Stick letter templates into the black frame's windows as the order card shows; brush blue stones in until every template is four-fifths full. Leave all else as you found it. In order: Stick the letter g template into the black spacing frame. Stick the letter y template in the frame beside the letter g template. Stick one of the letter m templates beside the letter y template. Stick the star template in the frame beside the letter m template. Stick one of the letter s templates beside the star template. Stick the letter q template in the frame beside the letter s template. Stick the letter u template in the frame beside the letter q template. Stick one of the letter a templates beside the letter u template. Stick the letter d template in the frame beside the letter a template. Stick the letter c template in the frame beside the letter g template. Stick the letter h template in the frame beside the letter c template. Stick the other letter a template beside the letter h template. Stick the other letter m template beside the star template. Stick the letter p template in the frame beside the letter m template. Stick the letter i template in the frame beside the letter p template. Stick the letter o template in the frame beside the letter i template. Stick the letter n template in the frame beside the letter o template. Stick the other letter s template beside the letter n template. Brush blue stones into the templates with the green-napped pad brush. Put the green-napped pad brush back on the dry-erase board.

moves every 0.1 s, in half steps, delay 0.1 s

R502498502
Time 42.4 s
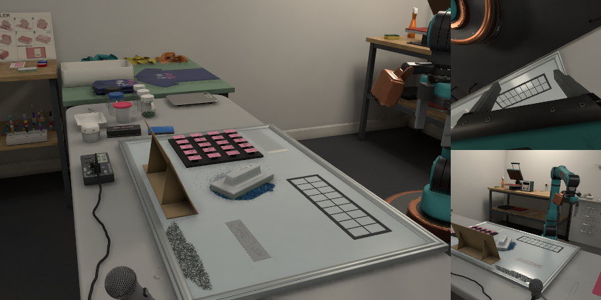C522 R619583487500600500509500400110

R495498510
R485498519
R463498540500498500500
R442500562
R418502585500496500500
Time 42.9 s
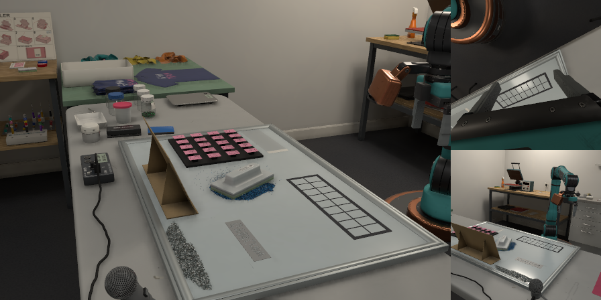C522 R617583489500600500509500400110

R403504600
R392504609500494502500
R390504613500494502500
R388504615500492502500
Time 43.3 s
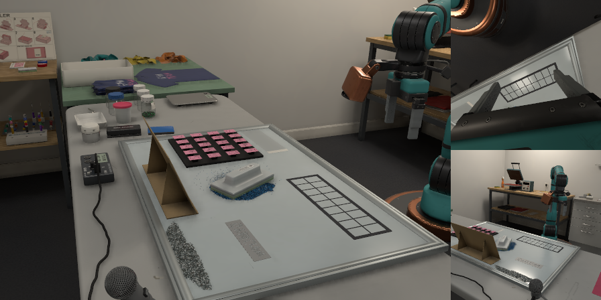C522 R603584502501600500511500401110

R388504615
R386504615500492502500
R386504615502492502500
R386504615502490502500
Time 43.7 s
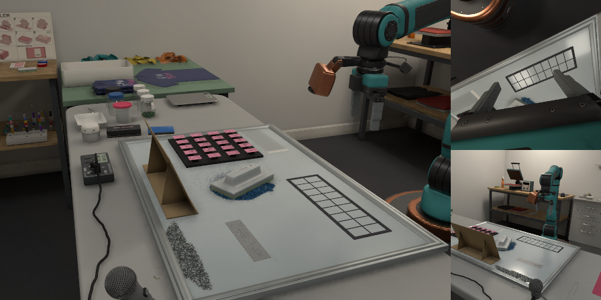C522 R586585519501600499515499401110

R386504615502490502500
R386504615502490502500
R386504615500490502500
R386504615500490502500
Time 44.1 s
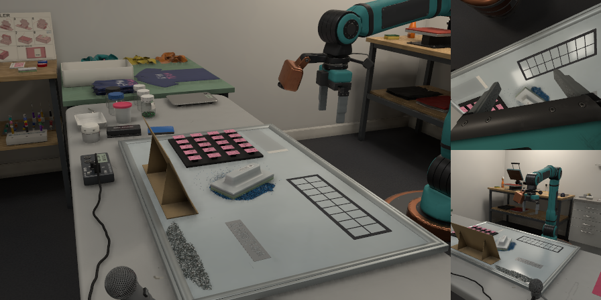C522 R569586536500600500520499402110

R386506615500490500500
R386504615502490500500
R386506615502490500500
R386504615502490502500
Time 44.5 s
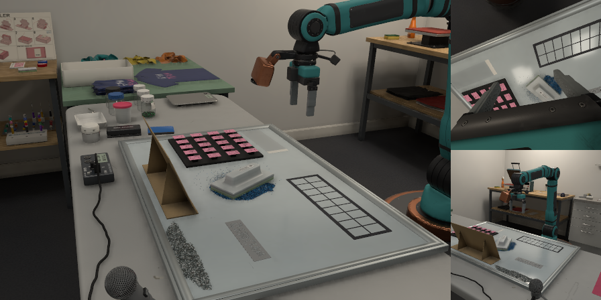C522 R551587553501600499525499403110

R386504615502492502500
R386504615502492502500
R388506615502492502500
R392506609
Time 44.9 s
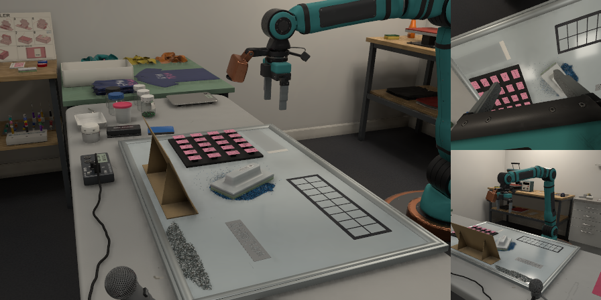C522 R536588569500600499529499404110

R399506603500494500500
R410504590500494500500
R423502577
R442500560
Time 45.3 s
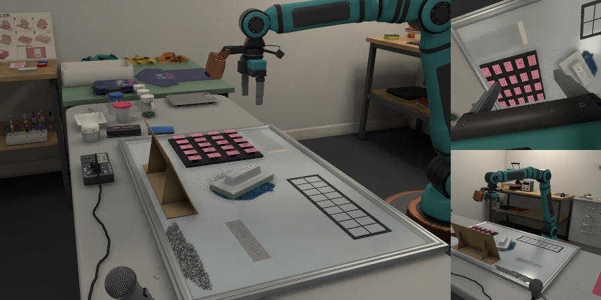C522 R518589587501600499533499406110

R459500541502498502500
R476498526
hold
hold
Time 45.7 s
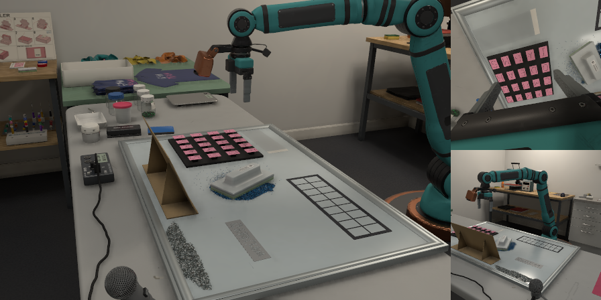C522 R510590595500600500534500406110

hold
hold
R502498500
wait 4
R504496500
R504494500
hold
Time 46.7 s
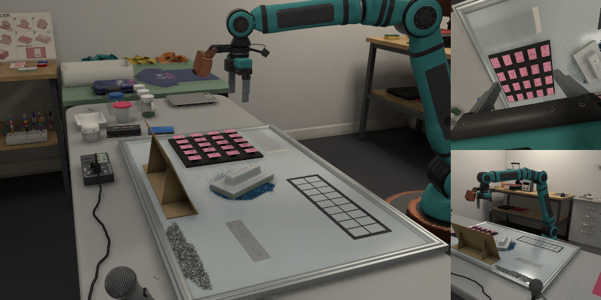C522 R509590596500600500534500406110

hold
hold
R502500500
R502510502
R504528504
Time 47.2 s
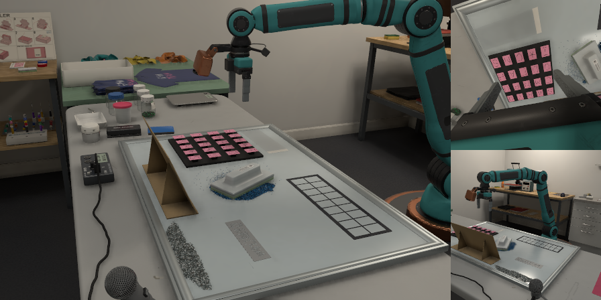C522 R509590596500600500534500406110

R505558510
R507588517500498500460
R509616523500498500460
R510632525500498500460
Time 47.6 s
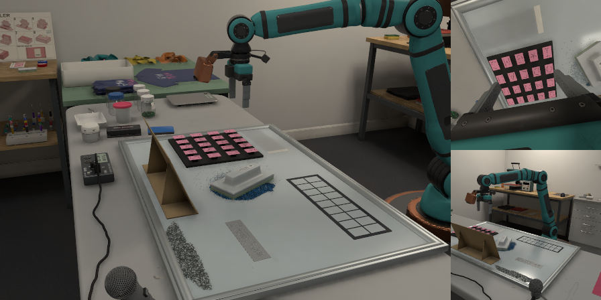C522 R510597597500600500535500406106

R510636525500500500460
R510626523500500500474
R507602517
R505574510
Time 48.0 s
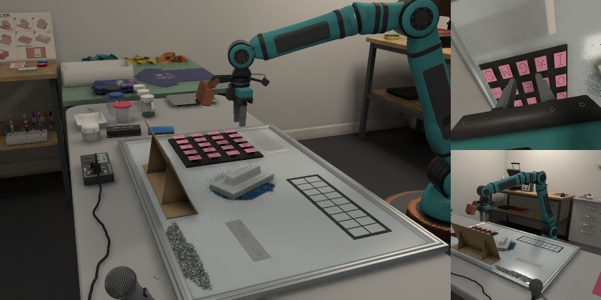C522 R511617601500600500535500406040

R504542504
hold
hold
hold
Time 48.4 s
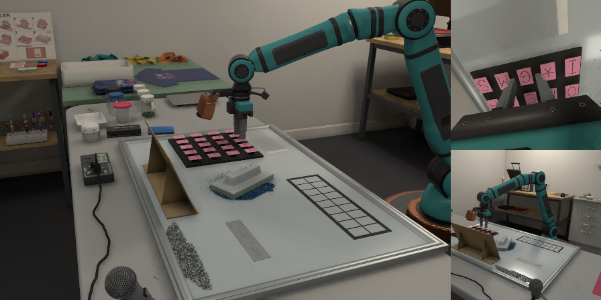C522 R511627602500600500535500406040

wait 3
R502508500
R502520500
R502524500
R500518500
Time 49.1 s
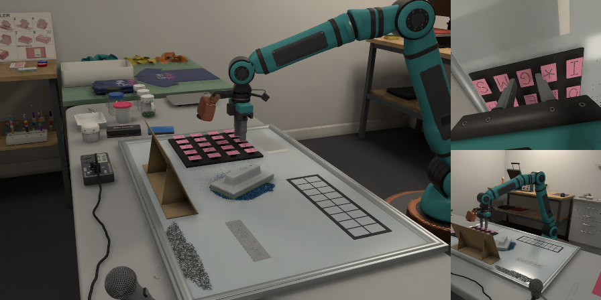C522 R511629602500600500535500406040

R500508500
hold
R502500500
R502498500500500500487
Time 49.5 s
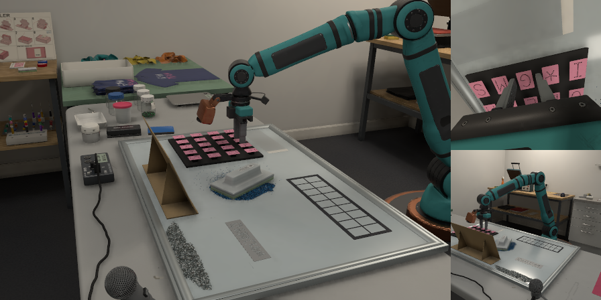C522 R511631602500600500535500406040

hold
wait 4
R502484500
R504468494
R514444477
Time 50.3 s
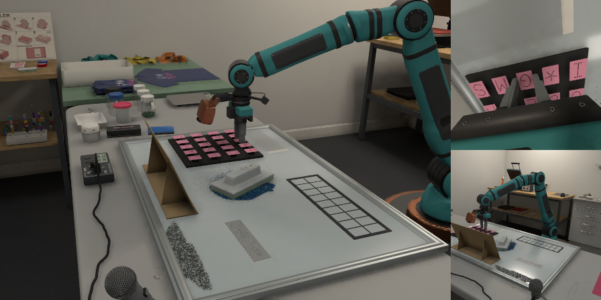C522 R511631602500600500535500406029

R525430452
R542436419
R556452389
R563474372
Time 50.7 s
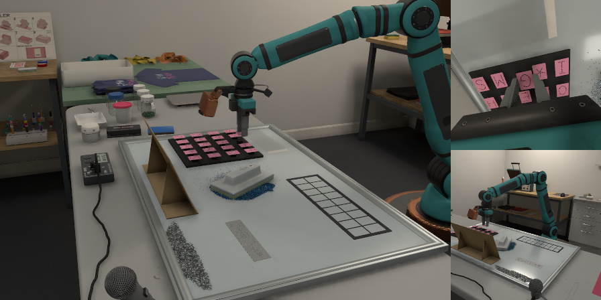C522 R513623598500600500535500406029

R567486364
R569494362
R570496360498500500500
R570496360
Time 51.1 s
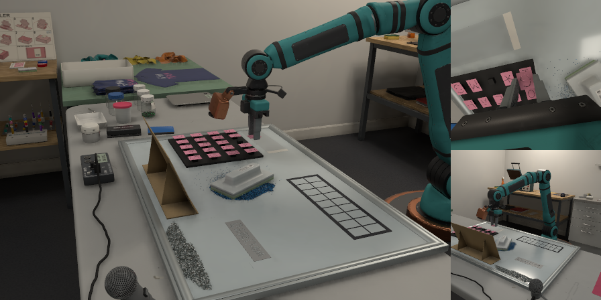C522 R523619577500600501535500406029

R570496360
R569496362
R571498362
R569498362
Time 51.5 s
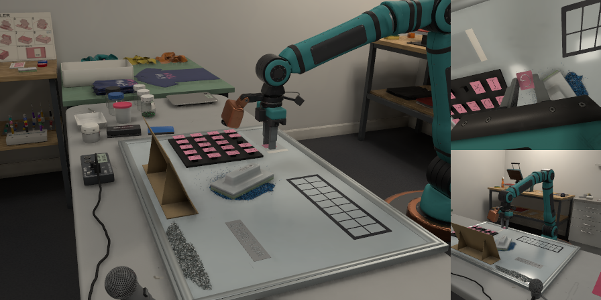C522 R534619555500600500535500406029

R572496360
R570498360
R572498360
R569498362
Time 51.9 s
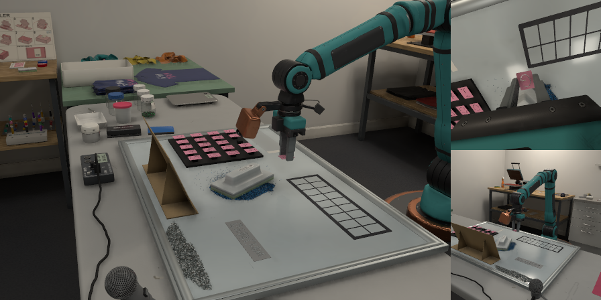C522 R543619537500600500535500406029

R569498362
R569496362
R569496362
R569496362
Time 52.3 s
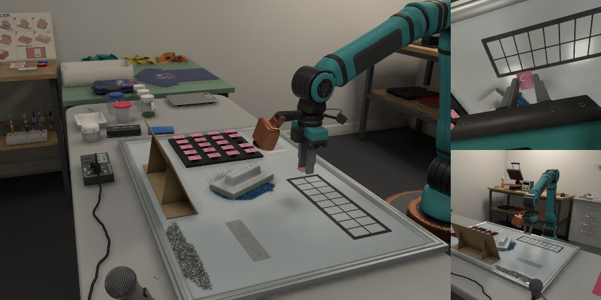C522 R555619513500600500535500406029

R569496362
R569498362
R569500364
R569514366
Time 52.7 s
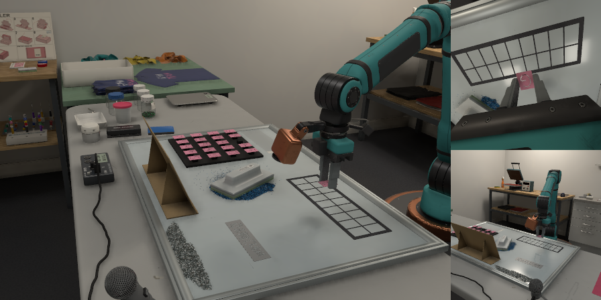C522 R565618491500600500535500406029

R565528374
R553552397
R539572426
R523570457
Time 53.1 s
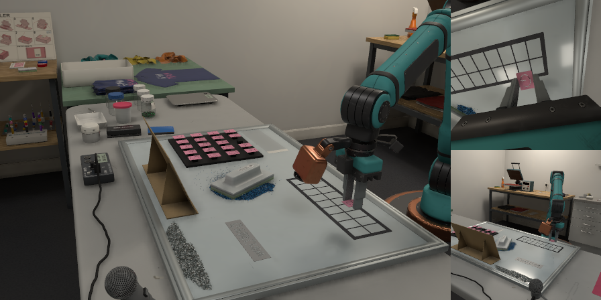C522 R575622471500600500535500406029

R511558481
R504534494
hold
hold
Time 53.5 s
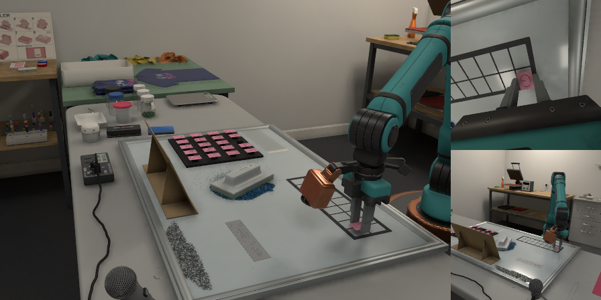C522 R577632466500600500535500406029

hold
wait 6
R500496504
hold
hold
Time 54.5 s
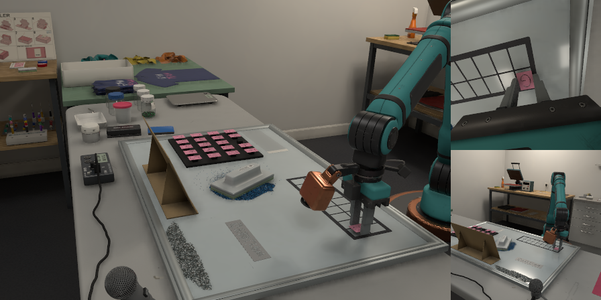C522 R577633466500600500535500406029

R502502504
R502506504
R502508504
hold
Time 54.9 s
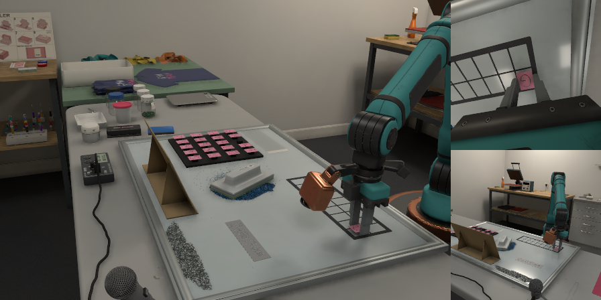C522 R577634466500600500535500406029

hold
hold
hold
R502496500500500500505
hold
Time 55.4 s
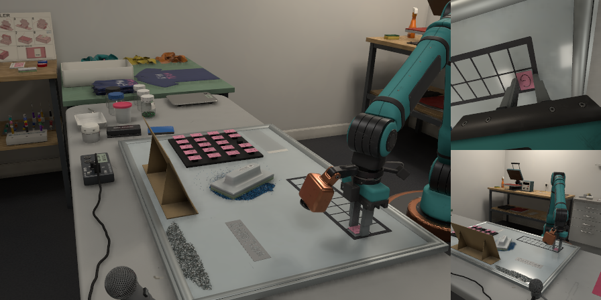C522 R577634466500600500535500406029

hold
hold
R502498502500500500480
hold
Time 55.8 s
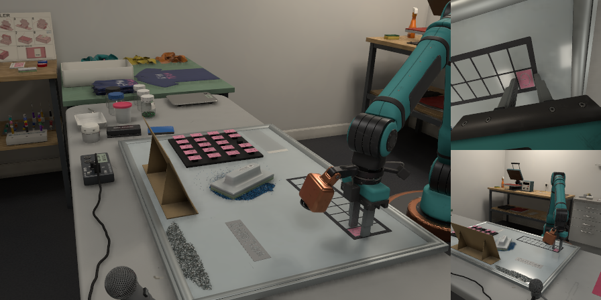C522 R577634466500600500535500406034

hold
hold
R500498502
R500504502
R502506502
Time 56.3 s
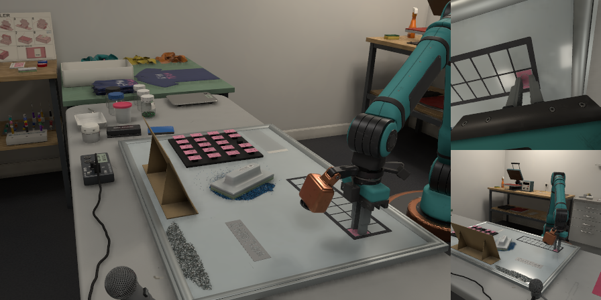C522 R577635466500600500535500406014

R502504502
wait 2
R502488502
R500470504
R489436515
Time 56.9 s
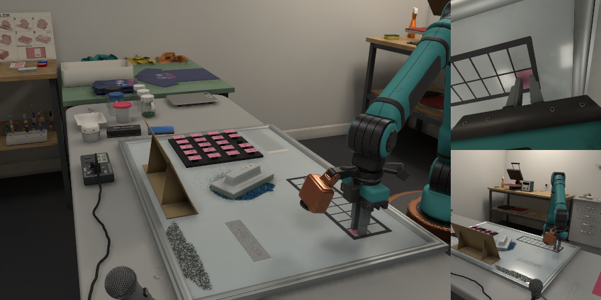C522 R577635466500600500535500406014

R476408532500500502526
R450406561
R428422585
R411454604500500500500
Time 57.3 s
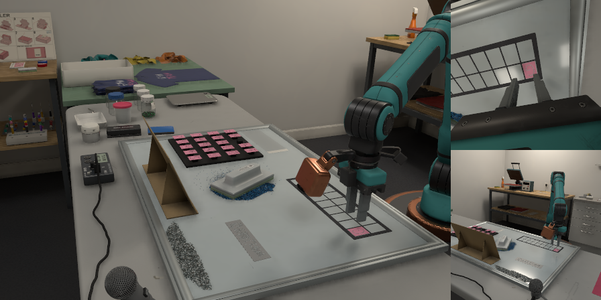C522 R574624470500600500535500406041

R400476616
R396488621
R395494623
R395496623
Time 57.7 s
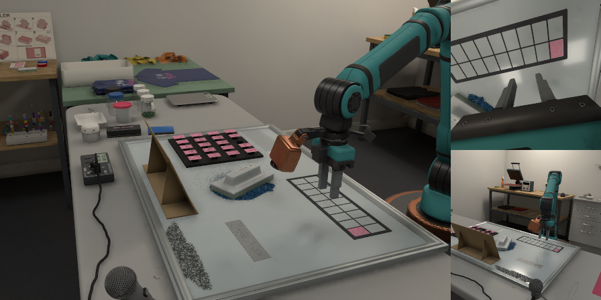C522 R560619486500600499535499406040

R395498623
R394498623
R394498623
R394498623
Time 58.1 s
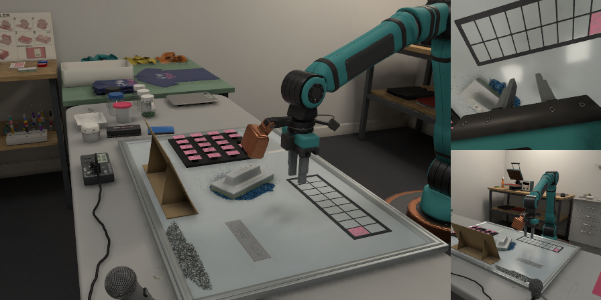C522 R546619502500600499535499406040

R395498623
R395496623
R395498623
R394498623
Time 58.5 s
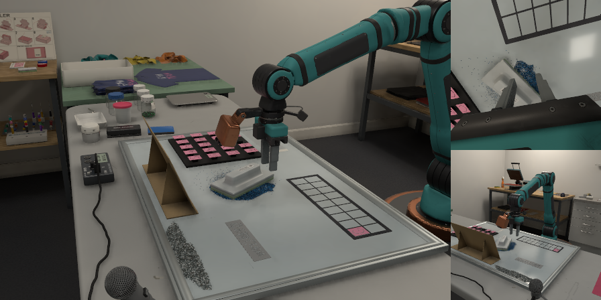C522 R527619523500600499535499406040

R394498623
R394498623
R395498623
R395498623
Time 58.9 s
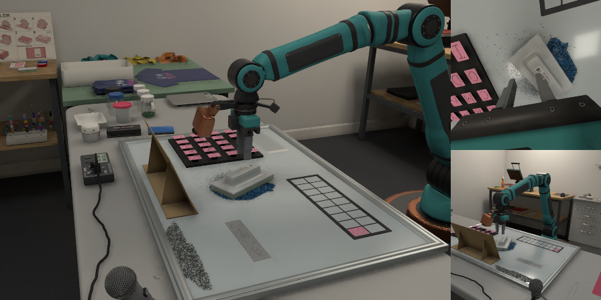C522 R513619539500600499535499406040

R395496623
R395496623
R394496621
R396498621
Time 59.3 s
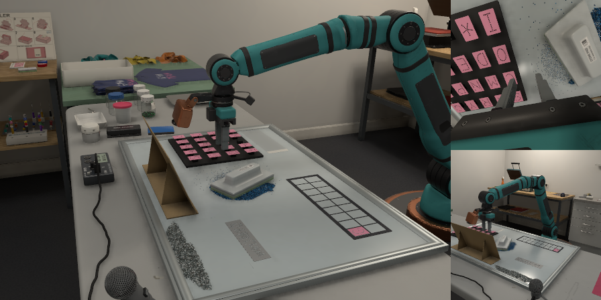C522 R496619558500600499535499406040

R394500621
R395500623
R396504621
R404516614
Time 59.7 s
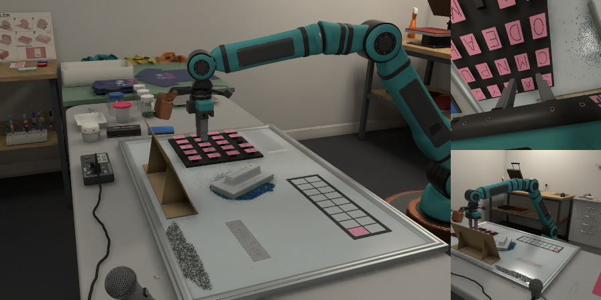C522 R480619576500600499535499406040

R415532601
R439542572
R465544542
R485532517
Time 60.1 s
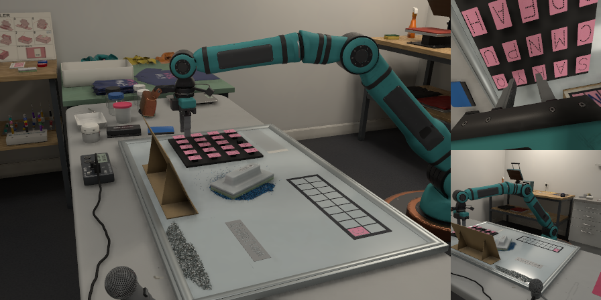C522 R464623595500600499535499406040

hold
hold
R502500500
hold
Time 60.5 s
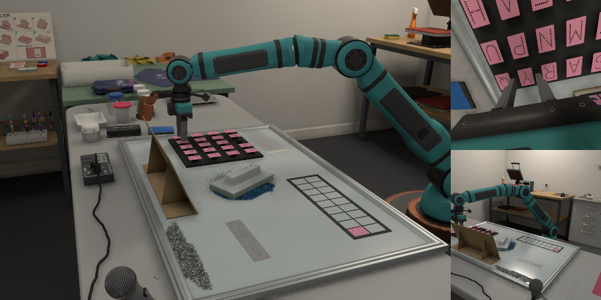C522 R462627597500600500535500406040

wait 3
R502496498
R502496496
hold
hold
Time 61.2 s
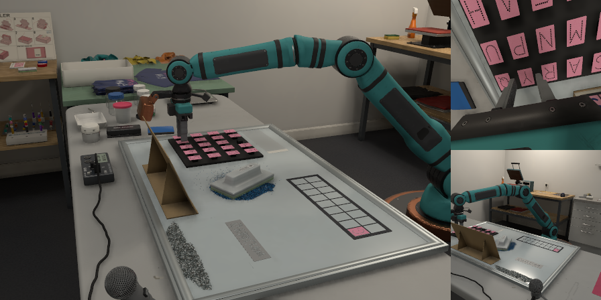C522 R462627597500600500535500406040

hold
R502498500
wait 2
R502508500
R502516500
R502520500
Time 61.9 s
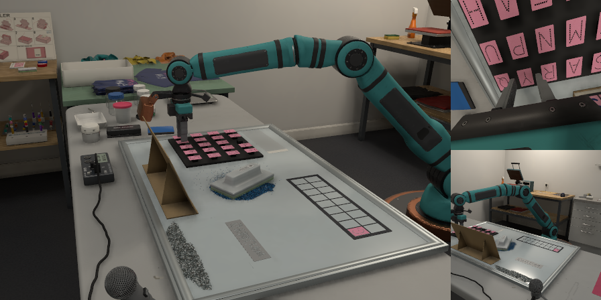C522 R462628597500600500535500406040

R502516498
R502508498
hold
hold
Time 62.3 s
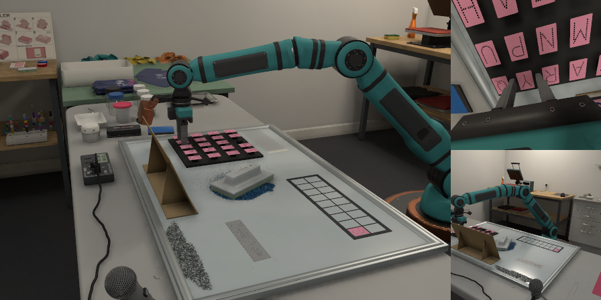C522 R462631597500600500535500406040

R502498500500500500487
hold
hold
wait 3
R502482500
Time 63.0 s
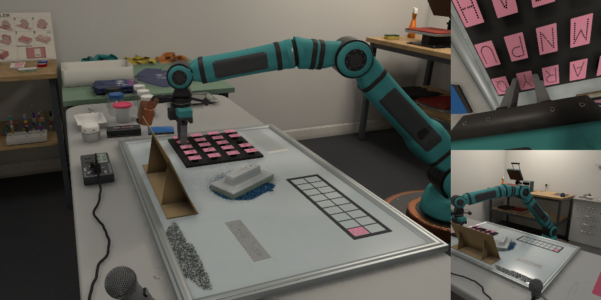C522 R462631597500600500535500406029

R506466496
R521442479
R541430459
R565434430
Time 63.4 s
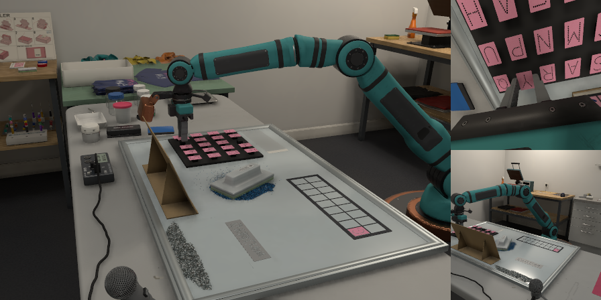C522 R463626596500600500535500406029

R586452408
R599472392
R606486385
R608494385
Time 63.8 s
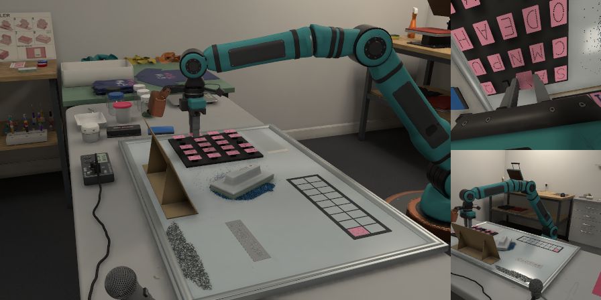C522 R475619582500600500535500406029

R608496385
R608498385
R608496385
R608496385
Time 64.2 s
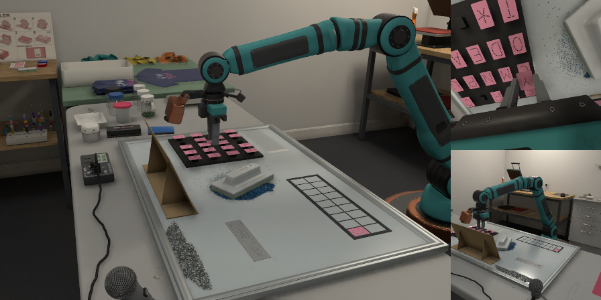C522 R492619564500600500535500406029

R608496385
R608496385
R608496387
R608498387
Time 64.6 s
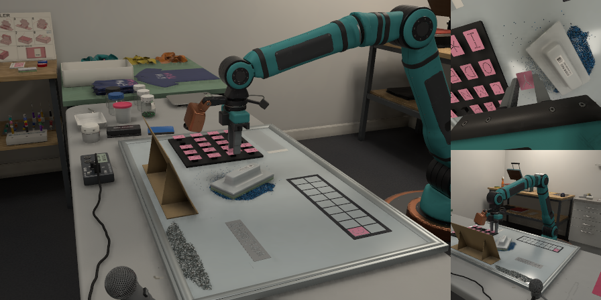C522 R506619549500600500535500406029

R608496387
R610498385
R610496385
R610496387
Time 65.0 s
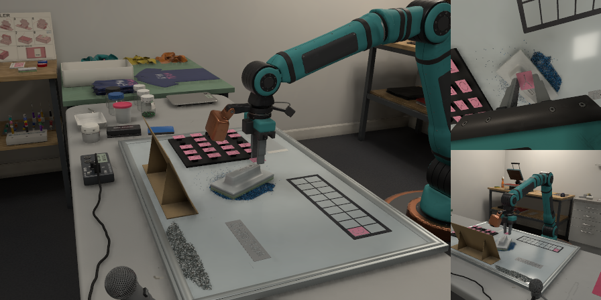C522 R524619529500600500535500406029

R608496387
R608498387
R608496387
R608498387
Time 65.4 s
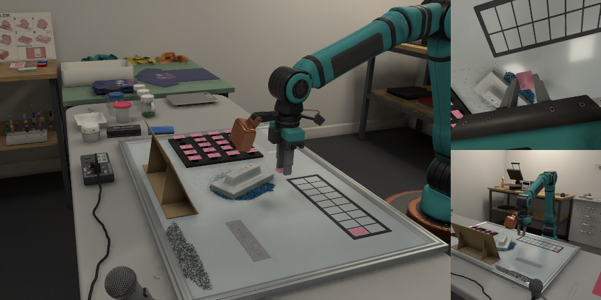C522 R540619511499600500535500406029

R608496387
R608496387
R608500387
R606512387
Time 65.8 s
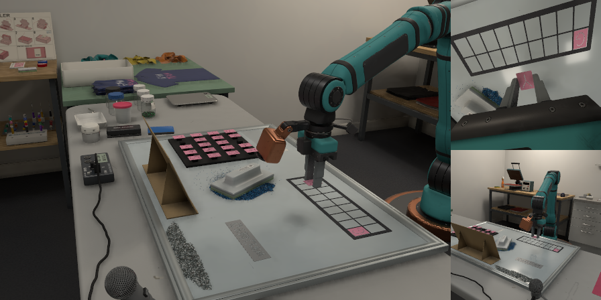C522 R557619494500600500535501406029

R601528393
R582552413
R560570438
R536572464
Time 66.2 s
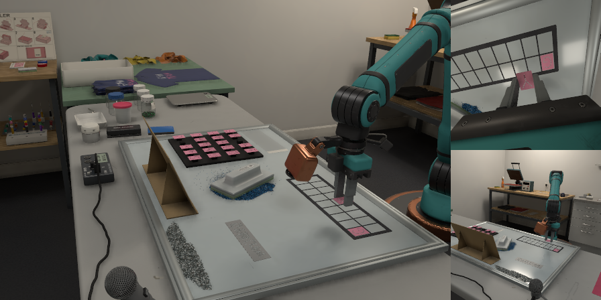C522 R571624478500600500535501406029

R517558483
R508534495
hold
R502504502
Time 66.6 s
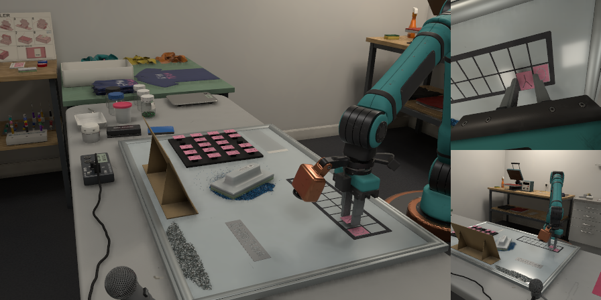C522 R574633474500600500535500406029

hold
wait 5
R502496504
hold
hold
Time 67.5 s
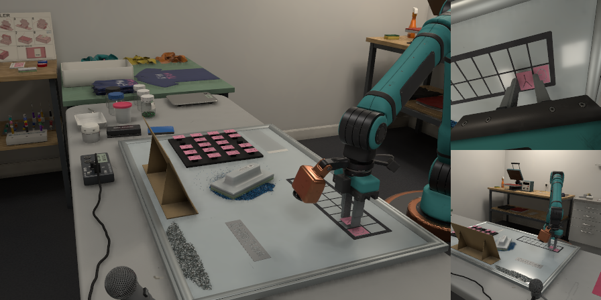C522 R574633474500600500535500406029

R502502502
R500506502
R500508502
hold
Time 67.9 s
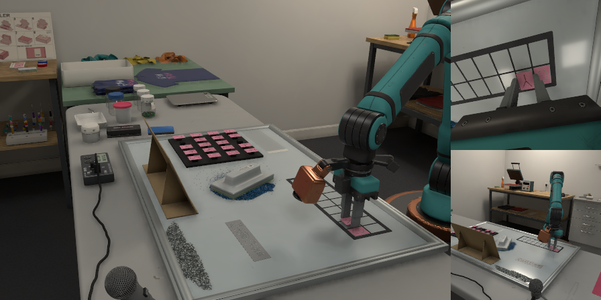C522 R574634475500600500535500406029

R502500502
hold
hold
R502496500
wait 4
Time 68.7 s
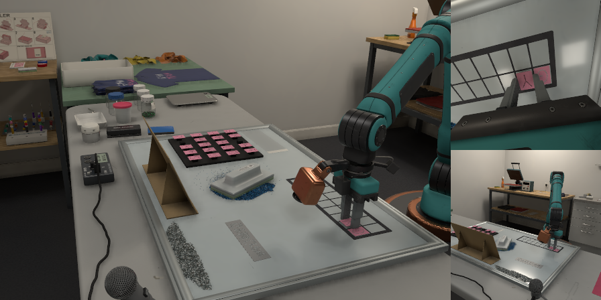C522 R574635474500600500535500406029

hold
hold
R502498500500500500505
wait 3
R502496502500500500480
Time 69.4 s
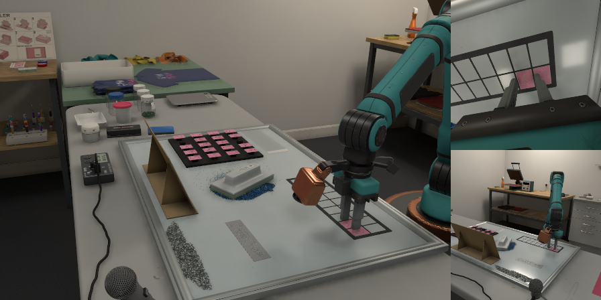C522 R574635474500600500535500406034

hold
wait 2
R502498502
R502502502
R502504502
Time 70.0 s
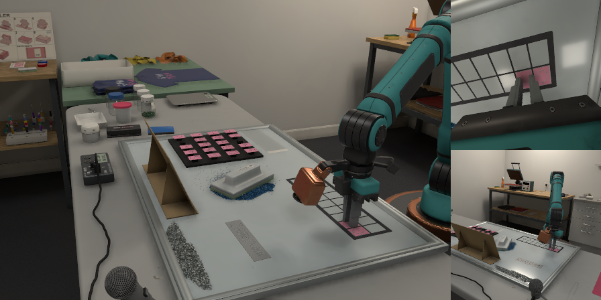C522 R574635474500600500535500406014

R500504502
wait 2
R500488502
R498470504
R489438515
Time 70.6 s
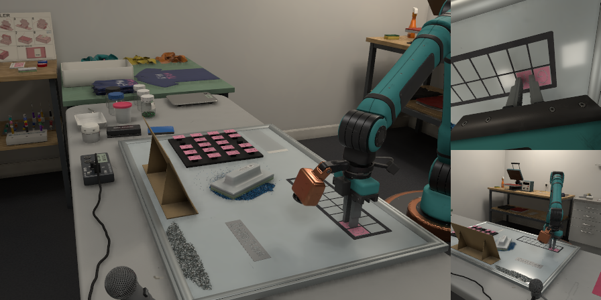C522 R574635474500600500535500406014

R476410532500500500526
R454408561
R430422586
R413452608
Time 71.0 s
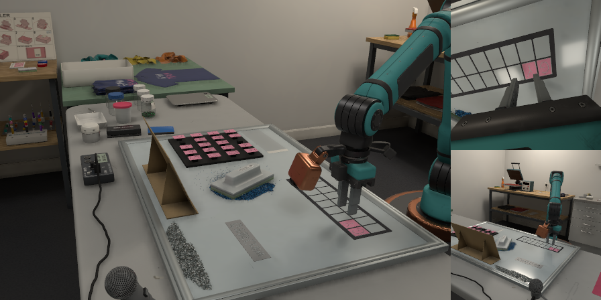C522 R572627477500600500535500406031

R402474618
R399490624500500502500
R397496625
R397498625
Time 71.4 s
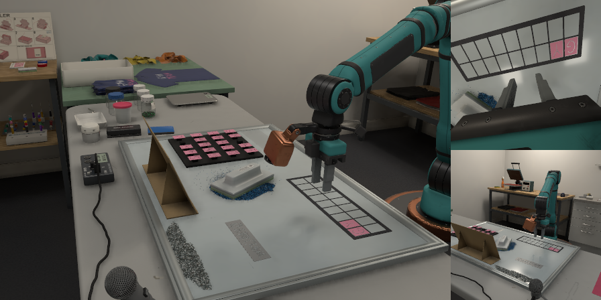C522 R557619494501600500535500406040

R397498625
R397498625
R397496625
R397496625
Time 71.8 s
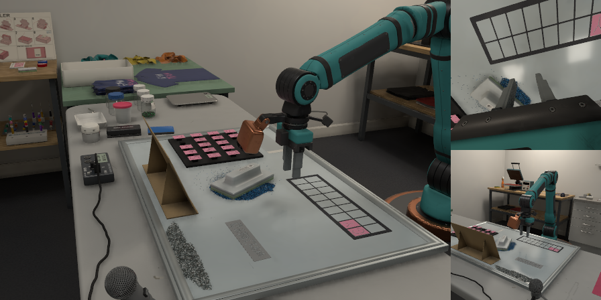C522 R541619513500600499535499406040

R397496625
R397498625
R397498625
R397498625
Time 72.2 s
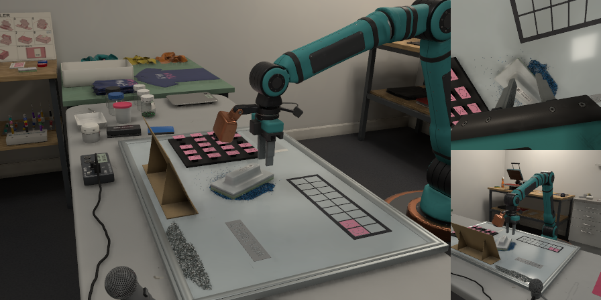C522 R527619530500600500535499406040

R395498625
R397498625
R397498625
R397498625
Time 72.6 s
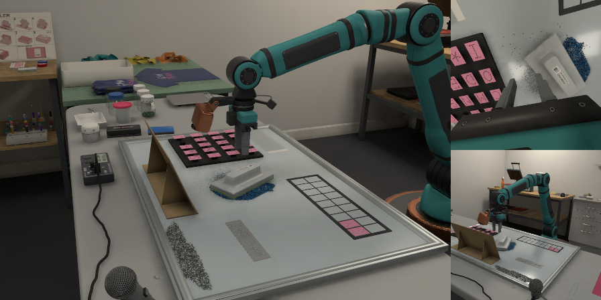C522 R509619551500600500535500406040

R397502623
R404516616
R415532603
R441542574
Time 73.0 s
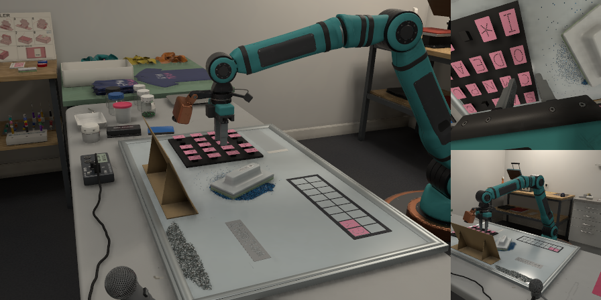C522 R495619568500600500535500406040

R467544544
R487530519
hold
hold
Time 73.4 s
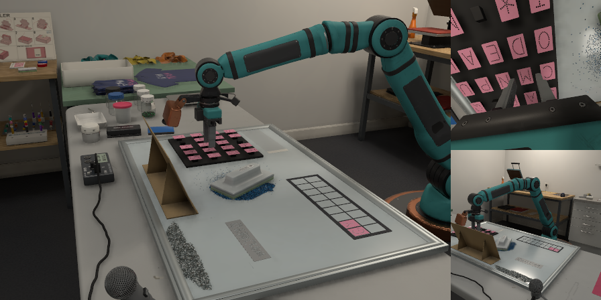C522 R486626579500600500535500406040

hold
hold
R502498500
hold
hold
R502498498
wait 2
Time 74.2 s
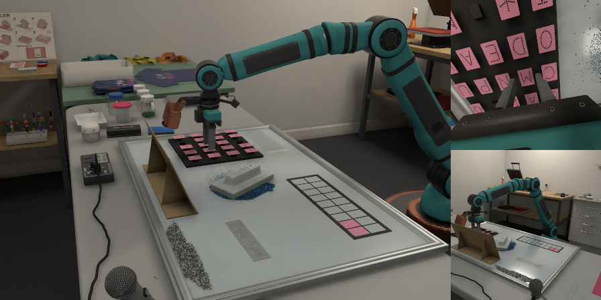C522 R486627579500600500535500406040

R502508500
R502516500
R502520500
R502516500
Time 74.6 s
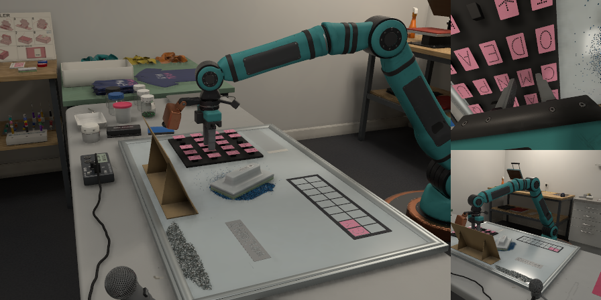C522 R486628579500600500535500406040

R502510500
hold
R502500500
hold
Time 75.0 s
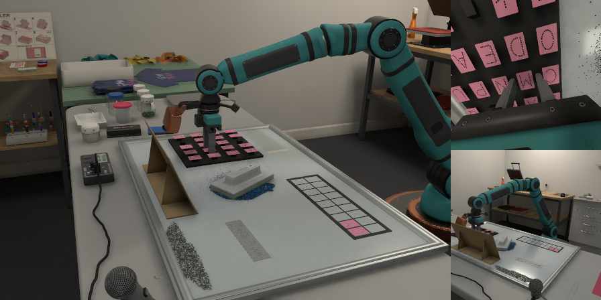C522 R486631579500600500535500406040

R502496500500500500487
hold
hold
hold
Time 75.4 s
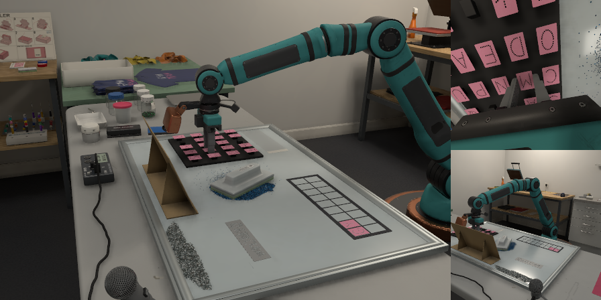C522 R486631579500600500535500406029

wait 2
R502484500
R504468496
R519444479
R539430459
R563436430
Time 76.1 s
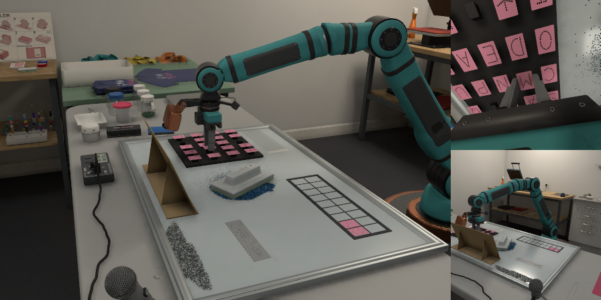C522 R486628579500600500535500406029

R584452409
R597472394
R602486387
R606494385
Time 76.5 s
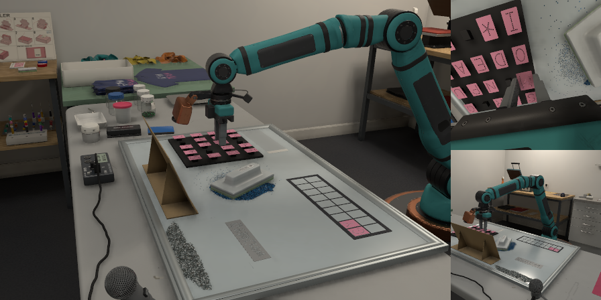C522 R495620569500600500535500406029

R606496385
R606498385
R606496385
R606496385
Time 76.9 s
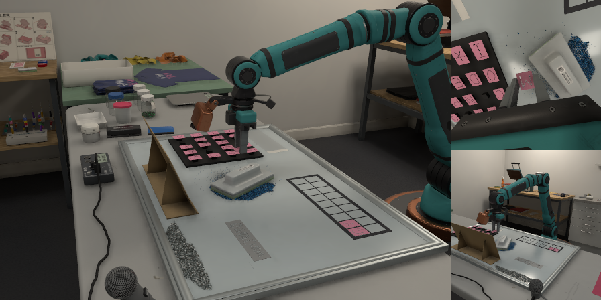C522 R511619551499600500535501406029

R606496385
R606496385
R606498385
R604496385
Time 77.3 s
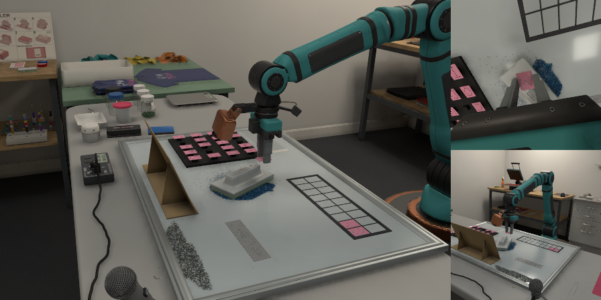C522 R528619531499600500535501406029

R604498385
R604496385
R606496387
R606496387
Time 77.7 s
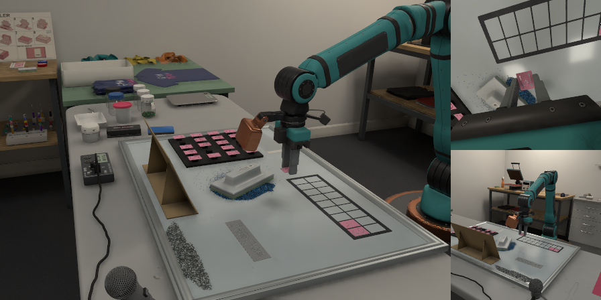C522 R544619513499600501535501406029

R606500387
R604512389
R597528392
R580554413
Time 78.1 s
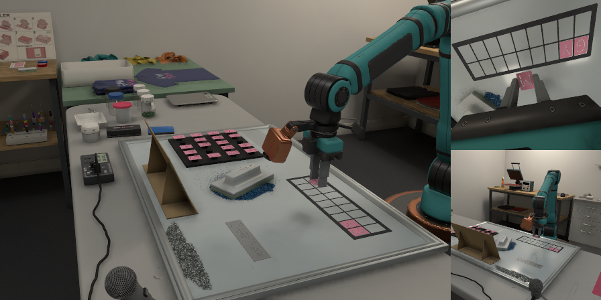C522 R560619495499600501535501406029

R558572438
R534570466
R517556485
R508534495
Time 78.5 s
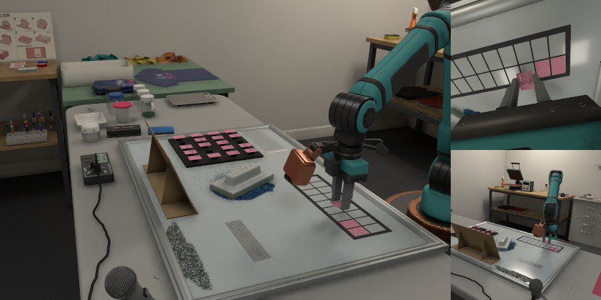C522 R570629483500600501535501406029

hold
R502504500
hold
hold
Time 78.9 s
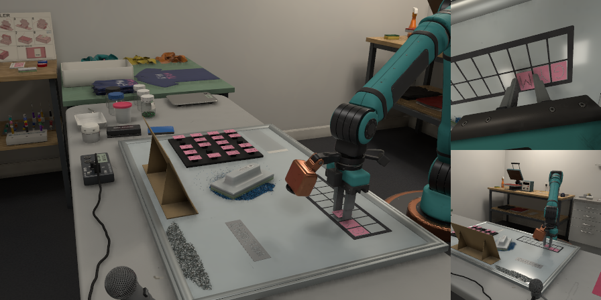C522 R571633482500600500535500406029

hold
hold
R500496504
hold
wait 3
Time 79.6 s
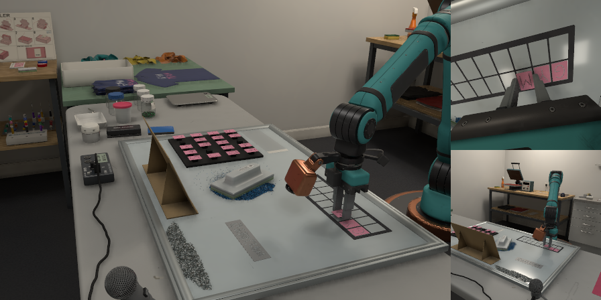C522 R571633483500600500535500406029

R502502502
R502506502
hold
R502504502
hold
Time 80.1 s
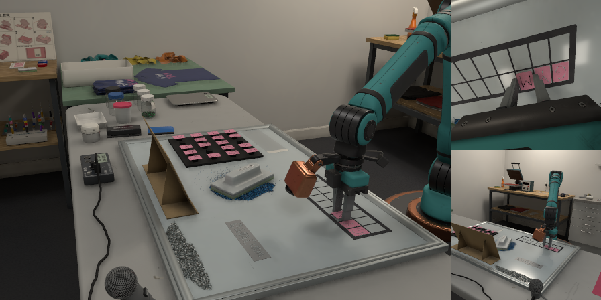C522 R571635483500600500535500406029

hold
hold
R502496500
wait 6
R502498500500500500505
hold
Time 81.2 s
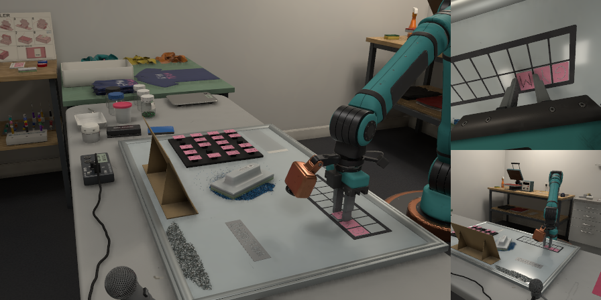C522 R571635483500600500535500406029

hold
hold
R502496502500500500480
hold
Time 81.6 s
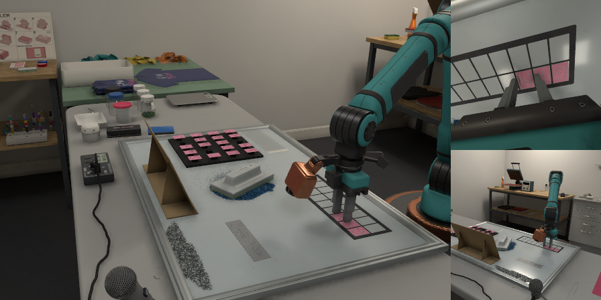C522 R571635482500600500535500406034

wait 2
R500498502
R500502502
R502506502
R502504502
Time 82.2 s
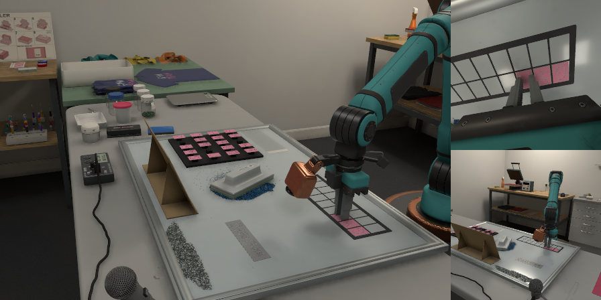C522 R571635482500600500535500406014

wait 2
R502490502
R500472504
R495440516
R486412533500500500526
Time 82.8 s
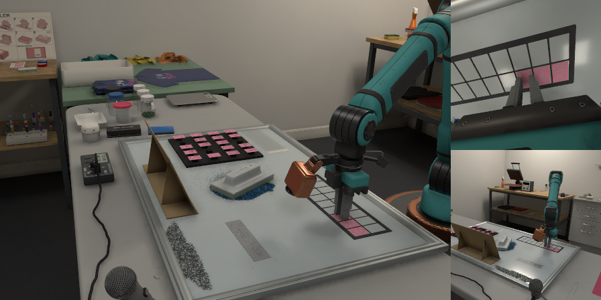C522 R571634483500600500535500406014

R469408566
R451422597
R440450622
R433472634
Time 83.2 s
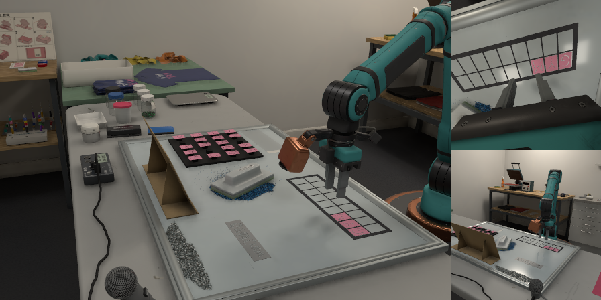C522 R566621492500600500535500406040

R430488640500500500500
R428494642
R428498644
R428498644
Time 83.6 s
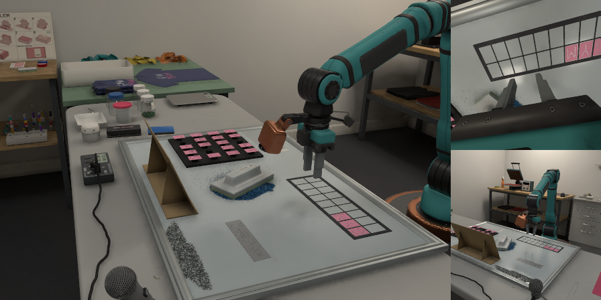C522 R555619513500600500535499406040

R428498644
R428498642
R428498642
R428498642
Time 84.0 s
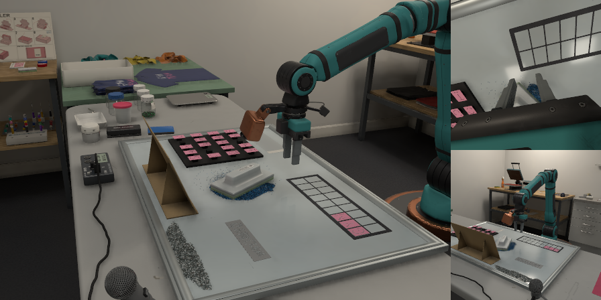C522 R544619534500600499535499406040

R428498644
R428498644
R428498644
R428498642
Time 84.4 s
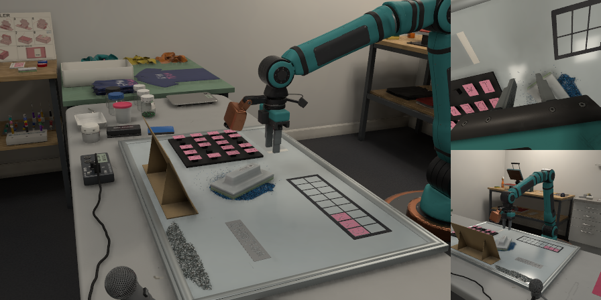C522 R533619556501600499535499406040

R428500642
R430504640
R435516632
R444532617
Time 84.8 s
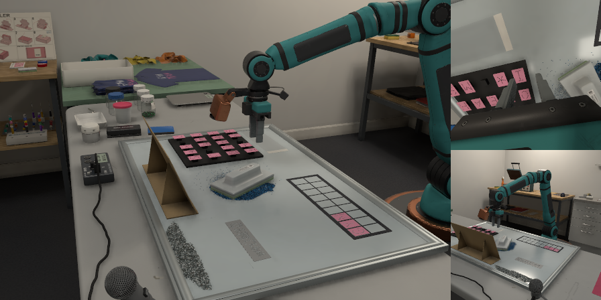C522 R522619578500600499535499406040

R460542582
R477544547
R491532519
hold
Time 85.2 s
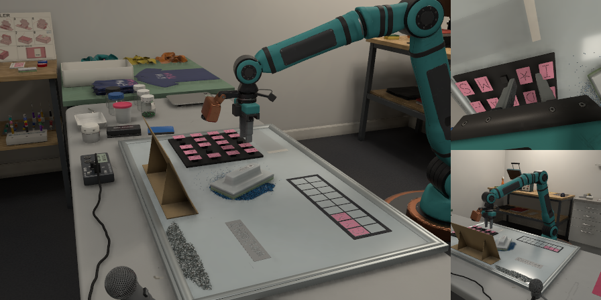C522 R516626590500600500535499406040

hold
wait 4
R502498498
hold
hold
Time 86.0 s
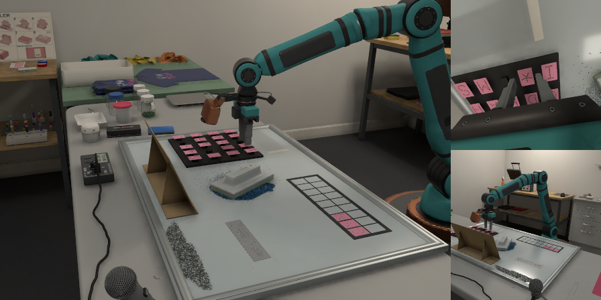C522 R515627591500600500535500406040

R502508498
R502516498
R502520500
R502516500
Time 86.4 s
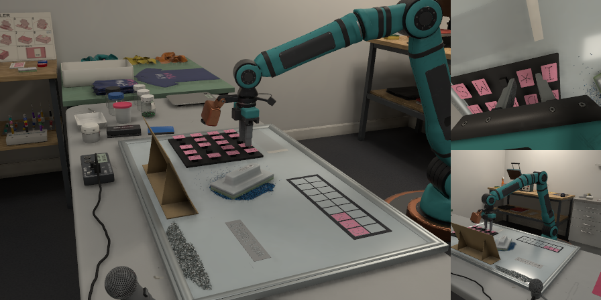C522 R516629590500600500535500406040

R502510500
R502504500
hold
hold
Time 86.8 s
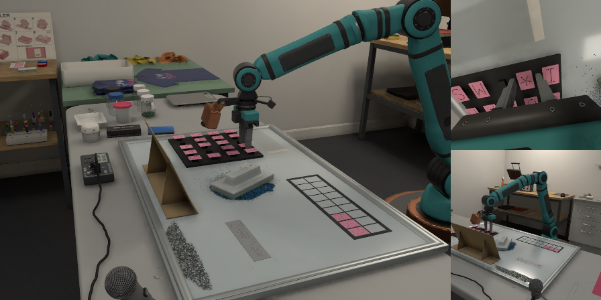C522 R516631590500600500535500406040

R502498500500500500487
hold
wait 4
R502484500
R504468496
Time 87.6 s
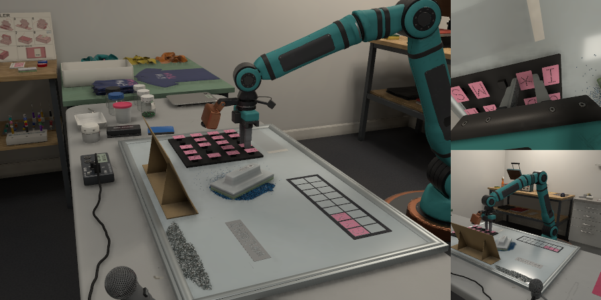C522 R516631590500600500535500406029

R511446479
R525432456
R541436423
R557450396
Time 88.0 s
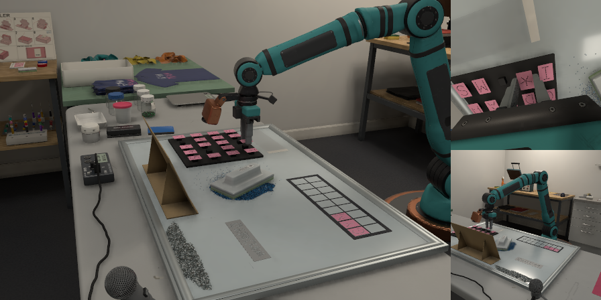C522 R517625588500600500535500406029

R566472378
R571484368
R571492366
R573496367
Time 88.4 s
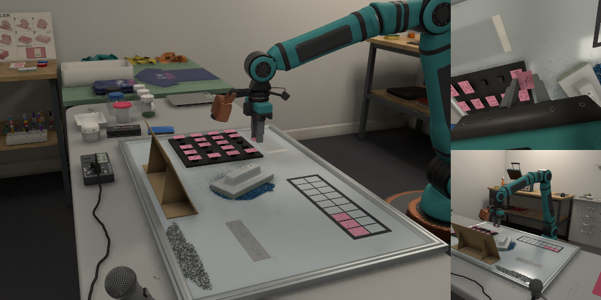C522 R524619574500600500535500406029

R573496367
R573498367
R573498367
R573498367
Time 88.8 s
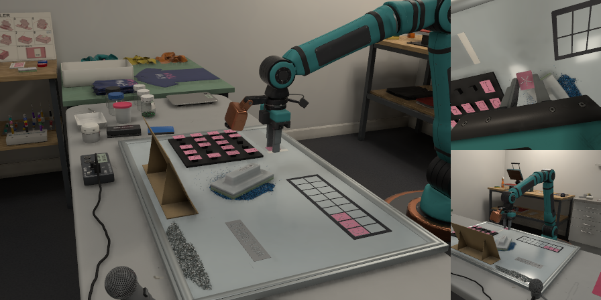C522 R536619551500600501535501406029

R573498367
R573498367
R573496367
R573496367
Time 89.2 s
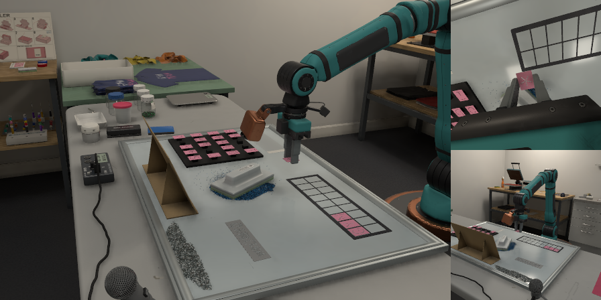C522 R547619530500600501535501406029

R573498369
R571502368
R571514372
R566532378
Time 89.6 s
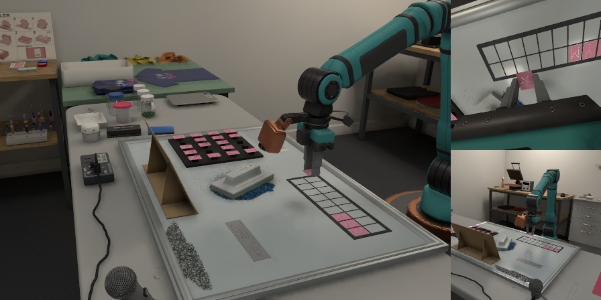C522 R557619512500600501535501406029

R555554403
R539570430
R523568461
R511556483
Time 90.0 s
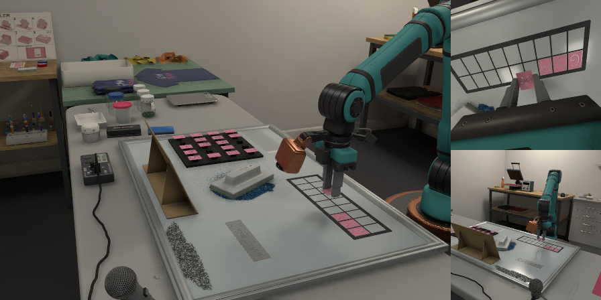C522 R567626493500600501535501406029

hold
R502514500
hold
hold
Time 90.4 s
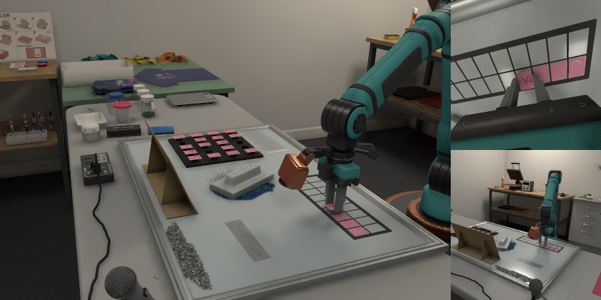C522 R568633490500600500535500406029

R502498502
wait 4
R502496504
hold
hold
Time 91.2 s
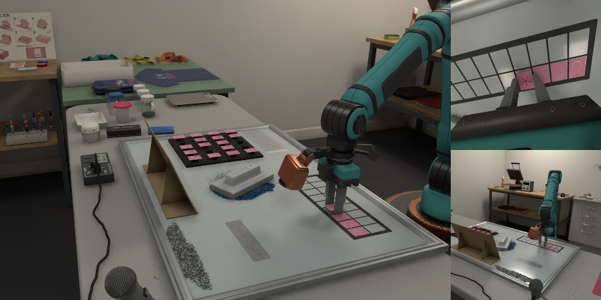C522 R568633490500600500535500406029

R500502502
R500506502
hold
R502504502
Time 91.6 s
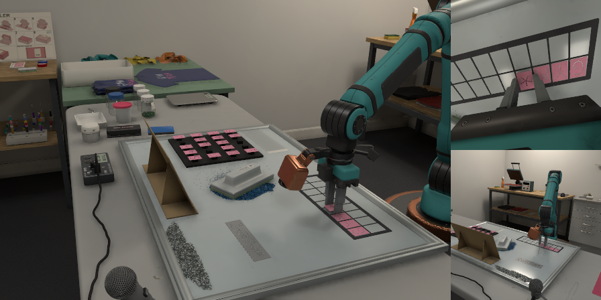C522 R568634491500600500535500406029

hold
hold
hold
hold
R502496502500500500505
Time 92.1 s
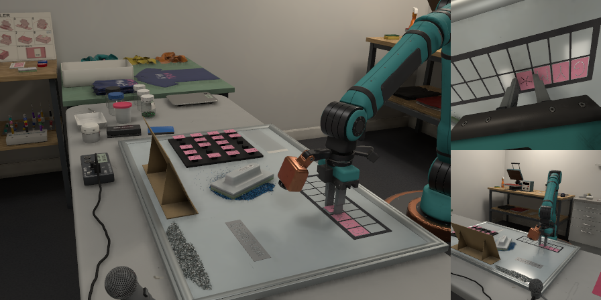C522 R568635491500600500535500406029

hold
hold
hold
R502498502500500500480
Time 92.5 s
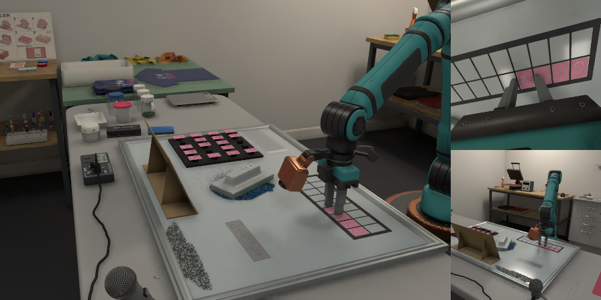C522 R568635491500600500535500406034

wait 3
R500498502
R500502500
R500504500
hold
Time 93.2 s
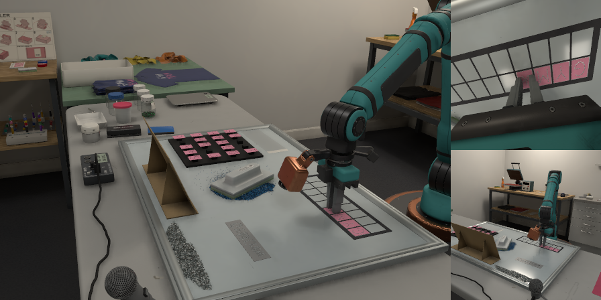C522 R568635491500600500535500406014

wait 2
R502490502
R500474504498498502500
R489442509498484502500
R476414522498470502536
R449408543500456500500
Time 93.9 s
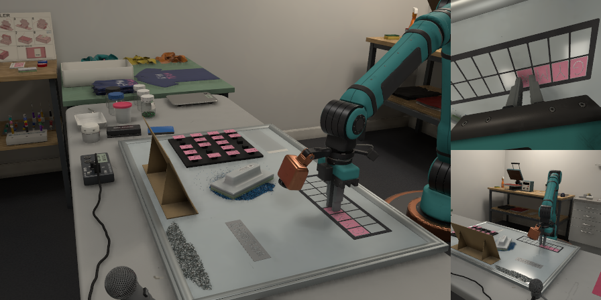C522 R568634491500600500535500407014

R424420563500450500500
R399448577500448500500
R386472589500448500500
R382486592500448500500
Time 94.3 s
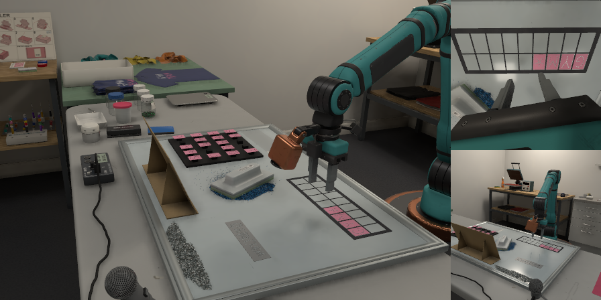C522 R558620498500600500558500418050

R379494596500446500500
R379496596500446500500
R379498596502446502500
R379496596502446502500
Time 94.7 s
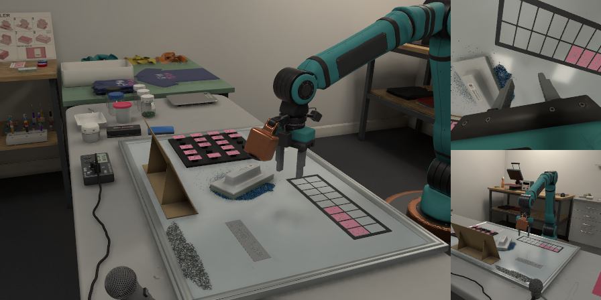C522 R540619512501600499578499438050

R379498594502446502500
R379498596500444500500
R379498594500444500500
R379498596500446500500
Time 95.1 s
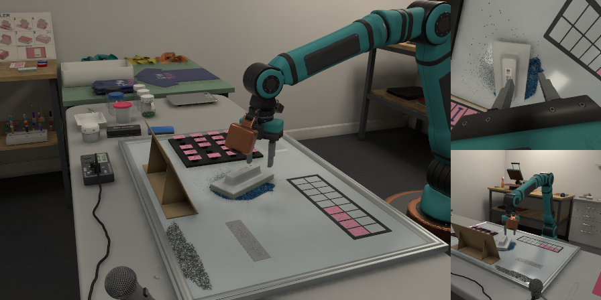C522 R521619527500600500593500463050

R379496596500446502500
R379498596500446502500
R379498596500446502500
R379500594500448502500
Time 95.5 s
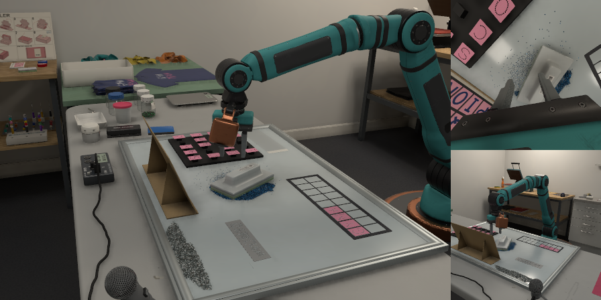C522 R502619541500600500600500492050

R381504594502448500500
R390518587502448500500
R405534576502452500500
R434542554500464502500
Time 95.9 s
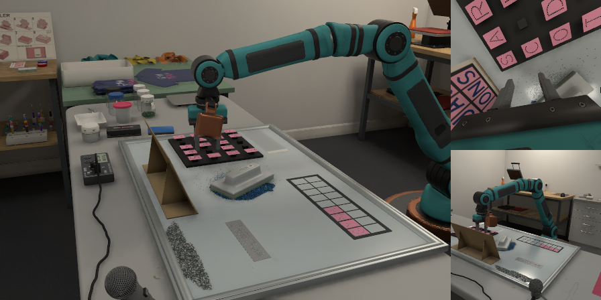C522 R484620555500600500598500520050

R464542532
R485528513
hold
R500506500
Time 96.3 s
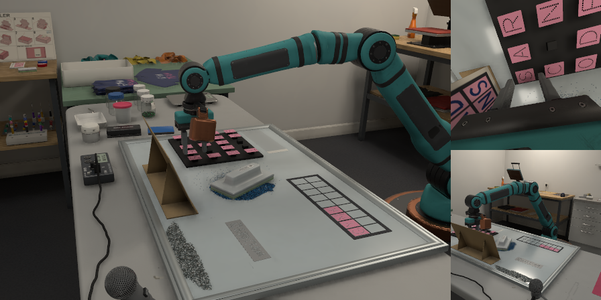C522 R475626562500600499594500535050

hold
hold
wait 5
R502508500
R502516500
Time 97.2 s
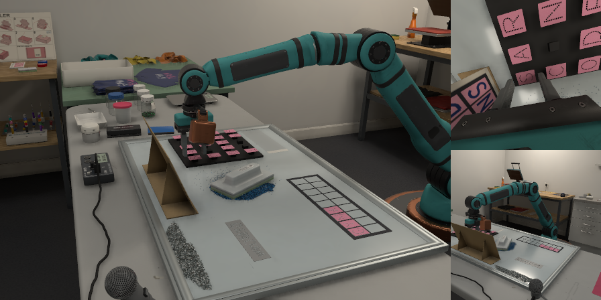C522 R475627562500600500594500535050

R502520500
R500516500
R502508500500500500500
hold
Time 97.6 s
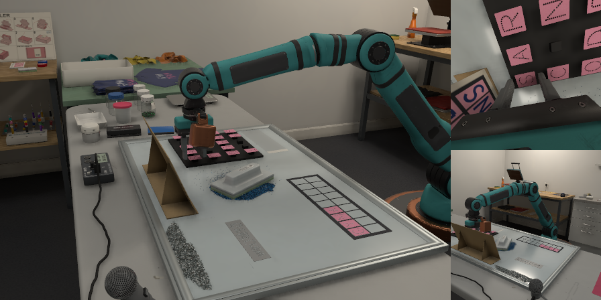C522 R475630562500600500594500535050

hold
R502498500500500500487
hold
hold
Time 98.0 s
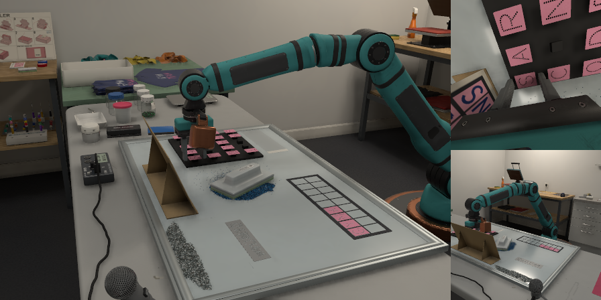C522 R475631562500600500594500535044

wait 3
R502482500
R506466498
R525442484
R550428467
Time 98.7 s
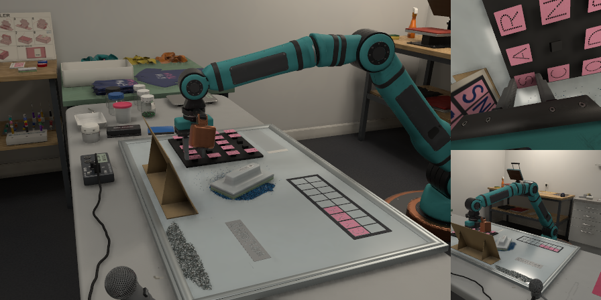C522 R475630562500600500594500535039

R584434444
R609452427
R626474416
R632488411
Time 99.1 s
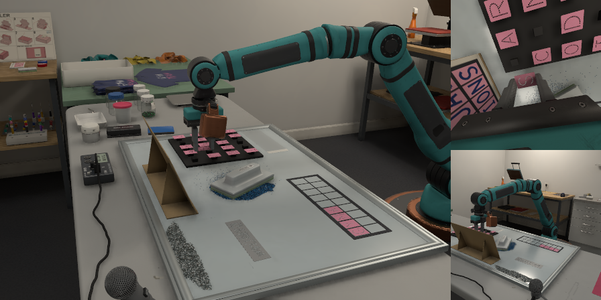C522 R485620555500600500594500535039

R632494411
R634496411
R634496409
R634496409
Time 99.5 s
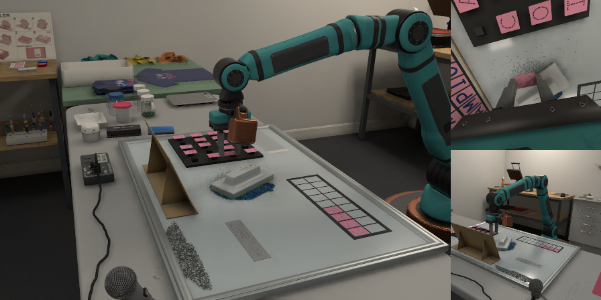C522 R502619543500600500594500535039

R634496409
R634498411
R634496411
R634496411
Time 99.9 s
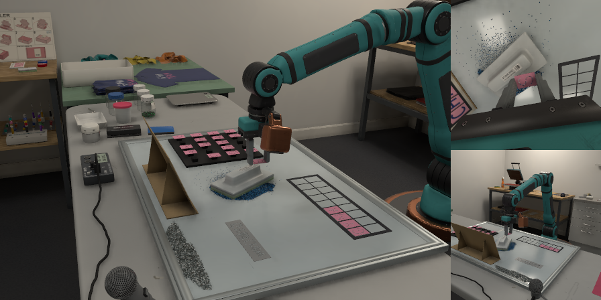C522 R525619527499600500594500535039

R634496411
R634500411
R632510411
R626526414
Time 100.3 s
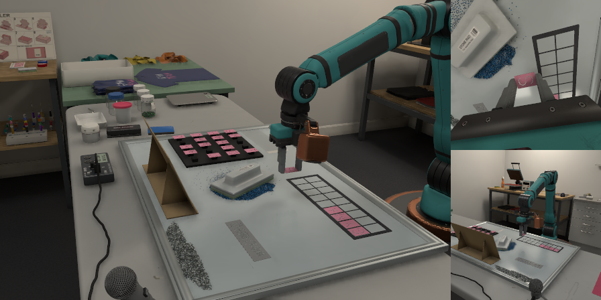C522 R545619513499600500594500535039

R605550431
R578570449
R546572471
R523560486
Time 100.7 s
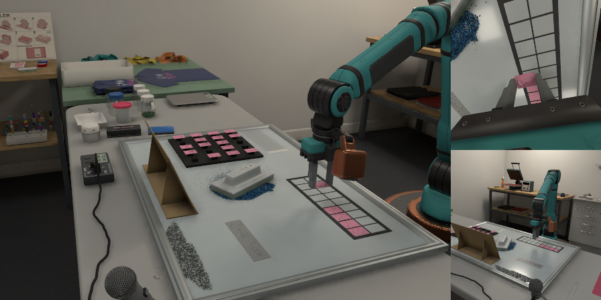C522 R562625501499600500594500535039

R510536497
R504518500
hold
hold
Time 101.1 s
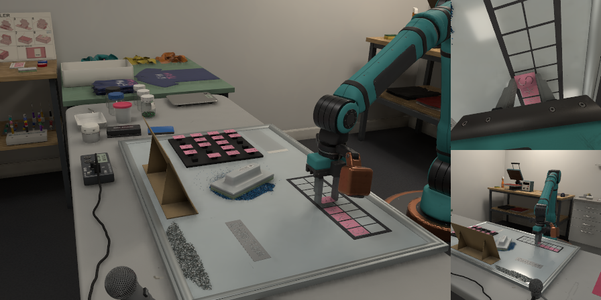C522 R565633499500600500594500535039

hold
hold
R502502502
R502506502
hold
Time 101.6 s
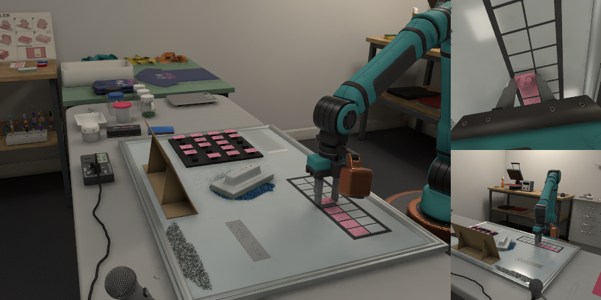C522 R565634499500600500594500535039

hold
hold
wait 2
R502498500500500500505
hold
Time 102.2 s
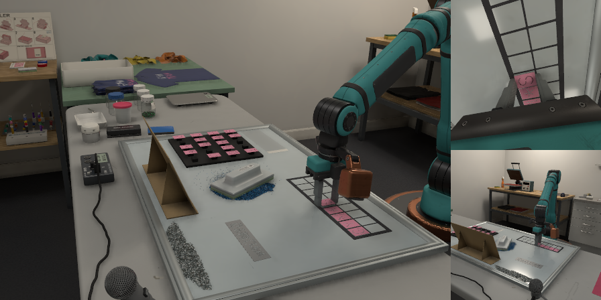C522 R565635499500600500594500535039

hold
hold
R500496502500500500480
hold
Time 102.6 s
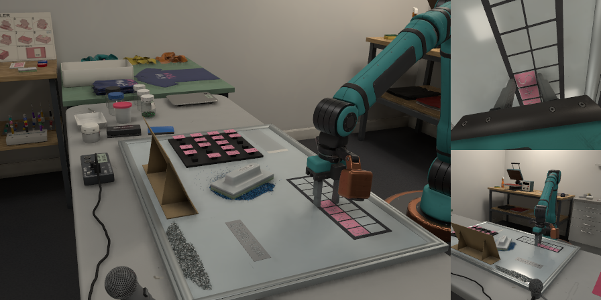C522 R565635499500600500594500535044

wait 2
R502498502
R502504502
hold
R502504502
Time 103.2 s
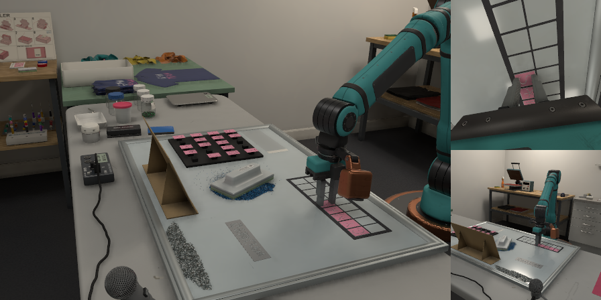C522 R565635499500600500594500535024

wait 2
R502490502
R500472504
R491442511500506500500
R478414525500512500516
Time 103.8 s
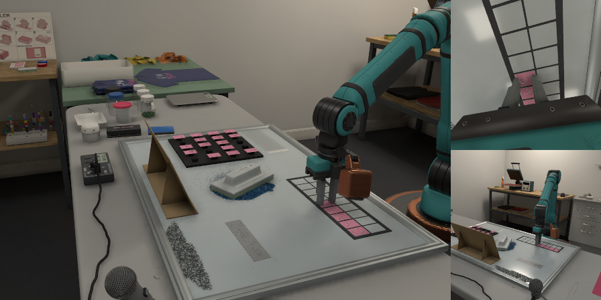C522 R565634499500600500594500535024

R454410551500522500500
R431422576500526500500
R409448594500532500500
R399470605500536500500
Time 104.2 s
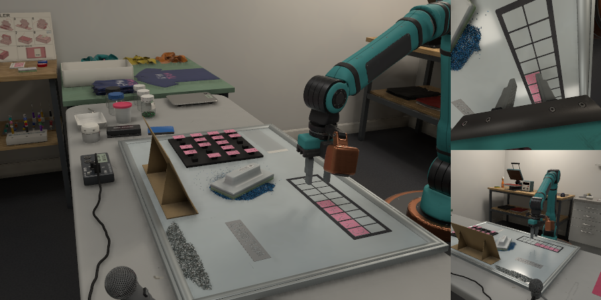C522 R558621506500600500597500525040

R396488609500540500500
R394494613500542500500
R394498613500546502500
R392498613502548502500
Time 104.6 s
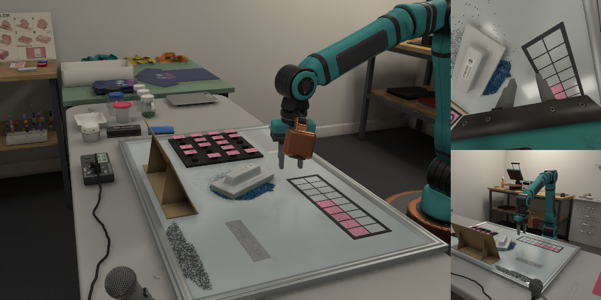C522 R542619522501600499600499504040

R392498613502550502500
R392498613502552500500
R392498613502552500500
R394498613500554500500
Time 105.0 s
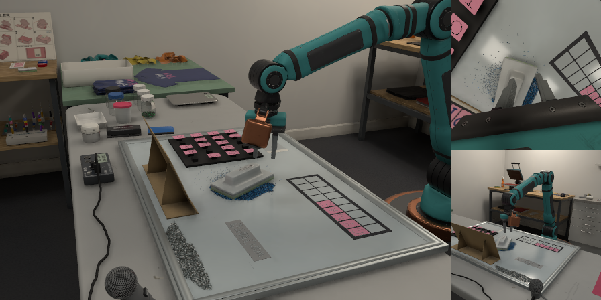C522 R527619537500600499598499481040

R392498613500554502500
R394498613500554502500
R392498613502554502500
R392500613502554500500
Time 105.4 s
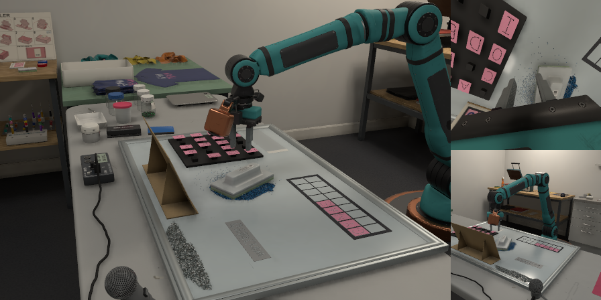C522 R511619554501600499589499454040

R392500611502552500500
R394500611502550500500
R394498611502548502500
R394498611502546502500
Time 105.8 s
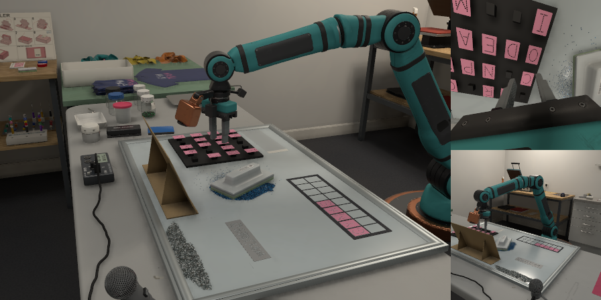C522 R492619573501600499570499429040

R392498611502544502500
R392498611500542500500
R392500611500538500500
R394504609500534500500
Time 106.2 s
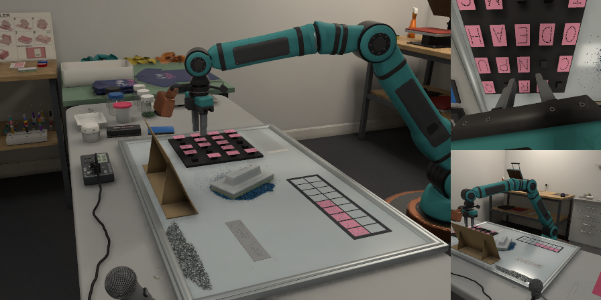C522 R475619590501600499551499414040

R403518602502528502500
R416534589502524502500
R442542562502516502500
R468542536
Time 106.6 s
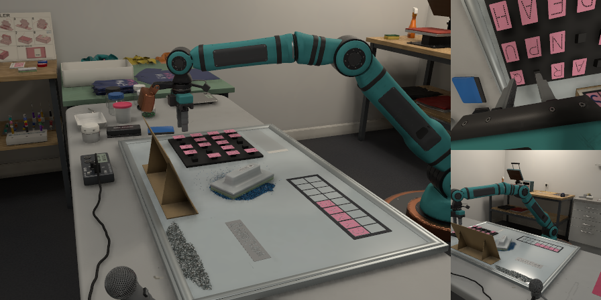C522 R462621604500600499539499408040

R487530513
R498514504
R500504500500500500500
R502500500
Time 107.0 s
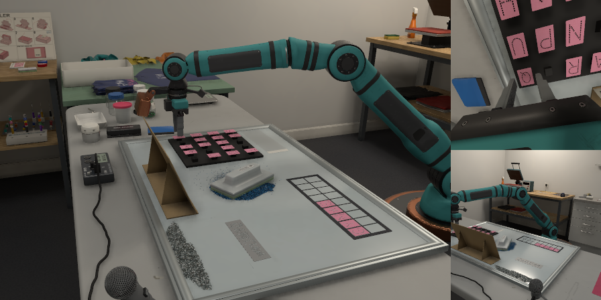C522 R457627609500600500535500406040

hold
hold
R502508500
R502516500
R502520500
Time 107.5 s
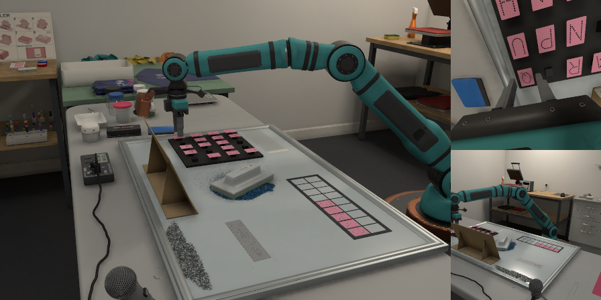C522 R457627609500600500535500406040

R502516498
R502508498
hold
hold
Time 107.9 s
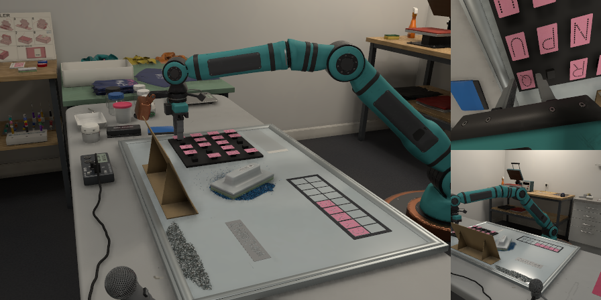C522 R457631609500600500535500406040

R502498500500500500487
hold
hold
hold
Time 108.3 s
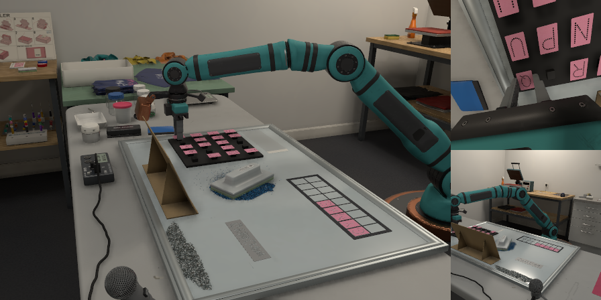C522 R457631609500600500535500406029

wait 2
R502482498
R506466494
R524442478
R545430457
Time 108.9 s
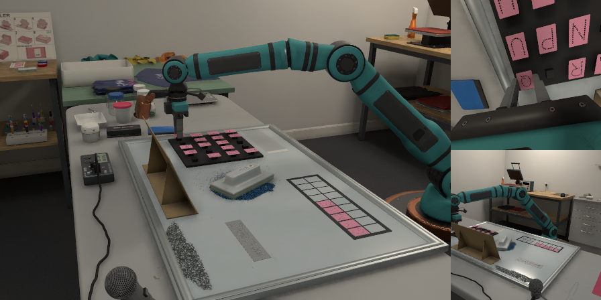C522 R458628609500600500535500406029

R573436431
R594452410
R607474395
R614486389
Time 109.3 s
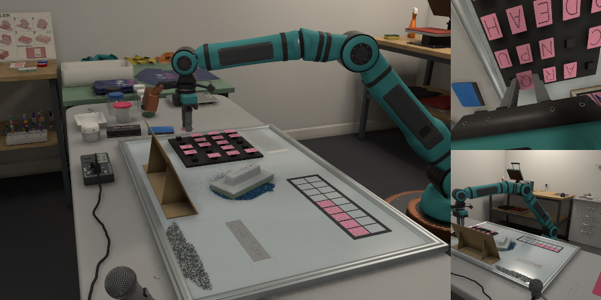C522 R468620599500600500535500406029

R618492388
R618496390
R618496390
R618496388
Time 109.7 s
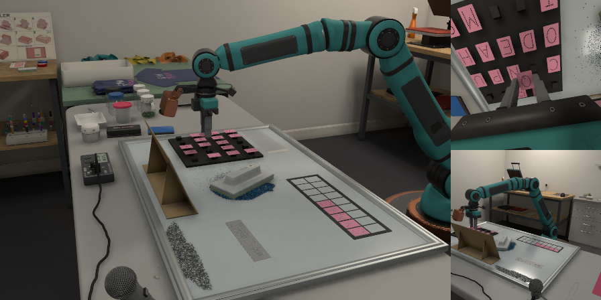C522 R483619584500600500535500406029

R618496388
R618496388
R618498390
R618498390
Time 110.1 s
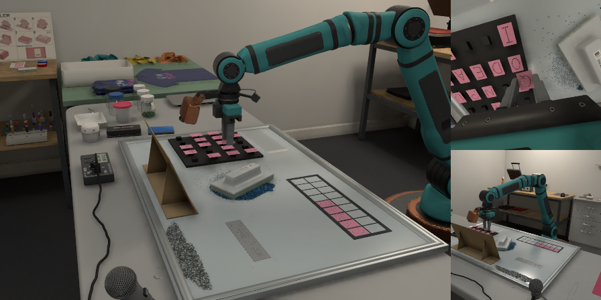C522 R503619564500600500535500406029

R616496390
R616496390
R616496390
R618496390
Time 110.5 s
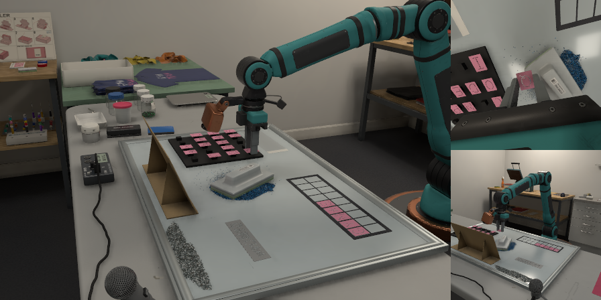C522 R520619547500600500535500406029

R618498390
R618498390
R618498392
R616500392
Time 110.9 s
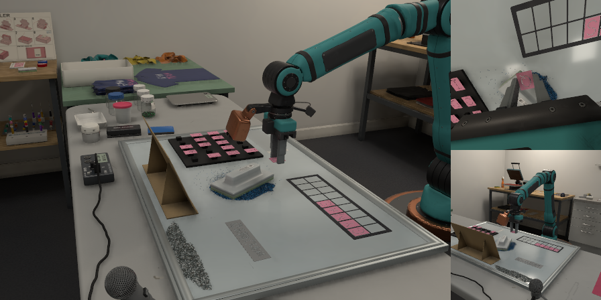C522 R538619530500600500535500406029

R615508394
R609526397
R590550416
R568570438
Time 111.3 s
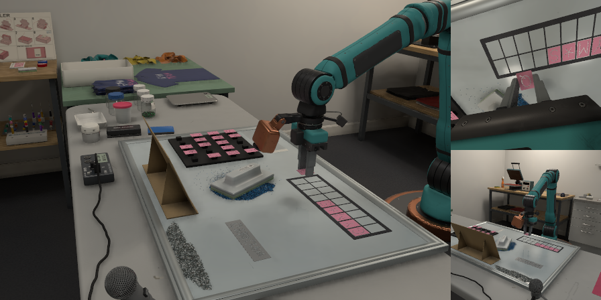C522 R555621513500600500535500406029

R540572465
R521560483
R510536495
hold
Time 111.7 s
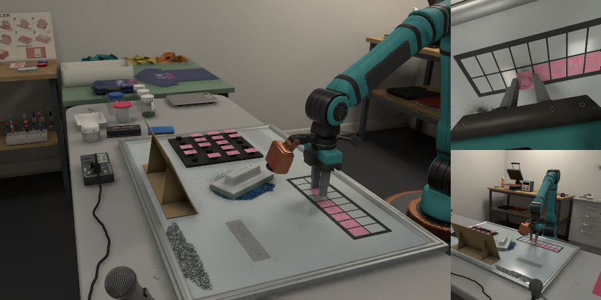C522 R562632507500600500535500406029

R502504500
hold
hold
hold
R502502502
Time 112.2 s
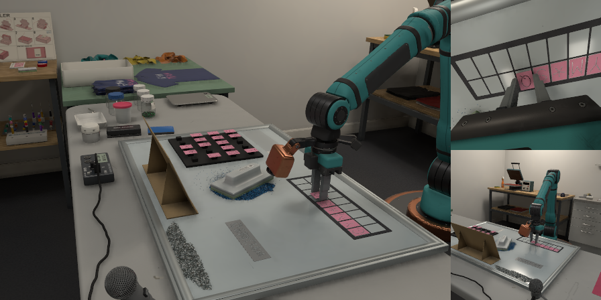C522 R562633507500600500535500406029

R502506502
hold
hold
R500500502
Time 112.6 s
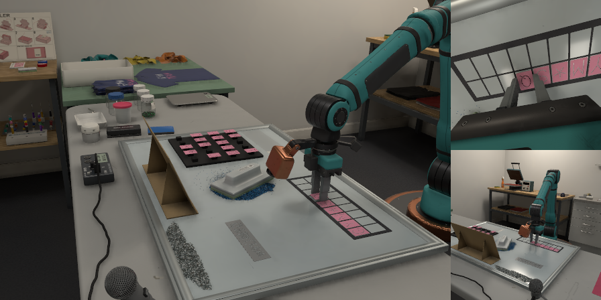C522 R562634507500600500535500406029

hold
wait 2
R502496502500500500505
hold
R502496502500500500479
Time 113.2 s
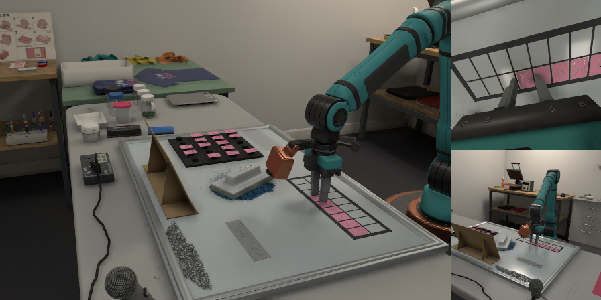C522 R562635507500600500535500406034

hold
hold
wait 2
R502502502
R502506502
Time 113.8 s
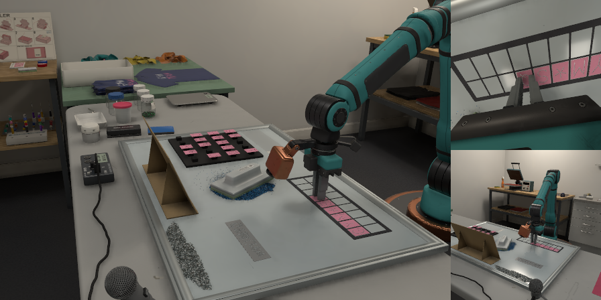C522 R562635507500600500535500406014

hold
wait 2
R502490502
R500474504
R491442511
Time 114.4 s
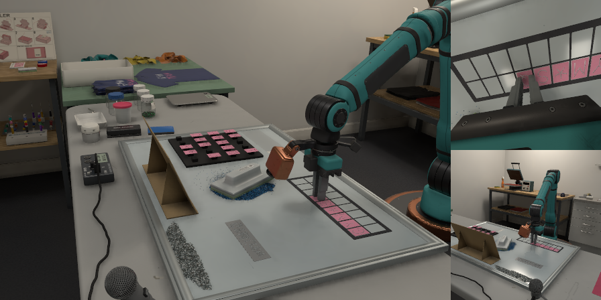C522 R562635507500600500535500406013

R480416525500500500527
R460410551
R439420576
R421448599
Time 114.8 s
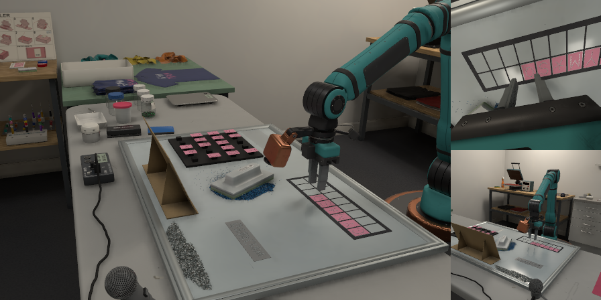C522 R560625510500600500535500406041

R410470612
R404488618
R404494620
R404496620
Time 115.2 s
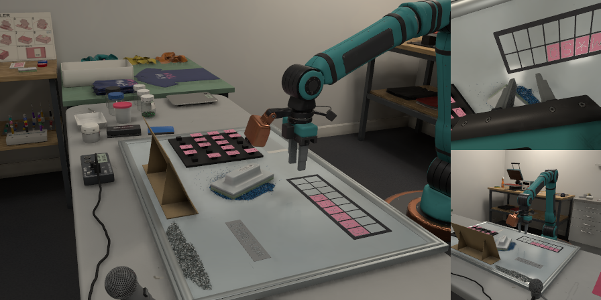C522 R549619523501600500535499406041

R404496620
R404498620
R402498620
R404498620
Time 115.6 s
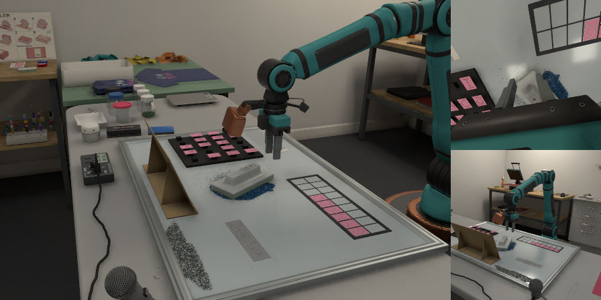C522 R532619543501600499535499406041

R402498620
R404498620
R404498618
R404498618
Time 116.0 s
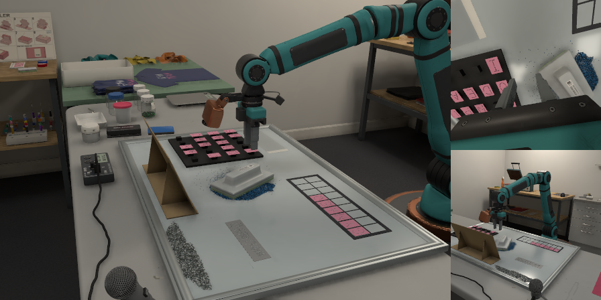C522 R517619561501600499535499406041

R404498618
R404498618
R402498620
R404498620
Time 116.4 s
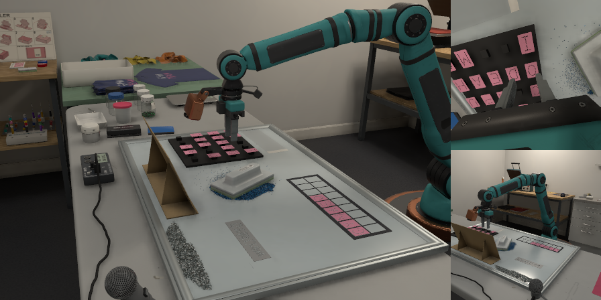C522 R502619579501600499535499406041

R404498620
R404500618
R406504616
R413518606
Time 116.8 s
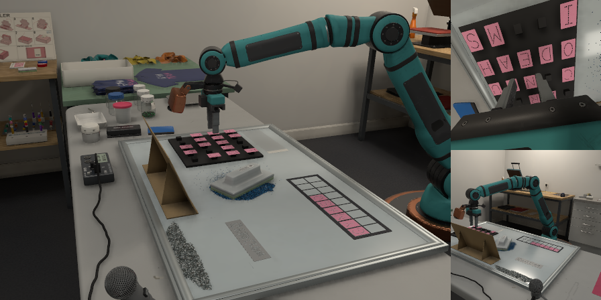C522 R487619597501600499535499406041

R424532593
R448542565
R469542538
R489530513
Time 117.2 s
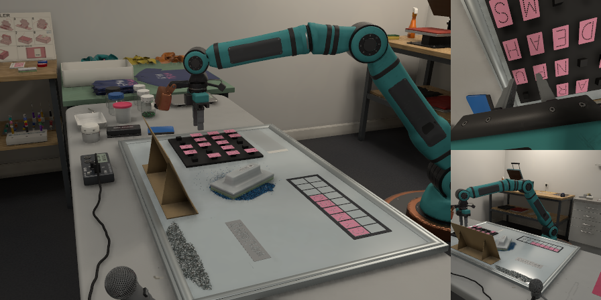C522 R474623613501600499535499406041

hold
hold
hold
hold
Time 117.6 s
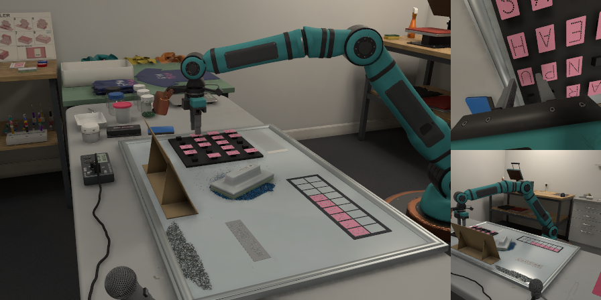C522 R472627614501600500535500406041

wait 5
R502508498
R502516498
R502520498
R502516498
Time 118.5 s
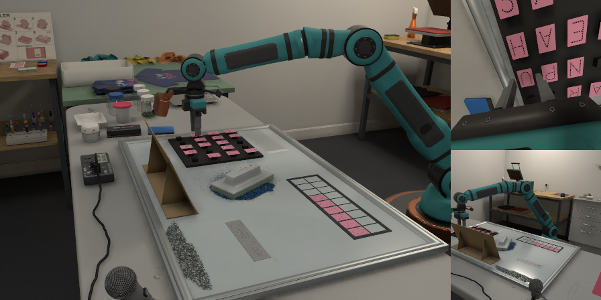C522 R472629614501600500535500406041

hold
hold
hold
R502498500500500502487
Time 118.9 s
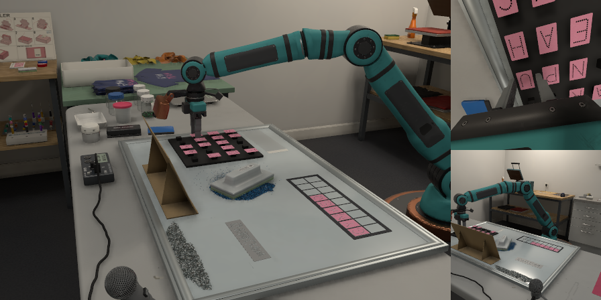C522 R472631614500600500535500406041

hold
hold
R502498500500500500500
hold
hold
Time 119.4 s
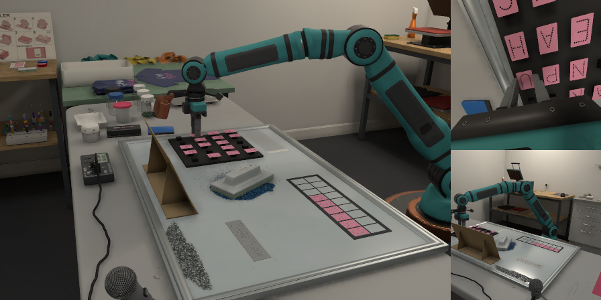C522 R472631614500600500535500406029

R502482498
R506466494
R520444477
R539430455
R565436426
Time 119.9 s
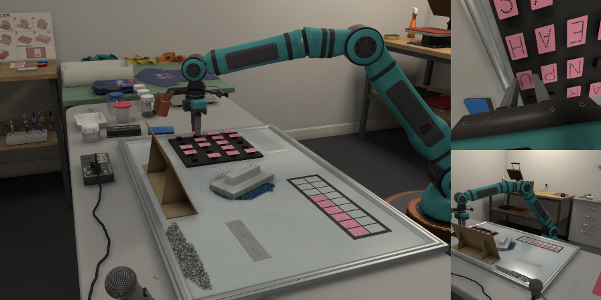C522 R473628614500600500535500406029

R585450403
R598472390
R604486383
R606494381
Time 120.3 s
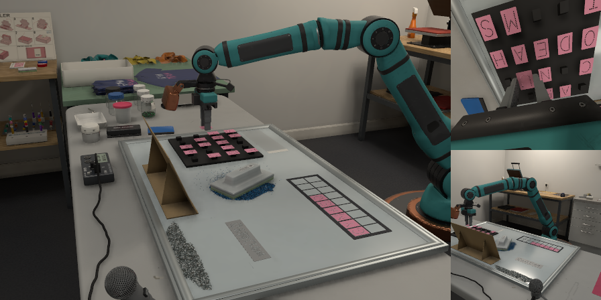C522 R484619601500600500535500406029

R606496381
R606496381
R606496381
R606496381
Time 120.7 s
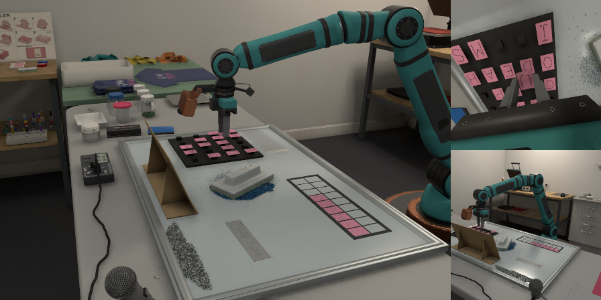C522 R499619583500600500535500406029

R606496381
R606498383
R606498383
R606498383
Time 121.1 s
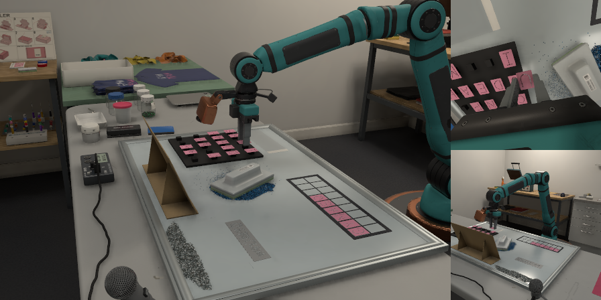C522 R515619565500600500535500406029

R606496381
R606496381
R606496381
R606498383
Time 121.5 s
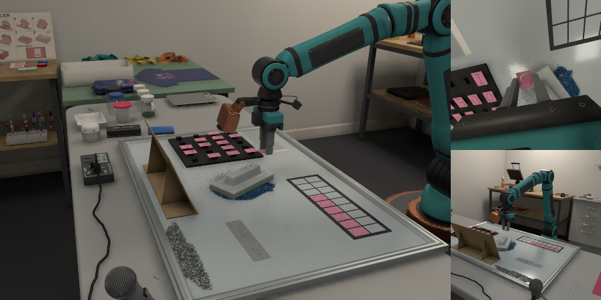C522 R531619546500600500535500406029

R606500383
R604512385
R600526390
R582552411
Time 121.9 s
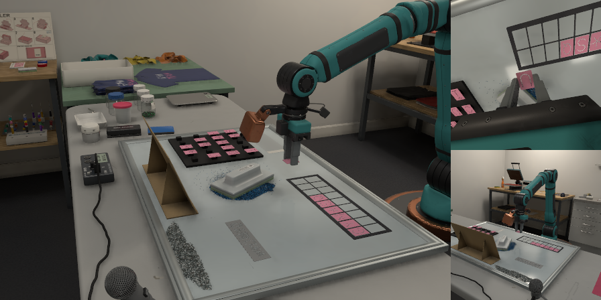C522 R547619528500600500535501406029

R560570436
R534572464
R517560483
R506536494
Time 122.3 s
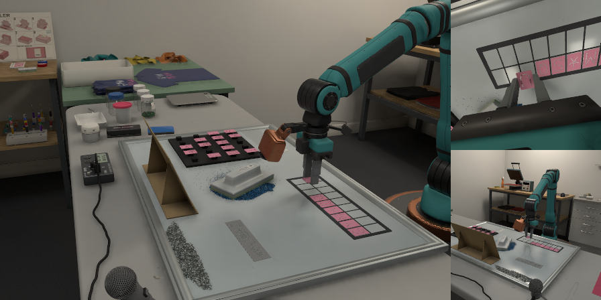C522 R557627517500600500535501406029

hold
hold
hold
hold
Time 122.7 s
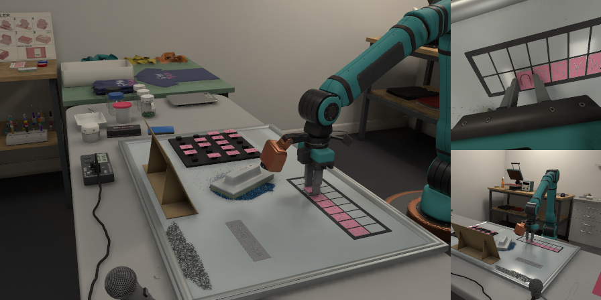C522 R559633515500600500535500406029

hold
hold
R500496504
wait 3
R502498502
hold
hold
R502502502
R502506502
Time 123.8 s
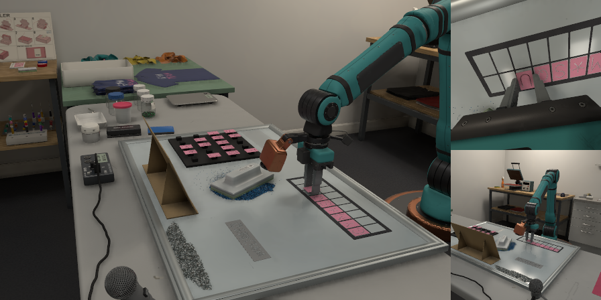C522 R559633515500600500535500406029

hold
hold
hold
hold
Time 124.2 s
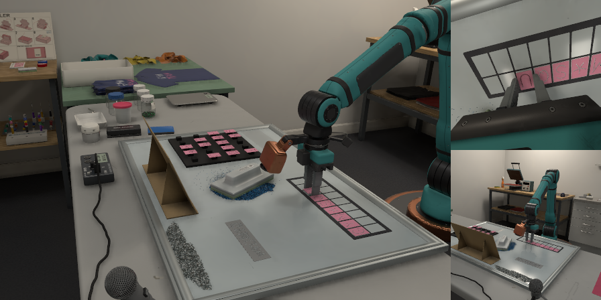C522 R559635515500600500535500406029

hold
R502498502500500500505
hold
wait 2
R500496502500500500480
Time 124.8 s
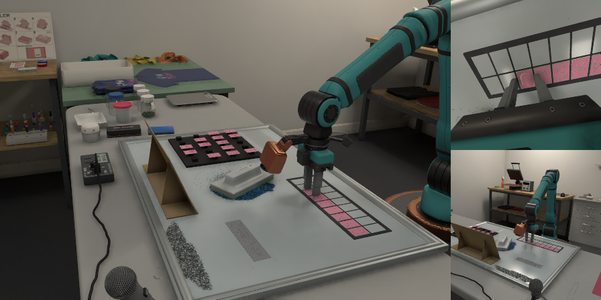C522 R559635515500600500535500406034

hold
hold
hold
R502500502
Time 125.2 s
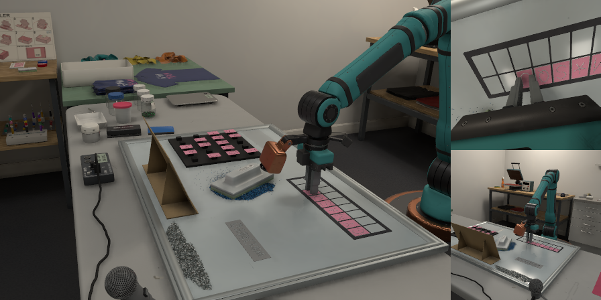C522 R559635515500600500535500406014

R502504500
R502506500
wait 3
R502492502
R500478502500498500500
R493450508498484500500
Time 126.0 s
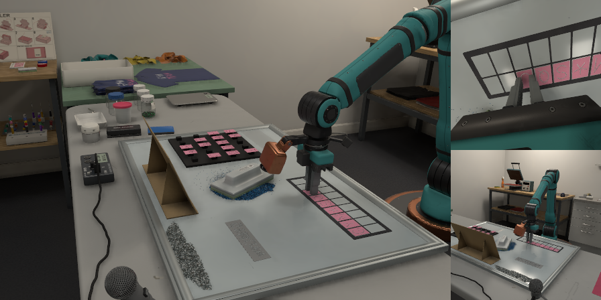C522 R559635515500600500535500406014

R483422515498470500536
R458412531498456500500
R433420548500450500500
R408442562500448500500
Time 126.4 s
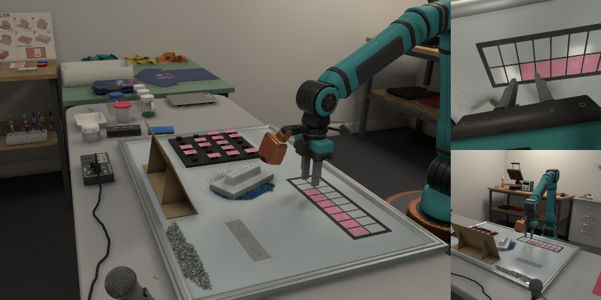C522 R556626517500600500546500411046

R393464573500448500500
R386482579500448500500
R384492580500446502500
R382496580500446502500
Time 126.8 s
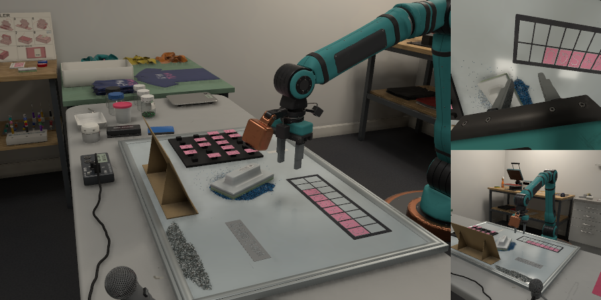C522 R541619527501600499569499427050

R382496580500446502500
R382498580502446500500
R382498580502446500500
R382498580500446502500
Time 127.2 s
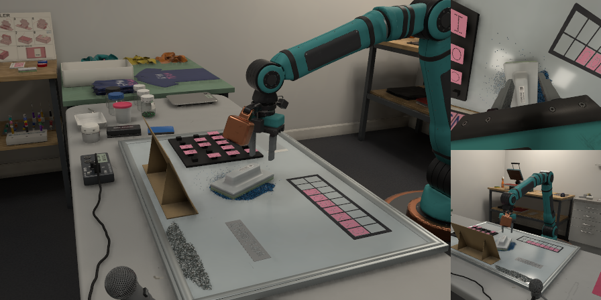C522 R525619537500600499585499447050

R384498580500446502500
R384498580500446502500
R382498580500446500500
R382498580500446500500
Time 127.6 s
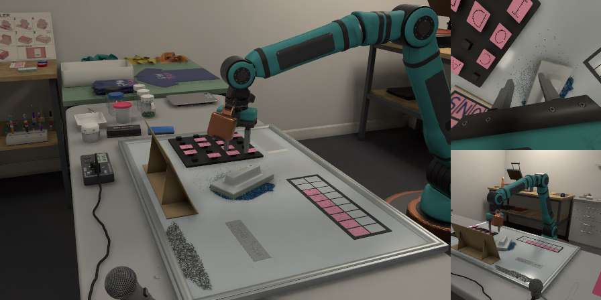C522 R505619551500600499597500477050

R382498580500446500500
R384502580500446502500
R386506579502446502500
R397522571502448502500
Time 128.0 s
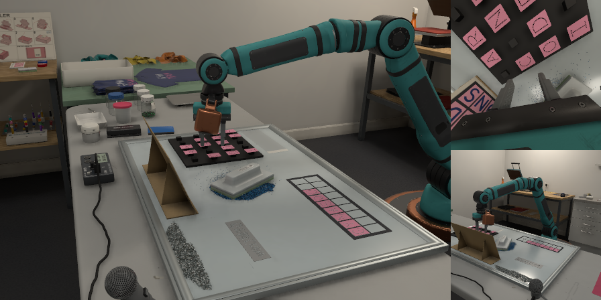C522 R487619563501600499600500506050

R412534560502452502500
R441542540500466500500
R468540522500480500500
R489526509
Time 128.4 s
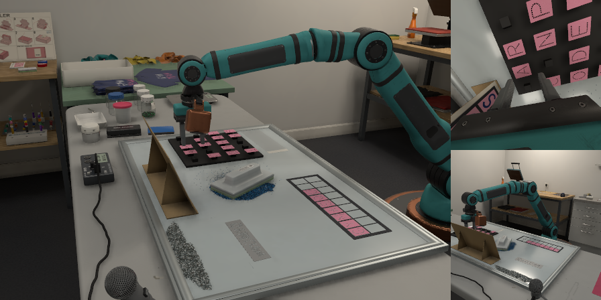C522 R472623573500600500595500532050

hold
hold
hold
hold
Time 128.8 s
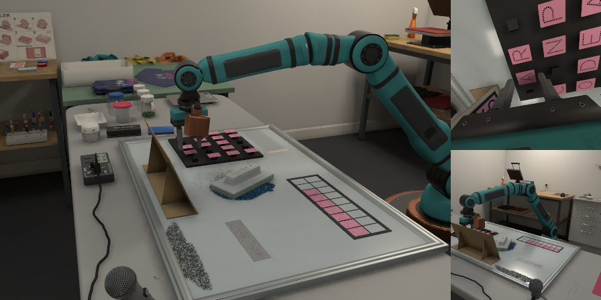C522 R470627574500600500594500535050

hold
R502498500
hold
hold
R502498500
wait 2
R502508500
R502518500
R502522500
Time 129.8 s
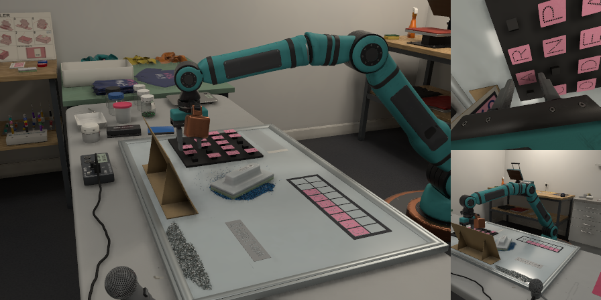C522 R470627574500600500594500535050

R502518500
hold
hold
hold
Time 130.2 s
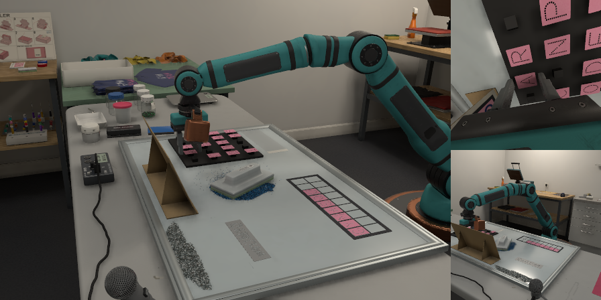C522 R471631574500600500594500535050

R502498500500500500487
hold
hold
hold
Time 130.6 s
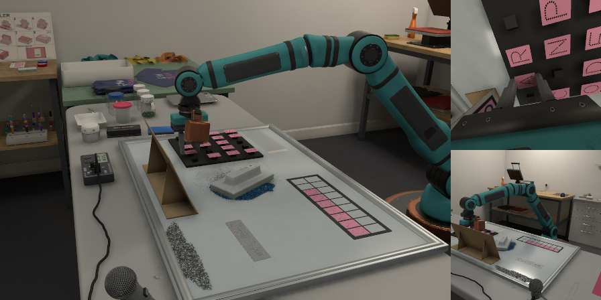C522 R471631574500600500594500535039

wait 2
R502484500
R506470498
R521446489
R544432477
R573434457
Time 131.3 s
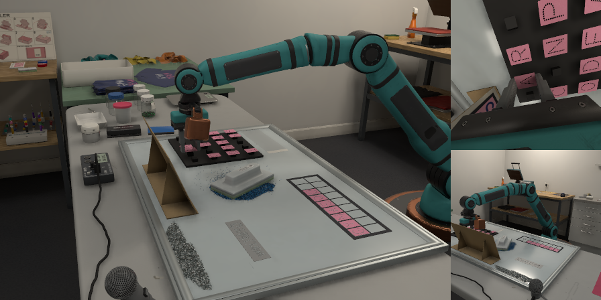C522 R471628573500600500594500535039

R600448443
R619470432
R627484426
R629492427
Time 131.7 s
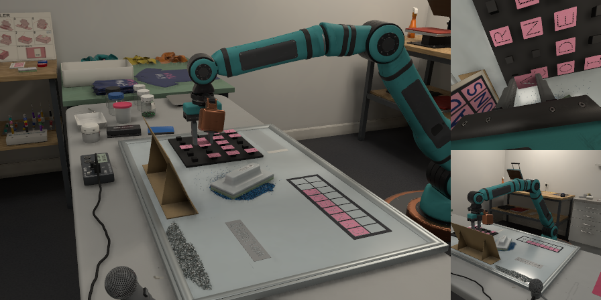C522 R481620567500600500594500535039

R631496425
R631498427
R631498427
R631496427
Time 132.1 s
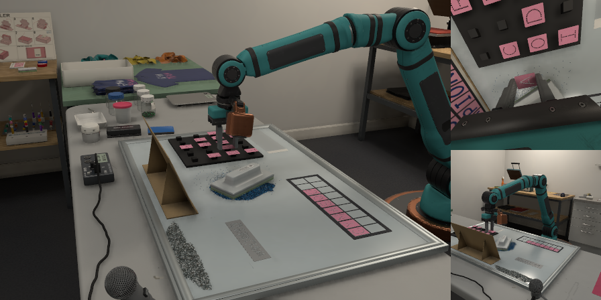C522 R501619556500600500594500535039

R629496427
R631496425
R631496427
R631498427
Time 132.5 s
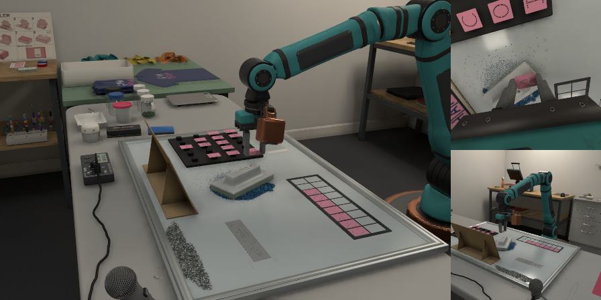C522 R523619543500600500594500535039

R631500427
R627516428
R619532434
R594556448
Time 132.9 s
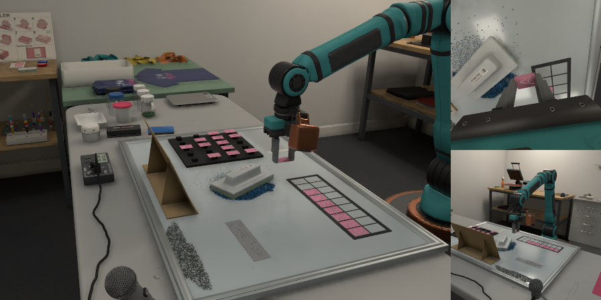C522 R543620531500600500594500535039

R567570464
R537568480
R519554491
R508532499
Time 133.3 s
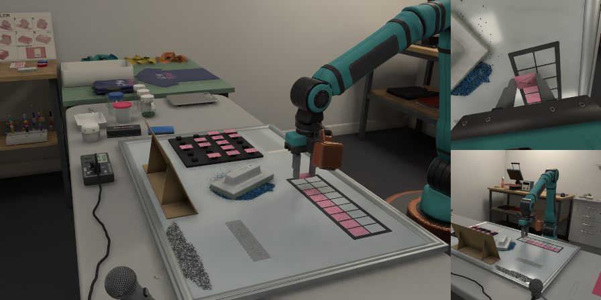C522 R555629524500600500594500535039

R504514500
hold
hold
hold
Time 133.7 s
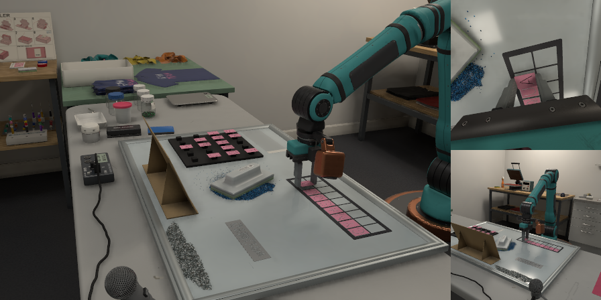C522 R556634523500600500594500535039

R502502502
R502506502
hold
hold
hold
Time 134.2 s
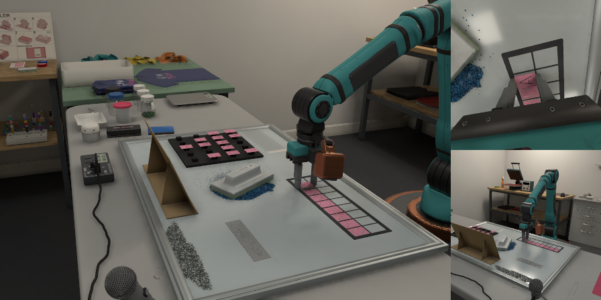C522 R556635523500600500594500535039

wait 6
R500498502500500500505
hold
hold
R502496502
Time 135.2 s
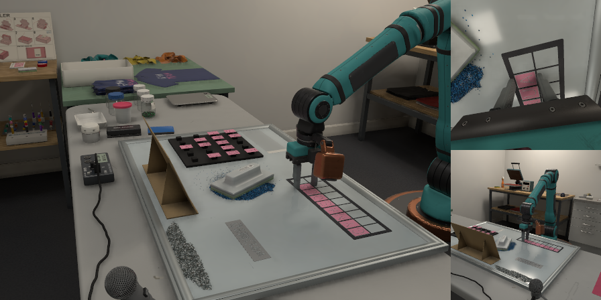C522 R556635524500600500594500535044

R502496502500500502480
hold
hold
hold
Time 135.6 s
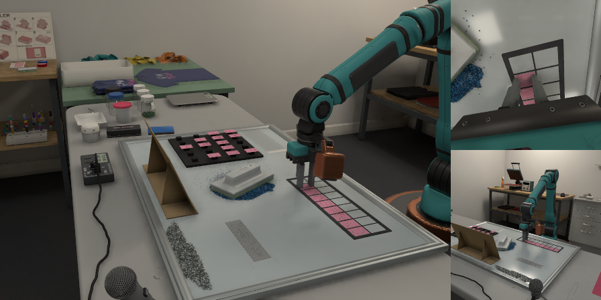C522 R556635524500600500594500535024

R502500502
R502504502
R502506502
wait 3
R502496502
R502486502500502500500
R500466504500514500500
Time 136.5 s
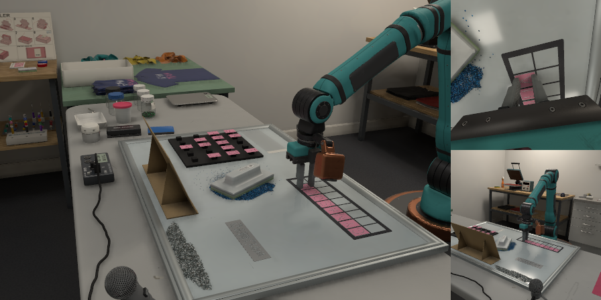C522 R556635524500600500594500535024

R495442510500530500516
R482424523500542500500
R467418540500550500500
R450430557500552500500
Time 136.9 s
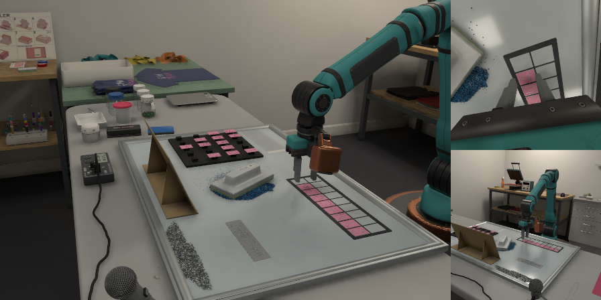C522 R555629525500600500597500524040

R437446572500554500500
R428468581500554500500
R424482587500554500500
R424492591500554500500
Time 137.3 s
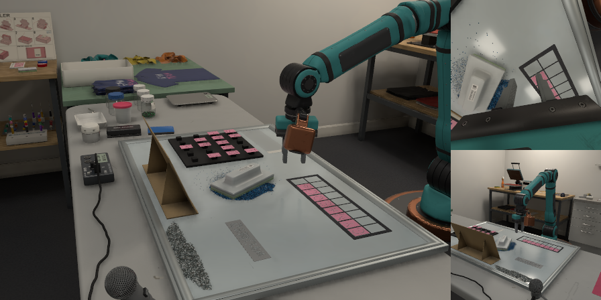C522 R546620534500600500600500496040

R422496591500554500500
R422498591500554502500
R422496591500554502500
R422498591502554502500
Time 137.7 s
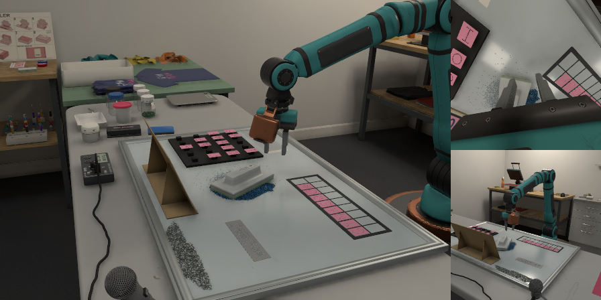C522 R534619547501600499595499467040

R422496589502554500500
R422498589502554500500
R422498589500554500500
R422498589500554502500
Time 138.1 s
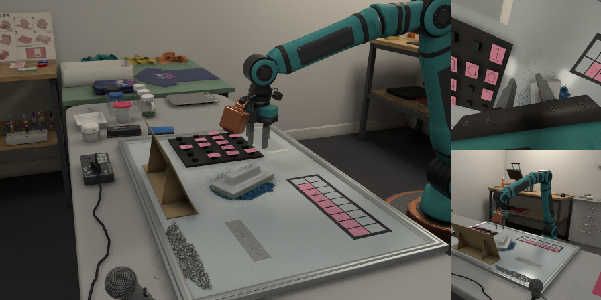C522 R522619561501600500581499442040

R422500589500554502500
R422506589502554502500
R426516585502552500500
R439528572502552500500
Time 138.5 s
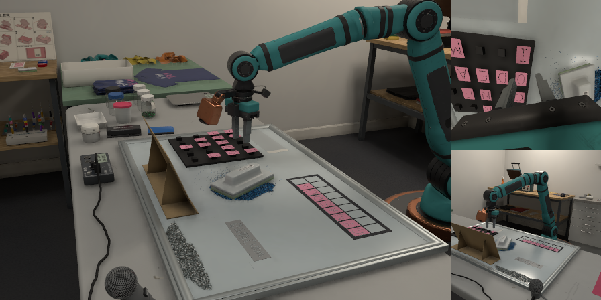C522 R510619575500600499561499421040

R452538555502548500500
R472538532500536500500
R487532517
R495520508
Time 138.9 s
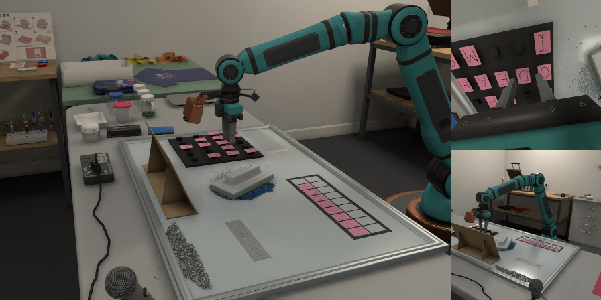C522 R501624584501600500538499408040

hold
hold
hold
hold
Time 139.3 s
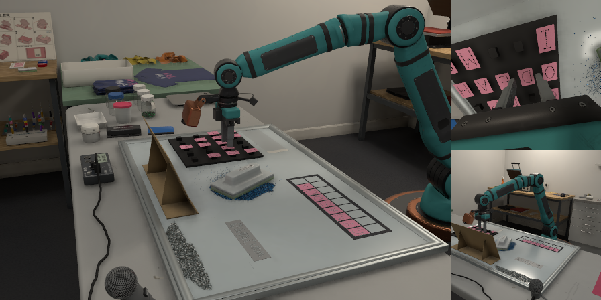C522 R500627585500600499535499406040

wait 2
R502496498
hold
R502498496
R502498498
hold
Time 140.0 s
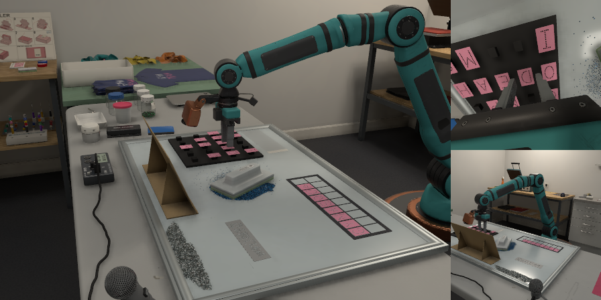C522 R501627585500600499535499406040

hold
R502508500
R502516500
R502520500
R502516500
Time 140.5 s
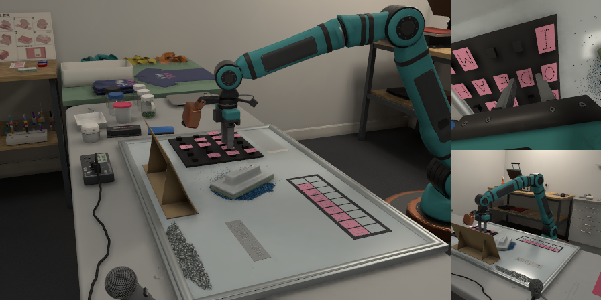C522 R501629585500600499535499406040

R502510500
hold
hold
hold
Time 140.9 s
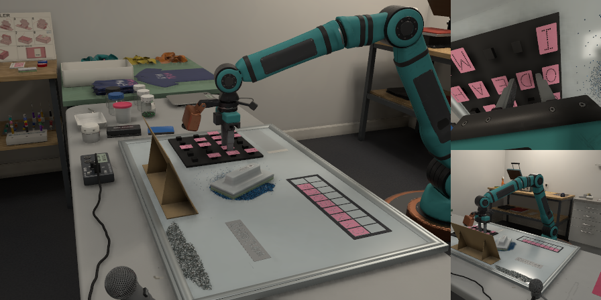C522 R501631585500600499535499406040

R502496500500500500487
hold
hold
hold
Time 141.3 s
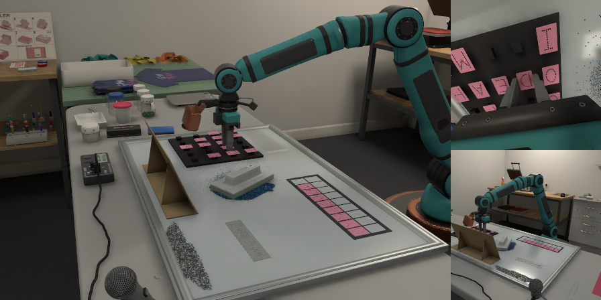C522 R501631585500600499535499406029

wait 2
R502486500
R504472498
R517448485
R532434468
R558436442
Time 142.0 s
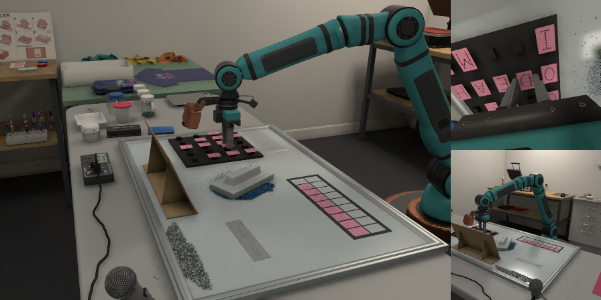C522 R501628584500600499535499406029

R579448421
R595470406
R603482399
R605492397500500500500
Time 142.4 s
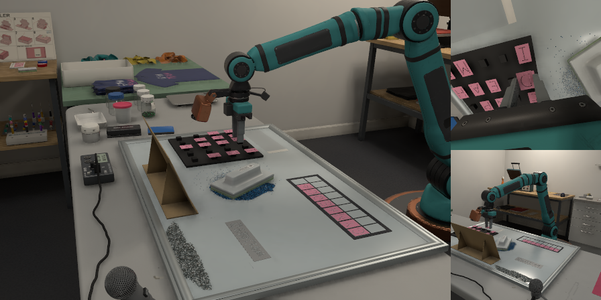C522 R511620574500600500535500406029

R605496395
R605496395
R605498395
R605498395
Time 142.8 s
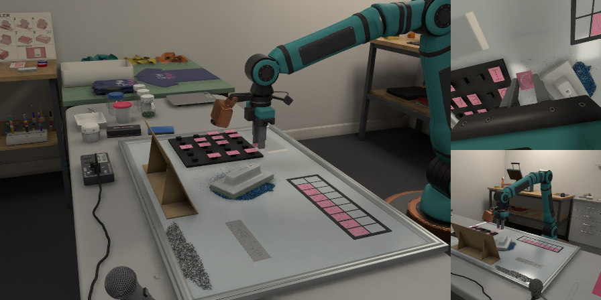C522 R527619558500600500535500406029

R605502397
R603516401
R594534408
R575556427
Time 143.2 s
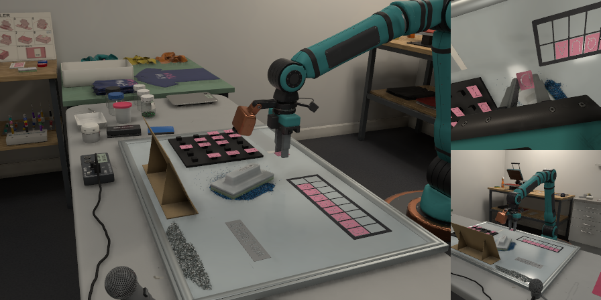C522 R542620542500600500535500406029

R552570449
R530566472
R515552487
R508532497
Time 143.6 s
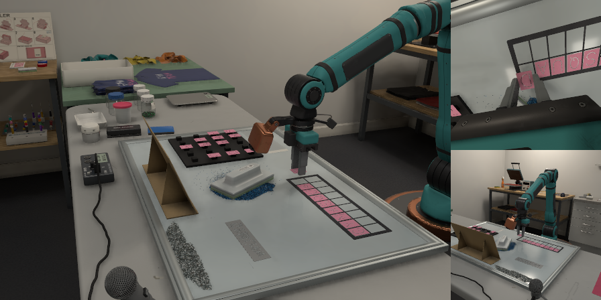C522 R552629532500600500535500406029

hold
hold
hold
hold
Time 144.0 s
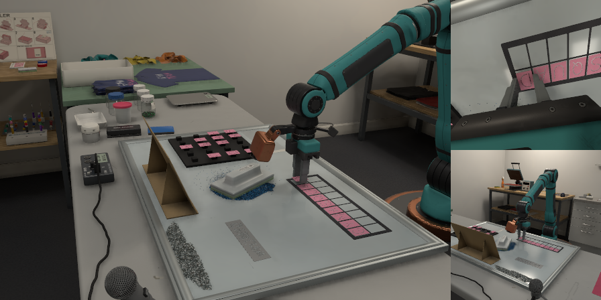C522 R553633531500600500535500406029

hold
hold
R500496504
hold
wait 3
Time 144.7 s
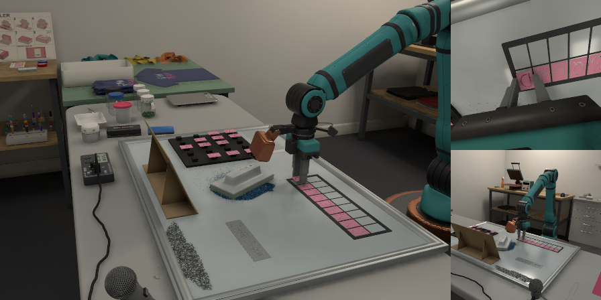C522 R553633532500600500535500406029

R502502502
R502506502
R502508502
hold
hold
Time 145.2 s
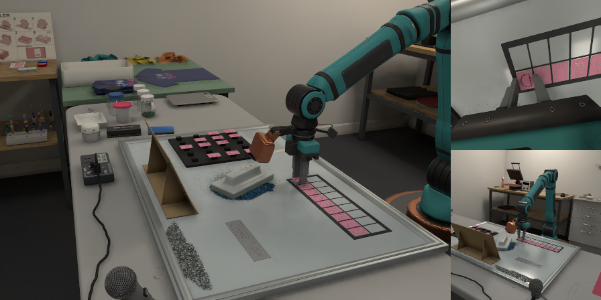C522 R553634532500600500535500406029

hold
hold
R500496502500500500505
hold
hold
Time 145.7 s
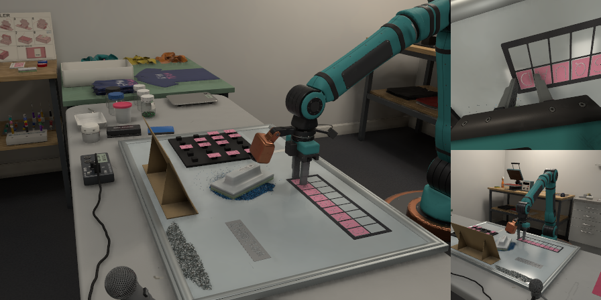C522 R553635532500600500535500406034

hold
R502498500500500500480
hold
hold
hold
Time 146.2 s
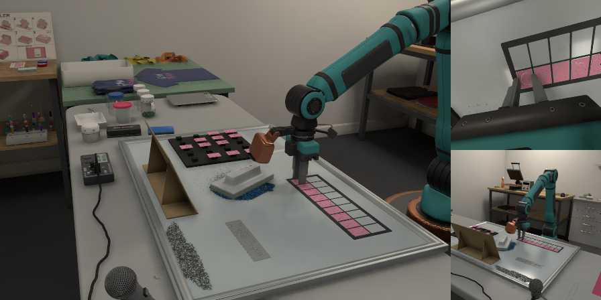C522 R553635532500600500535500406014

R502498502
R502502502
R502504502
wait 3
R502490502
R498472504
R487440509
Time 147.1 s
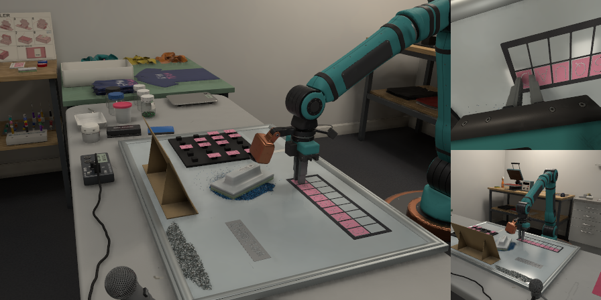C522 R553635532500600500535500406014

R471414520500500502526
R441410536
R412422554
R387450567
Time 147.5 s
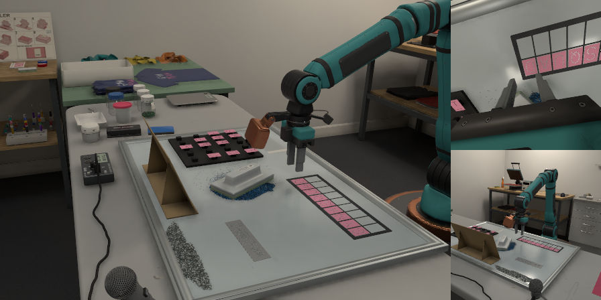C522 R547623535500600500535500406040

R373472576
R367488577
R364494579
R364496579
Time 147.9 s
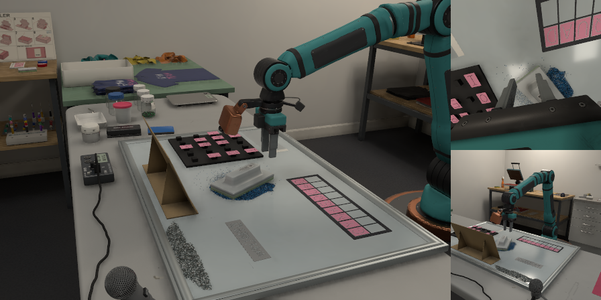C522 R528619546500600500535500406040

R366498581
R366500579
R368506579
R377518572
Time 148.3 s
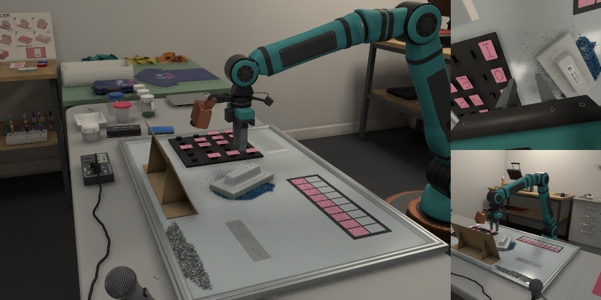C522 R510619556500600500535500406040

R391534565
R425542545
R456542527
R483528511
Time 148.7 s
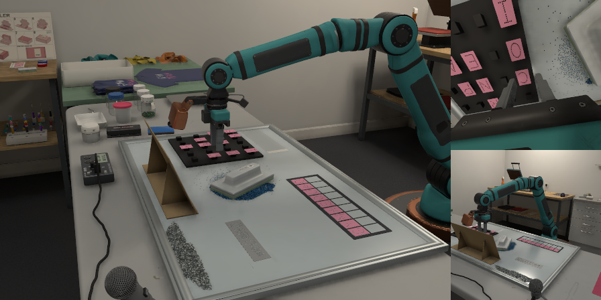C522 R491624567500600500535500406040

R496516504
hold
hold
hold
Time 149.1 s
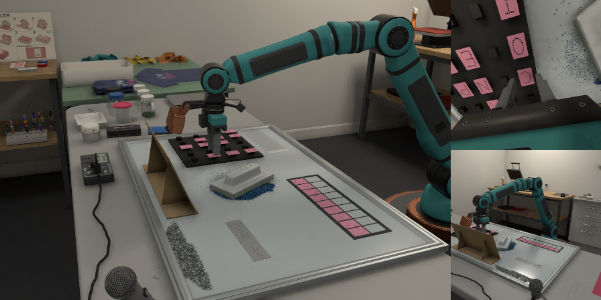C522 R490627568500600500535500406040

hold
R502506500
R502516500
R502520500
R502516500
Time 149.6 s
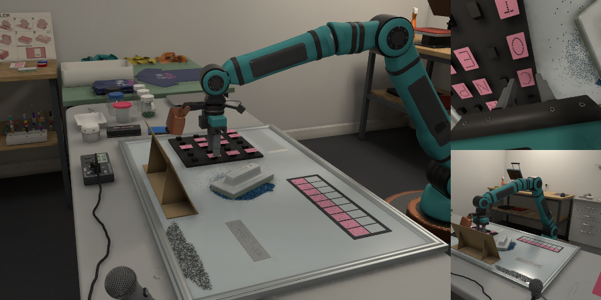C522 R490629568500600500535500406040

R502508502
hold
hold
R502498500500500500487
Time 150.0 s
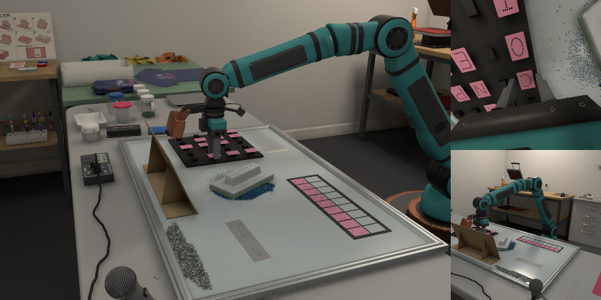C522 R490631568500600500535500406040

R502498500
hold
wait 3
R502484500
R504468496
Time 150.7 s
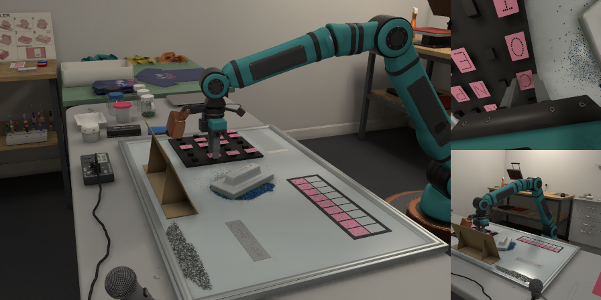C522 R490631568500600500535500406029

R519444483
R538430465
R564434438
R586450416
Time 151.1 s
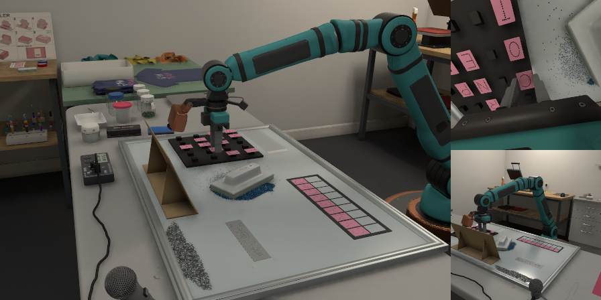C522 R493623565500600500535500406029

R601472401
R609486395
R611494393
R611496393
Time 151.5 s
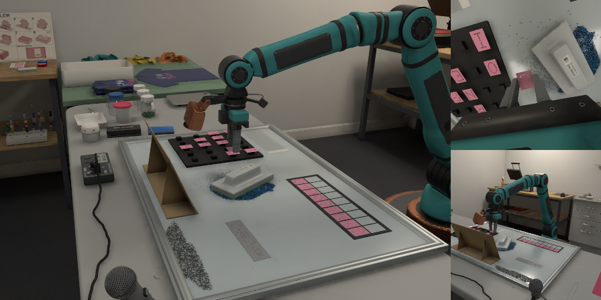C522 R507619550500600500535501406029

R611498393
R611496393
R611498393
R609496393
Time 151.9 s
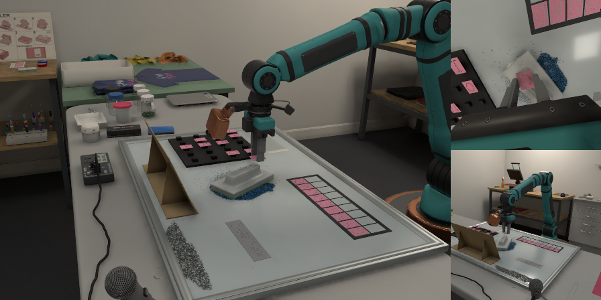C522 R524619533500600501535501406029

R609498393
R609496395
R611496395
R611496395
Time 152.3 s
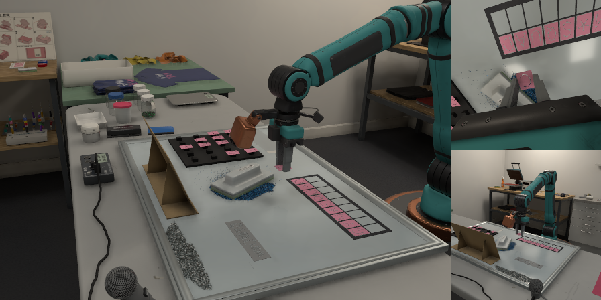C522 R541619517499600501535501406029

R611496393
R611498393
R611496393
R611496393
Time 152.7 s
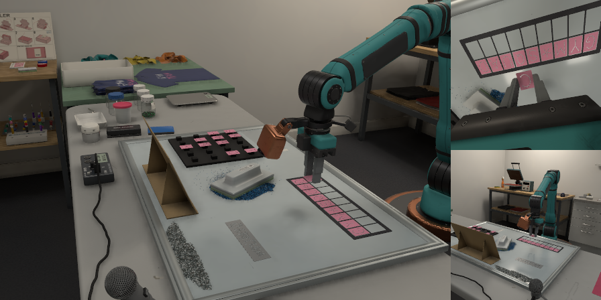C522 R557619500499600501535501406029

R609498393
R609502393
R607514397
R603528403
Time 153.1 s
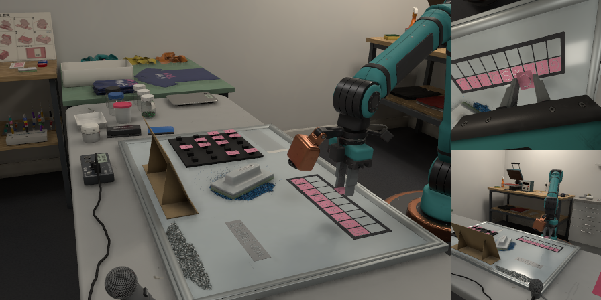C522 R574619483499600501535501406029

R583552421
R560570444
R534570468
R517558485
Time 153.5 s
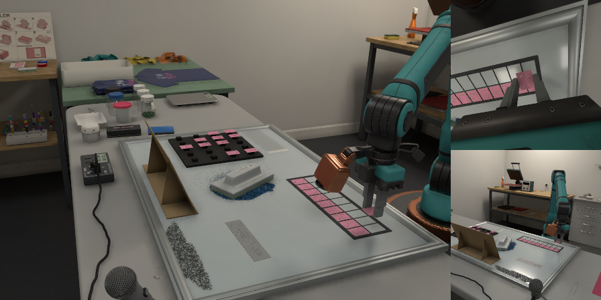C522 R586625472499600501535501406029

R508534497
hold
hold
hold
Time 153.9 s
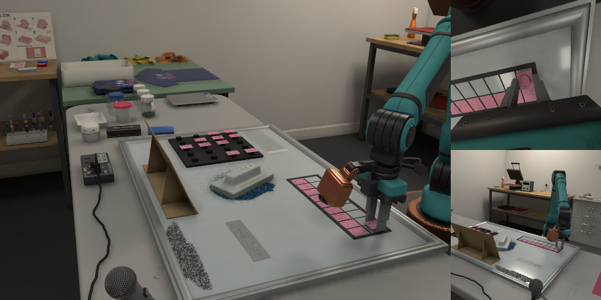C522 R588633470500600500535500406029

hold
R500502502
R500506502
hold
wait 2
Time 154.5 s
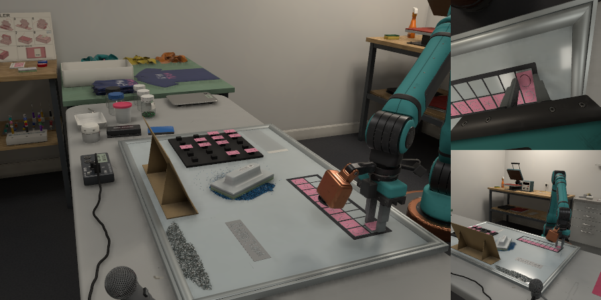C522 R588634470500600500535500406029

hold
hold
R502498500500500500505
hold
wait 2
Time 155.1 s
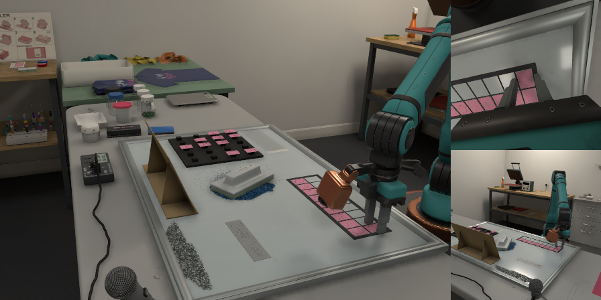C522 R588635470500600500535500406034

R502496502500500500480
hold
hold
hold
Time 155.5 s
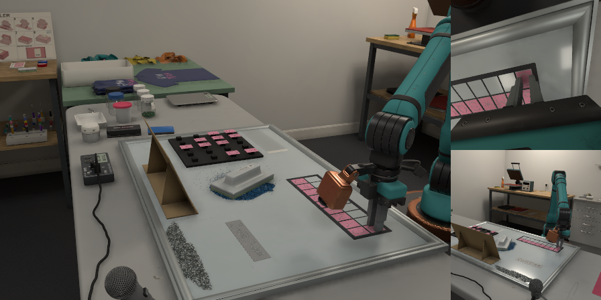C522 R588635470500600500535500406014

R500500502
R500504502
R500506502
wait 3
R502488502
R500472504
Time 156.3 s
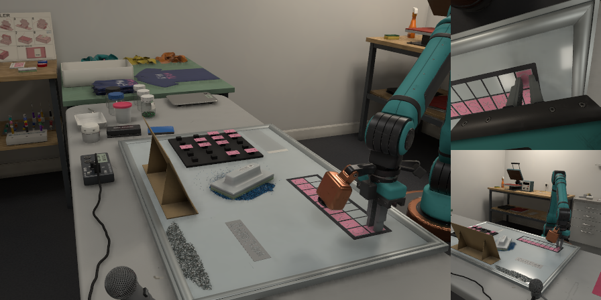C522 R588635470500600500535500406014

R493440516
R482412531498500500526
R462408562
R444422588
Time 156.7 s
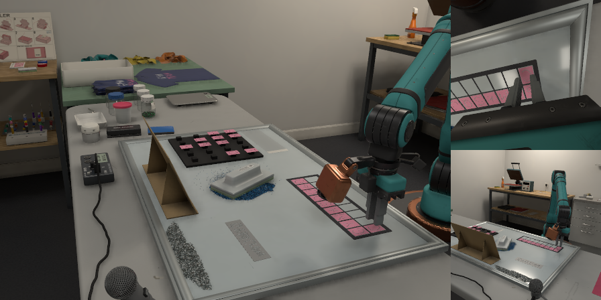C522 R587631471500600500535500406018

R428450611
R420472623
R415488631
R415496633
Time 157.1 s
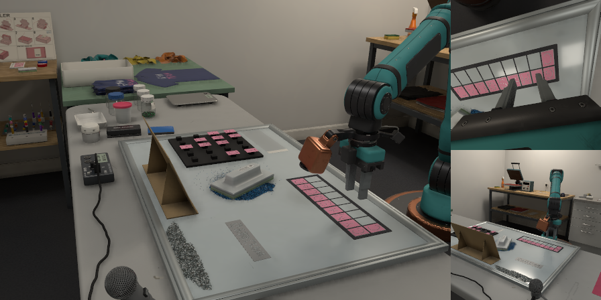C522 R579620483500600499535499406040

R415498633
R415496633
R415496633
R413498632
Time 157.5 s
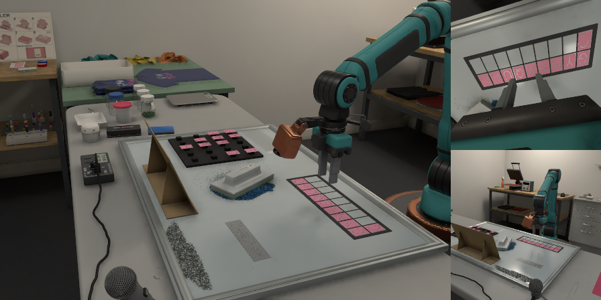C522 R564619506501600499535499406040

R413498632
R413498632
R415498633
R415498633
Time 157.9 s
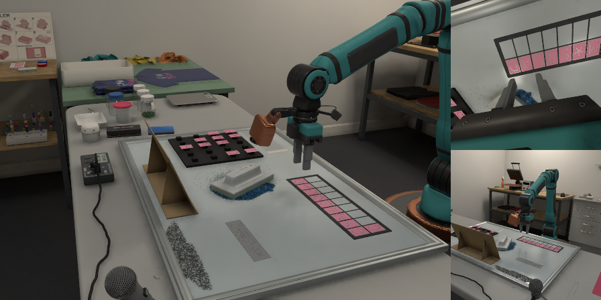C522 R550619526501600499535499406040

R415498633
R413498632
R413498632
R413498632
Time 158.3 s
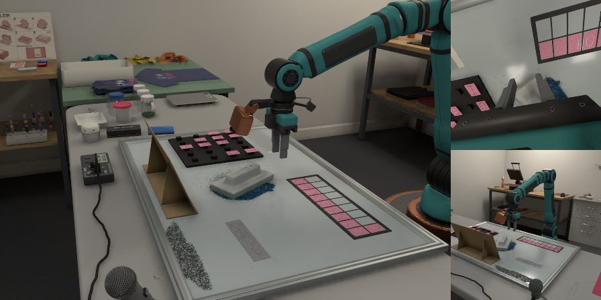C522 R537619546501600499535499406040

R413498632
R415498633
R415498633
R415498631
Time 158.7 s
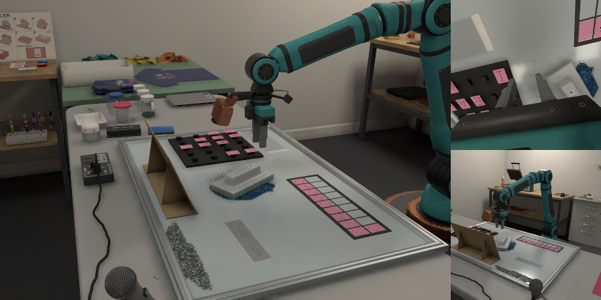C522 R524619566501600499535499406040

R415498631
R413498630
R413498630
R413498630
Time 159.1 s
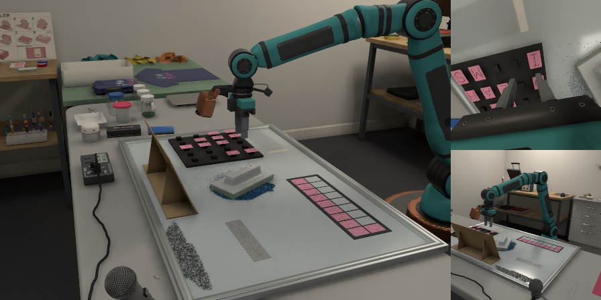C522 R510619586501600499535499406040

R415500631
R415504629
R422518621
R431532606
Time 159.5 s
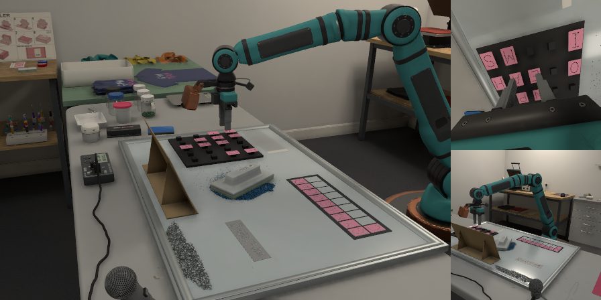C522 R497619606501600499535499406040

R453542575
R473544542
R491530517
R498516504
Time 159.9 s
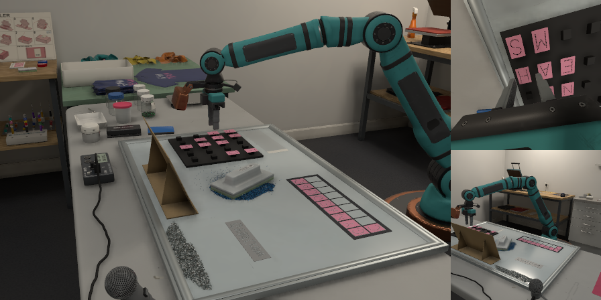C522 R488625619501600499535499406040

hold
hold
hold
hold
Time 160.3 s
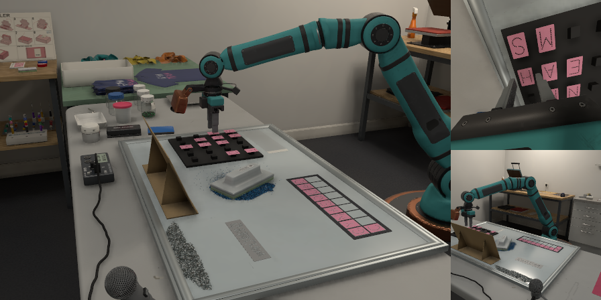C522 R487627620500600499535499406040

hold
hold
R502496496
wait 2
R502508496
R502516498
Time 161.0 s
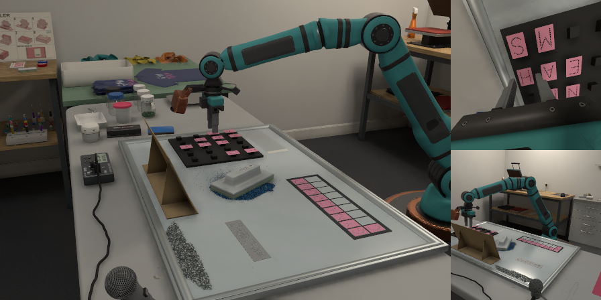C522 R487627620500600499535499406040

R502520498
R502516500
hold
hold
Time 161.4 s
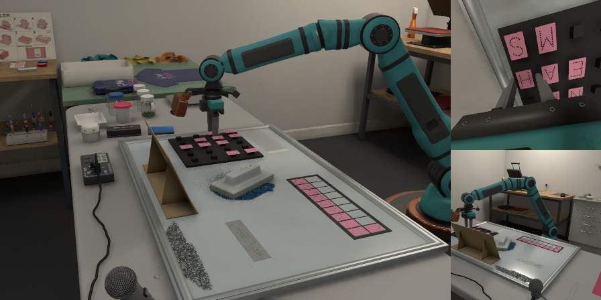C522 R487630620500600499535499406040

R502500498
R502498498500500500487
hold
hold
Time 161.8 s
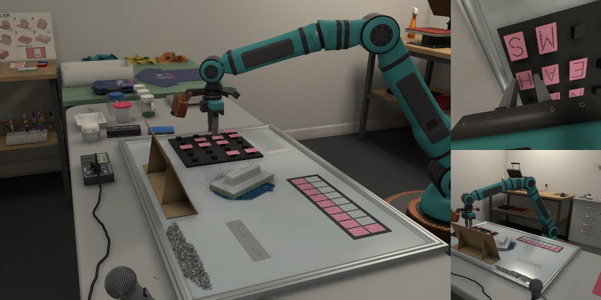C522 R487631620500600499535499406029

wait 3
R502482498
R504466494
R520442473
R536428448
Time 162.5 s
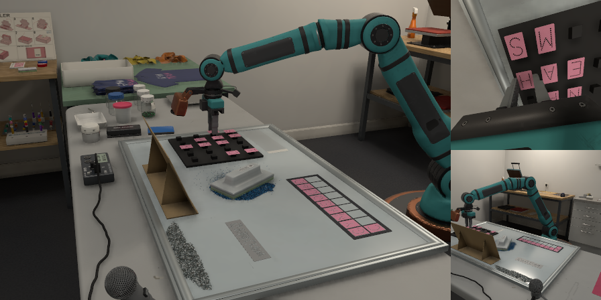C522 R488629619500600499535499406029

R560434416
R575452393
R586476378
R591488370
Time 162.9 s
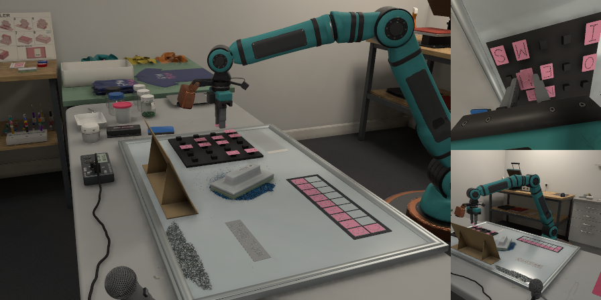C522 R496620607500600500535500406029

R593494368500500500500
R593496368
R593496368
R593498366
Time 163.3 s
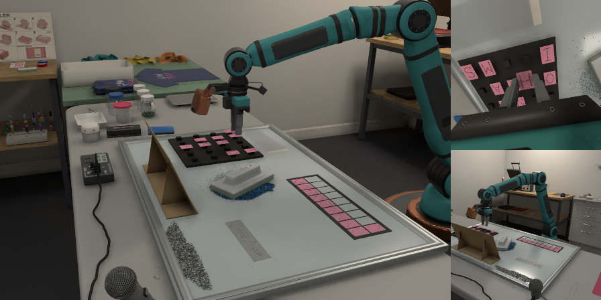C522 R508619590500600500535500406029

R593496366
R595498366
R595498368
R595498368
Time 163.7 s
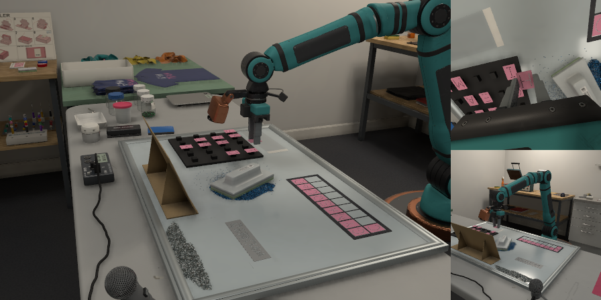C522 R524619567500600500535500406029

R593496368
R593496368
R593496368
R593498368
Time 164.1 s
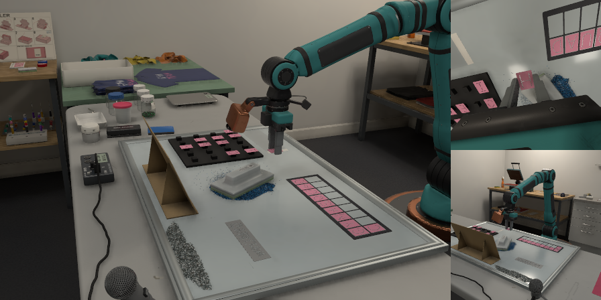C522 R538619546500600500535500406029

R593498368
R593498368
R593496370
R593496370
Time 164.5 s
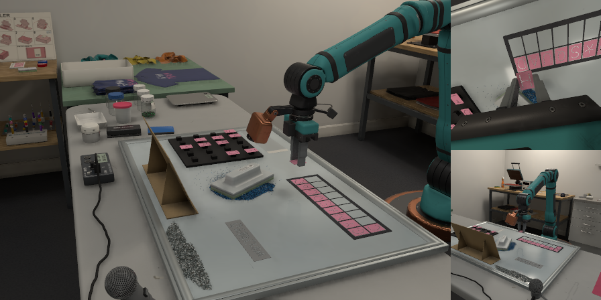C522 R550619528500600500535500406029

R593496370
R593496368
R593496368
R593498368
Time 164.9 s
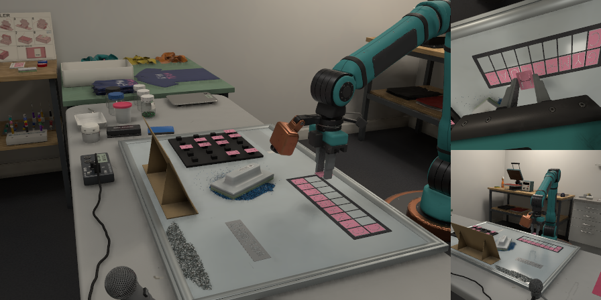C522 R566619506500600500535500406029

R591510370
R587526376
R573552397
R555570424
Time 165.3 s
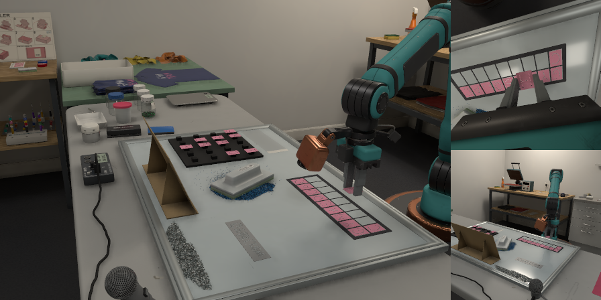C522 R579621486500600500535500406029

R533572456
R515560479
R507536492
hold
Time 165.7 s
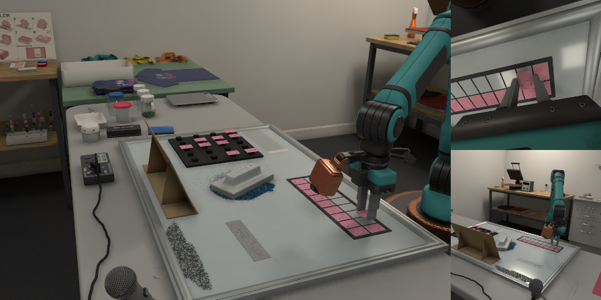C522 R585632478500600500535500406029

hold
hold
R502498502
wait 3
R500496504
hold
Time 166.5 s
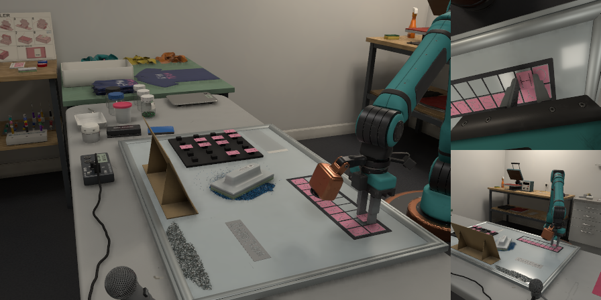C522 R585633478500600500535500406029

hold
R502498504
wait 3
R502502502
R502506502
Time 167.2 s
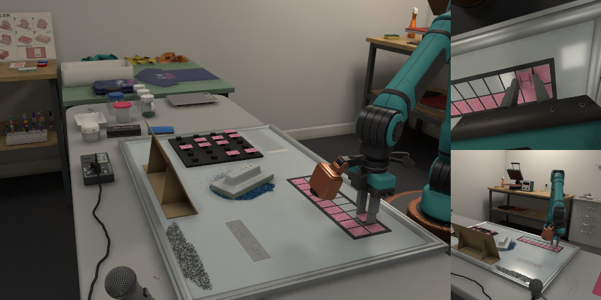C522 R585633478500600500535500406029

hold
hold
hold
hold
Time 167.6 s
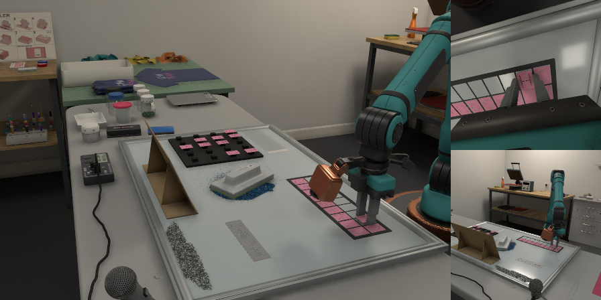C522 R585635478500600500535500406029

hold
R502498500500500500505
hold
hold
hold
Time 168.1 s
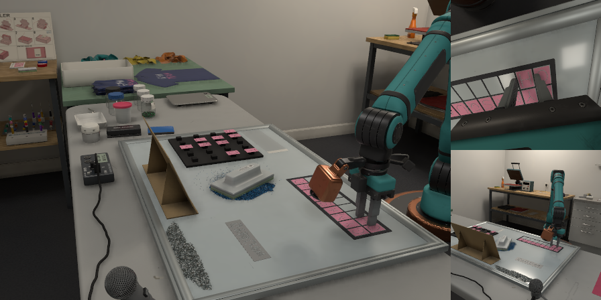C522 R585635478500600500535500406034

R500496502500500500480
hold
hold
hold
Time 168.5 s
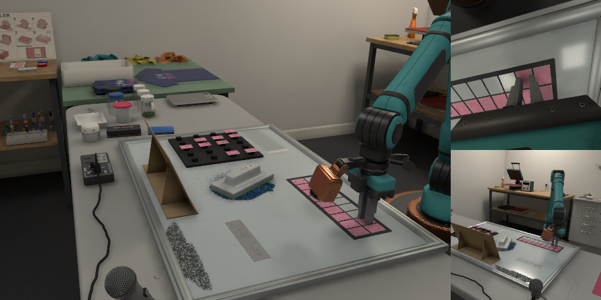C522 R585635478500600500535500406014

R502500502
R502504502
hold
R502504502
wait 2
R502488502
R500470504
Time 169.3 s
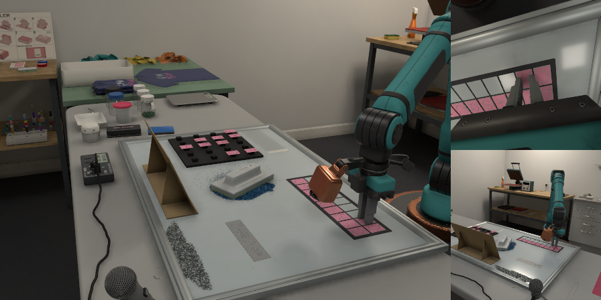C522 R585635478500600500535500406014

R491438515
R480410533500500500526
R460408561
R440424590
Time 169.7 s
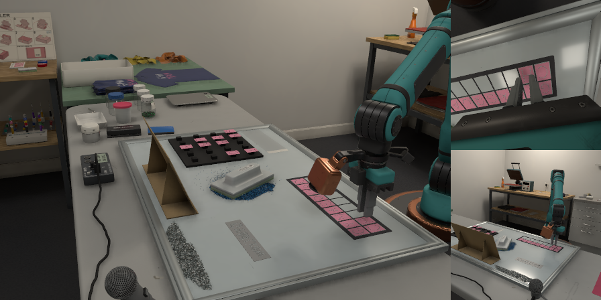C522 R583629480500600500535500406018

R422452613
R413474624
R409488630
R409494632
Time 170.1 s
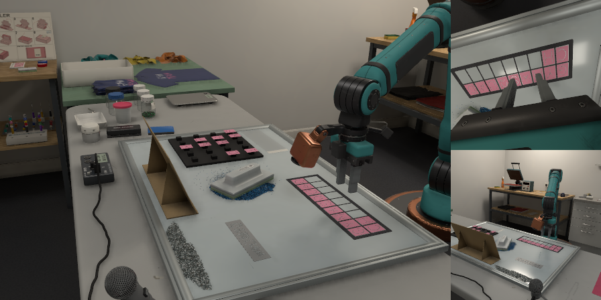C522 R573619494501600500535499406040

R409496632
R409498632
R409498632
R409498632
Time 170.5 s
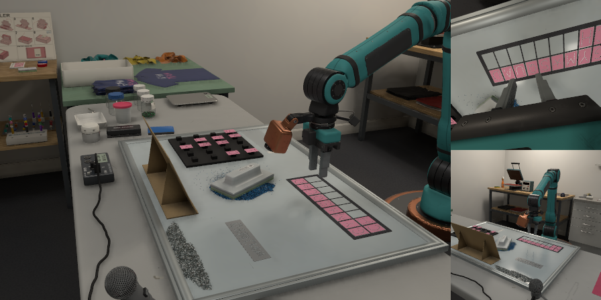C522 R559619514501600500535499406040

R409498632
R409498632
R407498632
R407498632
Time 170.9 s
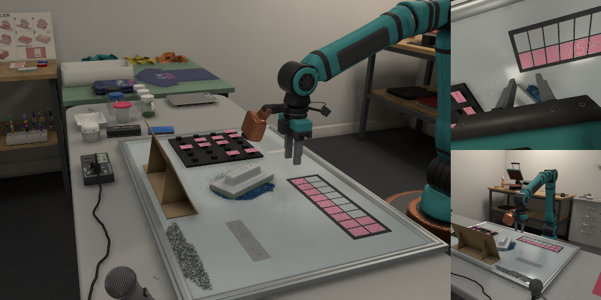C522 R545619534501600500535499406040

R407498632
R407498632
R409498632
R409498632
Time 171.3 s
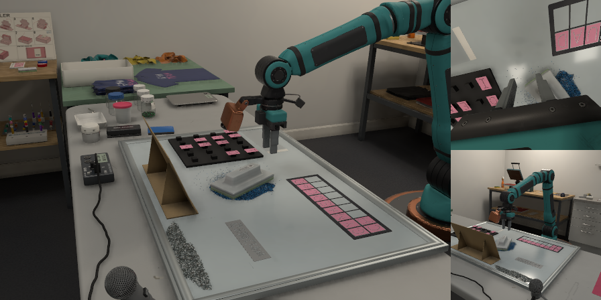C522 R531619554501600500535499406040

R409498632
R409498632
R407498632
R409498632
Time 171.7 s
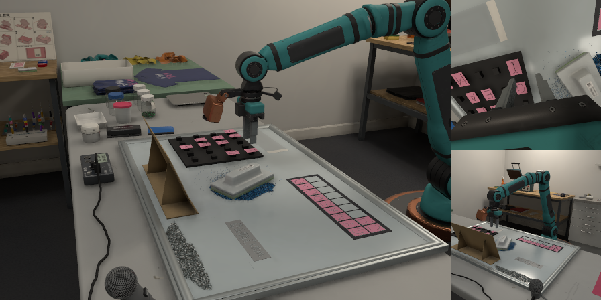C522 R518619571501600500535499406040

R409500630
R411504628
R416518621
R427532607
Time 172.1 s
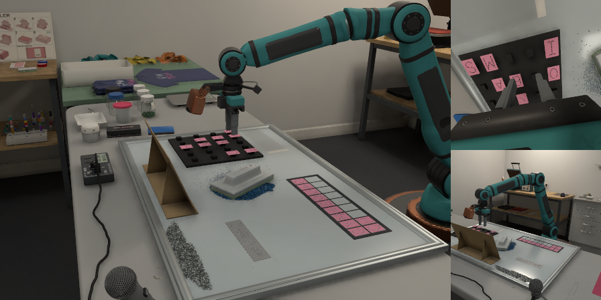C522 R502619594501600500535499406040

R449542577
R471544544
R489532517
hold
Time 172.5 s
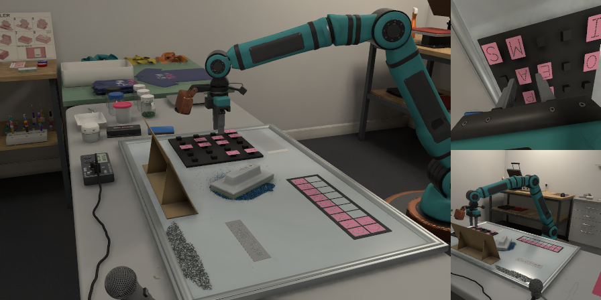C522 R492625608501600500535499406040

R500504500500500502500
hold
hold
hold
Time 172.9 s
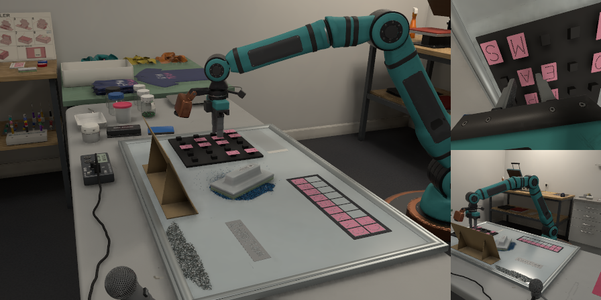C522 R492627608500600500535500406040

hold
hold
R502498498
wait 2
R502508498
R502516498
R502520498
R502516498
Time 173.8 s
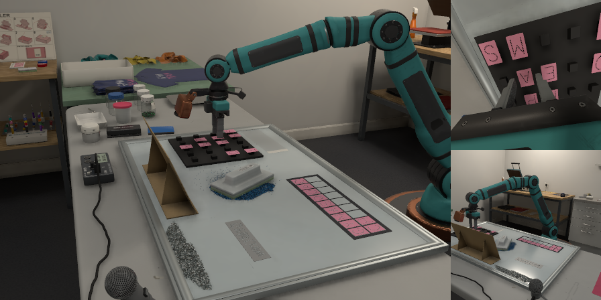C522 R492628608500600500535500406040

hold
R502502500
hold
R500498500500500500487
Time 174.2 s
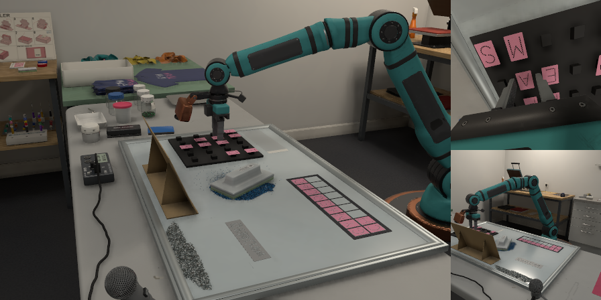C522 R492631608500600500535500406040

hold
hold
hold
hold
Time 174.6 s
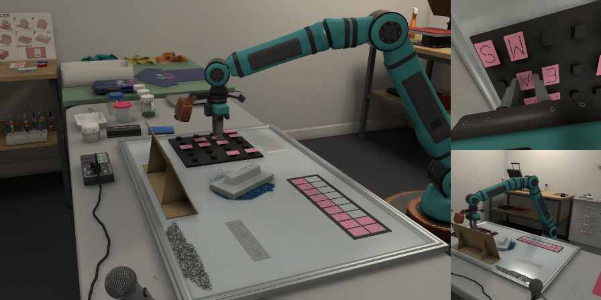C522 R492631608500600500535500406029

hold
R502484498
R506468494
R517444479
R535430456
R557434428
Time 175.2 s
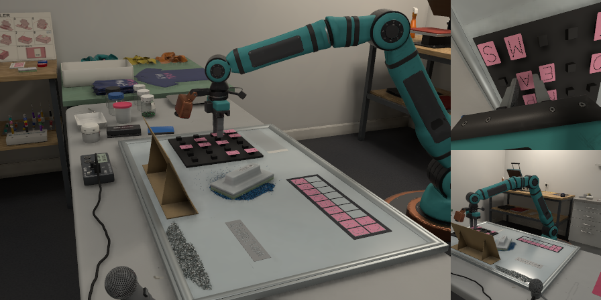C522 R493626607500600500535500406029

R575452401
R586472386
R590486378
R593494376
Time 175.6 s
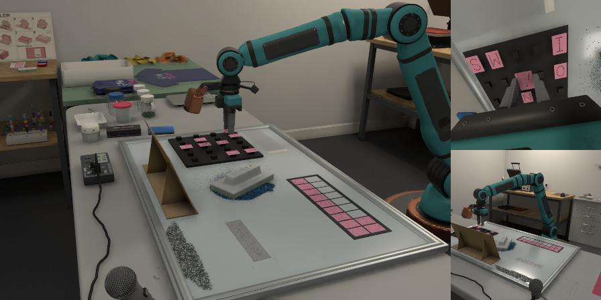C522 R503619592500600500535500406029

R595496376
R595498376
R595496376
R595496376
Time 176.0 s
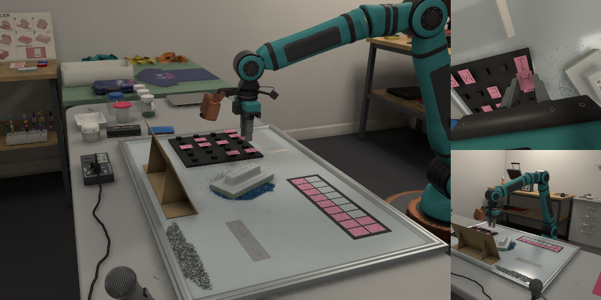C522 R517619573500600500535500406029

R595496376
R595496376
R595498376
R595498376
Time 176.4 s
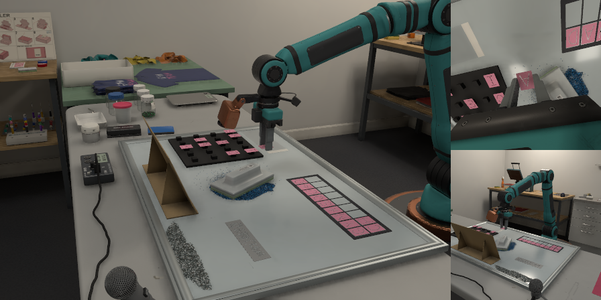C522 R532619554500600500535500406029

R594498378
R592496378
R594496378
R593498376
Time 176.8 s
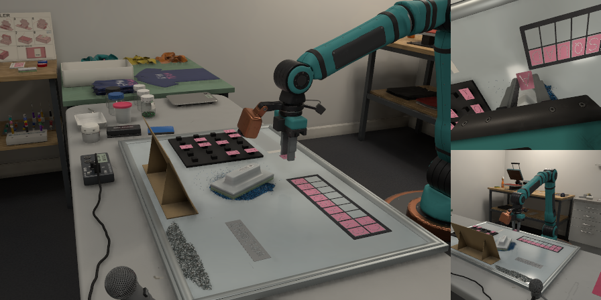C522 R546619535500600500535500406029

R595498376
R594498378
R594496378
R592496378
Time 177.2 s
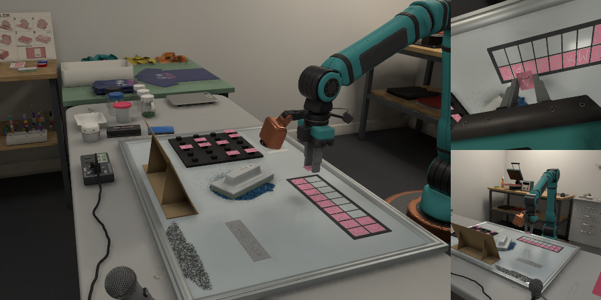C522 R560619516500600500535500406029

R592500378
R590512380
R588530386
R570554407
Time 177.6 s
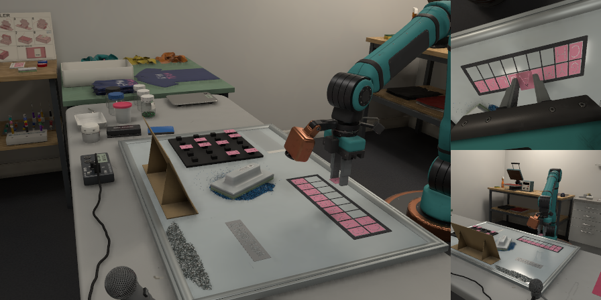C522 R574620497500600500535500406029

R553572433
R530570464
R515556483
R506534494
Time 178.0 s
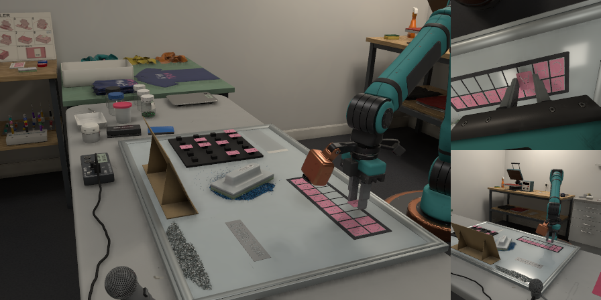C522 R582630486500600500535500406029

hold
hold
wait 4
R500498504
hold
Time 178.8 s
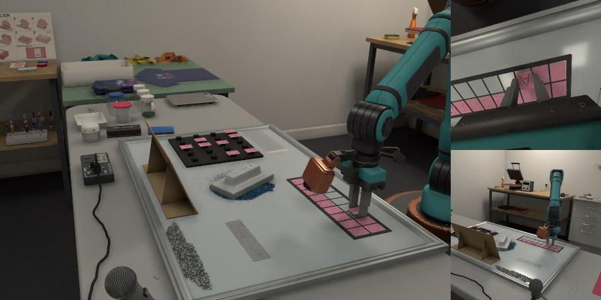C522 R582633486500600500535500406029

hold
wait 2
R502502502
R502506502
hold
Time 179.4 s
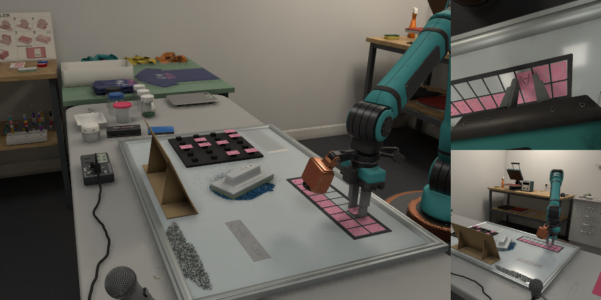C522 R582634486500600500535500406029

hold
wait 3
R502498504
hold
hold
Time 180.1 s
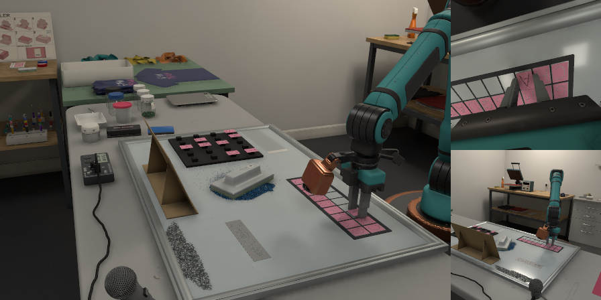C522 R582635486500600500535500406029

hold
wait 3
R500496502500500500505
hold
hold
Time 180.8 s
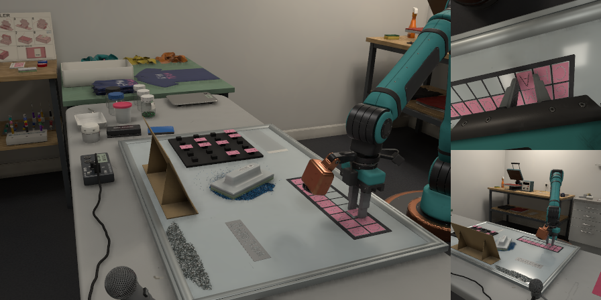C522 R582635486500600500535500406030

hold
R502496502500500500480
hold
hold
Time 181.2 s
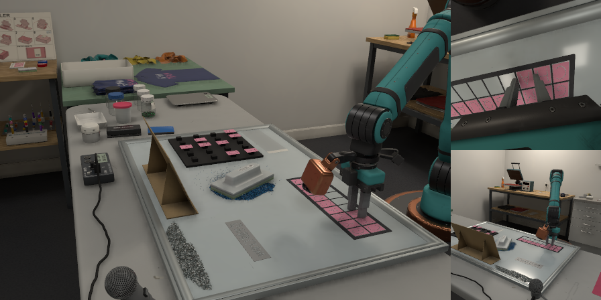C522 R582635487500600500535500406020

hold
R502500502
R502504502
R502506502
hold
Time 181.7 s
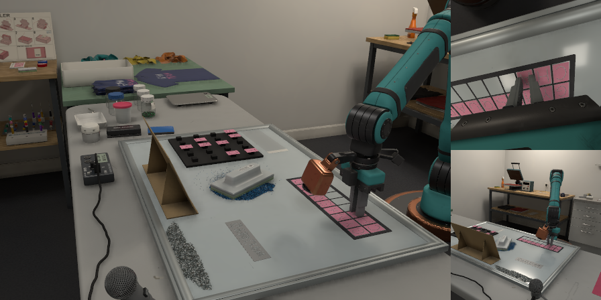C522 R582635487500600500535500406014

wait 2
R502490502
R500474506
R488450525
R475432548500500502526
R454436581
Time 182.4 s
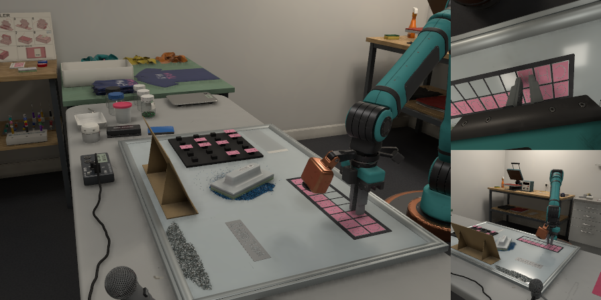C522 R581633487500600500535500406014

R439452604
R430472622500500500500
R425488631
R425494633
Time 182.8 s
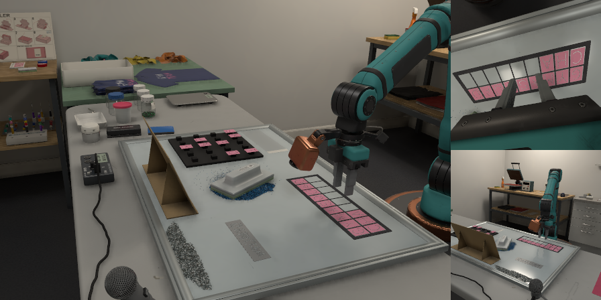C522 R573624501500600500535500406040

R423496635
R423496635
R423498635
R423498635
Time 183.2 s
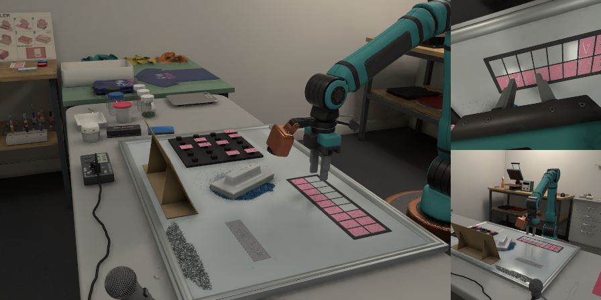C522 R561624521500600499535499406040

R423498635
R423498635
R423498635
R423498635
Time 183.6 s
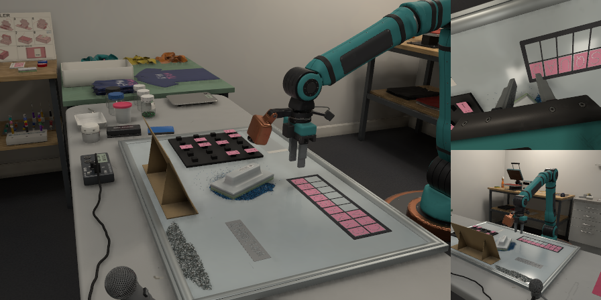C522 R550624541500600499535499406040

R423498635
R423498635
R423498633
R423498633
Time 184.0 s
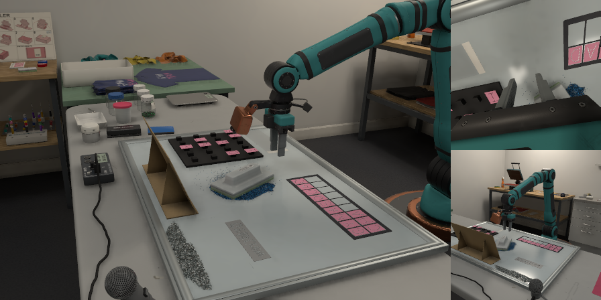C522 R538624562500600499535499406040

R421498633
R423498635
R423498635
R423498635
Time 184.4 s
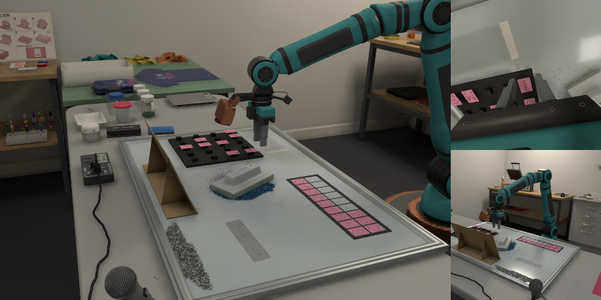C522 R526624582500600499535499406040

R423500633
R427502625
R434504614
R452510585
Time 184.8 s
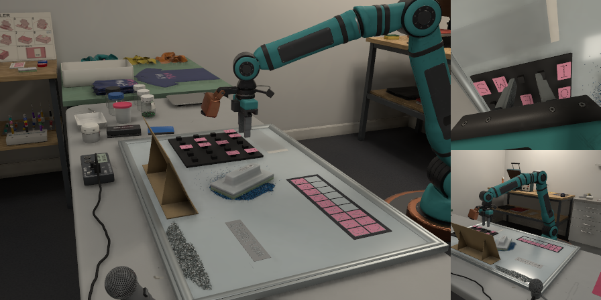C522 R514624602500600499535499406040

R468516556
R484514529
hold
hold
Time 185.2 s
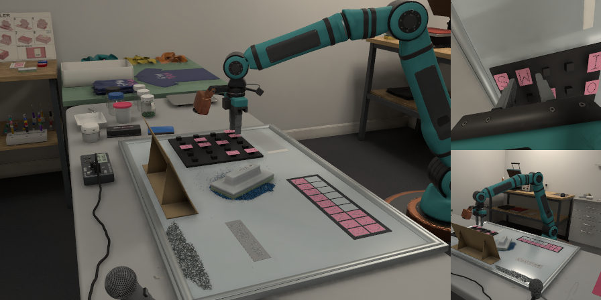C522 R507627613500600499535499406040

R502498500
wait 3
R502498498
R502498496
hold
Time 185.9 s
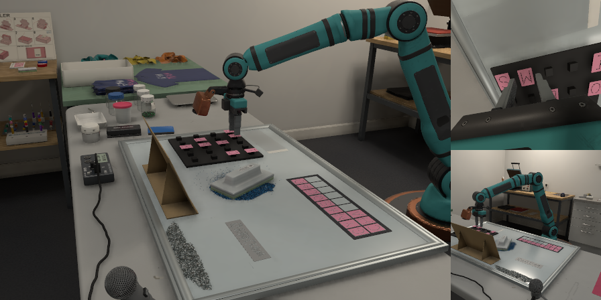C522 R507627614500600500535500406040

hold
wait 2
R502508498
R502516498
R502520500
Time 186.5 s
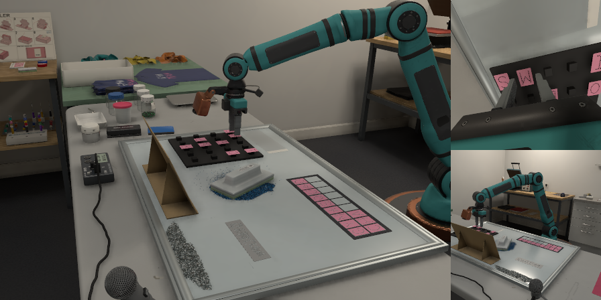C522 R507627614500600500535500406040

R502516500
R502508500
hold
hold
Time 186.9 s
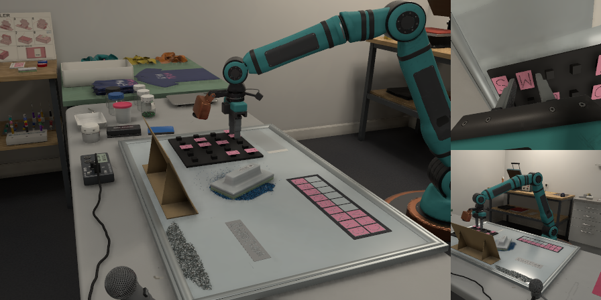C522 R507631614500600500535500406040

R502498500500500500487
hold
hold
hold
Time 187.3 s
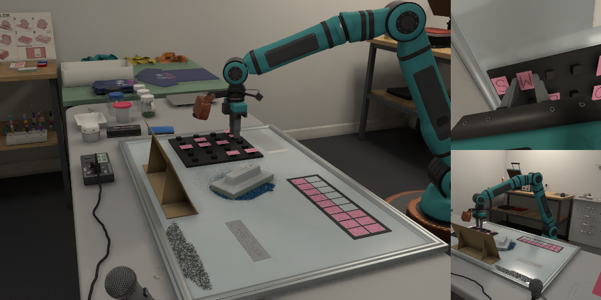C522 R507631614500600500535500406029

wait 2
R502484496
R507472488
R525462460
R545462429
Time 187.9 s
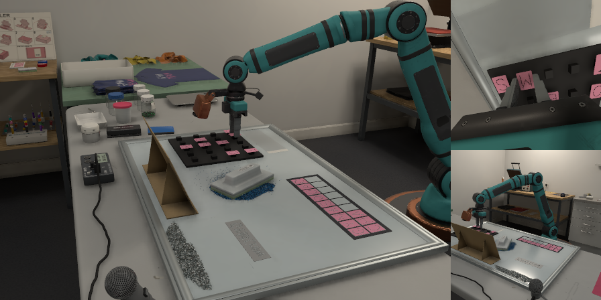C522 R507630613500600500535500406029

R563470398
R574480379
R581490369
R583494365
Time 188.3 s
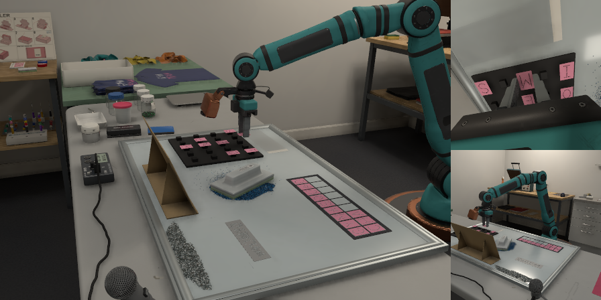C522 R516625598500600500535500406029

R583496365
R583496365
R585498365
R585498363
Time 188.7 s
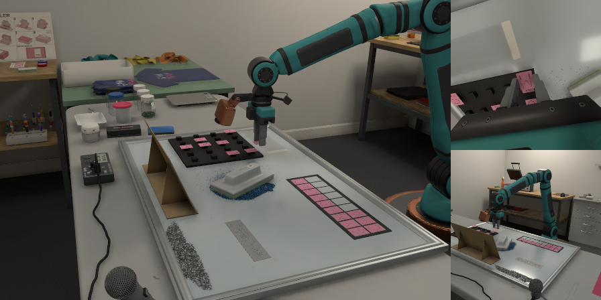C522 R528624578500600500535500406029

R585498363
R583498363
R583496365
R583498365
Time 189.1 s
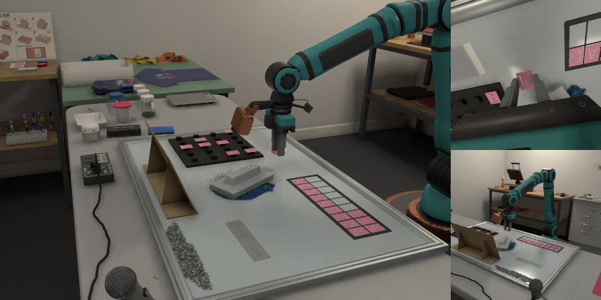C522 R540624559500600500535501406029

R583496365
R583498365
R583498365
R583496365
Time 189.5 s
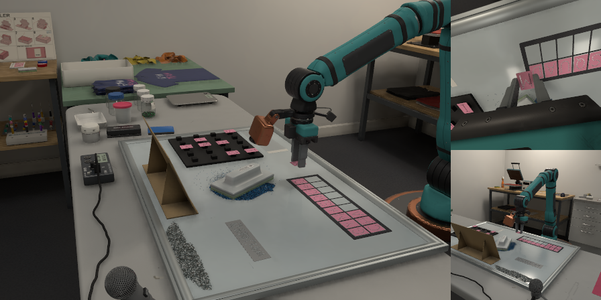C522 R554625536500600501535501406029

R583496365
R583496365
R583500365
R581508369
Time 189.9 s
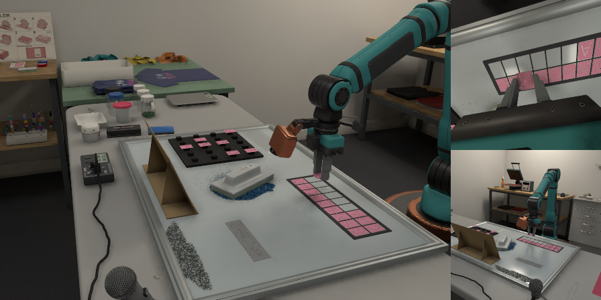C522 R565624518500600501535501406029

R574524383
R561538404
R540546437
R522544465
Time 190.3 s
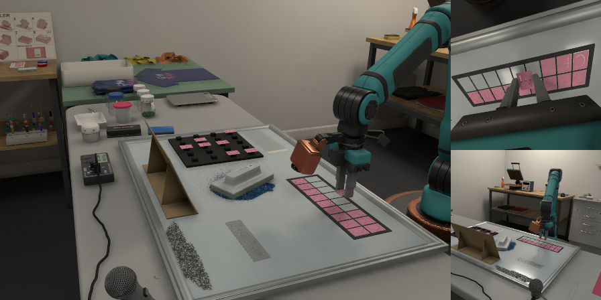C522 R577628497500600501535501406029

R509530487
hold
hold
R502498500
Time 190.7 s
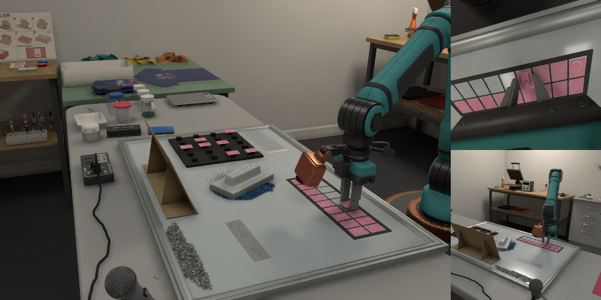C522 R579633494500600500535500406029

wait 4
R500498504
hold
hold
R502496502
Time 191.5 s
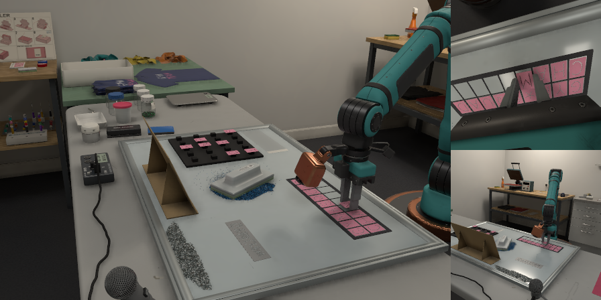C522 R579634494500600500535500406029

R502496502
hold
hold
R502502502
R502506502
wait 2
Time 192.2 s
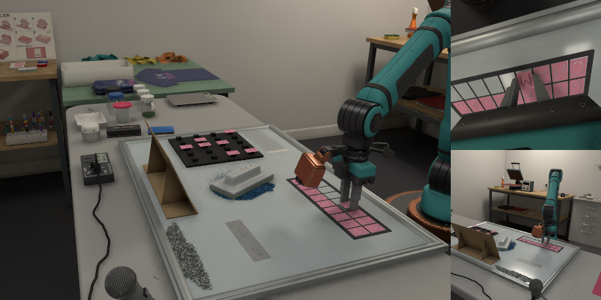C522 R579634495500600500535500406029

hold
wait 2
R502498502500500500505
hold
hold
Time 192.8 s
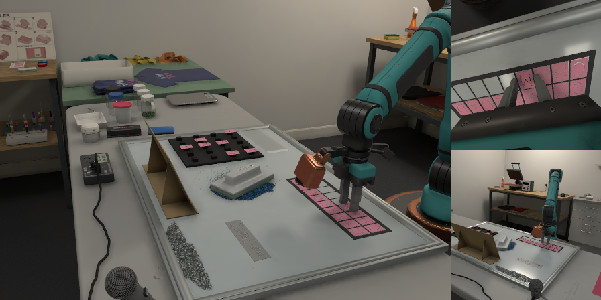C522 R579635495500600500535500406034

hold
R502498500500500500480
hold
hold
R500496502
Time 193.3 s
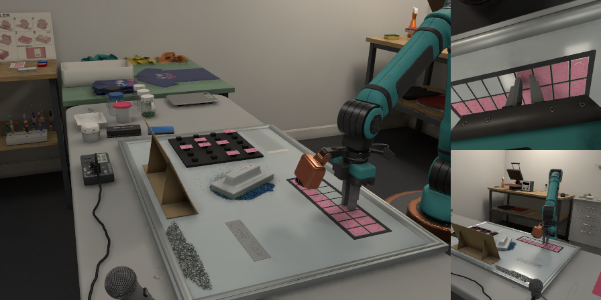C522 R579635495500600500535500406014

R500498502
R500502502
R502506502
hold
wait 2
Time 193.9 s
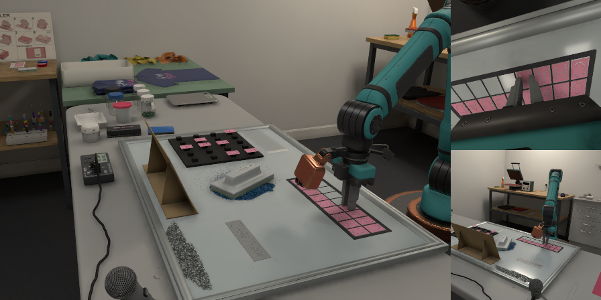C522 R579635495500600500535500406014

R502488502
R500470504
R489438515
R476410530500500500526
R450408557
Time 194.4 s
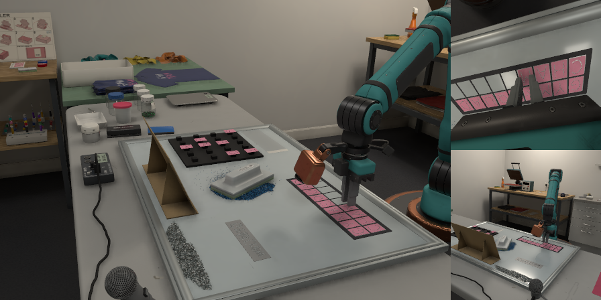C522 R578630495500600500535500406016

R426424581
R407454602
R396476611
R394490617
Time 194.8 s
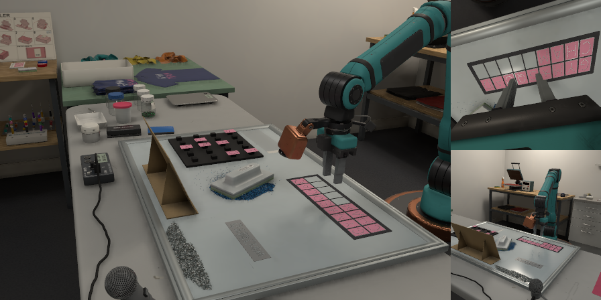C522 R567620507501600500535500406040

R392496617500500502500
R392496619
R392496619
R392498621
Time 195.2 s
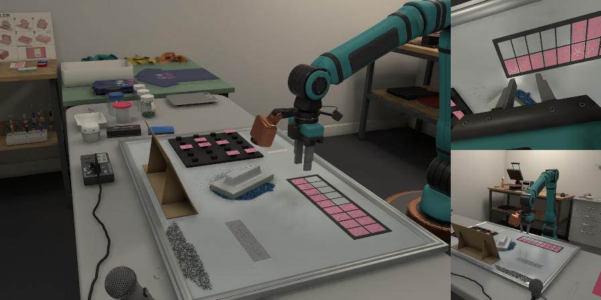C522 R550619524500600499535499406040

R390498619
R390498619
R390498619
R392498619
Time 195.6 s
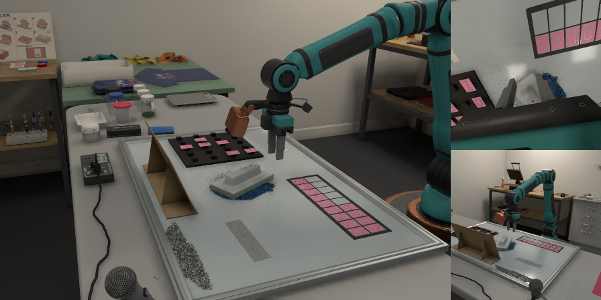C522 R533619542500600499535499406040

R392498619
R392498619
R392498619
R392498619
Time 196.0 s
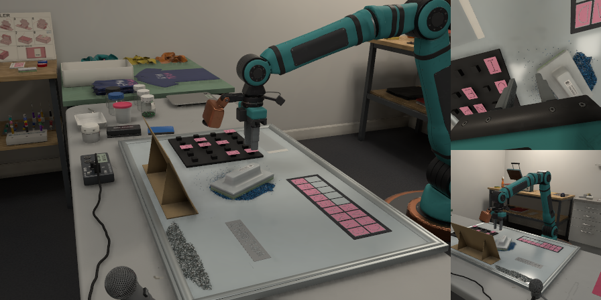C522 R517619560500600499535499406040

R392498619
R392498619
R392498617
R392500617
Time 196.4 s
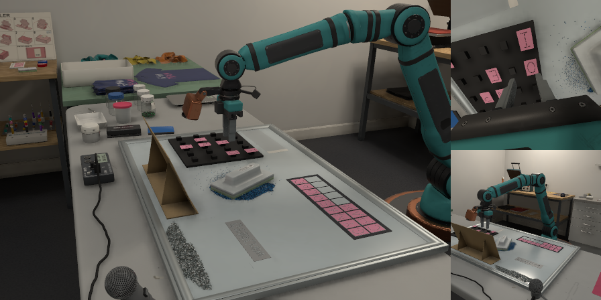C522 R502619576500600499535499406040

R392504615
R398518609
R411532596
R437542568
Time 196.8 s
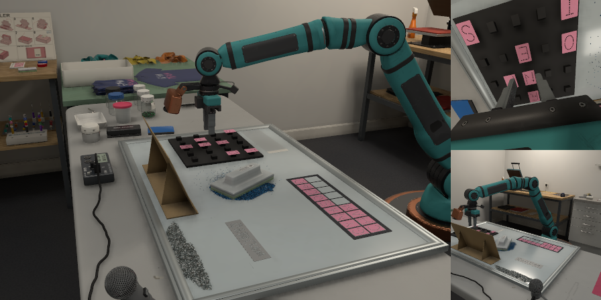C522 R483620596500600499535499406040

R465542540
R487530517
hold
hold
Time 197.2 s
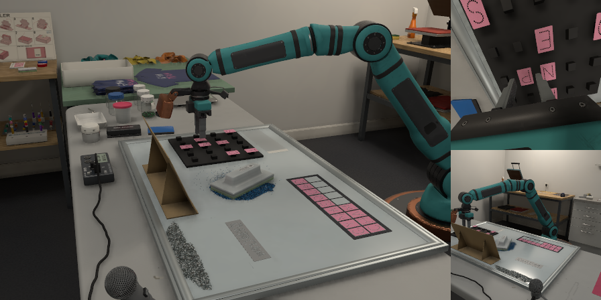C522 R477627603500600499535499406040

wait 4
R502498498
R502498496
hold
hold
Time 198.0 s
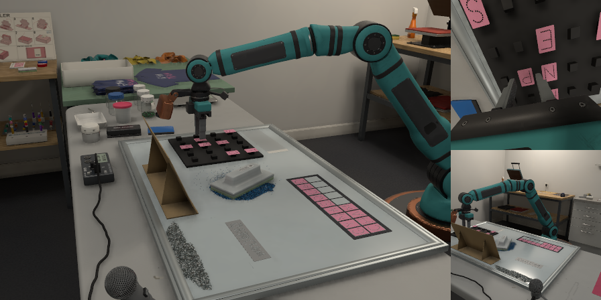C522 R477627603500600500535500406040

hold
hold
R502508500
R502516500
R502520500
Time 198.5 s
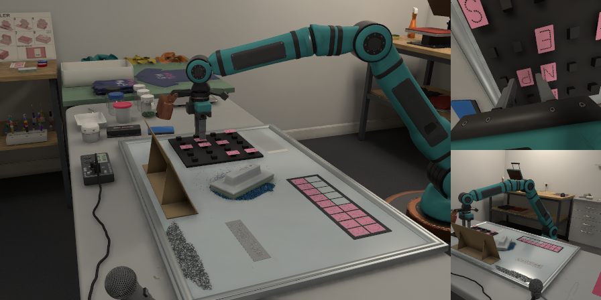C522 R477627602500600500535500406040

R500516500
R500510498
hold
R502500498
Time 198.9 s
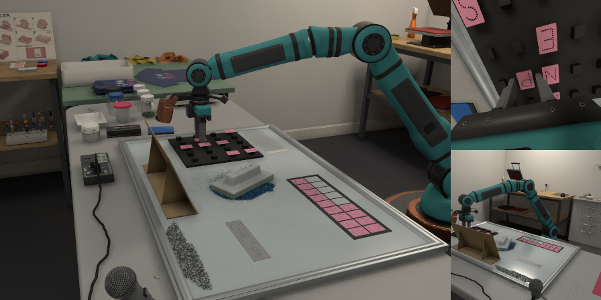C522 R477631602500600500535500406040

hold
R502496500500500500487
hold
R502498500
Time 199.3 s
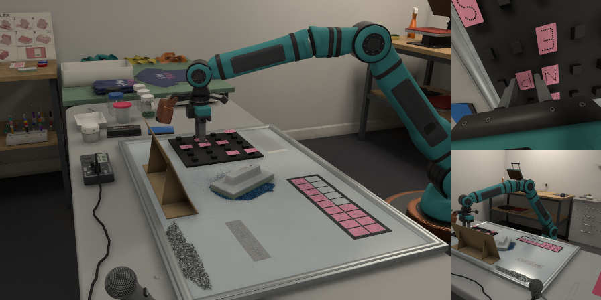C522 R477631602500600500535500406029

R502498500
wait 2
R502484500
R506468496
R521444481
R541430461
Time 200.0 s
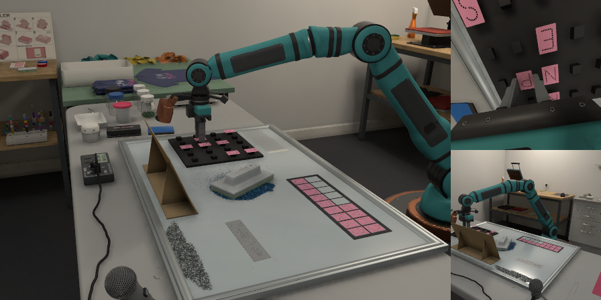C522 R477630602500600500535500406029

R567434432
R588450412
R601472397
R608486391
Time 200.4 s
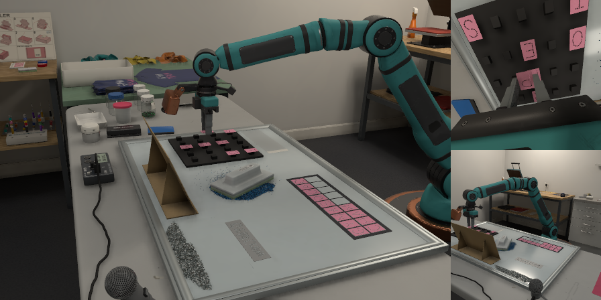C522 R485620595500600500535500406029

R612494389
R612496389
R612496391
R612496391
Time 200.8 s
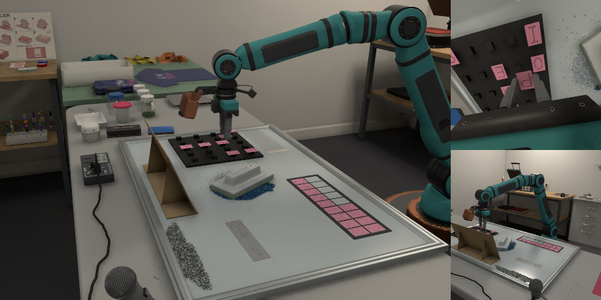C522 R501619578500600500535500406029

R612498391
R612498391
R612496389
R612496389
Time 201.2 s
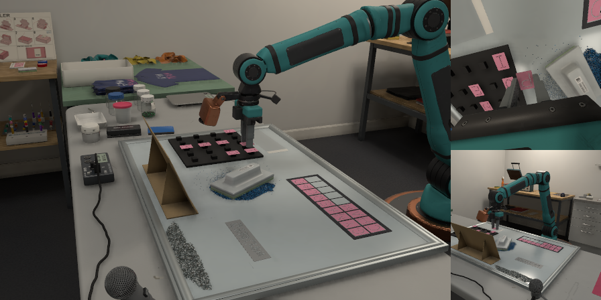C522 R516619563500600500535500406029

R612496391
R612498391
R612498391
R612496391
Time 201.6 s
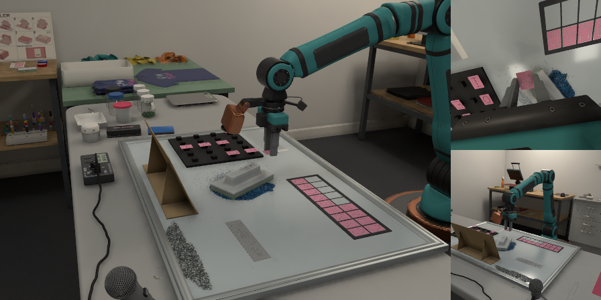C522 R535619544500600500535500406029

R612496391
R612496391
R610498391
R610500391
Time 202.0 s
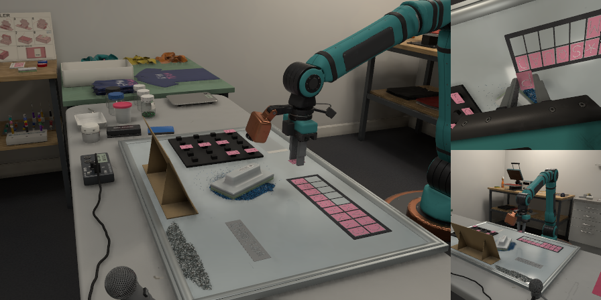C522 R551619527500600500535500406029

R607512393
R603530399
R584554419
R562570442
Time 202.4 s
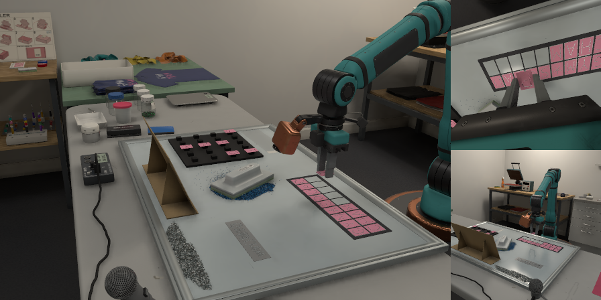C522 R568621510499600500535500406029

R536570468
R519556485
R508534495
hold
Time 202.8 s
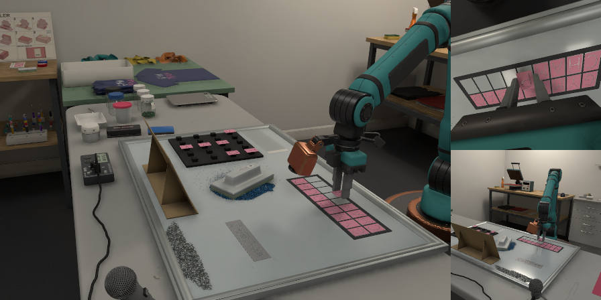C522 R575631503500600500535500406029

hold
hold
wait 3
R500498504
hold
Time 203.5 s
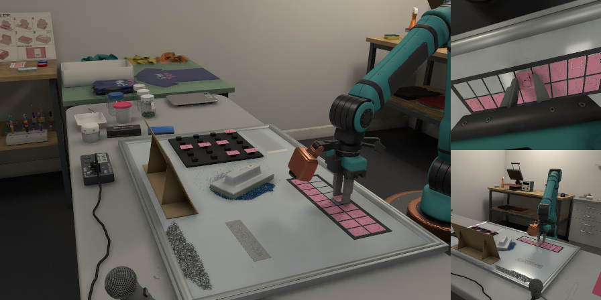C522 R576633502500600500535500406029

hold
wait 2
R502502502
R502506502
hold
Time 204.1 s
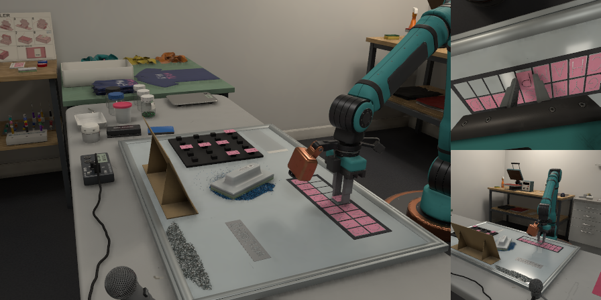C522 R575634503500600500535500406029

hold
hold
hold
hold
R500498502500500500505
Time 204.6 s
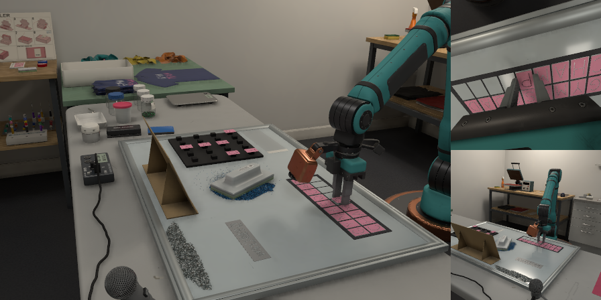C522 R575635503500600500535500406029

hold
hold
R502496502
R502496502500500500480
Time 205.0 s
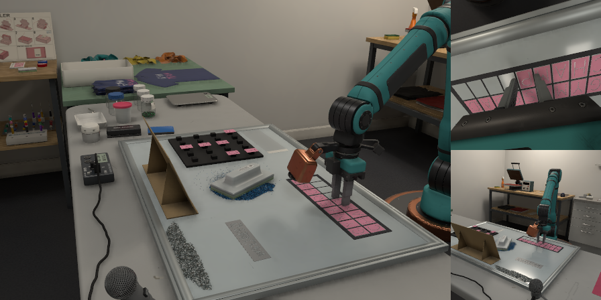C522 R575635503500600500535500406034

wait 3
R502500502
R502502502
R502504502
hold
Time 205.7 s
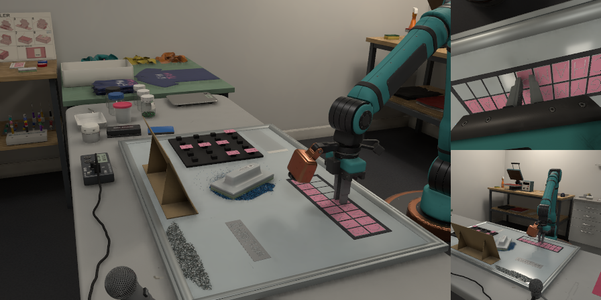C522 R575635503500600500535500406014

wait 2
R502490502
R500474504
R493442514
R482414527500500500526
R462410556
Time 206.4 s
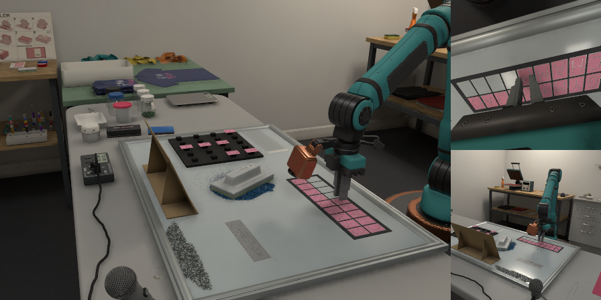C522 R575632503500600500535500406014

R442422582
R427448605
R416470617
R412486622
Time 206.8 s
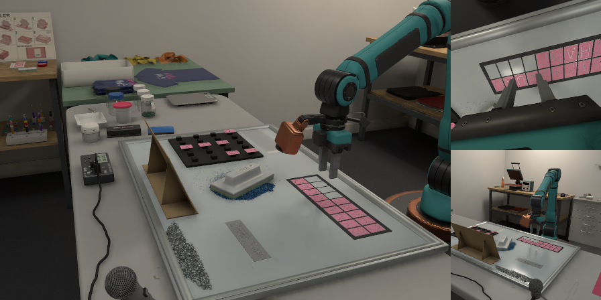C522 R566620515500600500535500406040

R411496626
R409498626
R411498628
R409496628
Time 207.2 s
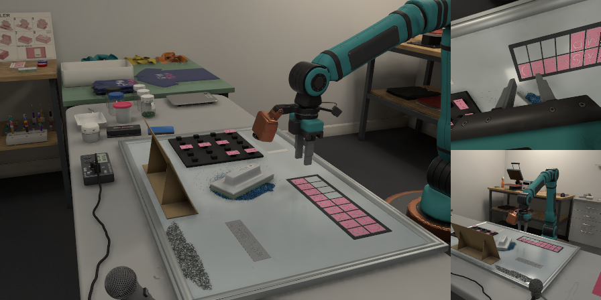C522 R552619534501600500535499406040

R411498628
R409498626
R409498626
R409500626
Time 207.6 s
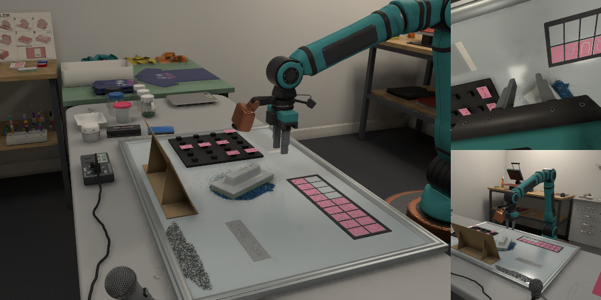C522 R538619553501600500535499406040

R411506624
R418520617
R429534601
R451542571
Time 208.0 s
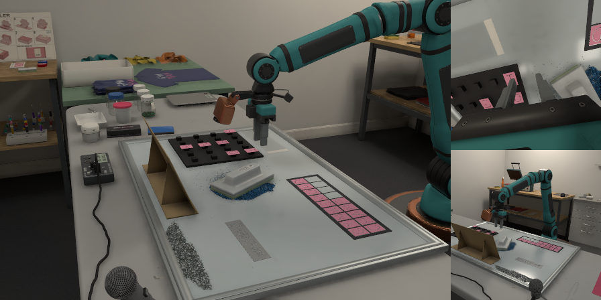C522 R525621572501600500535499406040

R471542540
R491530517
R498516506
hold
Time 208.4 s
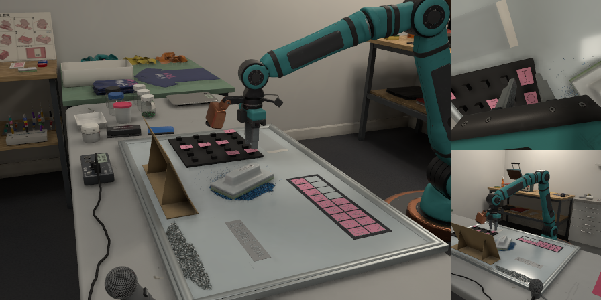C522 R520627579501600500535500406040

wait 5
R502498498
hold
hold
R502508500
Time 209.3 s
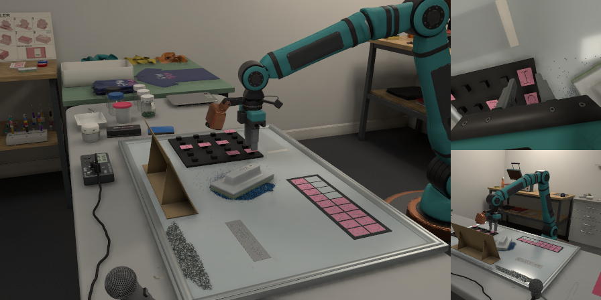C522 R520627579500600500535500406040

R502516500
R502520500
R502516500
R502508500
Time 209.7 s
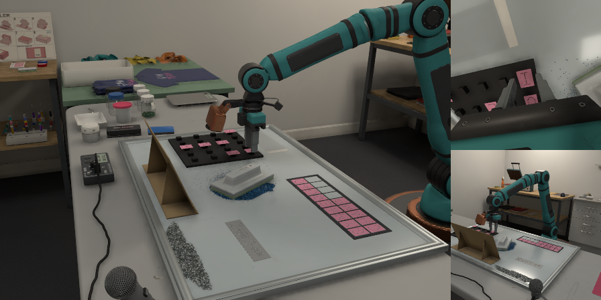C522 R520629579500600500535500406040

hold
hold
R502498500500500500487
hold
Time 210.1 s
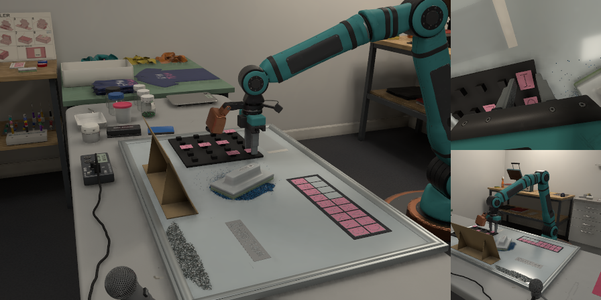C522 R520631579500600500535500406040

hold
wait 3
R502486498
R509474493
R526462470
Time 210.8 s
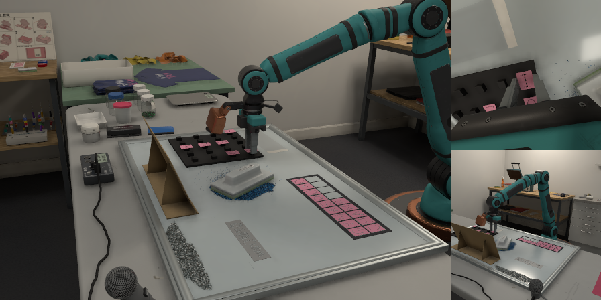C522 R520630578501600500535500406029

R548460443
R568470414
R583480395
R590490386
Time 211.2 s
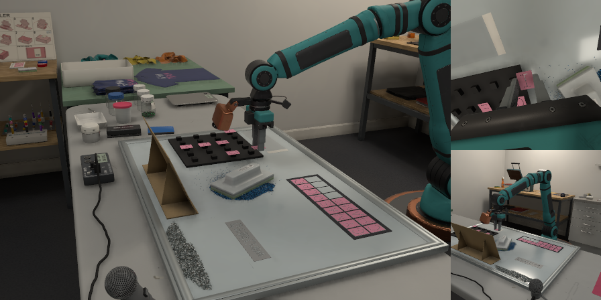C522 R525625572500600500535500406029

R594494382
R596496382
R596496380498500500500
R596496380
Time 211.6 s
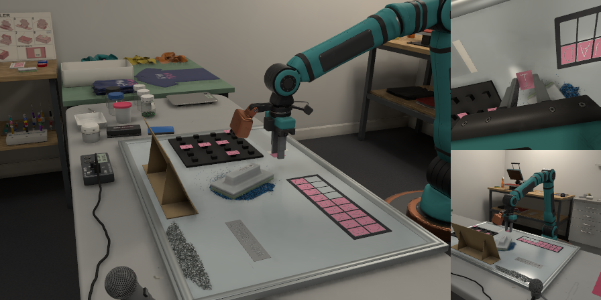C522 R541625552500600501535501406029

R594498380
R594498382
R594498382
R594502382
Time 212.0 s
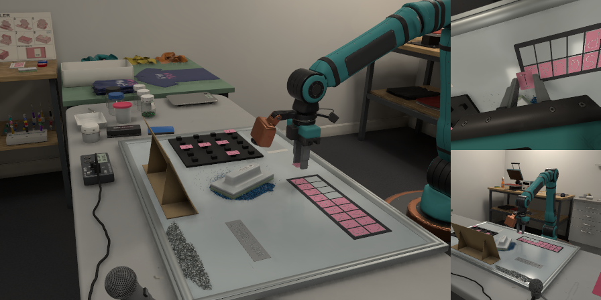C522 R555625533500600500535500406029

R592508384
R583526399
R568540418
R544546447
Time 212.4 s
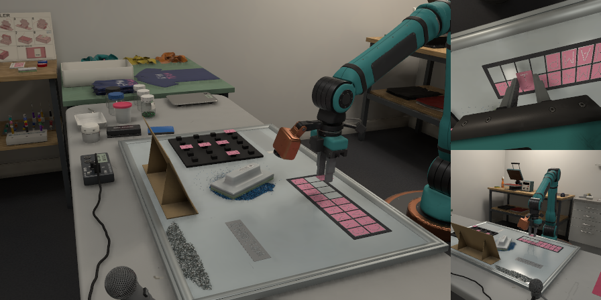C522 R568627516500600500535500406029

R524542472
R511528491
hold
hold
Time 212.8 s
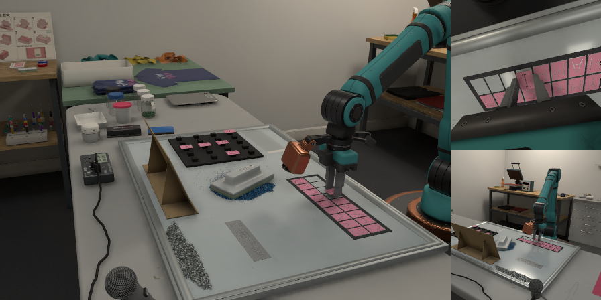C522 R572633511500600500535500406029

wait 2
R500502502
R500506502
hold
R502504500
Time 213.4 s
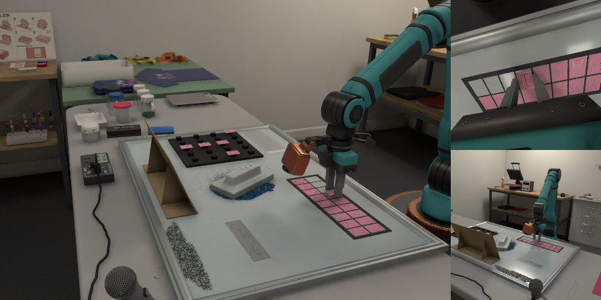C522 R572634511500600500535500406029

hold
hold
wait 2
R500498504
hold
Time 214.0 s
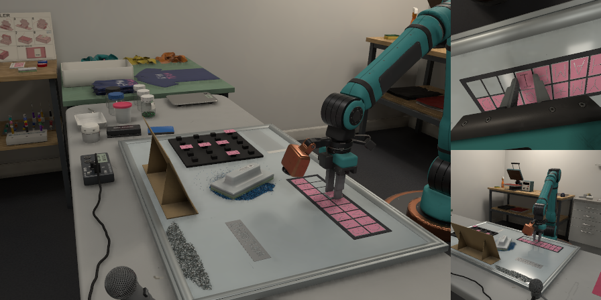C522 R572635511500600500535500406029

hold
hold
R502496502
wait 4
R502496504
hold
hold
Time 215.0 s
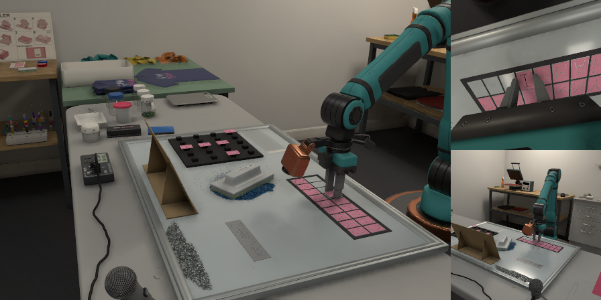C522 R572635511500600500535500406029

R502498502500500500505
hold
hold
hold
R500496502500500500480
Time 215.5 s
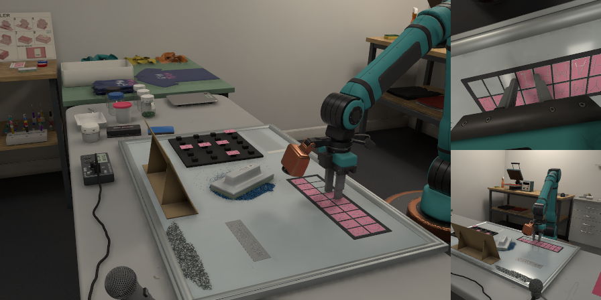C522 R572635511500600500535500406034

hold
hold
hold
R502500502
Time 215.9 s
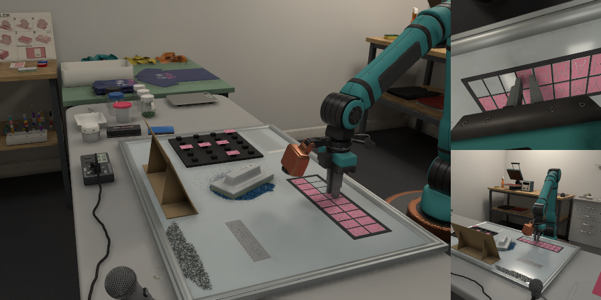C522 R572635511500600500535500406014

R502504502
R502506502
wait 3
R502490502
R500474502
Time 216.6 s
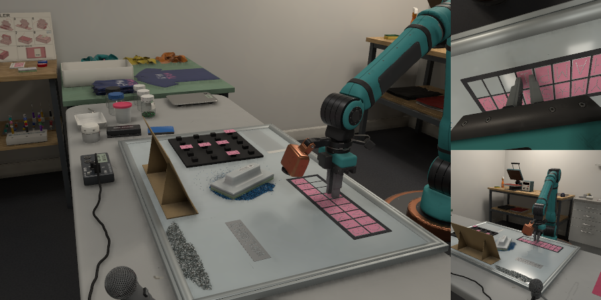C522 R572635511500600500535500406014

R491444509
R480416523500500502526
R455410545
R431420568
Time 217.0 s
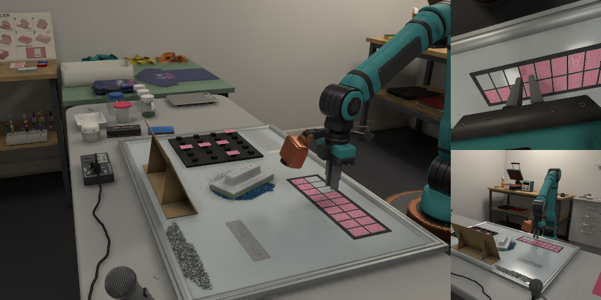C522 R571627513500600500535500406014

R410448584500500500500
R397470595
R393486601
R391494605
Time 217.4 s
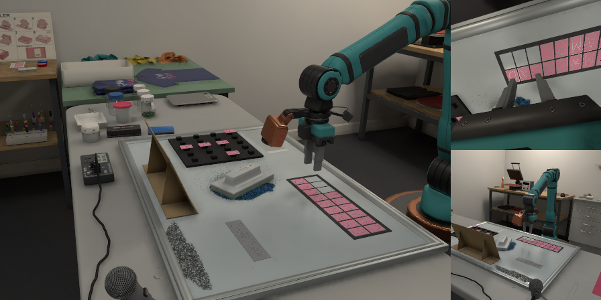C522 R557619525500600500535500406040

R391496605
R389498605
R389498605
R389498605
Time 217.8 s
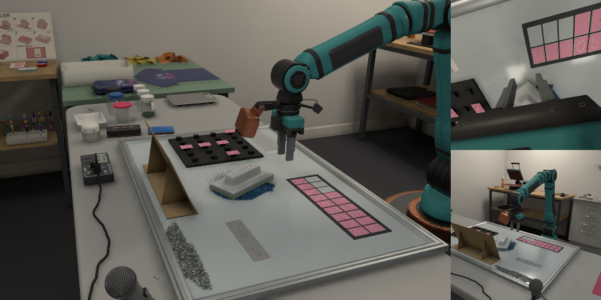C522 R540619541500600500535499406040

R391498605
R391498605
R391500603
R391504601
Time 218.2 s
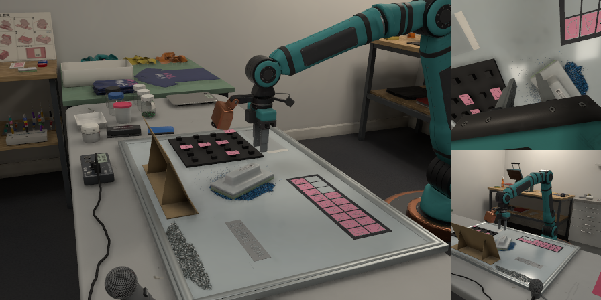C522 R523619556500600500535499406040

R400520593
R414534582
R442542556
R468542532
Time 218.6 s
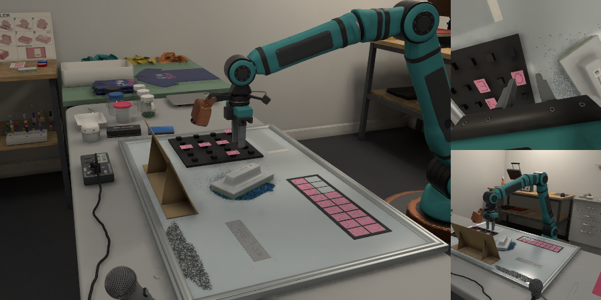C522 R508622570500600500535499406040

R487528513
hold
hold
hold
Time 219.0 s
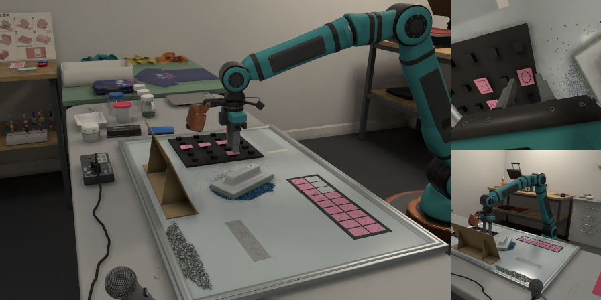C522 R505627573500600500535500406040

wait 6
R502508500
R502518500
R502522500
R502518500
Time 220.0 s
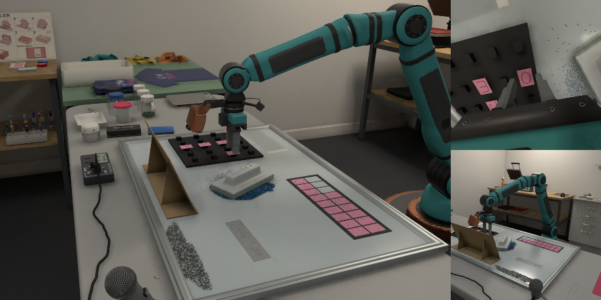C522 R505628573500600500535500406040

R502508500
hold
hold
R502498500500500500487
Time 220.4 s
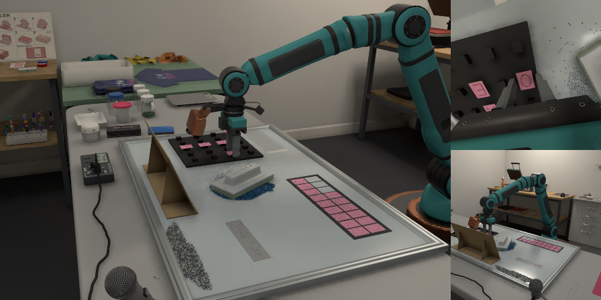C522 R505631573500600500535500406040

hold
hold
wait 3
R502482500
R506466496
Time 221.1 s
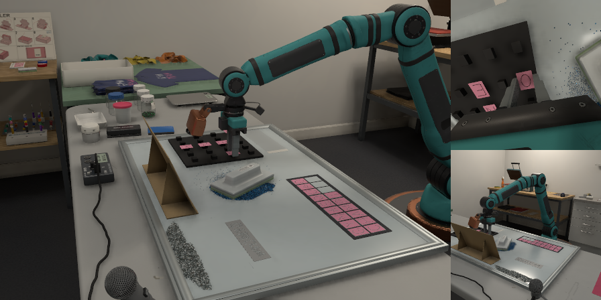C522 R505631573500600500535500406029

R523442482
R547430463
R576436439
R600454420
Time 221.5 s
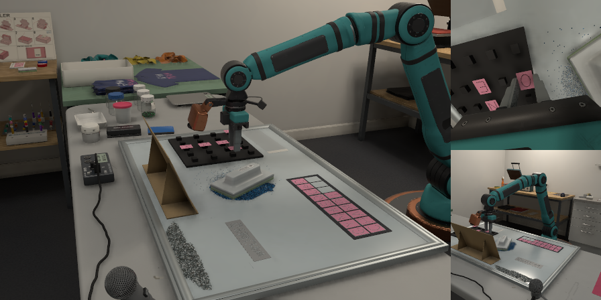C522 R507625571500600500535500406029

R614474407
R621486402
R623494398
R625496398
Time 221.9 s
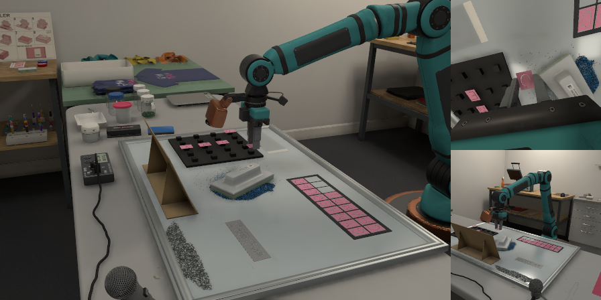C522 R521619560500600500535500406029

R625498398
R625496400
R625498400
R623500400
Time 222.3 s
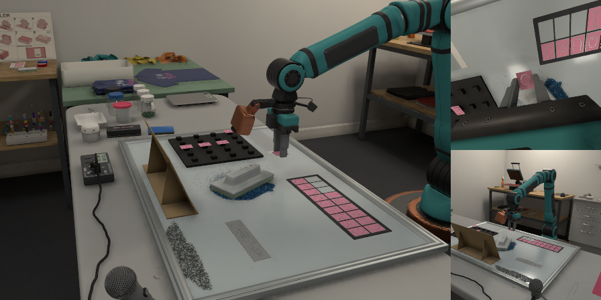C522 R539619544500600501535501406029

R621510400
R617526406
R595552422
R572572445
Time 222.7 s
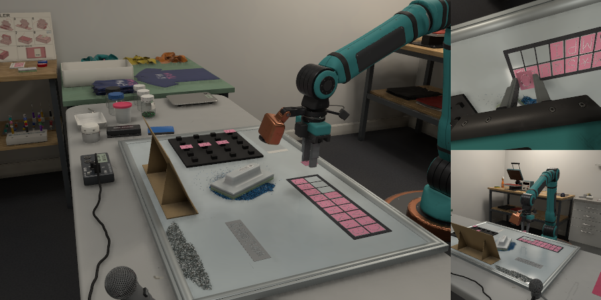C522 R560620527499600501535501406029

R542574467
R521560485
R508536495
R504516500
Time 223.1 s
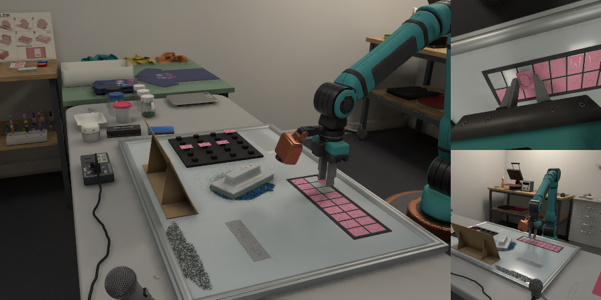C522 R569631519500600501535501406029

hold
hold
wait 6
R500502502
R500506502
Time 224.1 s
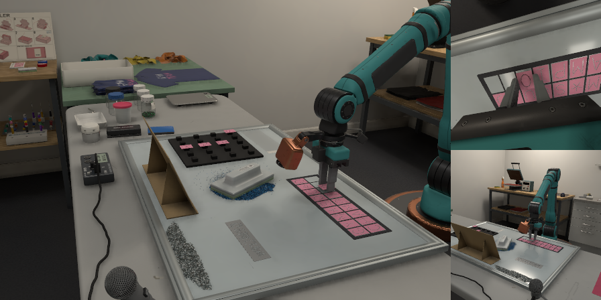C522 R569633519500600500535500406029

hold
R502504502
hold
hold
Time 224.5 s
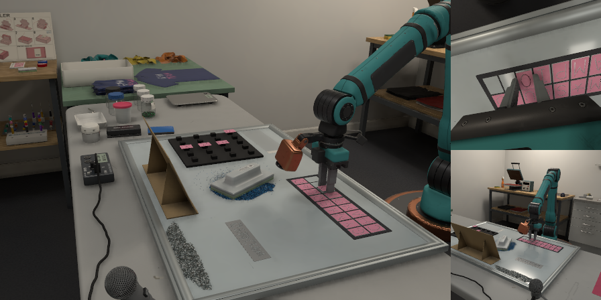C522 R569635519500600500535500406029

hold
R502496502500500500505
hold
hold
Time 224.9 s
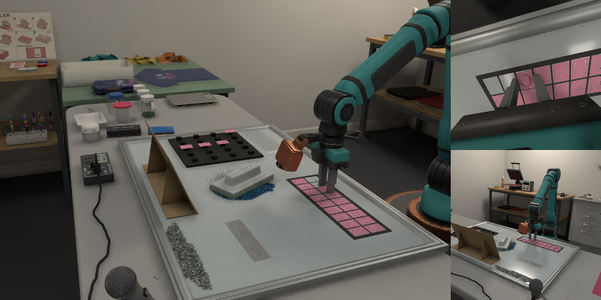C522 R569635519500600500535500406034

hold
R500498502500500500480
hold
hold
hold
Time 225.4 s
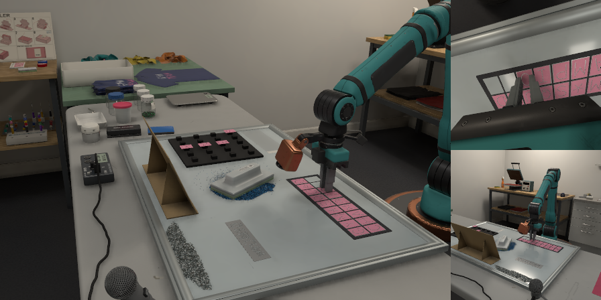C522 R569635519500600500535500406014

hold
R502500500
R502504500
hold
R502504502
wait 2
R502492502
R500474504
R491444509
R479416521498500500526
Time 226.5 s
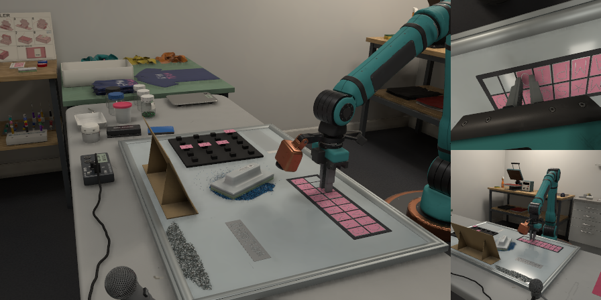C522 R569635519500600500535500406014

R455412541
R430422561
R406446580
R392468589
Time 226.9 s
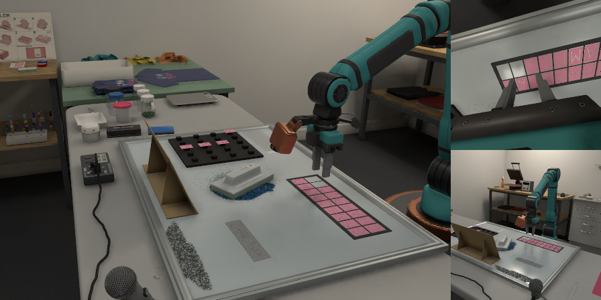C522 R564623524500600499535499406040

R387486595
R385494597
R385496597502500502500
R385498597
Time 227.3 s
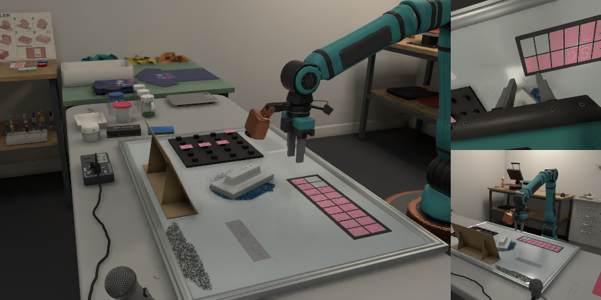C522 R547619537501600499535499406040

R385498597
R385498599
R385498599
R385498597
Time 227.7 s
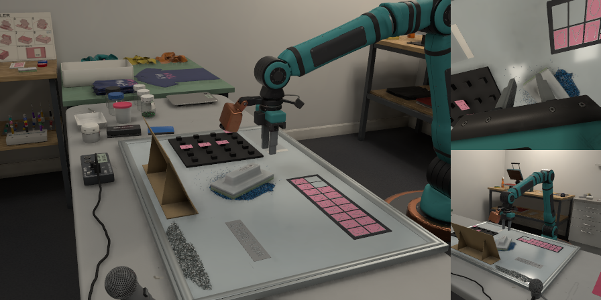C522 R529619552500600500535499406040

R385498597
R385498597
R383498596
R385498597
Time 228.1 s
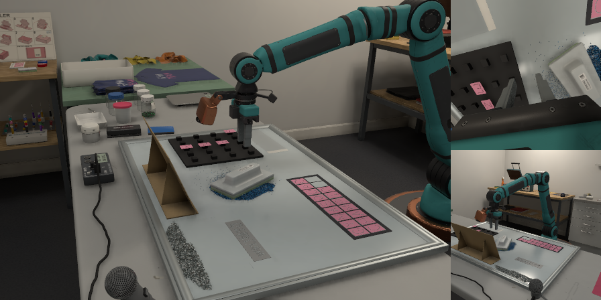C522 R511619566500600500535499406040

R385502595
R387506595
R396520587
R411534574
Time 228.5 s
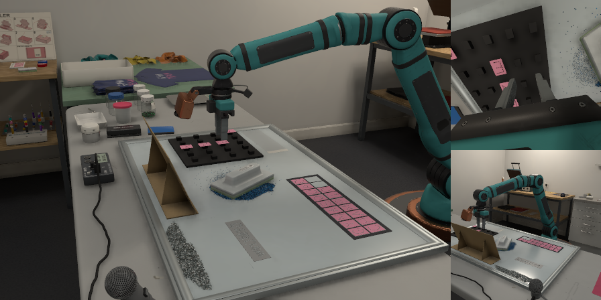C522 R493619581500600500535499406040

R440542552
R468542530
R487528513
R498514502
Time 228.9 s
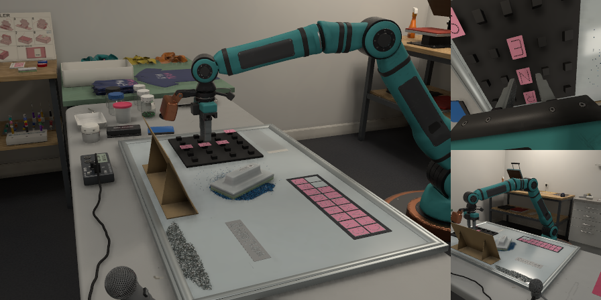C522 R482625591500600500535500406040

hold
hold
hold
hold
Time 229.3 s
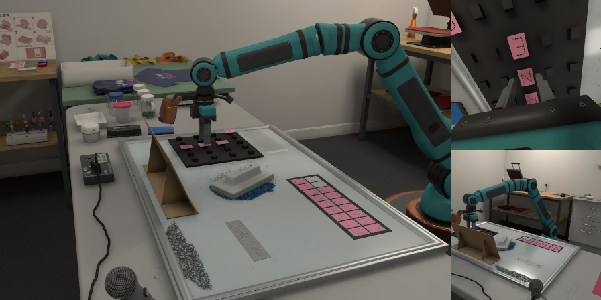C522 R481627591500600500535500406040

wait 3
R502498498
hold
hold
R502508500
R502516500
R502520500
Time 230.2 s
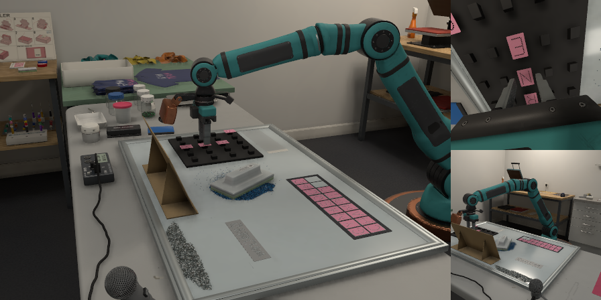C522 R481628591500600500535500406040

R502516500
hold
hold
hold
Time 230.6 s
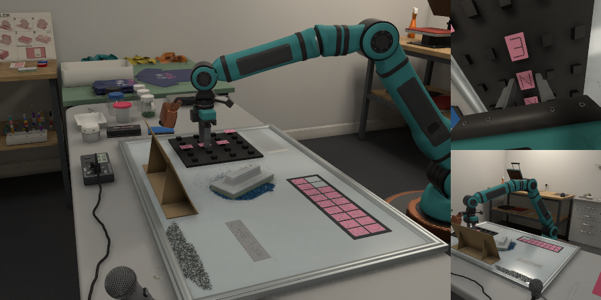C522 R481631591500600500535500406040

R500498500500500500487
hold
hold
hold
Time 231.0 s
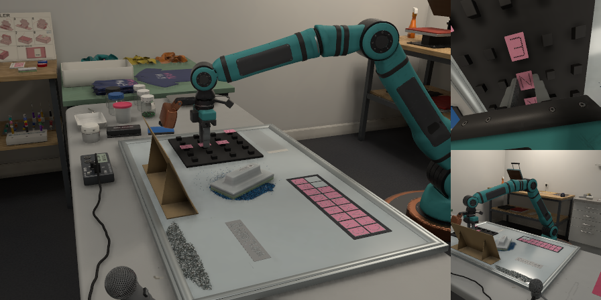C522 R481631591500600500535500406029

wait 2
R504484498
R508468497
R525444484
R546430467
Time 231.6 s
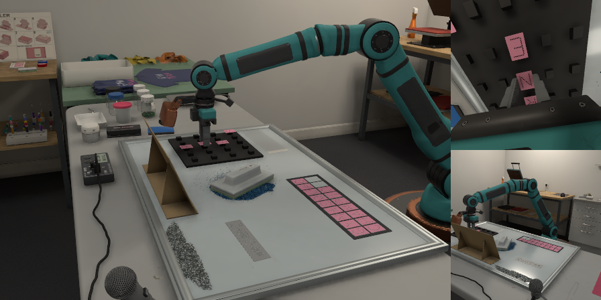C522 R482629591500600500535500406029

R576434443
R601450427
R618472414
R626486408
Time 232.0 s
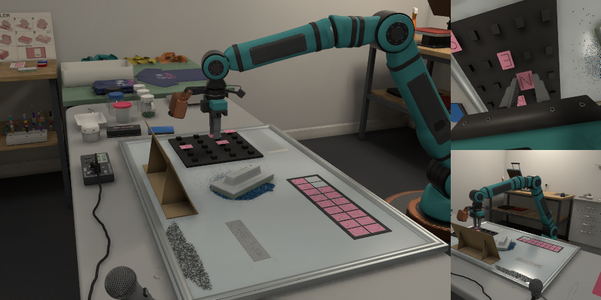C522 R493620582500600500535500406029

R629494406
R629496406
R629498406
R628498408
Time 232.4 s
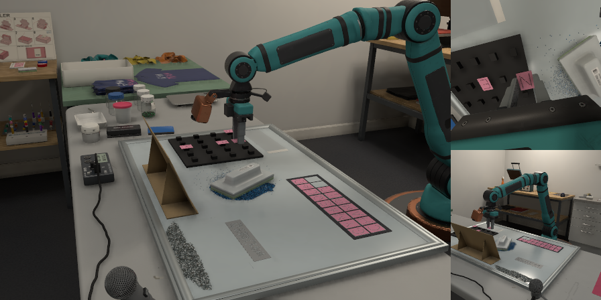C522 R512619568500600500535500406029

R628496408
R628496408
R629496406
R629498406
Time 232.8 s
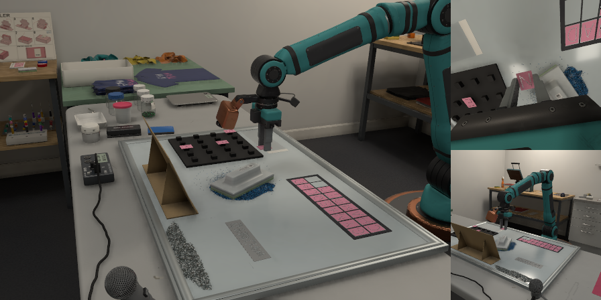C522 R531619554500600500535500406029

R629498406
R628500408
R626512410
R618528416
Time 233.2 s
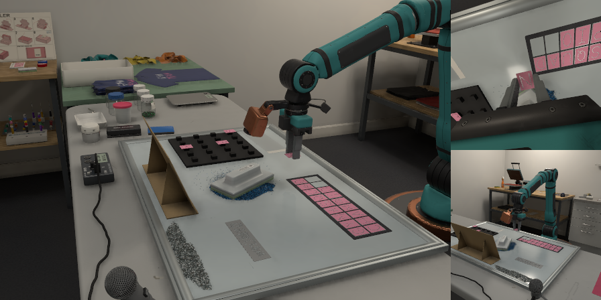C522 R550619539500600500535501406029

R597552430
R572572449
R542572471
R523558488
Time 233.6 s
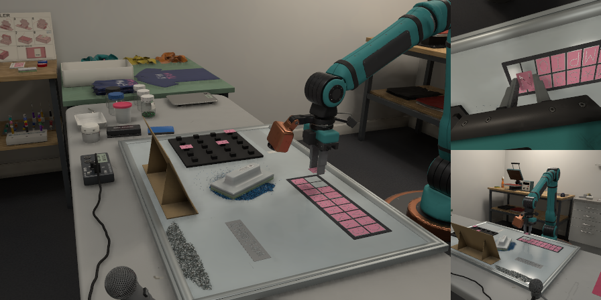C522 R565627528500600501535501406029

R510534497
hold
hold
hold
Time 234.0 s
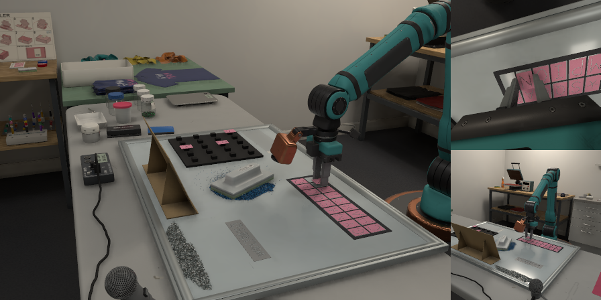C522 R567633527500600500535500406029

hold
hold
hold
R500498504
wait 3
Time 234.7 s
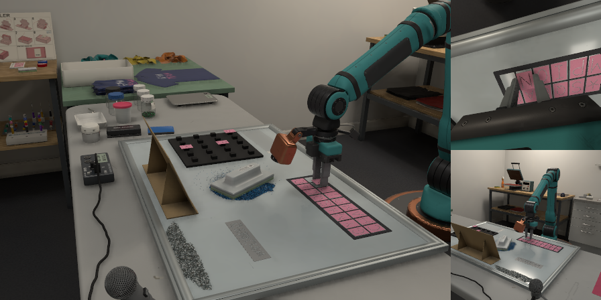C522 R567634527500600500535500406029

hold
R502502502
R502506502
hold
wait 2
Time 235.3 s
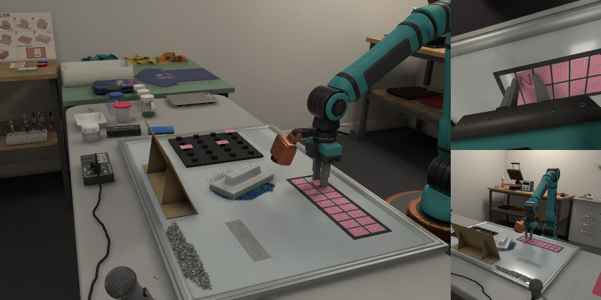C522 R567634528500600500535500406029

hold
hold
R500498502500500500505
hold
hold
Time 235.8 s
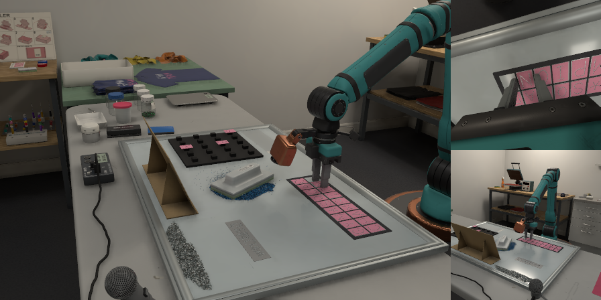C522 R566635528500600500535500406034

hold
R502498500500500500480
hold
hold
R502496502
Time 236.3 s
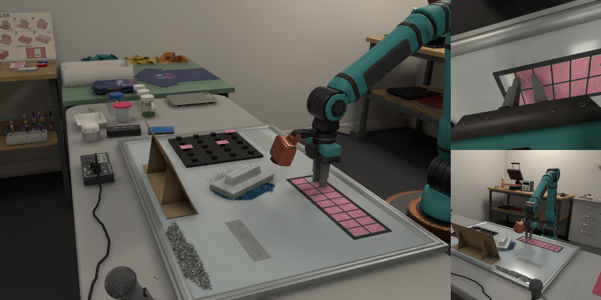C522 R566635528500600500535500406014

R502498502
R502502502
R502506502
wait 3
R502490502
R497474508
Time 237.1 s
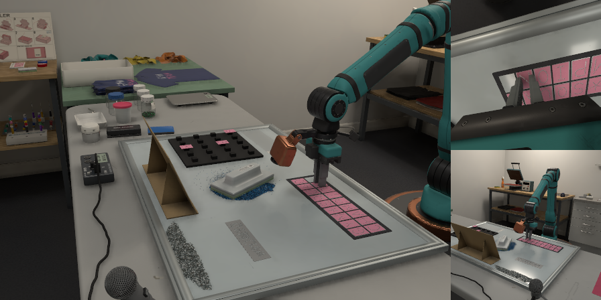C522 R566635528500600500535500406014

R484450527
R468432552500500500526
R448436583
R433454608
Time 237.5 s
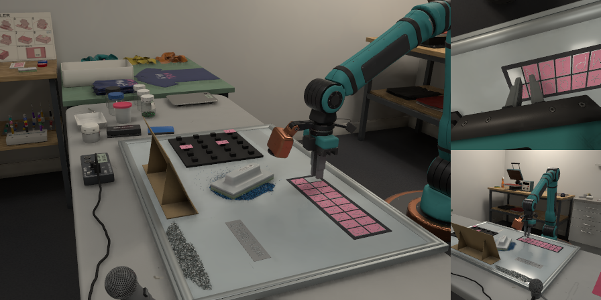C522 R564628532500600500535500406027

R421474625
R415488633
R415494635
R415496635500500502500
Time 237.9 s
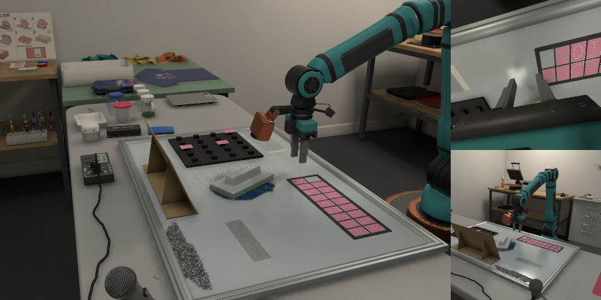C522 R552624550501600500535500406040

R415498637
R415498637
R413498636
R413500636
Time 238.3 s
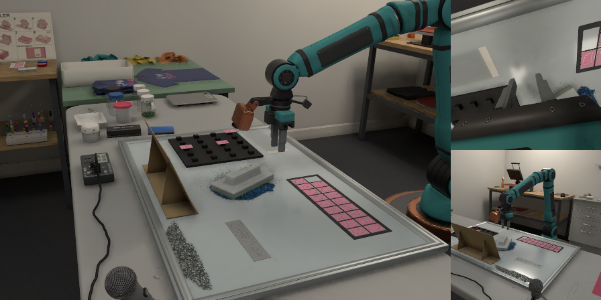C522 R539624570500600499535499406040

R413498634
R415500635
R415498635
R415500635
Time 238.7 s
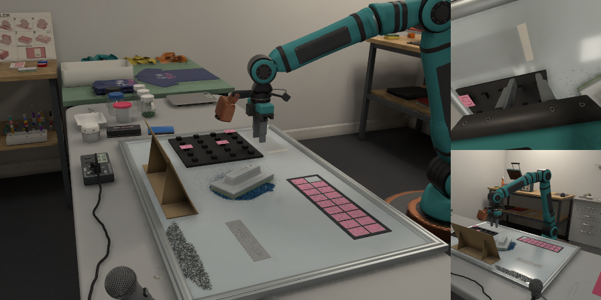C522 R525624591500600499535499406040

R413498634
R415500635
R417502629
R426504617
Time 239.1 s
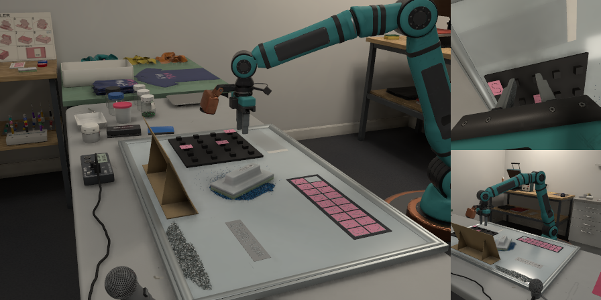C522 R512624611500600499535499406040

R444512588
R464518558
R482514529
R493508512
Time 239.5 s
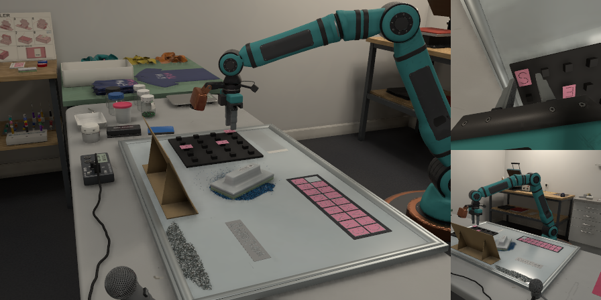C522 R503627625500600499535499406040

hold
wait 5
R502496496
R502496494
hold
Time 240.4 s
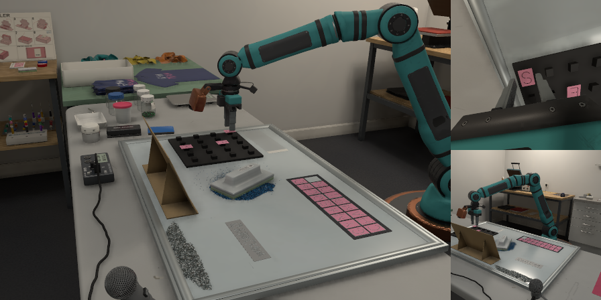C522 R503627626500600500535500406040

hold
hold
hold
R502508500
R502518500
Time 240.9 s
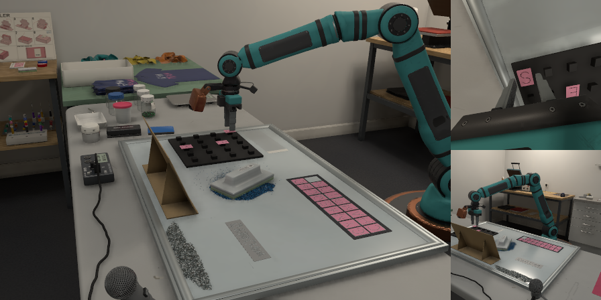C522 R503627625500600500535500406040

R502522500
R500516498
R500508498
hold
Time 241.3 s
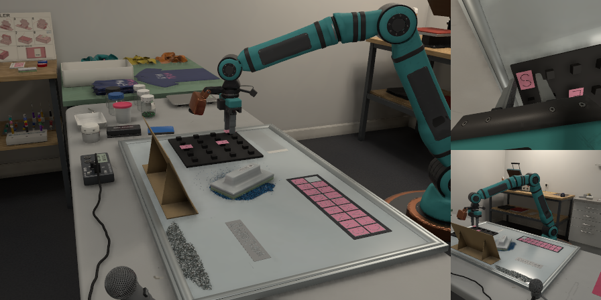C522 R503631625500600500535500406040

hold
R502498498500500500487
hold
hold
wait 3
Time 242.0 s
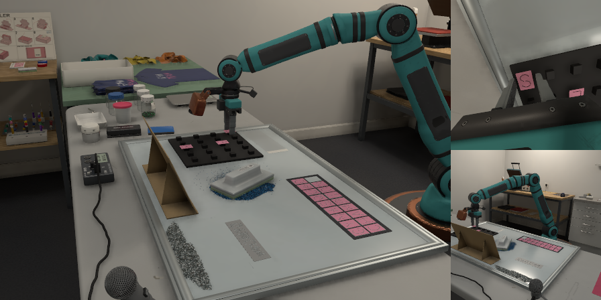C522 R502631625500600500535500406040

hold
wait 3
R504484498
R509472491
R524462468
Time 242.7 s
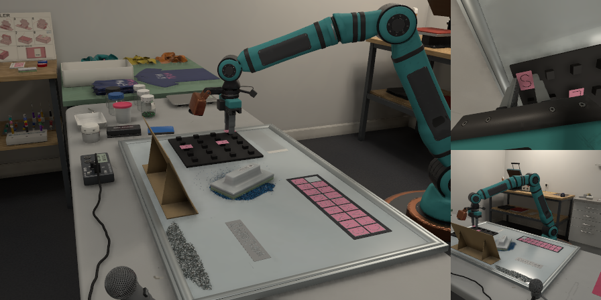C522 R503630625500600500535500406029

R542460439
R562468408
R576480389
R582488379
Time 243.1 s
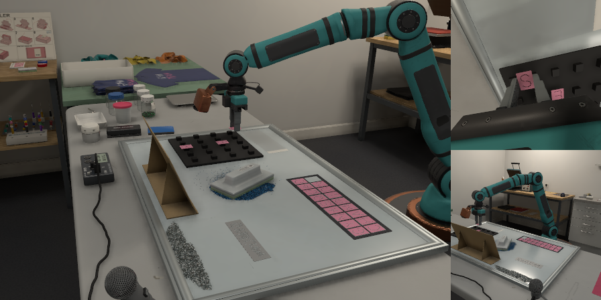C522 R509625616500600500535500406029

R587494376
R587496374
R589496374
R589498374
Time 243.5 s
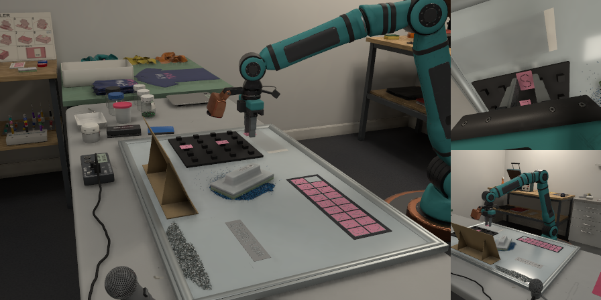C522 R520624600500600500535500406029

R589498376
R587498376
R587498376
R587496376
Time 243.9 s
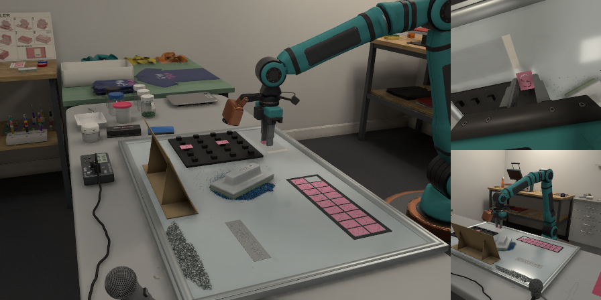C522 R534625578500600500535500406029

R587496374
R587496374
R587498376
R587502376
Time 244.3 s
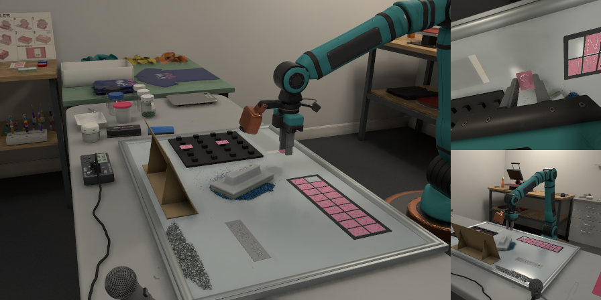C522 R547624559500600500535500406029

R584510379
R575526395
R562540414
R540544445
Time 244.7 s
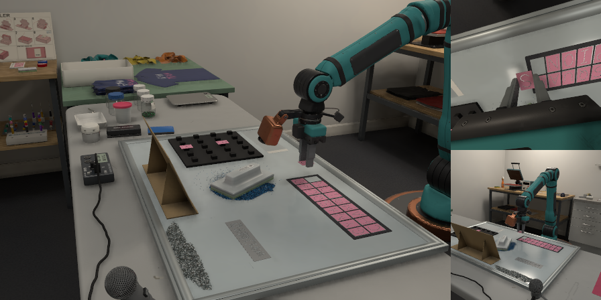C522 R560627541500600500535501406029

R522542471
R509528489
hold
hold
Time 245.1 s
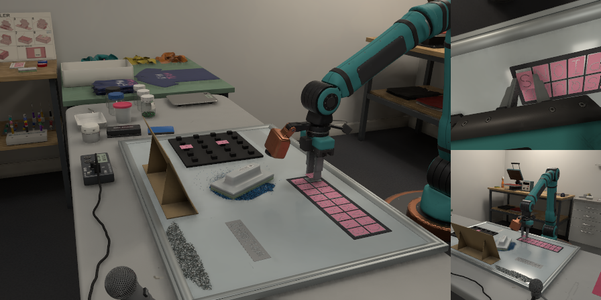C522 R563633535500600500535500406029

R502498502
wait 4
R500498504
hold
hold
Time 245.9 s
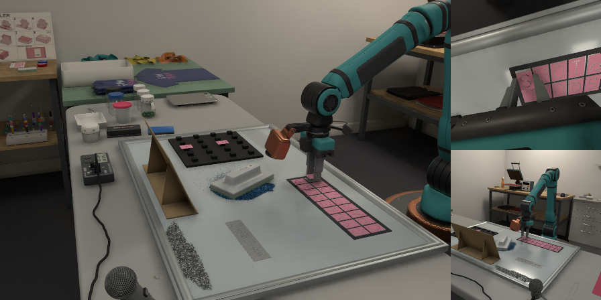C522 R563633535500600500535500406029

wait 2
R502502502
R502506502
hold
R502504502
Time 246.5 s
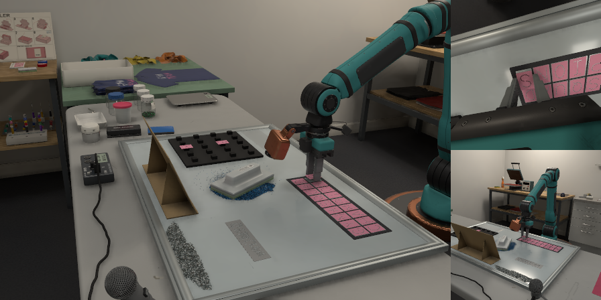C522 R563634536500600500535500406029

hold
hold
hold
R502496502500500500505
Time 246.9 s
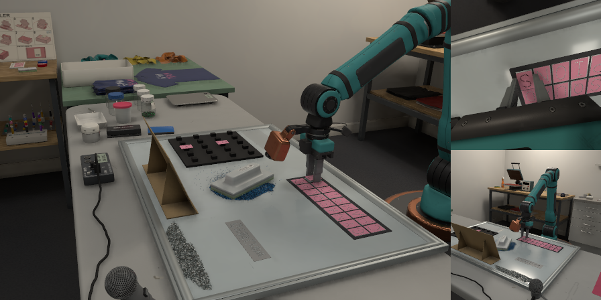C522 R563635536500600500535500406029

hold
R502496502500500500480
hold
hold
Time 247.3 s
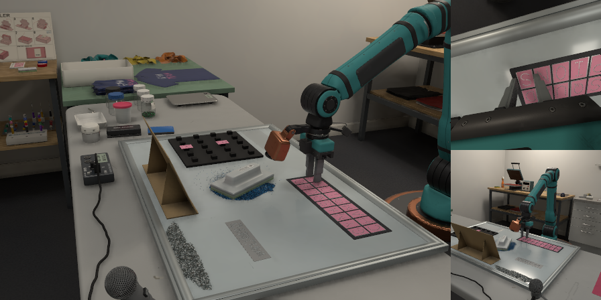C522 R563635536500600500535500406033

R500498500
hold
R500502500
R502506502
hold
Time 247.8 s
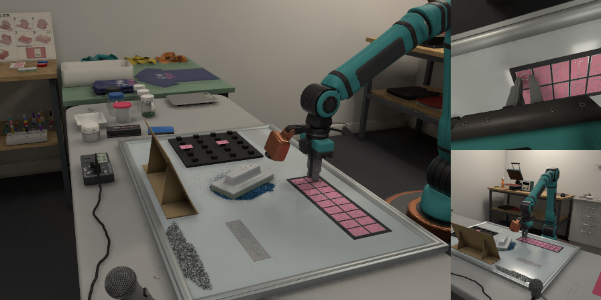C522 R563635536500600500535500406014

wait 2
R502492502
R500478502500500500540
R494448502500496500540
R480420499500490500540
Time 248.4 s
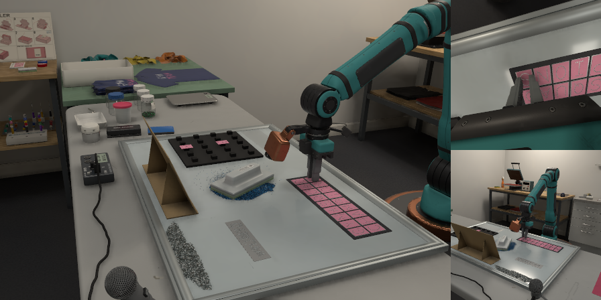C522 R563635536500600500535500406016

R452408493500482500522
R423412489500474500500
R393436483500468500500
R375460482500462500500
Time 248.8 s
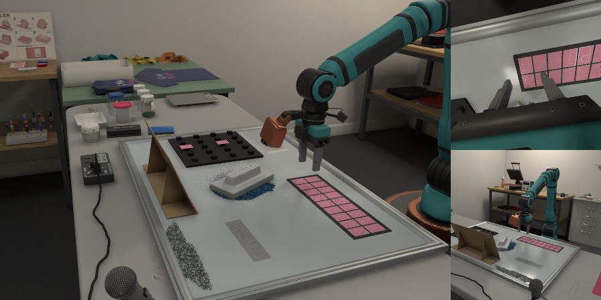C522 R558622535500600500542500409060

R365480479500458500500
R361492479500456500500
R359496479500460500500
R361498479500464500500
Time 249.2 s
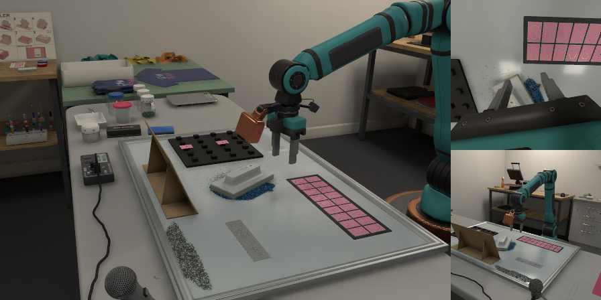C522 R538618531500600500560500420060

R373502481500472502500
R393506485500478502500
R424512491
R456516495
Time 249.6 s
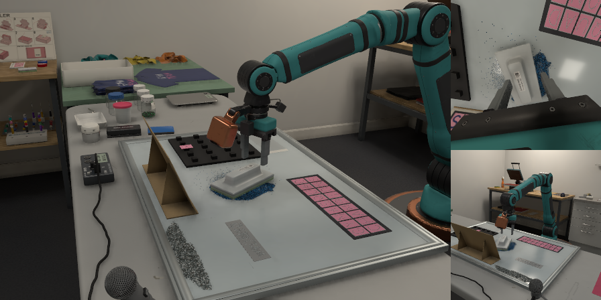C522 R520618529501600500572500431060

R480514499
hold
hold
hold
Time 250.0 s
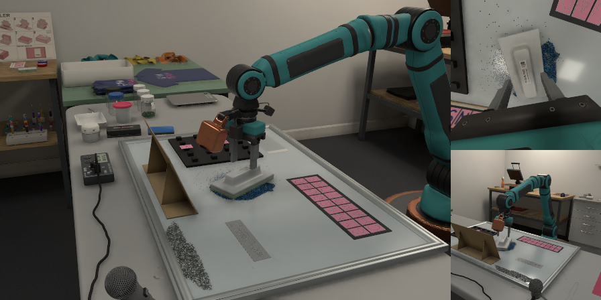C522 R512621527500600500575500433060

hold
R502506500
R502516500
R502534500500502500500
R502546500
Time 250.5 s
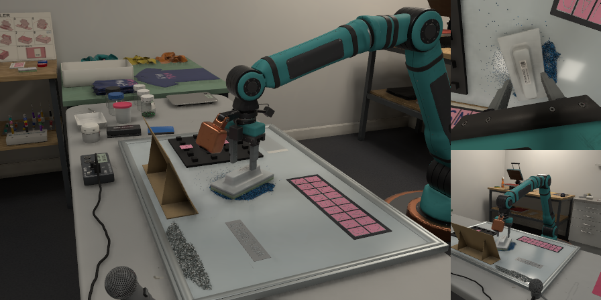C522 R512622527500600500575500433060

R502544500500504500500
R502534500
hold
R502508502
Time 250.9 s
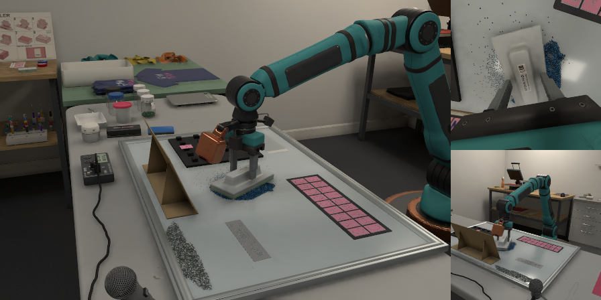C522 R512629527500600500574500432060

hold
hold
R502496502498500500461
hold
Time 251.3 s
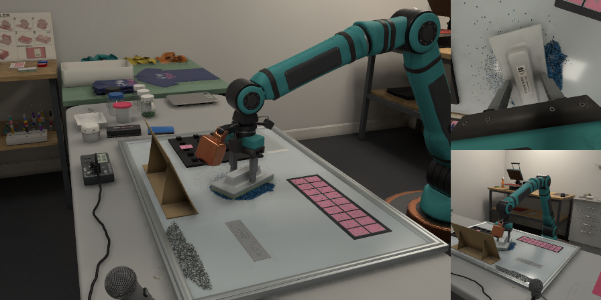C522 R512630527500600500573500432060

hold
R500496500500500500500
hold
hold
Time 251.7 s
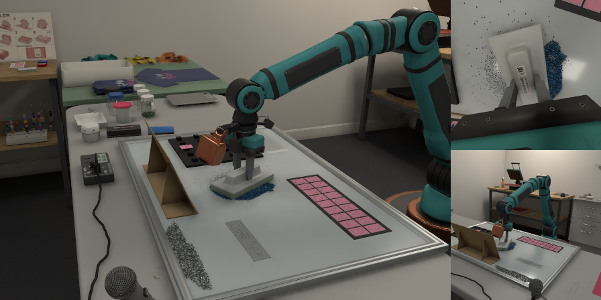C522 R512630527500600500573500432033

R502496502
hold
hold
hold
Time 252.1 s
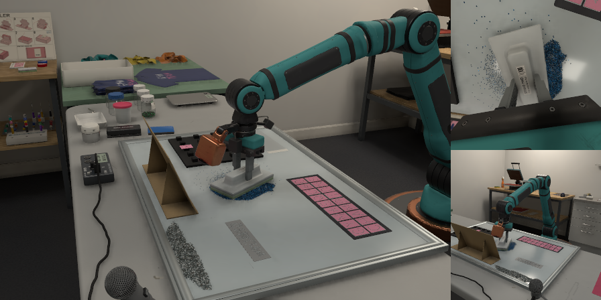C522 R512630527500600500573500432033

hold
hold
R502486502
R496474504502500502500
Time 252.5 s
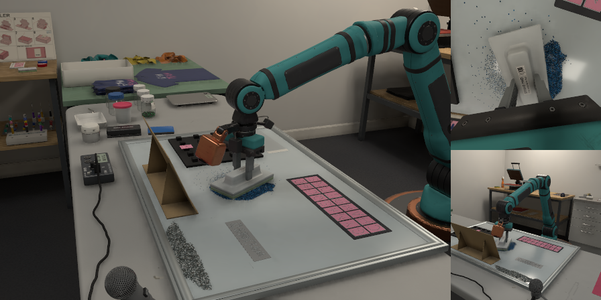C522 R512630527500600500573500432033

R471460512507500509500
R442454522517500519500
R414464534526500528500
R401480537532500534500
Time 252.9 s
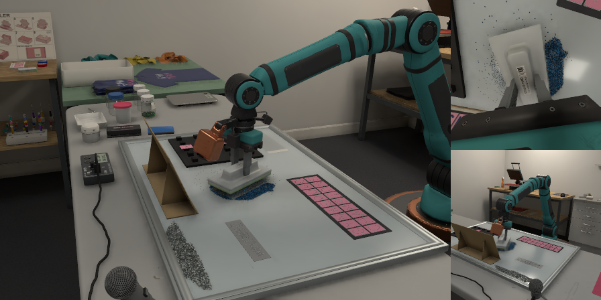C522 R509626528497600503573504432033

R416500534532500536500
R440512524530500534500
R469510514
R490504505513498515500
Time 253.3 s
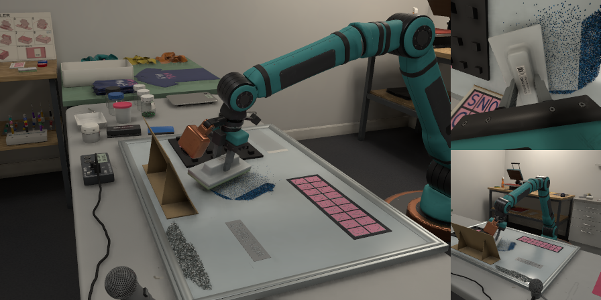C522 R495625533480596519570527434033

R498500502
hold
hold
hold
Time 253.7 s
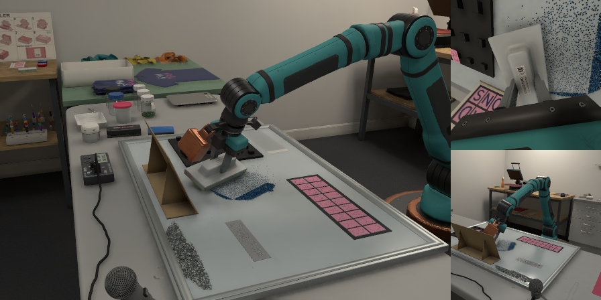C522 R494626534474594524569535437033

hold
R502500502
R502504502
hold
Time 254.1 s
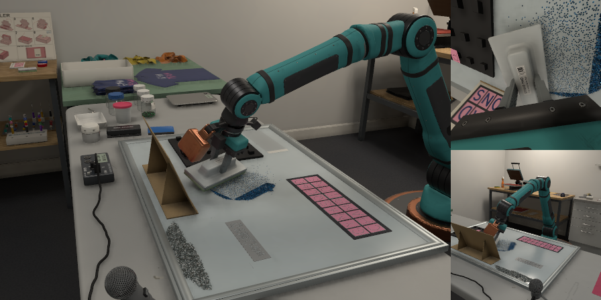C522 R493626534474594524569535437033

R502502502
R510498495
R521498485
R536496468
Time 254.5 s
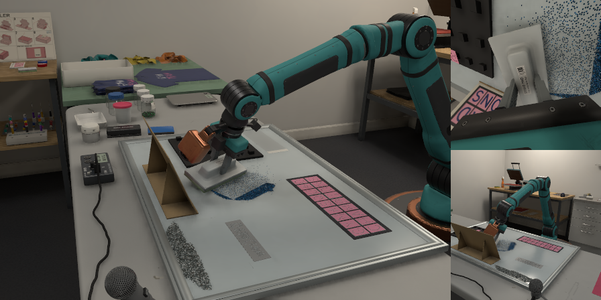C522 R494627534474594524569535437033

R551496453500496500500
R562496444500492500500
R568498436500486500500
R570496437500482500500
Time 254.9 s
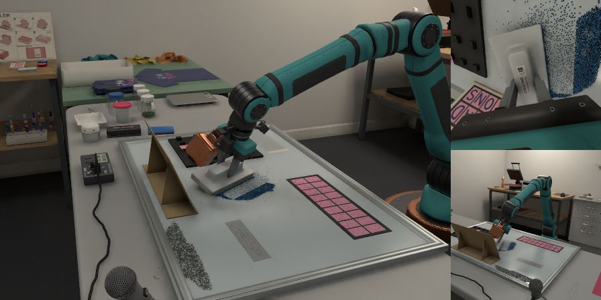C522 R500627528474594524570535438033

R572496437500480500500
R574496439500478500500
R576498441500476500500
R578496445500476498500
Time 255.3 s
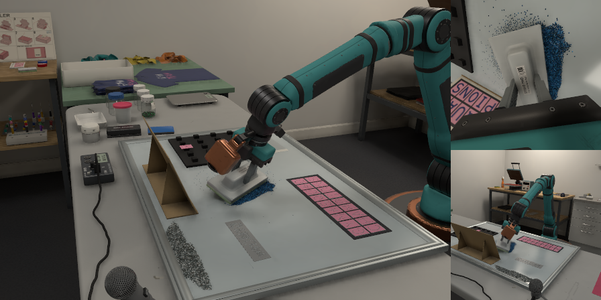C522 R511627518471593521576536445033

R580496447500474498500
R582496449500476498500
R583496451500476498500
R585496454500478500500
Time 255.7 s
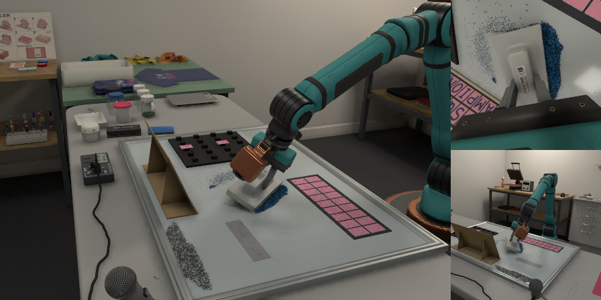C522 R522626509469593518582536456033

R585496458500480500500
R589496462498486500500
R590496466
R592496470498506500500
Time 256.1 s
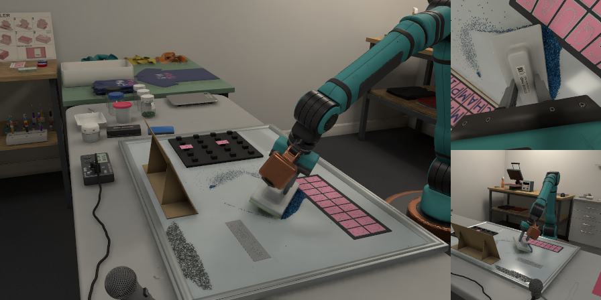C522 R533626503467593515586536464033

R592498472500518498500
R590496474500530498500
R584496474500538498500
R578496473500544500500
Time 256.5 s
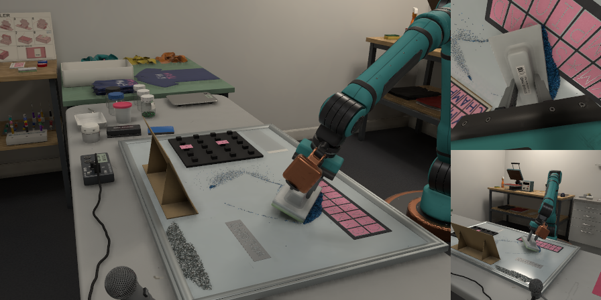C522 R549626497468594516585535460033

R574496471500546500500
R570496467500546500500
R567496464500546500500
R563496460500546500500
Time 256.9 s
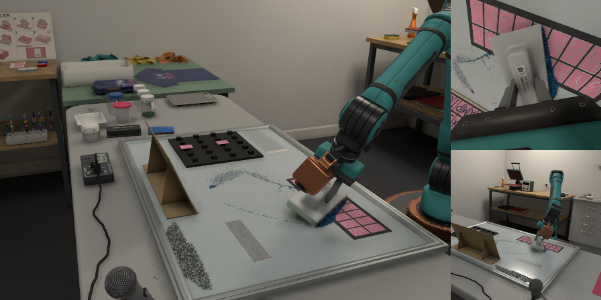C522 R560626493473594523573535441033

R559496458500546500500
R557498452500546500500
R556498448500544500500
R552498443500542498500
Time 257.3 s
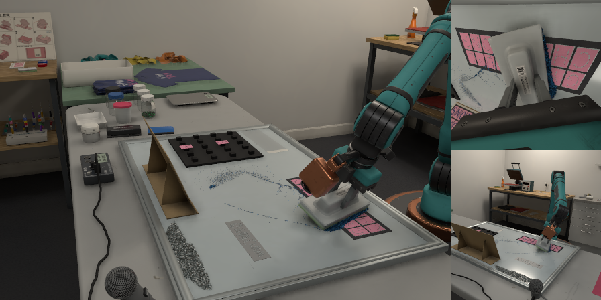C522 R570626486479594528556535425033

R548496439500538500500
R538496446500530498500
R529496456498520498500
R518488467484512493500
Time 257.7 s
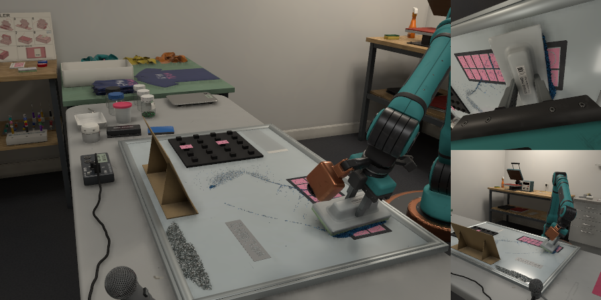C522 R576626478485594532541535416033

R512484471471506488500
R507482454457504483500
R506484434451502483500
R504488410449502481500
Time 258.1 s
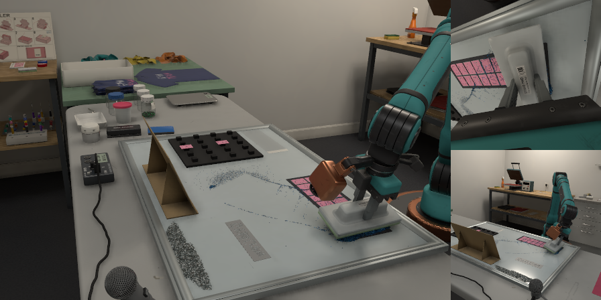C522 R579625471492597523536524410033

R505492392449502481500
R506496386447502480500
R503498390447504480500
R504504412447504480500
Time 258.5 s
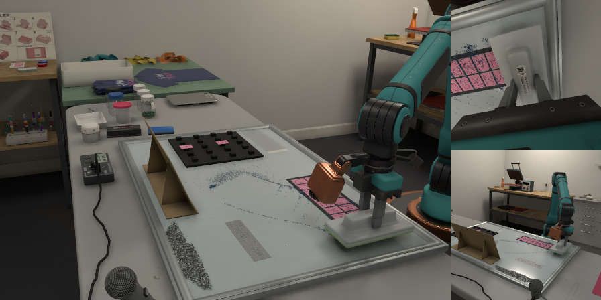C522 R580624456502600497536496407033

R502506436449504483500
R502506464461502487500
R503504482
hold
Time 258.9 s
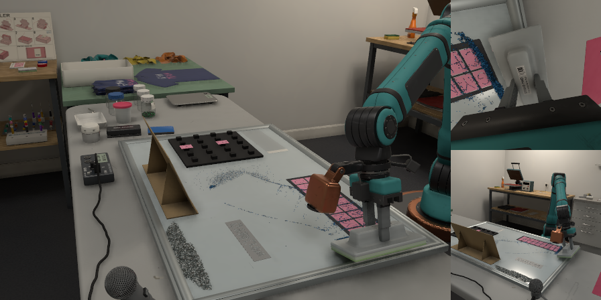C522 R580626444512595471533469411033

hold
hold
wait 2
R497496514500502500500
R490496527500506500500
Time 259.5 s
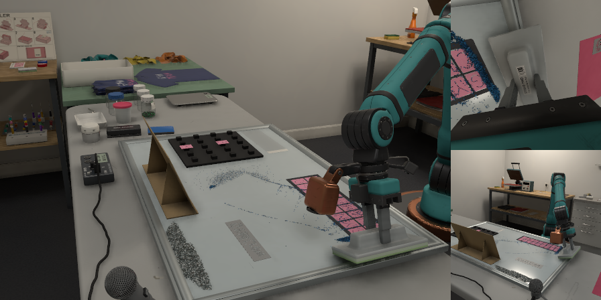C522 R581626443513594467532465412033

R481496551500510500500
R475498570500514500500
R472498584500514500500
R472498590500514500500
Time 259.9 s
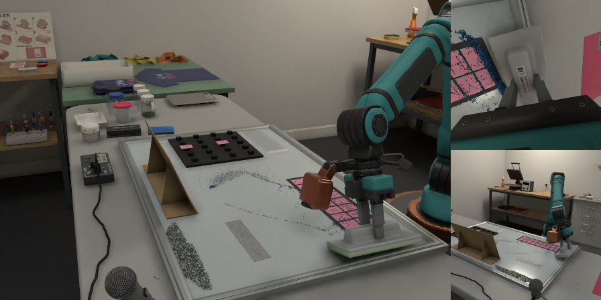C522 R579626448512594467530465411033

R472496594500514500500
R474496594500512500500
R475498597500510500500
R477496597500508500500
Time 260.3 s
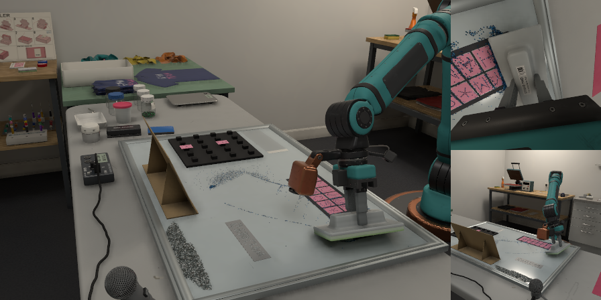C522 R574626463509593465522464409033

R479498597
R479496599502504500500
R481496597
R481498599
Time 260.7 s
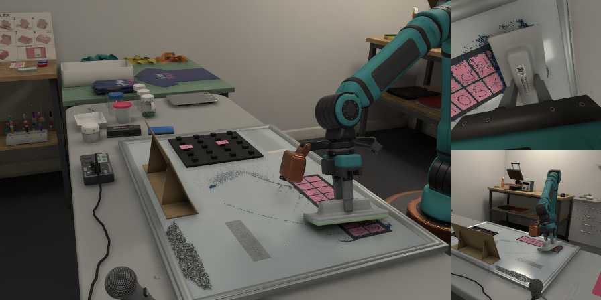C522 R570626477508593465519464409033

R483498597
R483496597500498500500
R483496597500496500500
R483496599500494500500
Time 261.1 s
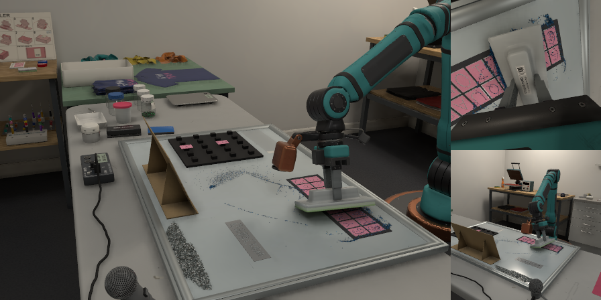C522 R567626492508593465518464408033

R481496599500494500500
R481498599500492502500
R481498597500490502500
R481498597502488500500
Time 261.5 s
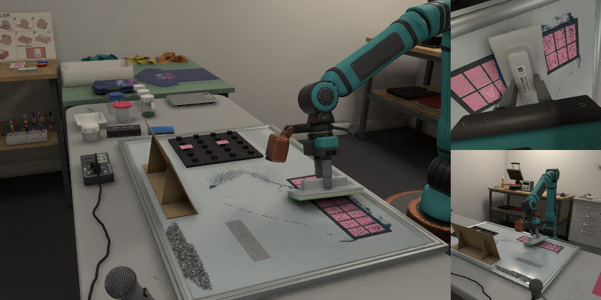C522 R564626507509593465521464409033

R480496595502486500500
R480496591502484500500
R483496573500486500500
R486496557502490500500
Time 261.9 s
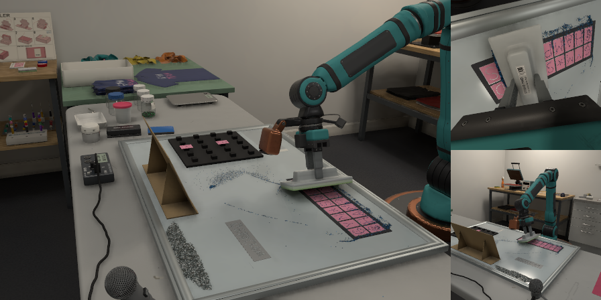C522 R561626521511594466527465411033

R489490539516494505500
R490486533529496512500
R483482543543498517500
R476484559549498519500
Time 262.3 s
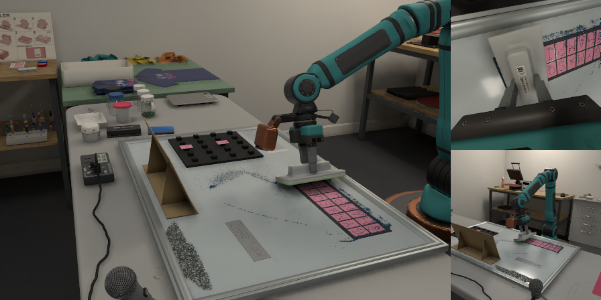C522 R559626529511595472532470410033

R465488578551500519500
R456492593551500519500
R455496597553500520500
R456500595553498520500
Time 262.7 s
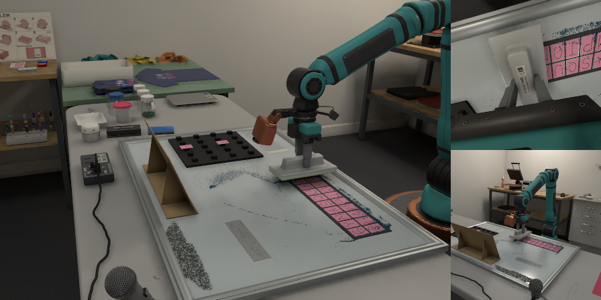C522 R554624539502600497534497406033

R465504578553498520500
R474508558551498519500
R486508535537498515500
R493506518
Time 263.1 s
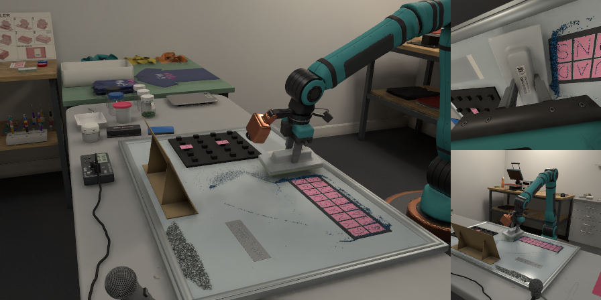C522 R548625552492597524534525409033

R497504508
hold
hold
hold
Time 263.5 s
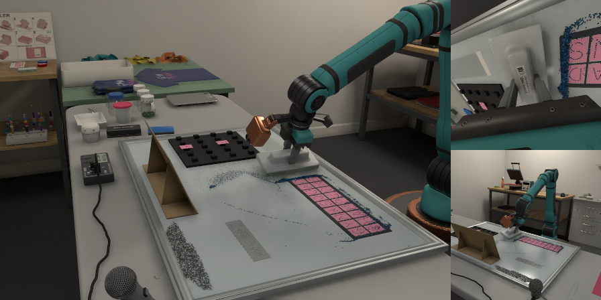C522 R547626554488594533533535412033

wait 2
R507496490500498500500
R512496477500496500500
R519496453
R526498436
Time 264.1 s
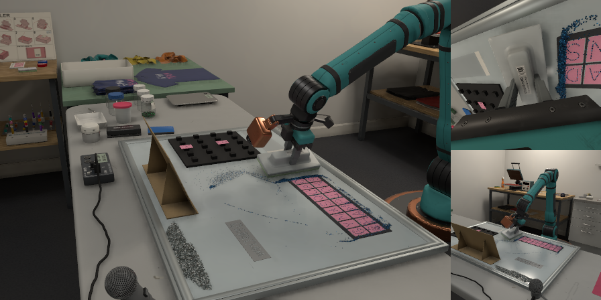C522 R548626552488594533534535413033

R531498422
R536498414
R538498412
R538498412
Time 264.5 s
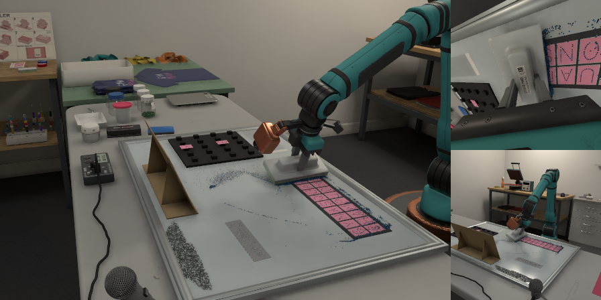C522 R552626540488594533535535413033

R538496412
R538496412
R538496412
R538498412
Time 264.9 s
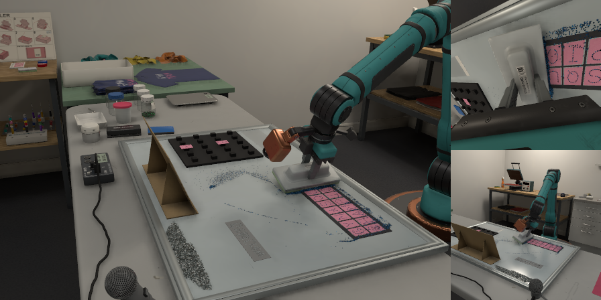C522 R558626527488594533535535413033

R538498412
R538498414
R538496412
R538496412
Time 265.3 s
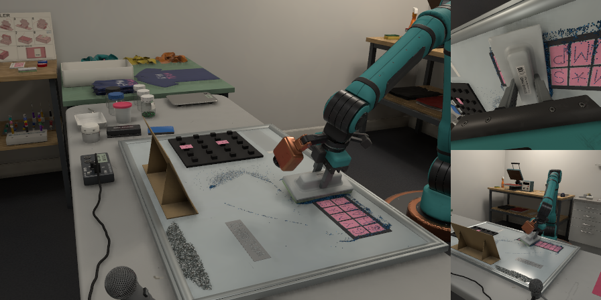C522 R563626513488594533535535413033

R538496412
R538498412
R538496412
R538496414
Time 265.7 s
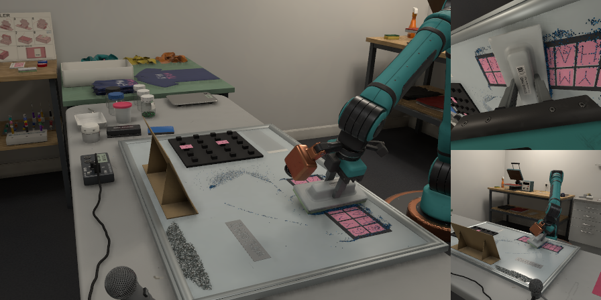C522 R569626499488594533535535413033

R538496412
R536498412
R538498412
R538496412
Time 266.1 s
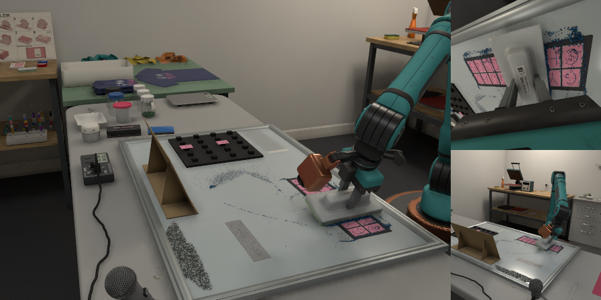C522 R574626486488594533535535413033

R536496416
R533496420
R528496436
R523498451
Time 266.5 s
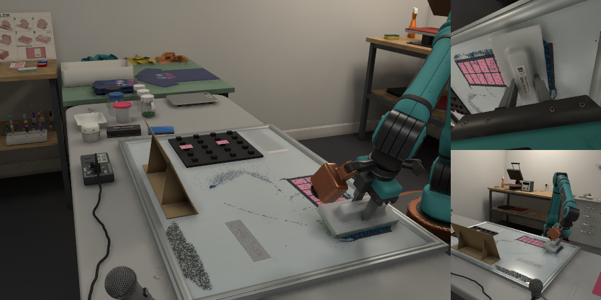C522 R580626473488594533535535413033

R514498471
hold
hold
hold
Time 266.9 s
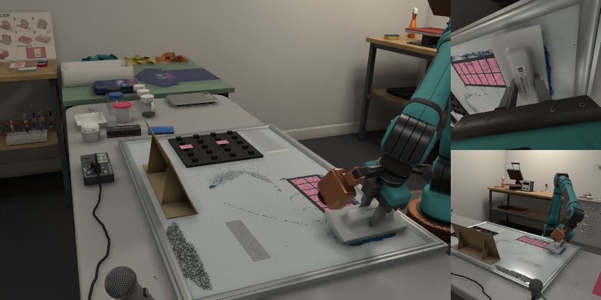C522 R582626468488594533535535413033

hold
hold
hold
hold
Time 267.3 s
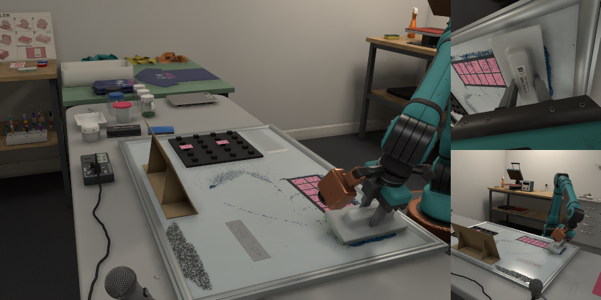C522 R582626467488594533535535413033

hold
hold
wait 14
R500484504
R493472510
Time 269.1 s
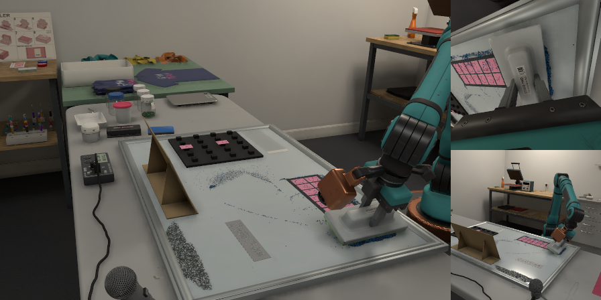C522 R582626467488594533535535413033

R472464528500498500500
R446466551498496498500
R419476573494492498500
R402486588492488495500
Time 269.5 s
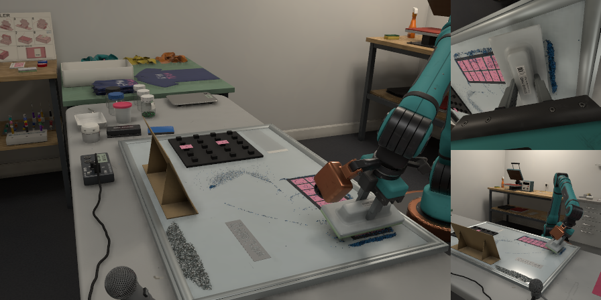C522 R580623469488594533535535413033

R394492593488484493500
R389496597486482493500
R389498597485478491500
R389498597485476491500
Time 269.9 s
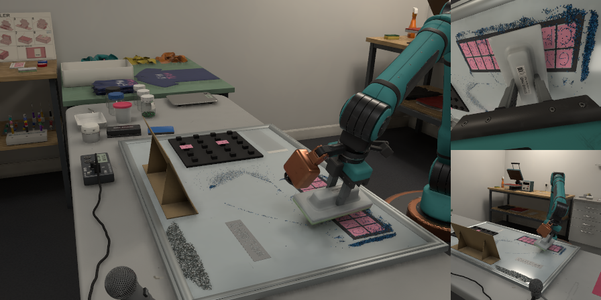C522 R563621483489596527543529414033

R389498597483474491500
R389498597483474491500
R389498597481474489500
R389496597483474489500
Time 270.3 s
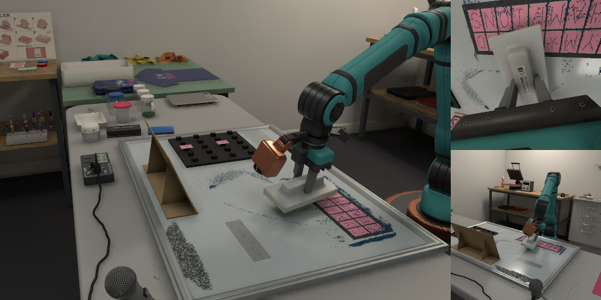C522 R546622498492598517555518419033

R389496597483476489500
R389496597485478491500
R393500595484480493500
R398508591488482493500
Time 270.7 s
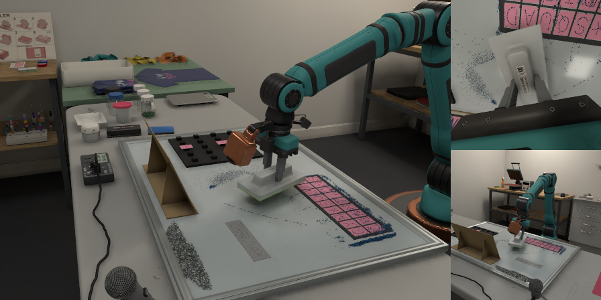C522 R529622512497600507567507426033

R415522576490486495500
R436536560
R462540535496496498500
R483534519498498500500
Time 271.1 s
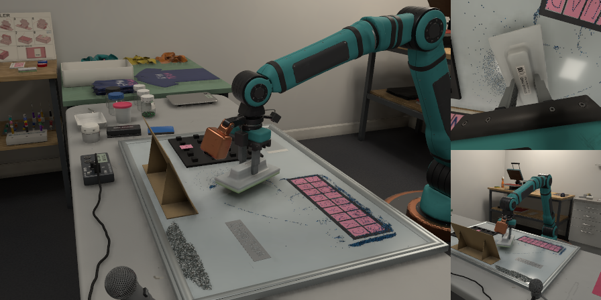C522 R514625525500600501573501431033

R493522508
hold
hold
hold
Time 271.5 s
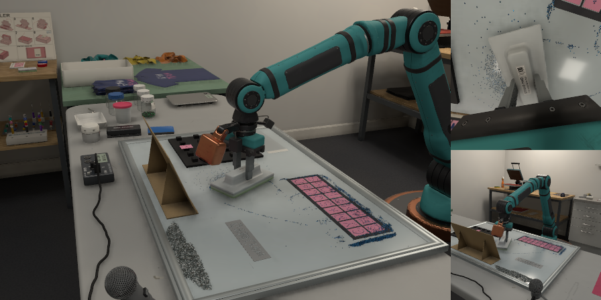C522 R512630527500600500573500432033

hold
hold
R502496502
R502496502500500500527
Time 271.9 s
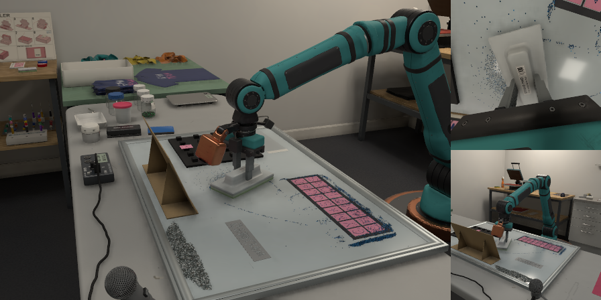C522 R512630527500600500573500432033

hold
hold
hold
hold
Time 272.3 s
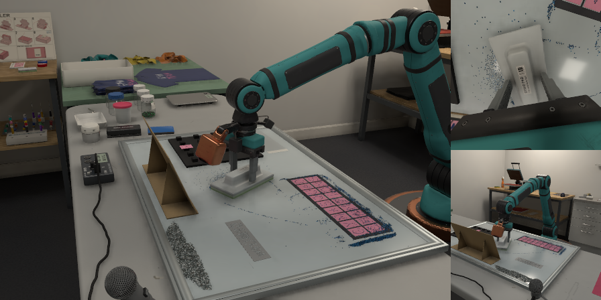C522 R512630527500600500573500432060

R502488502
R502472502
R504442500
R510412499500500500540
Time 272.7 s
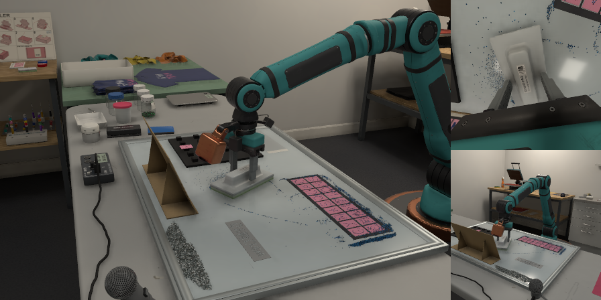C522 R512628527500600500573500432060

R526388494500502500540
R549376489500504500540
R577384481500508500520
R602396475500514500500
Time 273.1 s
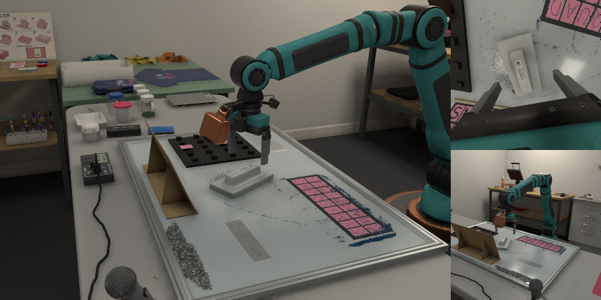C522 R516612526500600500573500431110

R620418468500518500500
R633432467500524500500
R639442465500526500500
R641446463498530500500
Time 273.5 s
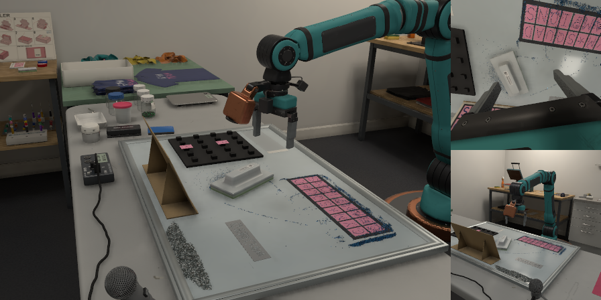C522 R534599521500600500566500424110

R641448463498530500500
R641448463498532498500
R641448463500530498500
R641448463500530498500
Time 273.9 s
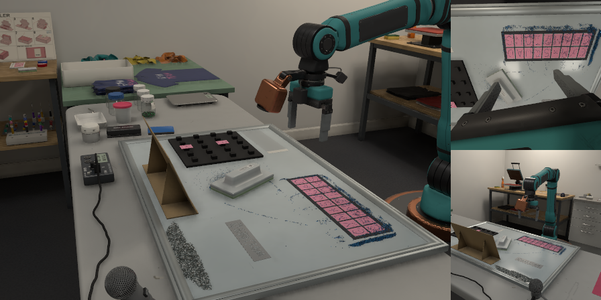C522 R555592515499600500552500415110

R631450467500526500500
R618456472500524500500
R594464478500518500500
R569474485500514498500
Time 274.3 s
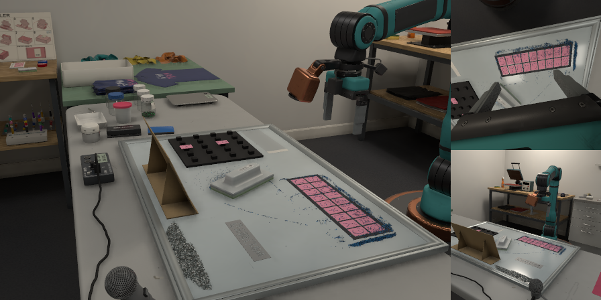C522 R572585510499600500541500409110

R541484491
hold
hold
R504496502
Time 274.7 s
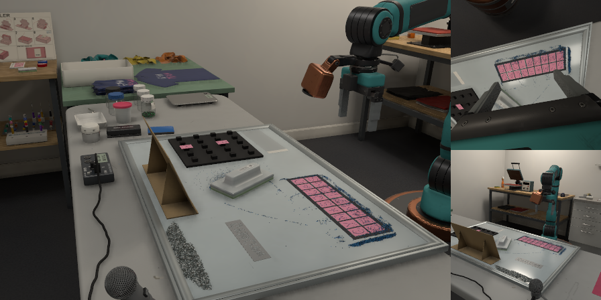C522 R581583508500600500535500406110

hold
hold
hold
hold
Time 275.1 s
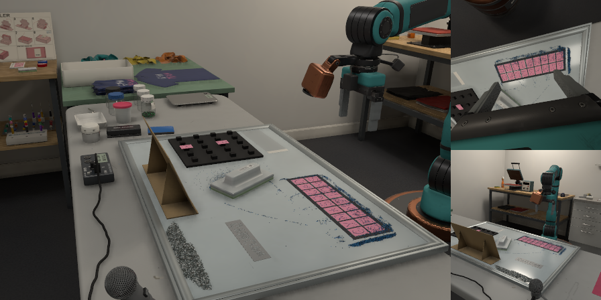C522 R581582508500600500535500406110

hold
hold
hold
hold
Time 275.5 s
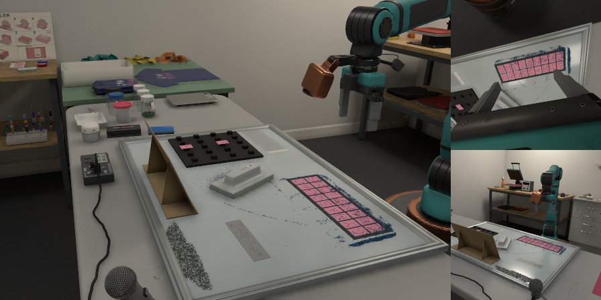C522 R581582508500600500535500406110

done
